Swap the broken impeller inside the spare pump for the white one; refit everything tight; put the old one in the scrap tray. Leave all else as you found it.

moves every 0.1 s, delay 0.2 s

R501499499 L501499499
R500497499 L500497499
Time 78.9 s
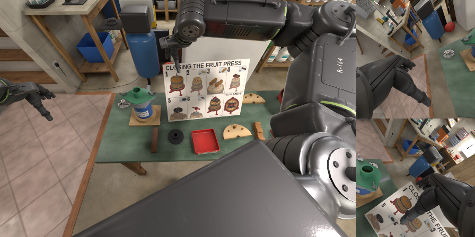C557 R495575363500600500457500590081t513490603i518589604m503590605r489590602l476588586e580534327 L398580315500600500543500410081t513510603i518411604m503410605r489410602l476412586e375533224

R500491499e499492501 L500491499e500491501
R500482499e499482501 L500482499e500482501
R501473499e499474500 L501472499e500474501
R501468499e499472500 L501468499e500473501
R501468499e499473500 L501468499e501473501
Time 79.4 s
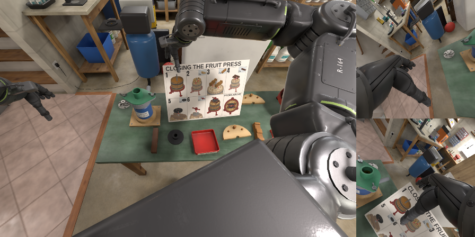C557 R495575363500600500457500590081t513490603i518589604m503590605r489590602l476588586e580534327 L398580315500600500543499410081t513510603i518411604m503410605r489410602l476412586e375533224

R500473499e499476501 L500473499e500475501
R500474499e499475501 L500474499e500474501
R500473499e499474501 L501473499e500474501
R501474499e499474500 L501474499e500474501
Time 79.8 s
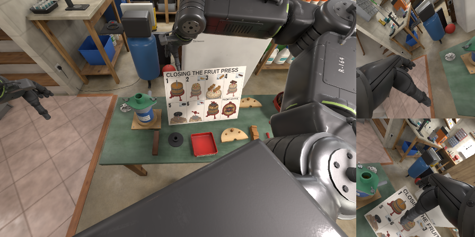C557 R495573363500600500457500590081t513490603i518589604m503590605r489590602l476588586e580532327 L398578315500600500543500410081t513510603i518411604m503410605r489410602l476412586e375532224

R501479498e500477500 L501479499e500477502
Re500484501 Le500484502
hold
hold
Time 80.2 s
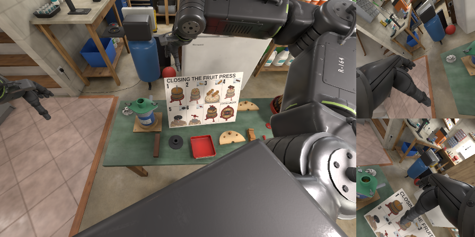C557 R495573363500600500457500590081t513490603i518589604m503590605r489590602l476588586e580533327 L398578315500600500543500410081t513510603i518411604m503410605r489410602l476412586e375533224

hold
hold
hold
B500500499
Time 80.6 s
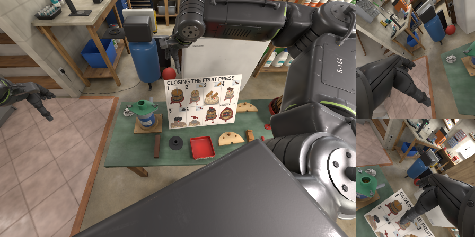C557 R495575363500600500457500590081t513490603i518589604m503590605r489590602l476588586e580534327 L398580315500600500543499410081t513510603i518411604m503410605r489410602l476412586e375533224

B503501491
B509502477
B516503460
B522503445
B526503434
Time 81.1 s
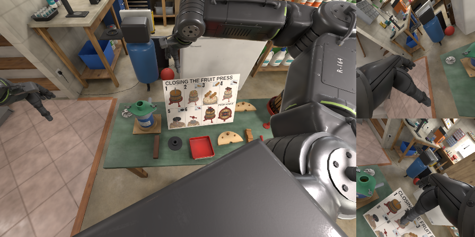C557 R495574363500600500457500590081t513490603i518589604m503590605r489590602l476588586e580534328 L398580315500600500543500410081t513510603i518411604m503410605r489410602l476412586e375534226

B529504429
B529504428
B527504431
B524503439
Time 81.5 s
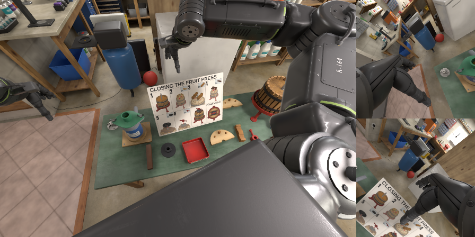C557 R495575363500600500457500590081t513490603i518589604m503590605r489590602l476588586e580534327 L398580315501600499543499410081t513510603i518411604m503410605r489410602l476412586e375533225

B519503452
B513502467
B506501484
hold
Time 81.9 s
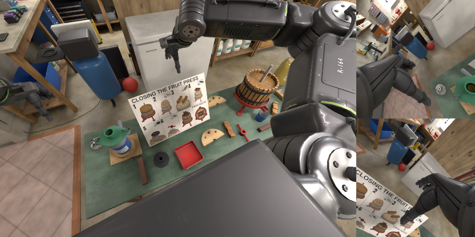C557 R495575363500600500457500590081t513490603i518589604m503590605r489590602l476588586e581534325 L398580314500600499543499410081t513510603i518411604m503410605r489410602l476412586e375533225

hold
hold
hold
hold
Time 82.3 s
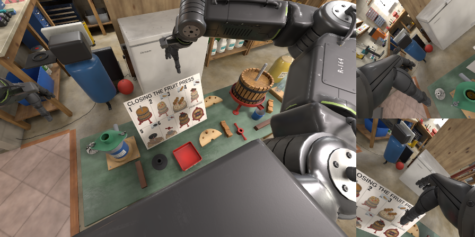C557 R495574363500600500457500590081t513490603i518589604m503590605r489590602l476588586e580534327 L398580314500600500543500410081t513510603i518411604m503410605r489410602l476412586e375533225

hold
R501499499
hold
hold
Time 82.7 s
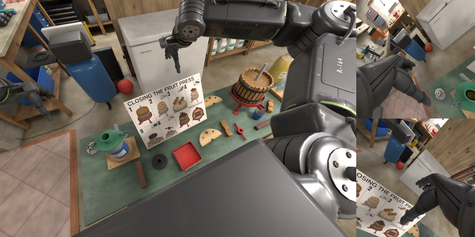C557 R495575363500600500457500590081t513490603i518589604m503590605r489590602l476588586e580534326 L398580315500600499543499410081t513510603i518411604m503410605r489410602l476412586e375533224

hold
hold
hold
Li499500500m500510501r500506501l500501500
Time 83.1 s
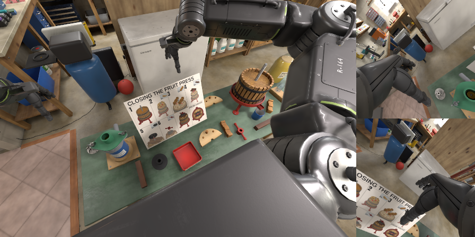C557 R495575363500600500457500590081t513490603i518589604m503590605r489590602l476588586e580534327 L398580315500600500543500410081t513510603i518411604m503410605r489410602l476412586e375533225

Li497500500m500537490r500528499l501515506
Li496500500m501550470r501552479l504541500
Li496500500m502538462r502548457l506553479
Lm502518470r500528459l504538462
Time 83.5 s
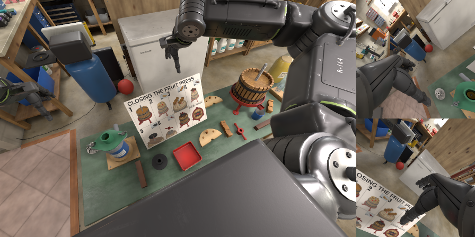C557 R495575363500600500457500590081t513490603i518589604m503590605r489590602l476588586e580534327 L398580315500600500543499410075t513510603i516411604m503435602r490428603l477421589e375533224

Lm501504486l501515465
Lm500502494r500500491l500500483
Lm500500496r500499496l500500494
L502503497499501500500r500499497l501500498
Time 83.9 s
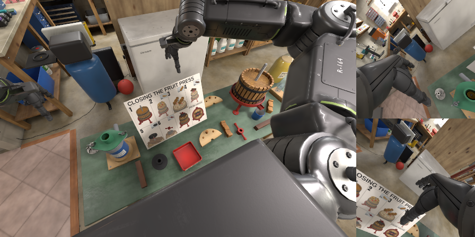C557 R495575363500600500457500590081t513490603i518589604m503590605r489590602l476588586e580534327 L398580315500600500543499410060t513511603i513412604m505463567r491467560l481468557e375533224

L504510492497502499500
L506521485495504498500l501500499
L509533478492506497500r501500499
L511542473490507496500
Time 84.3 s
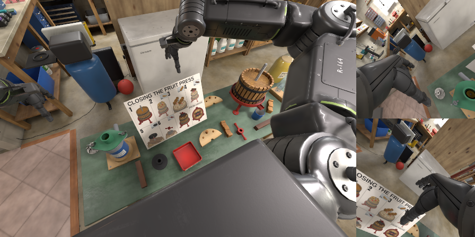C557 R495575363500600500457500590081t513490603i518589604m503590605r489590602l476588586e580534327 L398581314501600498543498410060t513511603i513412604m505463563r491466556l482467551e375534224

L513546470488508496500
L514548469488508495500
L514548469488509496500e499512498
L513547471488508496500
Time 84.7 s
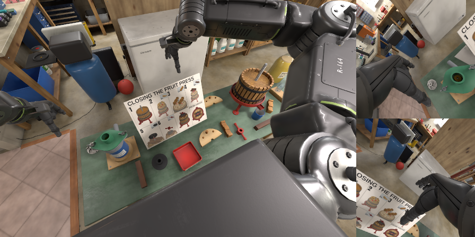C557 R495575363500600500457500590081t513490603i518589604m503590605r489590602l476588586e580534327 L402594306504599488536487407060t513511603i513412604m505463563r492466555l482467550e374538221

L511545475490507496500
L508539481492505497500
L505529489
L502518495
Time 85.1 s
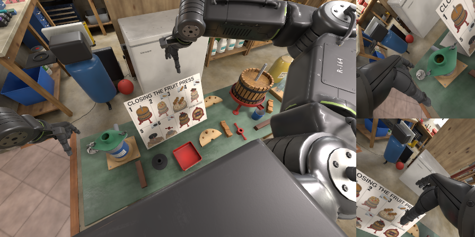C557 R495575363500600500457500590081t513490603i518589604m503590605r489590602l476588586e580534327 L406610295507596474526473407060t513511603i513412604m505463563r492466555l482467550e373543221

hold
hold
hold
hold
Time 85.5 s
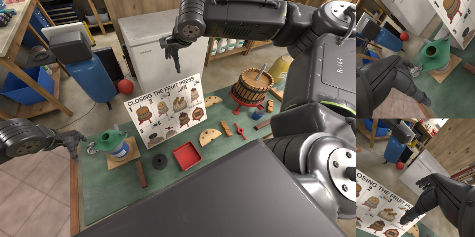C557 R495575363500600500457500590081t513490603i518589604m503590605r489590602l476588586e580534327 L407619293507595470523469408060t513511603i513412604m505463563r492466555l482467550e373546221

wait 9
L501499498
hold
hold
hold
L500510501
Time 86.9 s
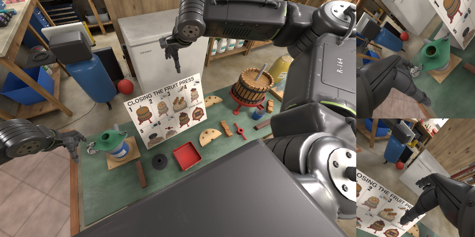C557 R495575363500600500457500590081t513490603i518589604m503590605r489590602l476588586e580534327 L407619292507595470523469408060t513511603i513412604m505463563r492466555l482467550e373546221

L499520503
L499525503
L499522500
L496514493
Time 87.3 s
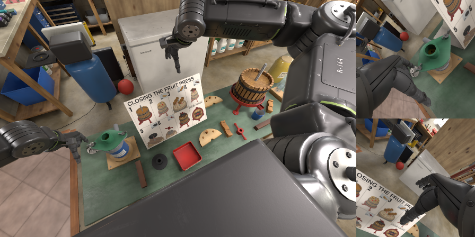C557 R495575363500600500457500590081t513490603i518589604m503590605r489590602l476588586e580534327 L407623293507595470523469408060t513511603i513412604m505463563r492466555l482467550e373547222

L494506487
L497501482
L504499480e498498485
L514500482
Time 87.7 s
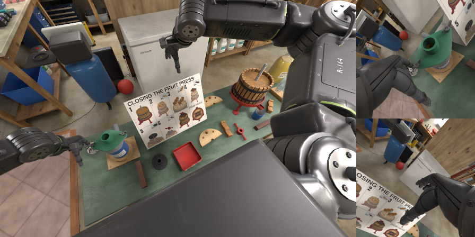C557 R495575363500600500457500590081t513490603i518589604m503590605r489590602l476588586e580534326 L405627291507595470523469408061t513511603i513411604m505463563r492466555l482467550e373549222

L522500486
L526500498
L525499511i502501501
L516499522
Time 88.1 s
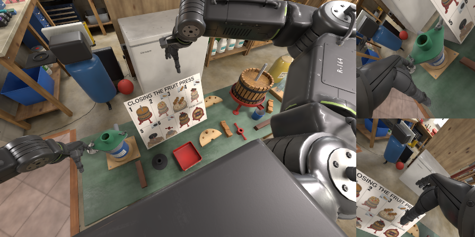C557 R495575363500600500457500590081t513490603i518589604m503590605r489590602l476588586e580534327 L411627286507595470523469408061t513511603i511412604m505463563r492466555l482467550e373549219

L504499527
L488499522
L477499513i500499500
L473499498i499499500e497496487
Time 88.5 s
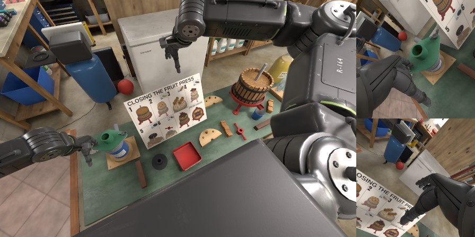C557 R495575363500600500457500590081t513490603i518589604m503590605r489590602l476588586e580534326 L413627294507595469523468408061t513511603i513412604m505463563r492466555l482467550e374549228

L475499486
L486499476
L498499473
L513500476500500500500i498503501
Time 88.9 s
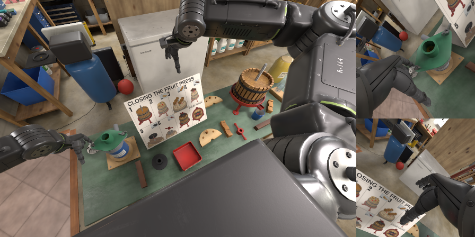C557 R495575363500600500457500590081t513490603i518589604m503590605r489590602l476588586e580534326 L405627292507595470523469408063t513511603i514408603m505463563r492466555l482467550e373549222

L523500484i498505502
L528500498i500507503
L526500511i501507503
L516499522
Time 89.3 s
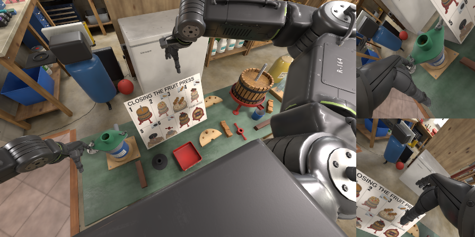C557 R495575363500600500457500590081t513490603i518589604m503590605r489590602l476588586e581534327 L410627286507595470523469408062t513511603i511409603m505463563r492466555l482467550e373549218

L503499526i502500500e503496528
L488499522i501498499
L477499513i501497499
L473499498
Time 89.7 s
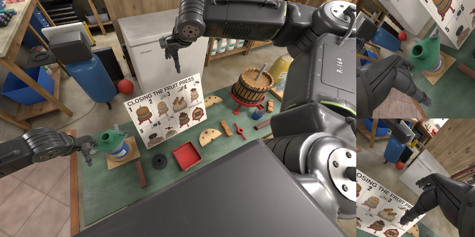C557 R495575363500600500457500590081t513490603i518589604m503590605r489590602l476588586e580534326 L414627293507595470523469408059t513511603i513415605m505463563r492466555l482467550e374550227

L476499486
L487499476
L498499472i498498499
L511500475
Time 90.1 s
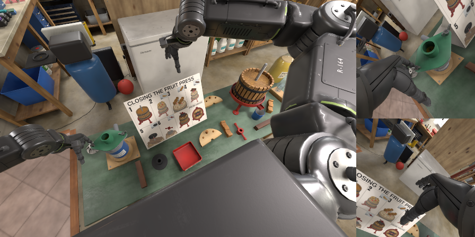C557 R495575363500600500457500590081t513490603i518589604m503590605r489590602l476588586e580534326 L406627293508595470522469408061t513511603i516412604m505463563r492466555l482467550e374548224

L522500483i497501500
L528500497i498502501
L527500511e502498530
L517500523i502499500
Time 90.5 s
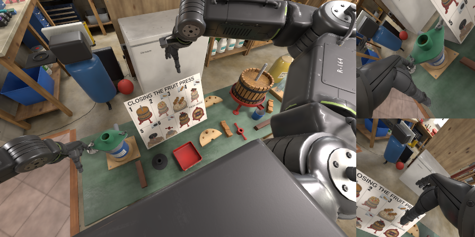C557 R495574363500600500457500590081t513490603i518589604m503590605r489590602l476588586e581534327 L411627286507595470523469408061t513511603i510412604m505463563r492466555l482467550e374550219

L503499527
L488499523i503496499
L477499513i502495498
L473499499i501493498
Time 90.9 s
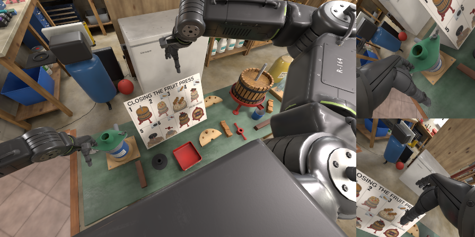C557 R495575363500600500457500590081t513490603i518589604m503590605r489590602l476588586e580534327 L413627294507595469523468408059t513511603i512415605m505463563r492466555l482467550e374549228

L475499487
L485499477i498493497
L497500472i498496498
L511500475i498499499
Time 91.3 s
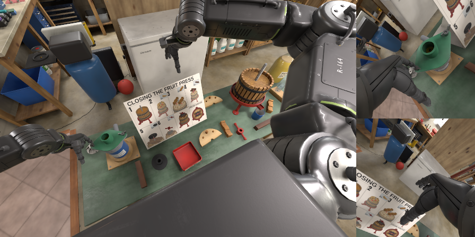C557 R495575363500600500457500590081t513490603i518589604m503590605r489590602l476588586e580534326 L406627293508595470522469408062t513511603i516410604m505463563r492466555l482467550e373549224

L522500482i497501500
L528500496i498503501e501500517
L527500510i499503501e502498529
L517500521i501501501e503496533
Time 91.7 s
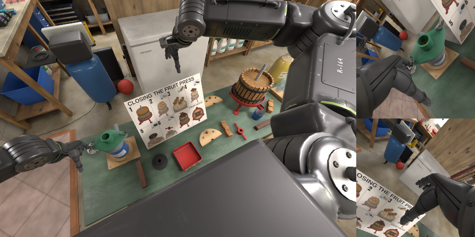C557 R495575363500600500457500590081t513490603i518589604m503590605r489590602l476588586e581534327 L411627286507595470523469408062t513511603i511409603m505463563r492466555l482467550e373550219

L504499526
L488499523i502497499
L477499514i502495498
L474499499i502493498
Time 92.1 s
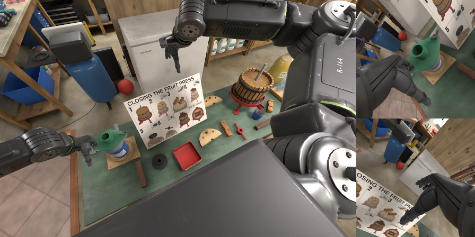C557 R495575363500600500457500590081t513490603i518589604m503590605r489590602l476588586e580534327 L414627293507595470523469408059t513511603i511416605m505463563r492466555l482467550e374549227

L477499488i500492498
L485499486i498493498
Li498497499
L498500495i498500500
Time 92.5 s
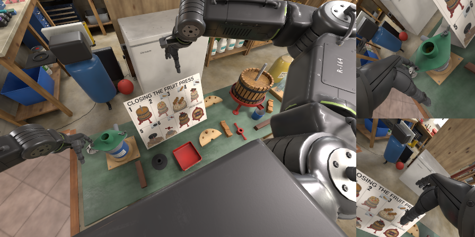C557 R495575363500600500457500590081t513490603i518589604m503590605r489590602l476588586e580534327 L406626293508595470522469408062t513511603i516408603m505463563r492466555l482467550e373548224

Li497503501
Li497504501
Li496505501
L500500495i497505502
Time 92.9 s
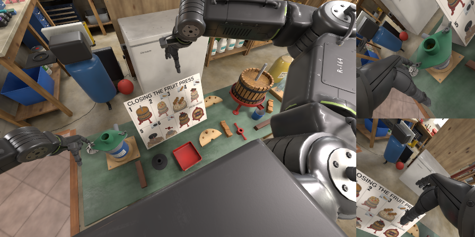C557 R495575363500600500457500590081t513490603i518589604m503590605r489590602l476588586e580534326 L405626292507595470522469408064t513511603i515406602m505463563r492466555l482467550e373548221

L501500486i498505502
L505499479
L515499479i499506502
L524500487i500506502
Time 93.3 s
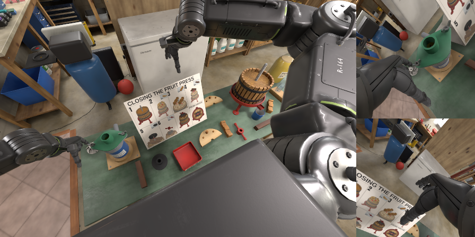C557 R495575363500600500457500590081t513490603i518589604m503590605r489590602l476588586e580534326 L406626289507595470523469408063t513511603i512408602m505463563r492466555l482467550e373549218

L528500502i501506502
L524500515i502501501e502497532
L512500525i501498500
L498499526i501497499
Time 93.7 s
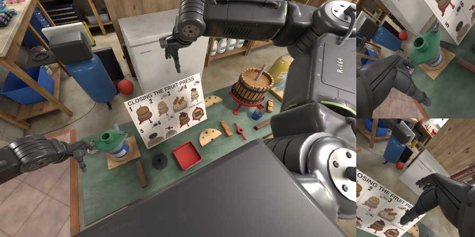C557 R495575363500600500457500590081t513490603i518589604m503590605r489590602l476588586e580534327 L413627288507595470523469408060t513511603i512414605m505463563r492466555l482467550e373550223

L484499520
L475499508
L473499494
L477499483
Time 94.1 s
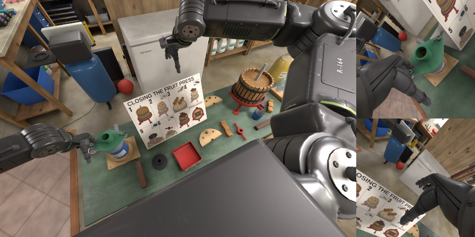C557 R495575363500600500457500590081t513490603i518589604m503590605r489590602l476588586e580534326 L410627295508595469522469408059t513511603i514415605m505463563r492466555l482467550e374548227

L489499474i498496498
L502500472i497497499
L515501476
L525501487i498501500
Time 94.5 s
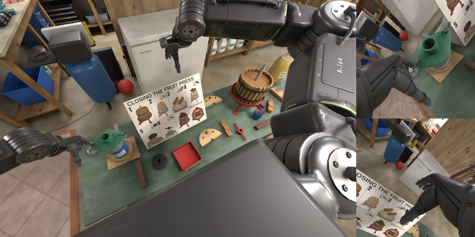C557 R495575363500600500457500590081t513490603i518589604m503590605r489590602l476588586e580534326 L405626290507595470522469407062t513511603i515410603m505463563r492466555l482467550e373549220

L528500502e501499522
L524500515i500505502e503498533
L511499524i502504502
L498499526
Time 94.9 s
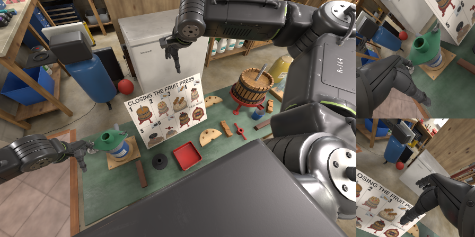C557 R495575363500600500457500590081t513490603i518589604m503590605r489590602l476588586e580534327 L413627288507595470523469408061t513511603i510411603m505463563r492466555l482467550e374549223

L483499520i503498500
L474500509
L473500493i501498499
L479499481
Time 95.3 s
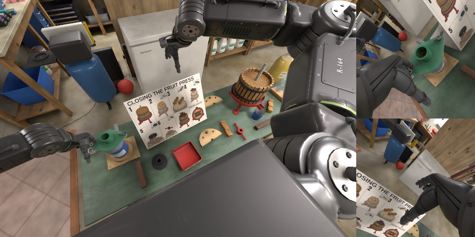C557 R495575363500600500457500590081t513490603i518589604m503590605r489590602l476588586e580534326 L411626295508595469523469408060t513511603i513413604m505463563r492466555l482467550e374548228

L492499473
L506499473
L519500481
L526500492e500499510
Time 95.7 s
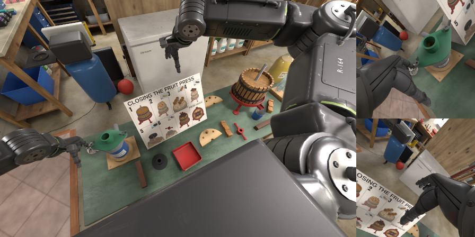C557 R495575363500600500457500590081t513490603i518589604m503590605r489590602l476588586e580534327 L405626289508595470523469408059t513511603i513415605m505463563r492466555l482467550e373549220

L527500506
L521499517
L508499525
L495499524
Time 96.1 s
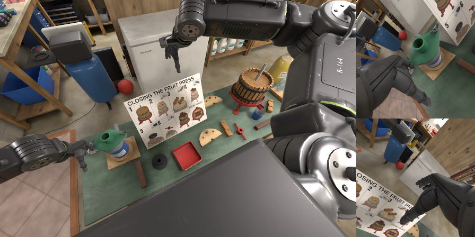C557 R495575363500600500457500590081t513490603i518589604m503590605r489590602l476588586e580534327 L413627287507595470523469408059t513511603i513415605m505463563r492466555l482467550e373549221

L482499515
L478499505
L483499500
L491496499i499496499
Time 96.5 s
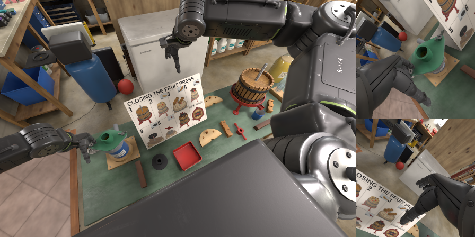C557 R495575363500600500457500590081t513490603i518589604m503590605r489590602l476588586e580534326 L411626294508595469523469408059t513511603i513415605m505463563r492466555l482467550e374549227

L498487499i499496499
L500479498
L499478494i500499500
L498484491
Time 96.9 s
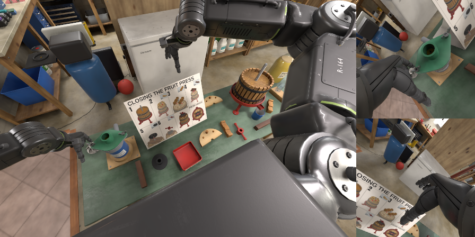C557 R495575363500600500457500590081t513490603i518589604m503590605r489590602l476588586e580534327 L408624295508595470523469408061t513511603i513411604m505463563r492466555l482467550e374548225

L498491492
hold
hold
hold
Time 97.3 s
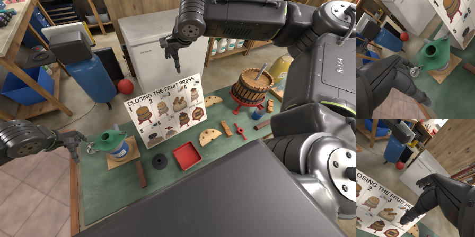C557 R495575363500600500457500590081t513490603i518589604m503590605r489590602l476588586e580534327 L407619293508595470523469408061t513511603i513411604m505463563r492466555l482467550e373546221

hold
hold
hold
L502508503e501499510
L503516506
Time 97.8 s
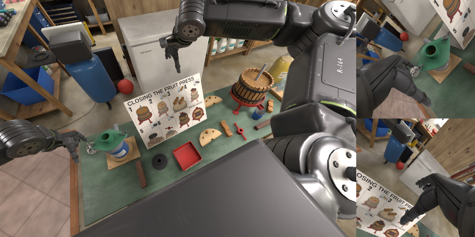C557 R495575363500600500457500590081t513490603i518589604m503590605r489590602l476588586e580534327 L407619292508595470523469408061t513511603i513411604m505463563r492466555l482467550e373546221

L503520506
L501519502
L495511496
L491506489
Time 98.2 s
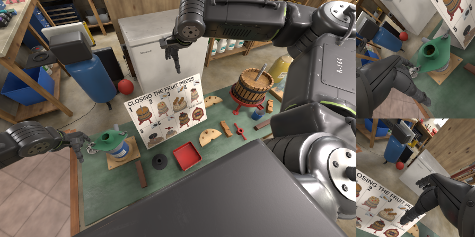C557 R495575363500600500457500590081t513490603i518589604m503590605r489590602l476588586e580534327 L407625294507595470523469408061t513511603i513411604m505463563r492466555l482467550e374547224

L491501484
L497500480
L508499479
L518499481
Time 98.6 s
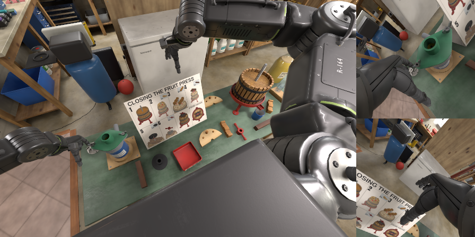C557 R495575363500600500457500590081t513490603i518589604m503590605r489590602l476588586e580534327 L405627291507595470523469408061t513511603i513411604m505463563r492466555l482467550e373549222

L526499492
L528500505
L521500519e503498534
L509499526e504497533
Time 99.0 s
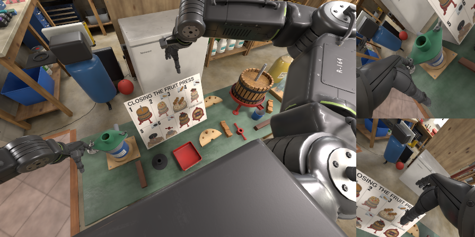C557 R495575363500600500457500590081t513490603i518589604m503590605r489590602l476588586e580534327 L411627286507595470523469408061t513511603i513411604m505463563r492466555l482467550e373550218

L492499525e502496520
L479499517e501498505
L472499502e497499489
L473499488e496500477
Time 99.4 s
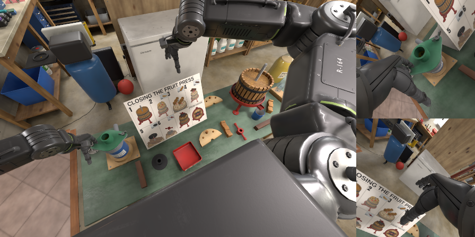C557 R495575363500600500457500590081t513490603i518589604m503590605r489590602l476588586e580534326 L413627294507595469523469408061t513511603i513411604m505463563r492466555l482467550e374549227

L484499476e496501472
L497499472e497501473
L514499476e499501485
L525500485e500501500
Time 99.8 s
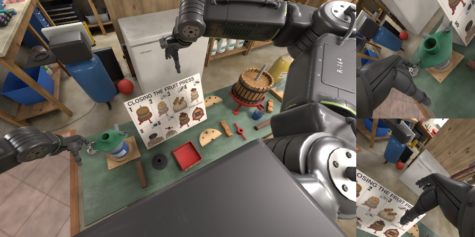C557 R495575363500600500457500590081t513490603i518589604m503590605r489590602l476588586e580534327 L405626289508595470523469408061t513511603i513411604m505463563r492466555l482467550e373549219

L529500500
L526500513
L513499524
L500499527
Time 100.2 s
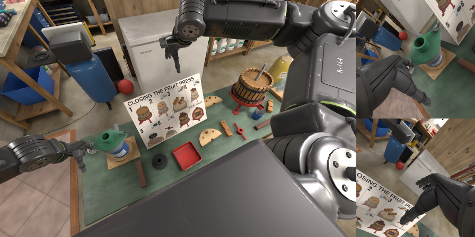C557 R495575363500600500457500590081t513490603i518589604m503590605r489590602l476588586e580534327 L412626287507595470523469408061t513511603i513411604m505463563r492466555l482467550e373549220

L485500519
L477500508
L480499500
L488497498
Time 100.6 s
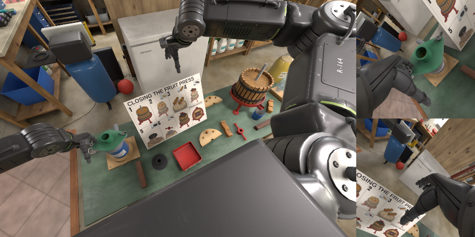C557 R495575363500600500457500590081t513490603i518589604m503590605r489590602l476588586e580534326 L411627294507595469523469408061t513511603i513411604m505463563r492466555l482467550e374549228

L497488498
L500480499
L500478496
L498482492e499492489
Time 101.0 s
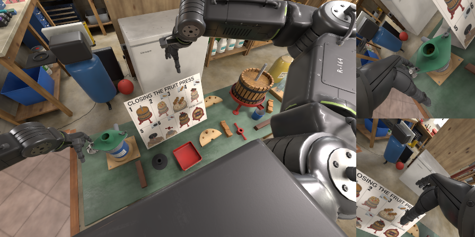C557 R495575363500600500457500590081t513490603i518589604m503590605r489590602l476588586e580534327 L407623295508595470523469408061t513511603i513411604m505463563r492466555l482467550e374548224

L498490491e499493491
L499495494
hold
hold
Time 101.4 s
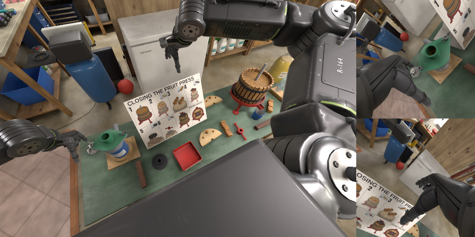C557 R495575363500600500457500590081t513490603i518589604m503590605r489590602l476588586e580534327 L407619293507595470523469408061t513511603i513411604m505463563r492466555l482467550e373546222

hold
hold
hold
L508497503
L517494507
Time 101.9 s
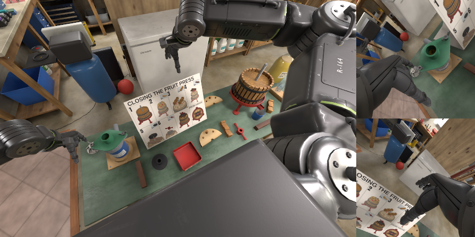C557 R495575363500600500457500590081t513490603i518589604m503590605r489590602l476588586e580534327 L407619292508595470523469408061t513511603i513411604m505463563r492466555l482467550e373545221

L531490514
L541489518
L549493521
L551498522e516497554
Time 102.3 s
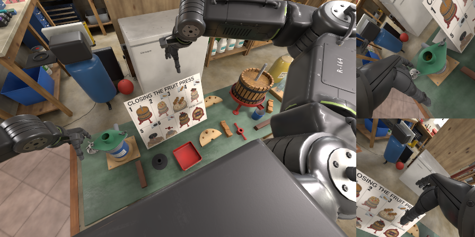C557 R495575363500600500457500590081t513490603i518589604m503590605r489590602l476588586e580534327 L415616297507595470523469408061t513511603i513411604m505463563r492466555l482467550e375544229

L548505521
L542508518
L532509513
L521506508501500500500
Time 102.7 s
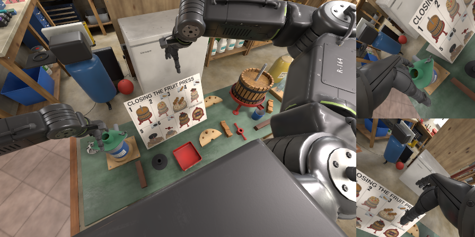C557 R495575363500600500457500590081t513490603i518589604m503590605r489590602l476588586e580534326 L431617304507595469523469408061t513511603i513411604m505463563r492466555l482467550e380544246

hold
L504501500
hold
hold
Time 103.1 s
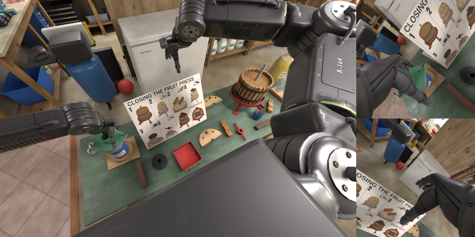C557 R495575363500600500457500590081t513490603i518589604m503590605r489590602l476588586e580534326 L436619306507595470523469408061t513511603i513411604m505463563r492466555l482467550e383546252

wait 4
L500499499
hold
hold
L499510501
L498519503
L498524503
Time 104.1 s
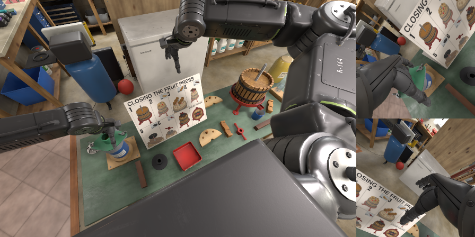C557 R495575363500600500457500590081t513490603i518589604m503590605r489590602l476588586e580534326 L437619306507595470523469408061t513511603i513411604m505463563r492466555l482467550e383546252

L499521500
L496513494e498505497
L494506486e494500490
L497501481
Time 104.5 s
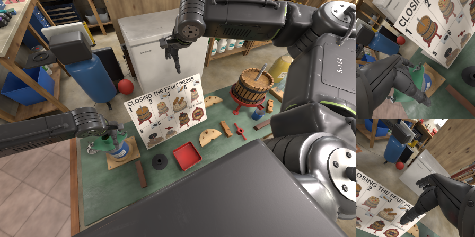C557 R495575363500600500457500590081t513490603i518589604m503590605r489590602l476588586e580534326 L436627307507595470523469408061t513511603i513411604m505463563r492466555l482467550e383550253

L503500480
L514499482
L522500487i500504502
L527499498i500505502
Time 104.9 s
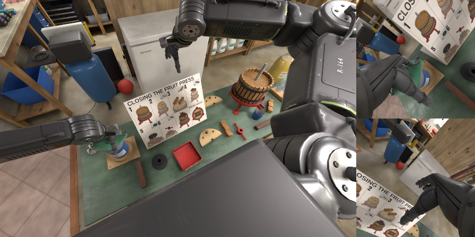C557 R495575363500600500457500590081t513490603i518589604m503590605r489590602l476588586e580534326 L436627301507595471523470407063t513511603i513407602m505463563r492466555l482467550e382550250

L525500510i501507503
L516499520i502504502
L503499526e510497516
L488499523i502497499
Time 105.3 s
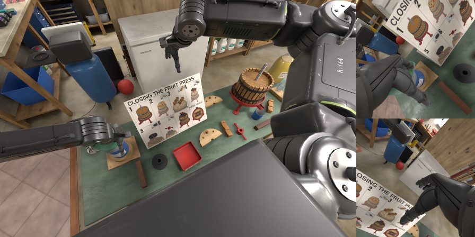C557 R495575363500600500457500590081t513490603i518589604m503590605r489590602l476588586e580534327 L443627302507595470523469408060t513511603i511414605m505463563r492466555l482467550e384551255

L477499514i502494498
L472499499i501493498
L474499487i499491497
L484500476i499491497
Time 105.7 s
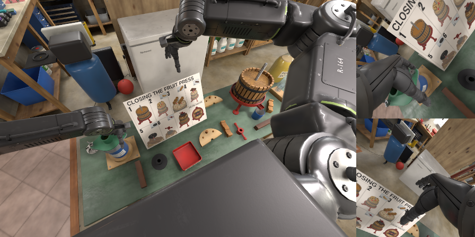C557 R495574363500600500457500590081t513490603i518589604m503590605r489590602l476588586e580534326 L438627309507595470522469408058t513511603i516417606m505463563r492466555l482467550e385550256

L496500472i498495498
L511500475i497499500
L522500483i497503501e504500509
L528500496i496506502
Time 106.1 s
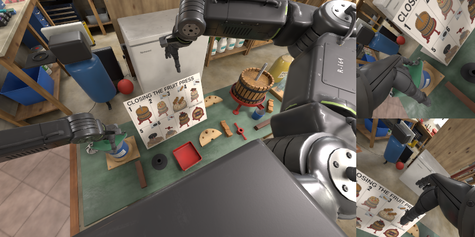C557 R495574363500600500457500590081t513490603i518589604m503590605r489590602l476588586e580534326 L436626302507595471523470407065t513511603i515404601m505463563r492466555l482467550e381550249

L527500509i499507503
L517500520i501506502
L504500526
L489499522i503498500
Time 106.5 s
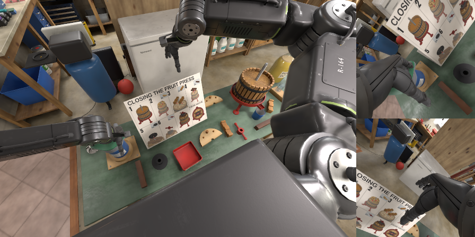C557 R495574363500600500457500590081t513490603i518589604m503590605r489590602l476588586e580534327 L443626302507595470523470408060t513511603i509413604m505463563r492466555l482467550e384550255

L478499514i503495499
L473499499i502494499
L474500487i500494498
L484500476i499493497e487498477
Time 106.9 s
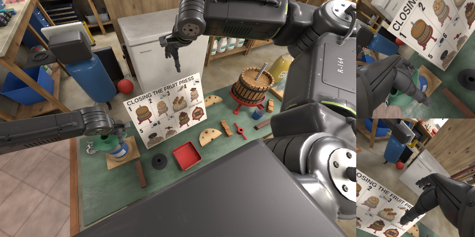C557 R495574363500600500457500590081t513490603i518589604m503590605r489590602l476588586e580534326 L438626309507595470522469408059t513511603i515415605m505463563r492466555l482467550e385550255

L496500471e491499483
L512500475e497499496
L523500483i497504501e504501509
L528499497i497507503
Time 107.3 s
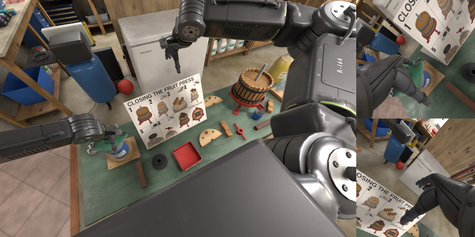C557 R495575363500600500457500590081t513490603i518589604m503590605r489590602l476588586e580534326 L435628302507595471522470407064t513511603i515404601m505463563r492466555l482467550e382551250

L526499510i500509504
L517500521i503508504
L504500526i504505502
L489500522i504501500
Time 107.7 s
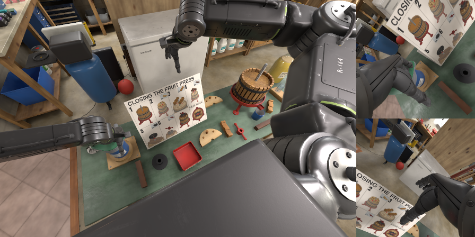C557 R495575363500600500457500590081t513490603i518589604m503590605r489590602l476588586e581534327 L443627302507595470523470408061t513511603i509412604m505463563r492466555l482467550e384551255

L477499514i503498499
L472499499i502494498
L474499487i500494498
L484500476i499496499e487496478
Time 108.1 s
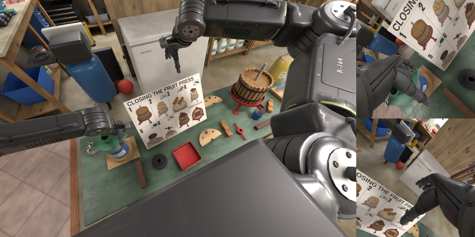C557 R495575363500600500457500590081t513490603i518589604m503590605r489590602l476588586e580534326 L439627309507595470523469408058t513511603i515418605m505463563r492466555l482467550e385551257

L496500472i498501500
L511500475i497506502
L523499483i497510503
L528499497i497512503
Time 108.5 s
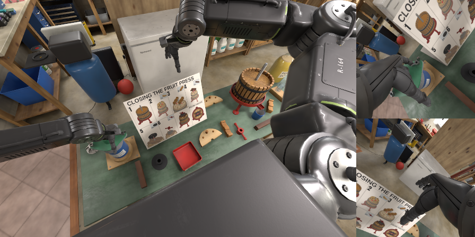C557 R495574363500600500457500590081t513490603i518589604m503590605r489590602l476588586e580534326 L435626302507595471523470407062t513511603i516408602m505463563r492466555l482467550e382549250

L527500510i499511503
L516500522i500506501
L502500526i500495499
L487499521i501491498
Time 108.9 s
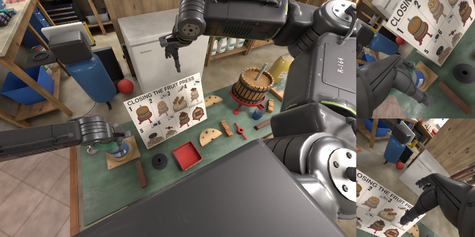C557 R495574363500600500457500590081t513490603i518589604m503590605r489590602l476588586e580534327 L444626303507595470523469408056t513511603i512421606m505463563r492466555l482467550e385551257

L477499512i501490498e495494493
L474499498
L478499487
L486499486i499500500
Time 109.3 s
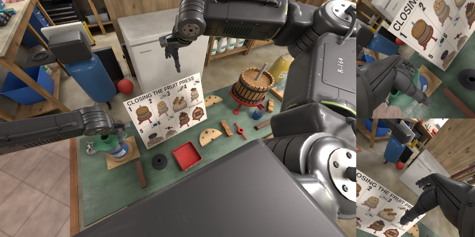C557 R495574363500600500457500590081t513490603i518589604m503590605r489590602l476588586e580534326 L439626309507595470523469408061t513511603i513412604m505463563r492466555l482467550e386550257

hold
L497500496i497502501
Li497503501
Li497504501
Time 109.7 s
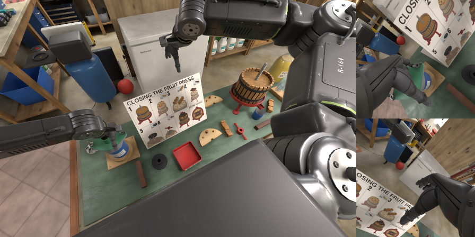C557 R495574363500600500457500590081t513490603i518589604m503590605r489590602l476588586e580534326 L435626306507595470522470407062t513511603i515409603m505463563r492466555l482467550e382549251

Li497503501
L500500495
L501500487
L504499479
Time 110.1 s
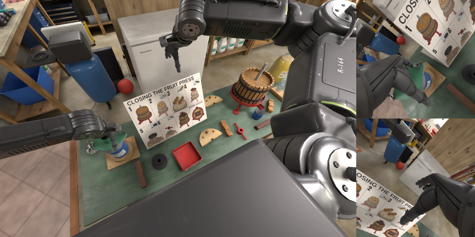C557 R495574363500600500457500590081t513490603i518589604m503590605r489590602l476588586e580534326 L435626306507595470523470407062t513511603i512410603m505463563r492466555l482467550e382549251

L514499478i499503501
L523500485i500504501
L528500500
L525500514i503502501
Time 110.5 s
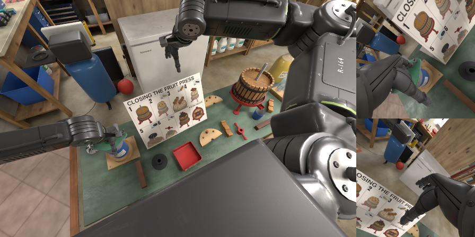C557 R495574363500600500457500590081t513490603i518589604m503590605r489590602l476588586e581534327 L438626300507595471523470408060t513511603i510412604m505463563r492466555l482467550e382550250

L513499524i502498500e513498522
L499500526i501497500
L484499520
L474499509
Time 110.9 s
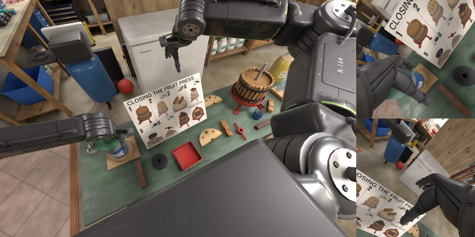C557 R495574363500600500457500590081t513490603i518589604m503590605r489590602l476588586e580534326 L444626305507595470523469408060t513511603i512413604m505463563r492466555l482467550e385551256

L472499495
L476499483i499497499
L488500474
L501500472i497498499
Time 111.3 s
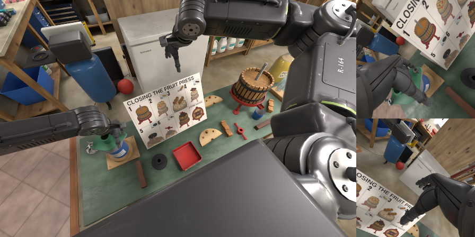C557 R495574363500600500457500590081t513490603i518589604m503590605r489590602l476588586e580534326 L437626308507595470522469407060t513511603i515413605m505463563r492466555l482467550e384550255

L516500477e501502501
L525500488i499502501e507500514
L528499504
L523500516
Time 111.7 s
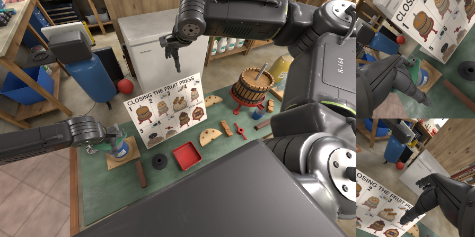C557 R495575363500600500457500590081t513490603i518589604m503590605r489590602l476588586e580534327 L439627300507595471523470407062t513511603i512410603m505463563r492466555l482467550e382551251

L510499524i501500500
L496499525
L482500516
L476499506
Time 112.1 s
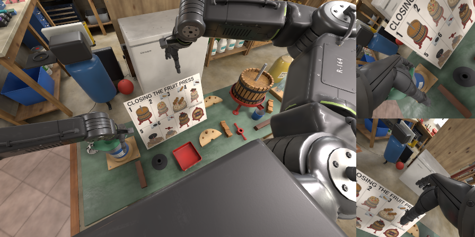C557 R495575363500600500457500590081t513490603i518589604m503590605r489590602l476588586e580534326 L444627305507595470523469408061t513511603i513411604m505463563r492466555l482467550e386551257

L481499499
L490497498
L497488499
L500479499
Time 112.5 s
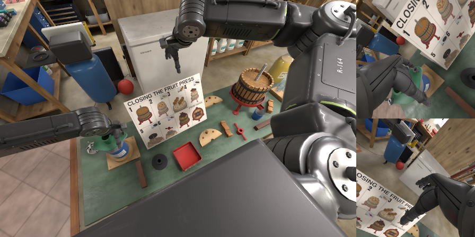C557 R495575363500600500457500590081t513490603i518589604m503590605r489590602l476588586e580534327 L438627308507595470523469408061t513511603i513411604m505463563r492466555l482467550e385551255

Re498500501 L499478495e497486494
L498483491
L497491491
hold
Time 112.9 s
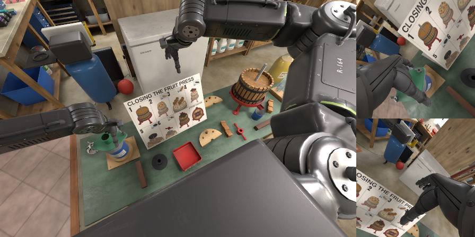C557 R495575363500600500457500590081t513490603i518589604m503590605r489590602l476588586e580534326 L437621308507595470523470407061t513511603i513411604m505463563r492466555l482467550e383548253

hold
hold
hold
hold
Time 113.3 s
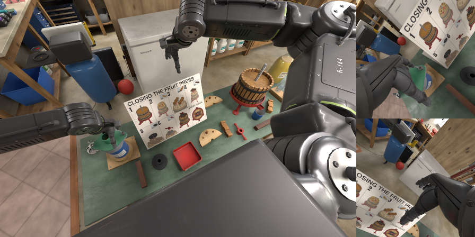C557 R495575363500600500457500590081t513490603i518589604m503590605r489590602l476588586e580534326 L436619306507595470523469408061t513511603i513411604m505463563r492466555l482467550e382546251

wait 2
Li501500500m500500504
Li503500500m499498519
Li506500500m499479536
Lm500452537
Li504500501m501450523
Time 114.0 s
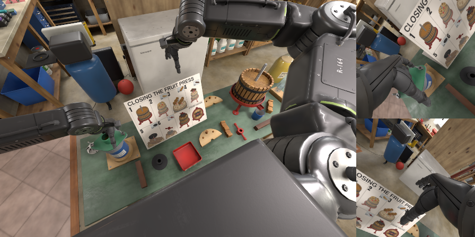C557 R495575363500600500457500590081t513490603i518589604m503590605r489590602l476588586e580534326 L436619306507595470523469408061t513511603i514411604m505464569r492466555l482467550e383546251

Lm501472507
Lm501486499
hold
L500499499500501500500t500497501i500506501m500502499
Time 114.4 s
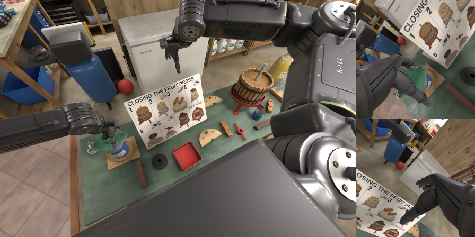C557 R495575363500600500457500590081t513490603i518589604m503590605r489590602l476588586e580534326 L436619306507595470523469408081t513511603i520411604m505415606r492466555l482467550e382546251

L500500500502504499500t500492501i500511501m500511500
L501500502503509499500t500489501i500513500m500512500
L501501504505514499500t500488500i500511500m500513500
L501501505507518499500t500489500i500511500m500512500
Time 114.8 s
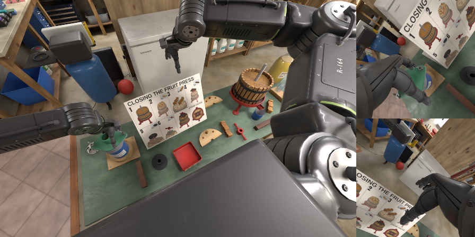C557 R495575363500600500457500590081t513490603i518589604m503590605r489590602l476588586e580534326 L436619306507595470521470407078t513508604i520417605m505416605r492466555l482467550e382546251

L500502506508520498500t500488500i500513500m500512500
L500502506508522498500t500486500i500512500m500512500
L500502506508522498500t500488500i500511500m500511500
L500502506509522499500t500490500i500505500m500505500e498500494
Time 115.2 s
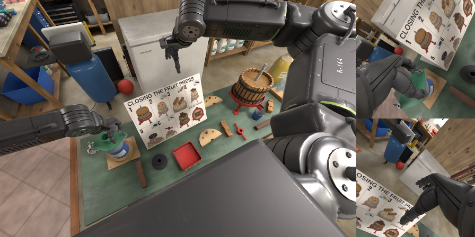C557 R495575363500600500457500590081t513490603i518589604m503590605r489590602l476588586e580534326 L436620309503597477500477403045t513491605i520435605m505434605r492466555l482467550e381548248

L500502506509521498500t500497500i500504500m500504500
L500502506508521498500t500497500
L500502506508521498500t500497499i500502499
L500502506508521498500t501486497i499507498m500507498r500500498l500500498
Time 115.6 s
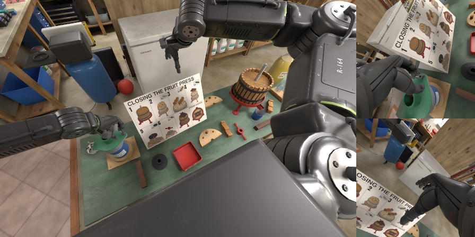C557 R495575363500600500457500590081t513490603i518589604m503590605r489590602l476588586e580534326 L436621311500599485477486404027t513481605i520442605m505441605r492466555l482467550e380548246

L500502506508521498500t500497500i500501500m500501500r499500500l500499500
L500502505507519499500t501491498i500504500m500505499r500500499l500500499
L500501504506514499500t499506501i501496501m500497501r500500501l500500501
L500501502504509499500
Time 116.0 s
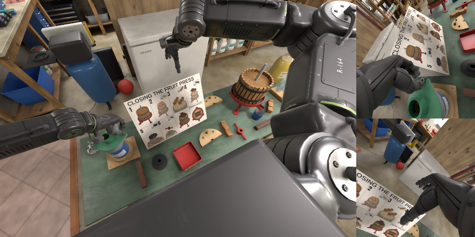C557 R495575363500600500457500590081t513490603i518589604m503590605r489590602l476588586e580534327 L436622315500600496450496413015t513473603i519446605m505446604r491466555l482467549e379548245

L500500501502505499500
hold
hold
hold
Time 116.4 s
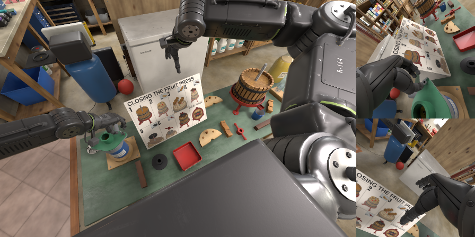C557 R495575363500600500457500590081t513490603i518589604m503590605r489590602l476588586e580534326 L436622316500600500441500419021t513477604i520443605m505444605r492466555l482467550e379548245

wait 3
L501508498
L501517498
L501522498500499501500
L501520498e503511506
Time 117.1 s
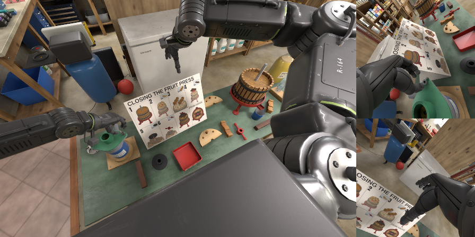C557 R495575363500600500457500590081t513490603i518589604m503590605r489590602l476588586e580534327 L436624316501600500441500420023t512478604i520443605m505444605r492466555l482467550e379549245

L500513498e502506504
Le502501504
hold
L501500499
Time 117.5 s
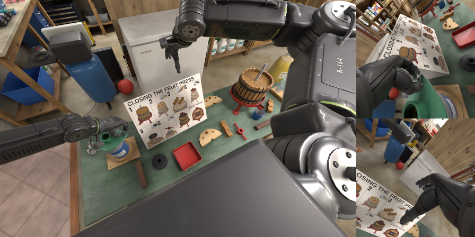C557 R495575363500600500457500590081t513490603i518589604m503590605r489590602l476588586e580534326 L437630316500600500441500419023t512478604i520443605m505444605r492466555l482467550e380552246

hold
Lt500498500i500502500m500503500
Lt500496500i500505500m500505500
L500499499m500505500
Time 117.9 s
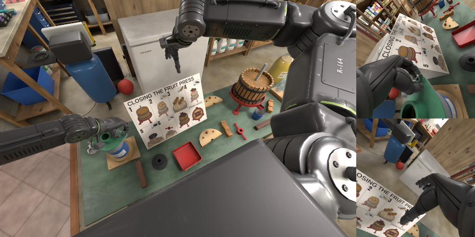C557 R495575363500600500457500590081t513490603i518589604m503590605r489590602l476588586e580534326 L437630316500600500441500419023t512478604i520443605m505444605r492466555l482467550e380551247

Lt500496500i500505500m500505500
Lt500497500i500505500m500505500
Lt500497500i500505500m500505500
Lt500497500i500505500m500501500
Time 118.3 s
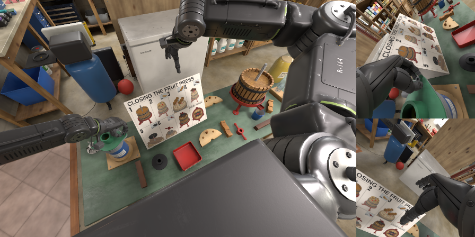C557 R495575363500600500457500590081t513490603i518589604m503590605r489590602l476588586e580534326 L436630316500600500441500419012t513474604i520449605m505450605r492466555l482467550e380551247

Lt500499500i499501500m500502499
Lt501495499i499502499m500504498r500500499l500500499
Lt501492497i499503498m499505497r500500497l501500498
Lm499505498
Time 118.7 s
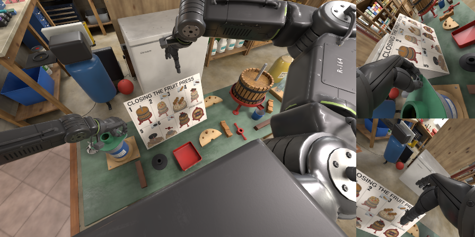C557 R495575363500600500457500590081t513490603i518589604m503590605r489590602l476588586e580534326 L436630316500600500441500419010t513473605i520451606m506451606r492466555l482467550e380551247

Lt500492497i499505498m500505498l501500498
Lt500493498r500500498l501500498
Lr500500498
Lt500492498m499505498r500500498l500500498
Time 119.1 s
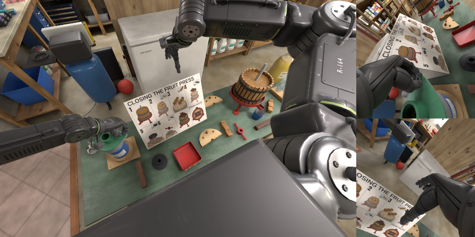C557 R495575363500600500457500590081t513490603i518589604m503590605r489590602l476588586e580534326 L436630316500600500441500419008t513472604i520451605m505452605r492466552l483467548e380551247

Li499505499r500500498l500500498
Lr500500498
Lm500505498r500500498l500499498
Lt500491497i499506498r500499498
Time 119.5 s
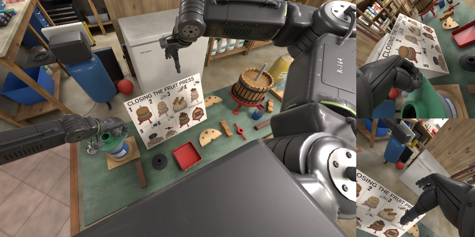C557 R495575363500600500457500590081t513490603i518589604m503590605r489590602l476588586e580534326 L436630316500600500441500419008t513472604i520452605m505452605r492467550l482467545e380551247

hold
Ll500499499
Lr499499499
Lt500490497i498506498m500506498
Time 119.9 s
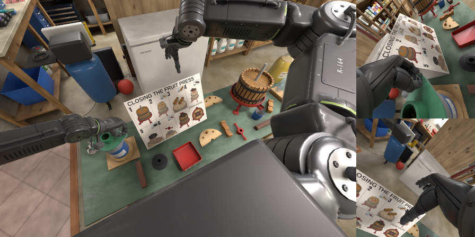C557 R495575363500600500457500590081t513490603i518589604m503590605r489590602l476588586e580534326 L436630316500600500441500419007t513472604i521452605m505452605r492466548l482466544e380551247

hold
L501500498500497500500r500499499
L501500498499480500500e498526490
L501500498500461500500t500489497
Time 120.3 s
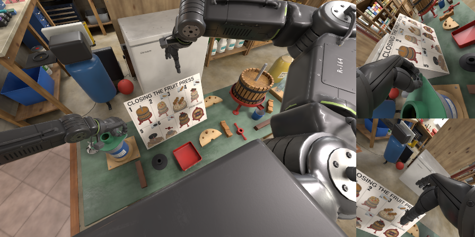C557 R495575363500600500457500590081t513490603i518589604m503590605r489590602l476588586e580534326 L436630316500600500441500419007t513472604i520452605m505452606r491465547l482465543e380551247

L500495499501461500500r500499500
L499490499502475500500
L500483499
L501479498
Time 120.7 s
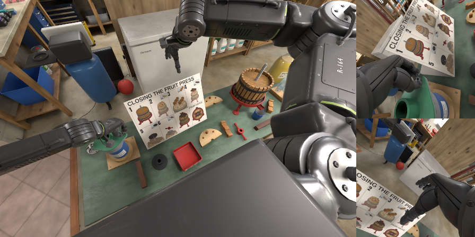C557 R495575363500600500457500590081t513490603i518589604m503590605r489590602l476588586e580534326 L437630315500600499474499404007t512471604i520452605m505452606r492464547l482465543e380561243

L507479493500499500500
L515482485500498500500
L528488473500497500500e501500503
L539495462500496500500
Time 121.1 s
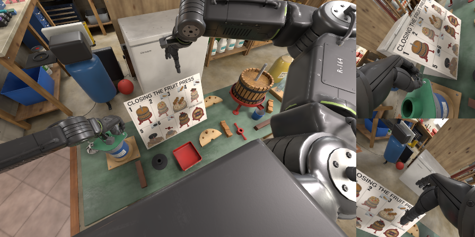C557 R495575363500600500457500590081t513490603i518589604m503590605r489590602l476588586e580534326 L438623314500600500479500402007t512472604i520452605m505452606r492464547l482465543e379559242

L541507454500495500500
L534520451500494500500
L516535454500494500500
L498546460500494499500e500530475
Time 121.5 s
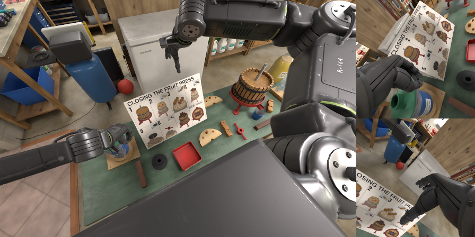C557 R495575363500600500457500590081t513490603i518589604m503590605r489590602l476588586e580534327 L449622302500600500483500401007t512472604i520452605m505452606r492464547l482465543e380562243

L482554468500494499500e496524465
L473556474500495500500e496518464
L468557478500495500500e497515465
L467557479500495500500
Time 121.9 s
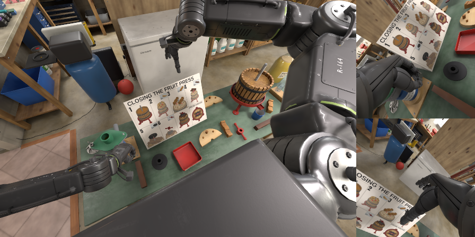C557 R495575363500600500457500590081t513490603i518589604m503590605r489590602l476588586e580534327 L449638289500600500491500400007t512472604i520452605m505452606r492464547l482465543e380573237

L467557480500495500500
L468556480500495500500
L475552484
L484546489e508516496
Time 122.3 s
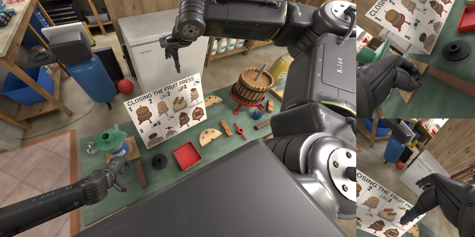C557 R495575363500600500457500590081t513490603i518589604m503590605r489590602l476588586e580534327 L436660282500600500497500400007t512472604i520452605m505452606r492464547l482465543e380579223

L493535495500499500500
L498523498
L500512499
hold
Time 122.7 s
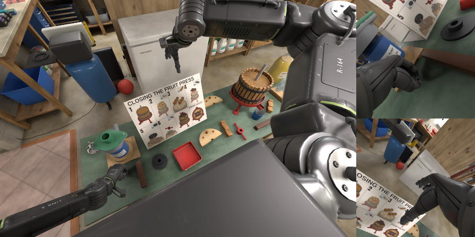C557 R495575363500600500457500590081t513490603i518589604m503590605r489590602l476588586e580534327 L432673279501600500499500400007t512472604i520452605m505452606r492464547l482465543e382583221

hold
hold
Lt501494498i499503499m500504498
Lt500499500i500501500m500501500
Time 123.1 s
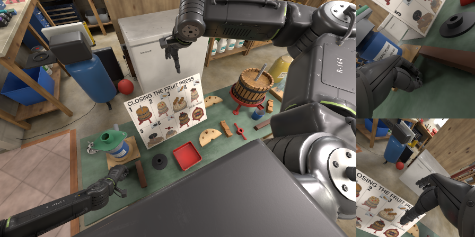C557 R495575363500600500457500590081t513490603i518589604m503590605r489590602l476588586e580534327 L432675279500600500499500400007t512472604i520452605m505452606r492464547l482465543e383585222

Lt500501500i500499500m500499500
Lt500501500i500498500m500498500
L500500499t500502500i500497500m500497500
Lt500502500i500497500m500497500
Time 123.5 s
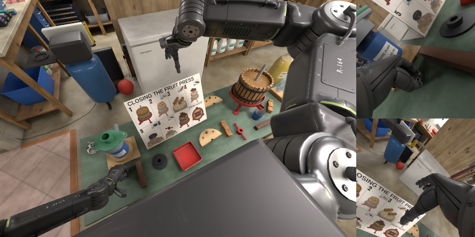C557 R495575363500600500457500590081t513490603i518589604m503590605r489590602l476588586e580534327 L432675279500600500499500400010t512474605i520451606m505451606r492464547l482465543e383585222

Lt500506500i500493500m500492500r500500501l500501502
Lt500504500m500494500r500500503l500501504
Lt500502500m500496499r500501503l500501504
Li500499500r500502505
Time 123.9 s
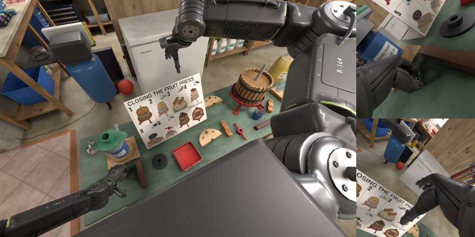C557 R495575363500600500457500590081t513490603i518589604m503590605r489590602l476588586e580534327 L432675279500600500499500400019t512477605i520446606m505445606r492464548l482466544e383585222

Lr500501503
Ll500500501
Lr500500502l500500501
Ll500500501
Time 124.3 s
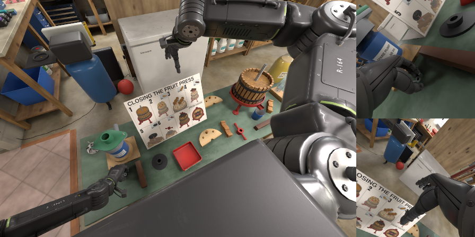C557 R495575363500600500457500590081t513490603i518589604m503590605r489590602l476588586e580534327 L432675279500600500499500400022t512478605i520444606m505443605r492465553l481467548e383585222

L501495500l501500501
L501484499r500500501l501500501
L499470499r500500501
L496458500500502500500l500500501
L490451500500505500500r500501501
L481445501500510501500e483455483
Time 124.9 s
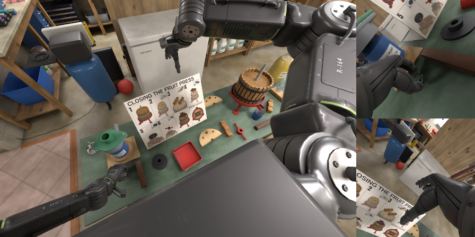C557 R495575363500600500457500590081t513490603i518589604m503590605r489590602l476588586e580534327 L432669279500600500499500400022t512478605i520444606m505443605r492466555l482467549e380581220

L474442501500514501500
L470440502500517500500
L469440503500517500500
L469440506500518500500
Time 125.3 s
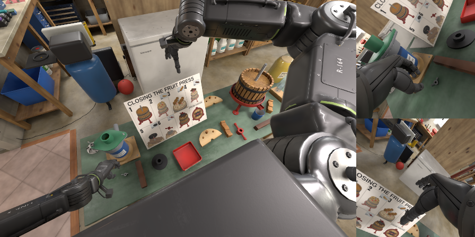C557 R495575363500600500457500590081t513490603i518589604m503590605r489590602l476588586e580534327 L427653280499600500490500401022t512478605i520444606m505443605r492466555l482467550e376569215

L469443513500518500500e500470476
L470448524500520499500e499478491
L473458535500520499500
L479473546500519499500
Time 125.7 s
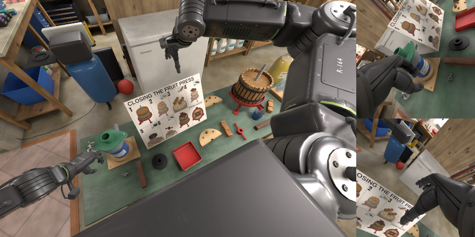C557 R495575363500600500457500590081t513490603i518589604m503590605r489590602l476588586e580534327 L416634282499600500470499405022t512478605i520444606m505443605r492466555l482467550e374554204

L485486548500515500500
L491495539500510500500
L495497524501506500500
L499499510
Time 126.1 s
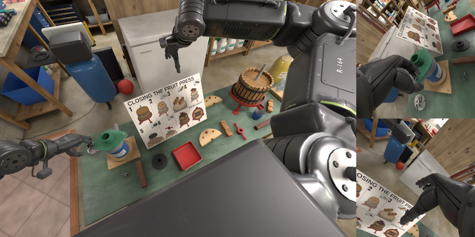C557 R495575363500600500457500590081t513490603i518589604m503590605r489590602l476588586e580534327 L408623296500600499449499414022t512478605i520444606m505443605r492466555l482467550e373549212

L500499502
hold
hold
hold
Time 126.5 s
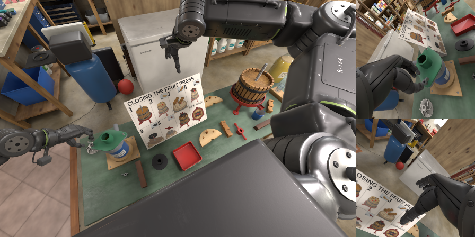C557 R495575363500600500457500590081t513490603i518589604m503590605r489590602l476588586e580534327 L407622302500600500445500417022t512478605i520444606m505443605r492466555l482467550e373549218

hold
hold
hold
L501508499
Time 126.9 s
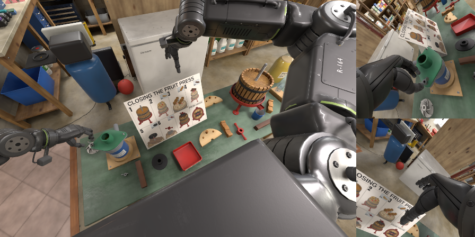C557 R495575363500600500457500590081t513490603i518589604m503590605r489590602l476588586e580534327 L406622302500600500445500417022t512478605i520444606m505443605r492466555l482467550e373549218

L501517499
L501522499
L501520499
L500513499
hold
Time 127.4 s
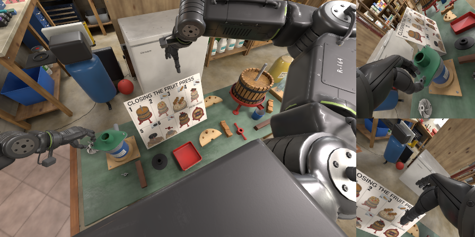C557 R495575363500600500457500590081t513490603i518589604m503590605r489590602l476588586e580534327 L407628302500600500445500417022t512478605i520444606m505443605r492466555l482467550e373552220

hold
L501499499
hold
Lt500497500i500504500m500502500
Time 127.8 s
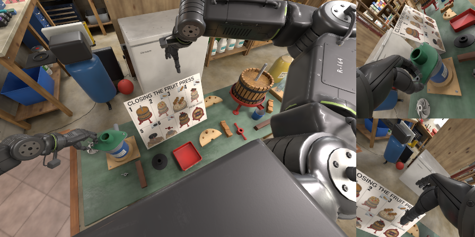C557 R495575363500600500457500590081t513490603i518589604m503590605r489590602l476588586e580534327 L406630302500600500445500417022t512478605i520444606m505443605r492466555l482467550e373552220

Lt500495500i500506500m500505500
Li500506500
Lt500495500i500507500m500505500
Lt500495500i500507500m500505500
Lt500495500i500502499m500505500
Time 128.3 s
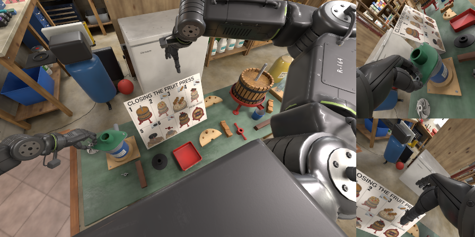C557 R495575363500600500457500590081t513490603i518589604m503590605r489590602l476588586e580534327 L406630302500600500445500417013t512474605i520449606m505448605r492466555l482467550e373552220

Lt501497499i499504498m500501499
Lt501493497i499505498m500502498r500500499l500500499
Lt501489496i498507498m499504497r500500497l500500498
Ll501500498
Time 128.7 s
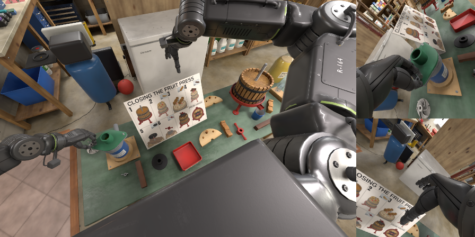C557 R495575363500600500457500590081t513490603i518589604m503590605r489590602l476588586e580534327 L406630302500600500445500417009t512472605i520452606m506449605r492467555l482467549e373552220

Lm499505498l501499498
Lm500505498r500500498l501499498
Lt500493498i499506498m500504499r500500498
Lr500500498l500500498
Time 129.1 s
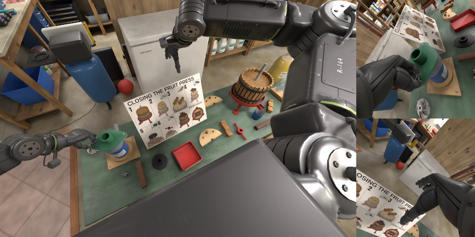C557 R495575363500600500457500590081t513490603i518589604m503590605r489590602l476588586e580534327 L407630302500600500445500417007t513471604i520452606m505449605r492466553l482466547e373552220

Lr500500498l500500498
Lr500500498
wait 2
Lm500505498r500499499l500499499
Lt500491497
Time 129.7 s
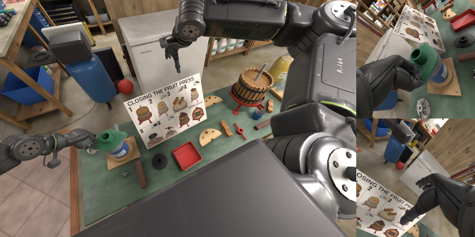C557 R495575363500600500457500590081t513490603i518589604m503590605r489590602l476588586e580534327 L407630302500600500445500417007t513471604i520452606m505450605r492466549l482465544e373552220

Lt500490497i499507498m500506498r500499499
Lt500489496m500506497l500500499
Lr499499499
Lm500507497
L500499499500497500500
L500500499499485500500
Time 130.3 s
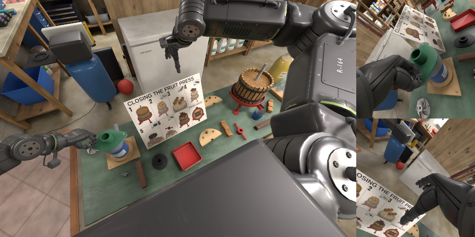C557 R495575363500600500457500590081t513490603i518589604m503590605r489590602l476588586e580534327 L407630302500600500445500417007t512470604i521453606m505450605r492465548l482465543e373552220

L501500499499470500500e500509490
L501499499500463500500
L500494499501471500500e501518486
L499489500502484500500
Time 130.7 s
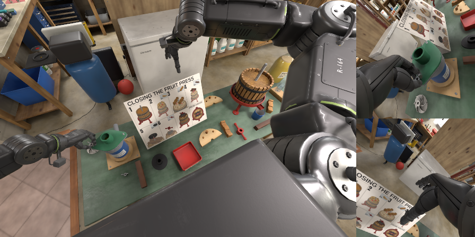C557 R495575363500600500457500590081t513490603i518589604m503590605r489590602l476588586e580534327 L407630302500600498463499407006t512470604i521454606m505450605r491465548l482465543e373552219

L500483499
L500480497
L501479489500499500500
L500482478500497500500
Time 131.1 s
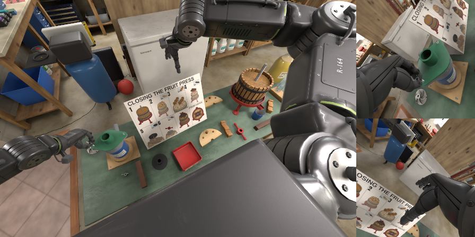C557 R495575363500600500457500590081t513490603i518589604m503590605r489590602l476588586e580534327 L406627302500600500482500402006t512471604i521454606m505450605r491465548l482465543e374557215

L500489460500495500500
L500498446500492500500
L505511439499491500500
L510524442499489500500
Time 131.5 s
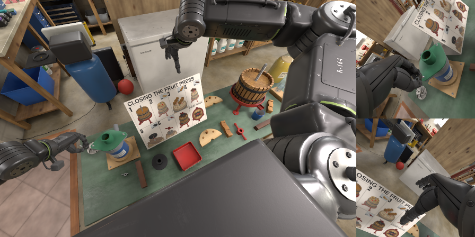C557 R495575363500600500457500590081t513490603i518589604m503590605r489590602l476588586e580534326 L406621293500600500486500401006t512471604i521454606m505450605r491465548l482465543e374554207

L517538451499489500500
L522547461500489500500
L526553470499490500500
L528556475500491499500
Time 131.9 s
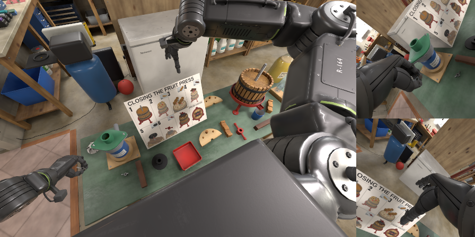C557 R495575363500600500457500590081t513490603i518589604m503590605r489590602l476588586e580534327 L409630275500600500499500400006t512471604i521454606m505450605r491465548l482465543e377554192

L528557478500491499500t502489497r500499499e498532529
L529557479501491500500
L528556480500491500500
L527555481500491500500
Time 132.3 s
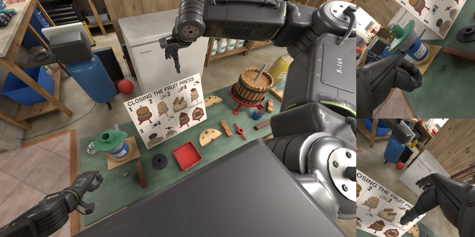C557 R495575363500600500457500590081t513490603i518589604m503590605r489590602l476588586e580534327 L418650266500600499510499401006t512471604i521454606m505450605r491464547l482465543e376562197

L520550486
L512543491500496500500
L505531496e508521513
L502521498e505513510
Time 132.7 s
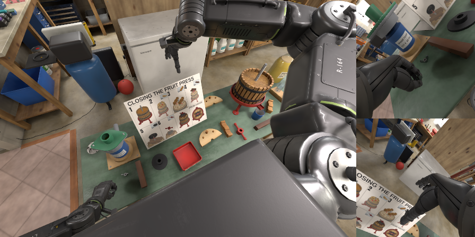C557 R495575363500600500457500590081t513490603i518589604m503590605r489590602l476588586e580534327 L426668260500600500519500402006t512471604i521454606m505450605r491464547l482465543e379577206

hold
L500504500
hold
hold
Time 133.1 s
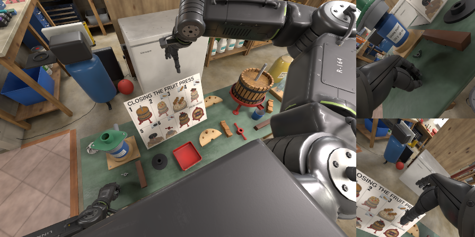C557 R495575363500600500457500590081t513490603i518589604m503590605r489590602l476588586e580534327 L427675260500600499520499402006t512471604i521454606m505450605r491464547l482465543e381582209

hold
hold
Lt502492498i498504499m500505498
Lt500498499i500501499m500502499
Lt500501500i500499500m500499500
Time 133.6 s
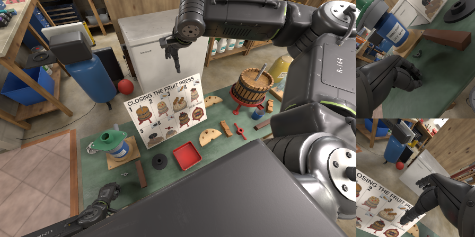C557 R495575363500600500457500590081t513490603i518589604m503590605r489590602l476588586e580534327 L427676260500600499520499402006t512471604i521454606m505450605r491464547l482465543e381583209

Lt500501500i500499500m500498500
Lt500501500i500498500m500498500
Lt500502500i500497500m500497500
Lt500506500i500491500m500494500r500500501l500500501
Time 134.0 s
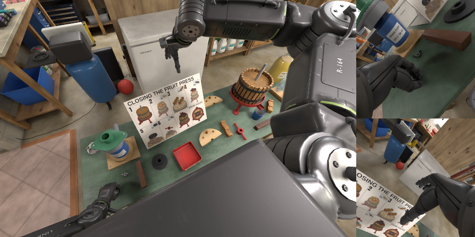C557 R495575363500600500457500590081t513490603i518589604m503590605r489590602l476588586e580534327 L427675260500600499520499402010t512473605i521453606m505448605r491464547l482465543e381583209

Lt500511500i500486500m500489500r500501503l500501503
Lt500515500i499483500m500485500
Lt500516500i499484500m500485500r500502505l501502504
Lt501510500m500491500r500500503l500500503
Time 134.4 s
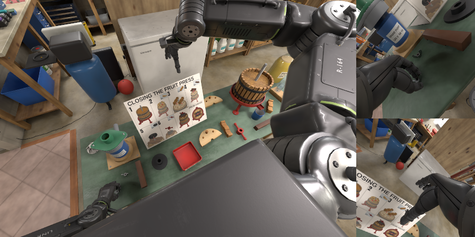C557 R495575363500600500457500590081t513490603i518589604m503590605r489590602l476588586e580534327 L427675260500600499520499402027t512480605i521442606m506440605r491465549l482466544e381583209

Lr500500503
Lr500500503l500500501
Lt500501500r500500502l500500501
hold
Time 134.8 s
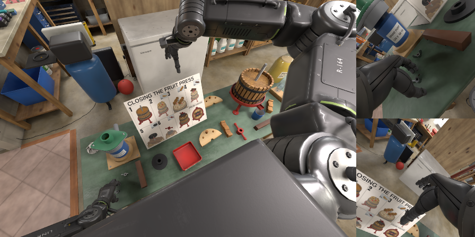C557 R495575363500600500457500590081t513490603i518589604m503590605r489590602l476588586e580534327 L427675260500600499520499402051t513492605i520429606m506428605r491465553l481466548e381583209

Lr500500501l501500501
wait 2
L500497499l500501501
L500487499
L500476500
L497464502
L493456505501501500500
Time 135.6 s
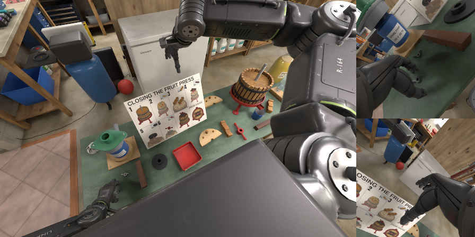C557 R495575363500600500457500590081t513490603i518589604m503590605r489590602l476588586e580534327 L427673260500600499520499402052t513493605i520429606m506428605r491466555l482467550e380581208

L484451512501502500500
L476449518500503500500
L470448523500504500500
L468448524500504500500
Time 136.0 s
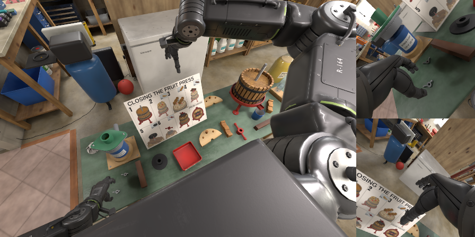C557 R495575363500600500457500590081t513490603i518589604m503590605r489590602l476588586e580534327 L425661262500600500519500402052t513493605i520429606m506428605r491466555l482467550e378573204

L468448525501504500500
L469449526501504500500
L472449529500504500500
L478451534500504500500
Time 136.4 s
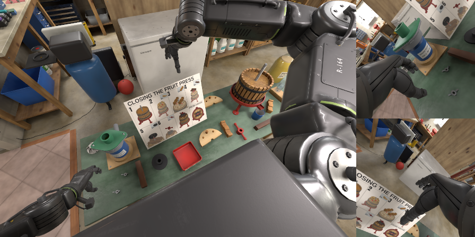C557 R495575363500600500457500590081t513490603i518589604m503590605r489590602l476588586e580534327 L414643270500600500515500401052t513493605i520429606m506428605r491466555l482467550e376561196

L489456542500504500500e493491520
L502464548500504500500e491495539
L518475552500504500500
L530486552500504501500
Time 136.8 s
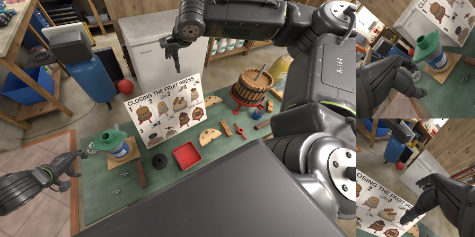C557 R495575363500600500457500590081t513490603i518589604m503590605r489590602l476588586e580534327 L406627282500600500510500401052t513493605i520429606m506428605r491466555l482467550e376555196

L536494549501504501500
L536497543501503500500
L528499532501502500500
L520499521
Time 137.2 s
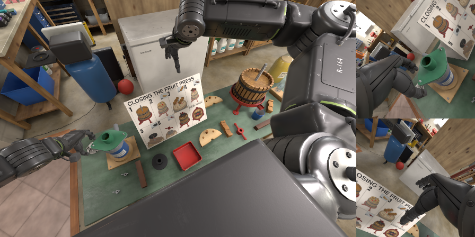C557 R495575363500600500457500590081t513490603i518589604m503590605r489590602l476588586e580534327 L415620301500600499505499400052t513493605i520429606m506428605r491466555l482467550e374557221

L510499510501501500500
hold
L501500499
hold
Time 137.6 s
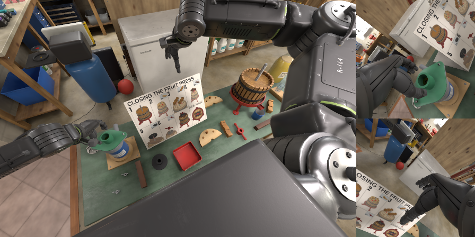C557 R495575363500600500457500590081t513490603i518589604m503590605r489590602l476588586e580534326 L421620309500600500503500400052t513493605i520429606m506428605r491466555l482467550e375558228

hold
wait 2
L500506499
L500512499
L500517499
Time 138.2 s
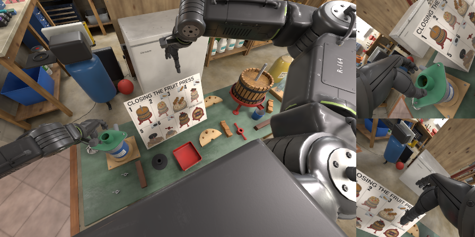C557 R495575363500600500457500590081t513490603i518589604m503590605r489590602l476588586e580534327 L422620309500600500503500400052t513493605i520429606m506428605r491466555l482467550e375558228

L500518500
L500517499e502505505
L501513499
L501507499
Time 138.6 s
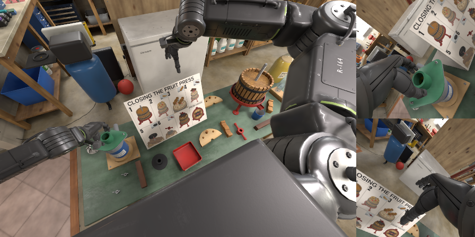C557 R495575363500600500457500590081t513490603i518589604m503590605r489590602l476588586e580534327 L421626309500600500503500400052t513493605i520429606m506428605r491466555l482467550e375561229

hold
L500500499
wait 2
Lt500495500i500503500m500505500
hold
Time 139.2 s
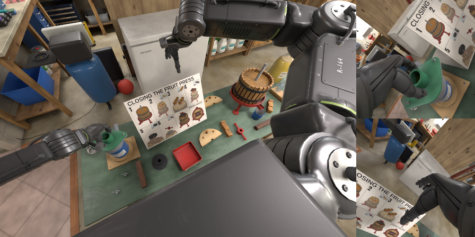C557 R495575363500600500457500590081t513490603i518589604m503590605r489590602l476588586e580534327 L421629309500600500503500400052t513493605i520429606m506428605r491466555l482467550e376561230

Li500503500m500505500
Lt500496500i500504500m500505500
Lt500496500i500505500m500505500
Lt500496500i500505500m500505500
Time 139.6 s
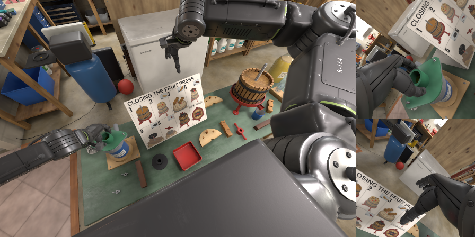C557 R495575363500600500457500590081t513490603i518589604m503590605r489590602l476588586e580534327 L421628309500600500503500400044t513489605i520432606m506433605r491466555l482467550e376561230

Lt500496500i500506500m500500499
Lt500501500i500507500m500499500
Lt500493499i500504499m500505499
Lt501486497i499507498m500508498r500500497l501500498
Lt501490498i499504498m500506498
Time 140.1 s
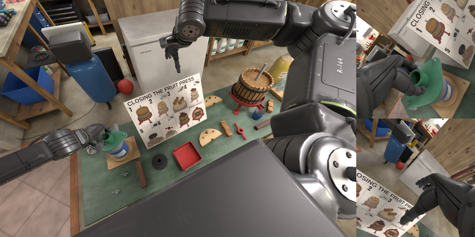C557 R495575363500600500457500590081t513490603i518589604m503590605r489590602l476588586e580534326 L421628309500600500503500400037t513486605i520437606m506437605r491466555l482467550e376561230

Lt501488498i499506499m499506499
Lt501487498i499507499m499507499r500500498l501500498
Lt501486498i499508499r500500498
Lm500507498r500500498l501500498
Lr500500498l500500498
Lr500500498
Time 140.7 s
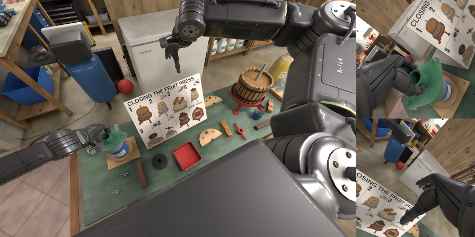C557 R495575363500600500457500590081t513490603i518589604m503590605r489590602l476588586e580534326 L421629309500600500503500400035t513485604i520437605m505437605r492466551l483467547e376561230

hold
Lr500499498l500499498
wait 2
L500495499
L500490499r500499499l500499500
L500483499
L500479498
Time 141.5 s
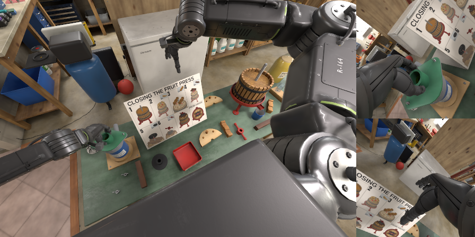C557 R495575363500600500457500590081t513490603i518589604m503590605r489590602l476588586e580534326 L421628309500600500503500400035t513485605i520438605m505437605r492465548l482466543e376561230

L498477495500499500500
L494478488500498500500t501483496i499508498m500508497l500499499
L483484473500496500500t501481496i499509498m500509497
L474492458500494500500t501479495i499510498m500510497
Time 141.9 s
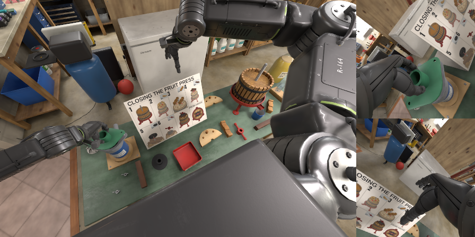C557 R495575363500600500457500590081t513490603i518589604m503590605r489590602l476588586e580534326 L421621308500600500503500400035t513485605i520438605m505437605r492464547l482465543e375558227

L467498447500492500500
L464501443500491500500
L465506442499490500500
L469513442499489500500
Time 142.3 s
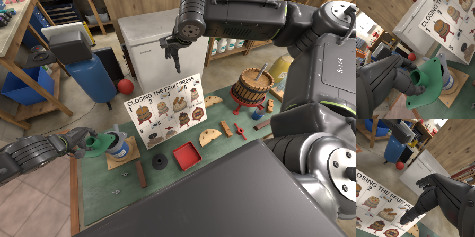C557 R495575363500600500457500590081t513490603i518589604m503590605r489590602l476588586e580534327 L412618295500600501511501401035t513485604i520438605m505438605r492464547l482465542e374555207

L476525444499489500500
L483536448499489500500
L492547456499489500500
L500554462499489500500
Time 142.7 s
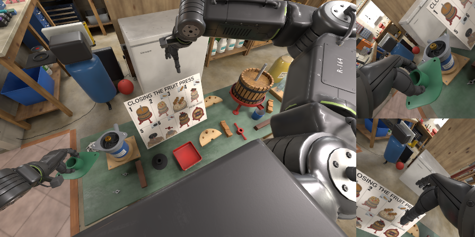C557 R495575363500600500457500590081t513490603i518589604m503590605r489590602l476588586e580534327 L402624276500600501523500403035t513485604i520438605m505438605r492464547l482465542e378552187

L507559469500490500500
L510561472500491500500
L512562474500491500500e493526530
L512560476500491500500
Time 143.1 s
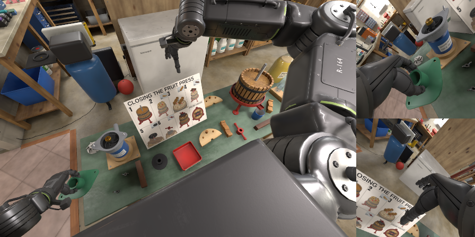C557 R495575363500600500457500590081t513490603i518589604m503590605r489590602l476588586e580534327 L401640264500600500534500406035t513485604i520438605m505438605r492464547l482465542e379554187

L509554482500493500500
L506546489
L503533495
L502521498
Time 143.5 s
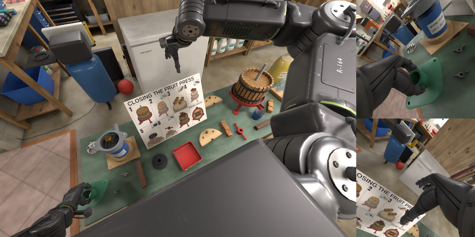C557 R495575363500600500457500590081t513490603i518589604m503590605r489590602l476588586e580534327 L404661256500600500543500410035t513485604i520438605m505438605r492464547l482465542e377564197

L501510499
L501504499
hold
hold
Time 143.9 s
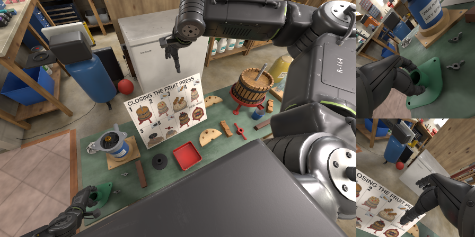C557 R495575363500600500457500590081t513490603i518589604m503590605r489590602l476588586e580534327 L405671255500600500545500410035t513485604i520438605m505438605r492464547l482465542e377570202

Lt500484497i499508499m500507498
Lt500495499i500503499m500503499
Lt500501500i500499500m500499500
Lt500501500i500499500m500499500
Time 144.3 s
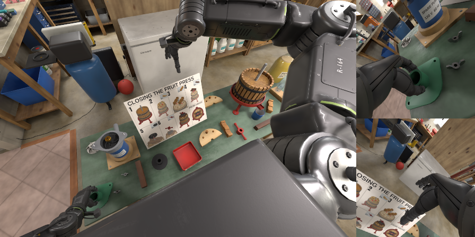C557 R495575363500600500457500590081t513490603i518589604m503590605r489590602l476588586e580534327 L405671255500600500545500410035t512485604i520438605m505437605r492464547l482465542e377570202

Lt500501500i500498500m500498500
Lt500502500i500497500m500498500
Lt500505500i500494500m500495500r500500501l500501501
Lt500506500i500493500m500494500r500501504
Lm500495500r500501503l500502504
Lt500502500m500497500r500501506
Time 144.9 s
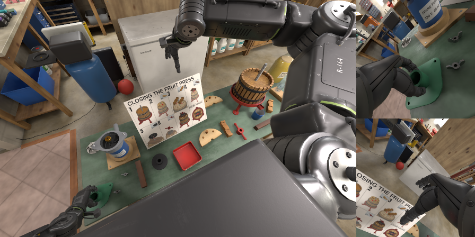C557 R495575363500600500457500590081t513490603i518589604m503590605r489590602l476588586e580534327 L405671255500600500545500410043t512489605i520434605m505434605r492464547l482465543e377570202

Ll501501505
Lr500501504
Lr500500502l501500503
hold
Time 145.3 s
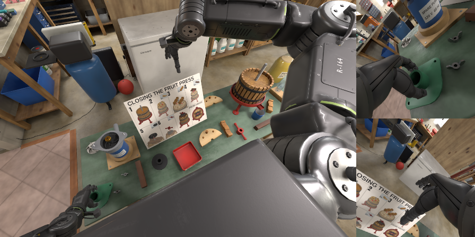C557 R495575363500600500457500590081t513490603i518589604m503590605r489590602l476588586e580534327 L405671255500600500545500410052t512493605i520429605m505429605r492466553l482467547e377570202

L500499499l500500501
L500491499
L501482499
L501478500
L501481500
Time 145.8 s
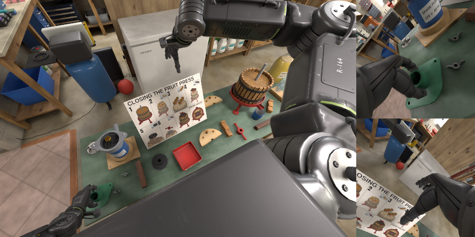C557 R495575363500600500457500590081t513490603i518589604m503590605r489590602l476588586e580534327 L405670255500600500545500410052t512493605i520429605m505429605r492466555l482467550e377570201

L500488500
hold
hold
hold
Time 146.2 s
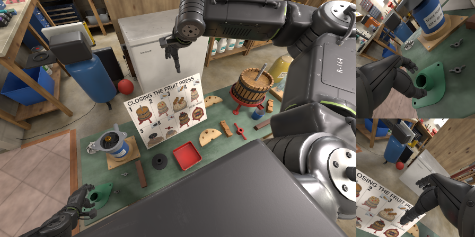C557 R495575363500600500457500590081t513490603i518589604m503590605r489590602l476588586e580534327 L405664255500600500545500410052t512493605i520429605m505429605r492466555l482467550e377566198

L500490506500501500500t500497500i500503500m500503500
L499479514500504501500t500495500i500505500m500505500
L497464526500506501500i500505500
L496455533500509500500t500495500i500505500m500505500
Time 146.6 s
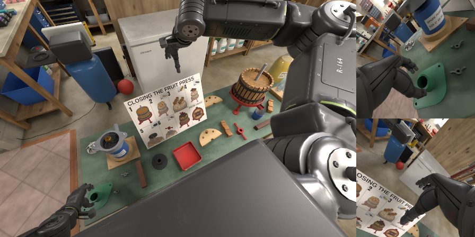C557 R495575363500600500457500590081t513490603i518589604m503590605r489590602l476588586e580534327 L405661257500600500543500410048t512491605i520431605m505431605r492466555l482467550e377564197

L496448539501510500500t500496500i500505500m500505500
L496446540501511500500t500496500
L498447542501511500500t500498500i500501500m500501500
L500449543500511500500t501491498i500505499m500504499r500500499l500500499e495487515
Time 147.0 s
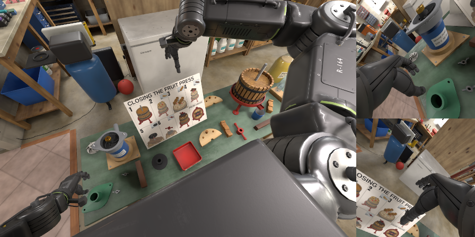C557 R495575363500600500457500590081t513490603i518589604m503590605r489590602l476588586e580534327 L403645269500600500533500406037t512486605i520437605m505437605r492466555l482467550e376558195

L507453547500511500500t500499500i500501500m500501500r500501500l500500501
L514458550500511500500m500500501
L524470552500512500500m500498501r500500501l500500501
L532480552500512500500i500499500
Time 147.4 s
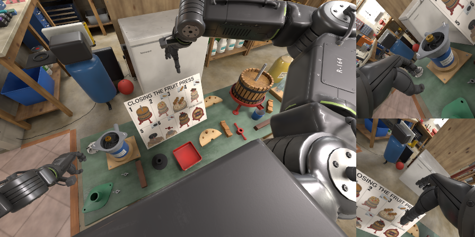C557 R495575363500600500457500590081t513490603i518589604m503590605r489590602l476588586e580534327 L404630283500600500522500403030t513482604i520439605m505439605r492466555l482467550e375556199

L537490550501511500500i500499500e499499564
L538495545501509500500
L531498534501507500500
L522498523
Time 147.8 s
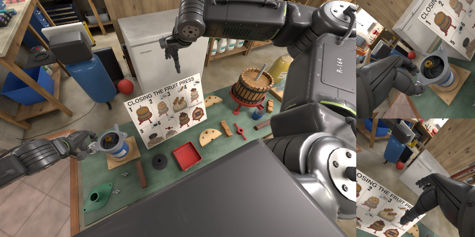C557 R495575363500600500457500590081t513490603i518589604m503590605r489590602l476588586e580534327 L416623303500600500507500400034t513484605i520438605m505437606r492466556l482467551e374554223

L512499511501502500500
hold
L501500500
hold
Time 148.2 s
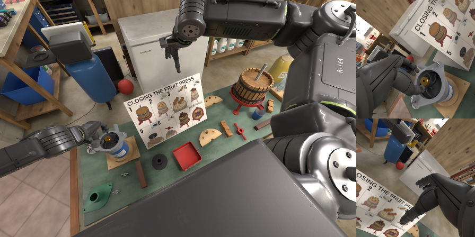C557 R495575363500600500457500590081t513490603i518589604m503590605r489590602l476588586e580534326 L421623309500600500504500400034t513484605i520438605m505437606r492466556l482467551e375555231

hold
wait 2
L501509498
L501517498
L501522499500501500500
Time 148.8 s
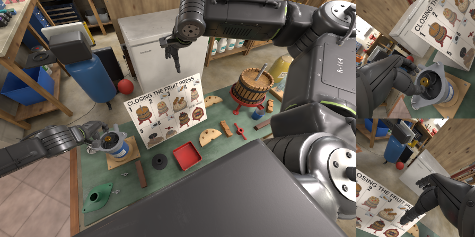C557 R495575363500600500457500590081t513490603i518589604m503590605r489590602l476588586e580534327 L421623309500600500504500400034t513484605i520438605m505437606r492466556l482467551e375555231

L503519499
L517512500
L530505498
L522501491
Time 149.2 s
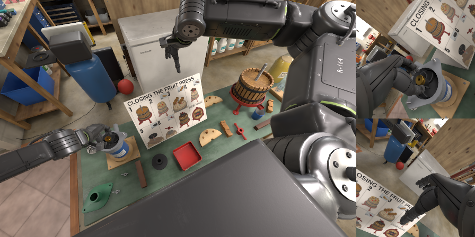C557 R495575363500600500457500590081t513490603i518589604m503590605r489590602l476588586e580534327 L422630309500600500503500400034t512484605i520438605m505437606r492466556l482467551e376559233

L501499484
L474499483e492491472
L459499490e492486471
L457500503
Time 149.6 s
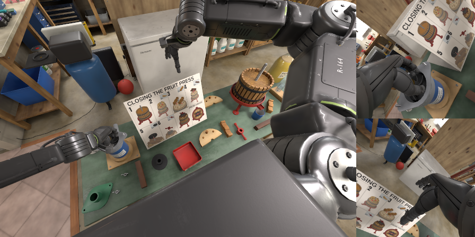C557 R495575363500600500457500590081t513490603i518589604m503590605r489590602l476588586e580534326 L428631306500600500503500400034t513484605i520438605m505437606r492466556l482467551e376561234

L463501513m498510498
L484500520i498508500
L507499523i499503500m500501500
L530498519i500501500
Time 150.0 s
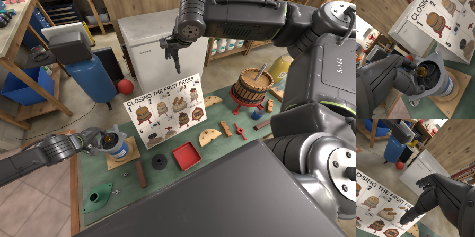C557 R495575363500600500457500590081t513490603i518589604m503590605r489590602l476588586e580534326 L415631307500600500502500400036t512484605i520435605m506437606r492466556l482467551e374558227

L542499510
L543499495i500499500e507508521
L536499483t509495501
L515499476t507492500
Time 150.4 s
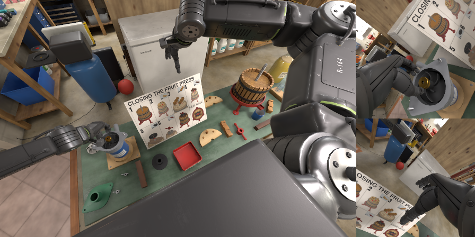C557 R495575363500600500457500590081t513490603i518589604m503590605r489590602l476588586e580534326 L421631313500600500503500400039t505489604i520438605m506438605r492466556l482467551e377559235

L493499474t502497500
L470499480t500499500
L458500489
L457500503
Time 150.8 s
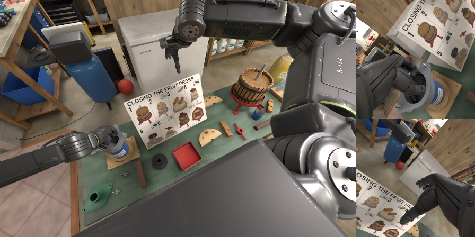C557 R495575363500600500457500590081t513490603i518589604m503590605r489590602l476588586e580534326 L428631307499600500503500400034t514484605i520437606m506438606r492466556l482467551e376561234

L463501513m498510498
L484500521i498509499m499504499e502495515
L507499524i499503500e506500529
L530499519i500501500m500499500e508503534
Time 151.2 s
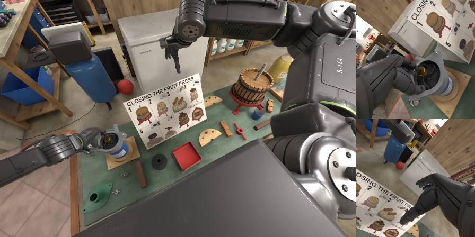C557 R495575363500600500457500590081t513490603i518589604m503590605r489590602l476588586e580534326 L415631306500600500502500400035t513484605i520435606m506437606r492466556l482467551e374558226

L542499509i500499500
L543498495
L536498483
L515499477t507492500
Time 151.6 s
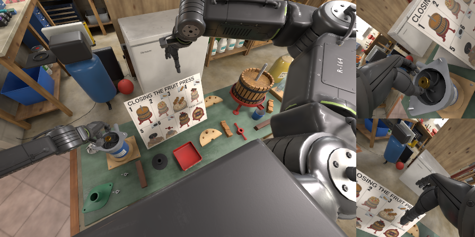C557 R495575363500600500457500590081t513490603i518589604m503590605r489590602l476588586e580534326 L421631313500600500503500400038t505488604i520438605m505437605r492466556l482467551e377558236

L493500474t502498499
L471500480t500500499
L459500489t499501500
L457500503m499503500e495488482
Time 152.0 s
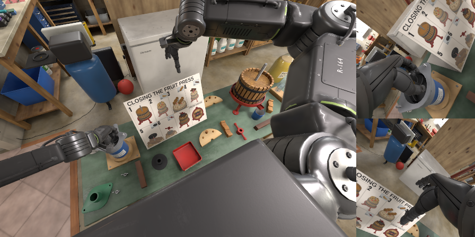C557 R495575363500600500457500590081t513490603i518589604m503590605r489590602l476588586e580534326 L427631306500600500503500400034t514483604i520437605m506437605r492466556l482467551e375560231

L463501513m498510499e498489497
L484500520i498508499
L507499524i500503500m500501500
L530498519i500501500
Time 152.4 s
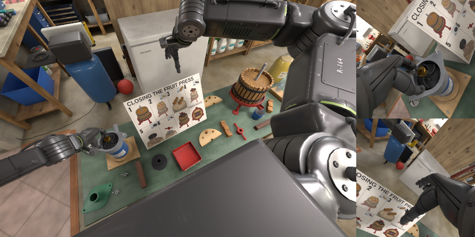C557 R495575363500600500457500590081t513490603i518589604m503590605r489590602l476588586e580534326 L415631306500600500502500400036t513484605i520435605m506437606r492466556l482467551e374557227

L542498510
L543499495
L536498483t508495500
L515499476t507491500e498502492
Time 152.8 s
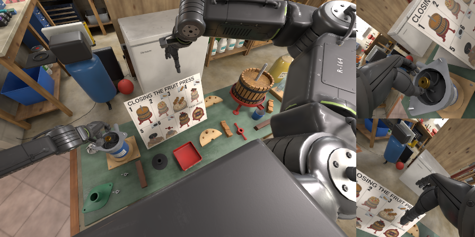C557 R495575363500600500457500590081t513490603i518589604m503590605r489590602l476588586e580534326 L421631313500600500503500400038t505489604i520438605m506438605r492466556l482467551e377558235

L493499474t502497500
L471500480
L459500489t499501500
L457500503
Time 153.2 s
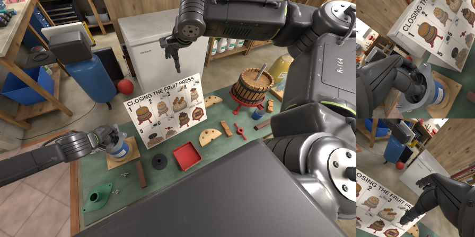C557 R495575363500600500457500590081t513490603i518589604m503590605r489590602l476588586e580534326 L427630306499600500503500400033t513483605i520438605m506438605r492466556l482467551e375559231

L463501513m498510498
L483500520m499505499
L506499524m499501500e506499529
L530498519
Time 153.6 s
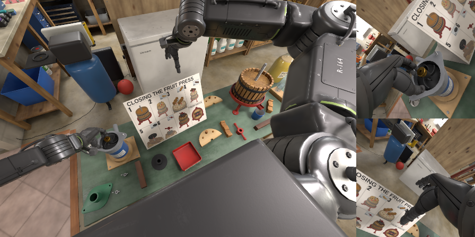C557 R495575363500600500457500590081t513490603i518589604m503590605r489590602l476588586e580534327 L414631307500600500503500400034t513484604i520437605m506438605r492466556l482467551e375557228

L543499510m500499500
L543499495
L536498483t509495501
L515499476t508492500
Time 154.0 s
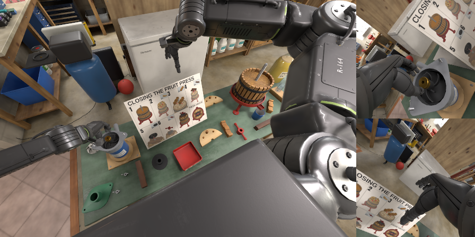C557 R495575363500600500457500590081t513490603i518589604m503590605r489590602l476588586e580534326 L423631313500600500503500400041t504491604i520438605m505438605r492466556l482467551e378559237

L493499474t502497500
L471500480t500499500e491492468
L458500489e492488469
L457500503e495487482
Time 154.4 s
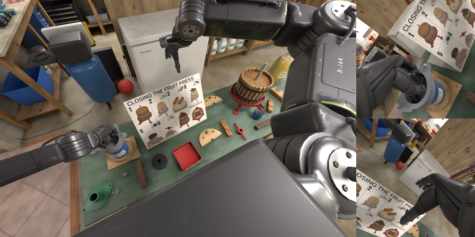C557 R495575363500600500457500590081t513490603i518589604m503590605r489590602l476588586e580534326 L428630307499600500503500400034t514484605i520438605m505438605r492466556l482467551e376560234

L462501511m498510499
L476500511i498508500
L488499507i499502500m500501500
hold
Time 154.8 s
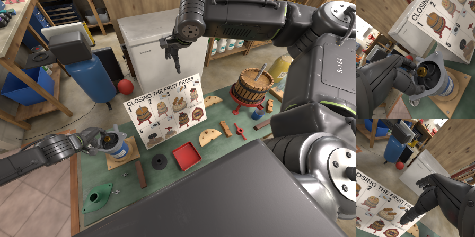C557 R495575363500600500457500590081t513490603i518589604m503590605r489590602l476588586e580534326 L415631306500600500502500400035t513484605i520436605m505437605r492466556l482467551e374557227

Lm500499500
hold
L502499501
L509500508
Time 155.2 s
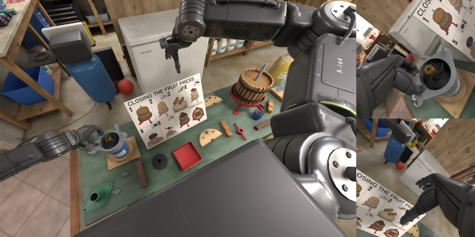C557 R495575363500600500457500590081t513490603i518589604m503590605r489590602l476588586e580534327 L412631308500600500503500400033t513484605i519438605m505438605r492466556l482467551e374556227

L519499516
L533499515
L542499508
L542499494e507507521
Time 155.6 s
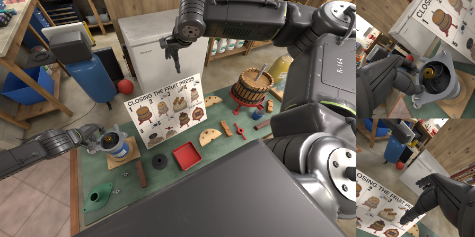C557 R495575363500600500457500590081t513490603i518589604m503590605r489590602l476588586e580534327 L415631311500600500503500400033t513484605i519438605m505437605r492466556l482467551e375557231

L536499484
L516499477t507492500
L494499475t502498500
L471499480
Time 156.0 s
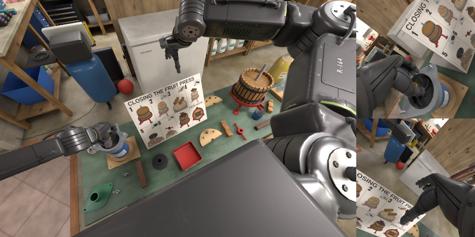C557 R495575363500600500457500590081t513490603i518589604m503590605r489590602l476588586e581534327 L428630311500600500503500400036t511486605i519438605m505437605r492466556l482467551e378559238

L458500489t499501500
L456500503
L463501513i500502500m498510499
L484500520i499508499m499504499
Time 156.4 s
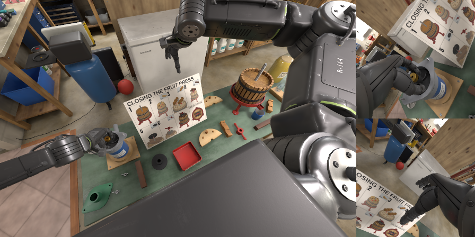C557 R495575363500600500457500590081t513490603i518589604m503590605r489590602l476588586e580534326 L422630305500600501502501400039t513484605i520436606m507429607r492466556l482467551e375558229

L507499523i500502500m500501500e506500528
L530499518e508502534
L543499509m500499500e510507533
L543499495
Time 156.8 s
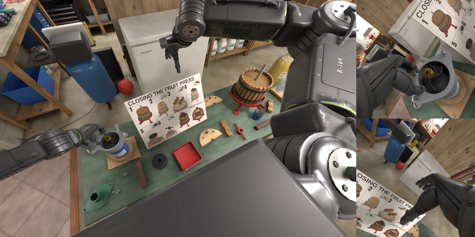C557 R495575363500600500457500590081t513490603i518589604m503590605r489590602l476588586e581534327 L416630312500600500503500400034t513484605i520438605m505438605r492466556l482467551e376557234

L536499484t508495500
L514499476t507492500
L493499474t502497500
L471499480t500499500
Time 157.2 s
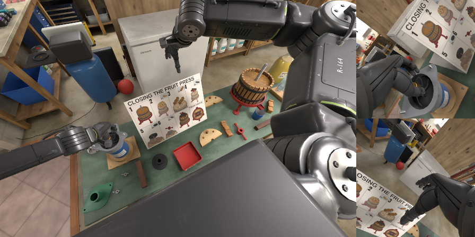C557 R495575363500600500457500590081t513490603i518589604m503590605r489590602l476588586e580534327 L428630311500600500503500400036t511486605i520438606m505437605r492466556l482467551e378559238

L459500489
L456500503t499501500e495487482
L463501513m498510499
L484500520i497508499
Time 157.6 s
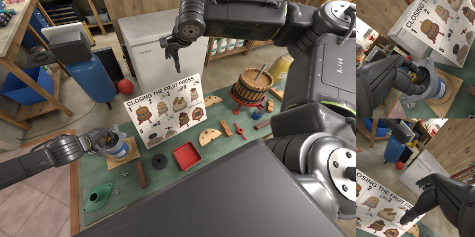C557 R495575363500600500457500590081t513490603i518589604m503590605r489590602l476588586e580534326 L420630305500600501502501400040t513483605i522432606m506431606r492466556l482467551e374557227

L507499524m500501500
L530499519i500501500
L543499509i501499500
L543499495
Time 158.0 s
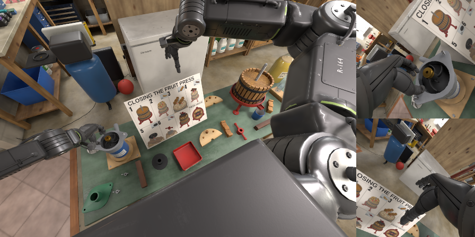C557 R495574363500600500457500590081t513490603i518589604m503590605r489590602l476588586e581534327 L415630311500600500503500400033t512484605i519438605m505438605r492466556l482467551e376556231

L536498483t509495500
L515498477t508492500e498502492
L493499474t502498500e493496477
L471500480e491492468
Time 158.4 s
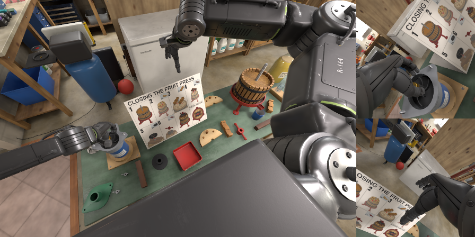C557 R495575363500600500457500590081t513490603i518589604m503590605r489590602l476588586e580534326 L429630310500600500503500400035t512485604i520437605m505438605r492466556l482467551e377560237

L458500489e492490468
L456500503t499500500e495490480
L464501512m498510498e498490496
L484500520i497508500m499504499e502495514
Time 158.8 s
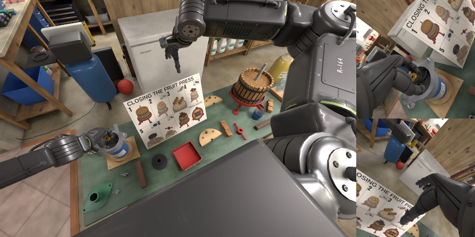C557 R495575363500600500457500590081t513490603i518589604m503590605r489590602l476588586e580534326 L420630305500600501502501400040t513484605i522432606m506431606r492466556l482467551e374557227

L507499524i499503500m500501500
L530499519i500501500m500499500
L543499509
L543499495
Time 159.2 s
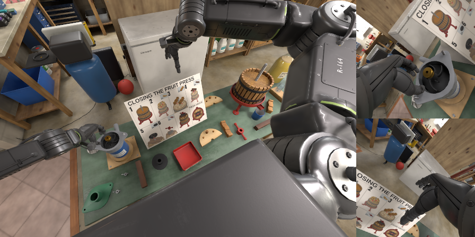C557 R495575363500600500457500590081t513490603i518589604m503590605r489590602l476588586e581534327 L415630311500600500503500400033t513484604i520438605m505438605r492466556l482467551e376556231

L536498483t509495500
L515499477t507492500
L493499474t502498500
L471500480e491491469
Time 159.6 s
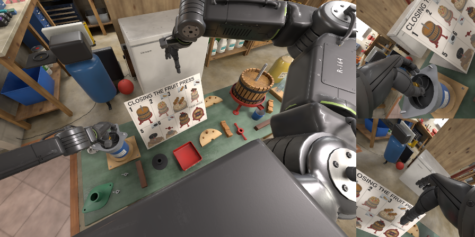C557 R495575363500600500457500590081t513490603i518589604m503590605r489590602l476588586e580534327 L428630311500600500503500400036t511486604i520438605m505437605r492466556l482467551e378559238

L458500489t499501500
L456500503m499503500
L465500513i499502500m499510499
L486500520i498507499m500504499
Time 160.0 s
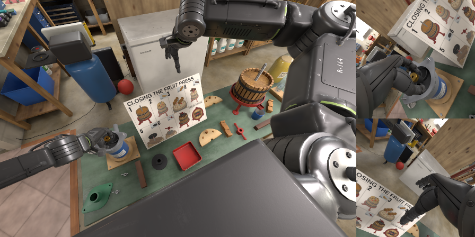C557 R495575363500600500457500590081t513490603i518589604m503590605r489590602l476588586e580534326 L422629305500600501502501400039t513484604i521435606m506429606r492466556l482467551e375557229

L508499524i499502500m500501500
L530499519m500499500
L542499509e509507531
L542499495e507507521
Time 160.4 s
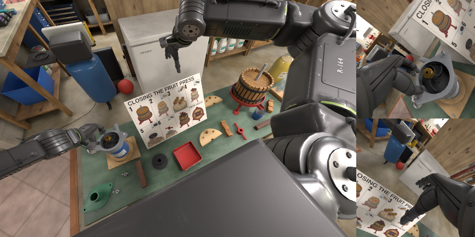C557 R495574363500600500457500590081t513490603i518589604m503590605r489590602l476588586e581534327 L415630311500600500503500400033t513484604i520438605m505439605r492466556l482467551e375556231

L535498483t507493500e504505510
L514499476
L493499474t501498500
L471500480
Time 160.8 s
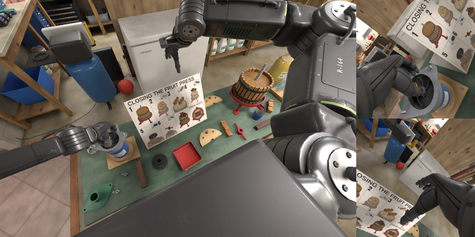C557 R495575363500600500457500590081t513490603i518589604m503590605r489590602l476588586e580534327 L428630311500600500503500400036t512486604i520438605m505437605r492466556l482467551e377559238

L459500489
L457500503
L463500511m499510498
L477500511i499508499m500504499
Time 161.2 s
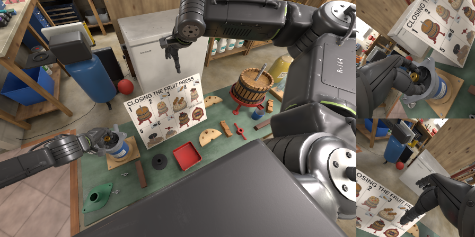C557 R495575363500600500457500590081t513490603i518589604m503590605r489590602l476588586e580534326 L422629305500600501502501400039t513484604i521435606m506429606r492466556l482467551e375557229

Li500502499m500501500
L498499503m500499501
Li500499500
hold
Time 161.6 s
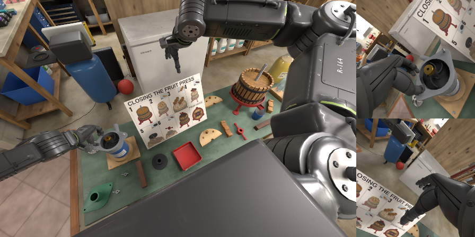C557 R495575363500600500457500590081t513490603i518589604m503590605r489590602l476588586e581534327 L413630308500600500503500400033t513484604i520439605m505438605r492466556l482467551e375556227

L502499500
L509500508
L519500515e505501525
L532499516
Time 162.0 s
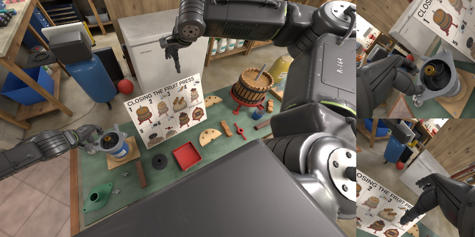C557 R495575363500600500457500590081t513490603i518589604m503590605r489590602l476588586e580534327 L413630309500600500503500400034t513484604i520438605m505437605r492466556l482467551e375556228

L542499509
L542499495
L536498483
L514499476t504493500
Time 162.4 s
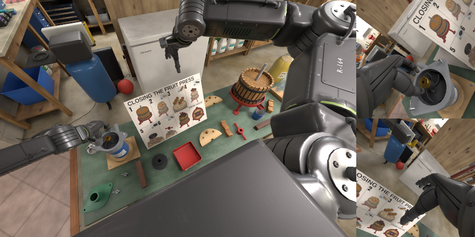C557 R495575363500600500457500590081t513490603i518589604m503590605r489590602l476588586e581534327 L423630313500600500503500400042t507492604i520438605m505437605r492466556l482467551e378558238

L493499474t501498500
L471500480e491492468
L462500489t499501500e492488471
L474500504
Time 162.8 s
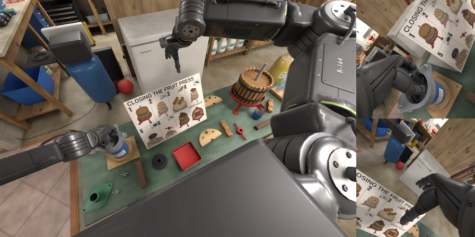C557 R495575363500600500457500590081t513490603i518589604m503590605r489590602l476588586e580534326 L428629307499600500503500400033t513483604i520438605m505437605r492466556l482467551e376559234

L495501512m499510498
L507500512i499508500
Li499505500m500501500
Li500501500
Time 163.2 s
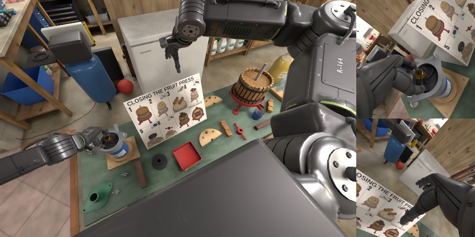C557 R495575363500600500457500590081t513490603i518589604m503590605r489590602l476588586e580534327 L420629307500600500503500400035t513484604i520436605m505438605r492466556l482467551e375557232

Li500499500m500499500
hold
hold
hold
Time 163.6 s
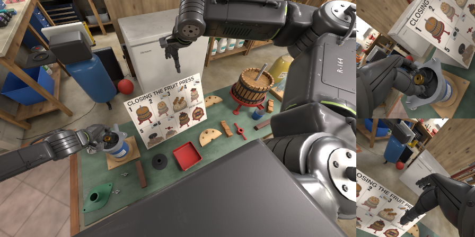C557 R495575363500600500457500590081t513490603i518589604m503590605r489590602l476588586e580534327 L421629309500600500503500400034t513484604i520438605m505438605r492466556l482467551e376557232

L518500500
L531501499
L524501491
L501500484
L474499483e492491472
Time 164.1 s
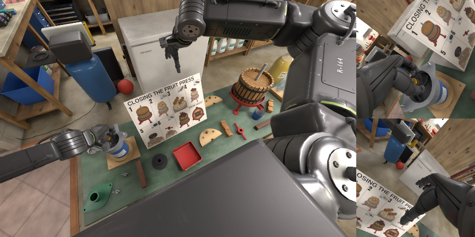C557 R495575363500600500457500590081t513490603i518589604m503590605r489590602l476588586e580534327 L428630308500600500503500400034t513484604i520438605m505438605r492466556l482467551e377559236

L459499489
L457500502
L465501512m499509499
L486500520i499508500
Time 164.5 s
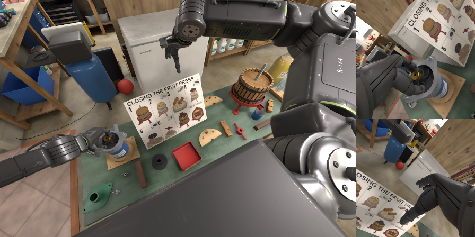C557 R495575363500600500457500590081t513490603i518589604m503590605r489590602l476588586e580534326 L420629305500600501502501400040t513484604i521431606m506432606r492466556l482467551e375557229

L507499524m500501500
L530499519i500501500
L542499510m500499500e509508531
L543498495i500499500e508507523
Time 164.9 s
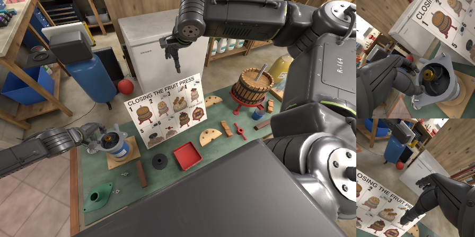C557 R495575363500600500457500590081t513490603i518589604m503590605r489590602l476588586e580534327 L418630312500600500503500400034t513484604i520438606m505438605r492466556l482467551e376556234

L535498484t506493500
L514500476t503493500
L492500474t501498500
L471500479
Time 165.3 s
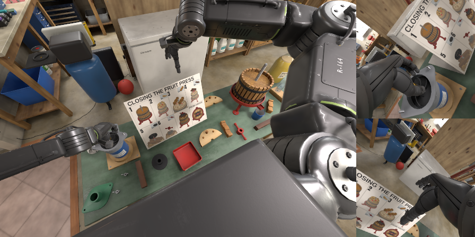C557 R495575363500600500457500590081t513490603i518589604m503590605r489590602l476588586e580534326 L429630310500600500503500400035t512485604i520438606m505437605r492466556l482467551e377558238

L459499489
L457500503
L465500513m499510499
L485500520i498508499e502493515
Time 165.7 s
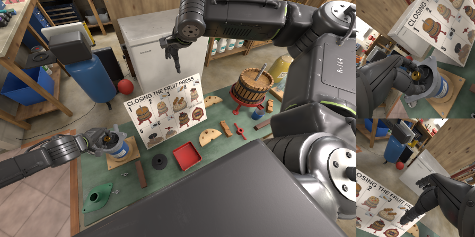C557 R495575363500600500457500590081t513490603i518589604m503590605r489590602l476588586e580534326 L420629305500600501502501400040t513483605i522431606m506431606r492466556l482467551e375557229

L508499524m500501500e506499529
L529499519i500501500e509503535
L543498510i500499500
L542499495
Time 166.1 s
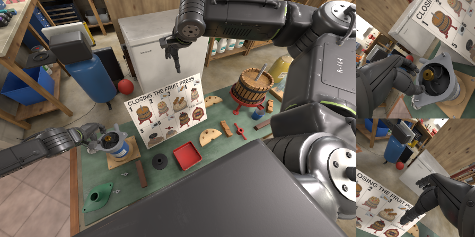C557 R495575363500600500457500590081t513490603i518589604m503590605r489590602l476588586e580534327 L418630313500600500503500400033t513484605i519438605m505438605r492466556l482467551e376556234

L536498483
L514499476t503494500
L493499474t501498500
L471500480
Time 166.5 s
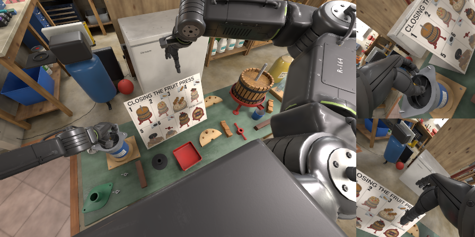C557 R495575363500600500457500590081t513490603i518589604m503590605r489590602l476588586e580534326 L429629309500600500503500400034t513484605i520437605m505438605r492466556l482467551e377559237

L459500489
L457500503e495487482
L464501513m499510498e498488497
L485500520i499508500m500504499e502493515
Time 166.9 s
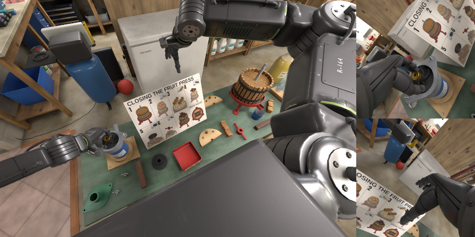C557 R495575363500600500457500590081t513490603i518589604m503590605r489590602l476588586e580534326 L420629305500600501502501400040t513483605i521431606m506432606r492466556l482467551e375557229

L508499524t500501500i500503500m500501500e506502527
L530498519i500501500m500499500e508506532
L543499509
L542499495i500499500m500499500
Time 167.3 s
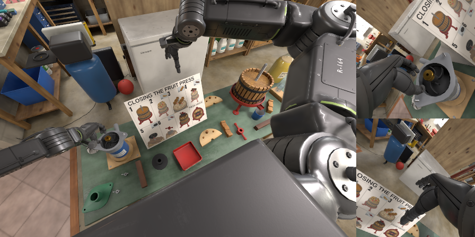C557 R495575363500600500457500590081t513490603i518589604m503590605r489590602l476588586e580534327 L418629313500600500503500400033t513484605i520438605m505438605r492466556l482467551e376555234

L535499483t506493500
L514499476t503494500
L493499474t501498500
L471499480
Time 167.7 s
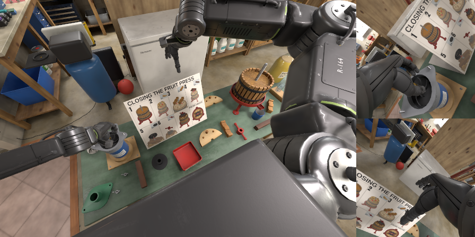C557 R495574363500600500457500590081t513490603i518589604m503590605r489590602l476588586e580534326 L429629310500600500503500400035t513485605i520437605m505437605r492466556l482467551e377558238

L462500489t499500500e492489470
L475500504
L495501512m498510499
L507500512i499508500
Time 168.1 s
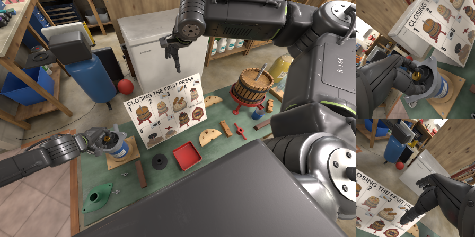C557 R495575363500600500457500590081t513490603i518589604m503590605r489590602l476588586e580534326 L420629305500600501502501400040t513484605i521431606m506431606r492466556l482467551e375557229

Li499506500m500501500
L503499503i500501500
hold
hold
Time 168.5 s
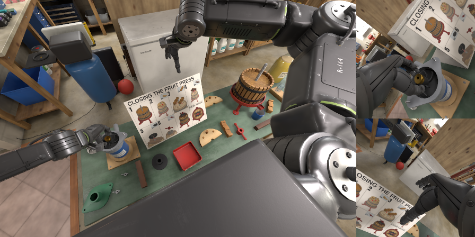C557 R495575363500600500457500590081t513490603i518589604m503590605r489590602l476588586e580534326 L421629309500600500503500400033t512484605i520439606m505438605r492466556l482467551e376556232

hold
hold
L500500499
L500501499500499500500
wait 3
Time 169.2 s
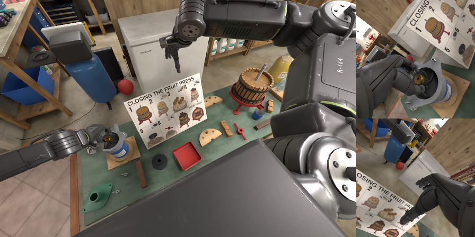C557 R495575363500600500457500590081t513490603i518589604m503590605r489590602l476588586e580534327 L421629309500600500503500400034t512484605i520438605m505438605r492466556l482467551e376557233

Lt500497500i500503500m500503500
Lt500495500i500506500m500505500
Lt500495500m500505500
Lt500495500i500506500m500505500
Lt500495500i500506500m500505500
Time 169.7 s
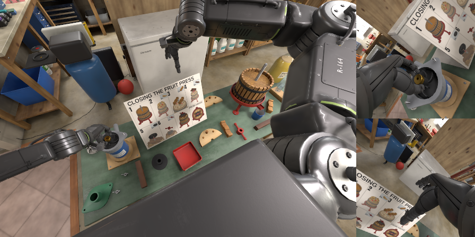C557 R495575363500600500457500590081t513490603i518589604m503590605r489590602l476588586e580534327 L421630309500600500504500400025t512480605i520442606m505442605r492466556l482467551e376557233

Lt500495500i500506500m500505500
Lt500499499i500502499m500501499
Lt501493498i499504499m500503499r500500499l500500499
Lt502487496i499506498m500505498r500500497l501500498
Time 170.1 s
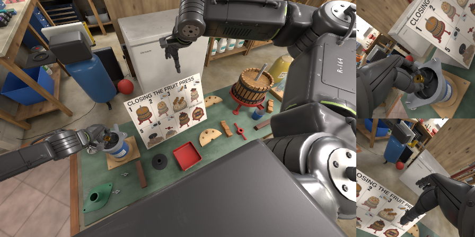C557 R495575363500600500457500590081t513490603i518589604m503590605r489590602l476588586e580534327 L421629309500600500504500400020t512478605i520446606m505445606r492466556l482467551e376557233

Lt502484495i499508497m500507497
Ll501500498
Li498509497m499507497r500500498l500500498
Lr500500498l500500498
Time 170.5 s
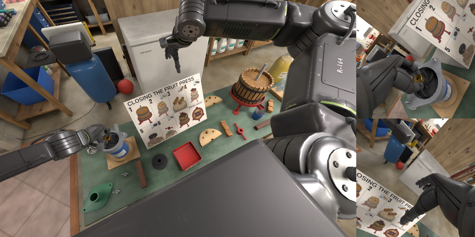C557 R495575363500600500457500590081t513490603i518589604m503590605r489590602l476588586e580534327 L421630309500600500504500400018t513476604i521446605m506446605r492466553l483467548e376557233

Lr500500498l500500498
Lr500500498l500500498
hold
Lt501486496r499500498l500499498
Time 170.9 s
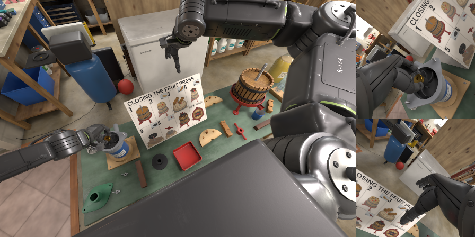C557 R495575363500600500457500590081t513490603i518589604m503590605r489590602l476588586e580534327 L421630309500600500504500400018t513476604i520446605m505446605r492466551l482467546e376557233

hold
hold
Lr500499498l500499499
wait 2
L501499499500478500500
L500498499500459500500e508513522
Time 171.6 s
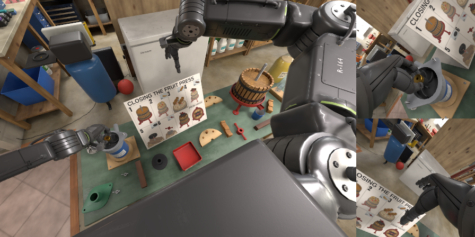C557 R495575363500600500457500590081t513490603i518589604m503590605r489590602l476588586e580534327 L421630309500600500504500400018t512476604i520446605m505446605r492466548l482465544e376557233

L501495499500460500500
L501490499
L503484498
L508481496500500500500
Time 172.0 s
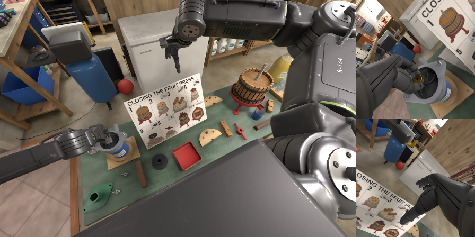C557 R495575363500600500457500590081t513490603i518589604m503590605r489590602l476588586e580534327 L421629309500600500536500407018t512476604i520446605m505446605r492465547l482465543e377560237

L524485490500504500500
L542492483500508500500e506501517
L556498477500510500500e511497530
L560503473500512500500e516492539
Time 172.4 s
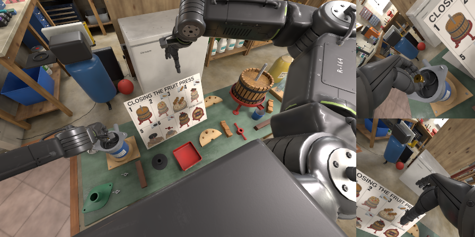C557 R495575363500600500457500590081t513490603i518589604m503590605r489590602l476588586e580534327 L424624308500600500541500409018t512476604i520446605m505446605r492465547l482465543e378559239

L554512467500513500500e515500533
L544524461499515500500e512514520
L527536457499515499500
L512545455500515499500
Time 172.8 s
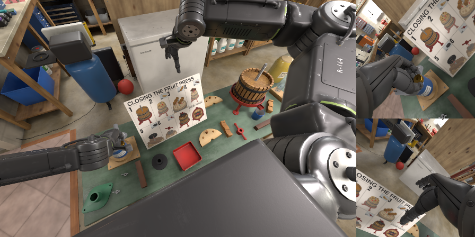C557 R495575363500600500457500590081t513490603i518589604m503590605r489590602l476588586e580534326 L443625299500600500528501404018t512476604i520446605m505446605r492465547l482465543e382558250

L498550455500513499500
L491552456500513500500e489533451
L487552458500512500500e490534440
L485553459500512500500e493532433
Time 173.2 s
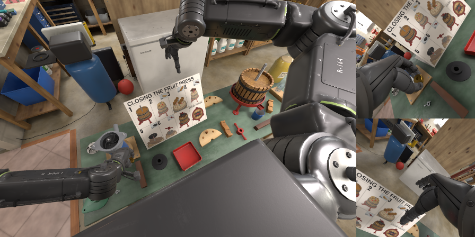C557 R495575363500600500457500590081t513490603i518589604m503590605r489590602l476588586e580534327 L449641283500600500509500400018t512476604i520446605m505446605r492465547l482465543e382570243

L484553459500511500500e497525438
L484552461500511500500e500517450
L488549470500508500500e504517465
L493543481500505500500e507517482
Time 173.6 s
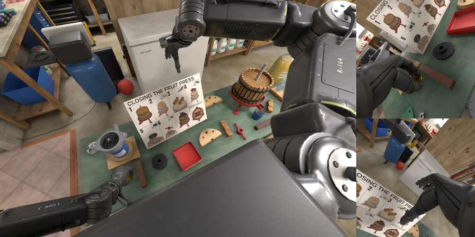C557 R495575363500600500457500590081t513490603i518589604m503590605r489590602l476588586e580534327 L445657271500600500497500400018t512476604i520446605m505446605r492465547l482465543e380579226

L497533491
L499522496
L500511499
hold
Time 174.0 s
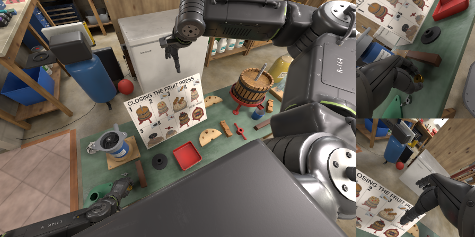C557 R495575363500600500457500590081t513490603i518589604m503590605r489590602l476588586e580534327 L442672263500600500489500401018t512476604i520446605m505446605r492465547l482465543e382585218

L500500500500500500500
hold
hold
Lt501489497i499507498m500505498r500499500
L500500499t500496499i500502499m500502499
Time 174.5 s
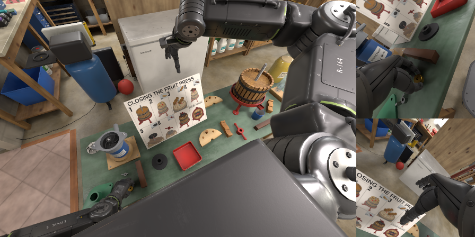C557 R495575363500600500457500590081t513490603i518589604m503590605r489590602l476588586e580534327 L442675263500600500489500401018t512476604i520446605m505446605r492465547l482465543e383586218

Lt500501500i500499500m500499500r500501500
Lt500501500r500501500
Lt500502500i500498500m500498500
Lt500502500i500497500m500497500
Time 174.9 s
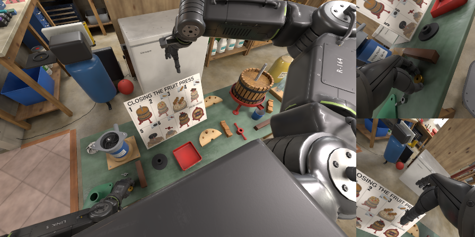C557 R495575363500600500457500590081t513490603i518589604m503590605r489590602l476588586e580534327 L442675263500600500489500401021t512478604i520445605m505445605r492465548l482465543e383586218

Lt500506500i500493500m500494500r500500501l500500501
Lt501505500l500502502
Lr500500504l501502503
Lm501498500l501502503
hold
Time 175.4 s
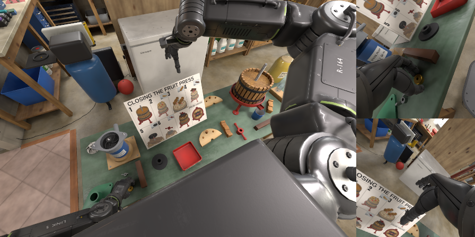C557 R495575363500600500457500590081t513490603i518589604m503590605r489590602l476588586e580534327 L442675263500600500489500401032t512483604i520438605m505439605r492466549l482466545e383586218

Lr500500502
Ll500500501
Lr500500502l500500502
L500498500
L500489499r500500502
L500478500l500500501
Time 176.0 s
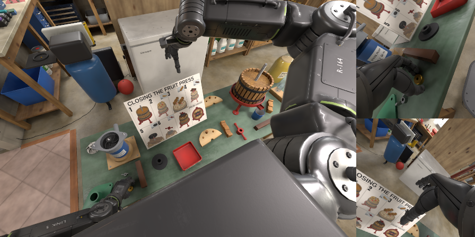C557 R495575363500600500457500590081t513490603i518589604m503590605r489590602l476588586e580534327 L442675263500600500489500401034t512484604i520437605m506437605r492466553l482468548e383586218

L498466500r500500502
L493458502r500500501e487473491
L482454506500499500500e485464486
L471453511500498500500
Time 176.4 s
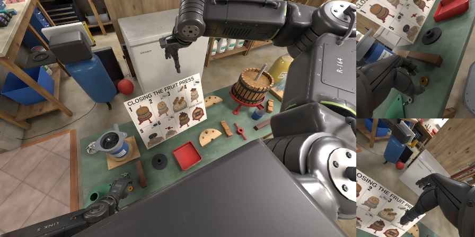C557 R495575363500600500457500590081t513490603i518589604m503590605r489590602l476588586e580534327 L441668263500600500489500401034t512484604i520437605m506437605r492466555l482468550e381583216

L463453514500497500500
L460452515500497500500
L460452515500497500500
L461452516501497500500
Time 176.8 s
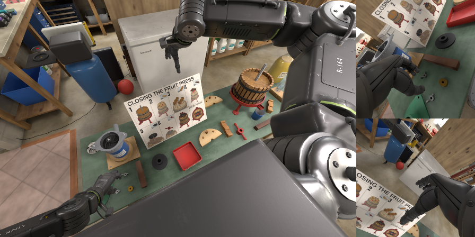C557 R495575363500600500457500590081t513490603i518589604m503590605r489590602l476588586e580534327 L431652267500600499492499400034t512484604i520437605m506437605r492466555l482468550e376570210

L464453521501497500500
L468455528500496500500
L478461539500496500500
L489468548500496500500e493490536
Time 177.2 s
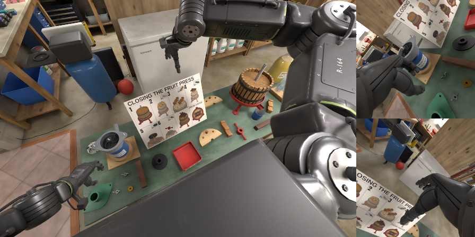C557 R495575363500600500457500590081t513490603i518589604m503590605r489590602l476588586e580534327 L417634275500600500496500400034t512484604i520437605m506437605r492466555l482468550e375556198

L502479555500496500500
L512488558
L519495556500497501500
L521498551501497501500
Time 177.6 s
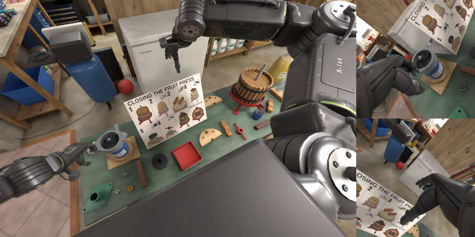C557 R495575363500600500457500590081t513490603i518589604m503590605r489590602l476588586e580534327 L415625290501600499500499400034t512484604i520437605m506437605r492466555l482468550e374554207

L517499538
L512500525501498500500
L506500512
hold
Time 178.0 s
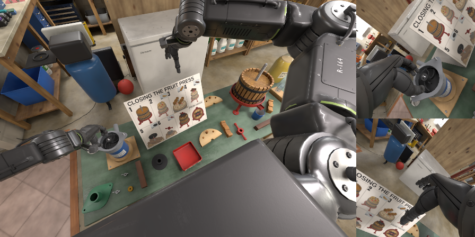C557 R495575363500600500457500590081t513490603i518589604m503590605r489590602l476588586e580534326 L421625307500600499503499400034t512484604i520437605m506437605r492466555l482468550e375555230

hold
hold
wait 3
L500506499
L500512499
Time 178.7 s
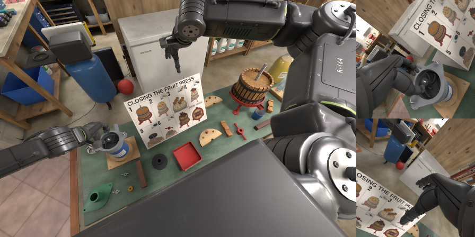C557 R495575363500600500457500590081t513490603i518589604m503590605r489590602l476588586e580534327 L421625309500600500504500400034t512484604i520437605m506437605r492466555l482468550e375555232

L500518499
L500520499
L501518499
L501514499
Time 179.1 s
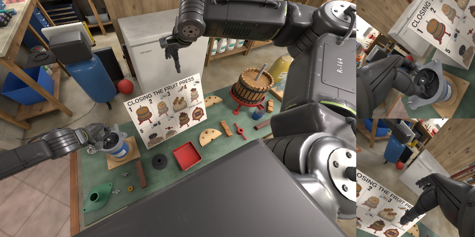C557 R495575363500600500457500590081t513490603i518589604m503590605r489590602l476588586e580534327 L421628309500600500504500400034t512484604i520437605m506437605r492466555l482468550e376557232

L501508499
hold
hold
hold
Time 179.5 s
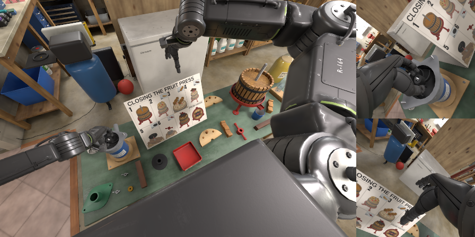C557 R495575363500600500457500590081t513490603i518589604m503590605r489590602l476588586e580534327 L422634309500600500504500400034t512484604i520437605m506437605r492466555l482468550e376560233

Lt500498500i500503500m500502500
Lt500496500i500505500m500505500
Lt500496500i500505500
Lt500496500i500505500m500505500
Lt500497500i500505500m500505500
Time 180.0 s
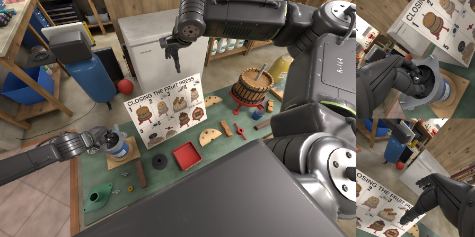C557 R495575363500600500457500590081t513490603i518589604m503590605r489590602l476588586e580534327 L422634309500600500504500400027t513481604i520441605m506441605r492466555l482468550e376560233

Lt500497500i500505500m500505500
Lt500497500i500505500m500505500
Lt500496500i500506500m499500500
Lt500498499i500502499m500501499
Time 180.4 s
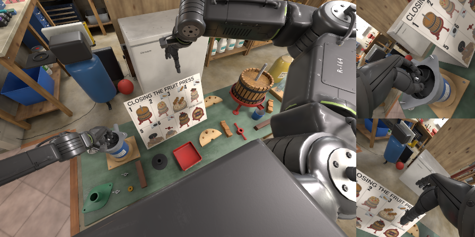C557 R495575363500600500457500590081t513490603i518589604m503590605r489590602l476588586e580534327 L422634309500600500504500400020t513478604i520446606m506446605r492466555l482468550e376560233

Lt501491498i499504498m500504498r500500499l500499499
Lt501488496i498506497m500507497r500500497l501500498
Lt501489497
Lt501489497i499507498l501500498
Lm500506498r500500498l501500498
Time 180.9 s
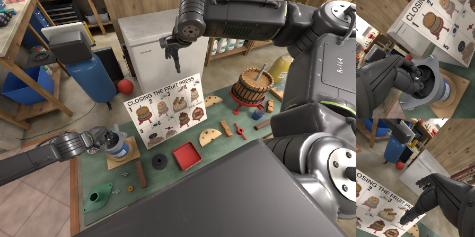C557 R495575363500600500457500590081t513490603i518589604m503590605r489590602l476588586e580534327 L422634309500600500504500400017t513476604i520447605m505446605r492466554l482467548e376560233

Lr500500498
Lr500500498l500500498
hold
Lr500500498l500500498
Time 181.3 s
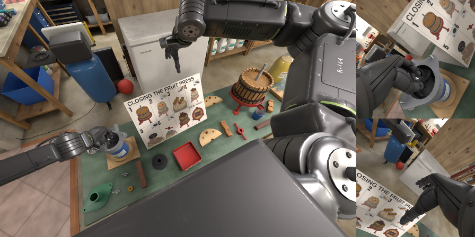C557 R495575363500600500457500590081t513490603i518589604m503590605r489590602l476588586e580534326 L422634309500600500504500400017t513476604i520448605m506447605r492466551l483467546e376560233

hold
hold
Lr499499498l500499499
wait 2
L500495499e499494501
L500490499
L500484499
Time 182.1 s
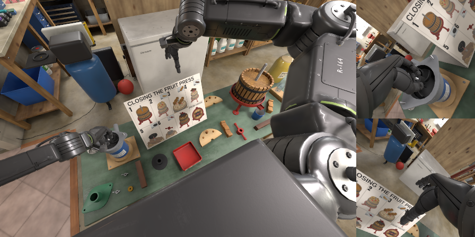C557 R495575363500600500457500590081t513490603i518589604m503590605r489590602l476588586e580534326 L422634309500600500504500400017t513476604i520448605m506447605r491465548l482466543e376560233

L500479499
L500476499t501488497r500499499l500499500
L500475497t501486496i498508498m499507498
L496477489500499500500t502484495i498509497m499508497
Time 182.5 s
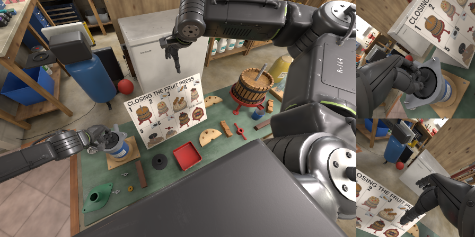C557 R495575363500600500457500590081t513490603i518589604m503590605r489590602l476588586e580534326 L421630309500600500504500400017t513476604i520448605m506447605r491465548l482466543e376557233

L491480477500498500500t502483495r500499499l500499499
L483484462500496500500
L477489450500494500500
L472498444500492500500
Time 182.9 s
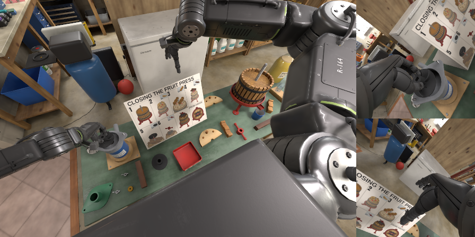C557 R495575363500600500457500590081t513490603i518589604m503590605r489590602l476588586e580534326 L420622306500600500505500400016t513476604i520448605m505447605r491464547l482465543e374554228

L469509445500491500500
L469526456499490500500
L470541468499490500500
L473553483499490500500
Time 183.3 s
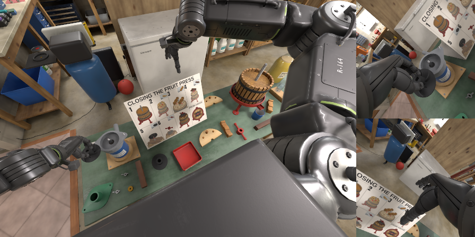C557 R495575363500600500457500590081t513490603i518589604m503590605r489590602l476588586e580534327 L411620289500600501513501401016t513476604i520448605m505447605r491464547l482465542e374553206

L475559492500491500500e499513513
L478561499500492501500e497516523
L479561501500493501500e498519529
L480561502500493501500
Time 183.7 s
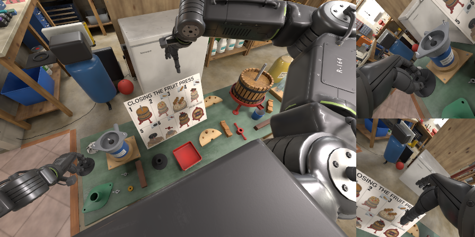C557 R495575363500600500457500590081t513490603i518589604m503590605r489590602l476588586e580534327 L400639281501600500525500403016t513476604i520448605m505447605r491464547l482465542e375557202

L482560502500493500500
L487554502500494500500t500484495
L493546501
L498532500
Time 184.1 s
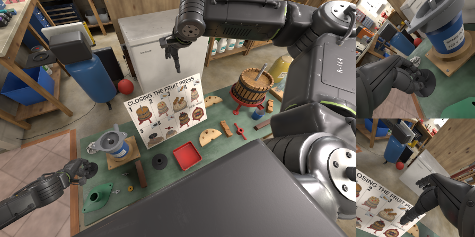C557 R495575363500600500457500590081t513490603i518589604m503590605r489590602l476588586e580534327 L394658282500600500532500405016t513476604i520448605m505447605r491464547l482465542e375564210

L500521500
L501510499
hold
hold
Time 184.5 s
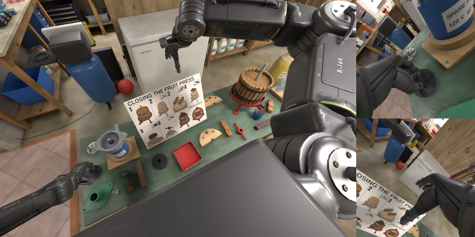C557 R495575363500600500457500590081t513490603i518589604m503590605r489590602l476588586e580534327 L392671282500600500535499406016t512476604i520448605m505447605r491464547l482465542e377572215

hold
Lt501492498i499504499m500504499
Lt500499500i500501500m500501500
Lt500501500i500499500m500499500
Lt500501500i500498500m500498500
Lt500502500i500498500m500498500
Lt500502500i500497500m500497500
Lt500507500i500492500m500493500r500501503l500501503
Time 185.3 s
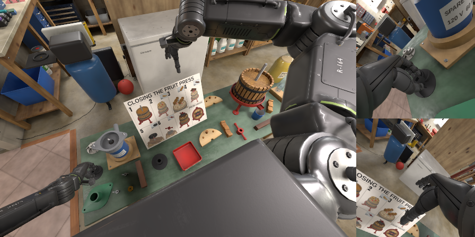C557 R495575363500600500457500590081t513490603i518589604m503590605r489590602l476588586e580534327 L392672282500600500535500406021t512479604i520446605m505445605r491464547l482465542e377572215

Lt501505500
Lr500502506l501502505
Lm501498500r500501503l500501502
Li500499500l501502503
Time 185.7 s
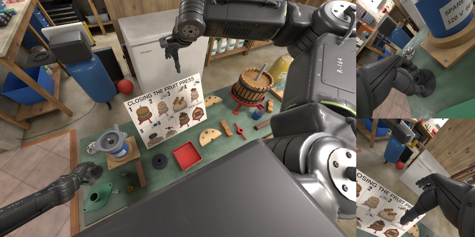C557 R495575363500600500457500590081t513490603i518589604m503590605r489590602l476588586e580534327 L392672282500600500535500406033t512484604i520438605m505439605r492465550l482466545e377573215

Lr500500502
Ll501501502
L500500500
Lr500500502
Ll500499501
L501494499
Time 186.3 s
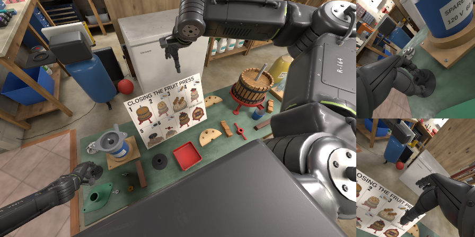C557 R495575363500600500457500590081t513490603i518589604m503590605r489590602l476588586e580534327 L392672282500600500535500406034t513484604i520437605m506438605r492466554l482468549e377573215

L501485499
L498477505501502500500e496486499
L493475517500506500500
L487479531500511500500
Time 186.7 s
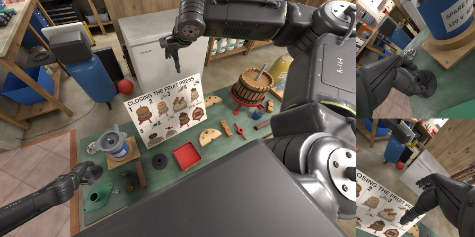C557 R495575363500600500457500590081t513490603i518589604m503590605r489590602l476588586e580534327 L392669282500600500535500406034t513484604i520437605m506438605r492466555l482467550e377572214

L482487543500515500500
L480493550500517500500
L478496553500518500500
L479497551500518500500
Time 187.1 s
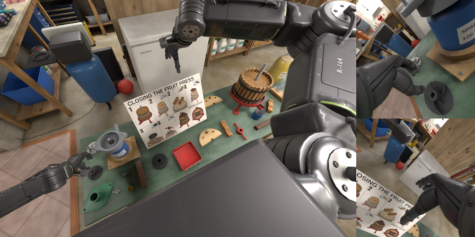C557 R495575363500600500457500590081t513490603i518589604m503590605r489590602l476588586e580534327 L388663293500600500523500403034t513484604i520437605m506438605r492466555l482467550e375566219

L480498547501517501500
L485501536501513501500
L491505521
L497507508
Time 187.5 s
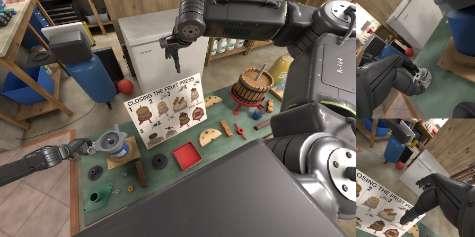C557 R495575363500600500457500590081t513490603i518589604m503590605r489590602l476588586e580534326 L381663310501600500502500400034t513484604i520437605m506438605r492466555l482467550e378563237

L500506500
hold
hold
hold
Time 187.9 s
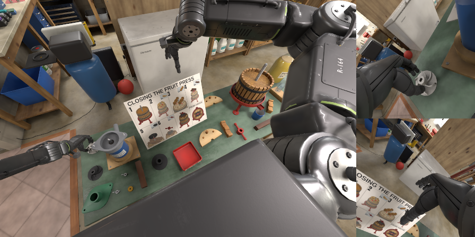C557 R495575363500600500457500590081t513490603i518589604m503590605r489590602l476588586e580534326 L379665314500600500498500400034t513484604i520437605m506438605r492466555l482467550e381564244

hold
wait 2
L499506503
L497513506
L497518506
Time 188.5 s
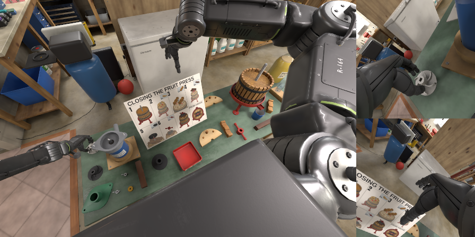C557 R495575363500600500457500590081t513490603i518589604m503590605r489590602l476588586e580534326 L379665314500600500498500400034t513484604i520437605m506438605r492466555l482467550e381564244

L499516503
L500511500
hold
hold
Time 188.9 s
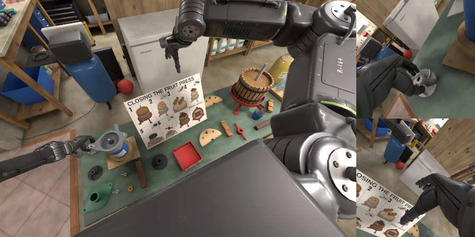C557 R495575363500600500457500590081t513490603i518589604m503590605r489590602l476588586e580534326 L378671315500600500498500400034t513484604i520437605m506438605r492466555l482467550e383569247

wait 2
Lt500497500i500503500m500503500
Lt500495500i500505500m500505500
Li500505500m500505500
Lt500496500i500505500m500505500
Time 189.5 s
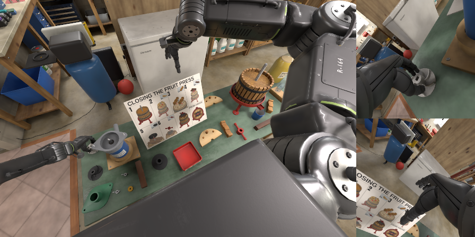C557 R495575363500600500457500590081t513490603i518589604m503590605r489590602l476588586e580534326 L378672316500600500498500400032t513483604i520439605m506439605r492466555l482467550e384570247

Lt500496500i500505500m500505500
Lt500496500i500505500m500505500
Lt500496500i500506500m500505500
Lt499500500i500502500m500501500
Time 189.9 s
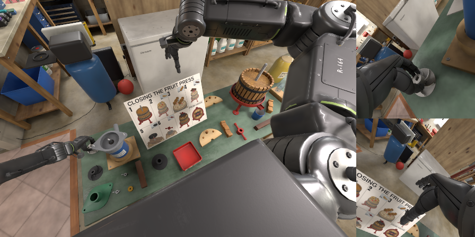C557 R495575363500600500457500590081t513490603i518589604m503590605r489590602l476588586e580534326 L378672316500600500498500400022t513479604i520444606m506445605r492466555l482467550e384570247

Lt500493498i499503498m500503498
Lt501486496i499506498m499506497r500500498l500500498
Lt502481494i499508497m499508496
Lr500500497l501500498
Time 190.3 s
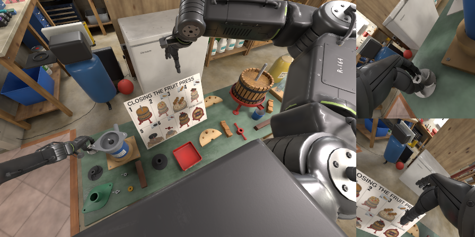C557 R495575363500600500457500590081t513490603i518589604m503590605r489590602l476588586e580534326 L378672316500600500498500400019t512478605i520447606m506447605r492466555l482467550e384570247

Li498510497m500509497l501499498
Lr500500498
Lr500500498l500500498
Lr500500498l500500498
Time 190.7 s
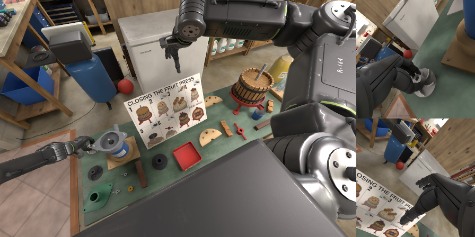C557 R495575363500600500457500590081t513490603i518589604m503590605r489590602l476588586e580534326 L378672316500600500498500400016t513476604i520447605m505448605r492466552l483467547e384570247

hold
Li499509497r500500498l500500498
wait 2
L501487499r500499498l500499499
L501475499
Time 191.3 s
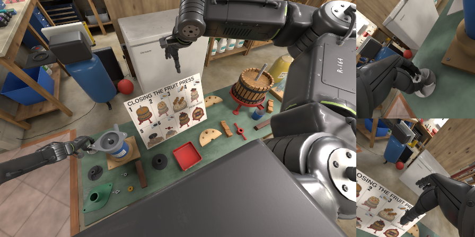C557 R495575363500600500457500590081t513490603i518589604m503590605r489590602l476588586e580534326 L378672316500600500498500400016t513476604i520448605m505448605r492466549l482467544e384570247

L503458495
L506449491500501500500
L508447487
L509451486r500499499l500499500
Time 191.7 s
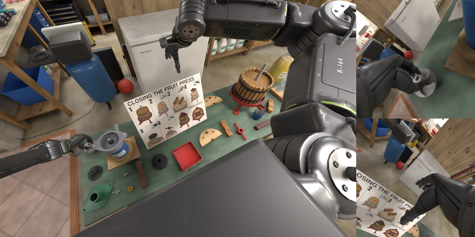C557 R495575363500600500457500590081t513490603i518589604m503590605r489590602l476588586e580534326 L378663315500600500498500400016t513476604i520448605m505448605r492465547l482466543e381564245

L508454486
L510449485
L513443483e491471459
L519439481499502499500e492478452
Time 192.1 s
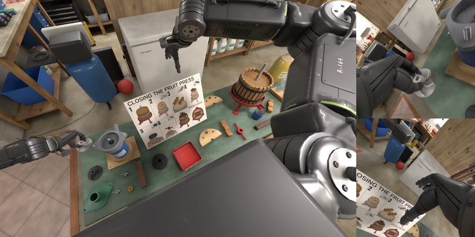C557 R495575363500600500457500590081t513490603i518589604m503590605r489590602l476588586e580534326 L381644310499600501498501400016t513476604i520448605m505448605r492464547l482465543e376546236

L527440482e494487452
L540449488499503499500e497499466
L551460495e498510481
L560478502499502500500e499518502
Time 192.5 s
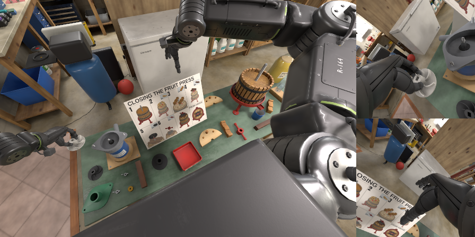C557 R495575363500600500457500590081t513490603i518589604m503590605r489590602l476588586e580534327 L389624305500600500496500400016t513476604i520448605m505448605r492464547l482465543e374541220

L564491508e499518518
L563502510e502516533
L559506511501501499500e504513538
L544509508
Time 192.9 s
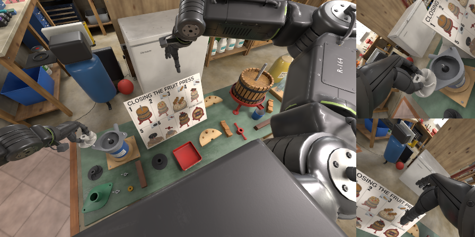C557 R495575363500600500457500590081t513490603i518589604m503590605r489590602l476588586e580534327 L407619306499600499495499400016t513476604i520448605m505448605r492464547l482465543e373545220

L528509505
L512507501
hold
hold
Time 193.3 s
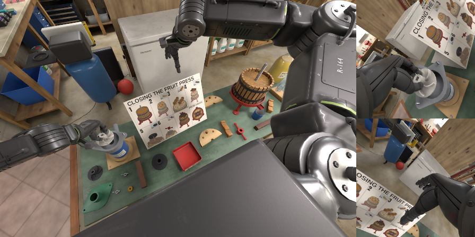C557 R495575363500600500457500590081t513490603i518589604m503590605r489590602l476588586e580534326 L421622309500600500494500400016t513476604i520448605m505448605r492464547l482465543e375549231

hold
hold
L500505500
L500509500501499500500
L500512499
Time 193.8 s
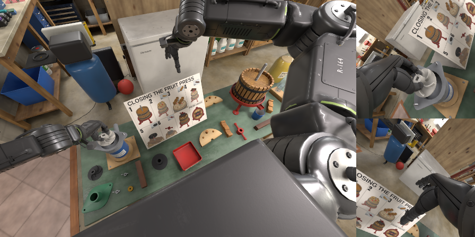C557 R495575363500600500457500590081t513490603i518589604m503590605r489590602l476588586e580534327 L421622309500600500494500400016t513476604i520448605m505448605r492464547l482465543e375550232

L500511499
L500511499
L501511499
L501513499
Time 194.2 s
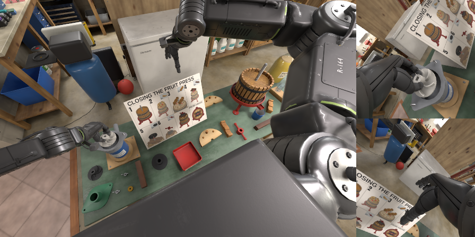C557 R495575363500600500457500590081t513490603i518589604m503590605r489590602l476588586e580534327 L421626309500600501495501400016t513476604i520448605m505448605r492464547l482465543e375552232

L501514499
L500514499
L500513499
hold
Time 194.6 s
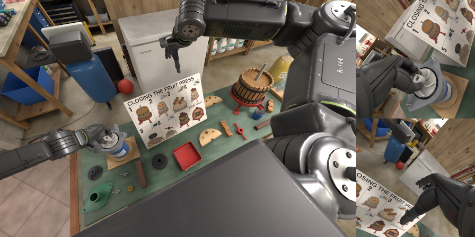C557 R495575363500600500457500590081t513490603i518589604m503590605r489590602l476588586e580534327 L421630309500600501494501400016t513476604i520448605m505448605r492464547l482465543e375555233

hold
hold
hold
L501500499t501491498i499505499m500504498
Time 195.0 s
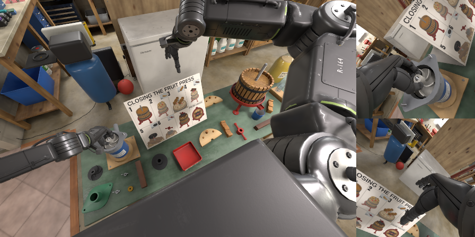C557 R495575363500600500457500590081t513490603i518589604m503590605r489590602l476588586e580534327 L421634309500600501495501400016t513476604i520448605m505448605r492464547l482465543e376557233

Lt500501500i500501500m500501500
Li500499500m500499500
Lt500501500i500498500m500498500
Lt500501500i500497500m500498500
Lt500502500i500497500m500497500
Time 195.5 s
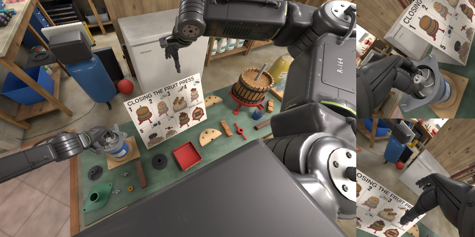C557 R495575363500600500457500590081t513490603i518589604m503590605r489590602l476588586e580534327 L421634309500600501495501400020t513478604i520446606m505446606r492464547l482465543e376557233

L500499499t500507500i500492500m500491500r500500502l500502502
Lt500506500m500492500r500501503l500501502
Lt500504500r500502506l501502505
Lt500501500l500501503
hold
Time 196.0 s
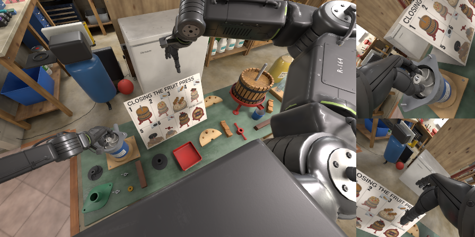C557 R495575363500600500457500590081t513490603i518589604m503590605r489590602l476588586e580534327 L421634309500600501495501400032t512483604i520439606m505439606r492465548l481466544e376557233

Lr500500502l500500501
Lr500500503l501500503
hold
hold
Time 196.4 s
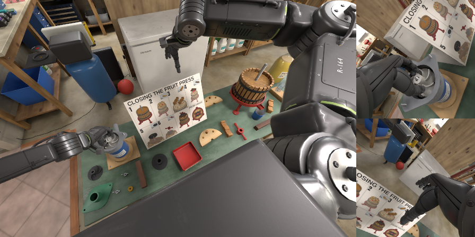C557 R495575363500600500457500590081t513490603i518589604m503590605r489590602l476588586e580534327 L421634309500600501495501400035t512484604i520437606m505437606r492466553l482467548e376557233

hold
L500494499
L500484499e499488500
L498477492
L493475478
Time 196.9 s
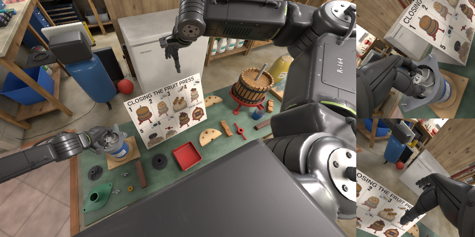C557 R495575363500600500457500590081t513490603i518589604m503590605r489590602l476588586e580534327 L421634309500600501495501400035t512484604i520437606m505437606r492466556l482467550e376557233

L487481462
L481489450500501500500
L481498443
L484507440499502500500
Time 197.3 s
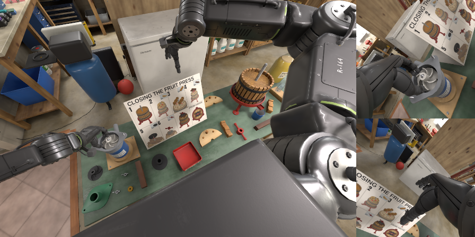C557 R495575363500600500457500590081t513490603i518589604m503590605r489590602l476588586e580534326 L419626303500600501495501400035t512484604i520437606m505437606r492466556l482467550e374552225

L494516442
L506527447499502500500
L519536456
L529542466499502500500
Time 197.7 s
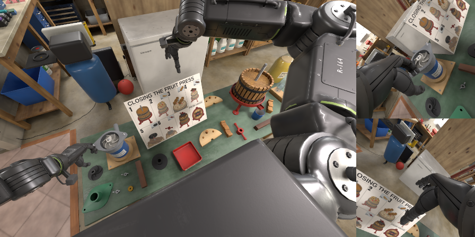C557 R495575363500600500457500590081t513490603i518589604m503590605r489590602l476588586e580534327 L414627285500600501493501400035t512484604i520437606m505437606r492466556l482467550e374553203

L535545475
L538547481
L540547483500501500500
L541547484
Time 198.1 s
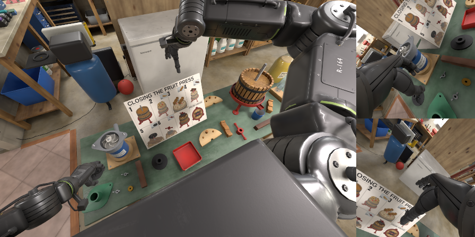C557 R495575363500600500457500590081t513490603i518589604m503590605r489590602l476588586e580534327 L421641272500600500491500400035t512484604i520437606m505437606r492466556l482467550e375558201

L539545484500502500500
L536543486
L527537489e513534521
L517528493e510523515
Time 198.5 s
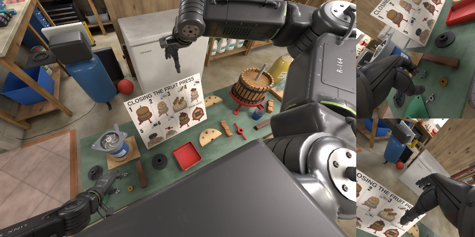C557 R495575363500600500457500590081t513490603i518589604m503590605r489590602l476588586e580534327 L434657266500600500490500401035t512484604i520437606m505437606r492466556l482467550e377572211

L507518496
hold
hold
hold
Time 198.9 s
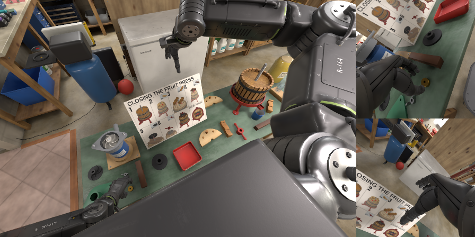C557 R495575363500600500457500590081t513490603i518589604m503590605r489590602l476588586e580534327 L441668263499600500489500401035t512484604i520437606m505437606r492466556l482467550e381582217

hold
hold
L500500500
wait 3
L500507499
L500514499
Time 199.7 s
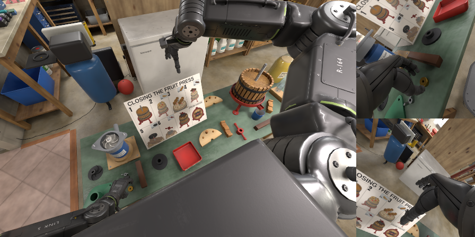C557 R495575363500600500457500590081t513490603i518589604m503590605r489590602l476588586e580534327 L441669263500600500489500401035t512484604i520437606m505437606r492466556l482467550e381582217

L501517499
L501515498
L501509499
hold
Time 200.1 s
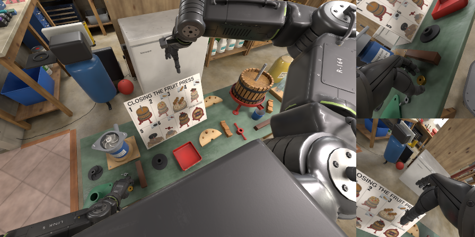C557 R495575363500600500457500590081t513490603i518589604m503590605r489590602l476588586e580534327 L441674263500600500489500401035t512484604i520437606m505437606r492466556l482467550e382584218

L500501499
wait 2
Lt500495500i499506500m500506500
hold
Lt500495500i500506500m500506500
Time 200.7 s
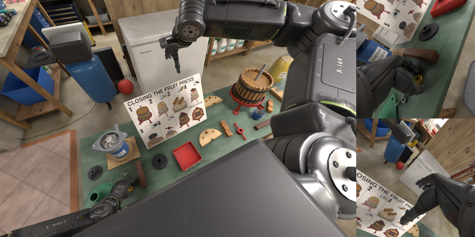C557 R495575363500600500457500590081t513490603i518589604m503590605r489590602l476588586e580534327 L441675263500600500489500401035t512484604i520437606m505437606r492466556l482467550e383586218

Lt500496500i500507499m500506499
Lt500496500i500506500m500506500
Lt500496500i500506500m500506500
Lt500497499i500501499m500501499
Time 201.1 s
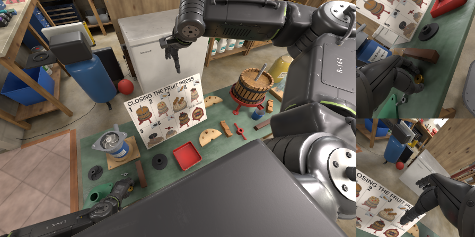C557 R495575363500600500457500590081t513490603i518589604m503590605r489590602l476588586e580534327 L441675263500600500489500401022t513479604i520444606m505444606r492466556l482467550e383586218

Lt501491498i499503498m500503498r500500498l500500499
Lt502485496i499505498m499505497l500500498
Lt502485496i499507498m499506497r500500497
Lt501485496i499508498m500507497l501500498
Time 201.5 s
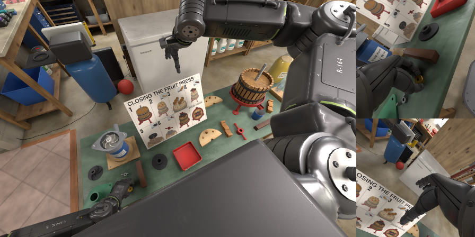C557 R495575363500600500457500590081t513490603i518589604m503590605r489590602l476588586e580534327 L441675263500600500489500401020t512479604i520447605m506446605r492466555l482467550e383586218

Li499509497m500508497r500500498l501500498
Lr500500498
Li498508498r500500498l500500498
hold
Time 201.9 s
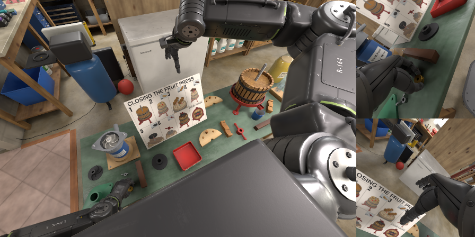C557 R495575363500600500457500590081t513490603i518589604m503590605r489590602l476588586e580534327 L441675263500600500489500401018t512477604i521447605m505447605r492466552l483467547e383586218

Lm500507498r500500498l500500498
hold
hold
Lr499499498l500499499
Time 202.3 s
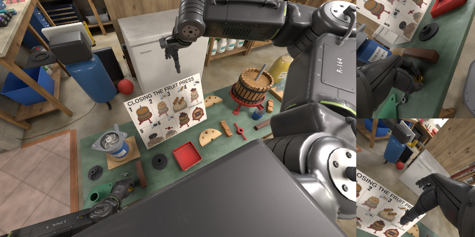C557 R495575363500600500457500590081t513490603i518589604m503590605r489590602l476588586e580534327 L441675263500600500489500401018t512477604i520447606m505447605r492467550l483467546e383586218

hold
hold
L500489499
L499477500r500499499l500499499
L492463503e487475492
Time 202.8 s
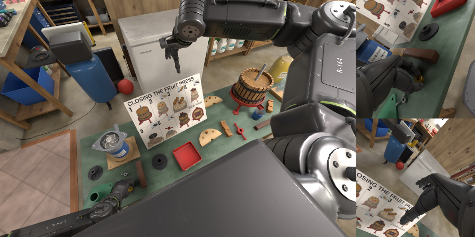C557 R495575363500600500457500590081t513490603i518589604m503590605r489590602l476588586e580534327 L441675263500600500489500401018t512477604i520447606m505447606r491466548l482466544e382586218

L484455506500499499500e484465488
L474451509500498499500
L467450512500497500500
L463449514
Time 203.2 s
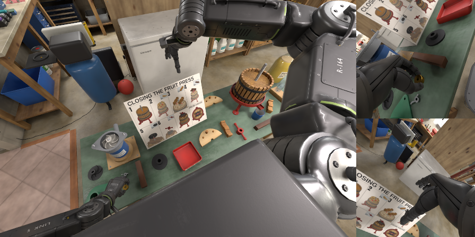C557 R495575363500600500457500590081t513490603i518589604m503590605r489590602l476588586e580534327 L437661265500600500490500401018t512477604i520447606m505447606r492465547l482465543e378575214

L462449514501497500500
L463449515501497500500
L464449517500497500500
L467451523500497500500
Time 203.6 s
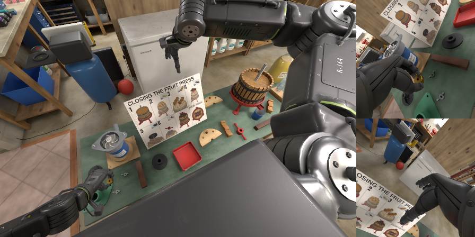C557 R495575363500600500457500590081t513490603i518589604m503590605r489590602l476588586e580534327 L426646269500600500493500400018t512477604i520447606m505447606r492465547l482465543e375564205

L473453531500497500500
L483461542500496500500
L495470551500496500500e492491545
L507481557500496500500e493492565
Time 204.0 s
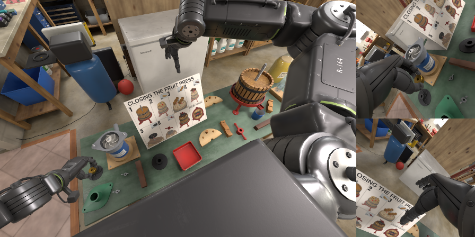C557 R495575363500600500457500590081t513490603i518589604m503590605r489590602l476588586e580534327 L415629278500600500497500400018t512477604i520447606m505447606r492465547l482465543e375555197

L516490559e497497571
L521497557501497501500e503501572
L521502551501497501500
L516507534
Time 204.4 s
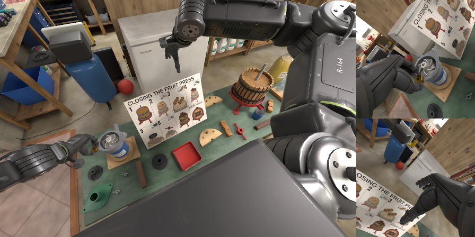C557 R495575363500600500457500590081t513490603i518589604m503590605r489590602l476588586e580534327 L417623297500600499500499400018t512477604i520447606m505447606r492465547l482465543e373552215

L509511517
L503510504
hold
hold
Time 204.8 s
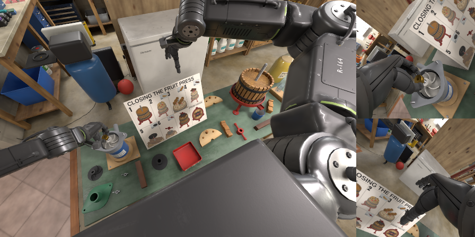C557 R495575363500600500457500590081t513490603i518589604m503590605r489590602l476588586e580534326 L421625309500600500503500400018t512477604i520447606m505447606r492465547l482465543e375554232

hold
hold
L501503500500500499500
L501506501
L500508501
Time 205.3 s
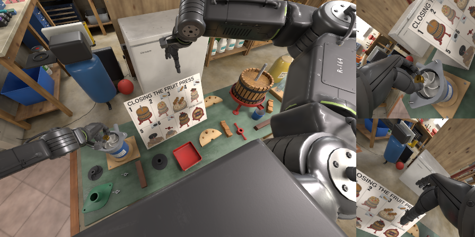C557 R495575363500600500457500590081t513490603i518589604m503590605r489590602l476588586e580534327 L421626309500600500503500400018t512477604i520447606m505447606r492465547l482465543e375555232

L500507500
hold
hold
hold
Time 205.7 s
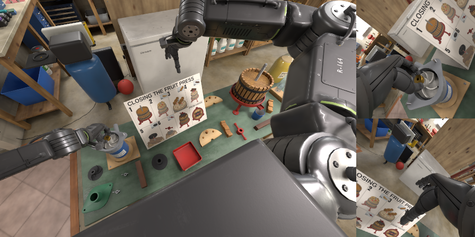C557 R495575363500600500457500590081t513490603i518589604m503590605r489590602l476588586e580534327 L421629309501600500503500400018t512477604i520447606m505447605r492465547l482465543e376556233

hold
Lt501492499i500504499m500504499r500499500
Lt500499500i500501500m500501500r500500499
Lt500501500i500499500m500499500r500501500
Lt500501500i499498500m500498500r500501500
Lt500502500i499497500m500497500
Lt500502500i500497500m500497500r500499500
Lt500507500i500492500m500492500r500500503l500501502
Lt500504500l501502503
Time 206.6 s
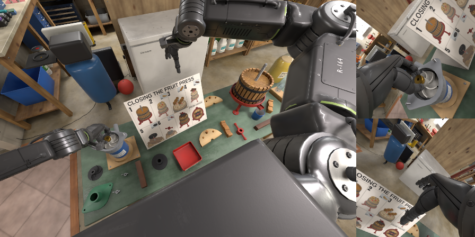C557 R495575363500600500457500590081t513490603i518589604m503590605r489590602l476588586e580534327 L421629309501600500503500400023t512480605i520445606m505445606r492466547l482465543e376556233

Lr500501506l500502505
Ll500501503
Lr500500502
Lr500500502l500500501
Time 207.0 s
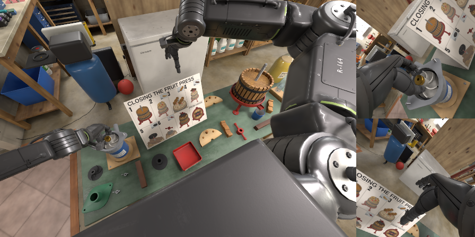C557 R495575363500600500457500590081t513490603i518589604m503590605r489590602l476588586e580534327 L421629309501600500503500400035t512484605i520437606m505437606r492466552l482467547e376556233

Ll500500501
L500500499
Lr500500502l501500501
Lr500500501l501500502
L491500498
L475502497l500500501
L473503492
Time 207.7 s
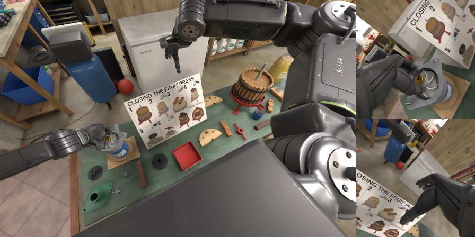C557 R495575363500600500457500590081t513490603i518589604m503590605r489590602l476588586e580534327 L421629309501600500503500400035t512485605i520437606m505437606r492466555l482467550e376556233

L490502485
L516501483
L537500488500499500500e503507513
L544500500e507507530
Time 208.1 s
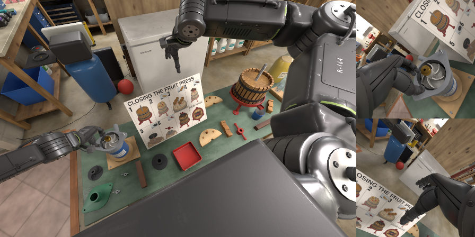C557 R495575363500600500457500590081t513490603i518589604m503590605r489590602l476588586e580534327 L415630306501600500503500400035t512485605i520437606m505437606r492466555l482467550e375556228

L543500512500499500500i501507499
L527500519i501508499m501507499
L503498524i501502500m500505499
L479499520500499500500m500501499
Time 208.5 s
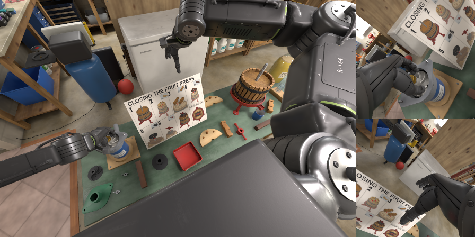C557 R495575363500600500457500590081t513490603i518589604m503590605r489590602l476588586e581534326 L428630307500600500505500400036t512485605i519437605m505435606r492466555l482467550e376558234

L462500511
L457500497
L461500484t496498499
L475500477501499500500t492492499
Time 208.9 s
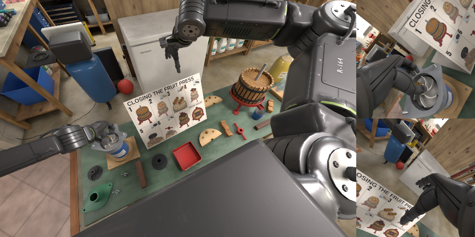C557 R495575363500600500457500590081t513490603i518589604m503590605r489590602l476588586e580534327 L420630313501600500506499400041t522491605i520438606m505437605r492466555l482467550e376557236

L498500474t496495499e496498480
L521500479500499500500t499499500
L539499488
L544499502500499500500
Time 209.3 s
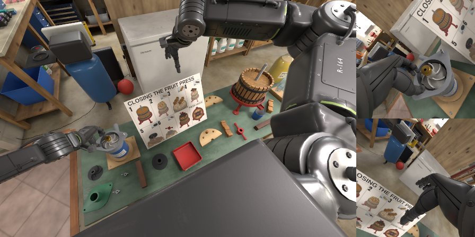C557 R495575363500600500457500590081t513490603i518589604m503590605r489590602l476588586e581534327 L415630306501600500506500400034t512484604i520438606m505437605r492466555l482467550e375556228

L543500513
L527500519500500500500i500507499
L503499523500499500500i500501500m501504500
L479499519m500501500
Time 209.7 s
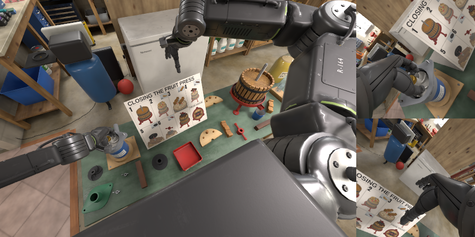C557 R495575363500600500457500590081t513490603i518589604m503590605r489590602l476588586e580534326 L429630308500600500508500400035t512484604i520438606m505436605r492466555l482467550e377560237

L461499510500499500500i500499500e495488489
L456500496
L460500483
L476500476501499500500t492492500
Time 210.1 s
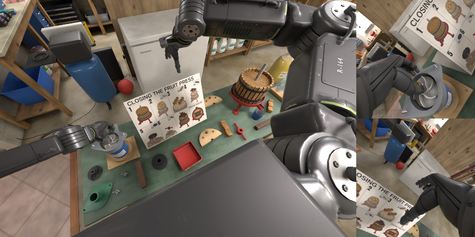C557 R495575363500600500457500590081t513490603i518589604m503590605r489590602l476588586e580534326 L422630313501600500508500400038t520488605i520437606m505437605r492466555l482467550e377559238

L499500474500499500500t497495499
L523500479t499498500
L540499490t499500500
L544499503500499500500e509510532
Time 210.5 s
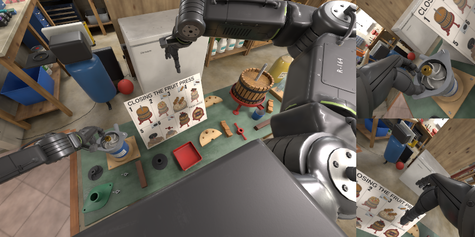C557 R495575363500600500457500590081t513490603i518589604m503590605r489590602l476588586e581534327 L415631306500600500510500400034t513483604i520437605m505437605r492466555l482467550e375557228

L542500515i501507499e512508541
L526500520i500507499
L502499524500499500500i500502500m501505500
L478499518m500501500
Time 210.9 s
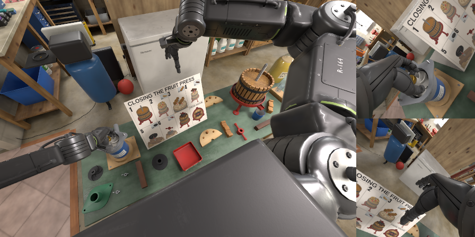C557 R495575363500600500457500590081t513490603i518589604m503590605r489590602l476588586e581534326 L428631307500600500511500401035t512484605i520437605m505436605r492466555l482467550e377560235

L460499508
L456500494
L461500482e490492466
L477500476501499500500t491492499e493495471
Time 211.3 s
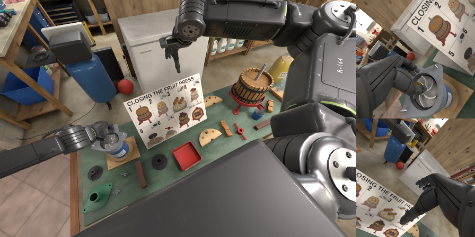C557 R495575363500600500457500590081t513490603i518589604m503590605r489590602l476588586e580534326 L422631313501600499512499401038t520488605i520438605m505438605r492466555l482467550e377559238

L501500474t497496499i500499500e497500482
L523500480500499500500e500504498
L540499491500499501500
L544499505
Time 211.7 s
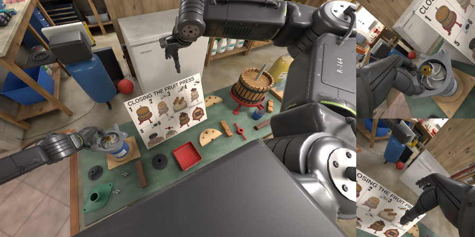C557 R495575363500600500457500590081t513490603i518589604m503590605r489590602l476588586e581534327 L416631306501600500513500401034t512484604i520438605m505437605r492466555l482467550e375557228

L541500516i501507500
L525500521499500499500t501500500i501508499
L501499523500499500500i500502500
L478499517e500493503
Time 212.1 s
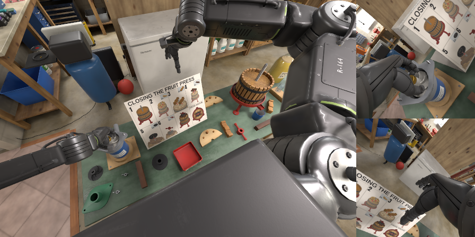C557 R495575363500600500457500590081t513490603i518589604m503590605r489590602l476588586e580534326 L429631309500600500514500401034t512483604i520438605m505437605r492466555l482467550e378561238

L460500507e494491485
L457500493500499500500e490489473
L462499481t496499500
L477500475501499500500
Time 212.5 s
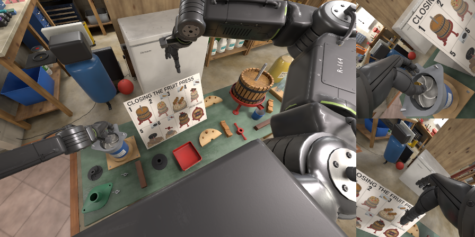C557 R495575363500600500457500590081t513490603i518589604m503590605r489590602l476588586e580534326 L421631313500600500515500401037t521487604i520438605m505437605r492466555l482467550e377559239

L500500474t495495500
L523500481500499500500t499499500
L540499492
L540500500500499500500
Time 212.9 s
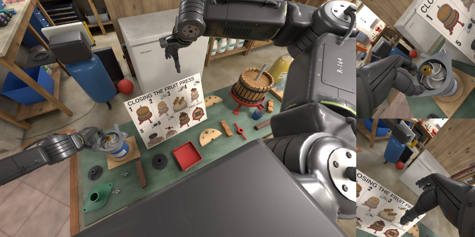C557 R495575363500600500457500590081t513490603i518589604m503590605r489590602l476588586e581534327 L417631305500600501516501401034t512483604i520438605m505437605r492466555l482467550e375558228

L531500502e506506522
Li501509499
Li500502499m501510498
Lm501510498
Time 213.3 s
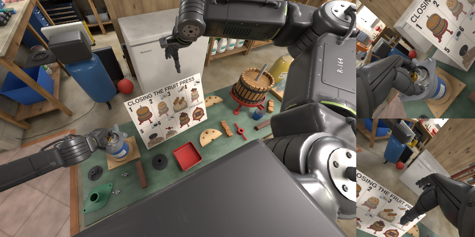C557 R495575363500600500457500590081t513490603i518589604m503590605r489590602l476588586e580534326 L427631305500600501517501402037t512484604i520438605m505431606r492466555l482467550e377561234

Li500499500m500510498
L501500502m500511498
L508499511m499511498
L510499519500499500500
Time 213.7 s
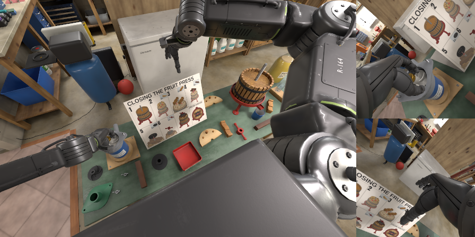C557 R495575363500600500457500590081t513490603i518589604m503590605r489590602l476588586e580534326 L427631305500600501517500401036t512484604i520438605m506433606r492466555l482467550e377561235

L499499523m499506498
L482500520500499500500m500497500
L465499510500499500500m500494501
L458499496e491489476
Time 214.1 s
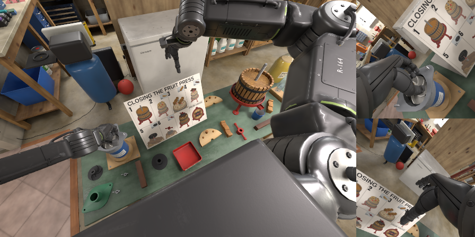C557 R495575363500600500457500590081t513490603i518589604m503590605r489590602l476588586e580534327 L428631312500600500518500402031t512484604i520438605m505444604r492466555l482467550e378562240

L461499482500498500500e490491468
L471500475e491492468
L494501474500499500500t494493499
L517500479t499498500
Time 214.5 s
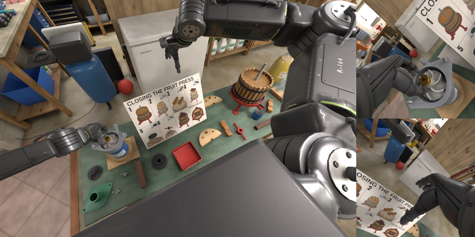C557 R495575363500600500457500590081t513490603i518589604m503590605r489590602l476588586e580534327 L414631309501600500520500402035t513486605i520438605m505438605r492466555l482467550e375558231

L537499490500499501500
L544499503
L542500516i501503500
L531500522500500499500i501509500
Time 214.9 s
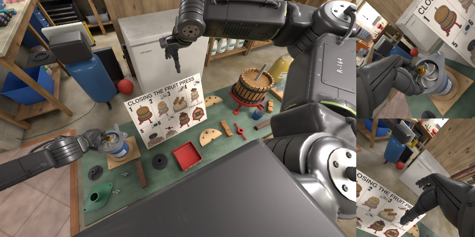C557 R495575363500600500457500590081t513490603i518589604m503590605r489590602l476588586e581534327 L420631305500600500521501402037t512484604i518430605m505438605r492466555l482467550e376559229

L507499523i500502500m501506499e508500523
L483499519500499500500m500501500e501494506
L463500508e494489488
L456500495500499500500
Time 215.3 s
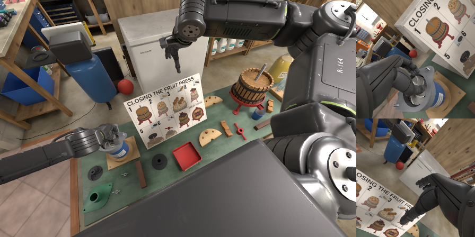C557 R495575363500600500457500590081t513490603i518589604m503590605r489590602l476588586e580534326 L428631312500600500521500402033t512484605i520438605m505438605r492466555l482467550e378563241

L462499481
L473499474t492495500
L495500473501499500500t494493499
L518500479t498498500
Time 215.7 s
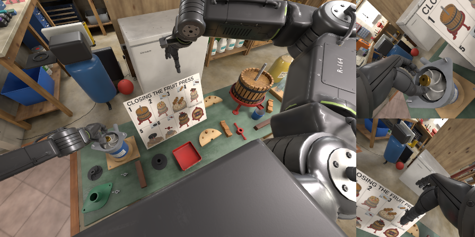C557 R495575363500600500457500590081t513490603i518589604m503590605r489590602l476588586e580534327 L415631310500600500522500403037t515487605i520438605m505437605r492466555l482467550e376559234

L537500491500499500500t499500500
L544500505e510509535
L542500517
L529499523499500500500i501509500
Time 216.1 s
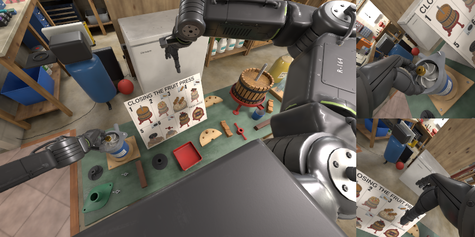C557 R495575363500600500457500590081t513490603i518589604m503590605r489590602l476588586e581534327 L421631305500600501524501403038t512484605i518430606m505437605r492466555l482467550e376560230

L506499523500499500500i500503500m501506499
L482499519i500501500
L463500507i500499500
L456500493500499500500m500499500
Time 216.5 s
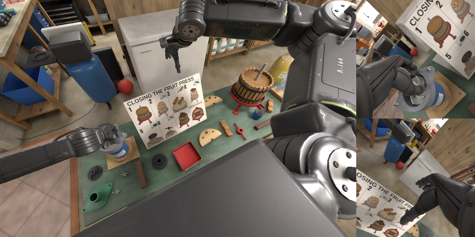C557 R495575363500600500457500590081t513490603i518589604m503590605r489590602l476588586e580534326 L428631312500600500525500403034t512484605i520438605m505437605r492466555l482467550e379562242

L462499480m500499500e489491466
L474499473t492495499e491492468
L497500474501499500500t494493499e495497480
L519500480t498498500
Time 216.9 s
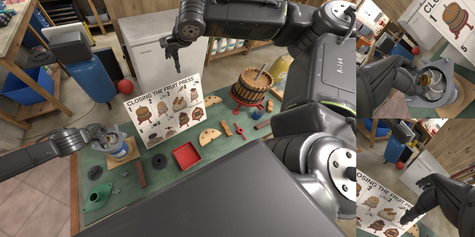C557 R495575363500600500457500590081t513490603i518589604m503590605r489590602l476588586e580534327 L414631309500600500526500403036t514486605i520437605m505437605r492466555l482467550e375560231

L537500492500499500500t499500500
L544499506
L541500518
L528500524500500500500i501509499m501504500
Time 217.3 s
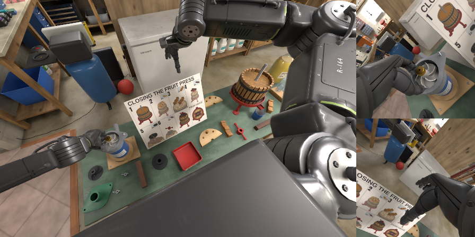C557 R495575363500600500457500590081t513490603i518589604m503590605r489590602l476588586e581534327 L423631305500600501527501404039t512484604i519430606m505434606r492466555l482467550e377562234

L504499524500499500500i500503499e508500522
L481499518i500501500e500493504
L463499505i500499500e492488484
L457500491500499500500
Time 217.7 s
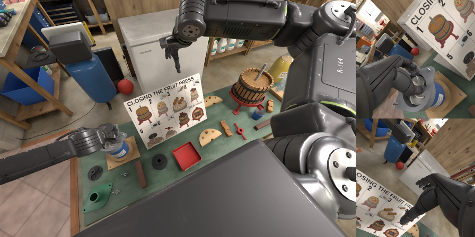C557 R495575363500600500457500590081t513490603i518589604m503590605r489590602l476588586e580534326 L427632312500600500528500404034t512484604i520439605m506438605r492466555l482467550e379564242

L463499479
L474500473t492496500
L497500473500499500500t493493500
L519500480t498498500
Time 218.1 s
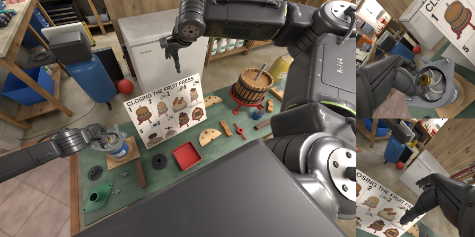C557 R495575363500600500457500590081t513490603i518589604m503590605r489590602l476588586e580534327 L415631310500600500529500404037t515487605i520437605m506438605r492466555l482467550e376560235

L538499494500499500500t499499500
L544499508e511510536
L541500520500500499500e515510543
L529500525i501509500e514505538
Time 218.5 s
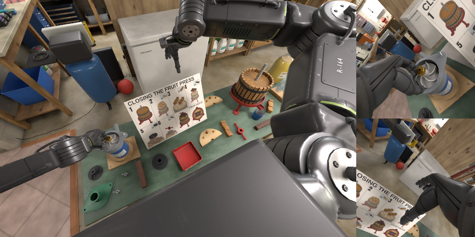C557 R495575363500600500457500590081t513490603i518589604m503590605r489590602l476588586e581534327 L421632305500600500531500405037t512484605i518431605m506438605r492466555l482467550e376562231

L505499524500500500500i500503500m501506498
L482498517m500501499
L463499504501499500500i500499500
L457500490
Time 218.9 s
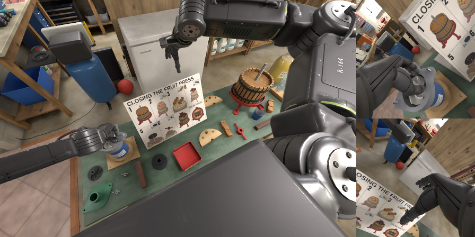C557 R495575363500600500457500590081t513490603i518589604m503590605r489590602l476588586e580534326 L427632312500600500531500405033t512484605i520438605m506438605r492466555l482467550e379563243

L463500478
L475500471500499501500t492499500
L495500472t487495500e495497480
L518501480500499500500t494497499e501501502
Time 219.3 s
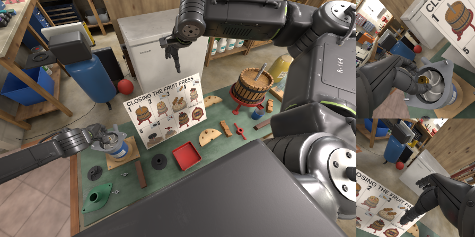C557 R495575363500600500457500590081t513490603i518589604m503590605r489590602l476588586e579534326 L414631309500600500532500405036t517486605i520437605m505438605r492466555l482467550e375561231

L536500495500499500500t497499500
L541500506
L534499508
Li501509500
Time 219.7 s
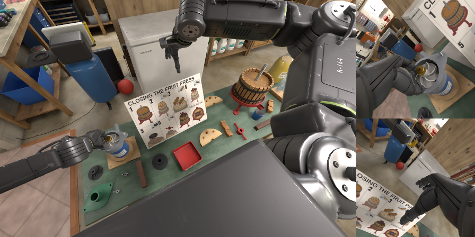C557 R495575363500600500457500590081t513490603i518589604m503590605r489590602l476588586e581534327 L421632305500600501534501406037t512484604i517431605m505438605r492466555l482467550e377562232

Li501505500m501508499
L504499497i500501500m501509499
Lm500509499
L500501501m500509499
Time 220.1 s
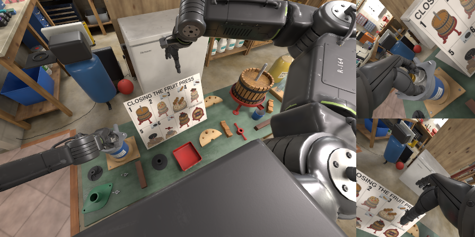C557 R495575363500600500457500590081t513490603i518589604m503590605r489590602l476588586e580534326 L427632306500600500533501406037t512484605i520438605m505432606r492466555l482467550e378564238

L505501512500499500500m499508498
L506500521m499508498
L496499523500499500500m499504499
L479499517500499500500m500497501
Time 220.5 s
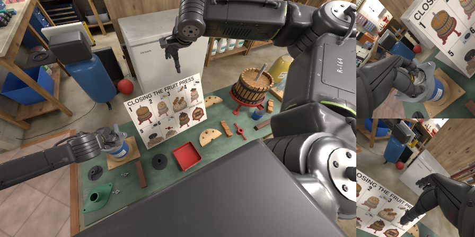C557 R495575363500600500457500590081t513490603i518589604m503590605r489590602l476588586e580534327 L428632308500600500533500406033t512484605i520438605m506440605r492466555l482467550e379564240

L464500503500499500500m500495501
L458499489e488490470
L464499476500499500500e487491463
L475500470t492498500e490492467
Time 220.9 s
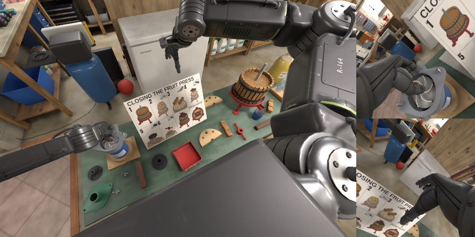C557 R495575363500600500457500590081t513490603i518589604m503590605r489590602l476588586e580534326 L420632313501600500534500406036t523486605i520437605m505438605r492466555l482467550e378563238

L496500472500499500500t488493500
L519500481500499500500t495497499
L537500496t497499500
L538499509500499500500t499500500
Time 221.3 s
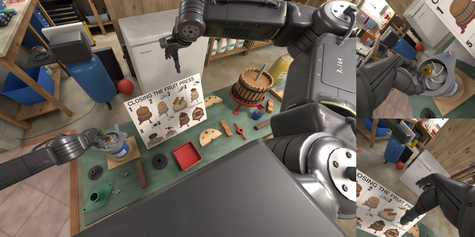C557 R495575363500600500457500590081t513490603i518589604m503590605r489590602l476588586e581534327 L416632305500600500536500407034t514484605i520437605m505437605r492466555l482467550e376561231

L520500515
L500499513500500500500i501509499
L492499508i501504500
L492498503i501501500m501503500
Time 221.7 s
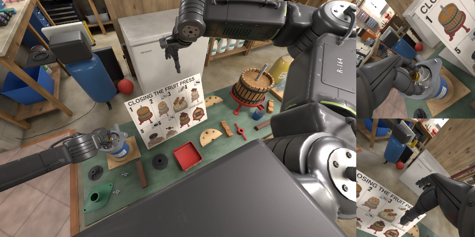C557 R495575363500600500457500590081t513490603i518589604m503590605r489590602l476588586e581534326 L424632307500600500537500407037t512484605i519436605m504434606r492466555l482467550e379564237

Lm500501500
L498500500
Le500497503
hold
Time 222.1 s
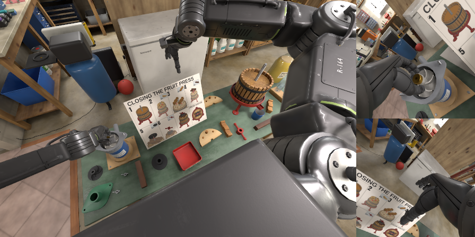C557 R495575363500600500457500590081t513490603i518589604m503590605r489590602l476588586e580534327 L421632309500600500537500407034t512484605i520438605m505438605r492466555l482467550e378564237

hold
hold
hold
Lt500499500i500501500m500501500
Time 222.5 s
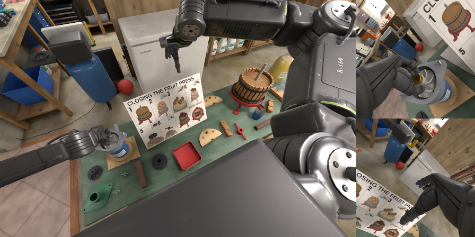C557 R495574363500600500457500590081t513490603i518589604m503590605r489590602l476588586e580534327 L421632309500600500537500407034t512484605i520438605m505438605r492466555l482467550e378563237

Lt500495500i500505500m500505500
hold
Lt500495500i500505500m500505500
Lt500495500i500505500m500505500
Lt500495500i500505500m500505500
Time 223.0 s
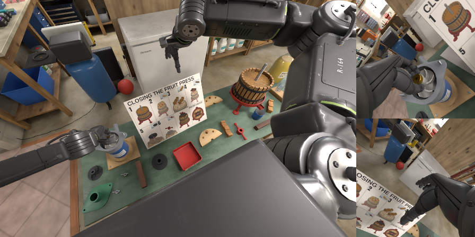C557 R495575363500600500457500590081t513490603i518589604m503590605r489590602l476588586e580534327 L421632309500600500537500407024t512479605i520443605m505443605r492466555l482467550e378563237

Lt500500499i500505500m500505500
Lt500496499i499502499m500502499
Lt502479493i498509497m500509496r500500499l500500498
Lt504464484i497516494m499515492r500500497
Lt506459477i497520491m499519489l501500498
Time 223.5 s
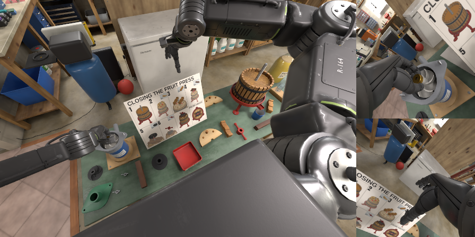C557 R495575363500600500457500590081t513490603i518589604m503590605r489590602l476588586e580534326 L421632309500600500537500407020t512479605i521446606m505446606r492466555l482467550e378563237

Li497520491l501500498
Lt506461478i496521491m500520490r500500498
Lr500500498l500500498
Lr500500498l500500498
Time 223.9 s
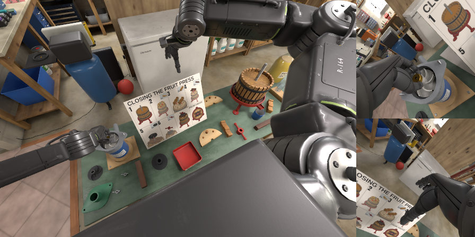C557 R495574363500600500457500590081t513490603i518589604m503590605r489590602l476588586e580534327 L422632309500600500537500407015t512475604i522448605m503447604r492466553l483467548e378563237

hold
Lt506460477r500500498l500500498
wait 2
L501499499500516500500r500499498l500499499
L501499499500538500500
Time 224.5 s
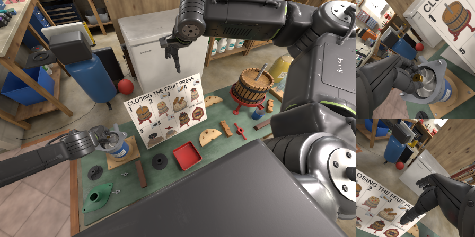C557 R495575363500600500457500590081t513490603i518589604m503590605r489590602l476588586e580534327 L421632309500600500537500407015t513475604i523448605m506447605r492467549l482467545e378563237

L501500499499557500500e491472483
L502500498499565499500
L502499499501552499500t501461478i493521490r499499499l500499499
L502498500502530499500t497464479i493523489
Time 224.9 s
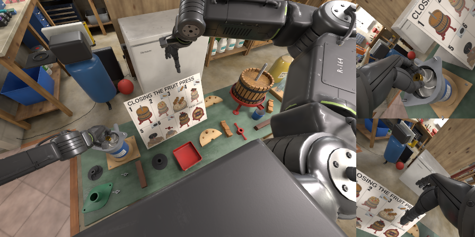C557 R495575363500600500457500590081t513490603i518589604m503590605r489590602l476588586e581534327 L422632309499600499494499400014t519474604i523448605m504448605r492466548l482466544e376555233

Lt492465479i492524488
L504498498m500515491r500499500
Lt489464479i495524489
Lt492466481i495521491m500514492r500499500
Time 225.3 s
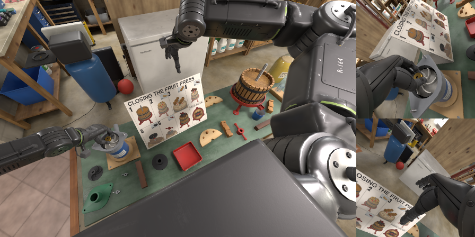C557 R495575363500600500457500590081t513490603i518589604m503590605r489590602l476588586e581534326 L421632309500600500459500409011t526472603i521447605m504451604r491465547l482465543e376550234

Lt496484494i498510497m500507497
Lt501500500i501500500m500501500r500501500
Lt501501500i501499500m501500500r500501500
Lt501501500i500498500m501499500
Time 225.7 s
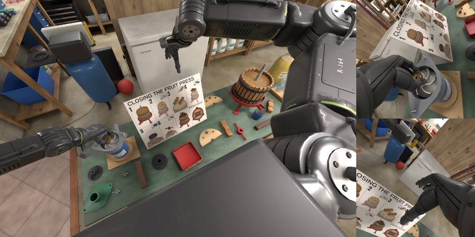C557 R495575363500600500457500590081t513490603i518589604m503590605r489590602l476588586e581534326 L421632309500600500459500409012t524473603i521447605m503450604r492464547l482465543e376550234

Lt500501499i500498499m501498499
Lt500503499i500496499m500497499
Lt494510501i500491500m501490500r500500503l500500502
Lt491515501i499487500m501482500r500501503l500501502
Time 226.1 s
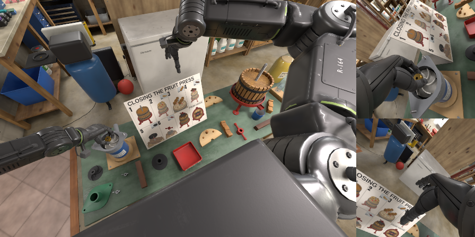C557 R495575363500600500457500590081t513490603i518589604m503590605r489590602l476588586e580534326 L421632309500600500459500409018t526475603i522443605m504446604r492465547l482465543e376550234

Lt490515501i499487500m501481500r500501506l500502505
Lt493510500i499492500m501489500l500501503
Lt495505500m500497500
Lr500500502l501500501
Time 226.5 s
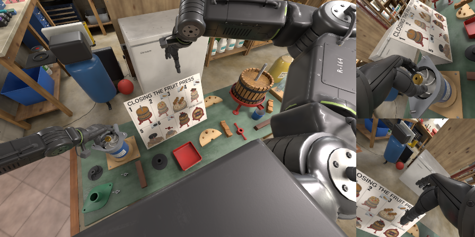C557 R495575363500600500457500590081t513490603i518589604m503590605r489590602l476588586e580534327 L422632309500600500459500409048t517490604i521430605m505429605r492466552l482467546e376550234

Lr500500502l501500501
hold
Ll500500501
Ll500500501
Ll500500501
Ll500500501
L500492498
L499483495500499500500
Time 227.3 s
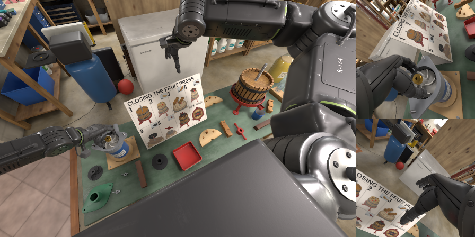C557 R495575363500600500457500590081t513490603i518589604m503590605r489590602l476588586e580534327 L421632309500600500459500409052t513493604i520428605m505428605r492466555l482467549e376550234

L495480482500494500500
L491485464500487500500
L486493450500482500500
L484500444500479500500
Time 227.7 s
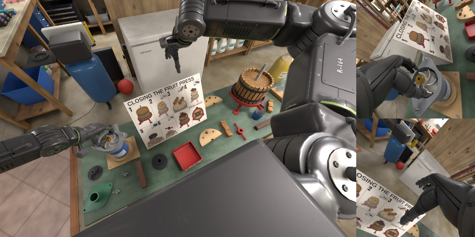C557 R495575363500600500457500590081t513490603i518589604m503590605r489590602l476588586e580534326 L420627306500600500462500407052t513493604i520428605m505428605r492466555l482467549e374549227

L484508444500479500500
L485516448500478500500
L486524451500478500500
L487530454499478500500
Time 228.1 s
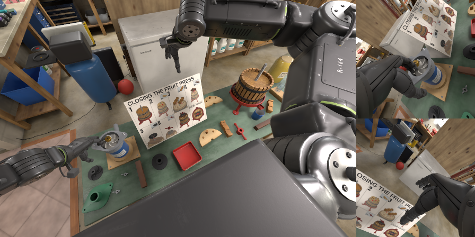C557 R495575363500600500457500590081t513490603i518589604m503590605r489590602l476588586e580534327 L416627290500600501483501402052t513493604i520428605m505428605r492466555l482467549e373552210

L488535456499478500500
L489540458499479500500
L489543460500479500500
L490545461500479500500
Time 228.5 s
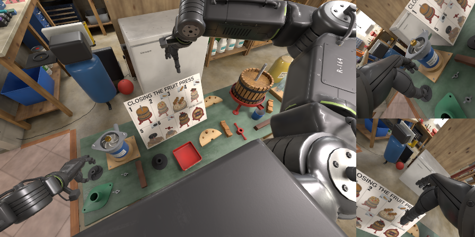C557 R495575363500600500457500590081t513490603i518589604m503590605r489590602l476588586e580534327 L411636274500600500509500400052t513493604i520428605m505428605r492466555l482467549e376556196

L490544463500479500500
L491542466500481500500
L494535475500486500500
L497526486
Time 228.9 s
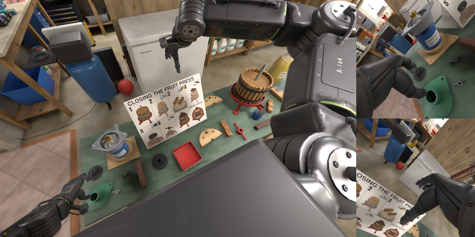C557 R495575363500600500457500590081t513490603i518589604m503590605r489590602l476588586e580534327 L406653260500600500536500407052t513493604i520428605m505428605r492466555l482467549e377561194

L499515495
L500507499
hold
L501500499
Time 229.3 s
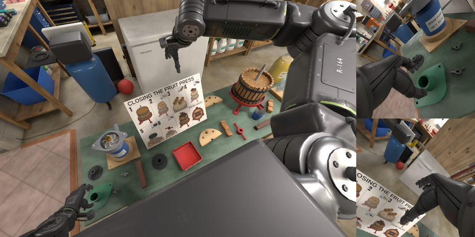C557 R495575363500600500457500590081t513490603i518589604m503590605r489590602l476588586e580534327 L405662255501600500545500410052t513493604i520428605m505428605r492466555l482467549e377564197

hold
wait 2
L501505500
L501512499
L501518499500500501500
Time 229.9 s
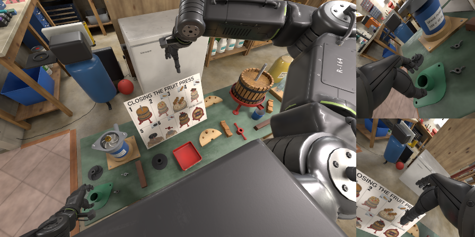C557 R495575363500600500457500590081t513490603i518589604m503590605r489590602l476588586e580534327 L405662255500600500545500410052t513493604i520428605m505428605r492466555l482467549e377565197

L500519499
L501517499
L501512499
L501507499500501500500
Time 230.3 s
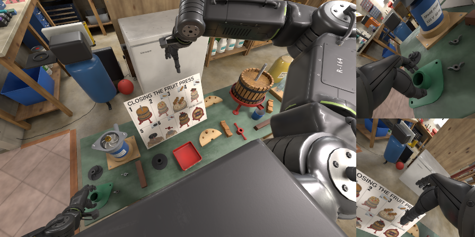C557 R495575363500600500457500590081t513490603i518589604m503590605r489590602l476588586e580534327 L405668255500600500544500410052t513493604i520428605m505428605r492466555l482467549e377568200

hold
hold
hold
Lt500497500i499503500m500503500
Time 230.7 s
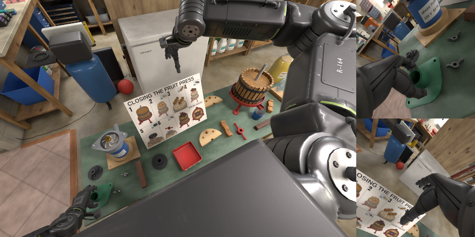C557 R495575363500600500457500590081t513490603i518589604m503590605r489590602l476588586e580534327 L405671255500600500544500410052t513493604i520428605m505428605r492466555l482467549e377570202

Lt500494500i499506500m500505500
hold
Lt500495500i500505500m500505500
Lt500496500i500505500m500504500
Lt500496500i500505500m500504500
Lt499500500i500499500m500504500
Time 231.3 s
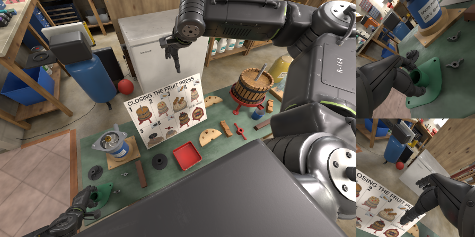C557 R495575363500600500457500590081t513490603i518589604m503590605r489590602l476588586e580534327 L405671255500600500544500410041t513487604i520434605m505433605r492466555l482467549e377570202

Lt500501500i500499500m501504500
Lt500496500i500503500m500501500
Lt501487498i500507499m500504499r500500498l500500499
Lt501486498l501500498
Lt501489498r500500497
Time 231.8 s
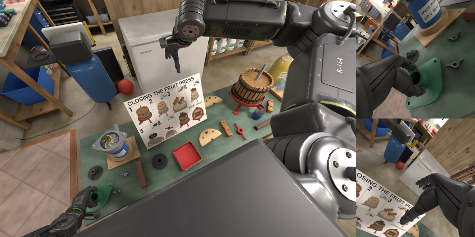C557 R495575363500600500457500590081t513490603i518589604m503590605r489590602l476588586e580534327 L405671255500600500544500410039t513487605i520436605m505437605r492466555l482467549e377570202

Lt501488498i499506499m500505499l501500498
Lt501486497i499507499m500506498r500500498l500500498
Lt501485497r500500498
Lt501484497i499509499m500508498r500500498l500500498
Lt501484497r500500498
Lr500500498l500499498
Lt501483496i499509498r500499498
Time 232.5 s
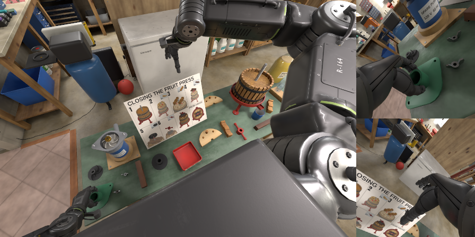C557 R495575363500600500457500590081t513490603i518589604m503590605r489590602l476588586e580534327 L405671255500600500544500410035t513485604i520437606m505437605r492466550l482466545e377570202

Lt501482496m500508498
Li499510498r500499499l500499499
Lt501481496r500499499
Lm500509498
hold
Lt501480496r500502501
hold
hold
Lr500502501
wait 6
L501489500
L501477501
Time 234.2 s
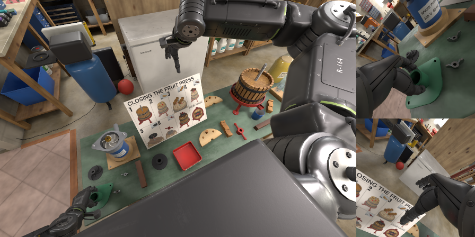C557 R495575363500600500457500590081t513490603i518589604m503590605r489590602l476588586e580534327 L405671255500600500544500410035t513485605i520438605m505437605r492468549l482465543e377570202

L499462506500501500500
L498453511500503500500
L496446520500505500500
L495444525500507500500
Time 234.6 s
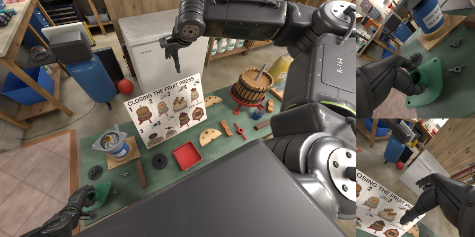C557 R495575363500600500457500590081t513490603i518589604m503590605r489590602l476588586e580534327 L405661256500600500543500410035t513484605i520438605m505437605r492468549l482465543e377564196

L494443529500508500500
L494443529500508500500
L495443530501508500500
L495444531501508500500
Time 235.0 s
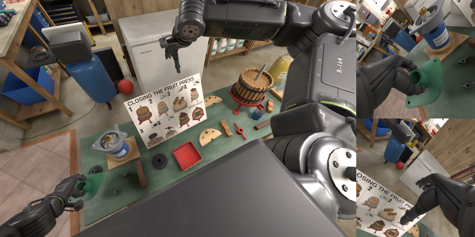C557 R495575363500600500457500590081t513490603i518589604m503590605r489590602l476588586e580534327 L403641266500600499535499406035t513484605i520437605m505437605r492468549l482465543e378556190

L497446535501508500500
L500450540500508500500
L504458547500509500500
L508467553500509500500
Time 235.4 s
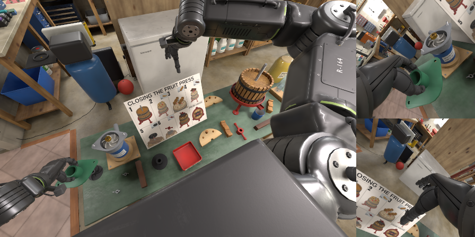C557 R495575363500600500457500590081t513490603i518589604m503590605r489590602l476588586e580534327 L401625276500600500527500404035t513484605i520437605m505437605r492468549l482465543e378553189

L513479557500509500500e489501559
L517488559501508500500e492501564
L524497557501508500500e497503567
L531503551501508500500e501504563
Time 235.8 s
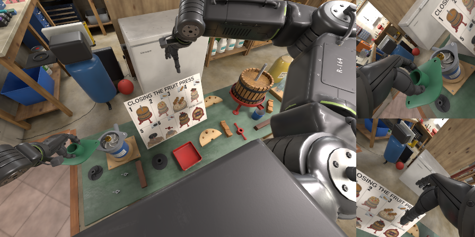C557 R495575363500600500457500590081t513490603i518589604m503590605r489590602l476588586e580534327 L405614296500600499516499401035t513484605i520437605m505437605r492468549l482465543e374553208

L539510532501508500500
L542515513501508501500
L534518499
L521516495501503500500
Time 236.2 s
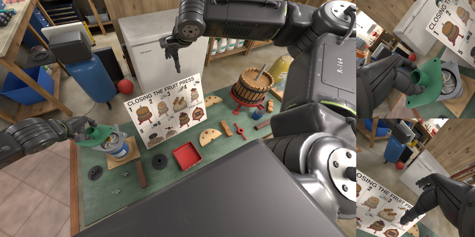C557 R495575363500600500457500590081t513490603i518589604m503590605r489590602l476588586e580534326 L415616310500600500507500400035t513484605i520437605m505437605r492468549l482465543e374555224

L508511496
L502505498
hold
hold
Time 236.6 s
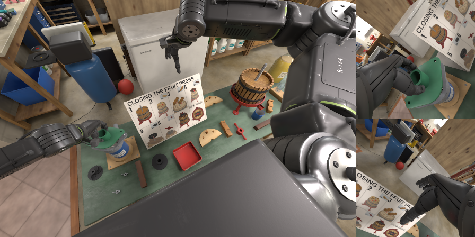C557 R495575363500600500457500590081t513490603i518589604m503590605r489590602l476588586e580534327 L421621309500600500503500400035t513484605i520437605m505437605r492468549l482465543e375558229

hold
L501503498500499501500
L501508498501498502500
L501510498
L501509499
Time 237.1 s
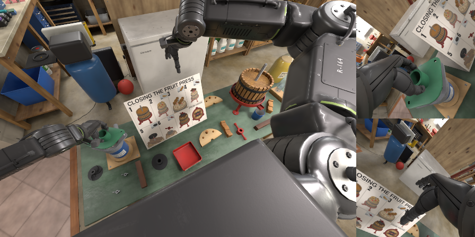C557 R495575363500600500457500590081t513490603i518589604m503590605r489590602l476588586e580534327 L421622309499600500504500400035t513484605i520438605m505437605r492468549l482465543e375559229

L501508499
L500508499
L500509499
L500509499
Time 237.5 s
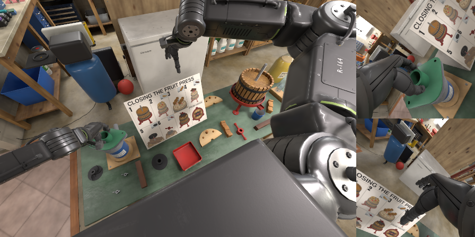C557 R495575363500600500457500590081t513490603i518589604m503590605r489590602l476588586e580534327 L422626309498600501505501400035t513484605i520437605m505437605r492468549l482465543e376561230

L501506499
hold
hold
hold
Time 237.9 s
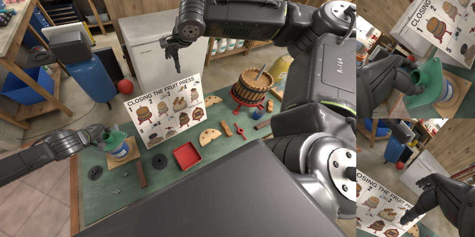C557 R495575363500600500457500590081t513490603i518589604m503590605r489590602l476588586e580534327 L422629309498600501505501400035t513484605i520437605m505437605r492468549l482465543e376563230

Lt501490498i499505499m500505499
L500500499t501500500i500501500m500501500
Lt500501500i500499500m500499500
Lt500501500i500498500m500498500
Lt500501500i500498500m500498500
Lt500502500i500497500m500497500
Lt500508500i500493500m500493500r500499502l500501501
Lt500507500m500494500r500500503l501502503
Lt500505500l500502505
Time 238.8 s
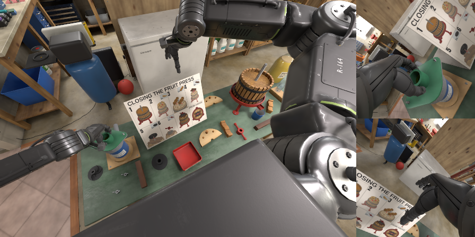C557 R495575363500600500457500590081t513490603i518589604m503590605r489590602l476588586e580534327 L422629309498600501505501400044t513489605i520433606m505432606r492468550l482465543e376563230

Lt500501500r500499504l500500503
Ll500500502
Ll500500502
Lr499499501l500501502
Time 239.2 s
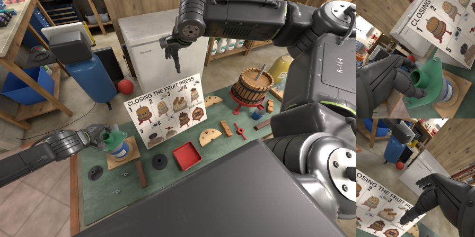C557 R495575363500600500457500590081t513490603i518589604m503590605r489590602l476588586e580534327 L422629309498600501505501400053t513494605i520428605m505428606r492468554l482467547e376563230

hold
L500495499
L501487499
L501481499
L501480499
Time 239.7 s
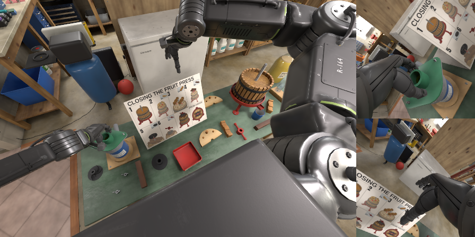C557 R495575363500600500457500590081t513490603i518589604m503590605r489590602l476588586e580534327 L421628309498600501505501400053t513493605i520428605m505428606r491467555l482467549e376563230

L500485499
hold
hold
hold
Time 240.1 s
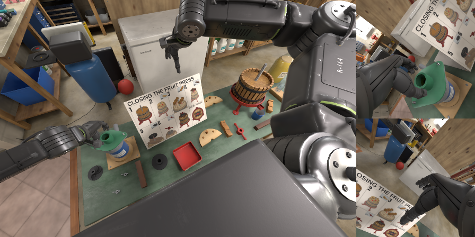C557 R495575363500600500457500590081t513490603i518589604m503590605r489590602l476588586e580534327 L421622309498600501505501400053t513493605i520428605m505428606r491467555l482467549e375560229

hold
L494499490t500495500i500505500m500506500e498495491
L485499480500499500500t500490500i500511500m500511500
L474499467500498500500t500489500i500512500m500512500
L466500457500497500500t500489500i500511500
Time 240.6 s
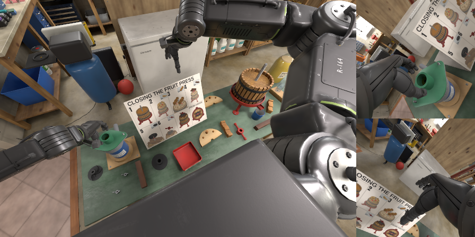C557 R495575363500600500457500590081t513490603i518589604m503590605r489590602l476588586e580534326 L421622307498600501505501400048t513491605i520431605m505431606r491467555l482467549e375560228

L464504450500497499500t500496500m500506500
L467510446499496499500t500496500
L480521447499496499500t500497499i499502499m500503499
L493531449499496500500t500490498i499504499m500505498r500499499l501500499
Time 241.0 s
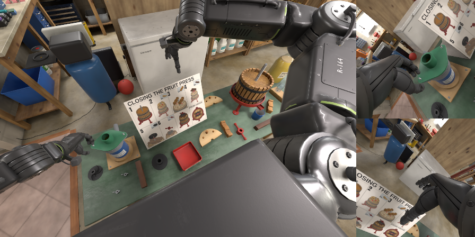C557 R495575363500600500457500590081t513490603i518589604m503590605r489590602l476588586e580534327 L409622294499600501508502400026t513481605i520443606m505442606r491467555l482467549e374557211

L509540456499496500500t500499500i500499500m500500499r500500501l501500501
L520545462499496500500m500499500r500500501
L528548468500496499500m500498501l500500501
L532549471500497499500i500499500m500499501
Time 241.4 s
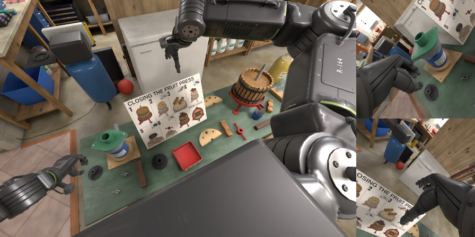C557 R495575363500600500457500590081t513490603i518589604m503590605r489590602l476588586e580534327 L407633277499600501513501401018t513475604i520445605m505445604r491466555l482467550e376556195

L534549472500497499500e500527521
L534549473500497500500e502532523
L532547475500497500500
L528544478
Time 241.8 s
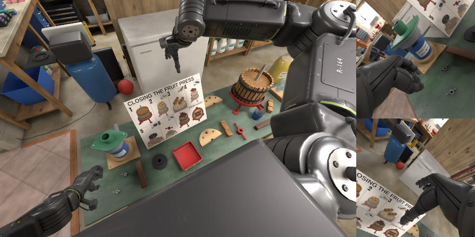C557 R495575363500600500457500590081t513490603i518589604m503590605r489590602l476588586e580534327 L419652266500600500518500402022t513478605i520443605m505443605r491466556l482467550e376566201

L519535485500498499500
L510525492
L504513497
hold
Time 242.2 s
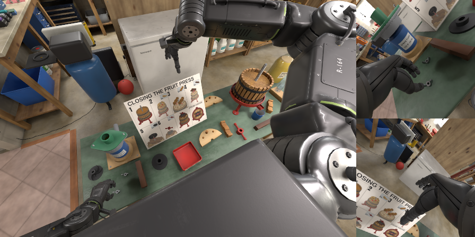C557 R495575363500600500457500590081t513490603i518589604m503590605r489590602l476588586e580534327 L426665260500600500520500402022t513478605i520443605m505443605r491466556l482467550e378575205

hold
L500500499
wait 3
L500505500500501501500
L500511500500502501500
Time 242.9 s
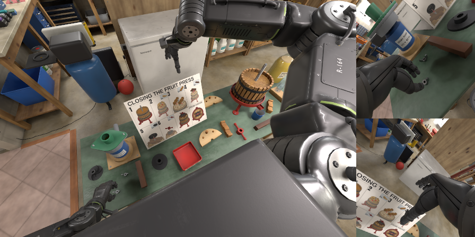C557 R495575363500600500457500590081t513490603i518589604m503590605r489590602l476588586e580534327 L426667260500600500520500402022t513478605i520443605m505443605r491466556l482467550e379578206

L500517499500503500500
L500519499500503500500
L500517499500503500500
L501512499
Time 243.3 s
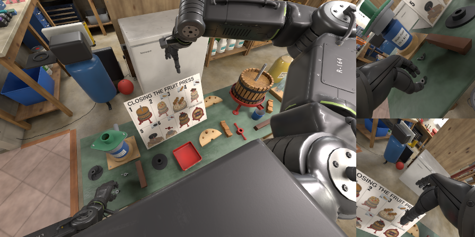C557 R495575363500600500457500590081t513490603i518589604m503590605r489590602l476588586e580534327 L426671260500600500518500402022t513478605i520443605m505443605r491466556l482467550e380579207

L501507499
L501503499
hold
hold
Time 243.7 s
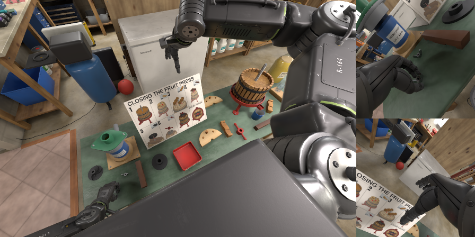C557 R495575363500600500457500590081t513490603i518589604m503590605r489590602l476588586e580534327 L426675260500600500516500401022t513478605i520443605m505443605r491466556l482467550e381582208

Lt500496500i500502500m500503500
Lt500494500i500504500m500505500
Lt500494500i500504500m500505500
Lt500495500i500505500m500505500
Lt500495500i500505500m500505500
Li500505500m500506500
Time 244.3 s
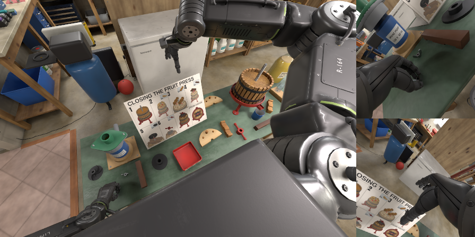C557 R495575363500600500457500590081t513490603i518589604m503590605r489590602l476588586e580534327 L426676260500600500516500401014t513473605i520446605m505447605r491466556l482467550e381582208

Lt500498499i500502500m500501499
Lt500493498i499502499m500503498r500500499l500500499
Lt501488496i499503498m499504497r500500497l500500498
Lt501486495i499505498m499506497l501500498
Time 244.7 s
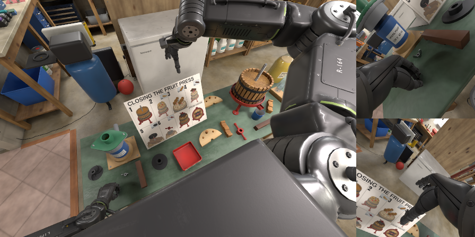C557 R495575363500600500457500590081t513490603i518589604m503590605r489590602l476588586e580534327 L426675260500600500516500401010t513472605i520450606m506450606r491466556l482467550e381582208

Ll501499498
Li499507498m500506498r500500498l501499498
Lr500500498
Lt500490497r500500498l500500498
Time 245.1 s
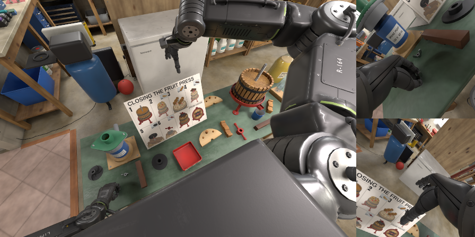C557 R495575363500600500457500590081t513490603i518589604m503590605r489590602l476588586e580534327 L426676260500600500516500401007t513469604i520449605m505450605r491466553l482467548e381582208

hold
Lm500506497r500500498l500500498
hold
hold
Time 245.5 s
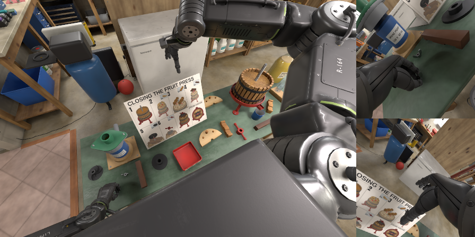C557 R495575363500600500457500590081t513490603i518589604m503590605r489590602l476588586e580534327 L426676260500600500516500401007t513470604i520450605m505451605r492466551l482467546e381582208

Lt500488496m500505498r500499498l500499498
hold
hold
L500488499e496492501
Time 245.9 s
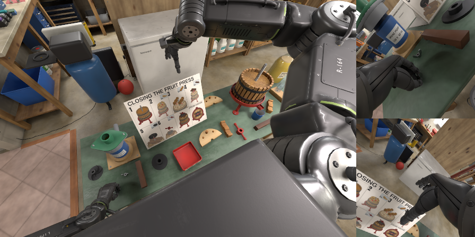C557 R495575363500600500457500590081t513490603i518589604m503590605r489590602l476588586e580534327 L426676260500600500516500401007t513470605i520450605m505451605r492466549l482466544e381582208

L500476500500501500500r500499499l500499500
L497461505500505500500
L494452512500509500500
L491445519500514500500
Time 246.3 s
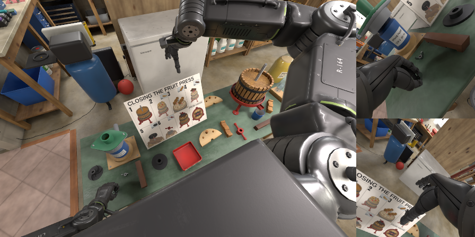C557 R495575363500600500457500590081t513490603i518589604m503590605r489590602l476588586e580534327 L426671260500600500516500401007t513470605i520450605m505451605r492465548l482465543e380580208

L489442523500518500500
L488441526500520500500
L487441527500520500500
L487442529500521500500
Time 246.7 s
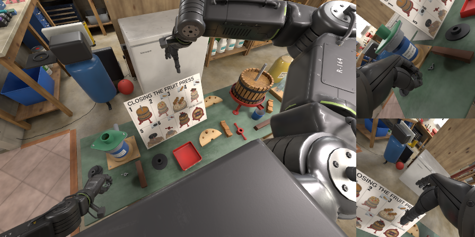C557 R495575363500600500457500590081t513490603i518589604m503590605r489590602l476588586e580534327 L423652266500600499499499400007t513470605i520450605m505451605r492465547l481465543e376568203

L486444530500521500500
L484448535500522500500
L482454539500522500500e495479519
L479466547500523500500e493481535
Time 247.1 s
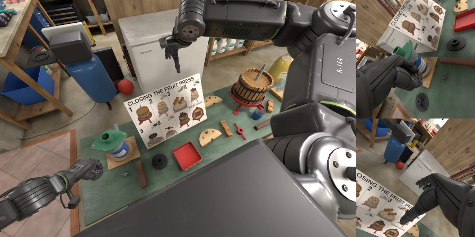C557 R495575363500600500457500590081t513490603i518589604m503590605r489590602l476588586e580534327 L418633277499600499475499403007t513470605i520450605m505451605r492465547l481465543e375556199

L476479551500522500500e494484546
L477494550501519499500e496492550
L481504543501515499500
L488511527501509500500
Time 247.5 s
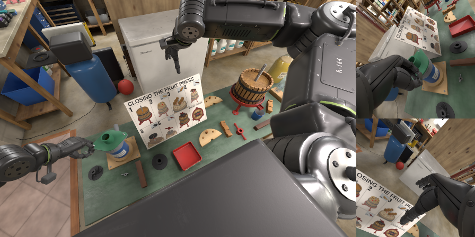C557 R495576363500600500457500590081t513490603i518589604m503590605r489590602l476588586e580534327 L411623293499600499450499413007t513470605i520450605m505451605r492465547l481465543e373551208

L495514512
L499511502
hold
hold
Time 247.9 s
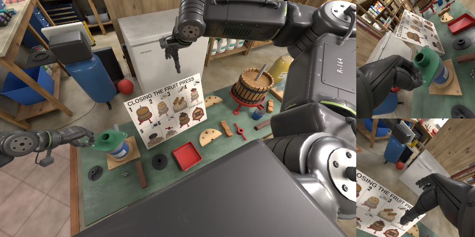C557 R495575363500600500457500590081t513490603i518589604m503590605r489590602l476588586e580534326 L407626302500600500441500419007t513470605i520450605m505451605r492465547l481465543e373550219

hold
L500503500
L500506500501500499500
L500507500
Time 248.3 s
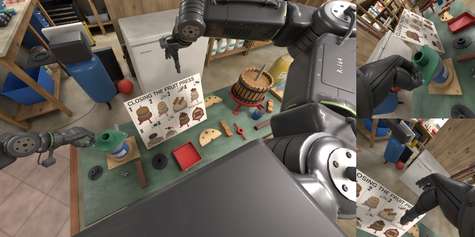C557 R495575363500600500457500590081t513490603i518589604m503590605r489590602l476588586e580534327 L406627302500600500441500419007t513470605i520450605m505451605r492465547l481465543e373551220

L500506499
L501505499
L501505499
hold
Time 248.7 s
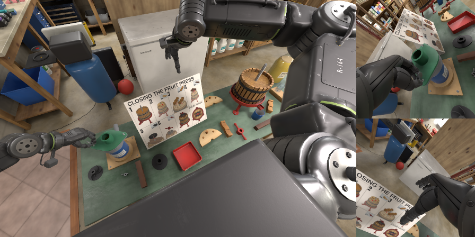C557 R495575363500600500457500590081t513490603i518589604m503590605r489590602l476588586e580534327 L406629302501600501441501419007t513470605i520450605m505451605r492465547l481465543e373552221

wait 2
Lt499491497i499504499m500503499r500499499
Lt500497499i500501499m500501499r500499500
Lt500501500i500499500m500499500r500501500
Lt500501500r500501500
Lt500501500i500498500m500498500
Lt500502500i500497500m500497500
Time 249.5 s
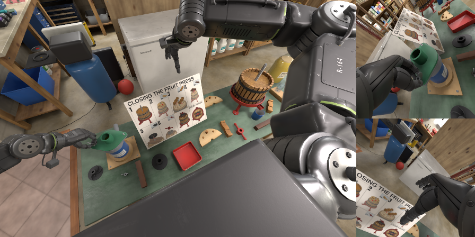C557 R495575363500600500457500590081t513490603i518589604m503590605r489590602l476588586e580534327 L406630302500600501441501419010t513472605i521449605m506451605r492465547l481465543e373553221

Lt500506500i500494500m500494500r500500501l500501501
Lm500494500r500501503l500500502
Li500497500l500501503
Lr500501505l501502505
Li499500500r500500504
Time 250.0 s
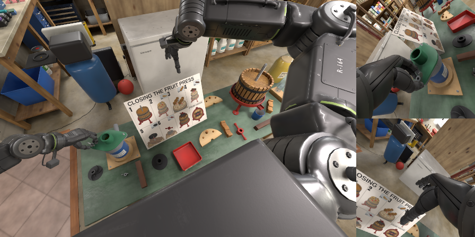C557 R495575363500600500457500590081t513490603i518589604m503590605r489590602l476588586e580534327 L406631302500600501441501419021t513478605i521444605m506444605r492466549l481465544e373553221

Lt499500499l500500502
Lr500500503l500500501
Lt499500500r500500502l500500501
L501498499
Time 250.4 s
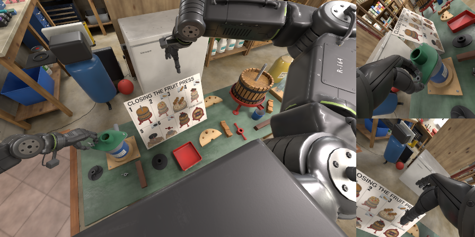C557 R495575363500600500457500590081t513490603i518589604m503590605r489590602l476588586e580534327 L406631302500600501441501419023t513478604i520443605m506443605r492466554l482467548e373553221

L501488499
L501478496l500500501
L504474482499496500500
L508480466499491500500
L515495453499485500500
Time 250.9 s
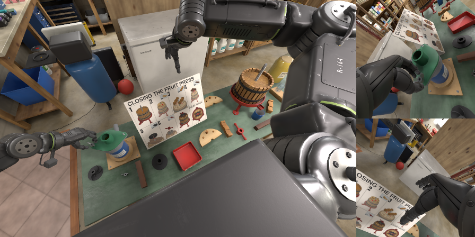C557 R495575363500600500457500590081t513490603i518589604m503590605r489590602l476588586e580534327 L406628302500600501441501419023t512479605i520443605m506443605r492466555l482467550e373552220

L520511449500482500500
L526529457500480500500
L530542469500480500500
L532551482500481500500
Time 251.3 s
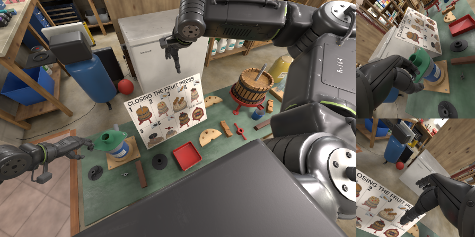C557 R495575363500600500457500590081t513490603i518589604m503590605r489590602l476588586e580534327 L410624289500600500454500411023t512478605i520443605m506443605r492466555l482467550e374551205

L532555491500482499500e501534528
L532556495501482499500
L532557496501482500500
L530555497501483500500
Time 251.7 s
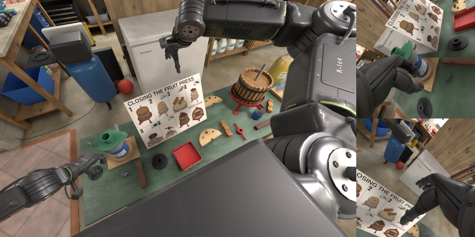C557 R495575363500600500457500590081t513490603i518589604m503590605r489590602l476588586e580534327 L420641281500600499475499403023t512478605i520443605m506443605r492466555l482467550e374559207

L526551497501485500500
L517540498501490500500
L509528499
L503515499e505509508
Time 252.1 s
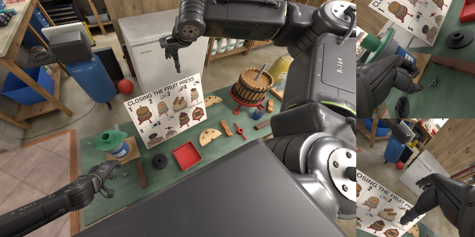C557 R495575363500600500457500590081t513490603i518589604m503590605r489590602l476588586e580534327 L431662279501600500496500400023t512478605i520443605m506443605r492466555l482467550e379579217

Le501502506
hold
hold
hold
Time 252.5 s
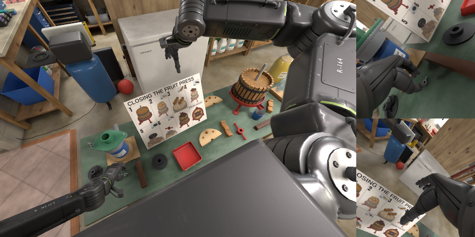C557 R495575363500600500457500590081t513490603i518589604m503590605r489590602l476588586e580534327 L432667279500600500499500400023t512478605i520443605m506443605r492466555l482467550e380582218

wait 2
L500501500500496500500
L500502500500492500500
L500504499500488500500
L500505499500487501500
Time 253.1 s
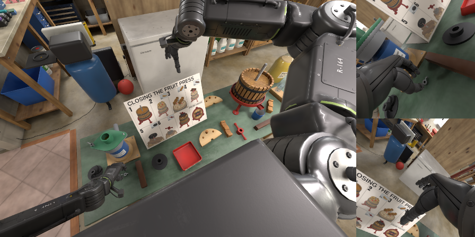C557 R495575363500600500457500590081t513490603i518589604m503590605r489590602l476588586e580534327 L432667279500600500501500400023t512478605i520443605m506443605r492466555l482467550e381582219

L500510499500488501500
L500515500500491500500
L500518499500494500500
L500518499
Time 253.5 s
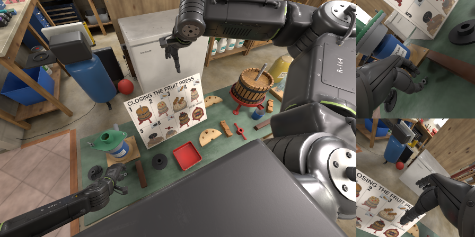C557 R495575363500600500457500590081t513490603i518589604m503590605r489590602l476588586e580534327 L432669279500600500514500401023t512478605i520443605m506443605r492466555l482467550e382585219

L501512499
hold
hold
hold
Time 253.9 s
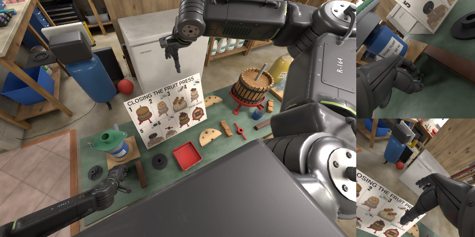C557 R495575363500600500457500590081t513490603i518589604m503590605r489590602l476588586e580534327 L432675279500600500519500402023t512478605i520443605m506443605r492466555l482467550e385589220

Lt500497500i500502500m500502500
Lt500494500i500504500m500504500
Li500504500m500504500
Lt500495500i500504500m500505500
Lt500495500i500504500m500505500
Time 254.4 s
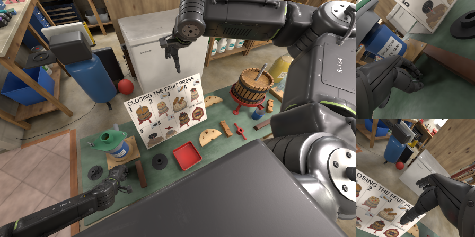C557 R495575363500600500457500590081t513490603i518589604m503590605r489590602l476588586e580534327 L432675279500600500519500402015t512474605i520446605m506446605r492466555l482467550e385589220

Lt500495500i500504500m500505500
Lt500499500i500505500m499500500
Lt501495498i500501499m500502499
Lt501491497i499503499m500504498r500500499l501500499
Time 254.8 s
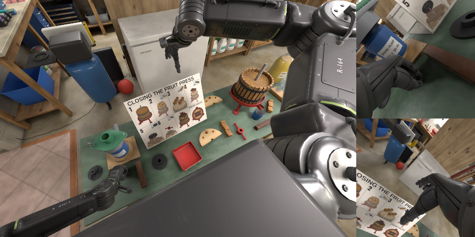C557 R495575363500600500457500590081t513490603i518589604m503590605r489590602l476588586e580534327 L432675279500600500519500402010t512472605i520449606m506450606r492466555l482467550e385589220

Lt501487496i499503498m500505498r500500497l501500498
Lt501491497
Ll500500498
Li499505498r500500498l500500498
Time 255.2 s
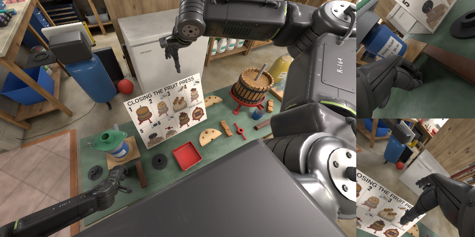C557 R495575363500600500457500590081t513490603i518589604m503590605r489590602l476588586e580534327 L432675279500600500519500402008t513470605i520449605m506450605r492466554l482467549e385589220

Lt500491497r500500498
Lr500500498l501500498
Lr500500498
Li500506499r500500498l500500498
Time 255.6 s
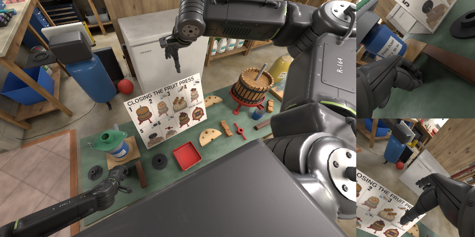C557 R495575363500600500457500590081t513490603i518589604m503590605r489590602l476588586e580534327 L432675279500600500519500402008t513470604i520449605m505450605r492466551l482467546e385589220

Lt500490497r500500498
Ll500500498
Lm500505498r499499499l500499499
Li498505498l500499499
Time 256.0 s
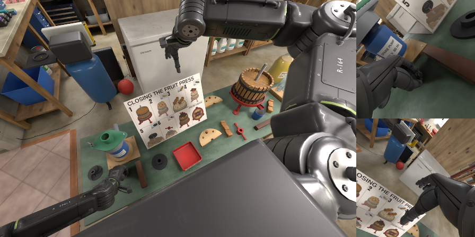C557 R495575363500600500457500590081t513490603i518589604m503590605r489590602l476588586e580534327 L432675279500600500519500402008t513470604i521450605m505450605r492466549l482467544e385589220

Lt501489497r500499499
hold
Lt501489496i499506498r500499499l500499499
L500498499
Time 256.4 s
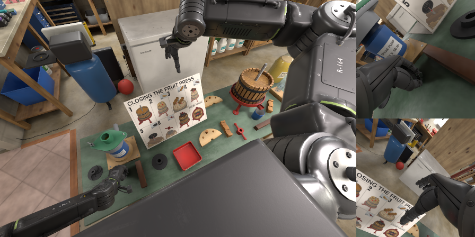C557 R495575363500600500457500590081t513490603i518589604m503590605r489590602l476588586e580534327 L432675279500600500519500402008t513470605i520449605m506450605r492466548l482466544e385589220

L500489499t501488496
L501477500500501500500r500499500
L507464503500504500500e491483502
L513455507500508500500e491481507
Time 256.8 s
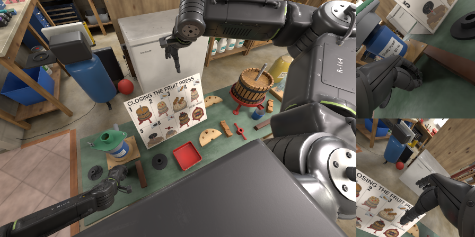C557 R495575363500600500457500590081t513490603i518589604m503590605r489590602l476588586e580534327 L432673279500600500519500402008t513470604i520449605m506450605r492465547l482465543e385589220

L522450512500512500500e491481513
L527448515500515500500e493482518
L531447516500517500500e495483523
L532446517500518500500e496481528
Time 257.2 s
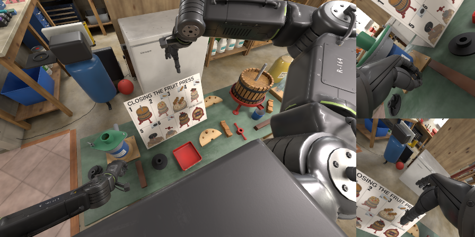C557 R495575363500600500457500590081t513490603i518589604m503590605r489590602l476588586e580534327 L437658282500600500509500400007t513470604i520449605m506450605r492464547l482465543e381583221

L531446518500518500500e498480531
L530446519500519500500e499477534
L524448523500520500500e499471533
L517452526500521500500e498465530
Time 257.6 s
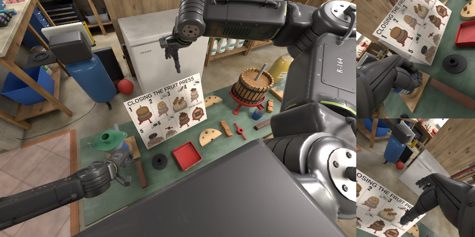C557 R495575363500600500457500590081t513490603i518589604m503590605r489590602l476588586e580534327 L447640288499600500489500401007t513470604i520449605m506450605r492464547l482465543e380577230

L503460533500522500500t500489497i499507498
L488469538500522499500
L473481542500521499500
L462490542500518499500
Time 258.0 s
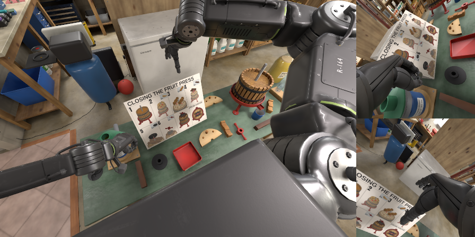C557 R495575363500600500457500590081t513490603i518589604m503590605r489590602l476588586e580534327 L452625298499600500464499407007t513470605i520449605m506450605r492464547l482465543e379566240

L461500538500515499500
L466508531501512500500
L479513519501508500500
L490514509
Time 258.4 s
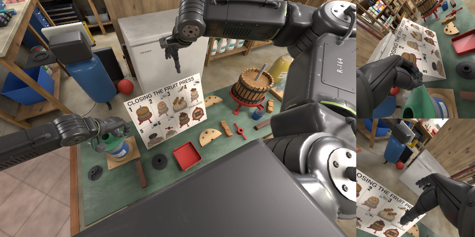C557 R495575363500600500457500590081t513490603i518589604m503590605r489590602l476588586e580534327 L441622312500600499445499417007t513470605i520450605m506450605r492464547l482465543e378555242

L497511501
hold
hold
hold
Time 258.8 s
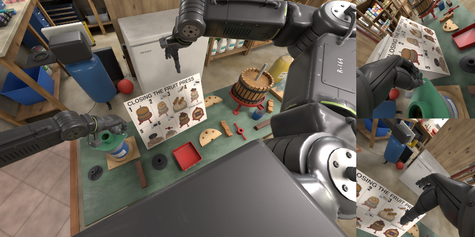C557 R495575363500600500457500590081t513490603i518589604m503590605r489590602l476588586e580534326 L437627316500600500441500420007t513470605i520450605m506450605r492464547l482465543e379555243

hold
L500503499
L499507499
L499509498
L499509498
hold
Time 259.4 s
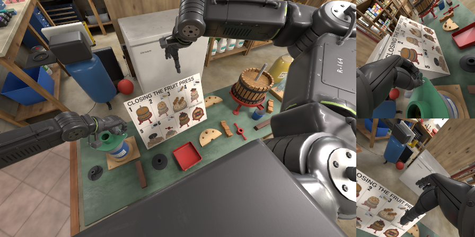C557 R495575363500600500457500590081t513490603i518589604m503590605r489590602l476588586e580534326 L436628316500600500441500419007t513470605i520450605m506450605r492464547l482465543e379556243

hold
hold
Lt500492497i499505498m500504498
Lt500497499i500502499m500501499
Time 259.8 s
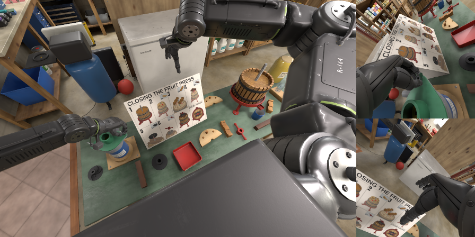C557 R495575363500600500457500590081t513490603i518589604m503590605r489590602l476588586e580534326 L436630316500600500441500419008t513470605i521449605m506450605r492464547l482465543e379557243

Lt500501500i500499500m500499500
Lt500501500i500499500
Lt500502500i500498500m500498500
L501500499t500502500i500498500m500497500
Lt500506500i500494500m500494500r500501501l500501501
Lt500506500i499495500r500501504
Li499497500r500501503l500502504
Lr500501506
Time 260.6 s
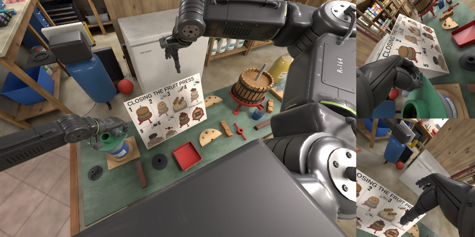C557 R495575363500600500457500590081t513490603i518589604m503590605r489590602l476588586e580534326 L436630316500600500441500419015t513474605i521446605m506446605r492464547l482465543e379557243

L500499499i500501500
Lr500501504l501501502
Ll501501502
hold
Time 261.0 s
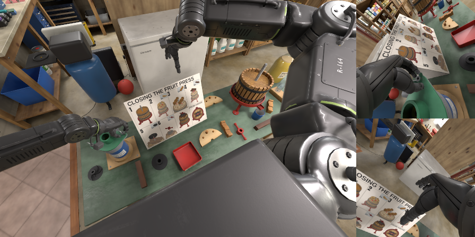C557 R495575363500600500457500590081t513490603i518589604m503590605r489590602l476588586e580534326 L436630316500600500441500419023t513478605i520443605m506443605r492466553l482467547e379557243

L501498499l500500501
L501489499e500491502
L501479498500499500500l500499501
L500475497498494500500
L500479495496488500500
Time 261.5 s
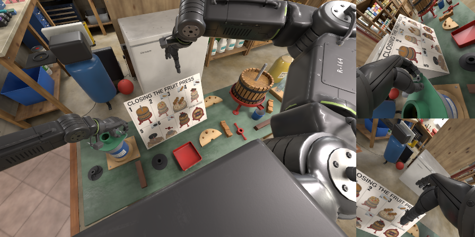C557 R495575363500600500457500590081t513490603i518589604m503590605r489590602l476588586e580534326 L436628316500600500441500419023t513478605i520444605m506443605r492466555l482468549e379555243

L500486494494483501500l500500501
L500491493493481501500
L501495493492480502500
L501496493492480502500
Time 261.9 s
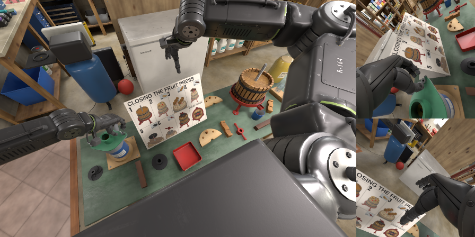C557 R495575363500600500457500590081t513490603i518589604m503590605r489590602l476588586e580534327 L436622314500600495453496412023t513478605i520444605m506443605r492466555l482467550e378553242

L501497492492480502500
L501497492493480502500
L501497492493479501500e504498509
L500497492492479502500e504497510
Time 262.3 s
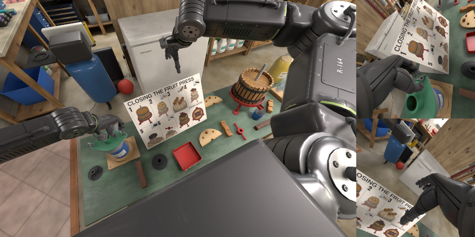C557 R495575363500600500457500590081t513490603i518589604m503590605r489590602l476588586e580534326 L436621312500599487472487405023t513478605i520444605m506443605r492466555l482467550e379553244

L500497492492479502500e505497511
L500497492492479502500e505498511
L501498492493480502500e505498511
L500498493493482501500e505498510
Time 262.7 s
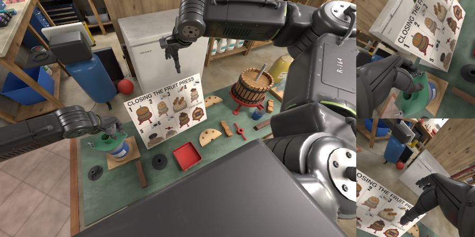C557 R495575363500600500457500590081t513490603i518589604m503590605r489590602l476588586e580534327 L436620309502598478497478402023t513478605i520444605m506443605r492466555l482467550e380553246

L500498494495486501500e504498508
L500499496496491501500
L500499497498495501500
hold
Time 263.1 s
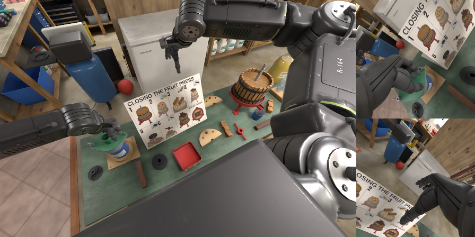C557 R495575363500600500457500590081t513490603i518589604m503590605r489590602l476588586e580534326 L436619307507596471518471406023t513478605i520444605m506443605r492466555l482467550e381552249

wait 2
L500500499
Lt500503500i500495501m499503498
Lt500513501i498484502m499514488
Lt500524500i496475500m499520474
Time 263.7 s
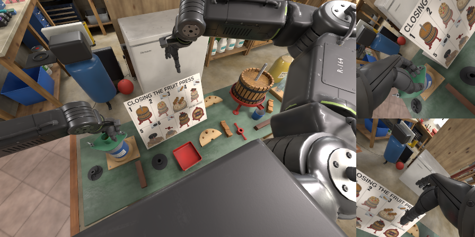C557 R495575363500600500457500590081t513490603i518589604m503590605r489590602l476588586e580534326 L436619306507595470523469408023t513478605i520444605m506443605r492466555l482467550e382551250

Lt500528498i496474497m500516463
Lt500521497i495482496m501507471
Li496491498m501501485
Lm500500495
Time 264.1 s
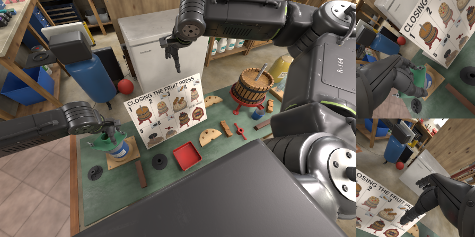C557 R495575363500600500457500590081t513490603i518589604m503590605r489590602l476588586e580534326 L436619306507595470523469408050t513503605i516417605m505464573r492466555l482467550e382551250

Lm500500498
Lm500500498
L501500498
L503502492e500497500
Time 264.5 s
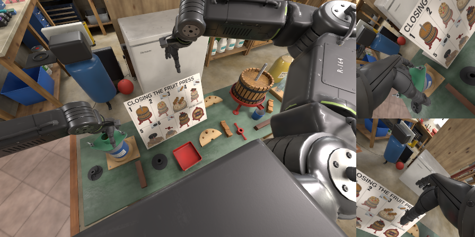C557 R495575363500600500457500590081t513490603i518589604m503590605r489590602l476588586e580534326 L436619306507595470523469408061t513510603i513411604m505464563r492466555l482467550e382551250

L505505485e499493499
L507511481e499495499
L507516482
L505517487
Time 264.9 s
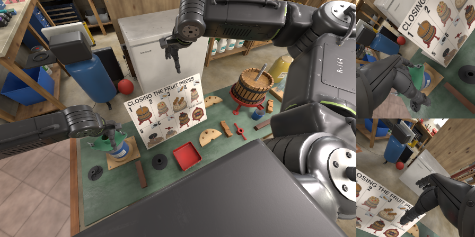C557 R495575363500600500457500590081t513490603i518589604m503590605r489590602l476588586e580534326 L438621303507595470523469408061t513510603i513411604m505464562r492466555l482467550e382550250

L500515494
L491509502
L483504509
L485501518
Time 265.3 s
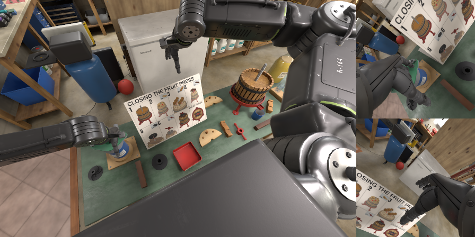C557 R495575363500600500457500590081t513490603i518589604m503590605r489590602l476588586e580534327 L438626300507595470523469408061t513510603i513411604m505464562r492466555l482467550e382553250

L495500523
L510500522
L522499515
L528499502i501497499e512502520
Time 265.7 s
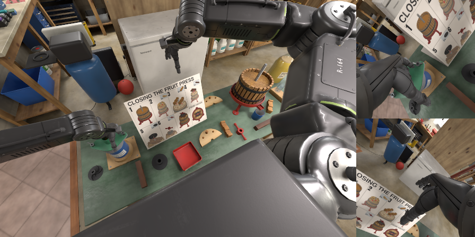C557 R495575363500600500457500590081t513490603i518589604m503590605r489590602l476588586e580534327 L435627306507595469523469408059t513510603i512413605m505464562r492466555l482467550e382553250

L528499490i502496499e508502513
L519500478e501501502
L507500472e494500491
L491500474i502503501
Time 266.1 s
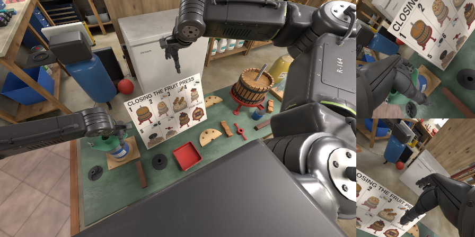C557 R495575363500600500457500590081t513490603i518589604m503590605r489590602l476588586e580534326 L444627306507595470523469408063t513510603i512407602m505464562r492466555l482467550e386553256

L478500482i501504502
L472500496i499505502
L472500509i498504501
L482500520
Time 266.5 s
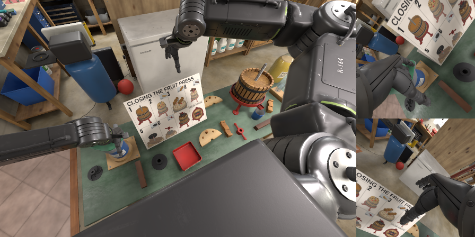C557 R495575363500600500457500590081t513490603i518589604m503590605r489590602l476588586e580534326 L440626300507595470522469407061t513510603i516409603m505464562r492466555l482467550e382553252

L494500526i496500499
L510500523i497496498
L521500515i497493498e514501524
L528500502i499492497e512502520
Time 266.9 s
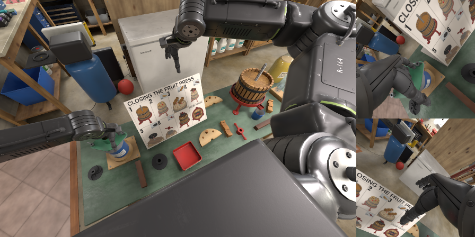C557 R495575363500600500457500590081t513490603i518589604m503590605r489590602l476588586e580534327 L435627307507595470523469408057t513510603i512418605m505464562r492466555l482467550e383553252

L527499490i501493497e508501513
L519500478i503497498e501501502
L507499472i504499499
L491500474i504500500
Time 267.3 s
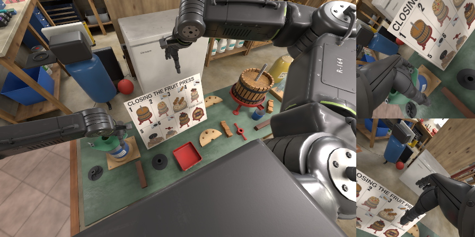C557 R495575363500600500457500590081t513490603i518589604m503590605r489590602l476588586e580534326 L443627306507595470523469408062t513511603i510409603m505464562r492466555l482467550e386553256

L478500482
L471500497i500499499
L472500510
L482500521
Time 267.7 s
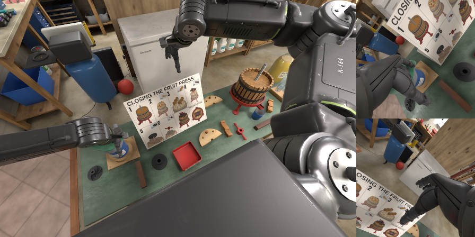C557 R495575363500600500457500590081t513490603i518589604m503590605r489590602l476588586e580534327 L440626300507595470522469407060t513510603i516412605m505464562r492466555l482467550e382553252

L495500526
L512499523i497493497
L523499514i497491496
L529499501i498490496e513501521
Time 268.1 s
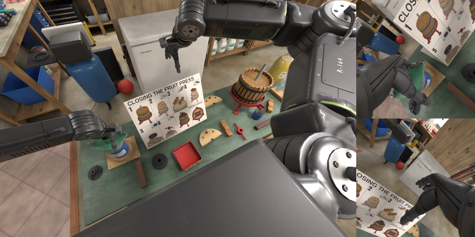C557 R495575363500600500457500590081t513490603i518589604m503590605r489590602l476588586e580534327 L435627307507595469523469408058t513510603i513416606m505464562r492466555l482467550e383552252

L527500489i501490496
L518500478
L506500471i504497499
L490500474i503499500
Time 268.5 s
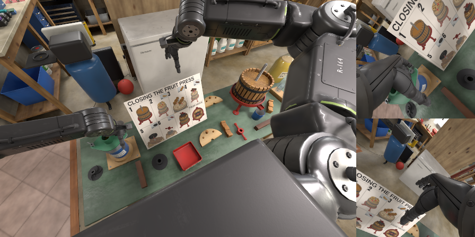C557 R495575363500600500457500590081t513490603i518589604m503590605r489590602l476588586e580534326 L444627306507595470523469408063t513511603i510407602m505464562r492466555l482467550e386553257

L477500483i502501500
L471500498i500502501
L473500511
L483500521i497501500e502496504
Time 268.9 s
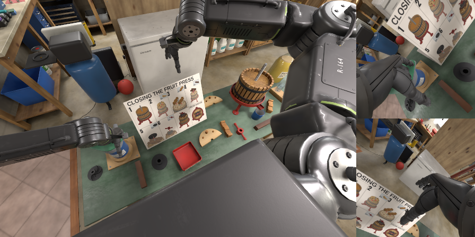C557 R495575363500600500457500590081t513490603i518589604m503590605r489590602l476588586e580534327 L438627300507595470522469407062t513510603i517408603m505464562r492466555l482467550e381553250

L496500526e508495516
L512499522i497497498
L524500514i497494498
L529499500
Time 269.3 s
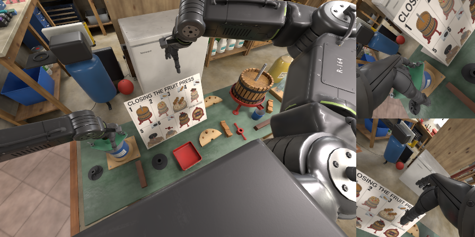C557 R495575363500600500457500590081t513490603i518589604m503590605r489590602l476588586e580534327 L435627307507595469522469408059t513510603i514414605m505464562r492466555l482467550e382552251

L527499488i500496498
L516499476
L504500471i503501500
L488500476i503504502
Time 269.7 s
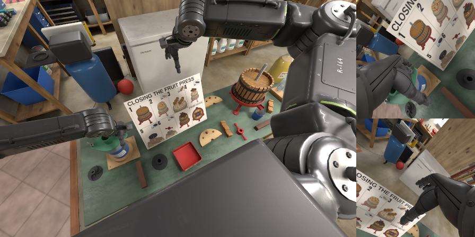C557 R495575363500600500457500590081t513490603i518589604m503590605r489590602l476588586e580534326 L443627306507595470523469408063t513510603i510407601m505464562r492466555l482467550e386552257

L477500485i502508503
L472500499i500511504
L474500510i498513504e494493490
L485500520i498510503
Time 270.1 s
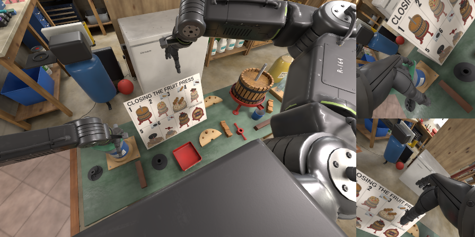C557 R495575363500600500457500590081t513490603i518589604m503590605r489590602l476588586e580534326 L440627300507595470522469407062t513510603i516407602m505464562r492466555l482467550e382553251

L497500523i498507502
L504500518i497503501
hold
Li500496499
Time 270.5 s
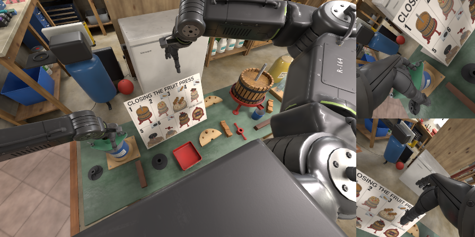C557 R495575363500600500457500590081t513490603i518589604m503590605r489590602l476588586e580534327 L435627307507595470523469408053t513511603i512426607m505464562r492466555l482467550e383551252

Li501494499
Li502492499
Li502491499
L502500501
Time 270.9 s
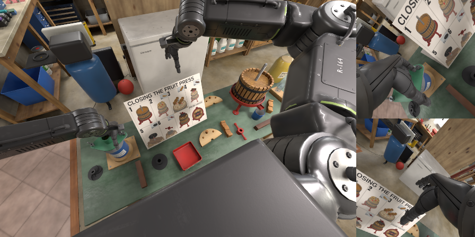C557 R495575363500600500457500590081t513490603i518589604m503590605r489590602l476588586e580534327 L436627308507595470523469408053t513511603i511426607m505464562r492466555l482467550e383552253

L507500503i502492498
L512500504i502491498
L516500503i503490498
L517500501i505490498
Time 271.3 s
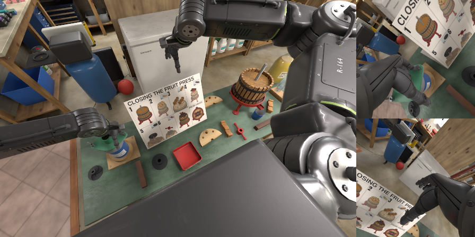C557 R495575363500600500457500590081t513490603i518589604m503590605r489590602l476588586e580534327 L437627308507595470523469408054t513511603i511424606m505464562r492466555l482467550e384552254

L515501500500501499500i507491499
hold
Li509495500
hold
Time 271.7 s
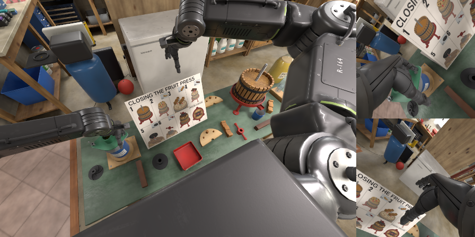C557 R495575363500600500457500590081t513490603i518589604m503590605r489590602l476588586e581534327 L440627308507595471526470408057t513511603i509419605m505464562r492466555l482467550e386552257

Li510496500
L508501501i511497500
L499501497i512497500
L488501492
L486493491i513498501
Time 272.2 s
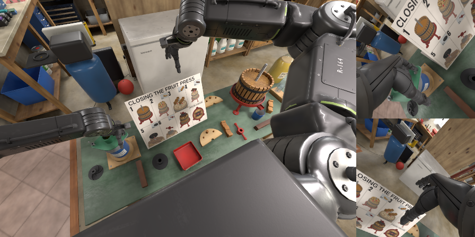C557 R496575363500600500457500590081t513490603i518589604m503590605r489590602l476588586e582534327 L440627308506595471527470408057t513510603i509419605m505464562r492466555l482467550e387552257

L490483493i509500501e491488485
L498477497i505503501e496486495
L504478501i497498500e501486502
L505485502i493495498
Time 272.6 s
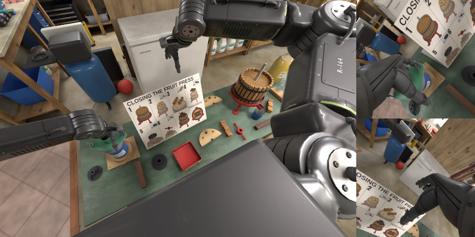C557 R495575363500600500457500590081t513490603i518589604m503590605r489590602l476588586e580534326 L435623305507595470524470408058t513510603i522417606m505464562r492466555l482467550e382549250

Li493494498
Li494497498
hold
hold
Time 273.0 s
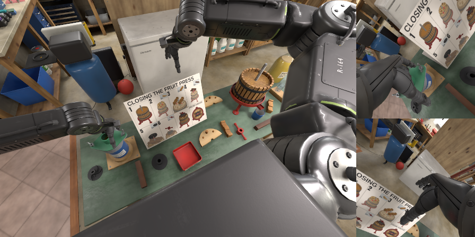C557 R495575363500600500457500590081t513490603i518589604m503590605r489590602l476588586e580534327 L436619306507595470523469408059t513510603i516414605m505464562r492466555l482467550e382547251

hold
hold
hold
L498510497
L495519496
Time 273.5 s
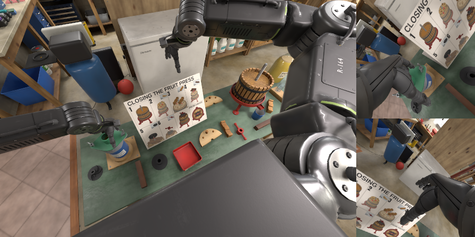C557 R495575363500600500457500590081t513490603i518589604m503590605r489590602l476588586e580534326 L436619306507595470523469408059t513510603i513414605m505464562r492466555l482467550e382547251

L495524496
L497521498
L502514502
L506506507
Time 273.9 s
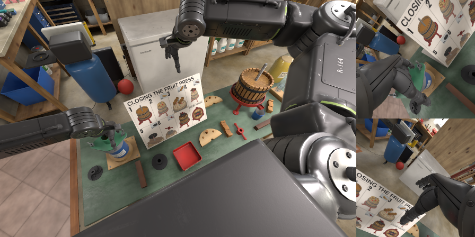C557 R495575363500600500457500590081t513490603i518589604m503590605r489590602l476588586e580534326 L435625306507595470523469408059t513510603i513414605m505464562r492466555l482467550e382550251

L509501508
L509499506
L510499503
L510499501i501496499
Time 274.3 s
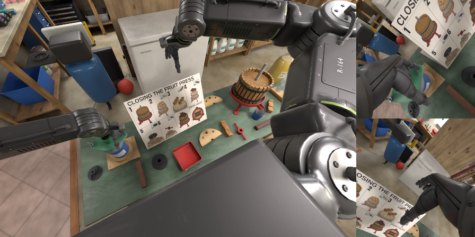C557 R495575363500600500457500590081t513490603i518589604m503590605r489590602l476588586e580534326 L437627308507595470523469408059t513510603i513414605m505464562r492466555l482467550e383552253

L511499500
L512500499i504495498
L511500499i506495499
Li507496499
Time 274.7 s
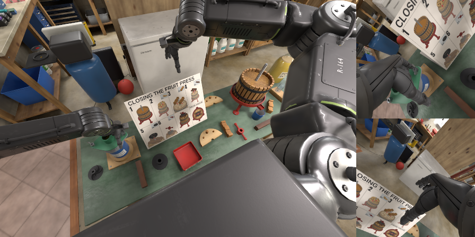C557 R495575363500600500457500590081t513490603i518589604m503590605r489590602l476588586e581534327 L439627309507595470524469408060t513510603i509413604m505464562r492466555l482467550e386553256

Li508497500
L508499500i509498500
Li510499501
Li511499501
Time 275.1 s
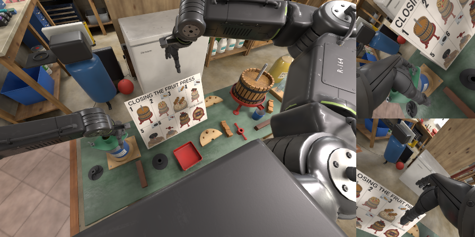C557 R495575363500600500457500590081t513490603i518589604m503590605r489590602l476588586e581534327 L440627308507595470525469408061t513510603i508410603m505464562r492466555l482467550e386553256

L501499500e498495498
L492500499i512501501
L489493498i513501501
L492483498i510500501
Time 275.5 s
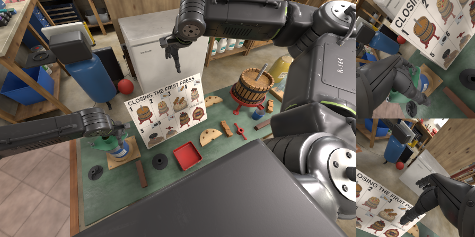C557 R495575363500600500457500590081t513490603i518589604m503590605r489590602l476588586e581534327 L439627308508595470525469408061t513510603i512410603m505464562r492466555l482467550e385552256

L497476497i507500500
L500476494i502501501
L500483494i497501500
Li493500500
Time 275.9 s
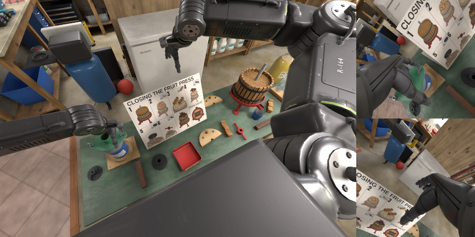C557 R495575363500600500457500590081t513490603i518589604m503590605r489590602l476588586e580534326 L436621307507595470523469408061t513510603i522411604m505464562r492466555l482467550e383548252

Li493500500
Li494500500
hold
hold
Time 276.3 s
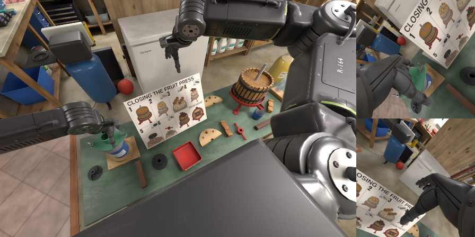C557 R495575363500600500457500590081t513490603i518589604m503590605r489590602l476588586e580534327 L436619306507595470523469408061t513510603i515410604m505464562r492466555l482467550e382547251

hold
L493497495
L483494491
L470490485
L460489480e483492458
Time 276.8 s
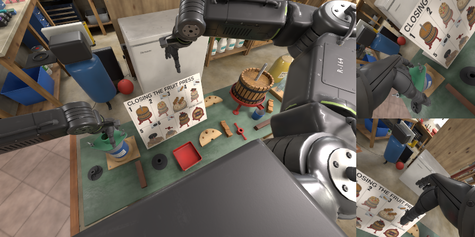C557 R495575363500600500457500590081t513490603i518589604m503590605r489590602l476588586e580534326 L436619306507595470523469408061t513510603i513411604m505464562r492466555l482467550e382547251

L453493476e483493451
L450498475
L453505476
L459508480
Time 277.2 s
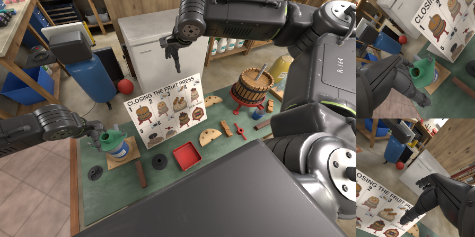C557 R495575363500600500457500590081t513490603i518589604m503590605r489590602l476588586e580534327 L422616300508595470523469408061t513510603i513411604m505464562r492466555l482467550e375545233

L470509485
L480507490
L490503495
L496501497
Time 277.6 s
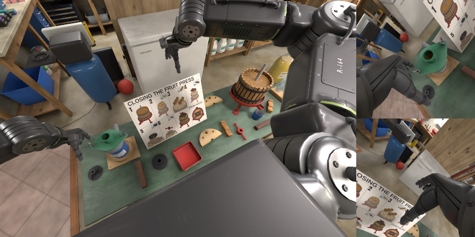C557 R495575363500600500457500590081t513490603i518589604m503590605r489590602l476588586e580534327 L409618294508595470523469408061t513510603i513411604m505464562r492466555l482467550e374547223

hold
hold
hold
hold
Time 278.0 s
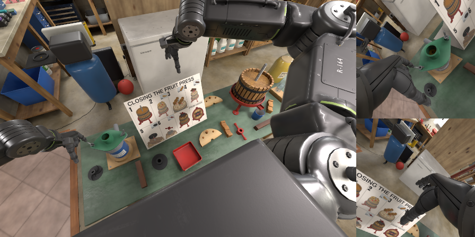C557 R495575363500600500457500590081t513490603i518589604m503590605r489590602l476588586e580534327 L406619292507595470523469408061t513510603i513411604m505464562r492466555l482467550e373547220

hold
L504501493
L507505486
L508512482
L508517482
L505517488
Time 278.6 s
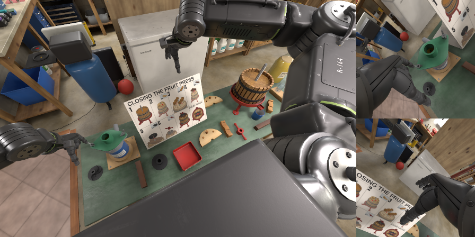C557 R495575363500600500457500590081t513490603i518589604m503590605r489590602l476588586e580534327 L408620290507595470523469408061t513510603i513411604m505464562r492466555l482467550e373548219

L501515494
L491509502
L484504508
L485500517e500496512
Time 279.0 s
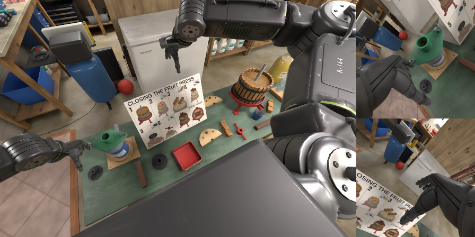C557 R495575363500600500457500590081t513490603i518589604m503590605r489590602l476588586e580534327 L408626287507595470523469408061t513510603i513411604m505464562r492466555l482467550e373551218

L493499523
L508499523
L520499517
L528500505i501497499
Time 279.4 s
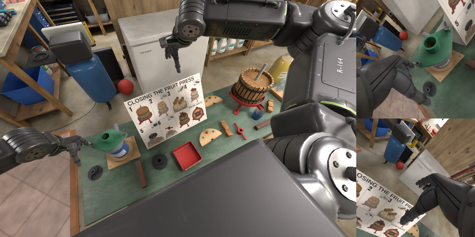C557 R495574363500600500457500590081t513490603i518589604m503590605r489590602l476588586e580534327 L405626294508595470523469408059t513510603i512414605m505464562r492466555l482467550e374549223

L529500492
L521500480i503497499
L510500473
L493499474i503502501
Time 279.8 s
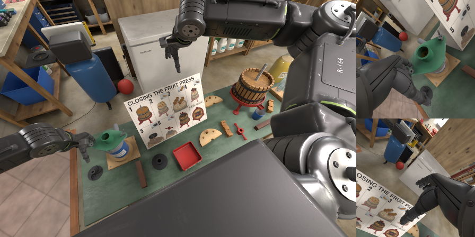C557 R495575363500600500457500590081t513490603i518589604m503590605r489590602l476588586e580534326 L413626294507595470523469408062t513510603i511409603m505464562r492466555l482467550e374550227

L481499480i501505502
L473500494i500506502e499496484
L473500507i499506502
L481500519i496505501
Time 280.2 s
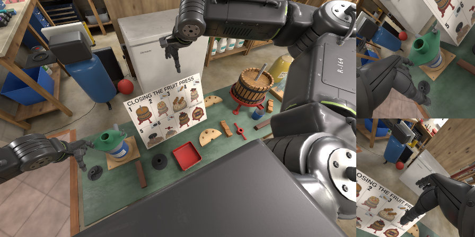C557 R495574363500600500457500590081t513490603i518589604m503590605r489590602l476588586e580534327 L410626286507595470523469408062t513510603i517408603m505464562r492466555l482467550e373551219

L492500526
L507500524i496498499
L519500518i497496498
L527500505i499496499
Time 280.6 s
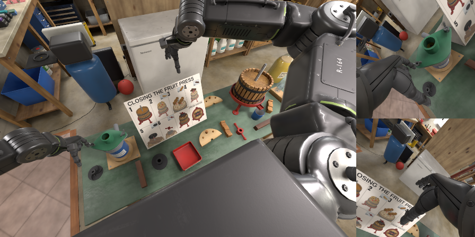C557 R495575363500600500457500590081t513490603i518589604m503590605r489590602l476588586e580534327 L405627294508595470522469408057t513510603i513419605m505464562r492466555l482467550e373550223

L529500492
L522499479i502501501
L510499472i503505502
L494499474i504508503e497498475
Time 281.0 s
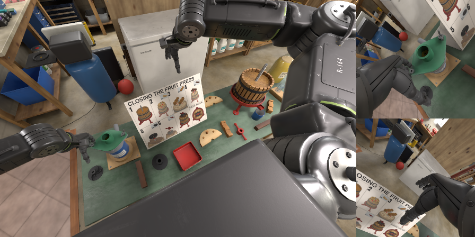C557 R495575363500600500457500590081t513490603i518589604m503590605r489590602l476588586e581534326 L413627292507595470523469408061t513511603i510410603m505464562r492466555l482467550e374551226

L480500481i502510503e498497475
L473500496i500504501e499497485
L473500509i499495499e500497498
L483500521i499492498
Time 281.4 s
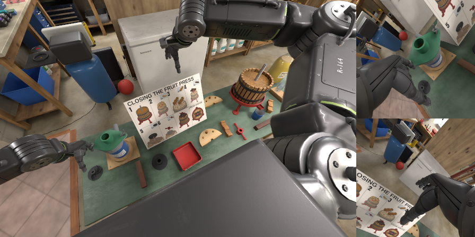C557 R495575363500600500457500590081t513490603i518589604m503590605r489590602l476588586e580534327 L410627286507595470523469408057t513510603i514419606m505464562r492466555l482467550e373550220

L496499526
L511500523
L522499515
L528499502
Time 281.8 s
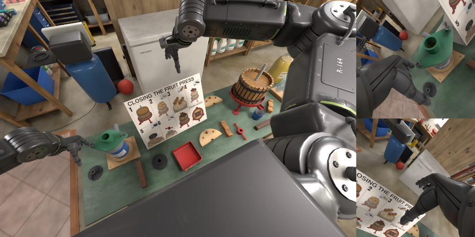C557 R495575363500600500457500590081t513490603i518589604m503590605r489590602l476588586e580534327 L405627293508595470523469408060t513511603i512413604m505464562r492466555l482467550e373550221

L528499490i502496499
L520500478i503496499
L508500472
L492500474i503501501
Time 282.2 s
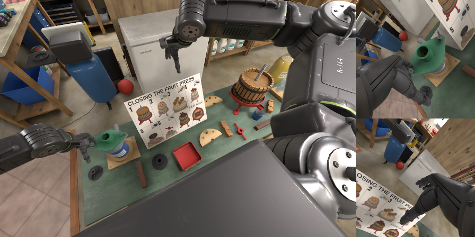C557 R495575363500600500457500590081t513490603i518589604m503590605r489590602l476588586e580534326 L413627293507595470523469408061t513510603i511410603m505464562r492466555l482467550e374550227

L479500482i501503501
L473500496i500505502e499496486
L473500509e500495500
L482500521i498504501
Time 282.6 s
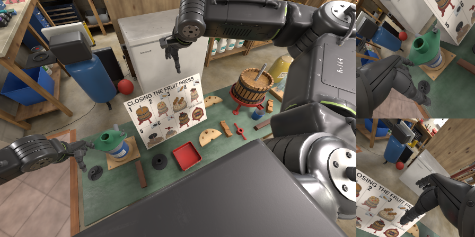C557 R495575363500600500457500590081t513490603i518589604m503590605r489590602l476588586e580534327 L409627286508595470522469407062t513510603i517409603m505464562r492466555l482467550e373551218

L494500527i497500500
L510499524i497497499
L522500516i497494498
L528499502i498492497
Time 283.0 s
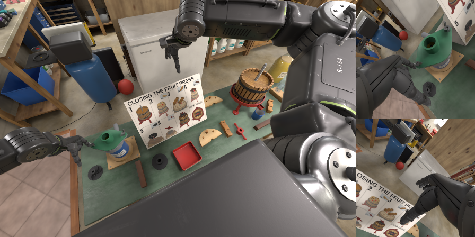C557 R495575363500600500457500590081t513490603i518589604m503590605r489590602l476588586e580534327 L405627293508595470522469408057t513510603i515418606m505464562r492466555l482467550e373549222

L528499490i500493497
L520499478
L508500472i502498499
L491500475i503499500
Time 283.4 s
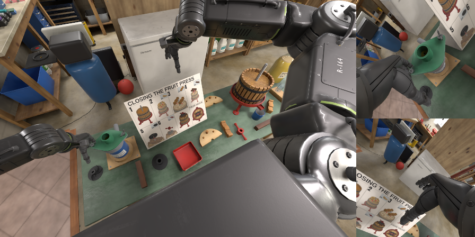C557 R495575363500600500457500590081t513490603i518589604m503590605r489590602l476588586e580534326 L414627292507595470523469408062t513511603i510409603m505464562r492466555l482467550e374550226

L478500483e498497476
L472500498i500499500
L474500510i498500500
L485500520500500500500i498500500
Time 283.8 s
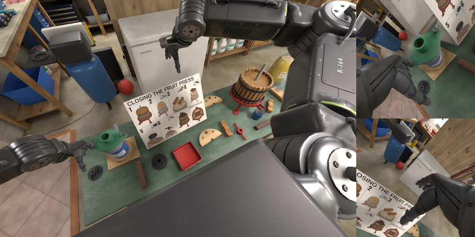C557 R495575363500600500457500590081t513490603i518589604m503590605r489590602l476588586e580534327 L410627286507595470522469407061t513510603i515410604m505464562r492466555l482467550e373550219

L497500523i497498499
L503499518
L504499510i498494497
hold
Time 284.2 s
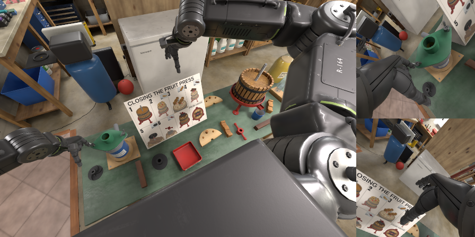C557 R495575363500600500457500590081t513490603i518589604m503590605r489590602l476588586e580534327 L405627293508595470522469408059t513510603i512414605m505464562r492466555l482467550e374550223

Li500495498
Li501495498
Li502494498
L501499499
L499500498
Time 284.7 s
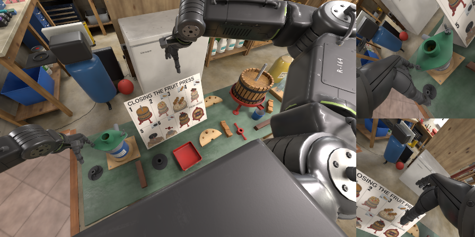C557 R495575363500600500457500590081t513490603i518589604m503590605r489590602l476588586e580534327 L406627294508595470522469408060t513510603i511412604m505464562r492466555l482467550e374550224

L497500498i502496498
L497500505i502497499
L500500512i502499500
L509500515i500501500
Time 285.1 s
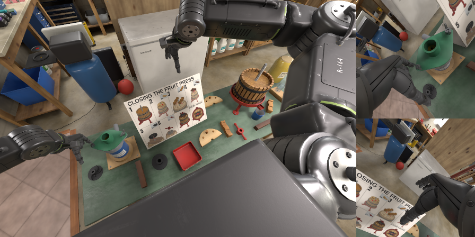C557 R495575363500600500457500590081t513490603i518589604m503590605r489590602l476588586e580534327 L405627294508595470522469408062t513510603i512409603m505464562r492466555l482467550e374550223

L517500511i499502501
L522499499e502500512
L522499487e500498502
L519498478
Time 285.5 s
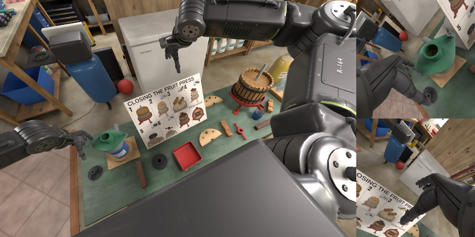C557 R495575363500600500457500590081t513490603i518589604m503590605r489590602l476588586e580534326 L408627298508595470522469408061t513510603i513410603m505464562r492466555l482467550e374550229

L515498475i500501500
L505499474
L495500476
L483500483
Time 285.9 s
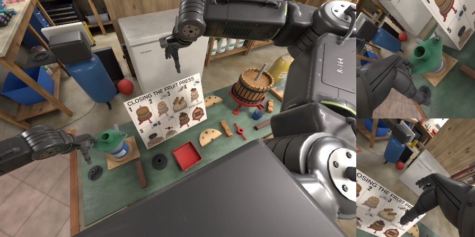C557 R495575363500600500457500590081t513490603i518589604m503590605r489590602l476588586e580534327 L414627292507595470522470407061t513510603i513411604m505464562r492466555l482467550e374549227

L477500492
L475500504
L478500513
L489500519i497499500
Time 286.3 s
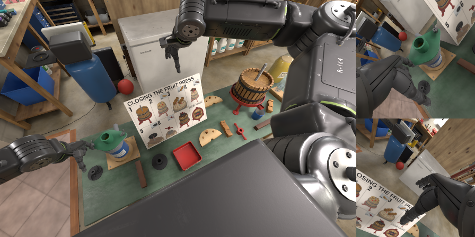C557 R495575363500600500457500590081t513490603i518589604m503590605r489590602l476588586e580534327 L410627286508595470522469407061t513510603i515411604m505464562r492466555l482467550e373550218

L499499521
L507500517i497496498
L509499511i499494497
L510500506i500492497
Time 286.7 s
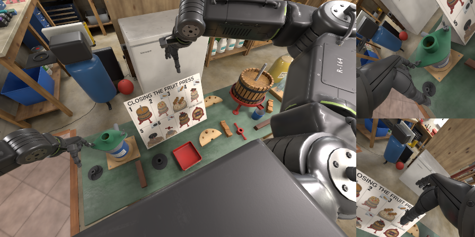C557 R495575363500600500457500590081t513490603i518589604m503590605r489590602l476588586e580534327 L405627292508595470522469408059t513510603i513415605m505464562r492466555l482467550e373550222

L511499504i502491497
L512499503i503492498e501496511
L512499502i505494498e502497510
L511499502i506496499
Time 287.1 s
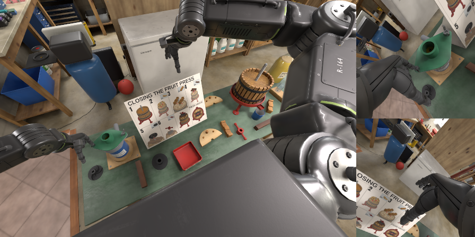C557 R495575363500600500457500590081t513490603i518589604m503590605r489590602l476588586e580534327 L408627295508595470523469408059t513511603i509415604m505464562r492466555l482467550e374550226

L509499501i507497500
Li507499501
Li508501502
Li509503502
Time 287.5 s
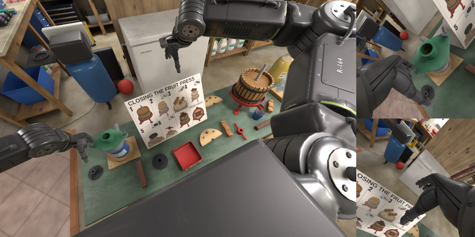C557 R495575363500600500457500590081t513490603i518589604m503590605r489590602l476588586e581534327 L410627295508595470524469408060t513511603i509414603m505464562r492466555l482467550e375549227

Li509504502
L501499499i510505502
L493499496i511505502
L491492495i511505502
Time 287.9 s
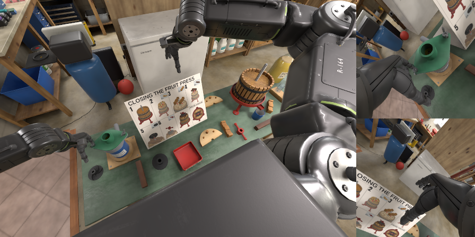C557 R496575363500600500457500590081t513490603i518589604m503590605r489590602l476588586e581534327 L410627295508595470525469408059t513511603i509415604m505464562r492466555l482467550e375549227

L494482495i507506502
L500476496i503507502
L503477495i500503501
L503485496i496493499
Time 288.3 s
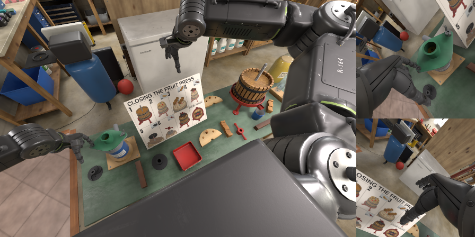C557 R495575363500600500457500590081t513490603i518589604m503590605r489590602l476588586e580534326 L406624294508595470523469408056t513511603i520420606m505464562r492466555l482467550e373548222

Li495490497
L501497499i494492497
Li496496498
hold
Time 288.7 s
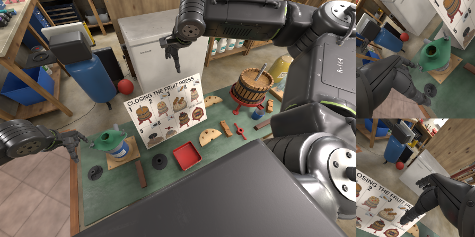C557 R495575363500600500457500590081t513490603i518589604m503590605r489590602l476588586e580534327 L406619293507595470522469407059t513511603i517415605m505464562r492466555l482467550e373547221

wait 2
Li500497499
hold
Li502497499m500499509
Li505498500m499488529
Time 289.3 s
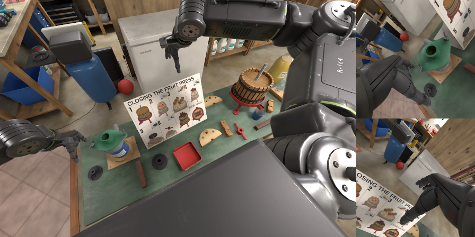C557 R495575363500600500457500590081t513490603i518589604m503590605r489590602l476588586e580534327 L407619293508595470522469408060t513510603i513413605m505464562r492466555l482467550e373546221

Li506498500m499463540
Li505498499m500451532
Li503499500m501464515
Lm501477502
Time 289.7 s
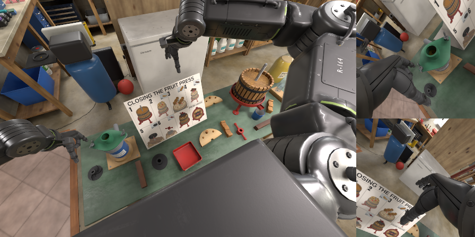C557 R495575363500600500457500590081t513490603i518589604m503590605r489590602l476588586e580534327 L407619293508595470522469408065t513510603i517412604m504453591r492466555l482467550e373546221

hold
hold
L491500492502499501500t500491502i500503501m500504500
L482504484504498502500t500485502i500509501m500511500
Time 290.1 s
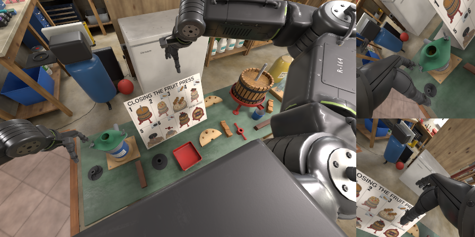C557 R495575363500600500457500590081t513490603i518589604m503590605r489590602l476588586e580534327 L407619293508595470522469408081t513511603i520411604m505412605r492466555l482467550e373546221

L476520479508497502500t500484501i500512501m500512500
L477539478510496503500t500488500i500511500m500512500
L480555482512495504500t500490500i500510500m500512500
L484562485512495504500t500492500i500511500m500512500e502522492
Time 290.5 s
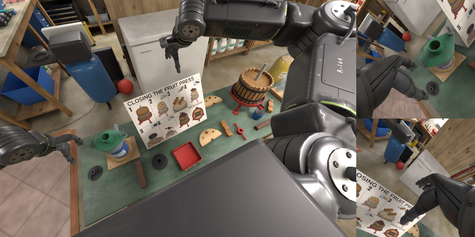C557 R495575363500600500457500590081t513490603i518589604m503590605r489590602l476588586e580534326 L402621289507596474524473407065t513498605i520420606m505421605r492466555l482467550e373548214

L488564488512495504500t500492500i500511500m500507500e502523500
L490565488511496504500i500504500m500505500e502525505
L492563488511496503500t500501500i500502500m500501500
L493558490510497503500t500496499i500502499m500503499l500500499
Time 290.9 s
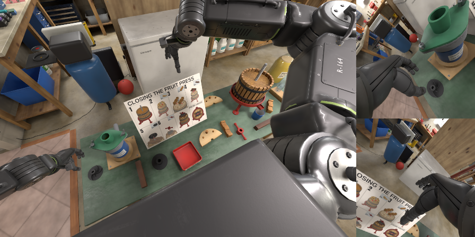C557 R495575363500600500457500590081t513490603i518589604m503590605r489590602l476588586e580534327 L395644284503599489532489406039t513486605i520434606m505434605r492466555l482467550e374558209

L496545493t500499500i500503500m500502500l501500500
L498531496504499501500t500496500i500502500m500502500
L500516498t500501500
Lt500501500
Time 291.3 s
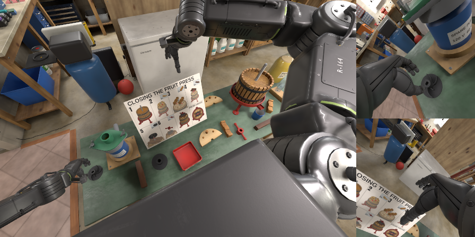C557 R495575363500600500457500590081t513490603i518589604m503590605r489590602l476588586e580534327 L392661282500600498535498406035t513484604i520436605m505437605r492466555l482467550e375565211

L501501500t500501500
hold
hold
hold
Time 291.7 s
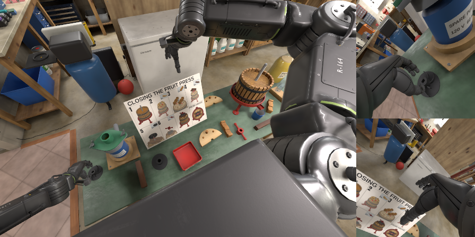C557 R495575363500600500457500590081t513490603i518589604m503590605r489590602l476588586e580534327 L392665282500600500535500406034t513484604i520437605m505438605r492466555l483467550e376568212

hold
L501507499
L501515499
L501519499
L501517500
L501510499
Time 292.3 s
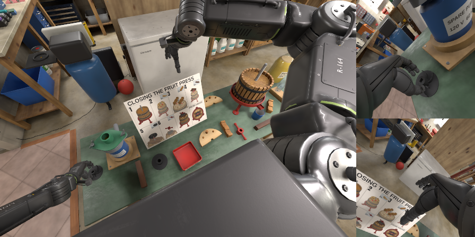C557 R495575363500600500457500590081t513490603i518589604m503590605r489590602l476588586e580534327 L392669282500600500535500406034t513484604i520437605m505438605r492466555l483467550e376571214

hold
hold
hold
Lt500495500i500505500m500505500
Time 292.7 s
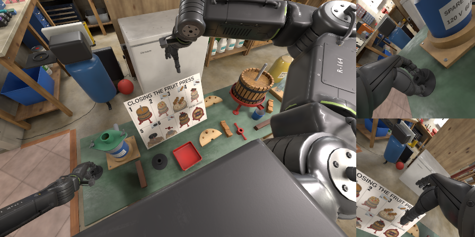C557 R495575363500600500457500590081t513490603i518589604m503590605r489590602l476588586e580534327 L392672282500600500535500406034t513484604i520437605m505438605r492466555l483467550e377572214

hold
Li500506500m500505500
Lt500496500i500506500m500505500
Lt500496500i500506500m500505500
Lt500496500i500506500m500505500
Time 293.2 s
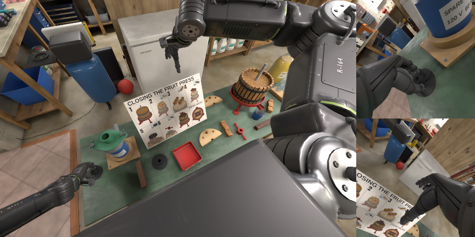C557 R495575363500600500457500590081t513490603i518589604m503590605r489590602l476588586e580534327 L392672282500600500535500406025t513480604i520442606m505442605r492466555l483467550e377572214

Lt500501500i500506500m500505500
Lt500496499i500503499m500502499
Lt501488497i499504498m500503498r500499498l500500498
Lt502480494i499506497m500505497r500500497
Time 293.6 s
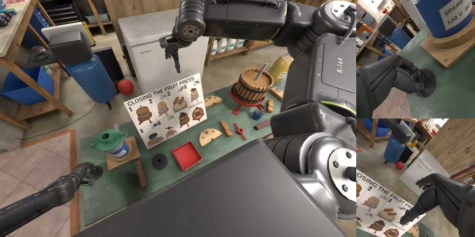C557 R495575363500600500457500590081t513490603i518589604m503590605r489590602l476588586e580534327 L392672282500600500535500406019t513478605i520447606m505447606r492466555l483467550e377572214

Lt502481494i499507497m500506497
Li498510497m500508497r500500498l500500498
L500500500m500509497r500500498
Lr500500498l501500498
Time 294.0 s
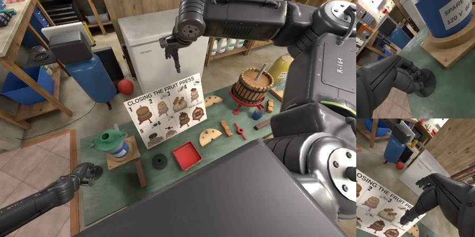C557 R495575363500600500457500590081t513490603i518589604m503590605r489590602l476588586e580534327 L392672282500600500535500406016t513475604i520447605m505447605r492466553l483467548e377572214

Lr500500498l501499498
hold
Lr500500498l500500498
hold
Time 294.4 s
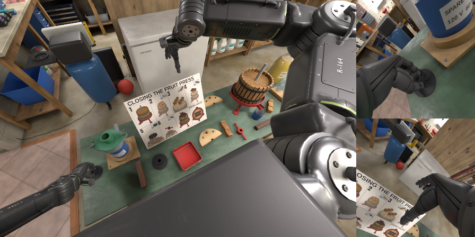C557 R495575363500600500457500590081t513490603i518589604m503590605r489590602l476588586e580534327 L392672282500600500535500406016t513476604i520448605m505447605r492466550l483466545e377572214

hold
Lr499499499l500499499
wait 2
L501488499
L502475499r500499499l500499499e495483495
L509464497500502500500
L519462495500504500500
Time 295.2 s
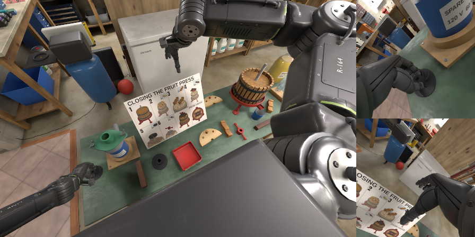C557 R495575363500600500457500590081t513490603i518589604m503590605r489590602l476588586e580534327 L392671282500600500535500406016t513476604i520447605m505447605r491466548l482466543e377572214

L538471491500509500500
L553480488500513500500
L564489488500515500500
L568492491500516500500e502511516
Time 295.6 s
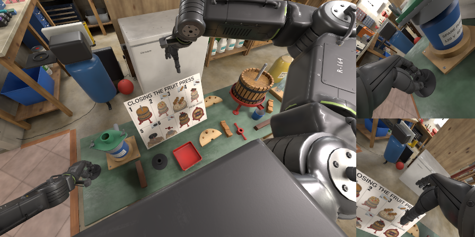C557 R495575363500600500457500590081t513490603i518589604m503590605r489590602l476588586e580534327 L398659281500600500531500405016t513476604i520447606m505447605r492465547l482465543e375565210

L570494496500516500500e504517526
L570495502500517500500e506519537
L570496508500517499500e510522545
L569497513500517499500e514523551
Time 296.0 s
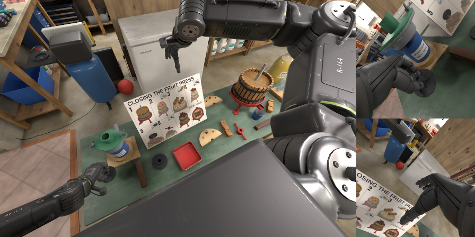C557 R495575363500600500457500590081t513490603i518589604m503590605r489590602l476588586e580534327 L423656277499600500511500401016t513476604i520447606m505447605r492465547l482465543e376571217

L568498516500517499500e519523555
L567499518500516500500e524523557
L567499520500516500500e529522557
L567499520500516500500e534520556
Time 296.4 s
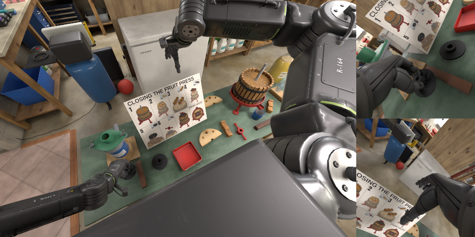C557 R495575363500600500457500590081t513490603i518589604m503590605r489590602l476588586e580534327 L443655281500600500493500400016t513476604i520447606m505447605r492465547l482465543e380577230

L567499521500516499500e538516554
L567499521500516499500e541513552
L566499521500516499500e544509549
L566499520501516500500e547507546
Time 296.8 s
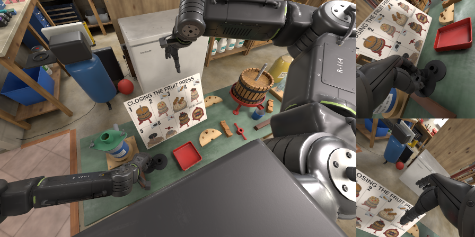C557 R495575363500600500457500590081t513490603i518589604m503590605r489590602l476588586e580534327 L469655289500600500472500404016t513476604i520447606m505447605r492465547l482465543e395585254

L566498520501516500500
L566498520501516500500
L563499520500516499500e551500533
L557502518500514499500e548498528
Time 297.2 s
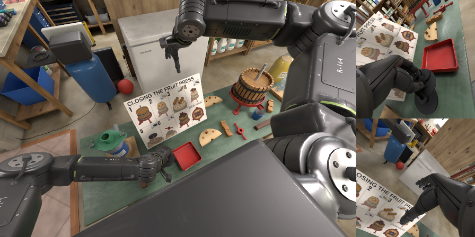C557 R495575363500600500457500590081t513490603i518589604m503590605r489590602l476588586e580534326 L489656295499600500457500410016t513476604i520447606m505447605r492465547l482465543e407587266

L539507512500510499500
L521512506
L506511501
L500506499
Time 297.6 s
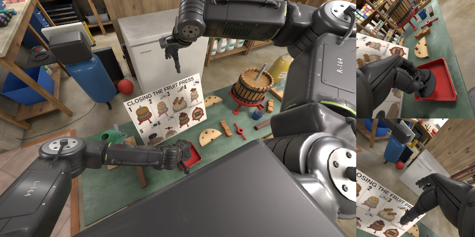C557 R495575363500600500457500590081t513490603i518589604m503590605r489590602l476588586e579534326 L509657302499600499441499419016t513476604i520447606m505447605r492465547l482465543e425588276

Lt500483495m500508496r500499500
hold
hold
hold
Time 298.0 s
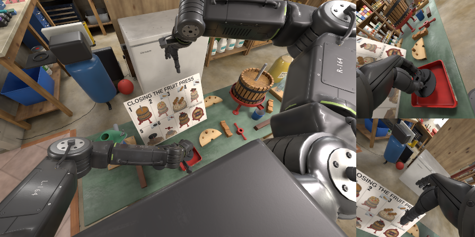C557 R495575363500600500457500590081t513490603i518589604m503590605r489590602l476588586e580534327 L511659302500600500441500419016t513476604i520448605m505447605r492464547l482465543e426589275

hold
hold
hold
hold
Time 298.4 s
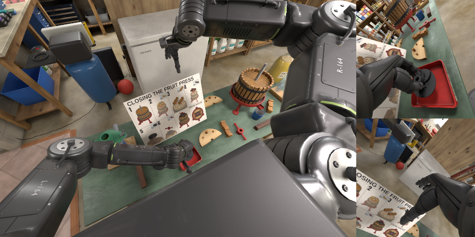C557 R495575363500600500457500590081t513490603i518589604m503590605r489590602l476588586e580534326 L510659302500600500441500419016t512476604i520448605m505447605r492464547l482465543e426589275

L499499499
hold
Lt502482494i499509497
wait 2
L502508499
L504517499e507515492
L504525498e508523486
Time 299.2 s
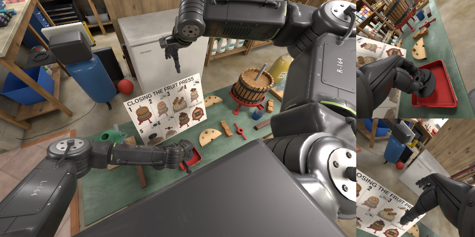C557 R495575363500600500457500590081t513490603i518589604m503590605r489590602l476588586e580534326 L510659302500600500441500419016t512476604i520448605m505447605r492464547l482465543e426589275

L503527498e507523485
L500523498
L500517499t503483495
hold
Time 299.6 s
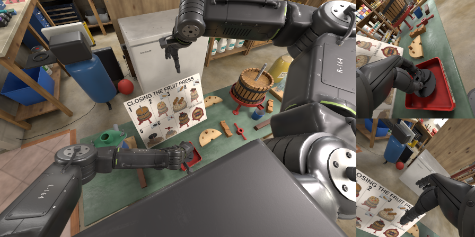C557 R495575363500600500457500590081t513490603i518589604m503590605r489590602l476588586e580534326 L511666302500600499441499419016t512476604i520448605m505447605r492464547l482465543e428595272

hold
L500500499
hold
hold
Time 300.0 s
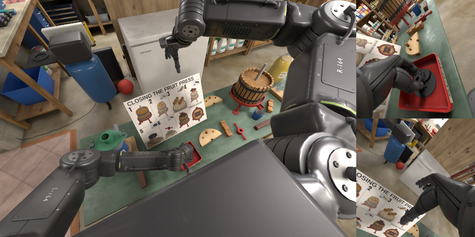C557 R495575363500600500457500590081t513490603i518589604m503590605r489590602l476588586e580534326 L511671302500600500441500419016t513476604i520448605m505447605r492464547l482465543e429598270

Lt501491498i499505499m500504499
Lt500500499i500501500m500501500
Lt500501500i500499500m500499500
Lt500501500i500498500m500498500
Lt500501500i500497500m500497500
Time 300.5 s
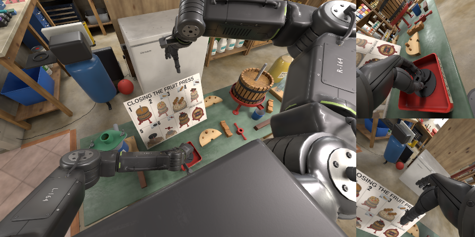C557 R495575363500600500457500590081t513490603i518589604m503590605r489590602l476588586e580534326 L512671302500600500441500419018t513478604i521447606m505447605r492464547l482465543e429598270

Lt500502500i500497500m500497500
Lt500508500i500491500m500492500r500500501l500501503
Lt500511500i499487500m500488500r500502505
Lt500509500r500501504l500502505
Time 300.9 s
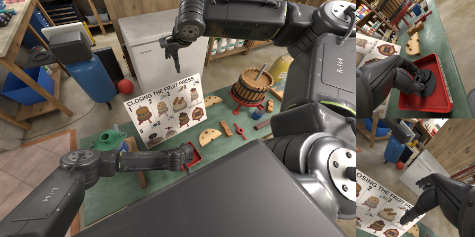C557 R495575363500600500457500590081t513490603i518589604m503590605r489590602l476588586e580534326 L512671302500600500441500419026t513481605i521443606m505442605r492464547l482465543e429598270

Ll500501503
Lr500500502
Lm500499500l500500501
Lr500500502l501500501
Ll501500501
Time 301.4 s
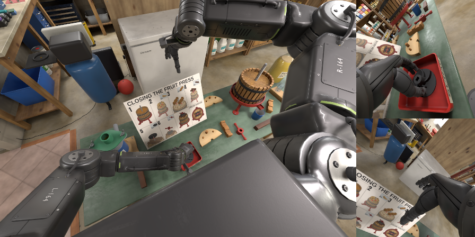C557 R495575363500600500457500590081t513490603i518589604m503590605r489590602l476588586e580534326 L512671302500600500441500419045t513490604i520432606m505432605r492465552l482467548e429598270

Lr500500502l500500501
Ll500500502
L499495499
L499486499r500501501
L499474499
L499463499e491482511
L500457499e491478513
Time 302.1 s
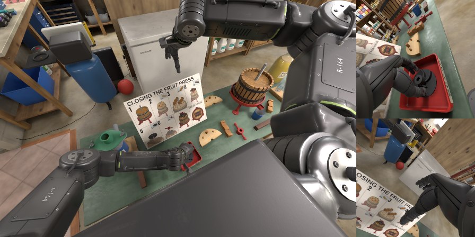C557 R495575363500600500457500590081t513490603i518589604m503590605r489590602l476588586e580534326 L511669302500600500441500419046t513490604i520432606m505432605r492466555l482467550e429597270

L500456499e492477514
L500462499
L500472498
L500482498
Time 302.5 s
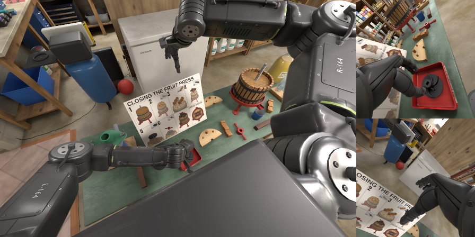C557 R495575363500600500457500590081t513490603i518589604m503590605r489590602l476588586e580534326 L511656302500600500441500419046t513490604i520432606m505432605r492466555l482467550e425591274

hold
hold
hold
hold
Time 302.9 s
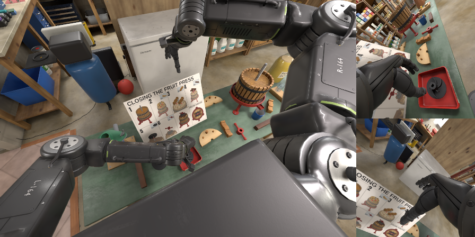C557 R495575363500600500457500590081t513490603i518589604m503590605r489590602l476588586e580534326 L512648302500600500441500419046t513490604i520432606m505432605r492466555l482467550e424587276

hold
hold
hold
hold
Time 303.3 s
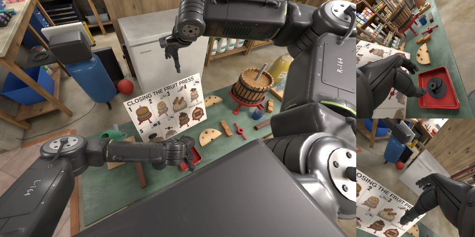C557 R495575363500600500457500590081t513490603i518589604m503590605r489590602l476588586e580534326 L512648302500600500441500419046t513490604i520432606m505432605r492466555l482467550e424587276

hold
hold
hold
hold
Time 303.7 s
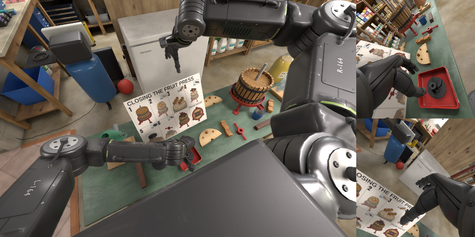C557 R495575363500600500457500590081t513490603i518589604m503590605r489590602l476588586e580534326 L512648302500600500441500419046t513490604i520432606m505432605r492466555l482467550e424587276

done
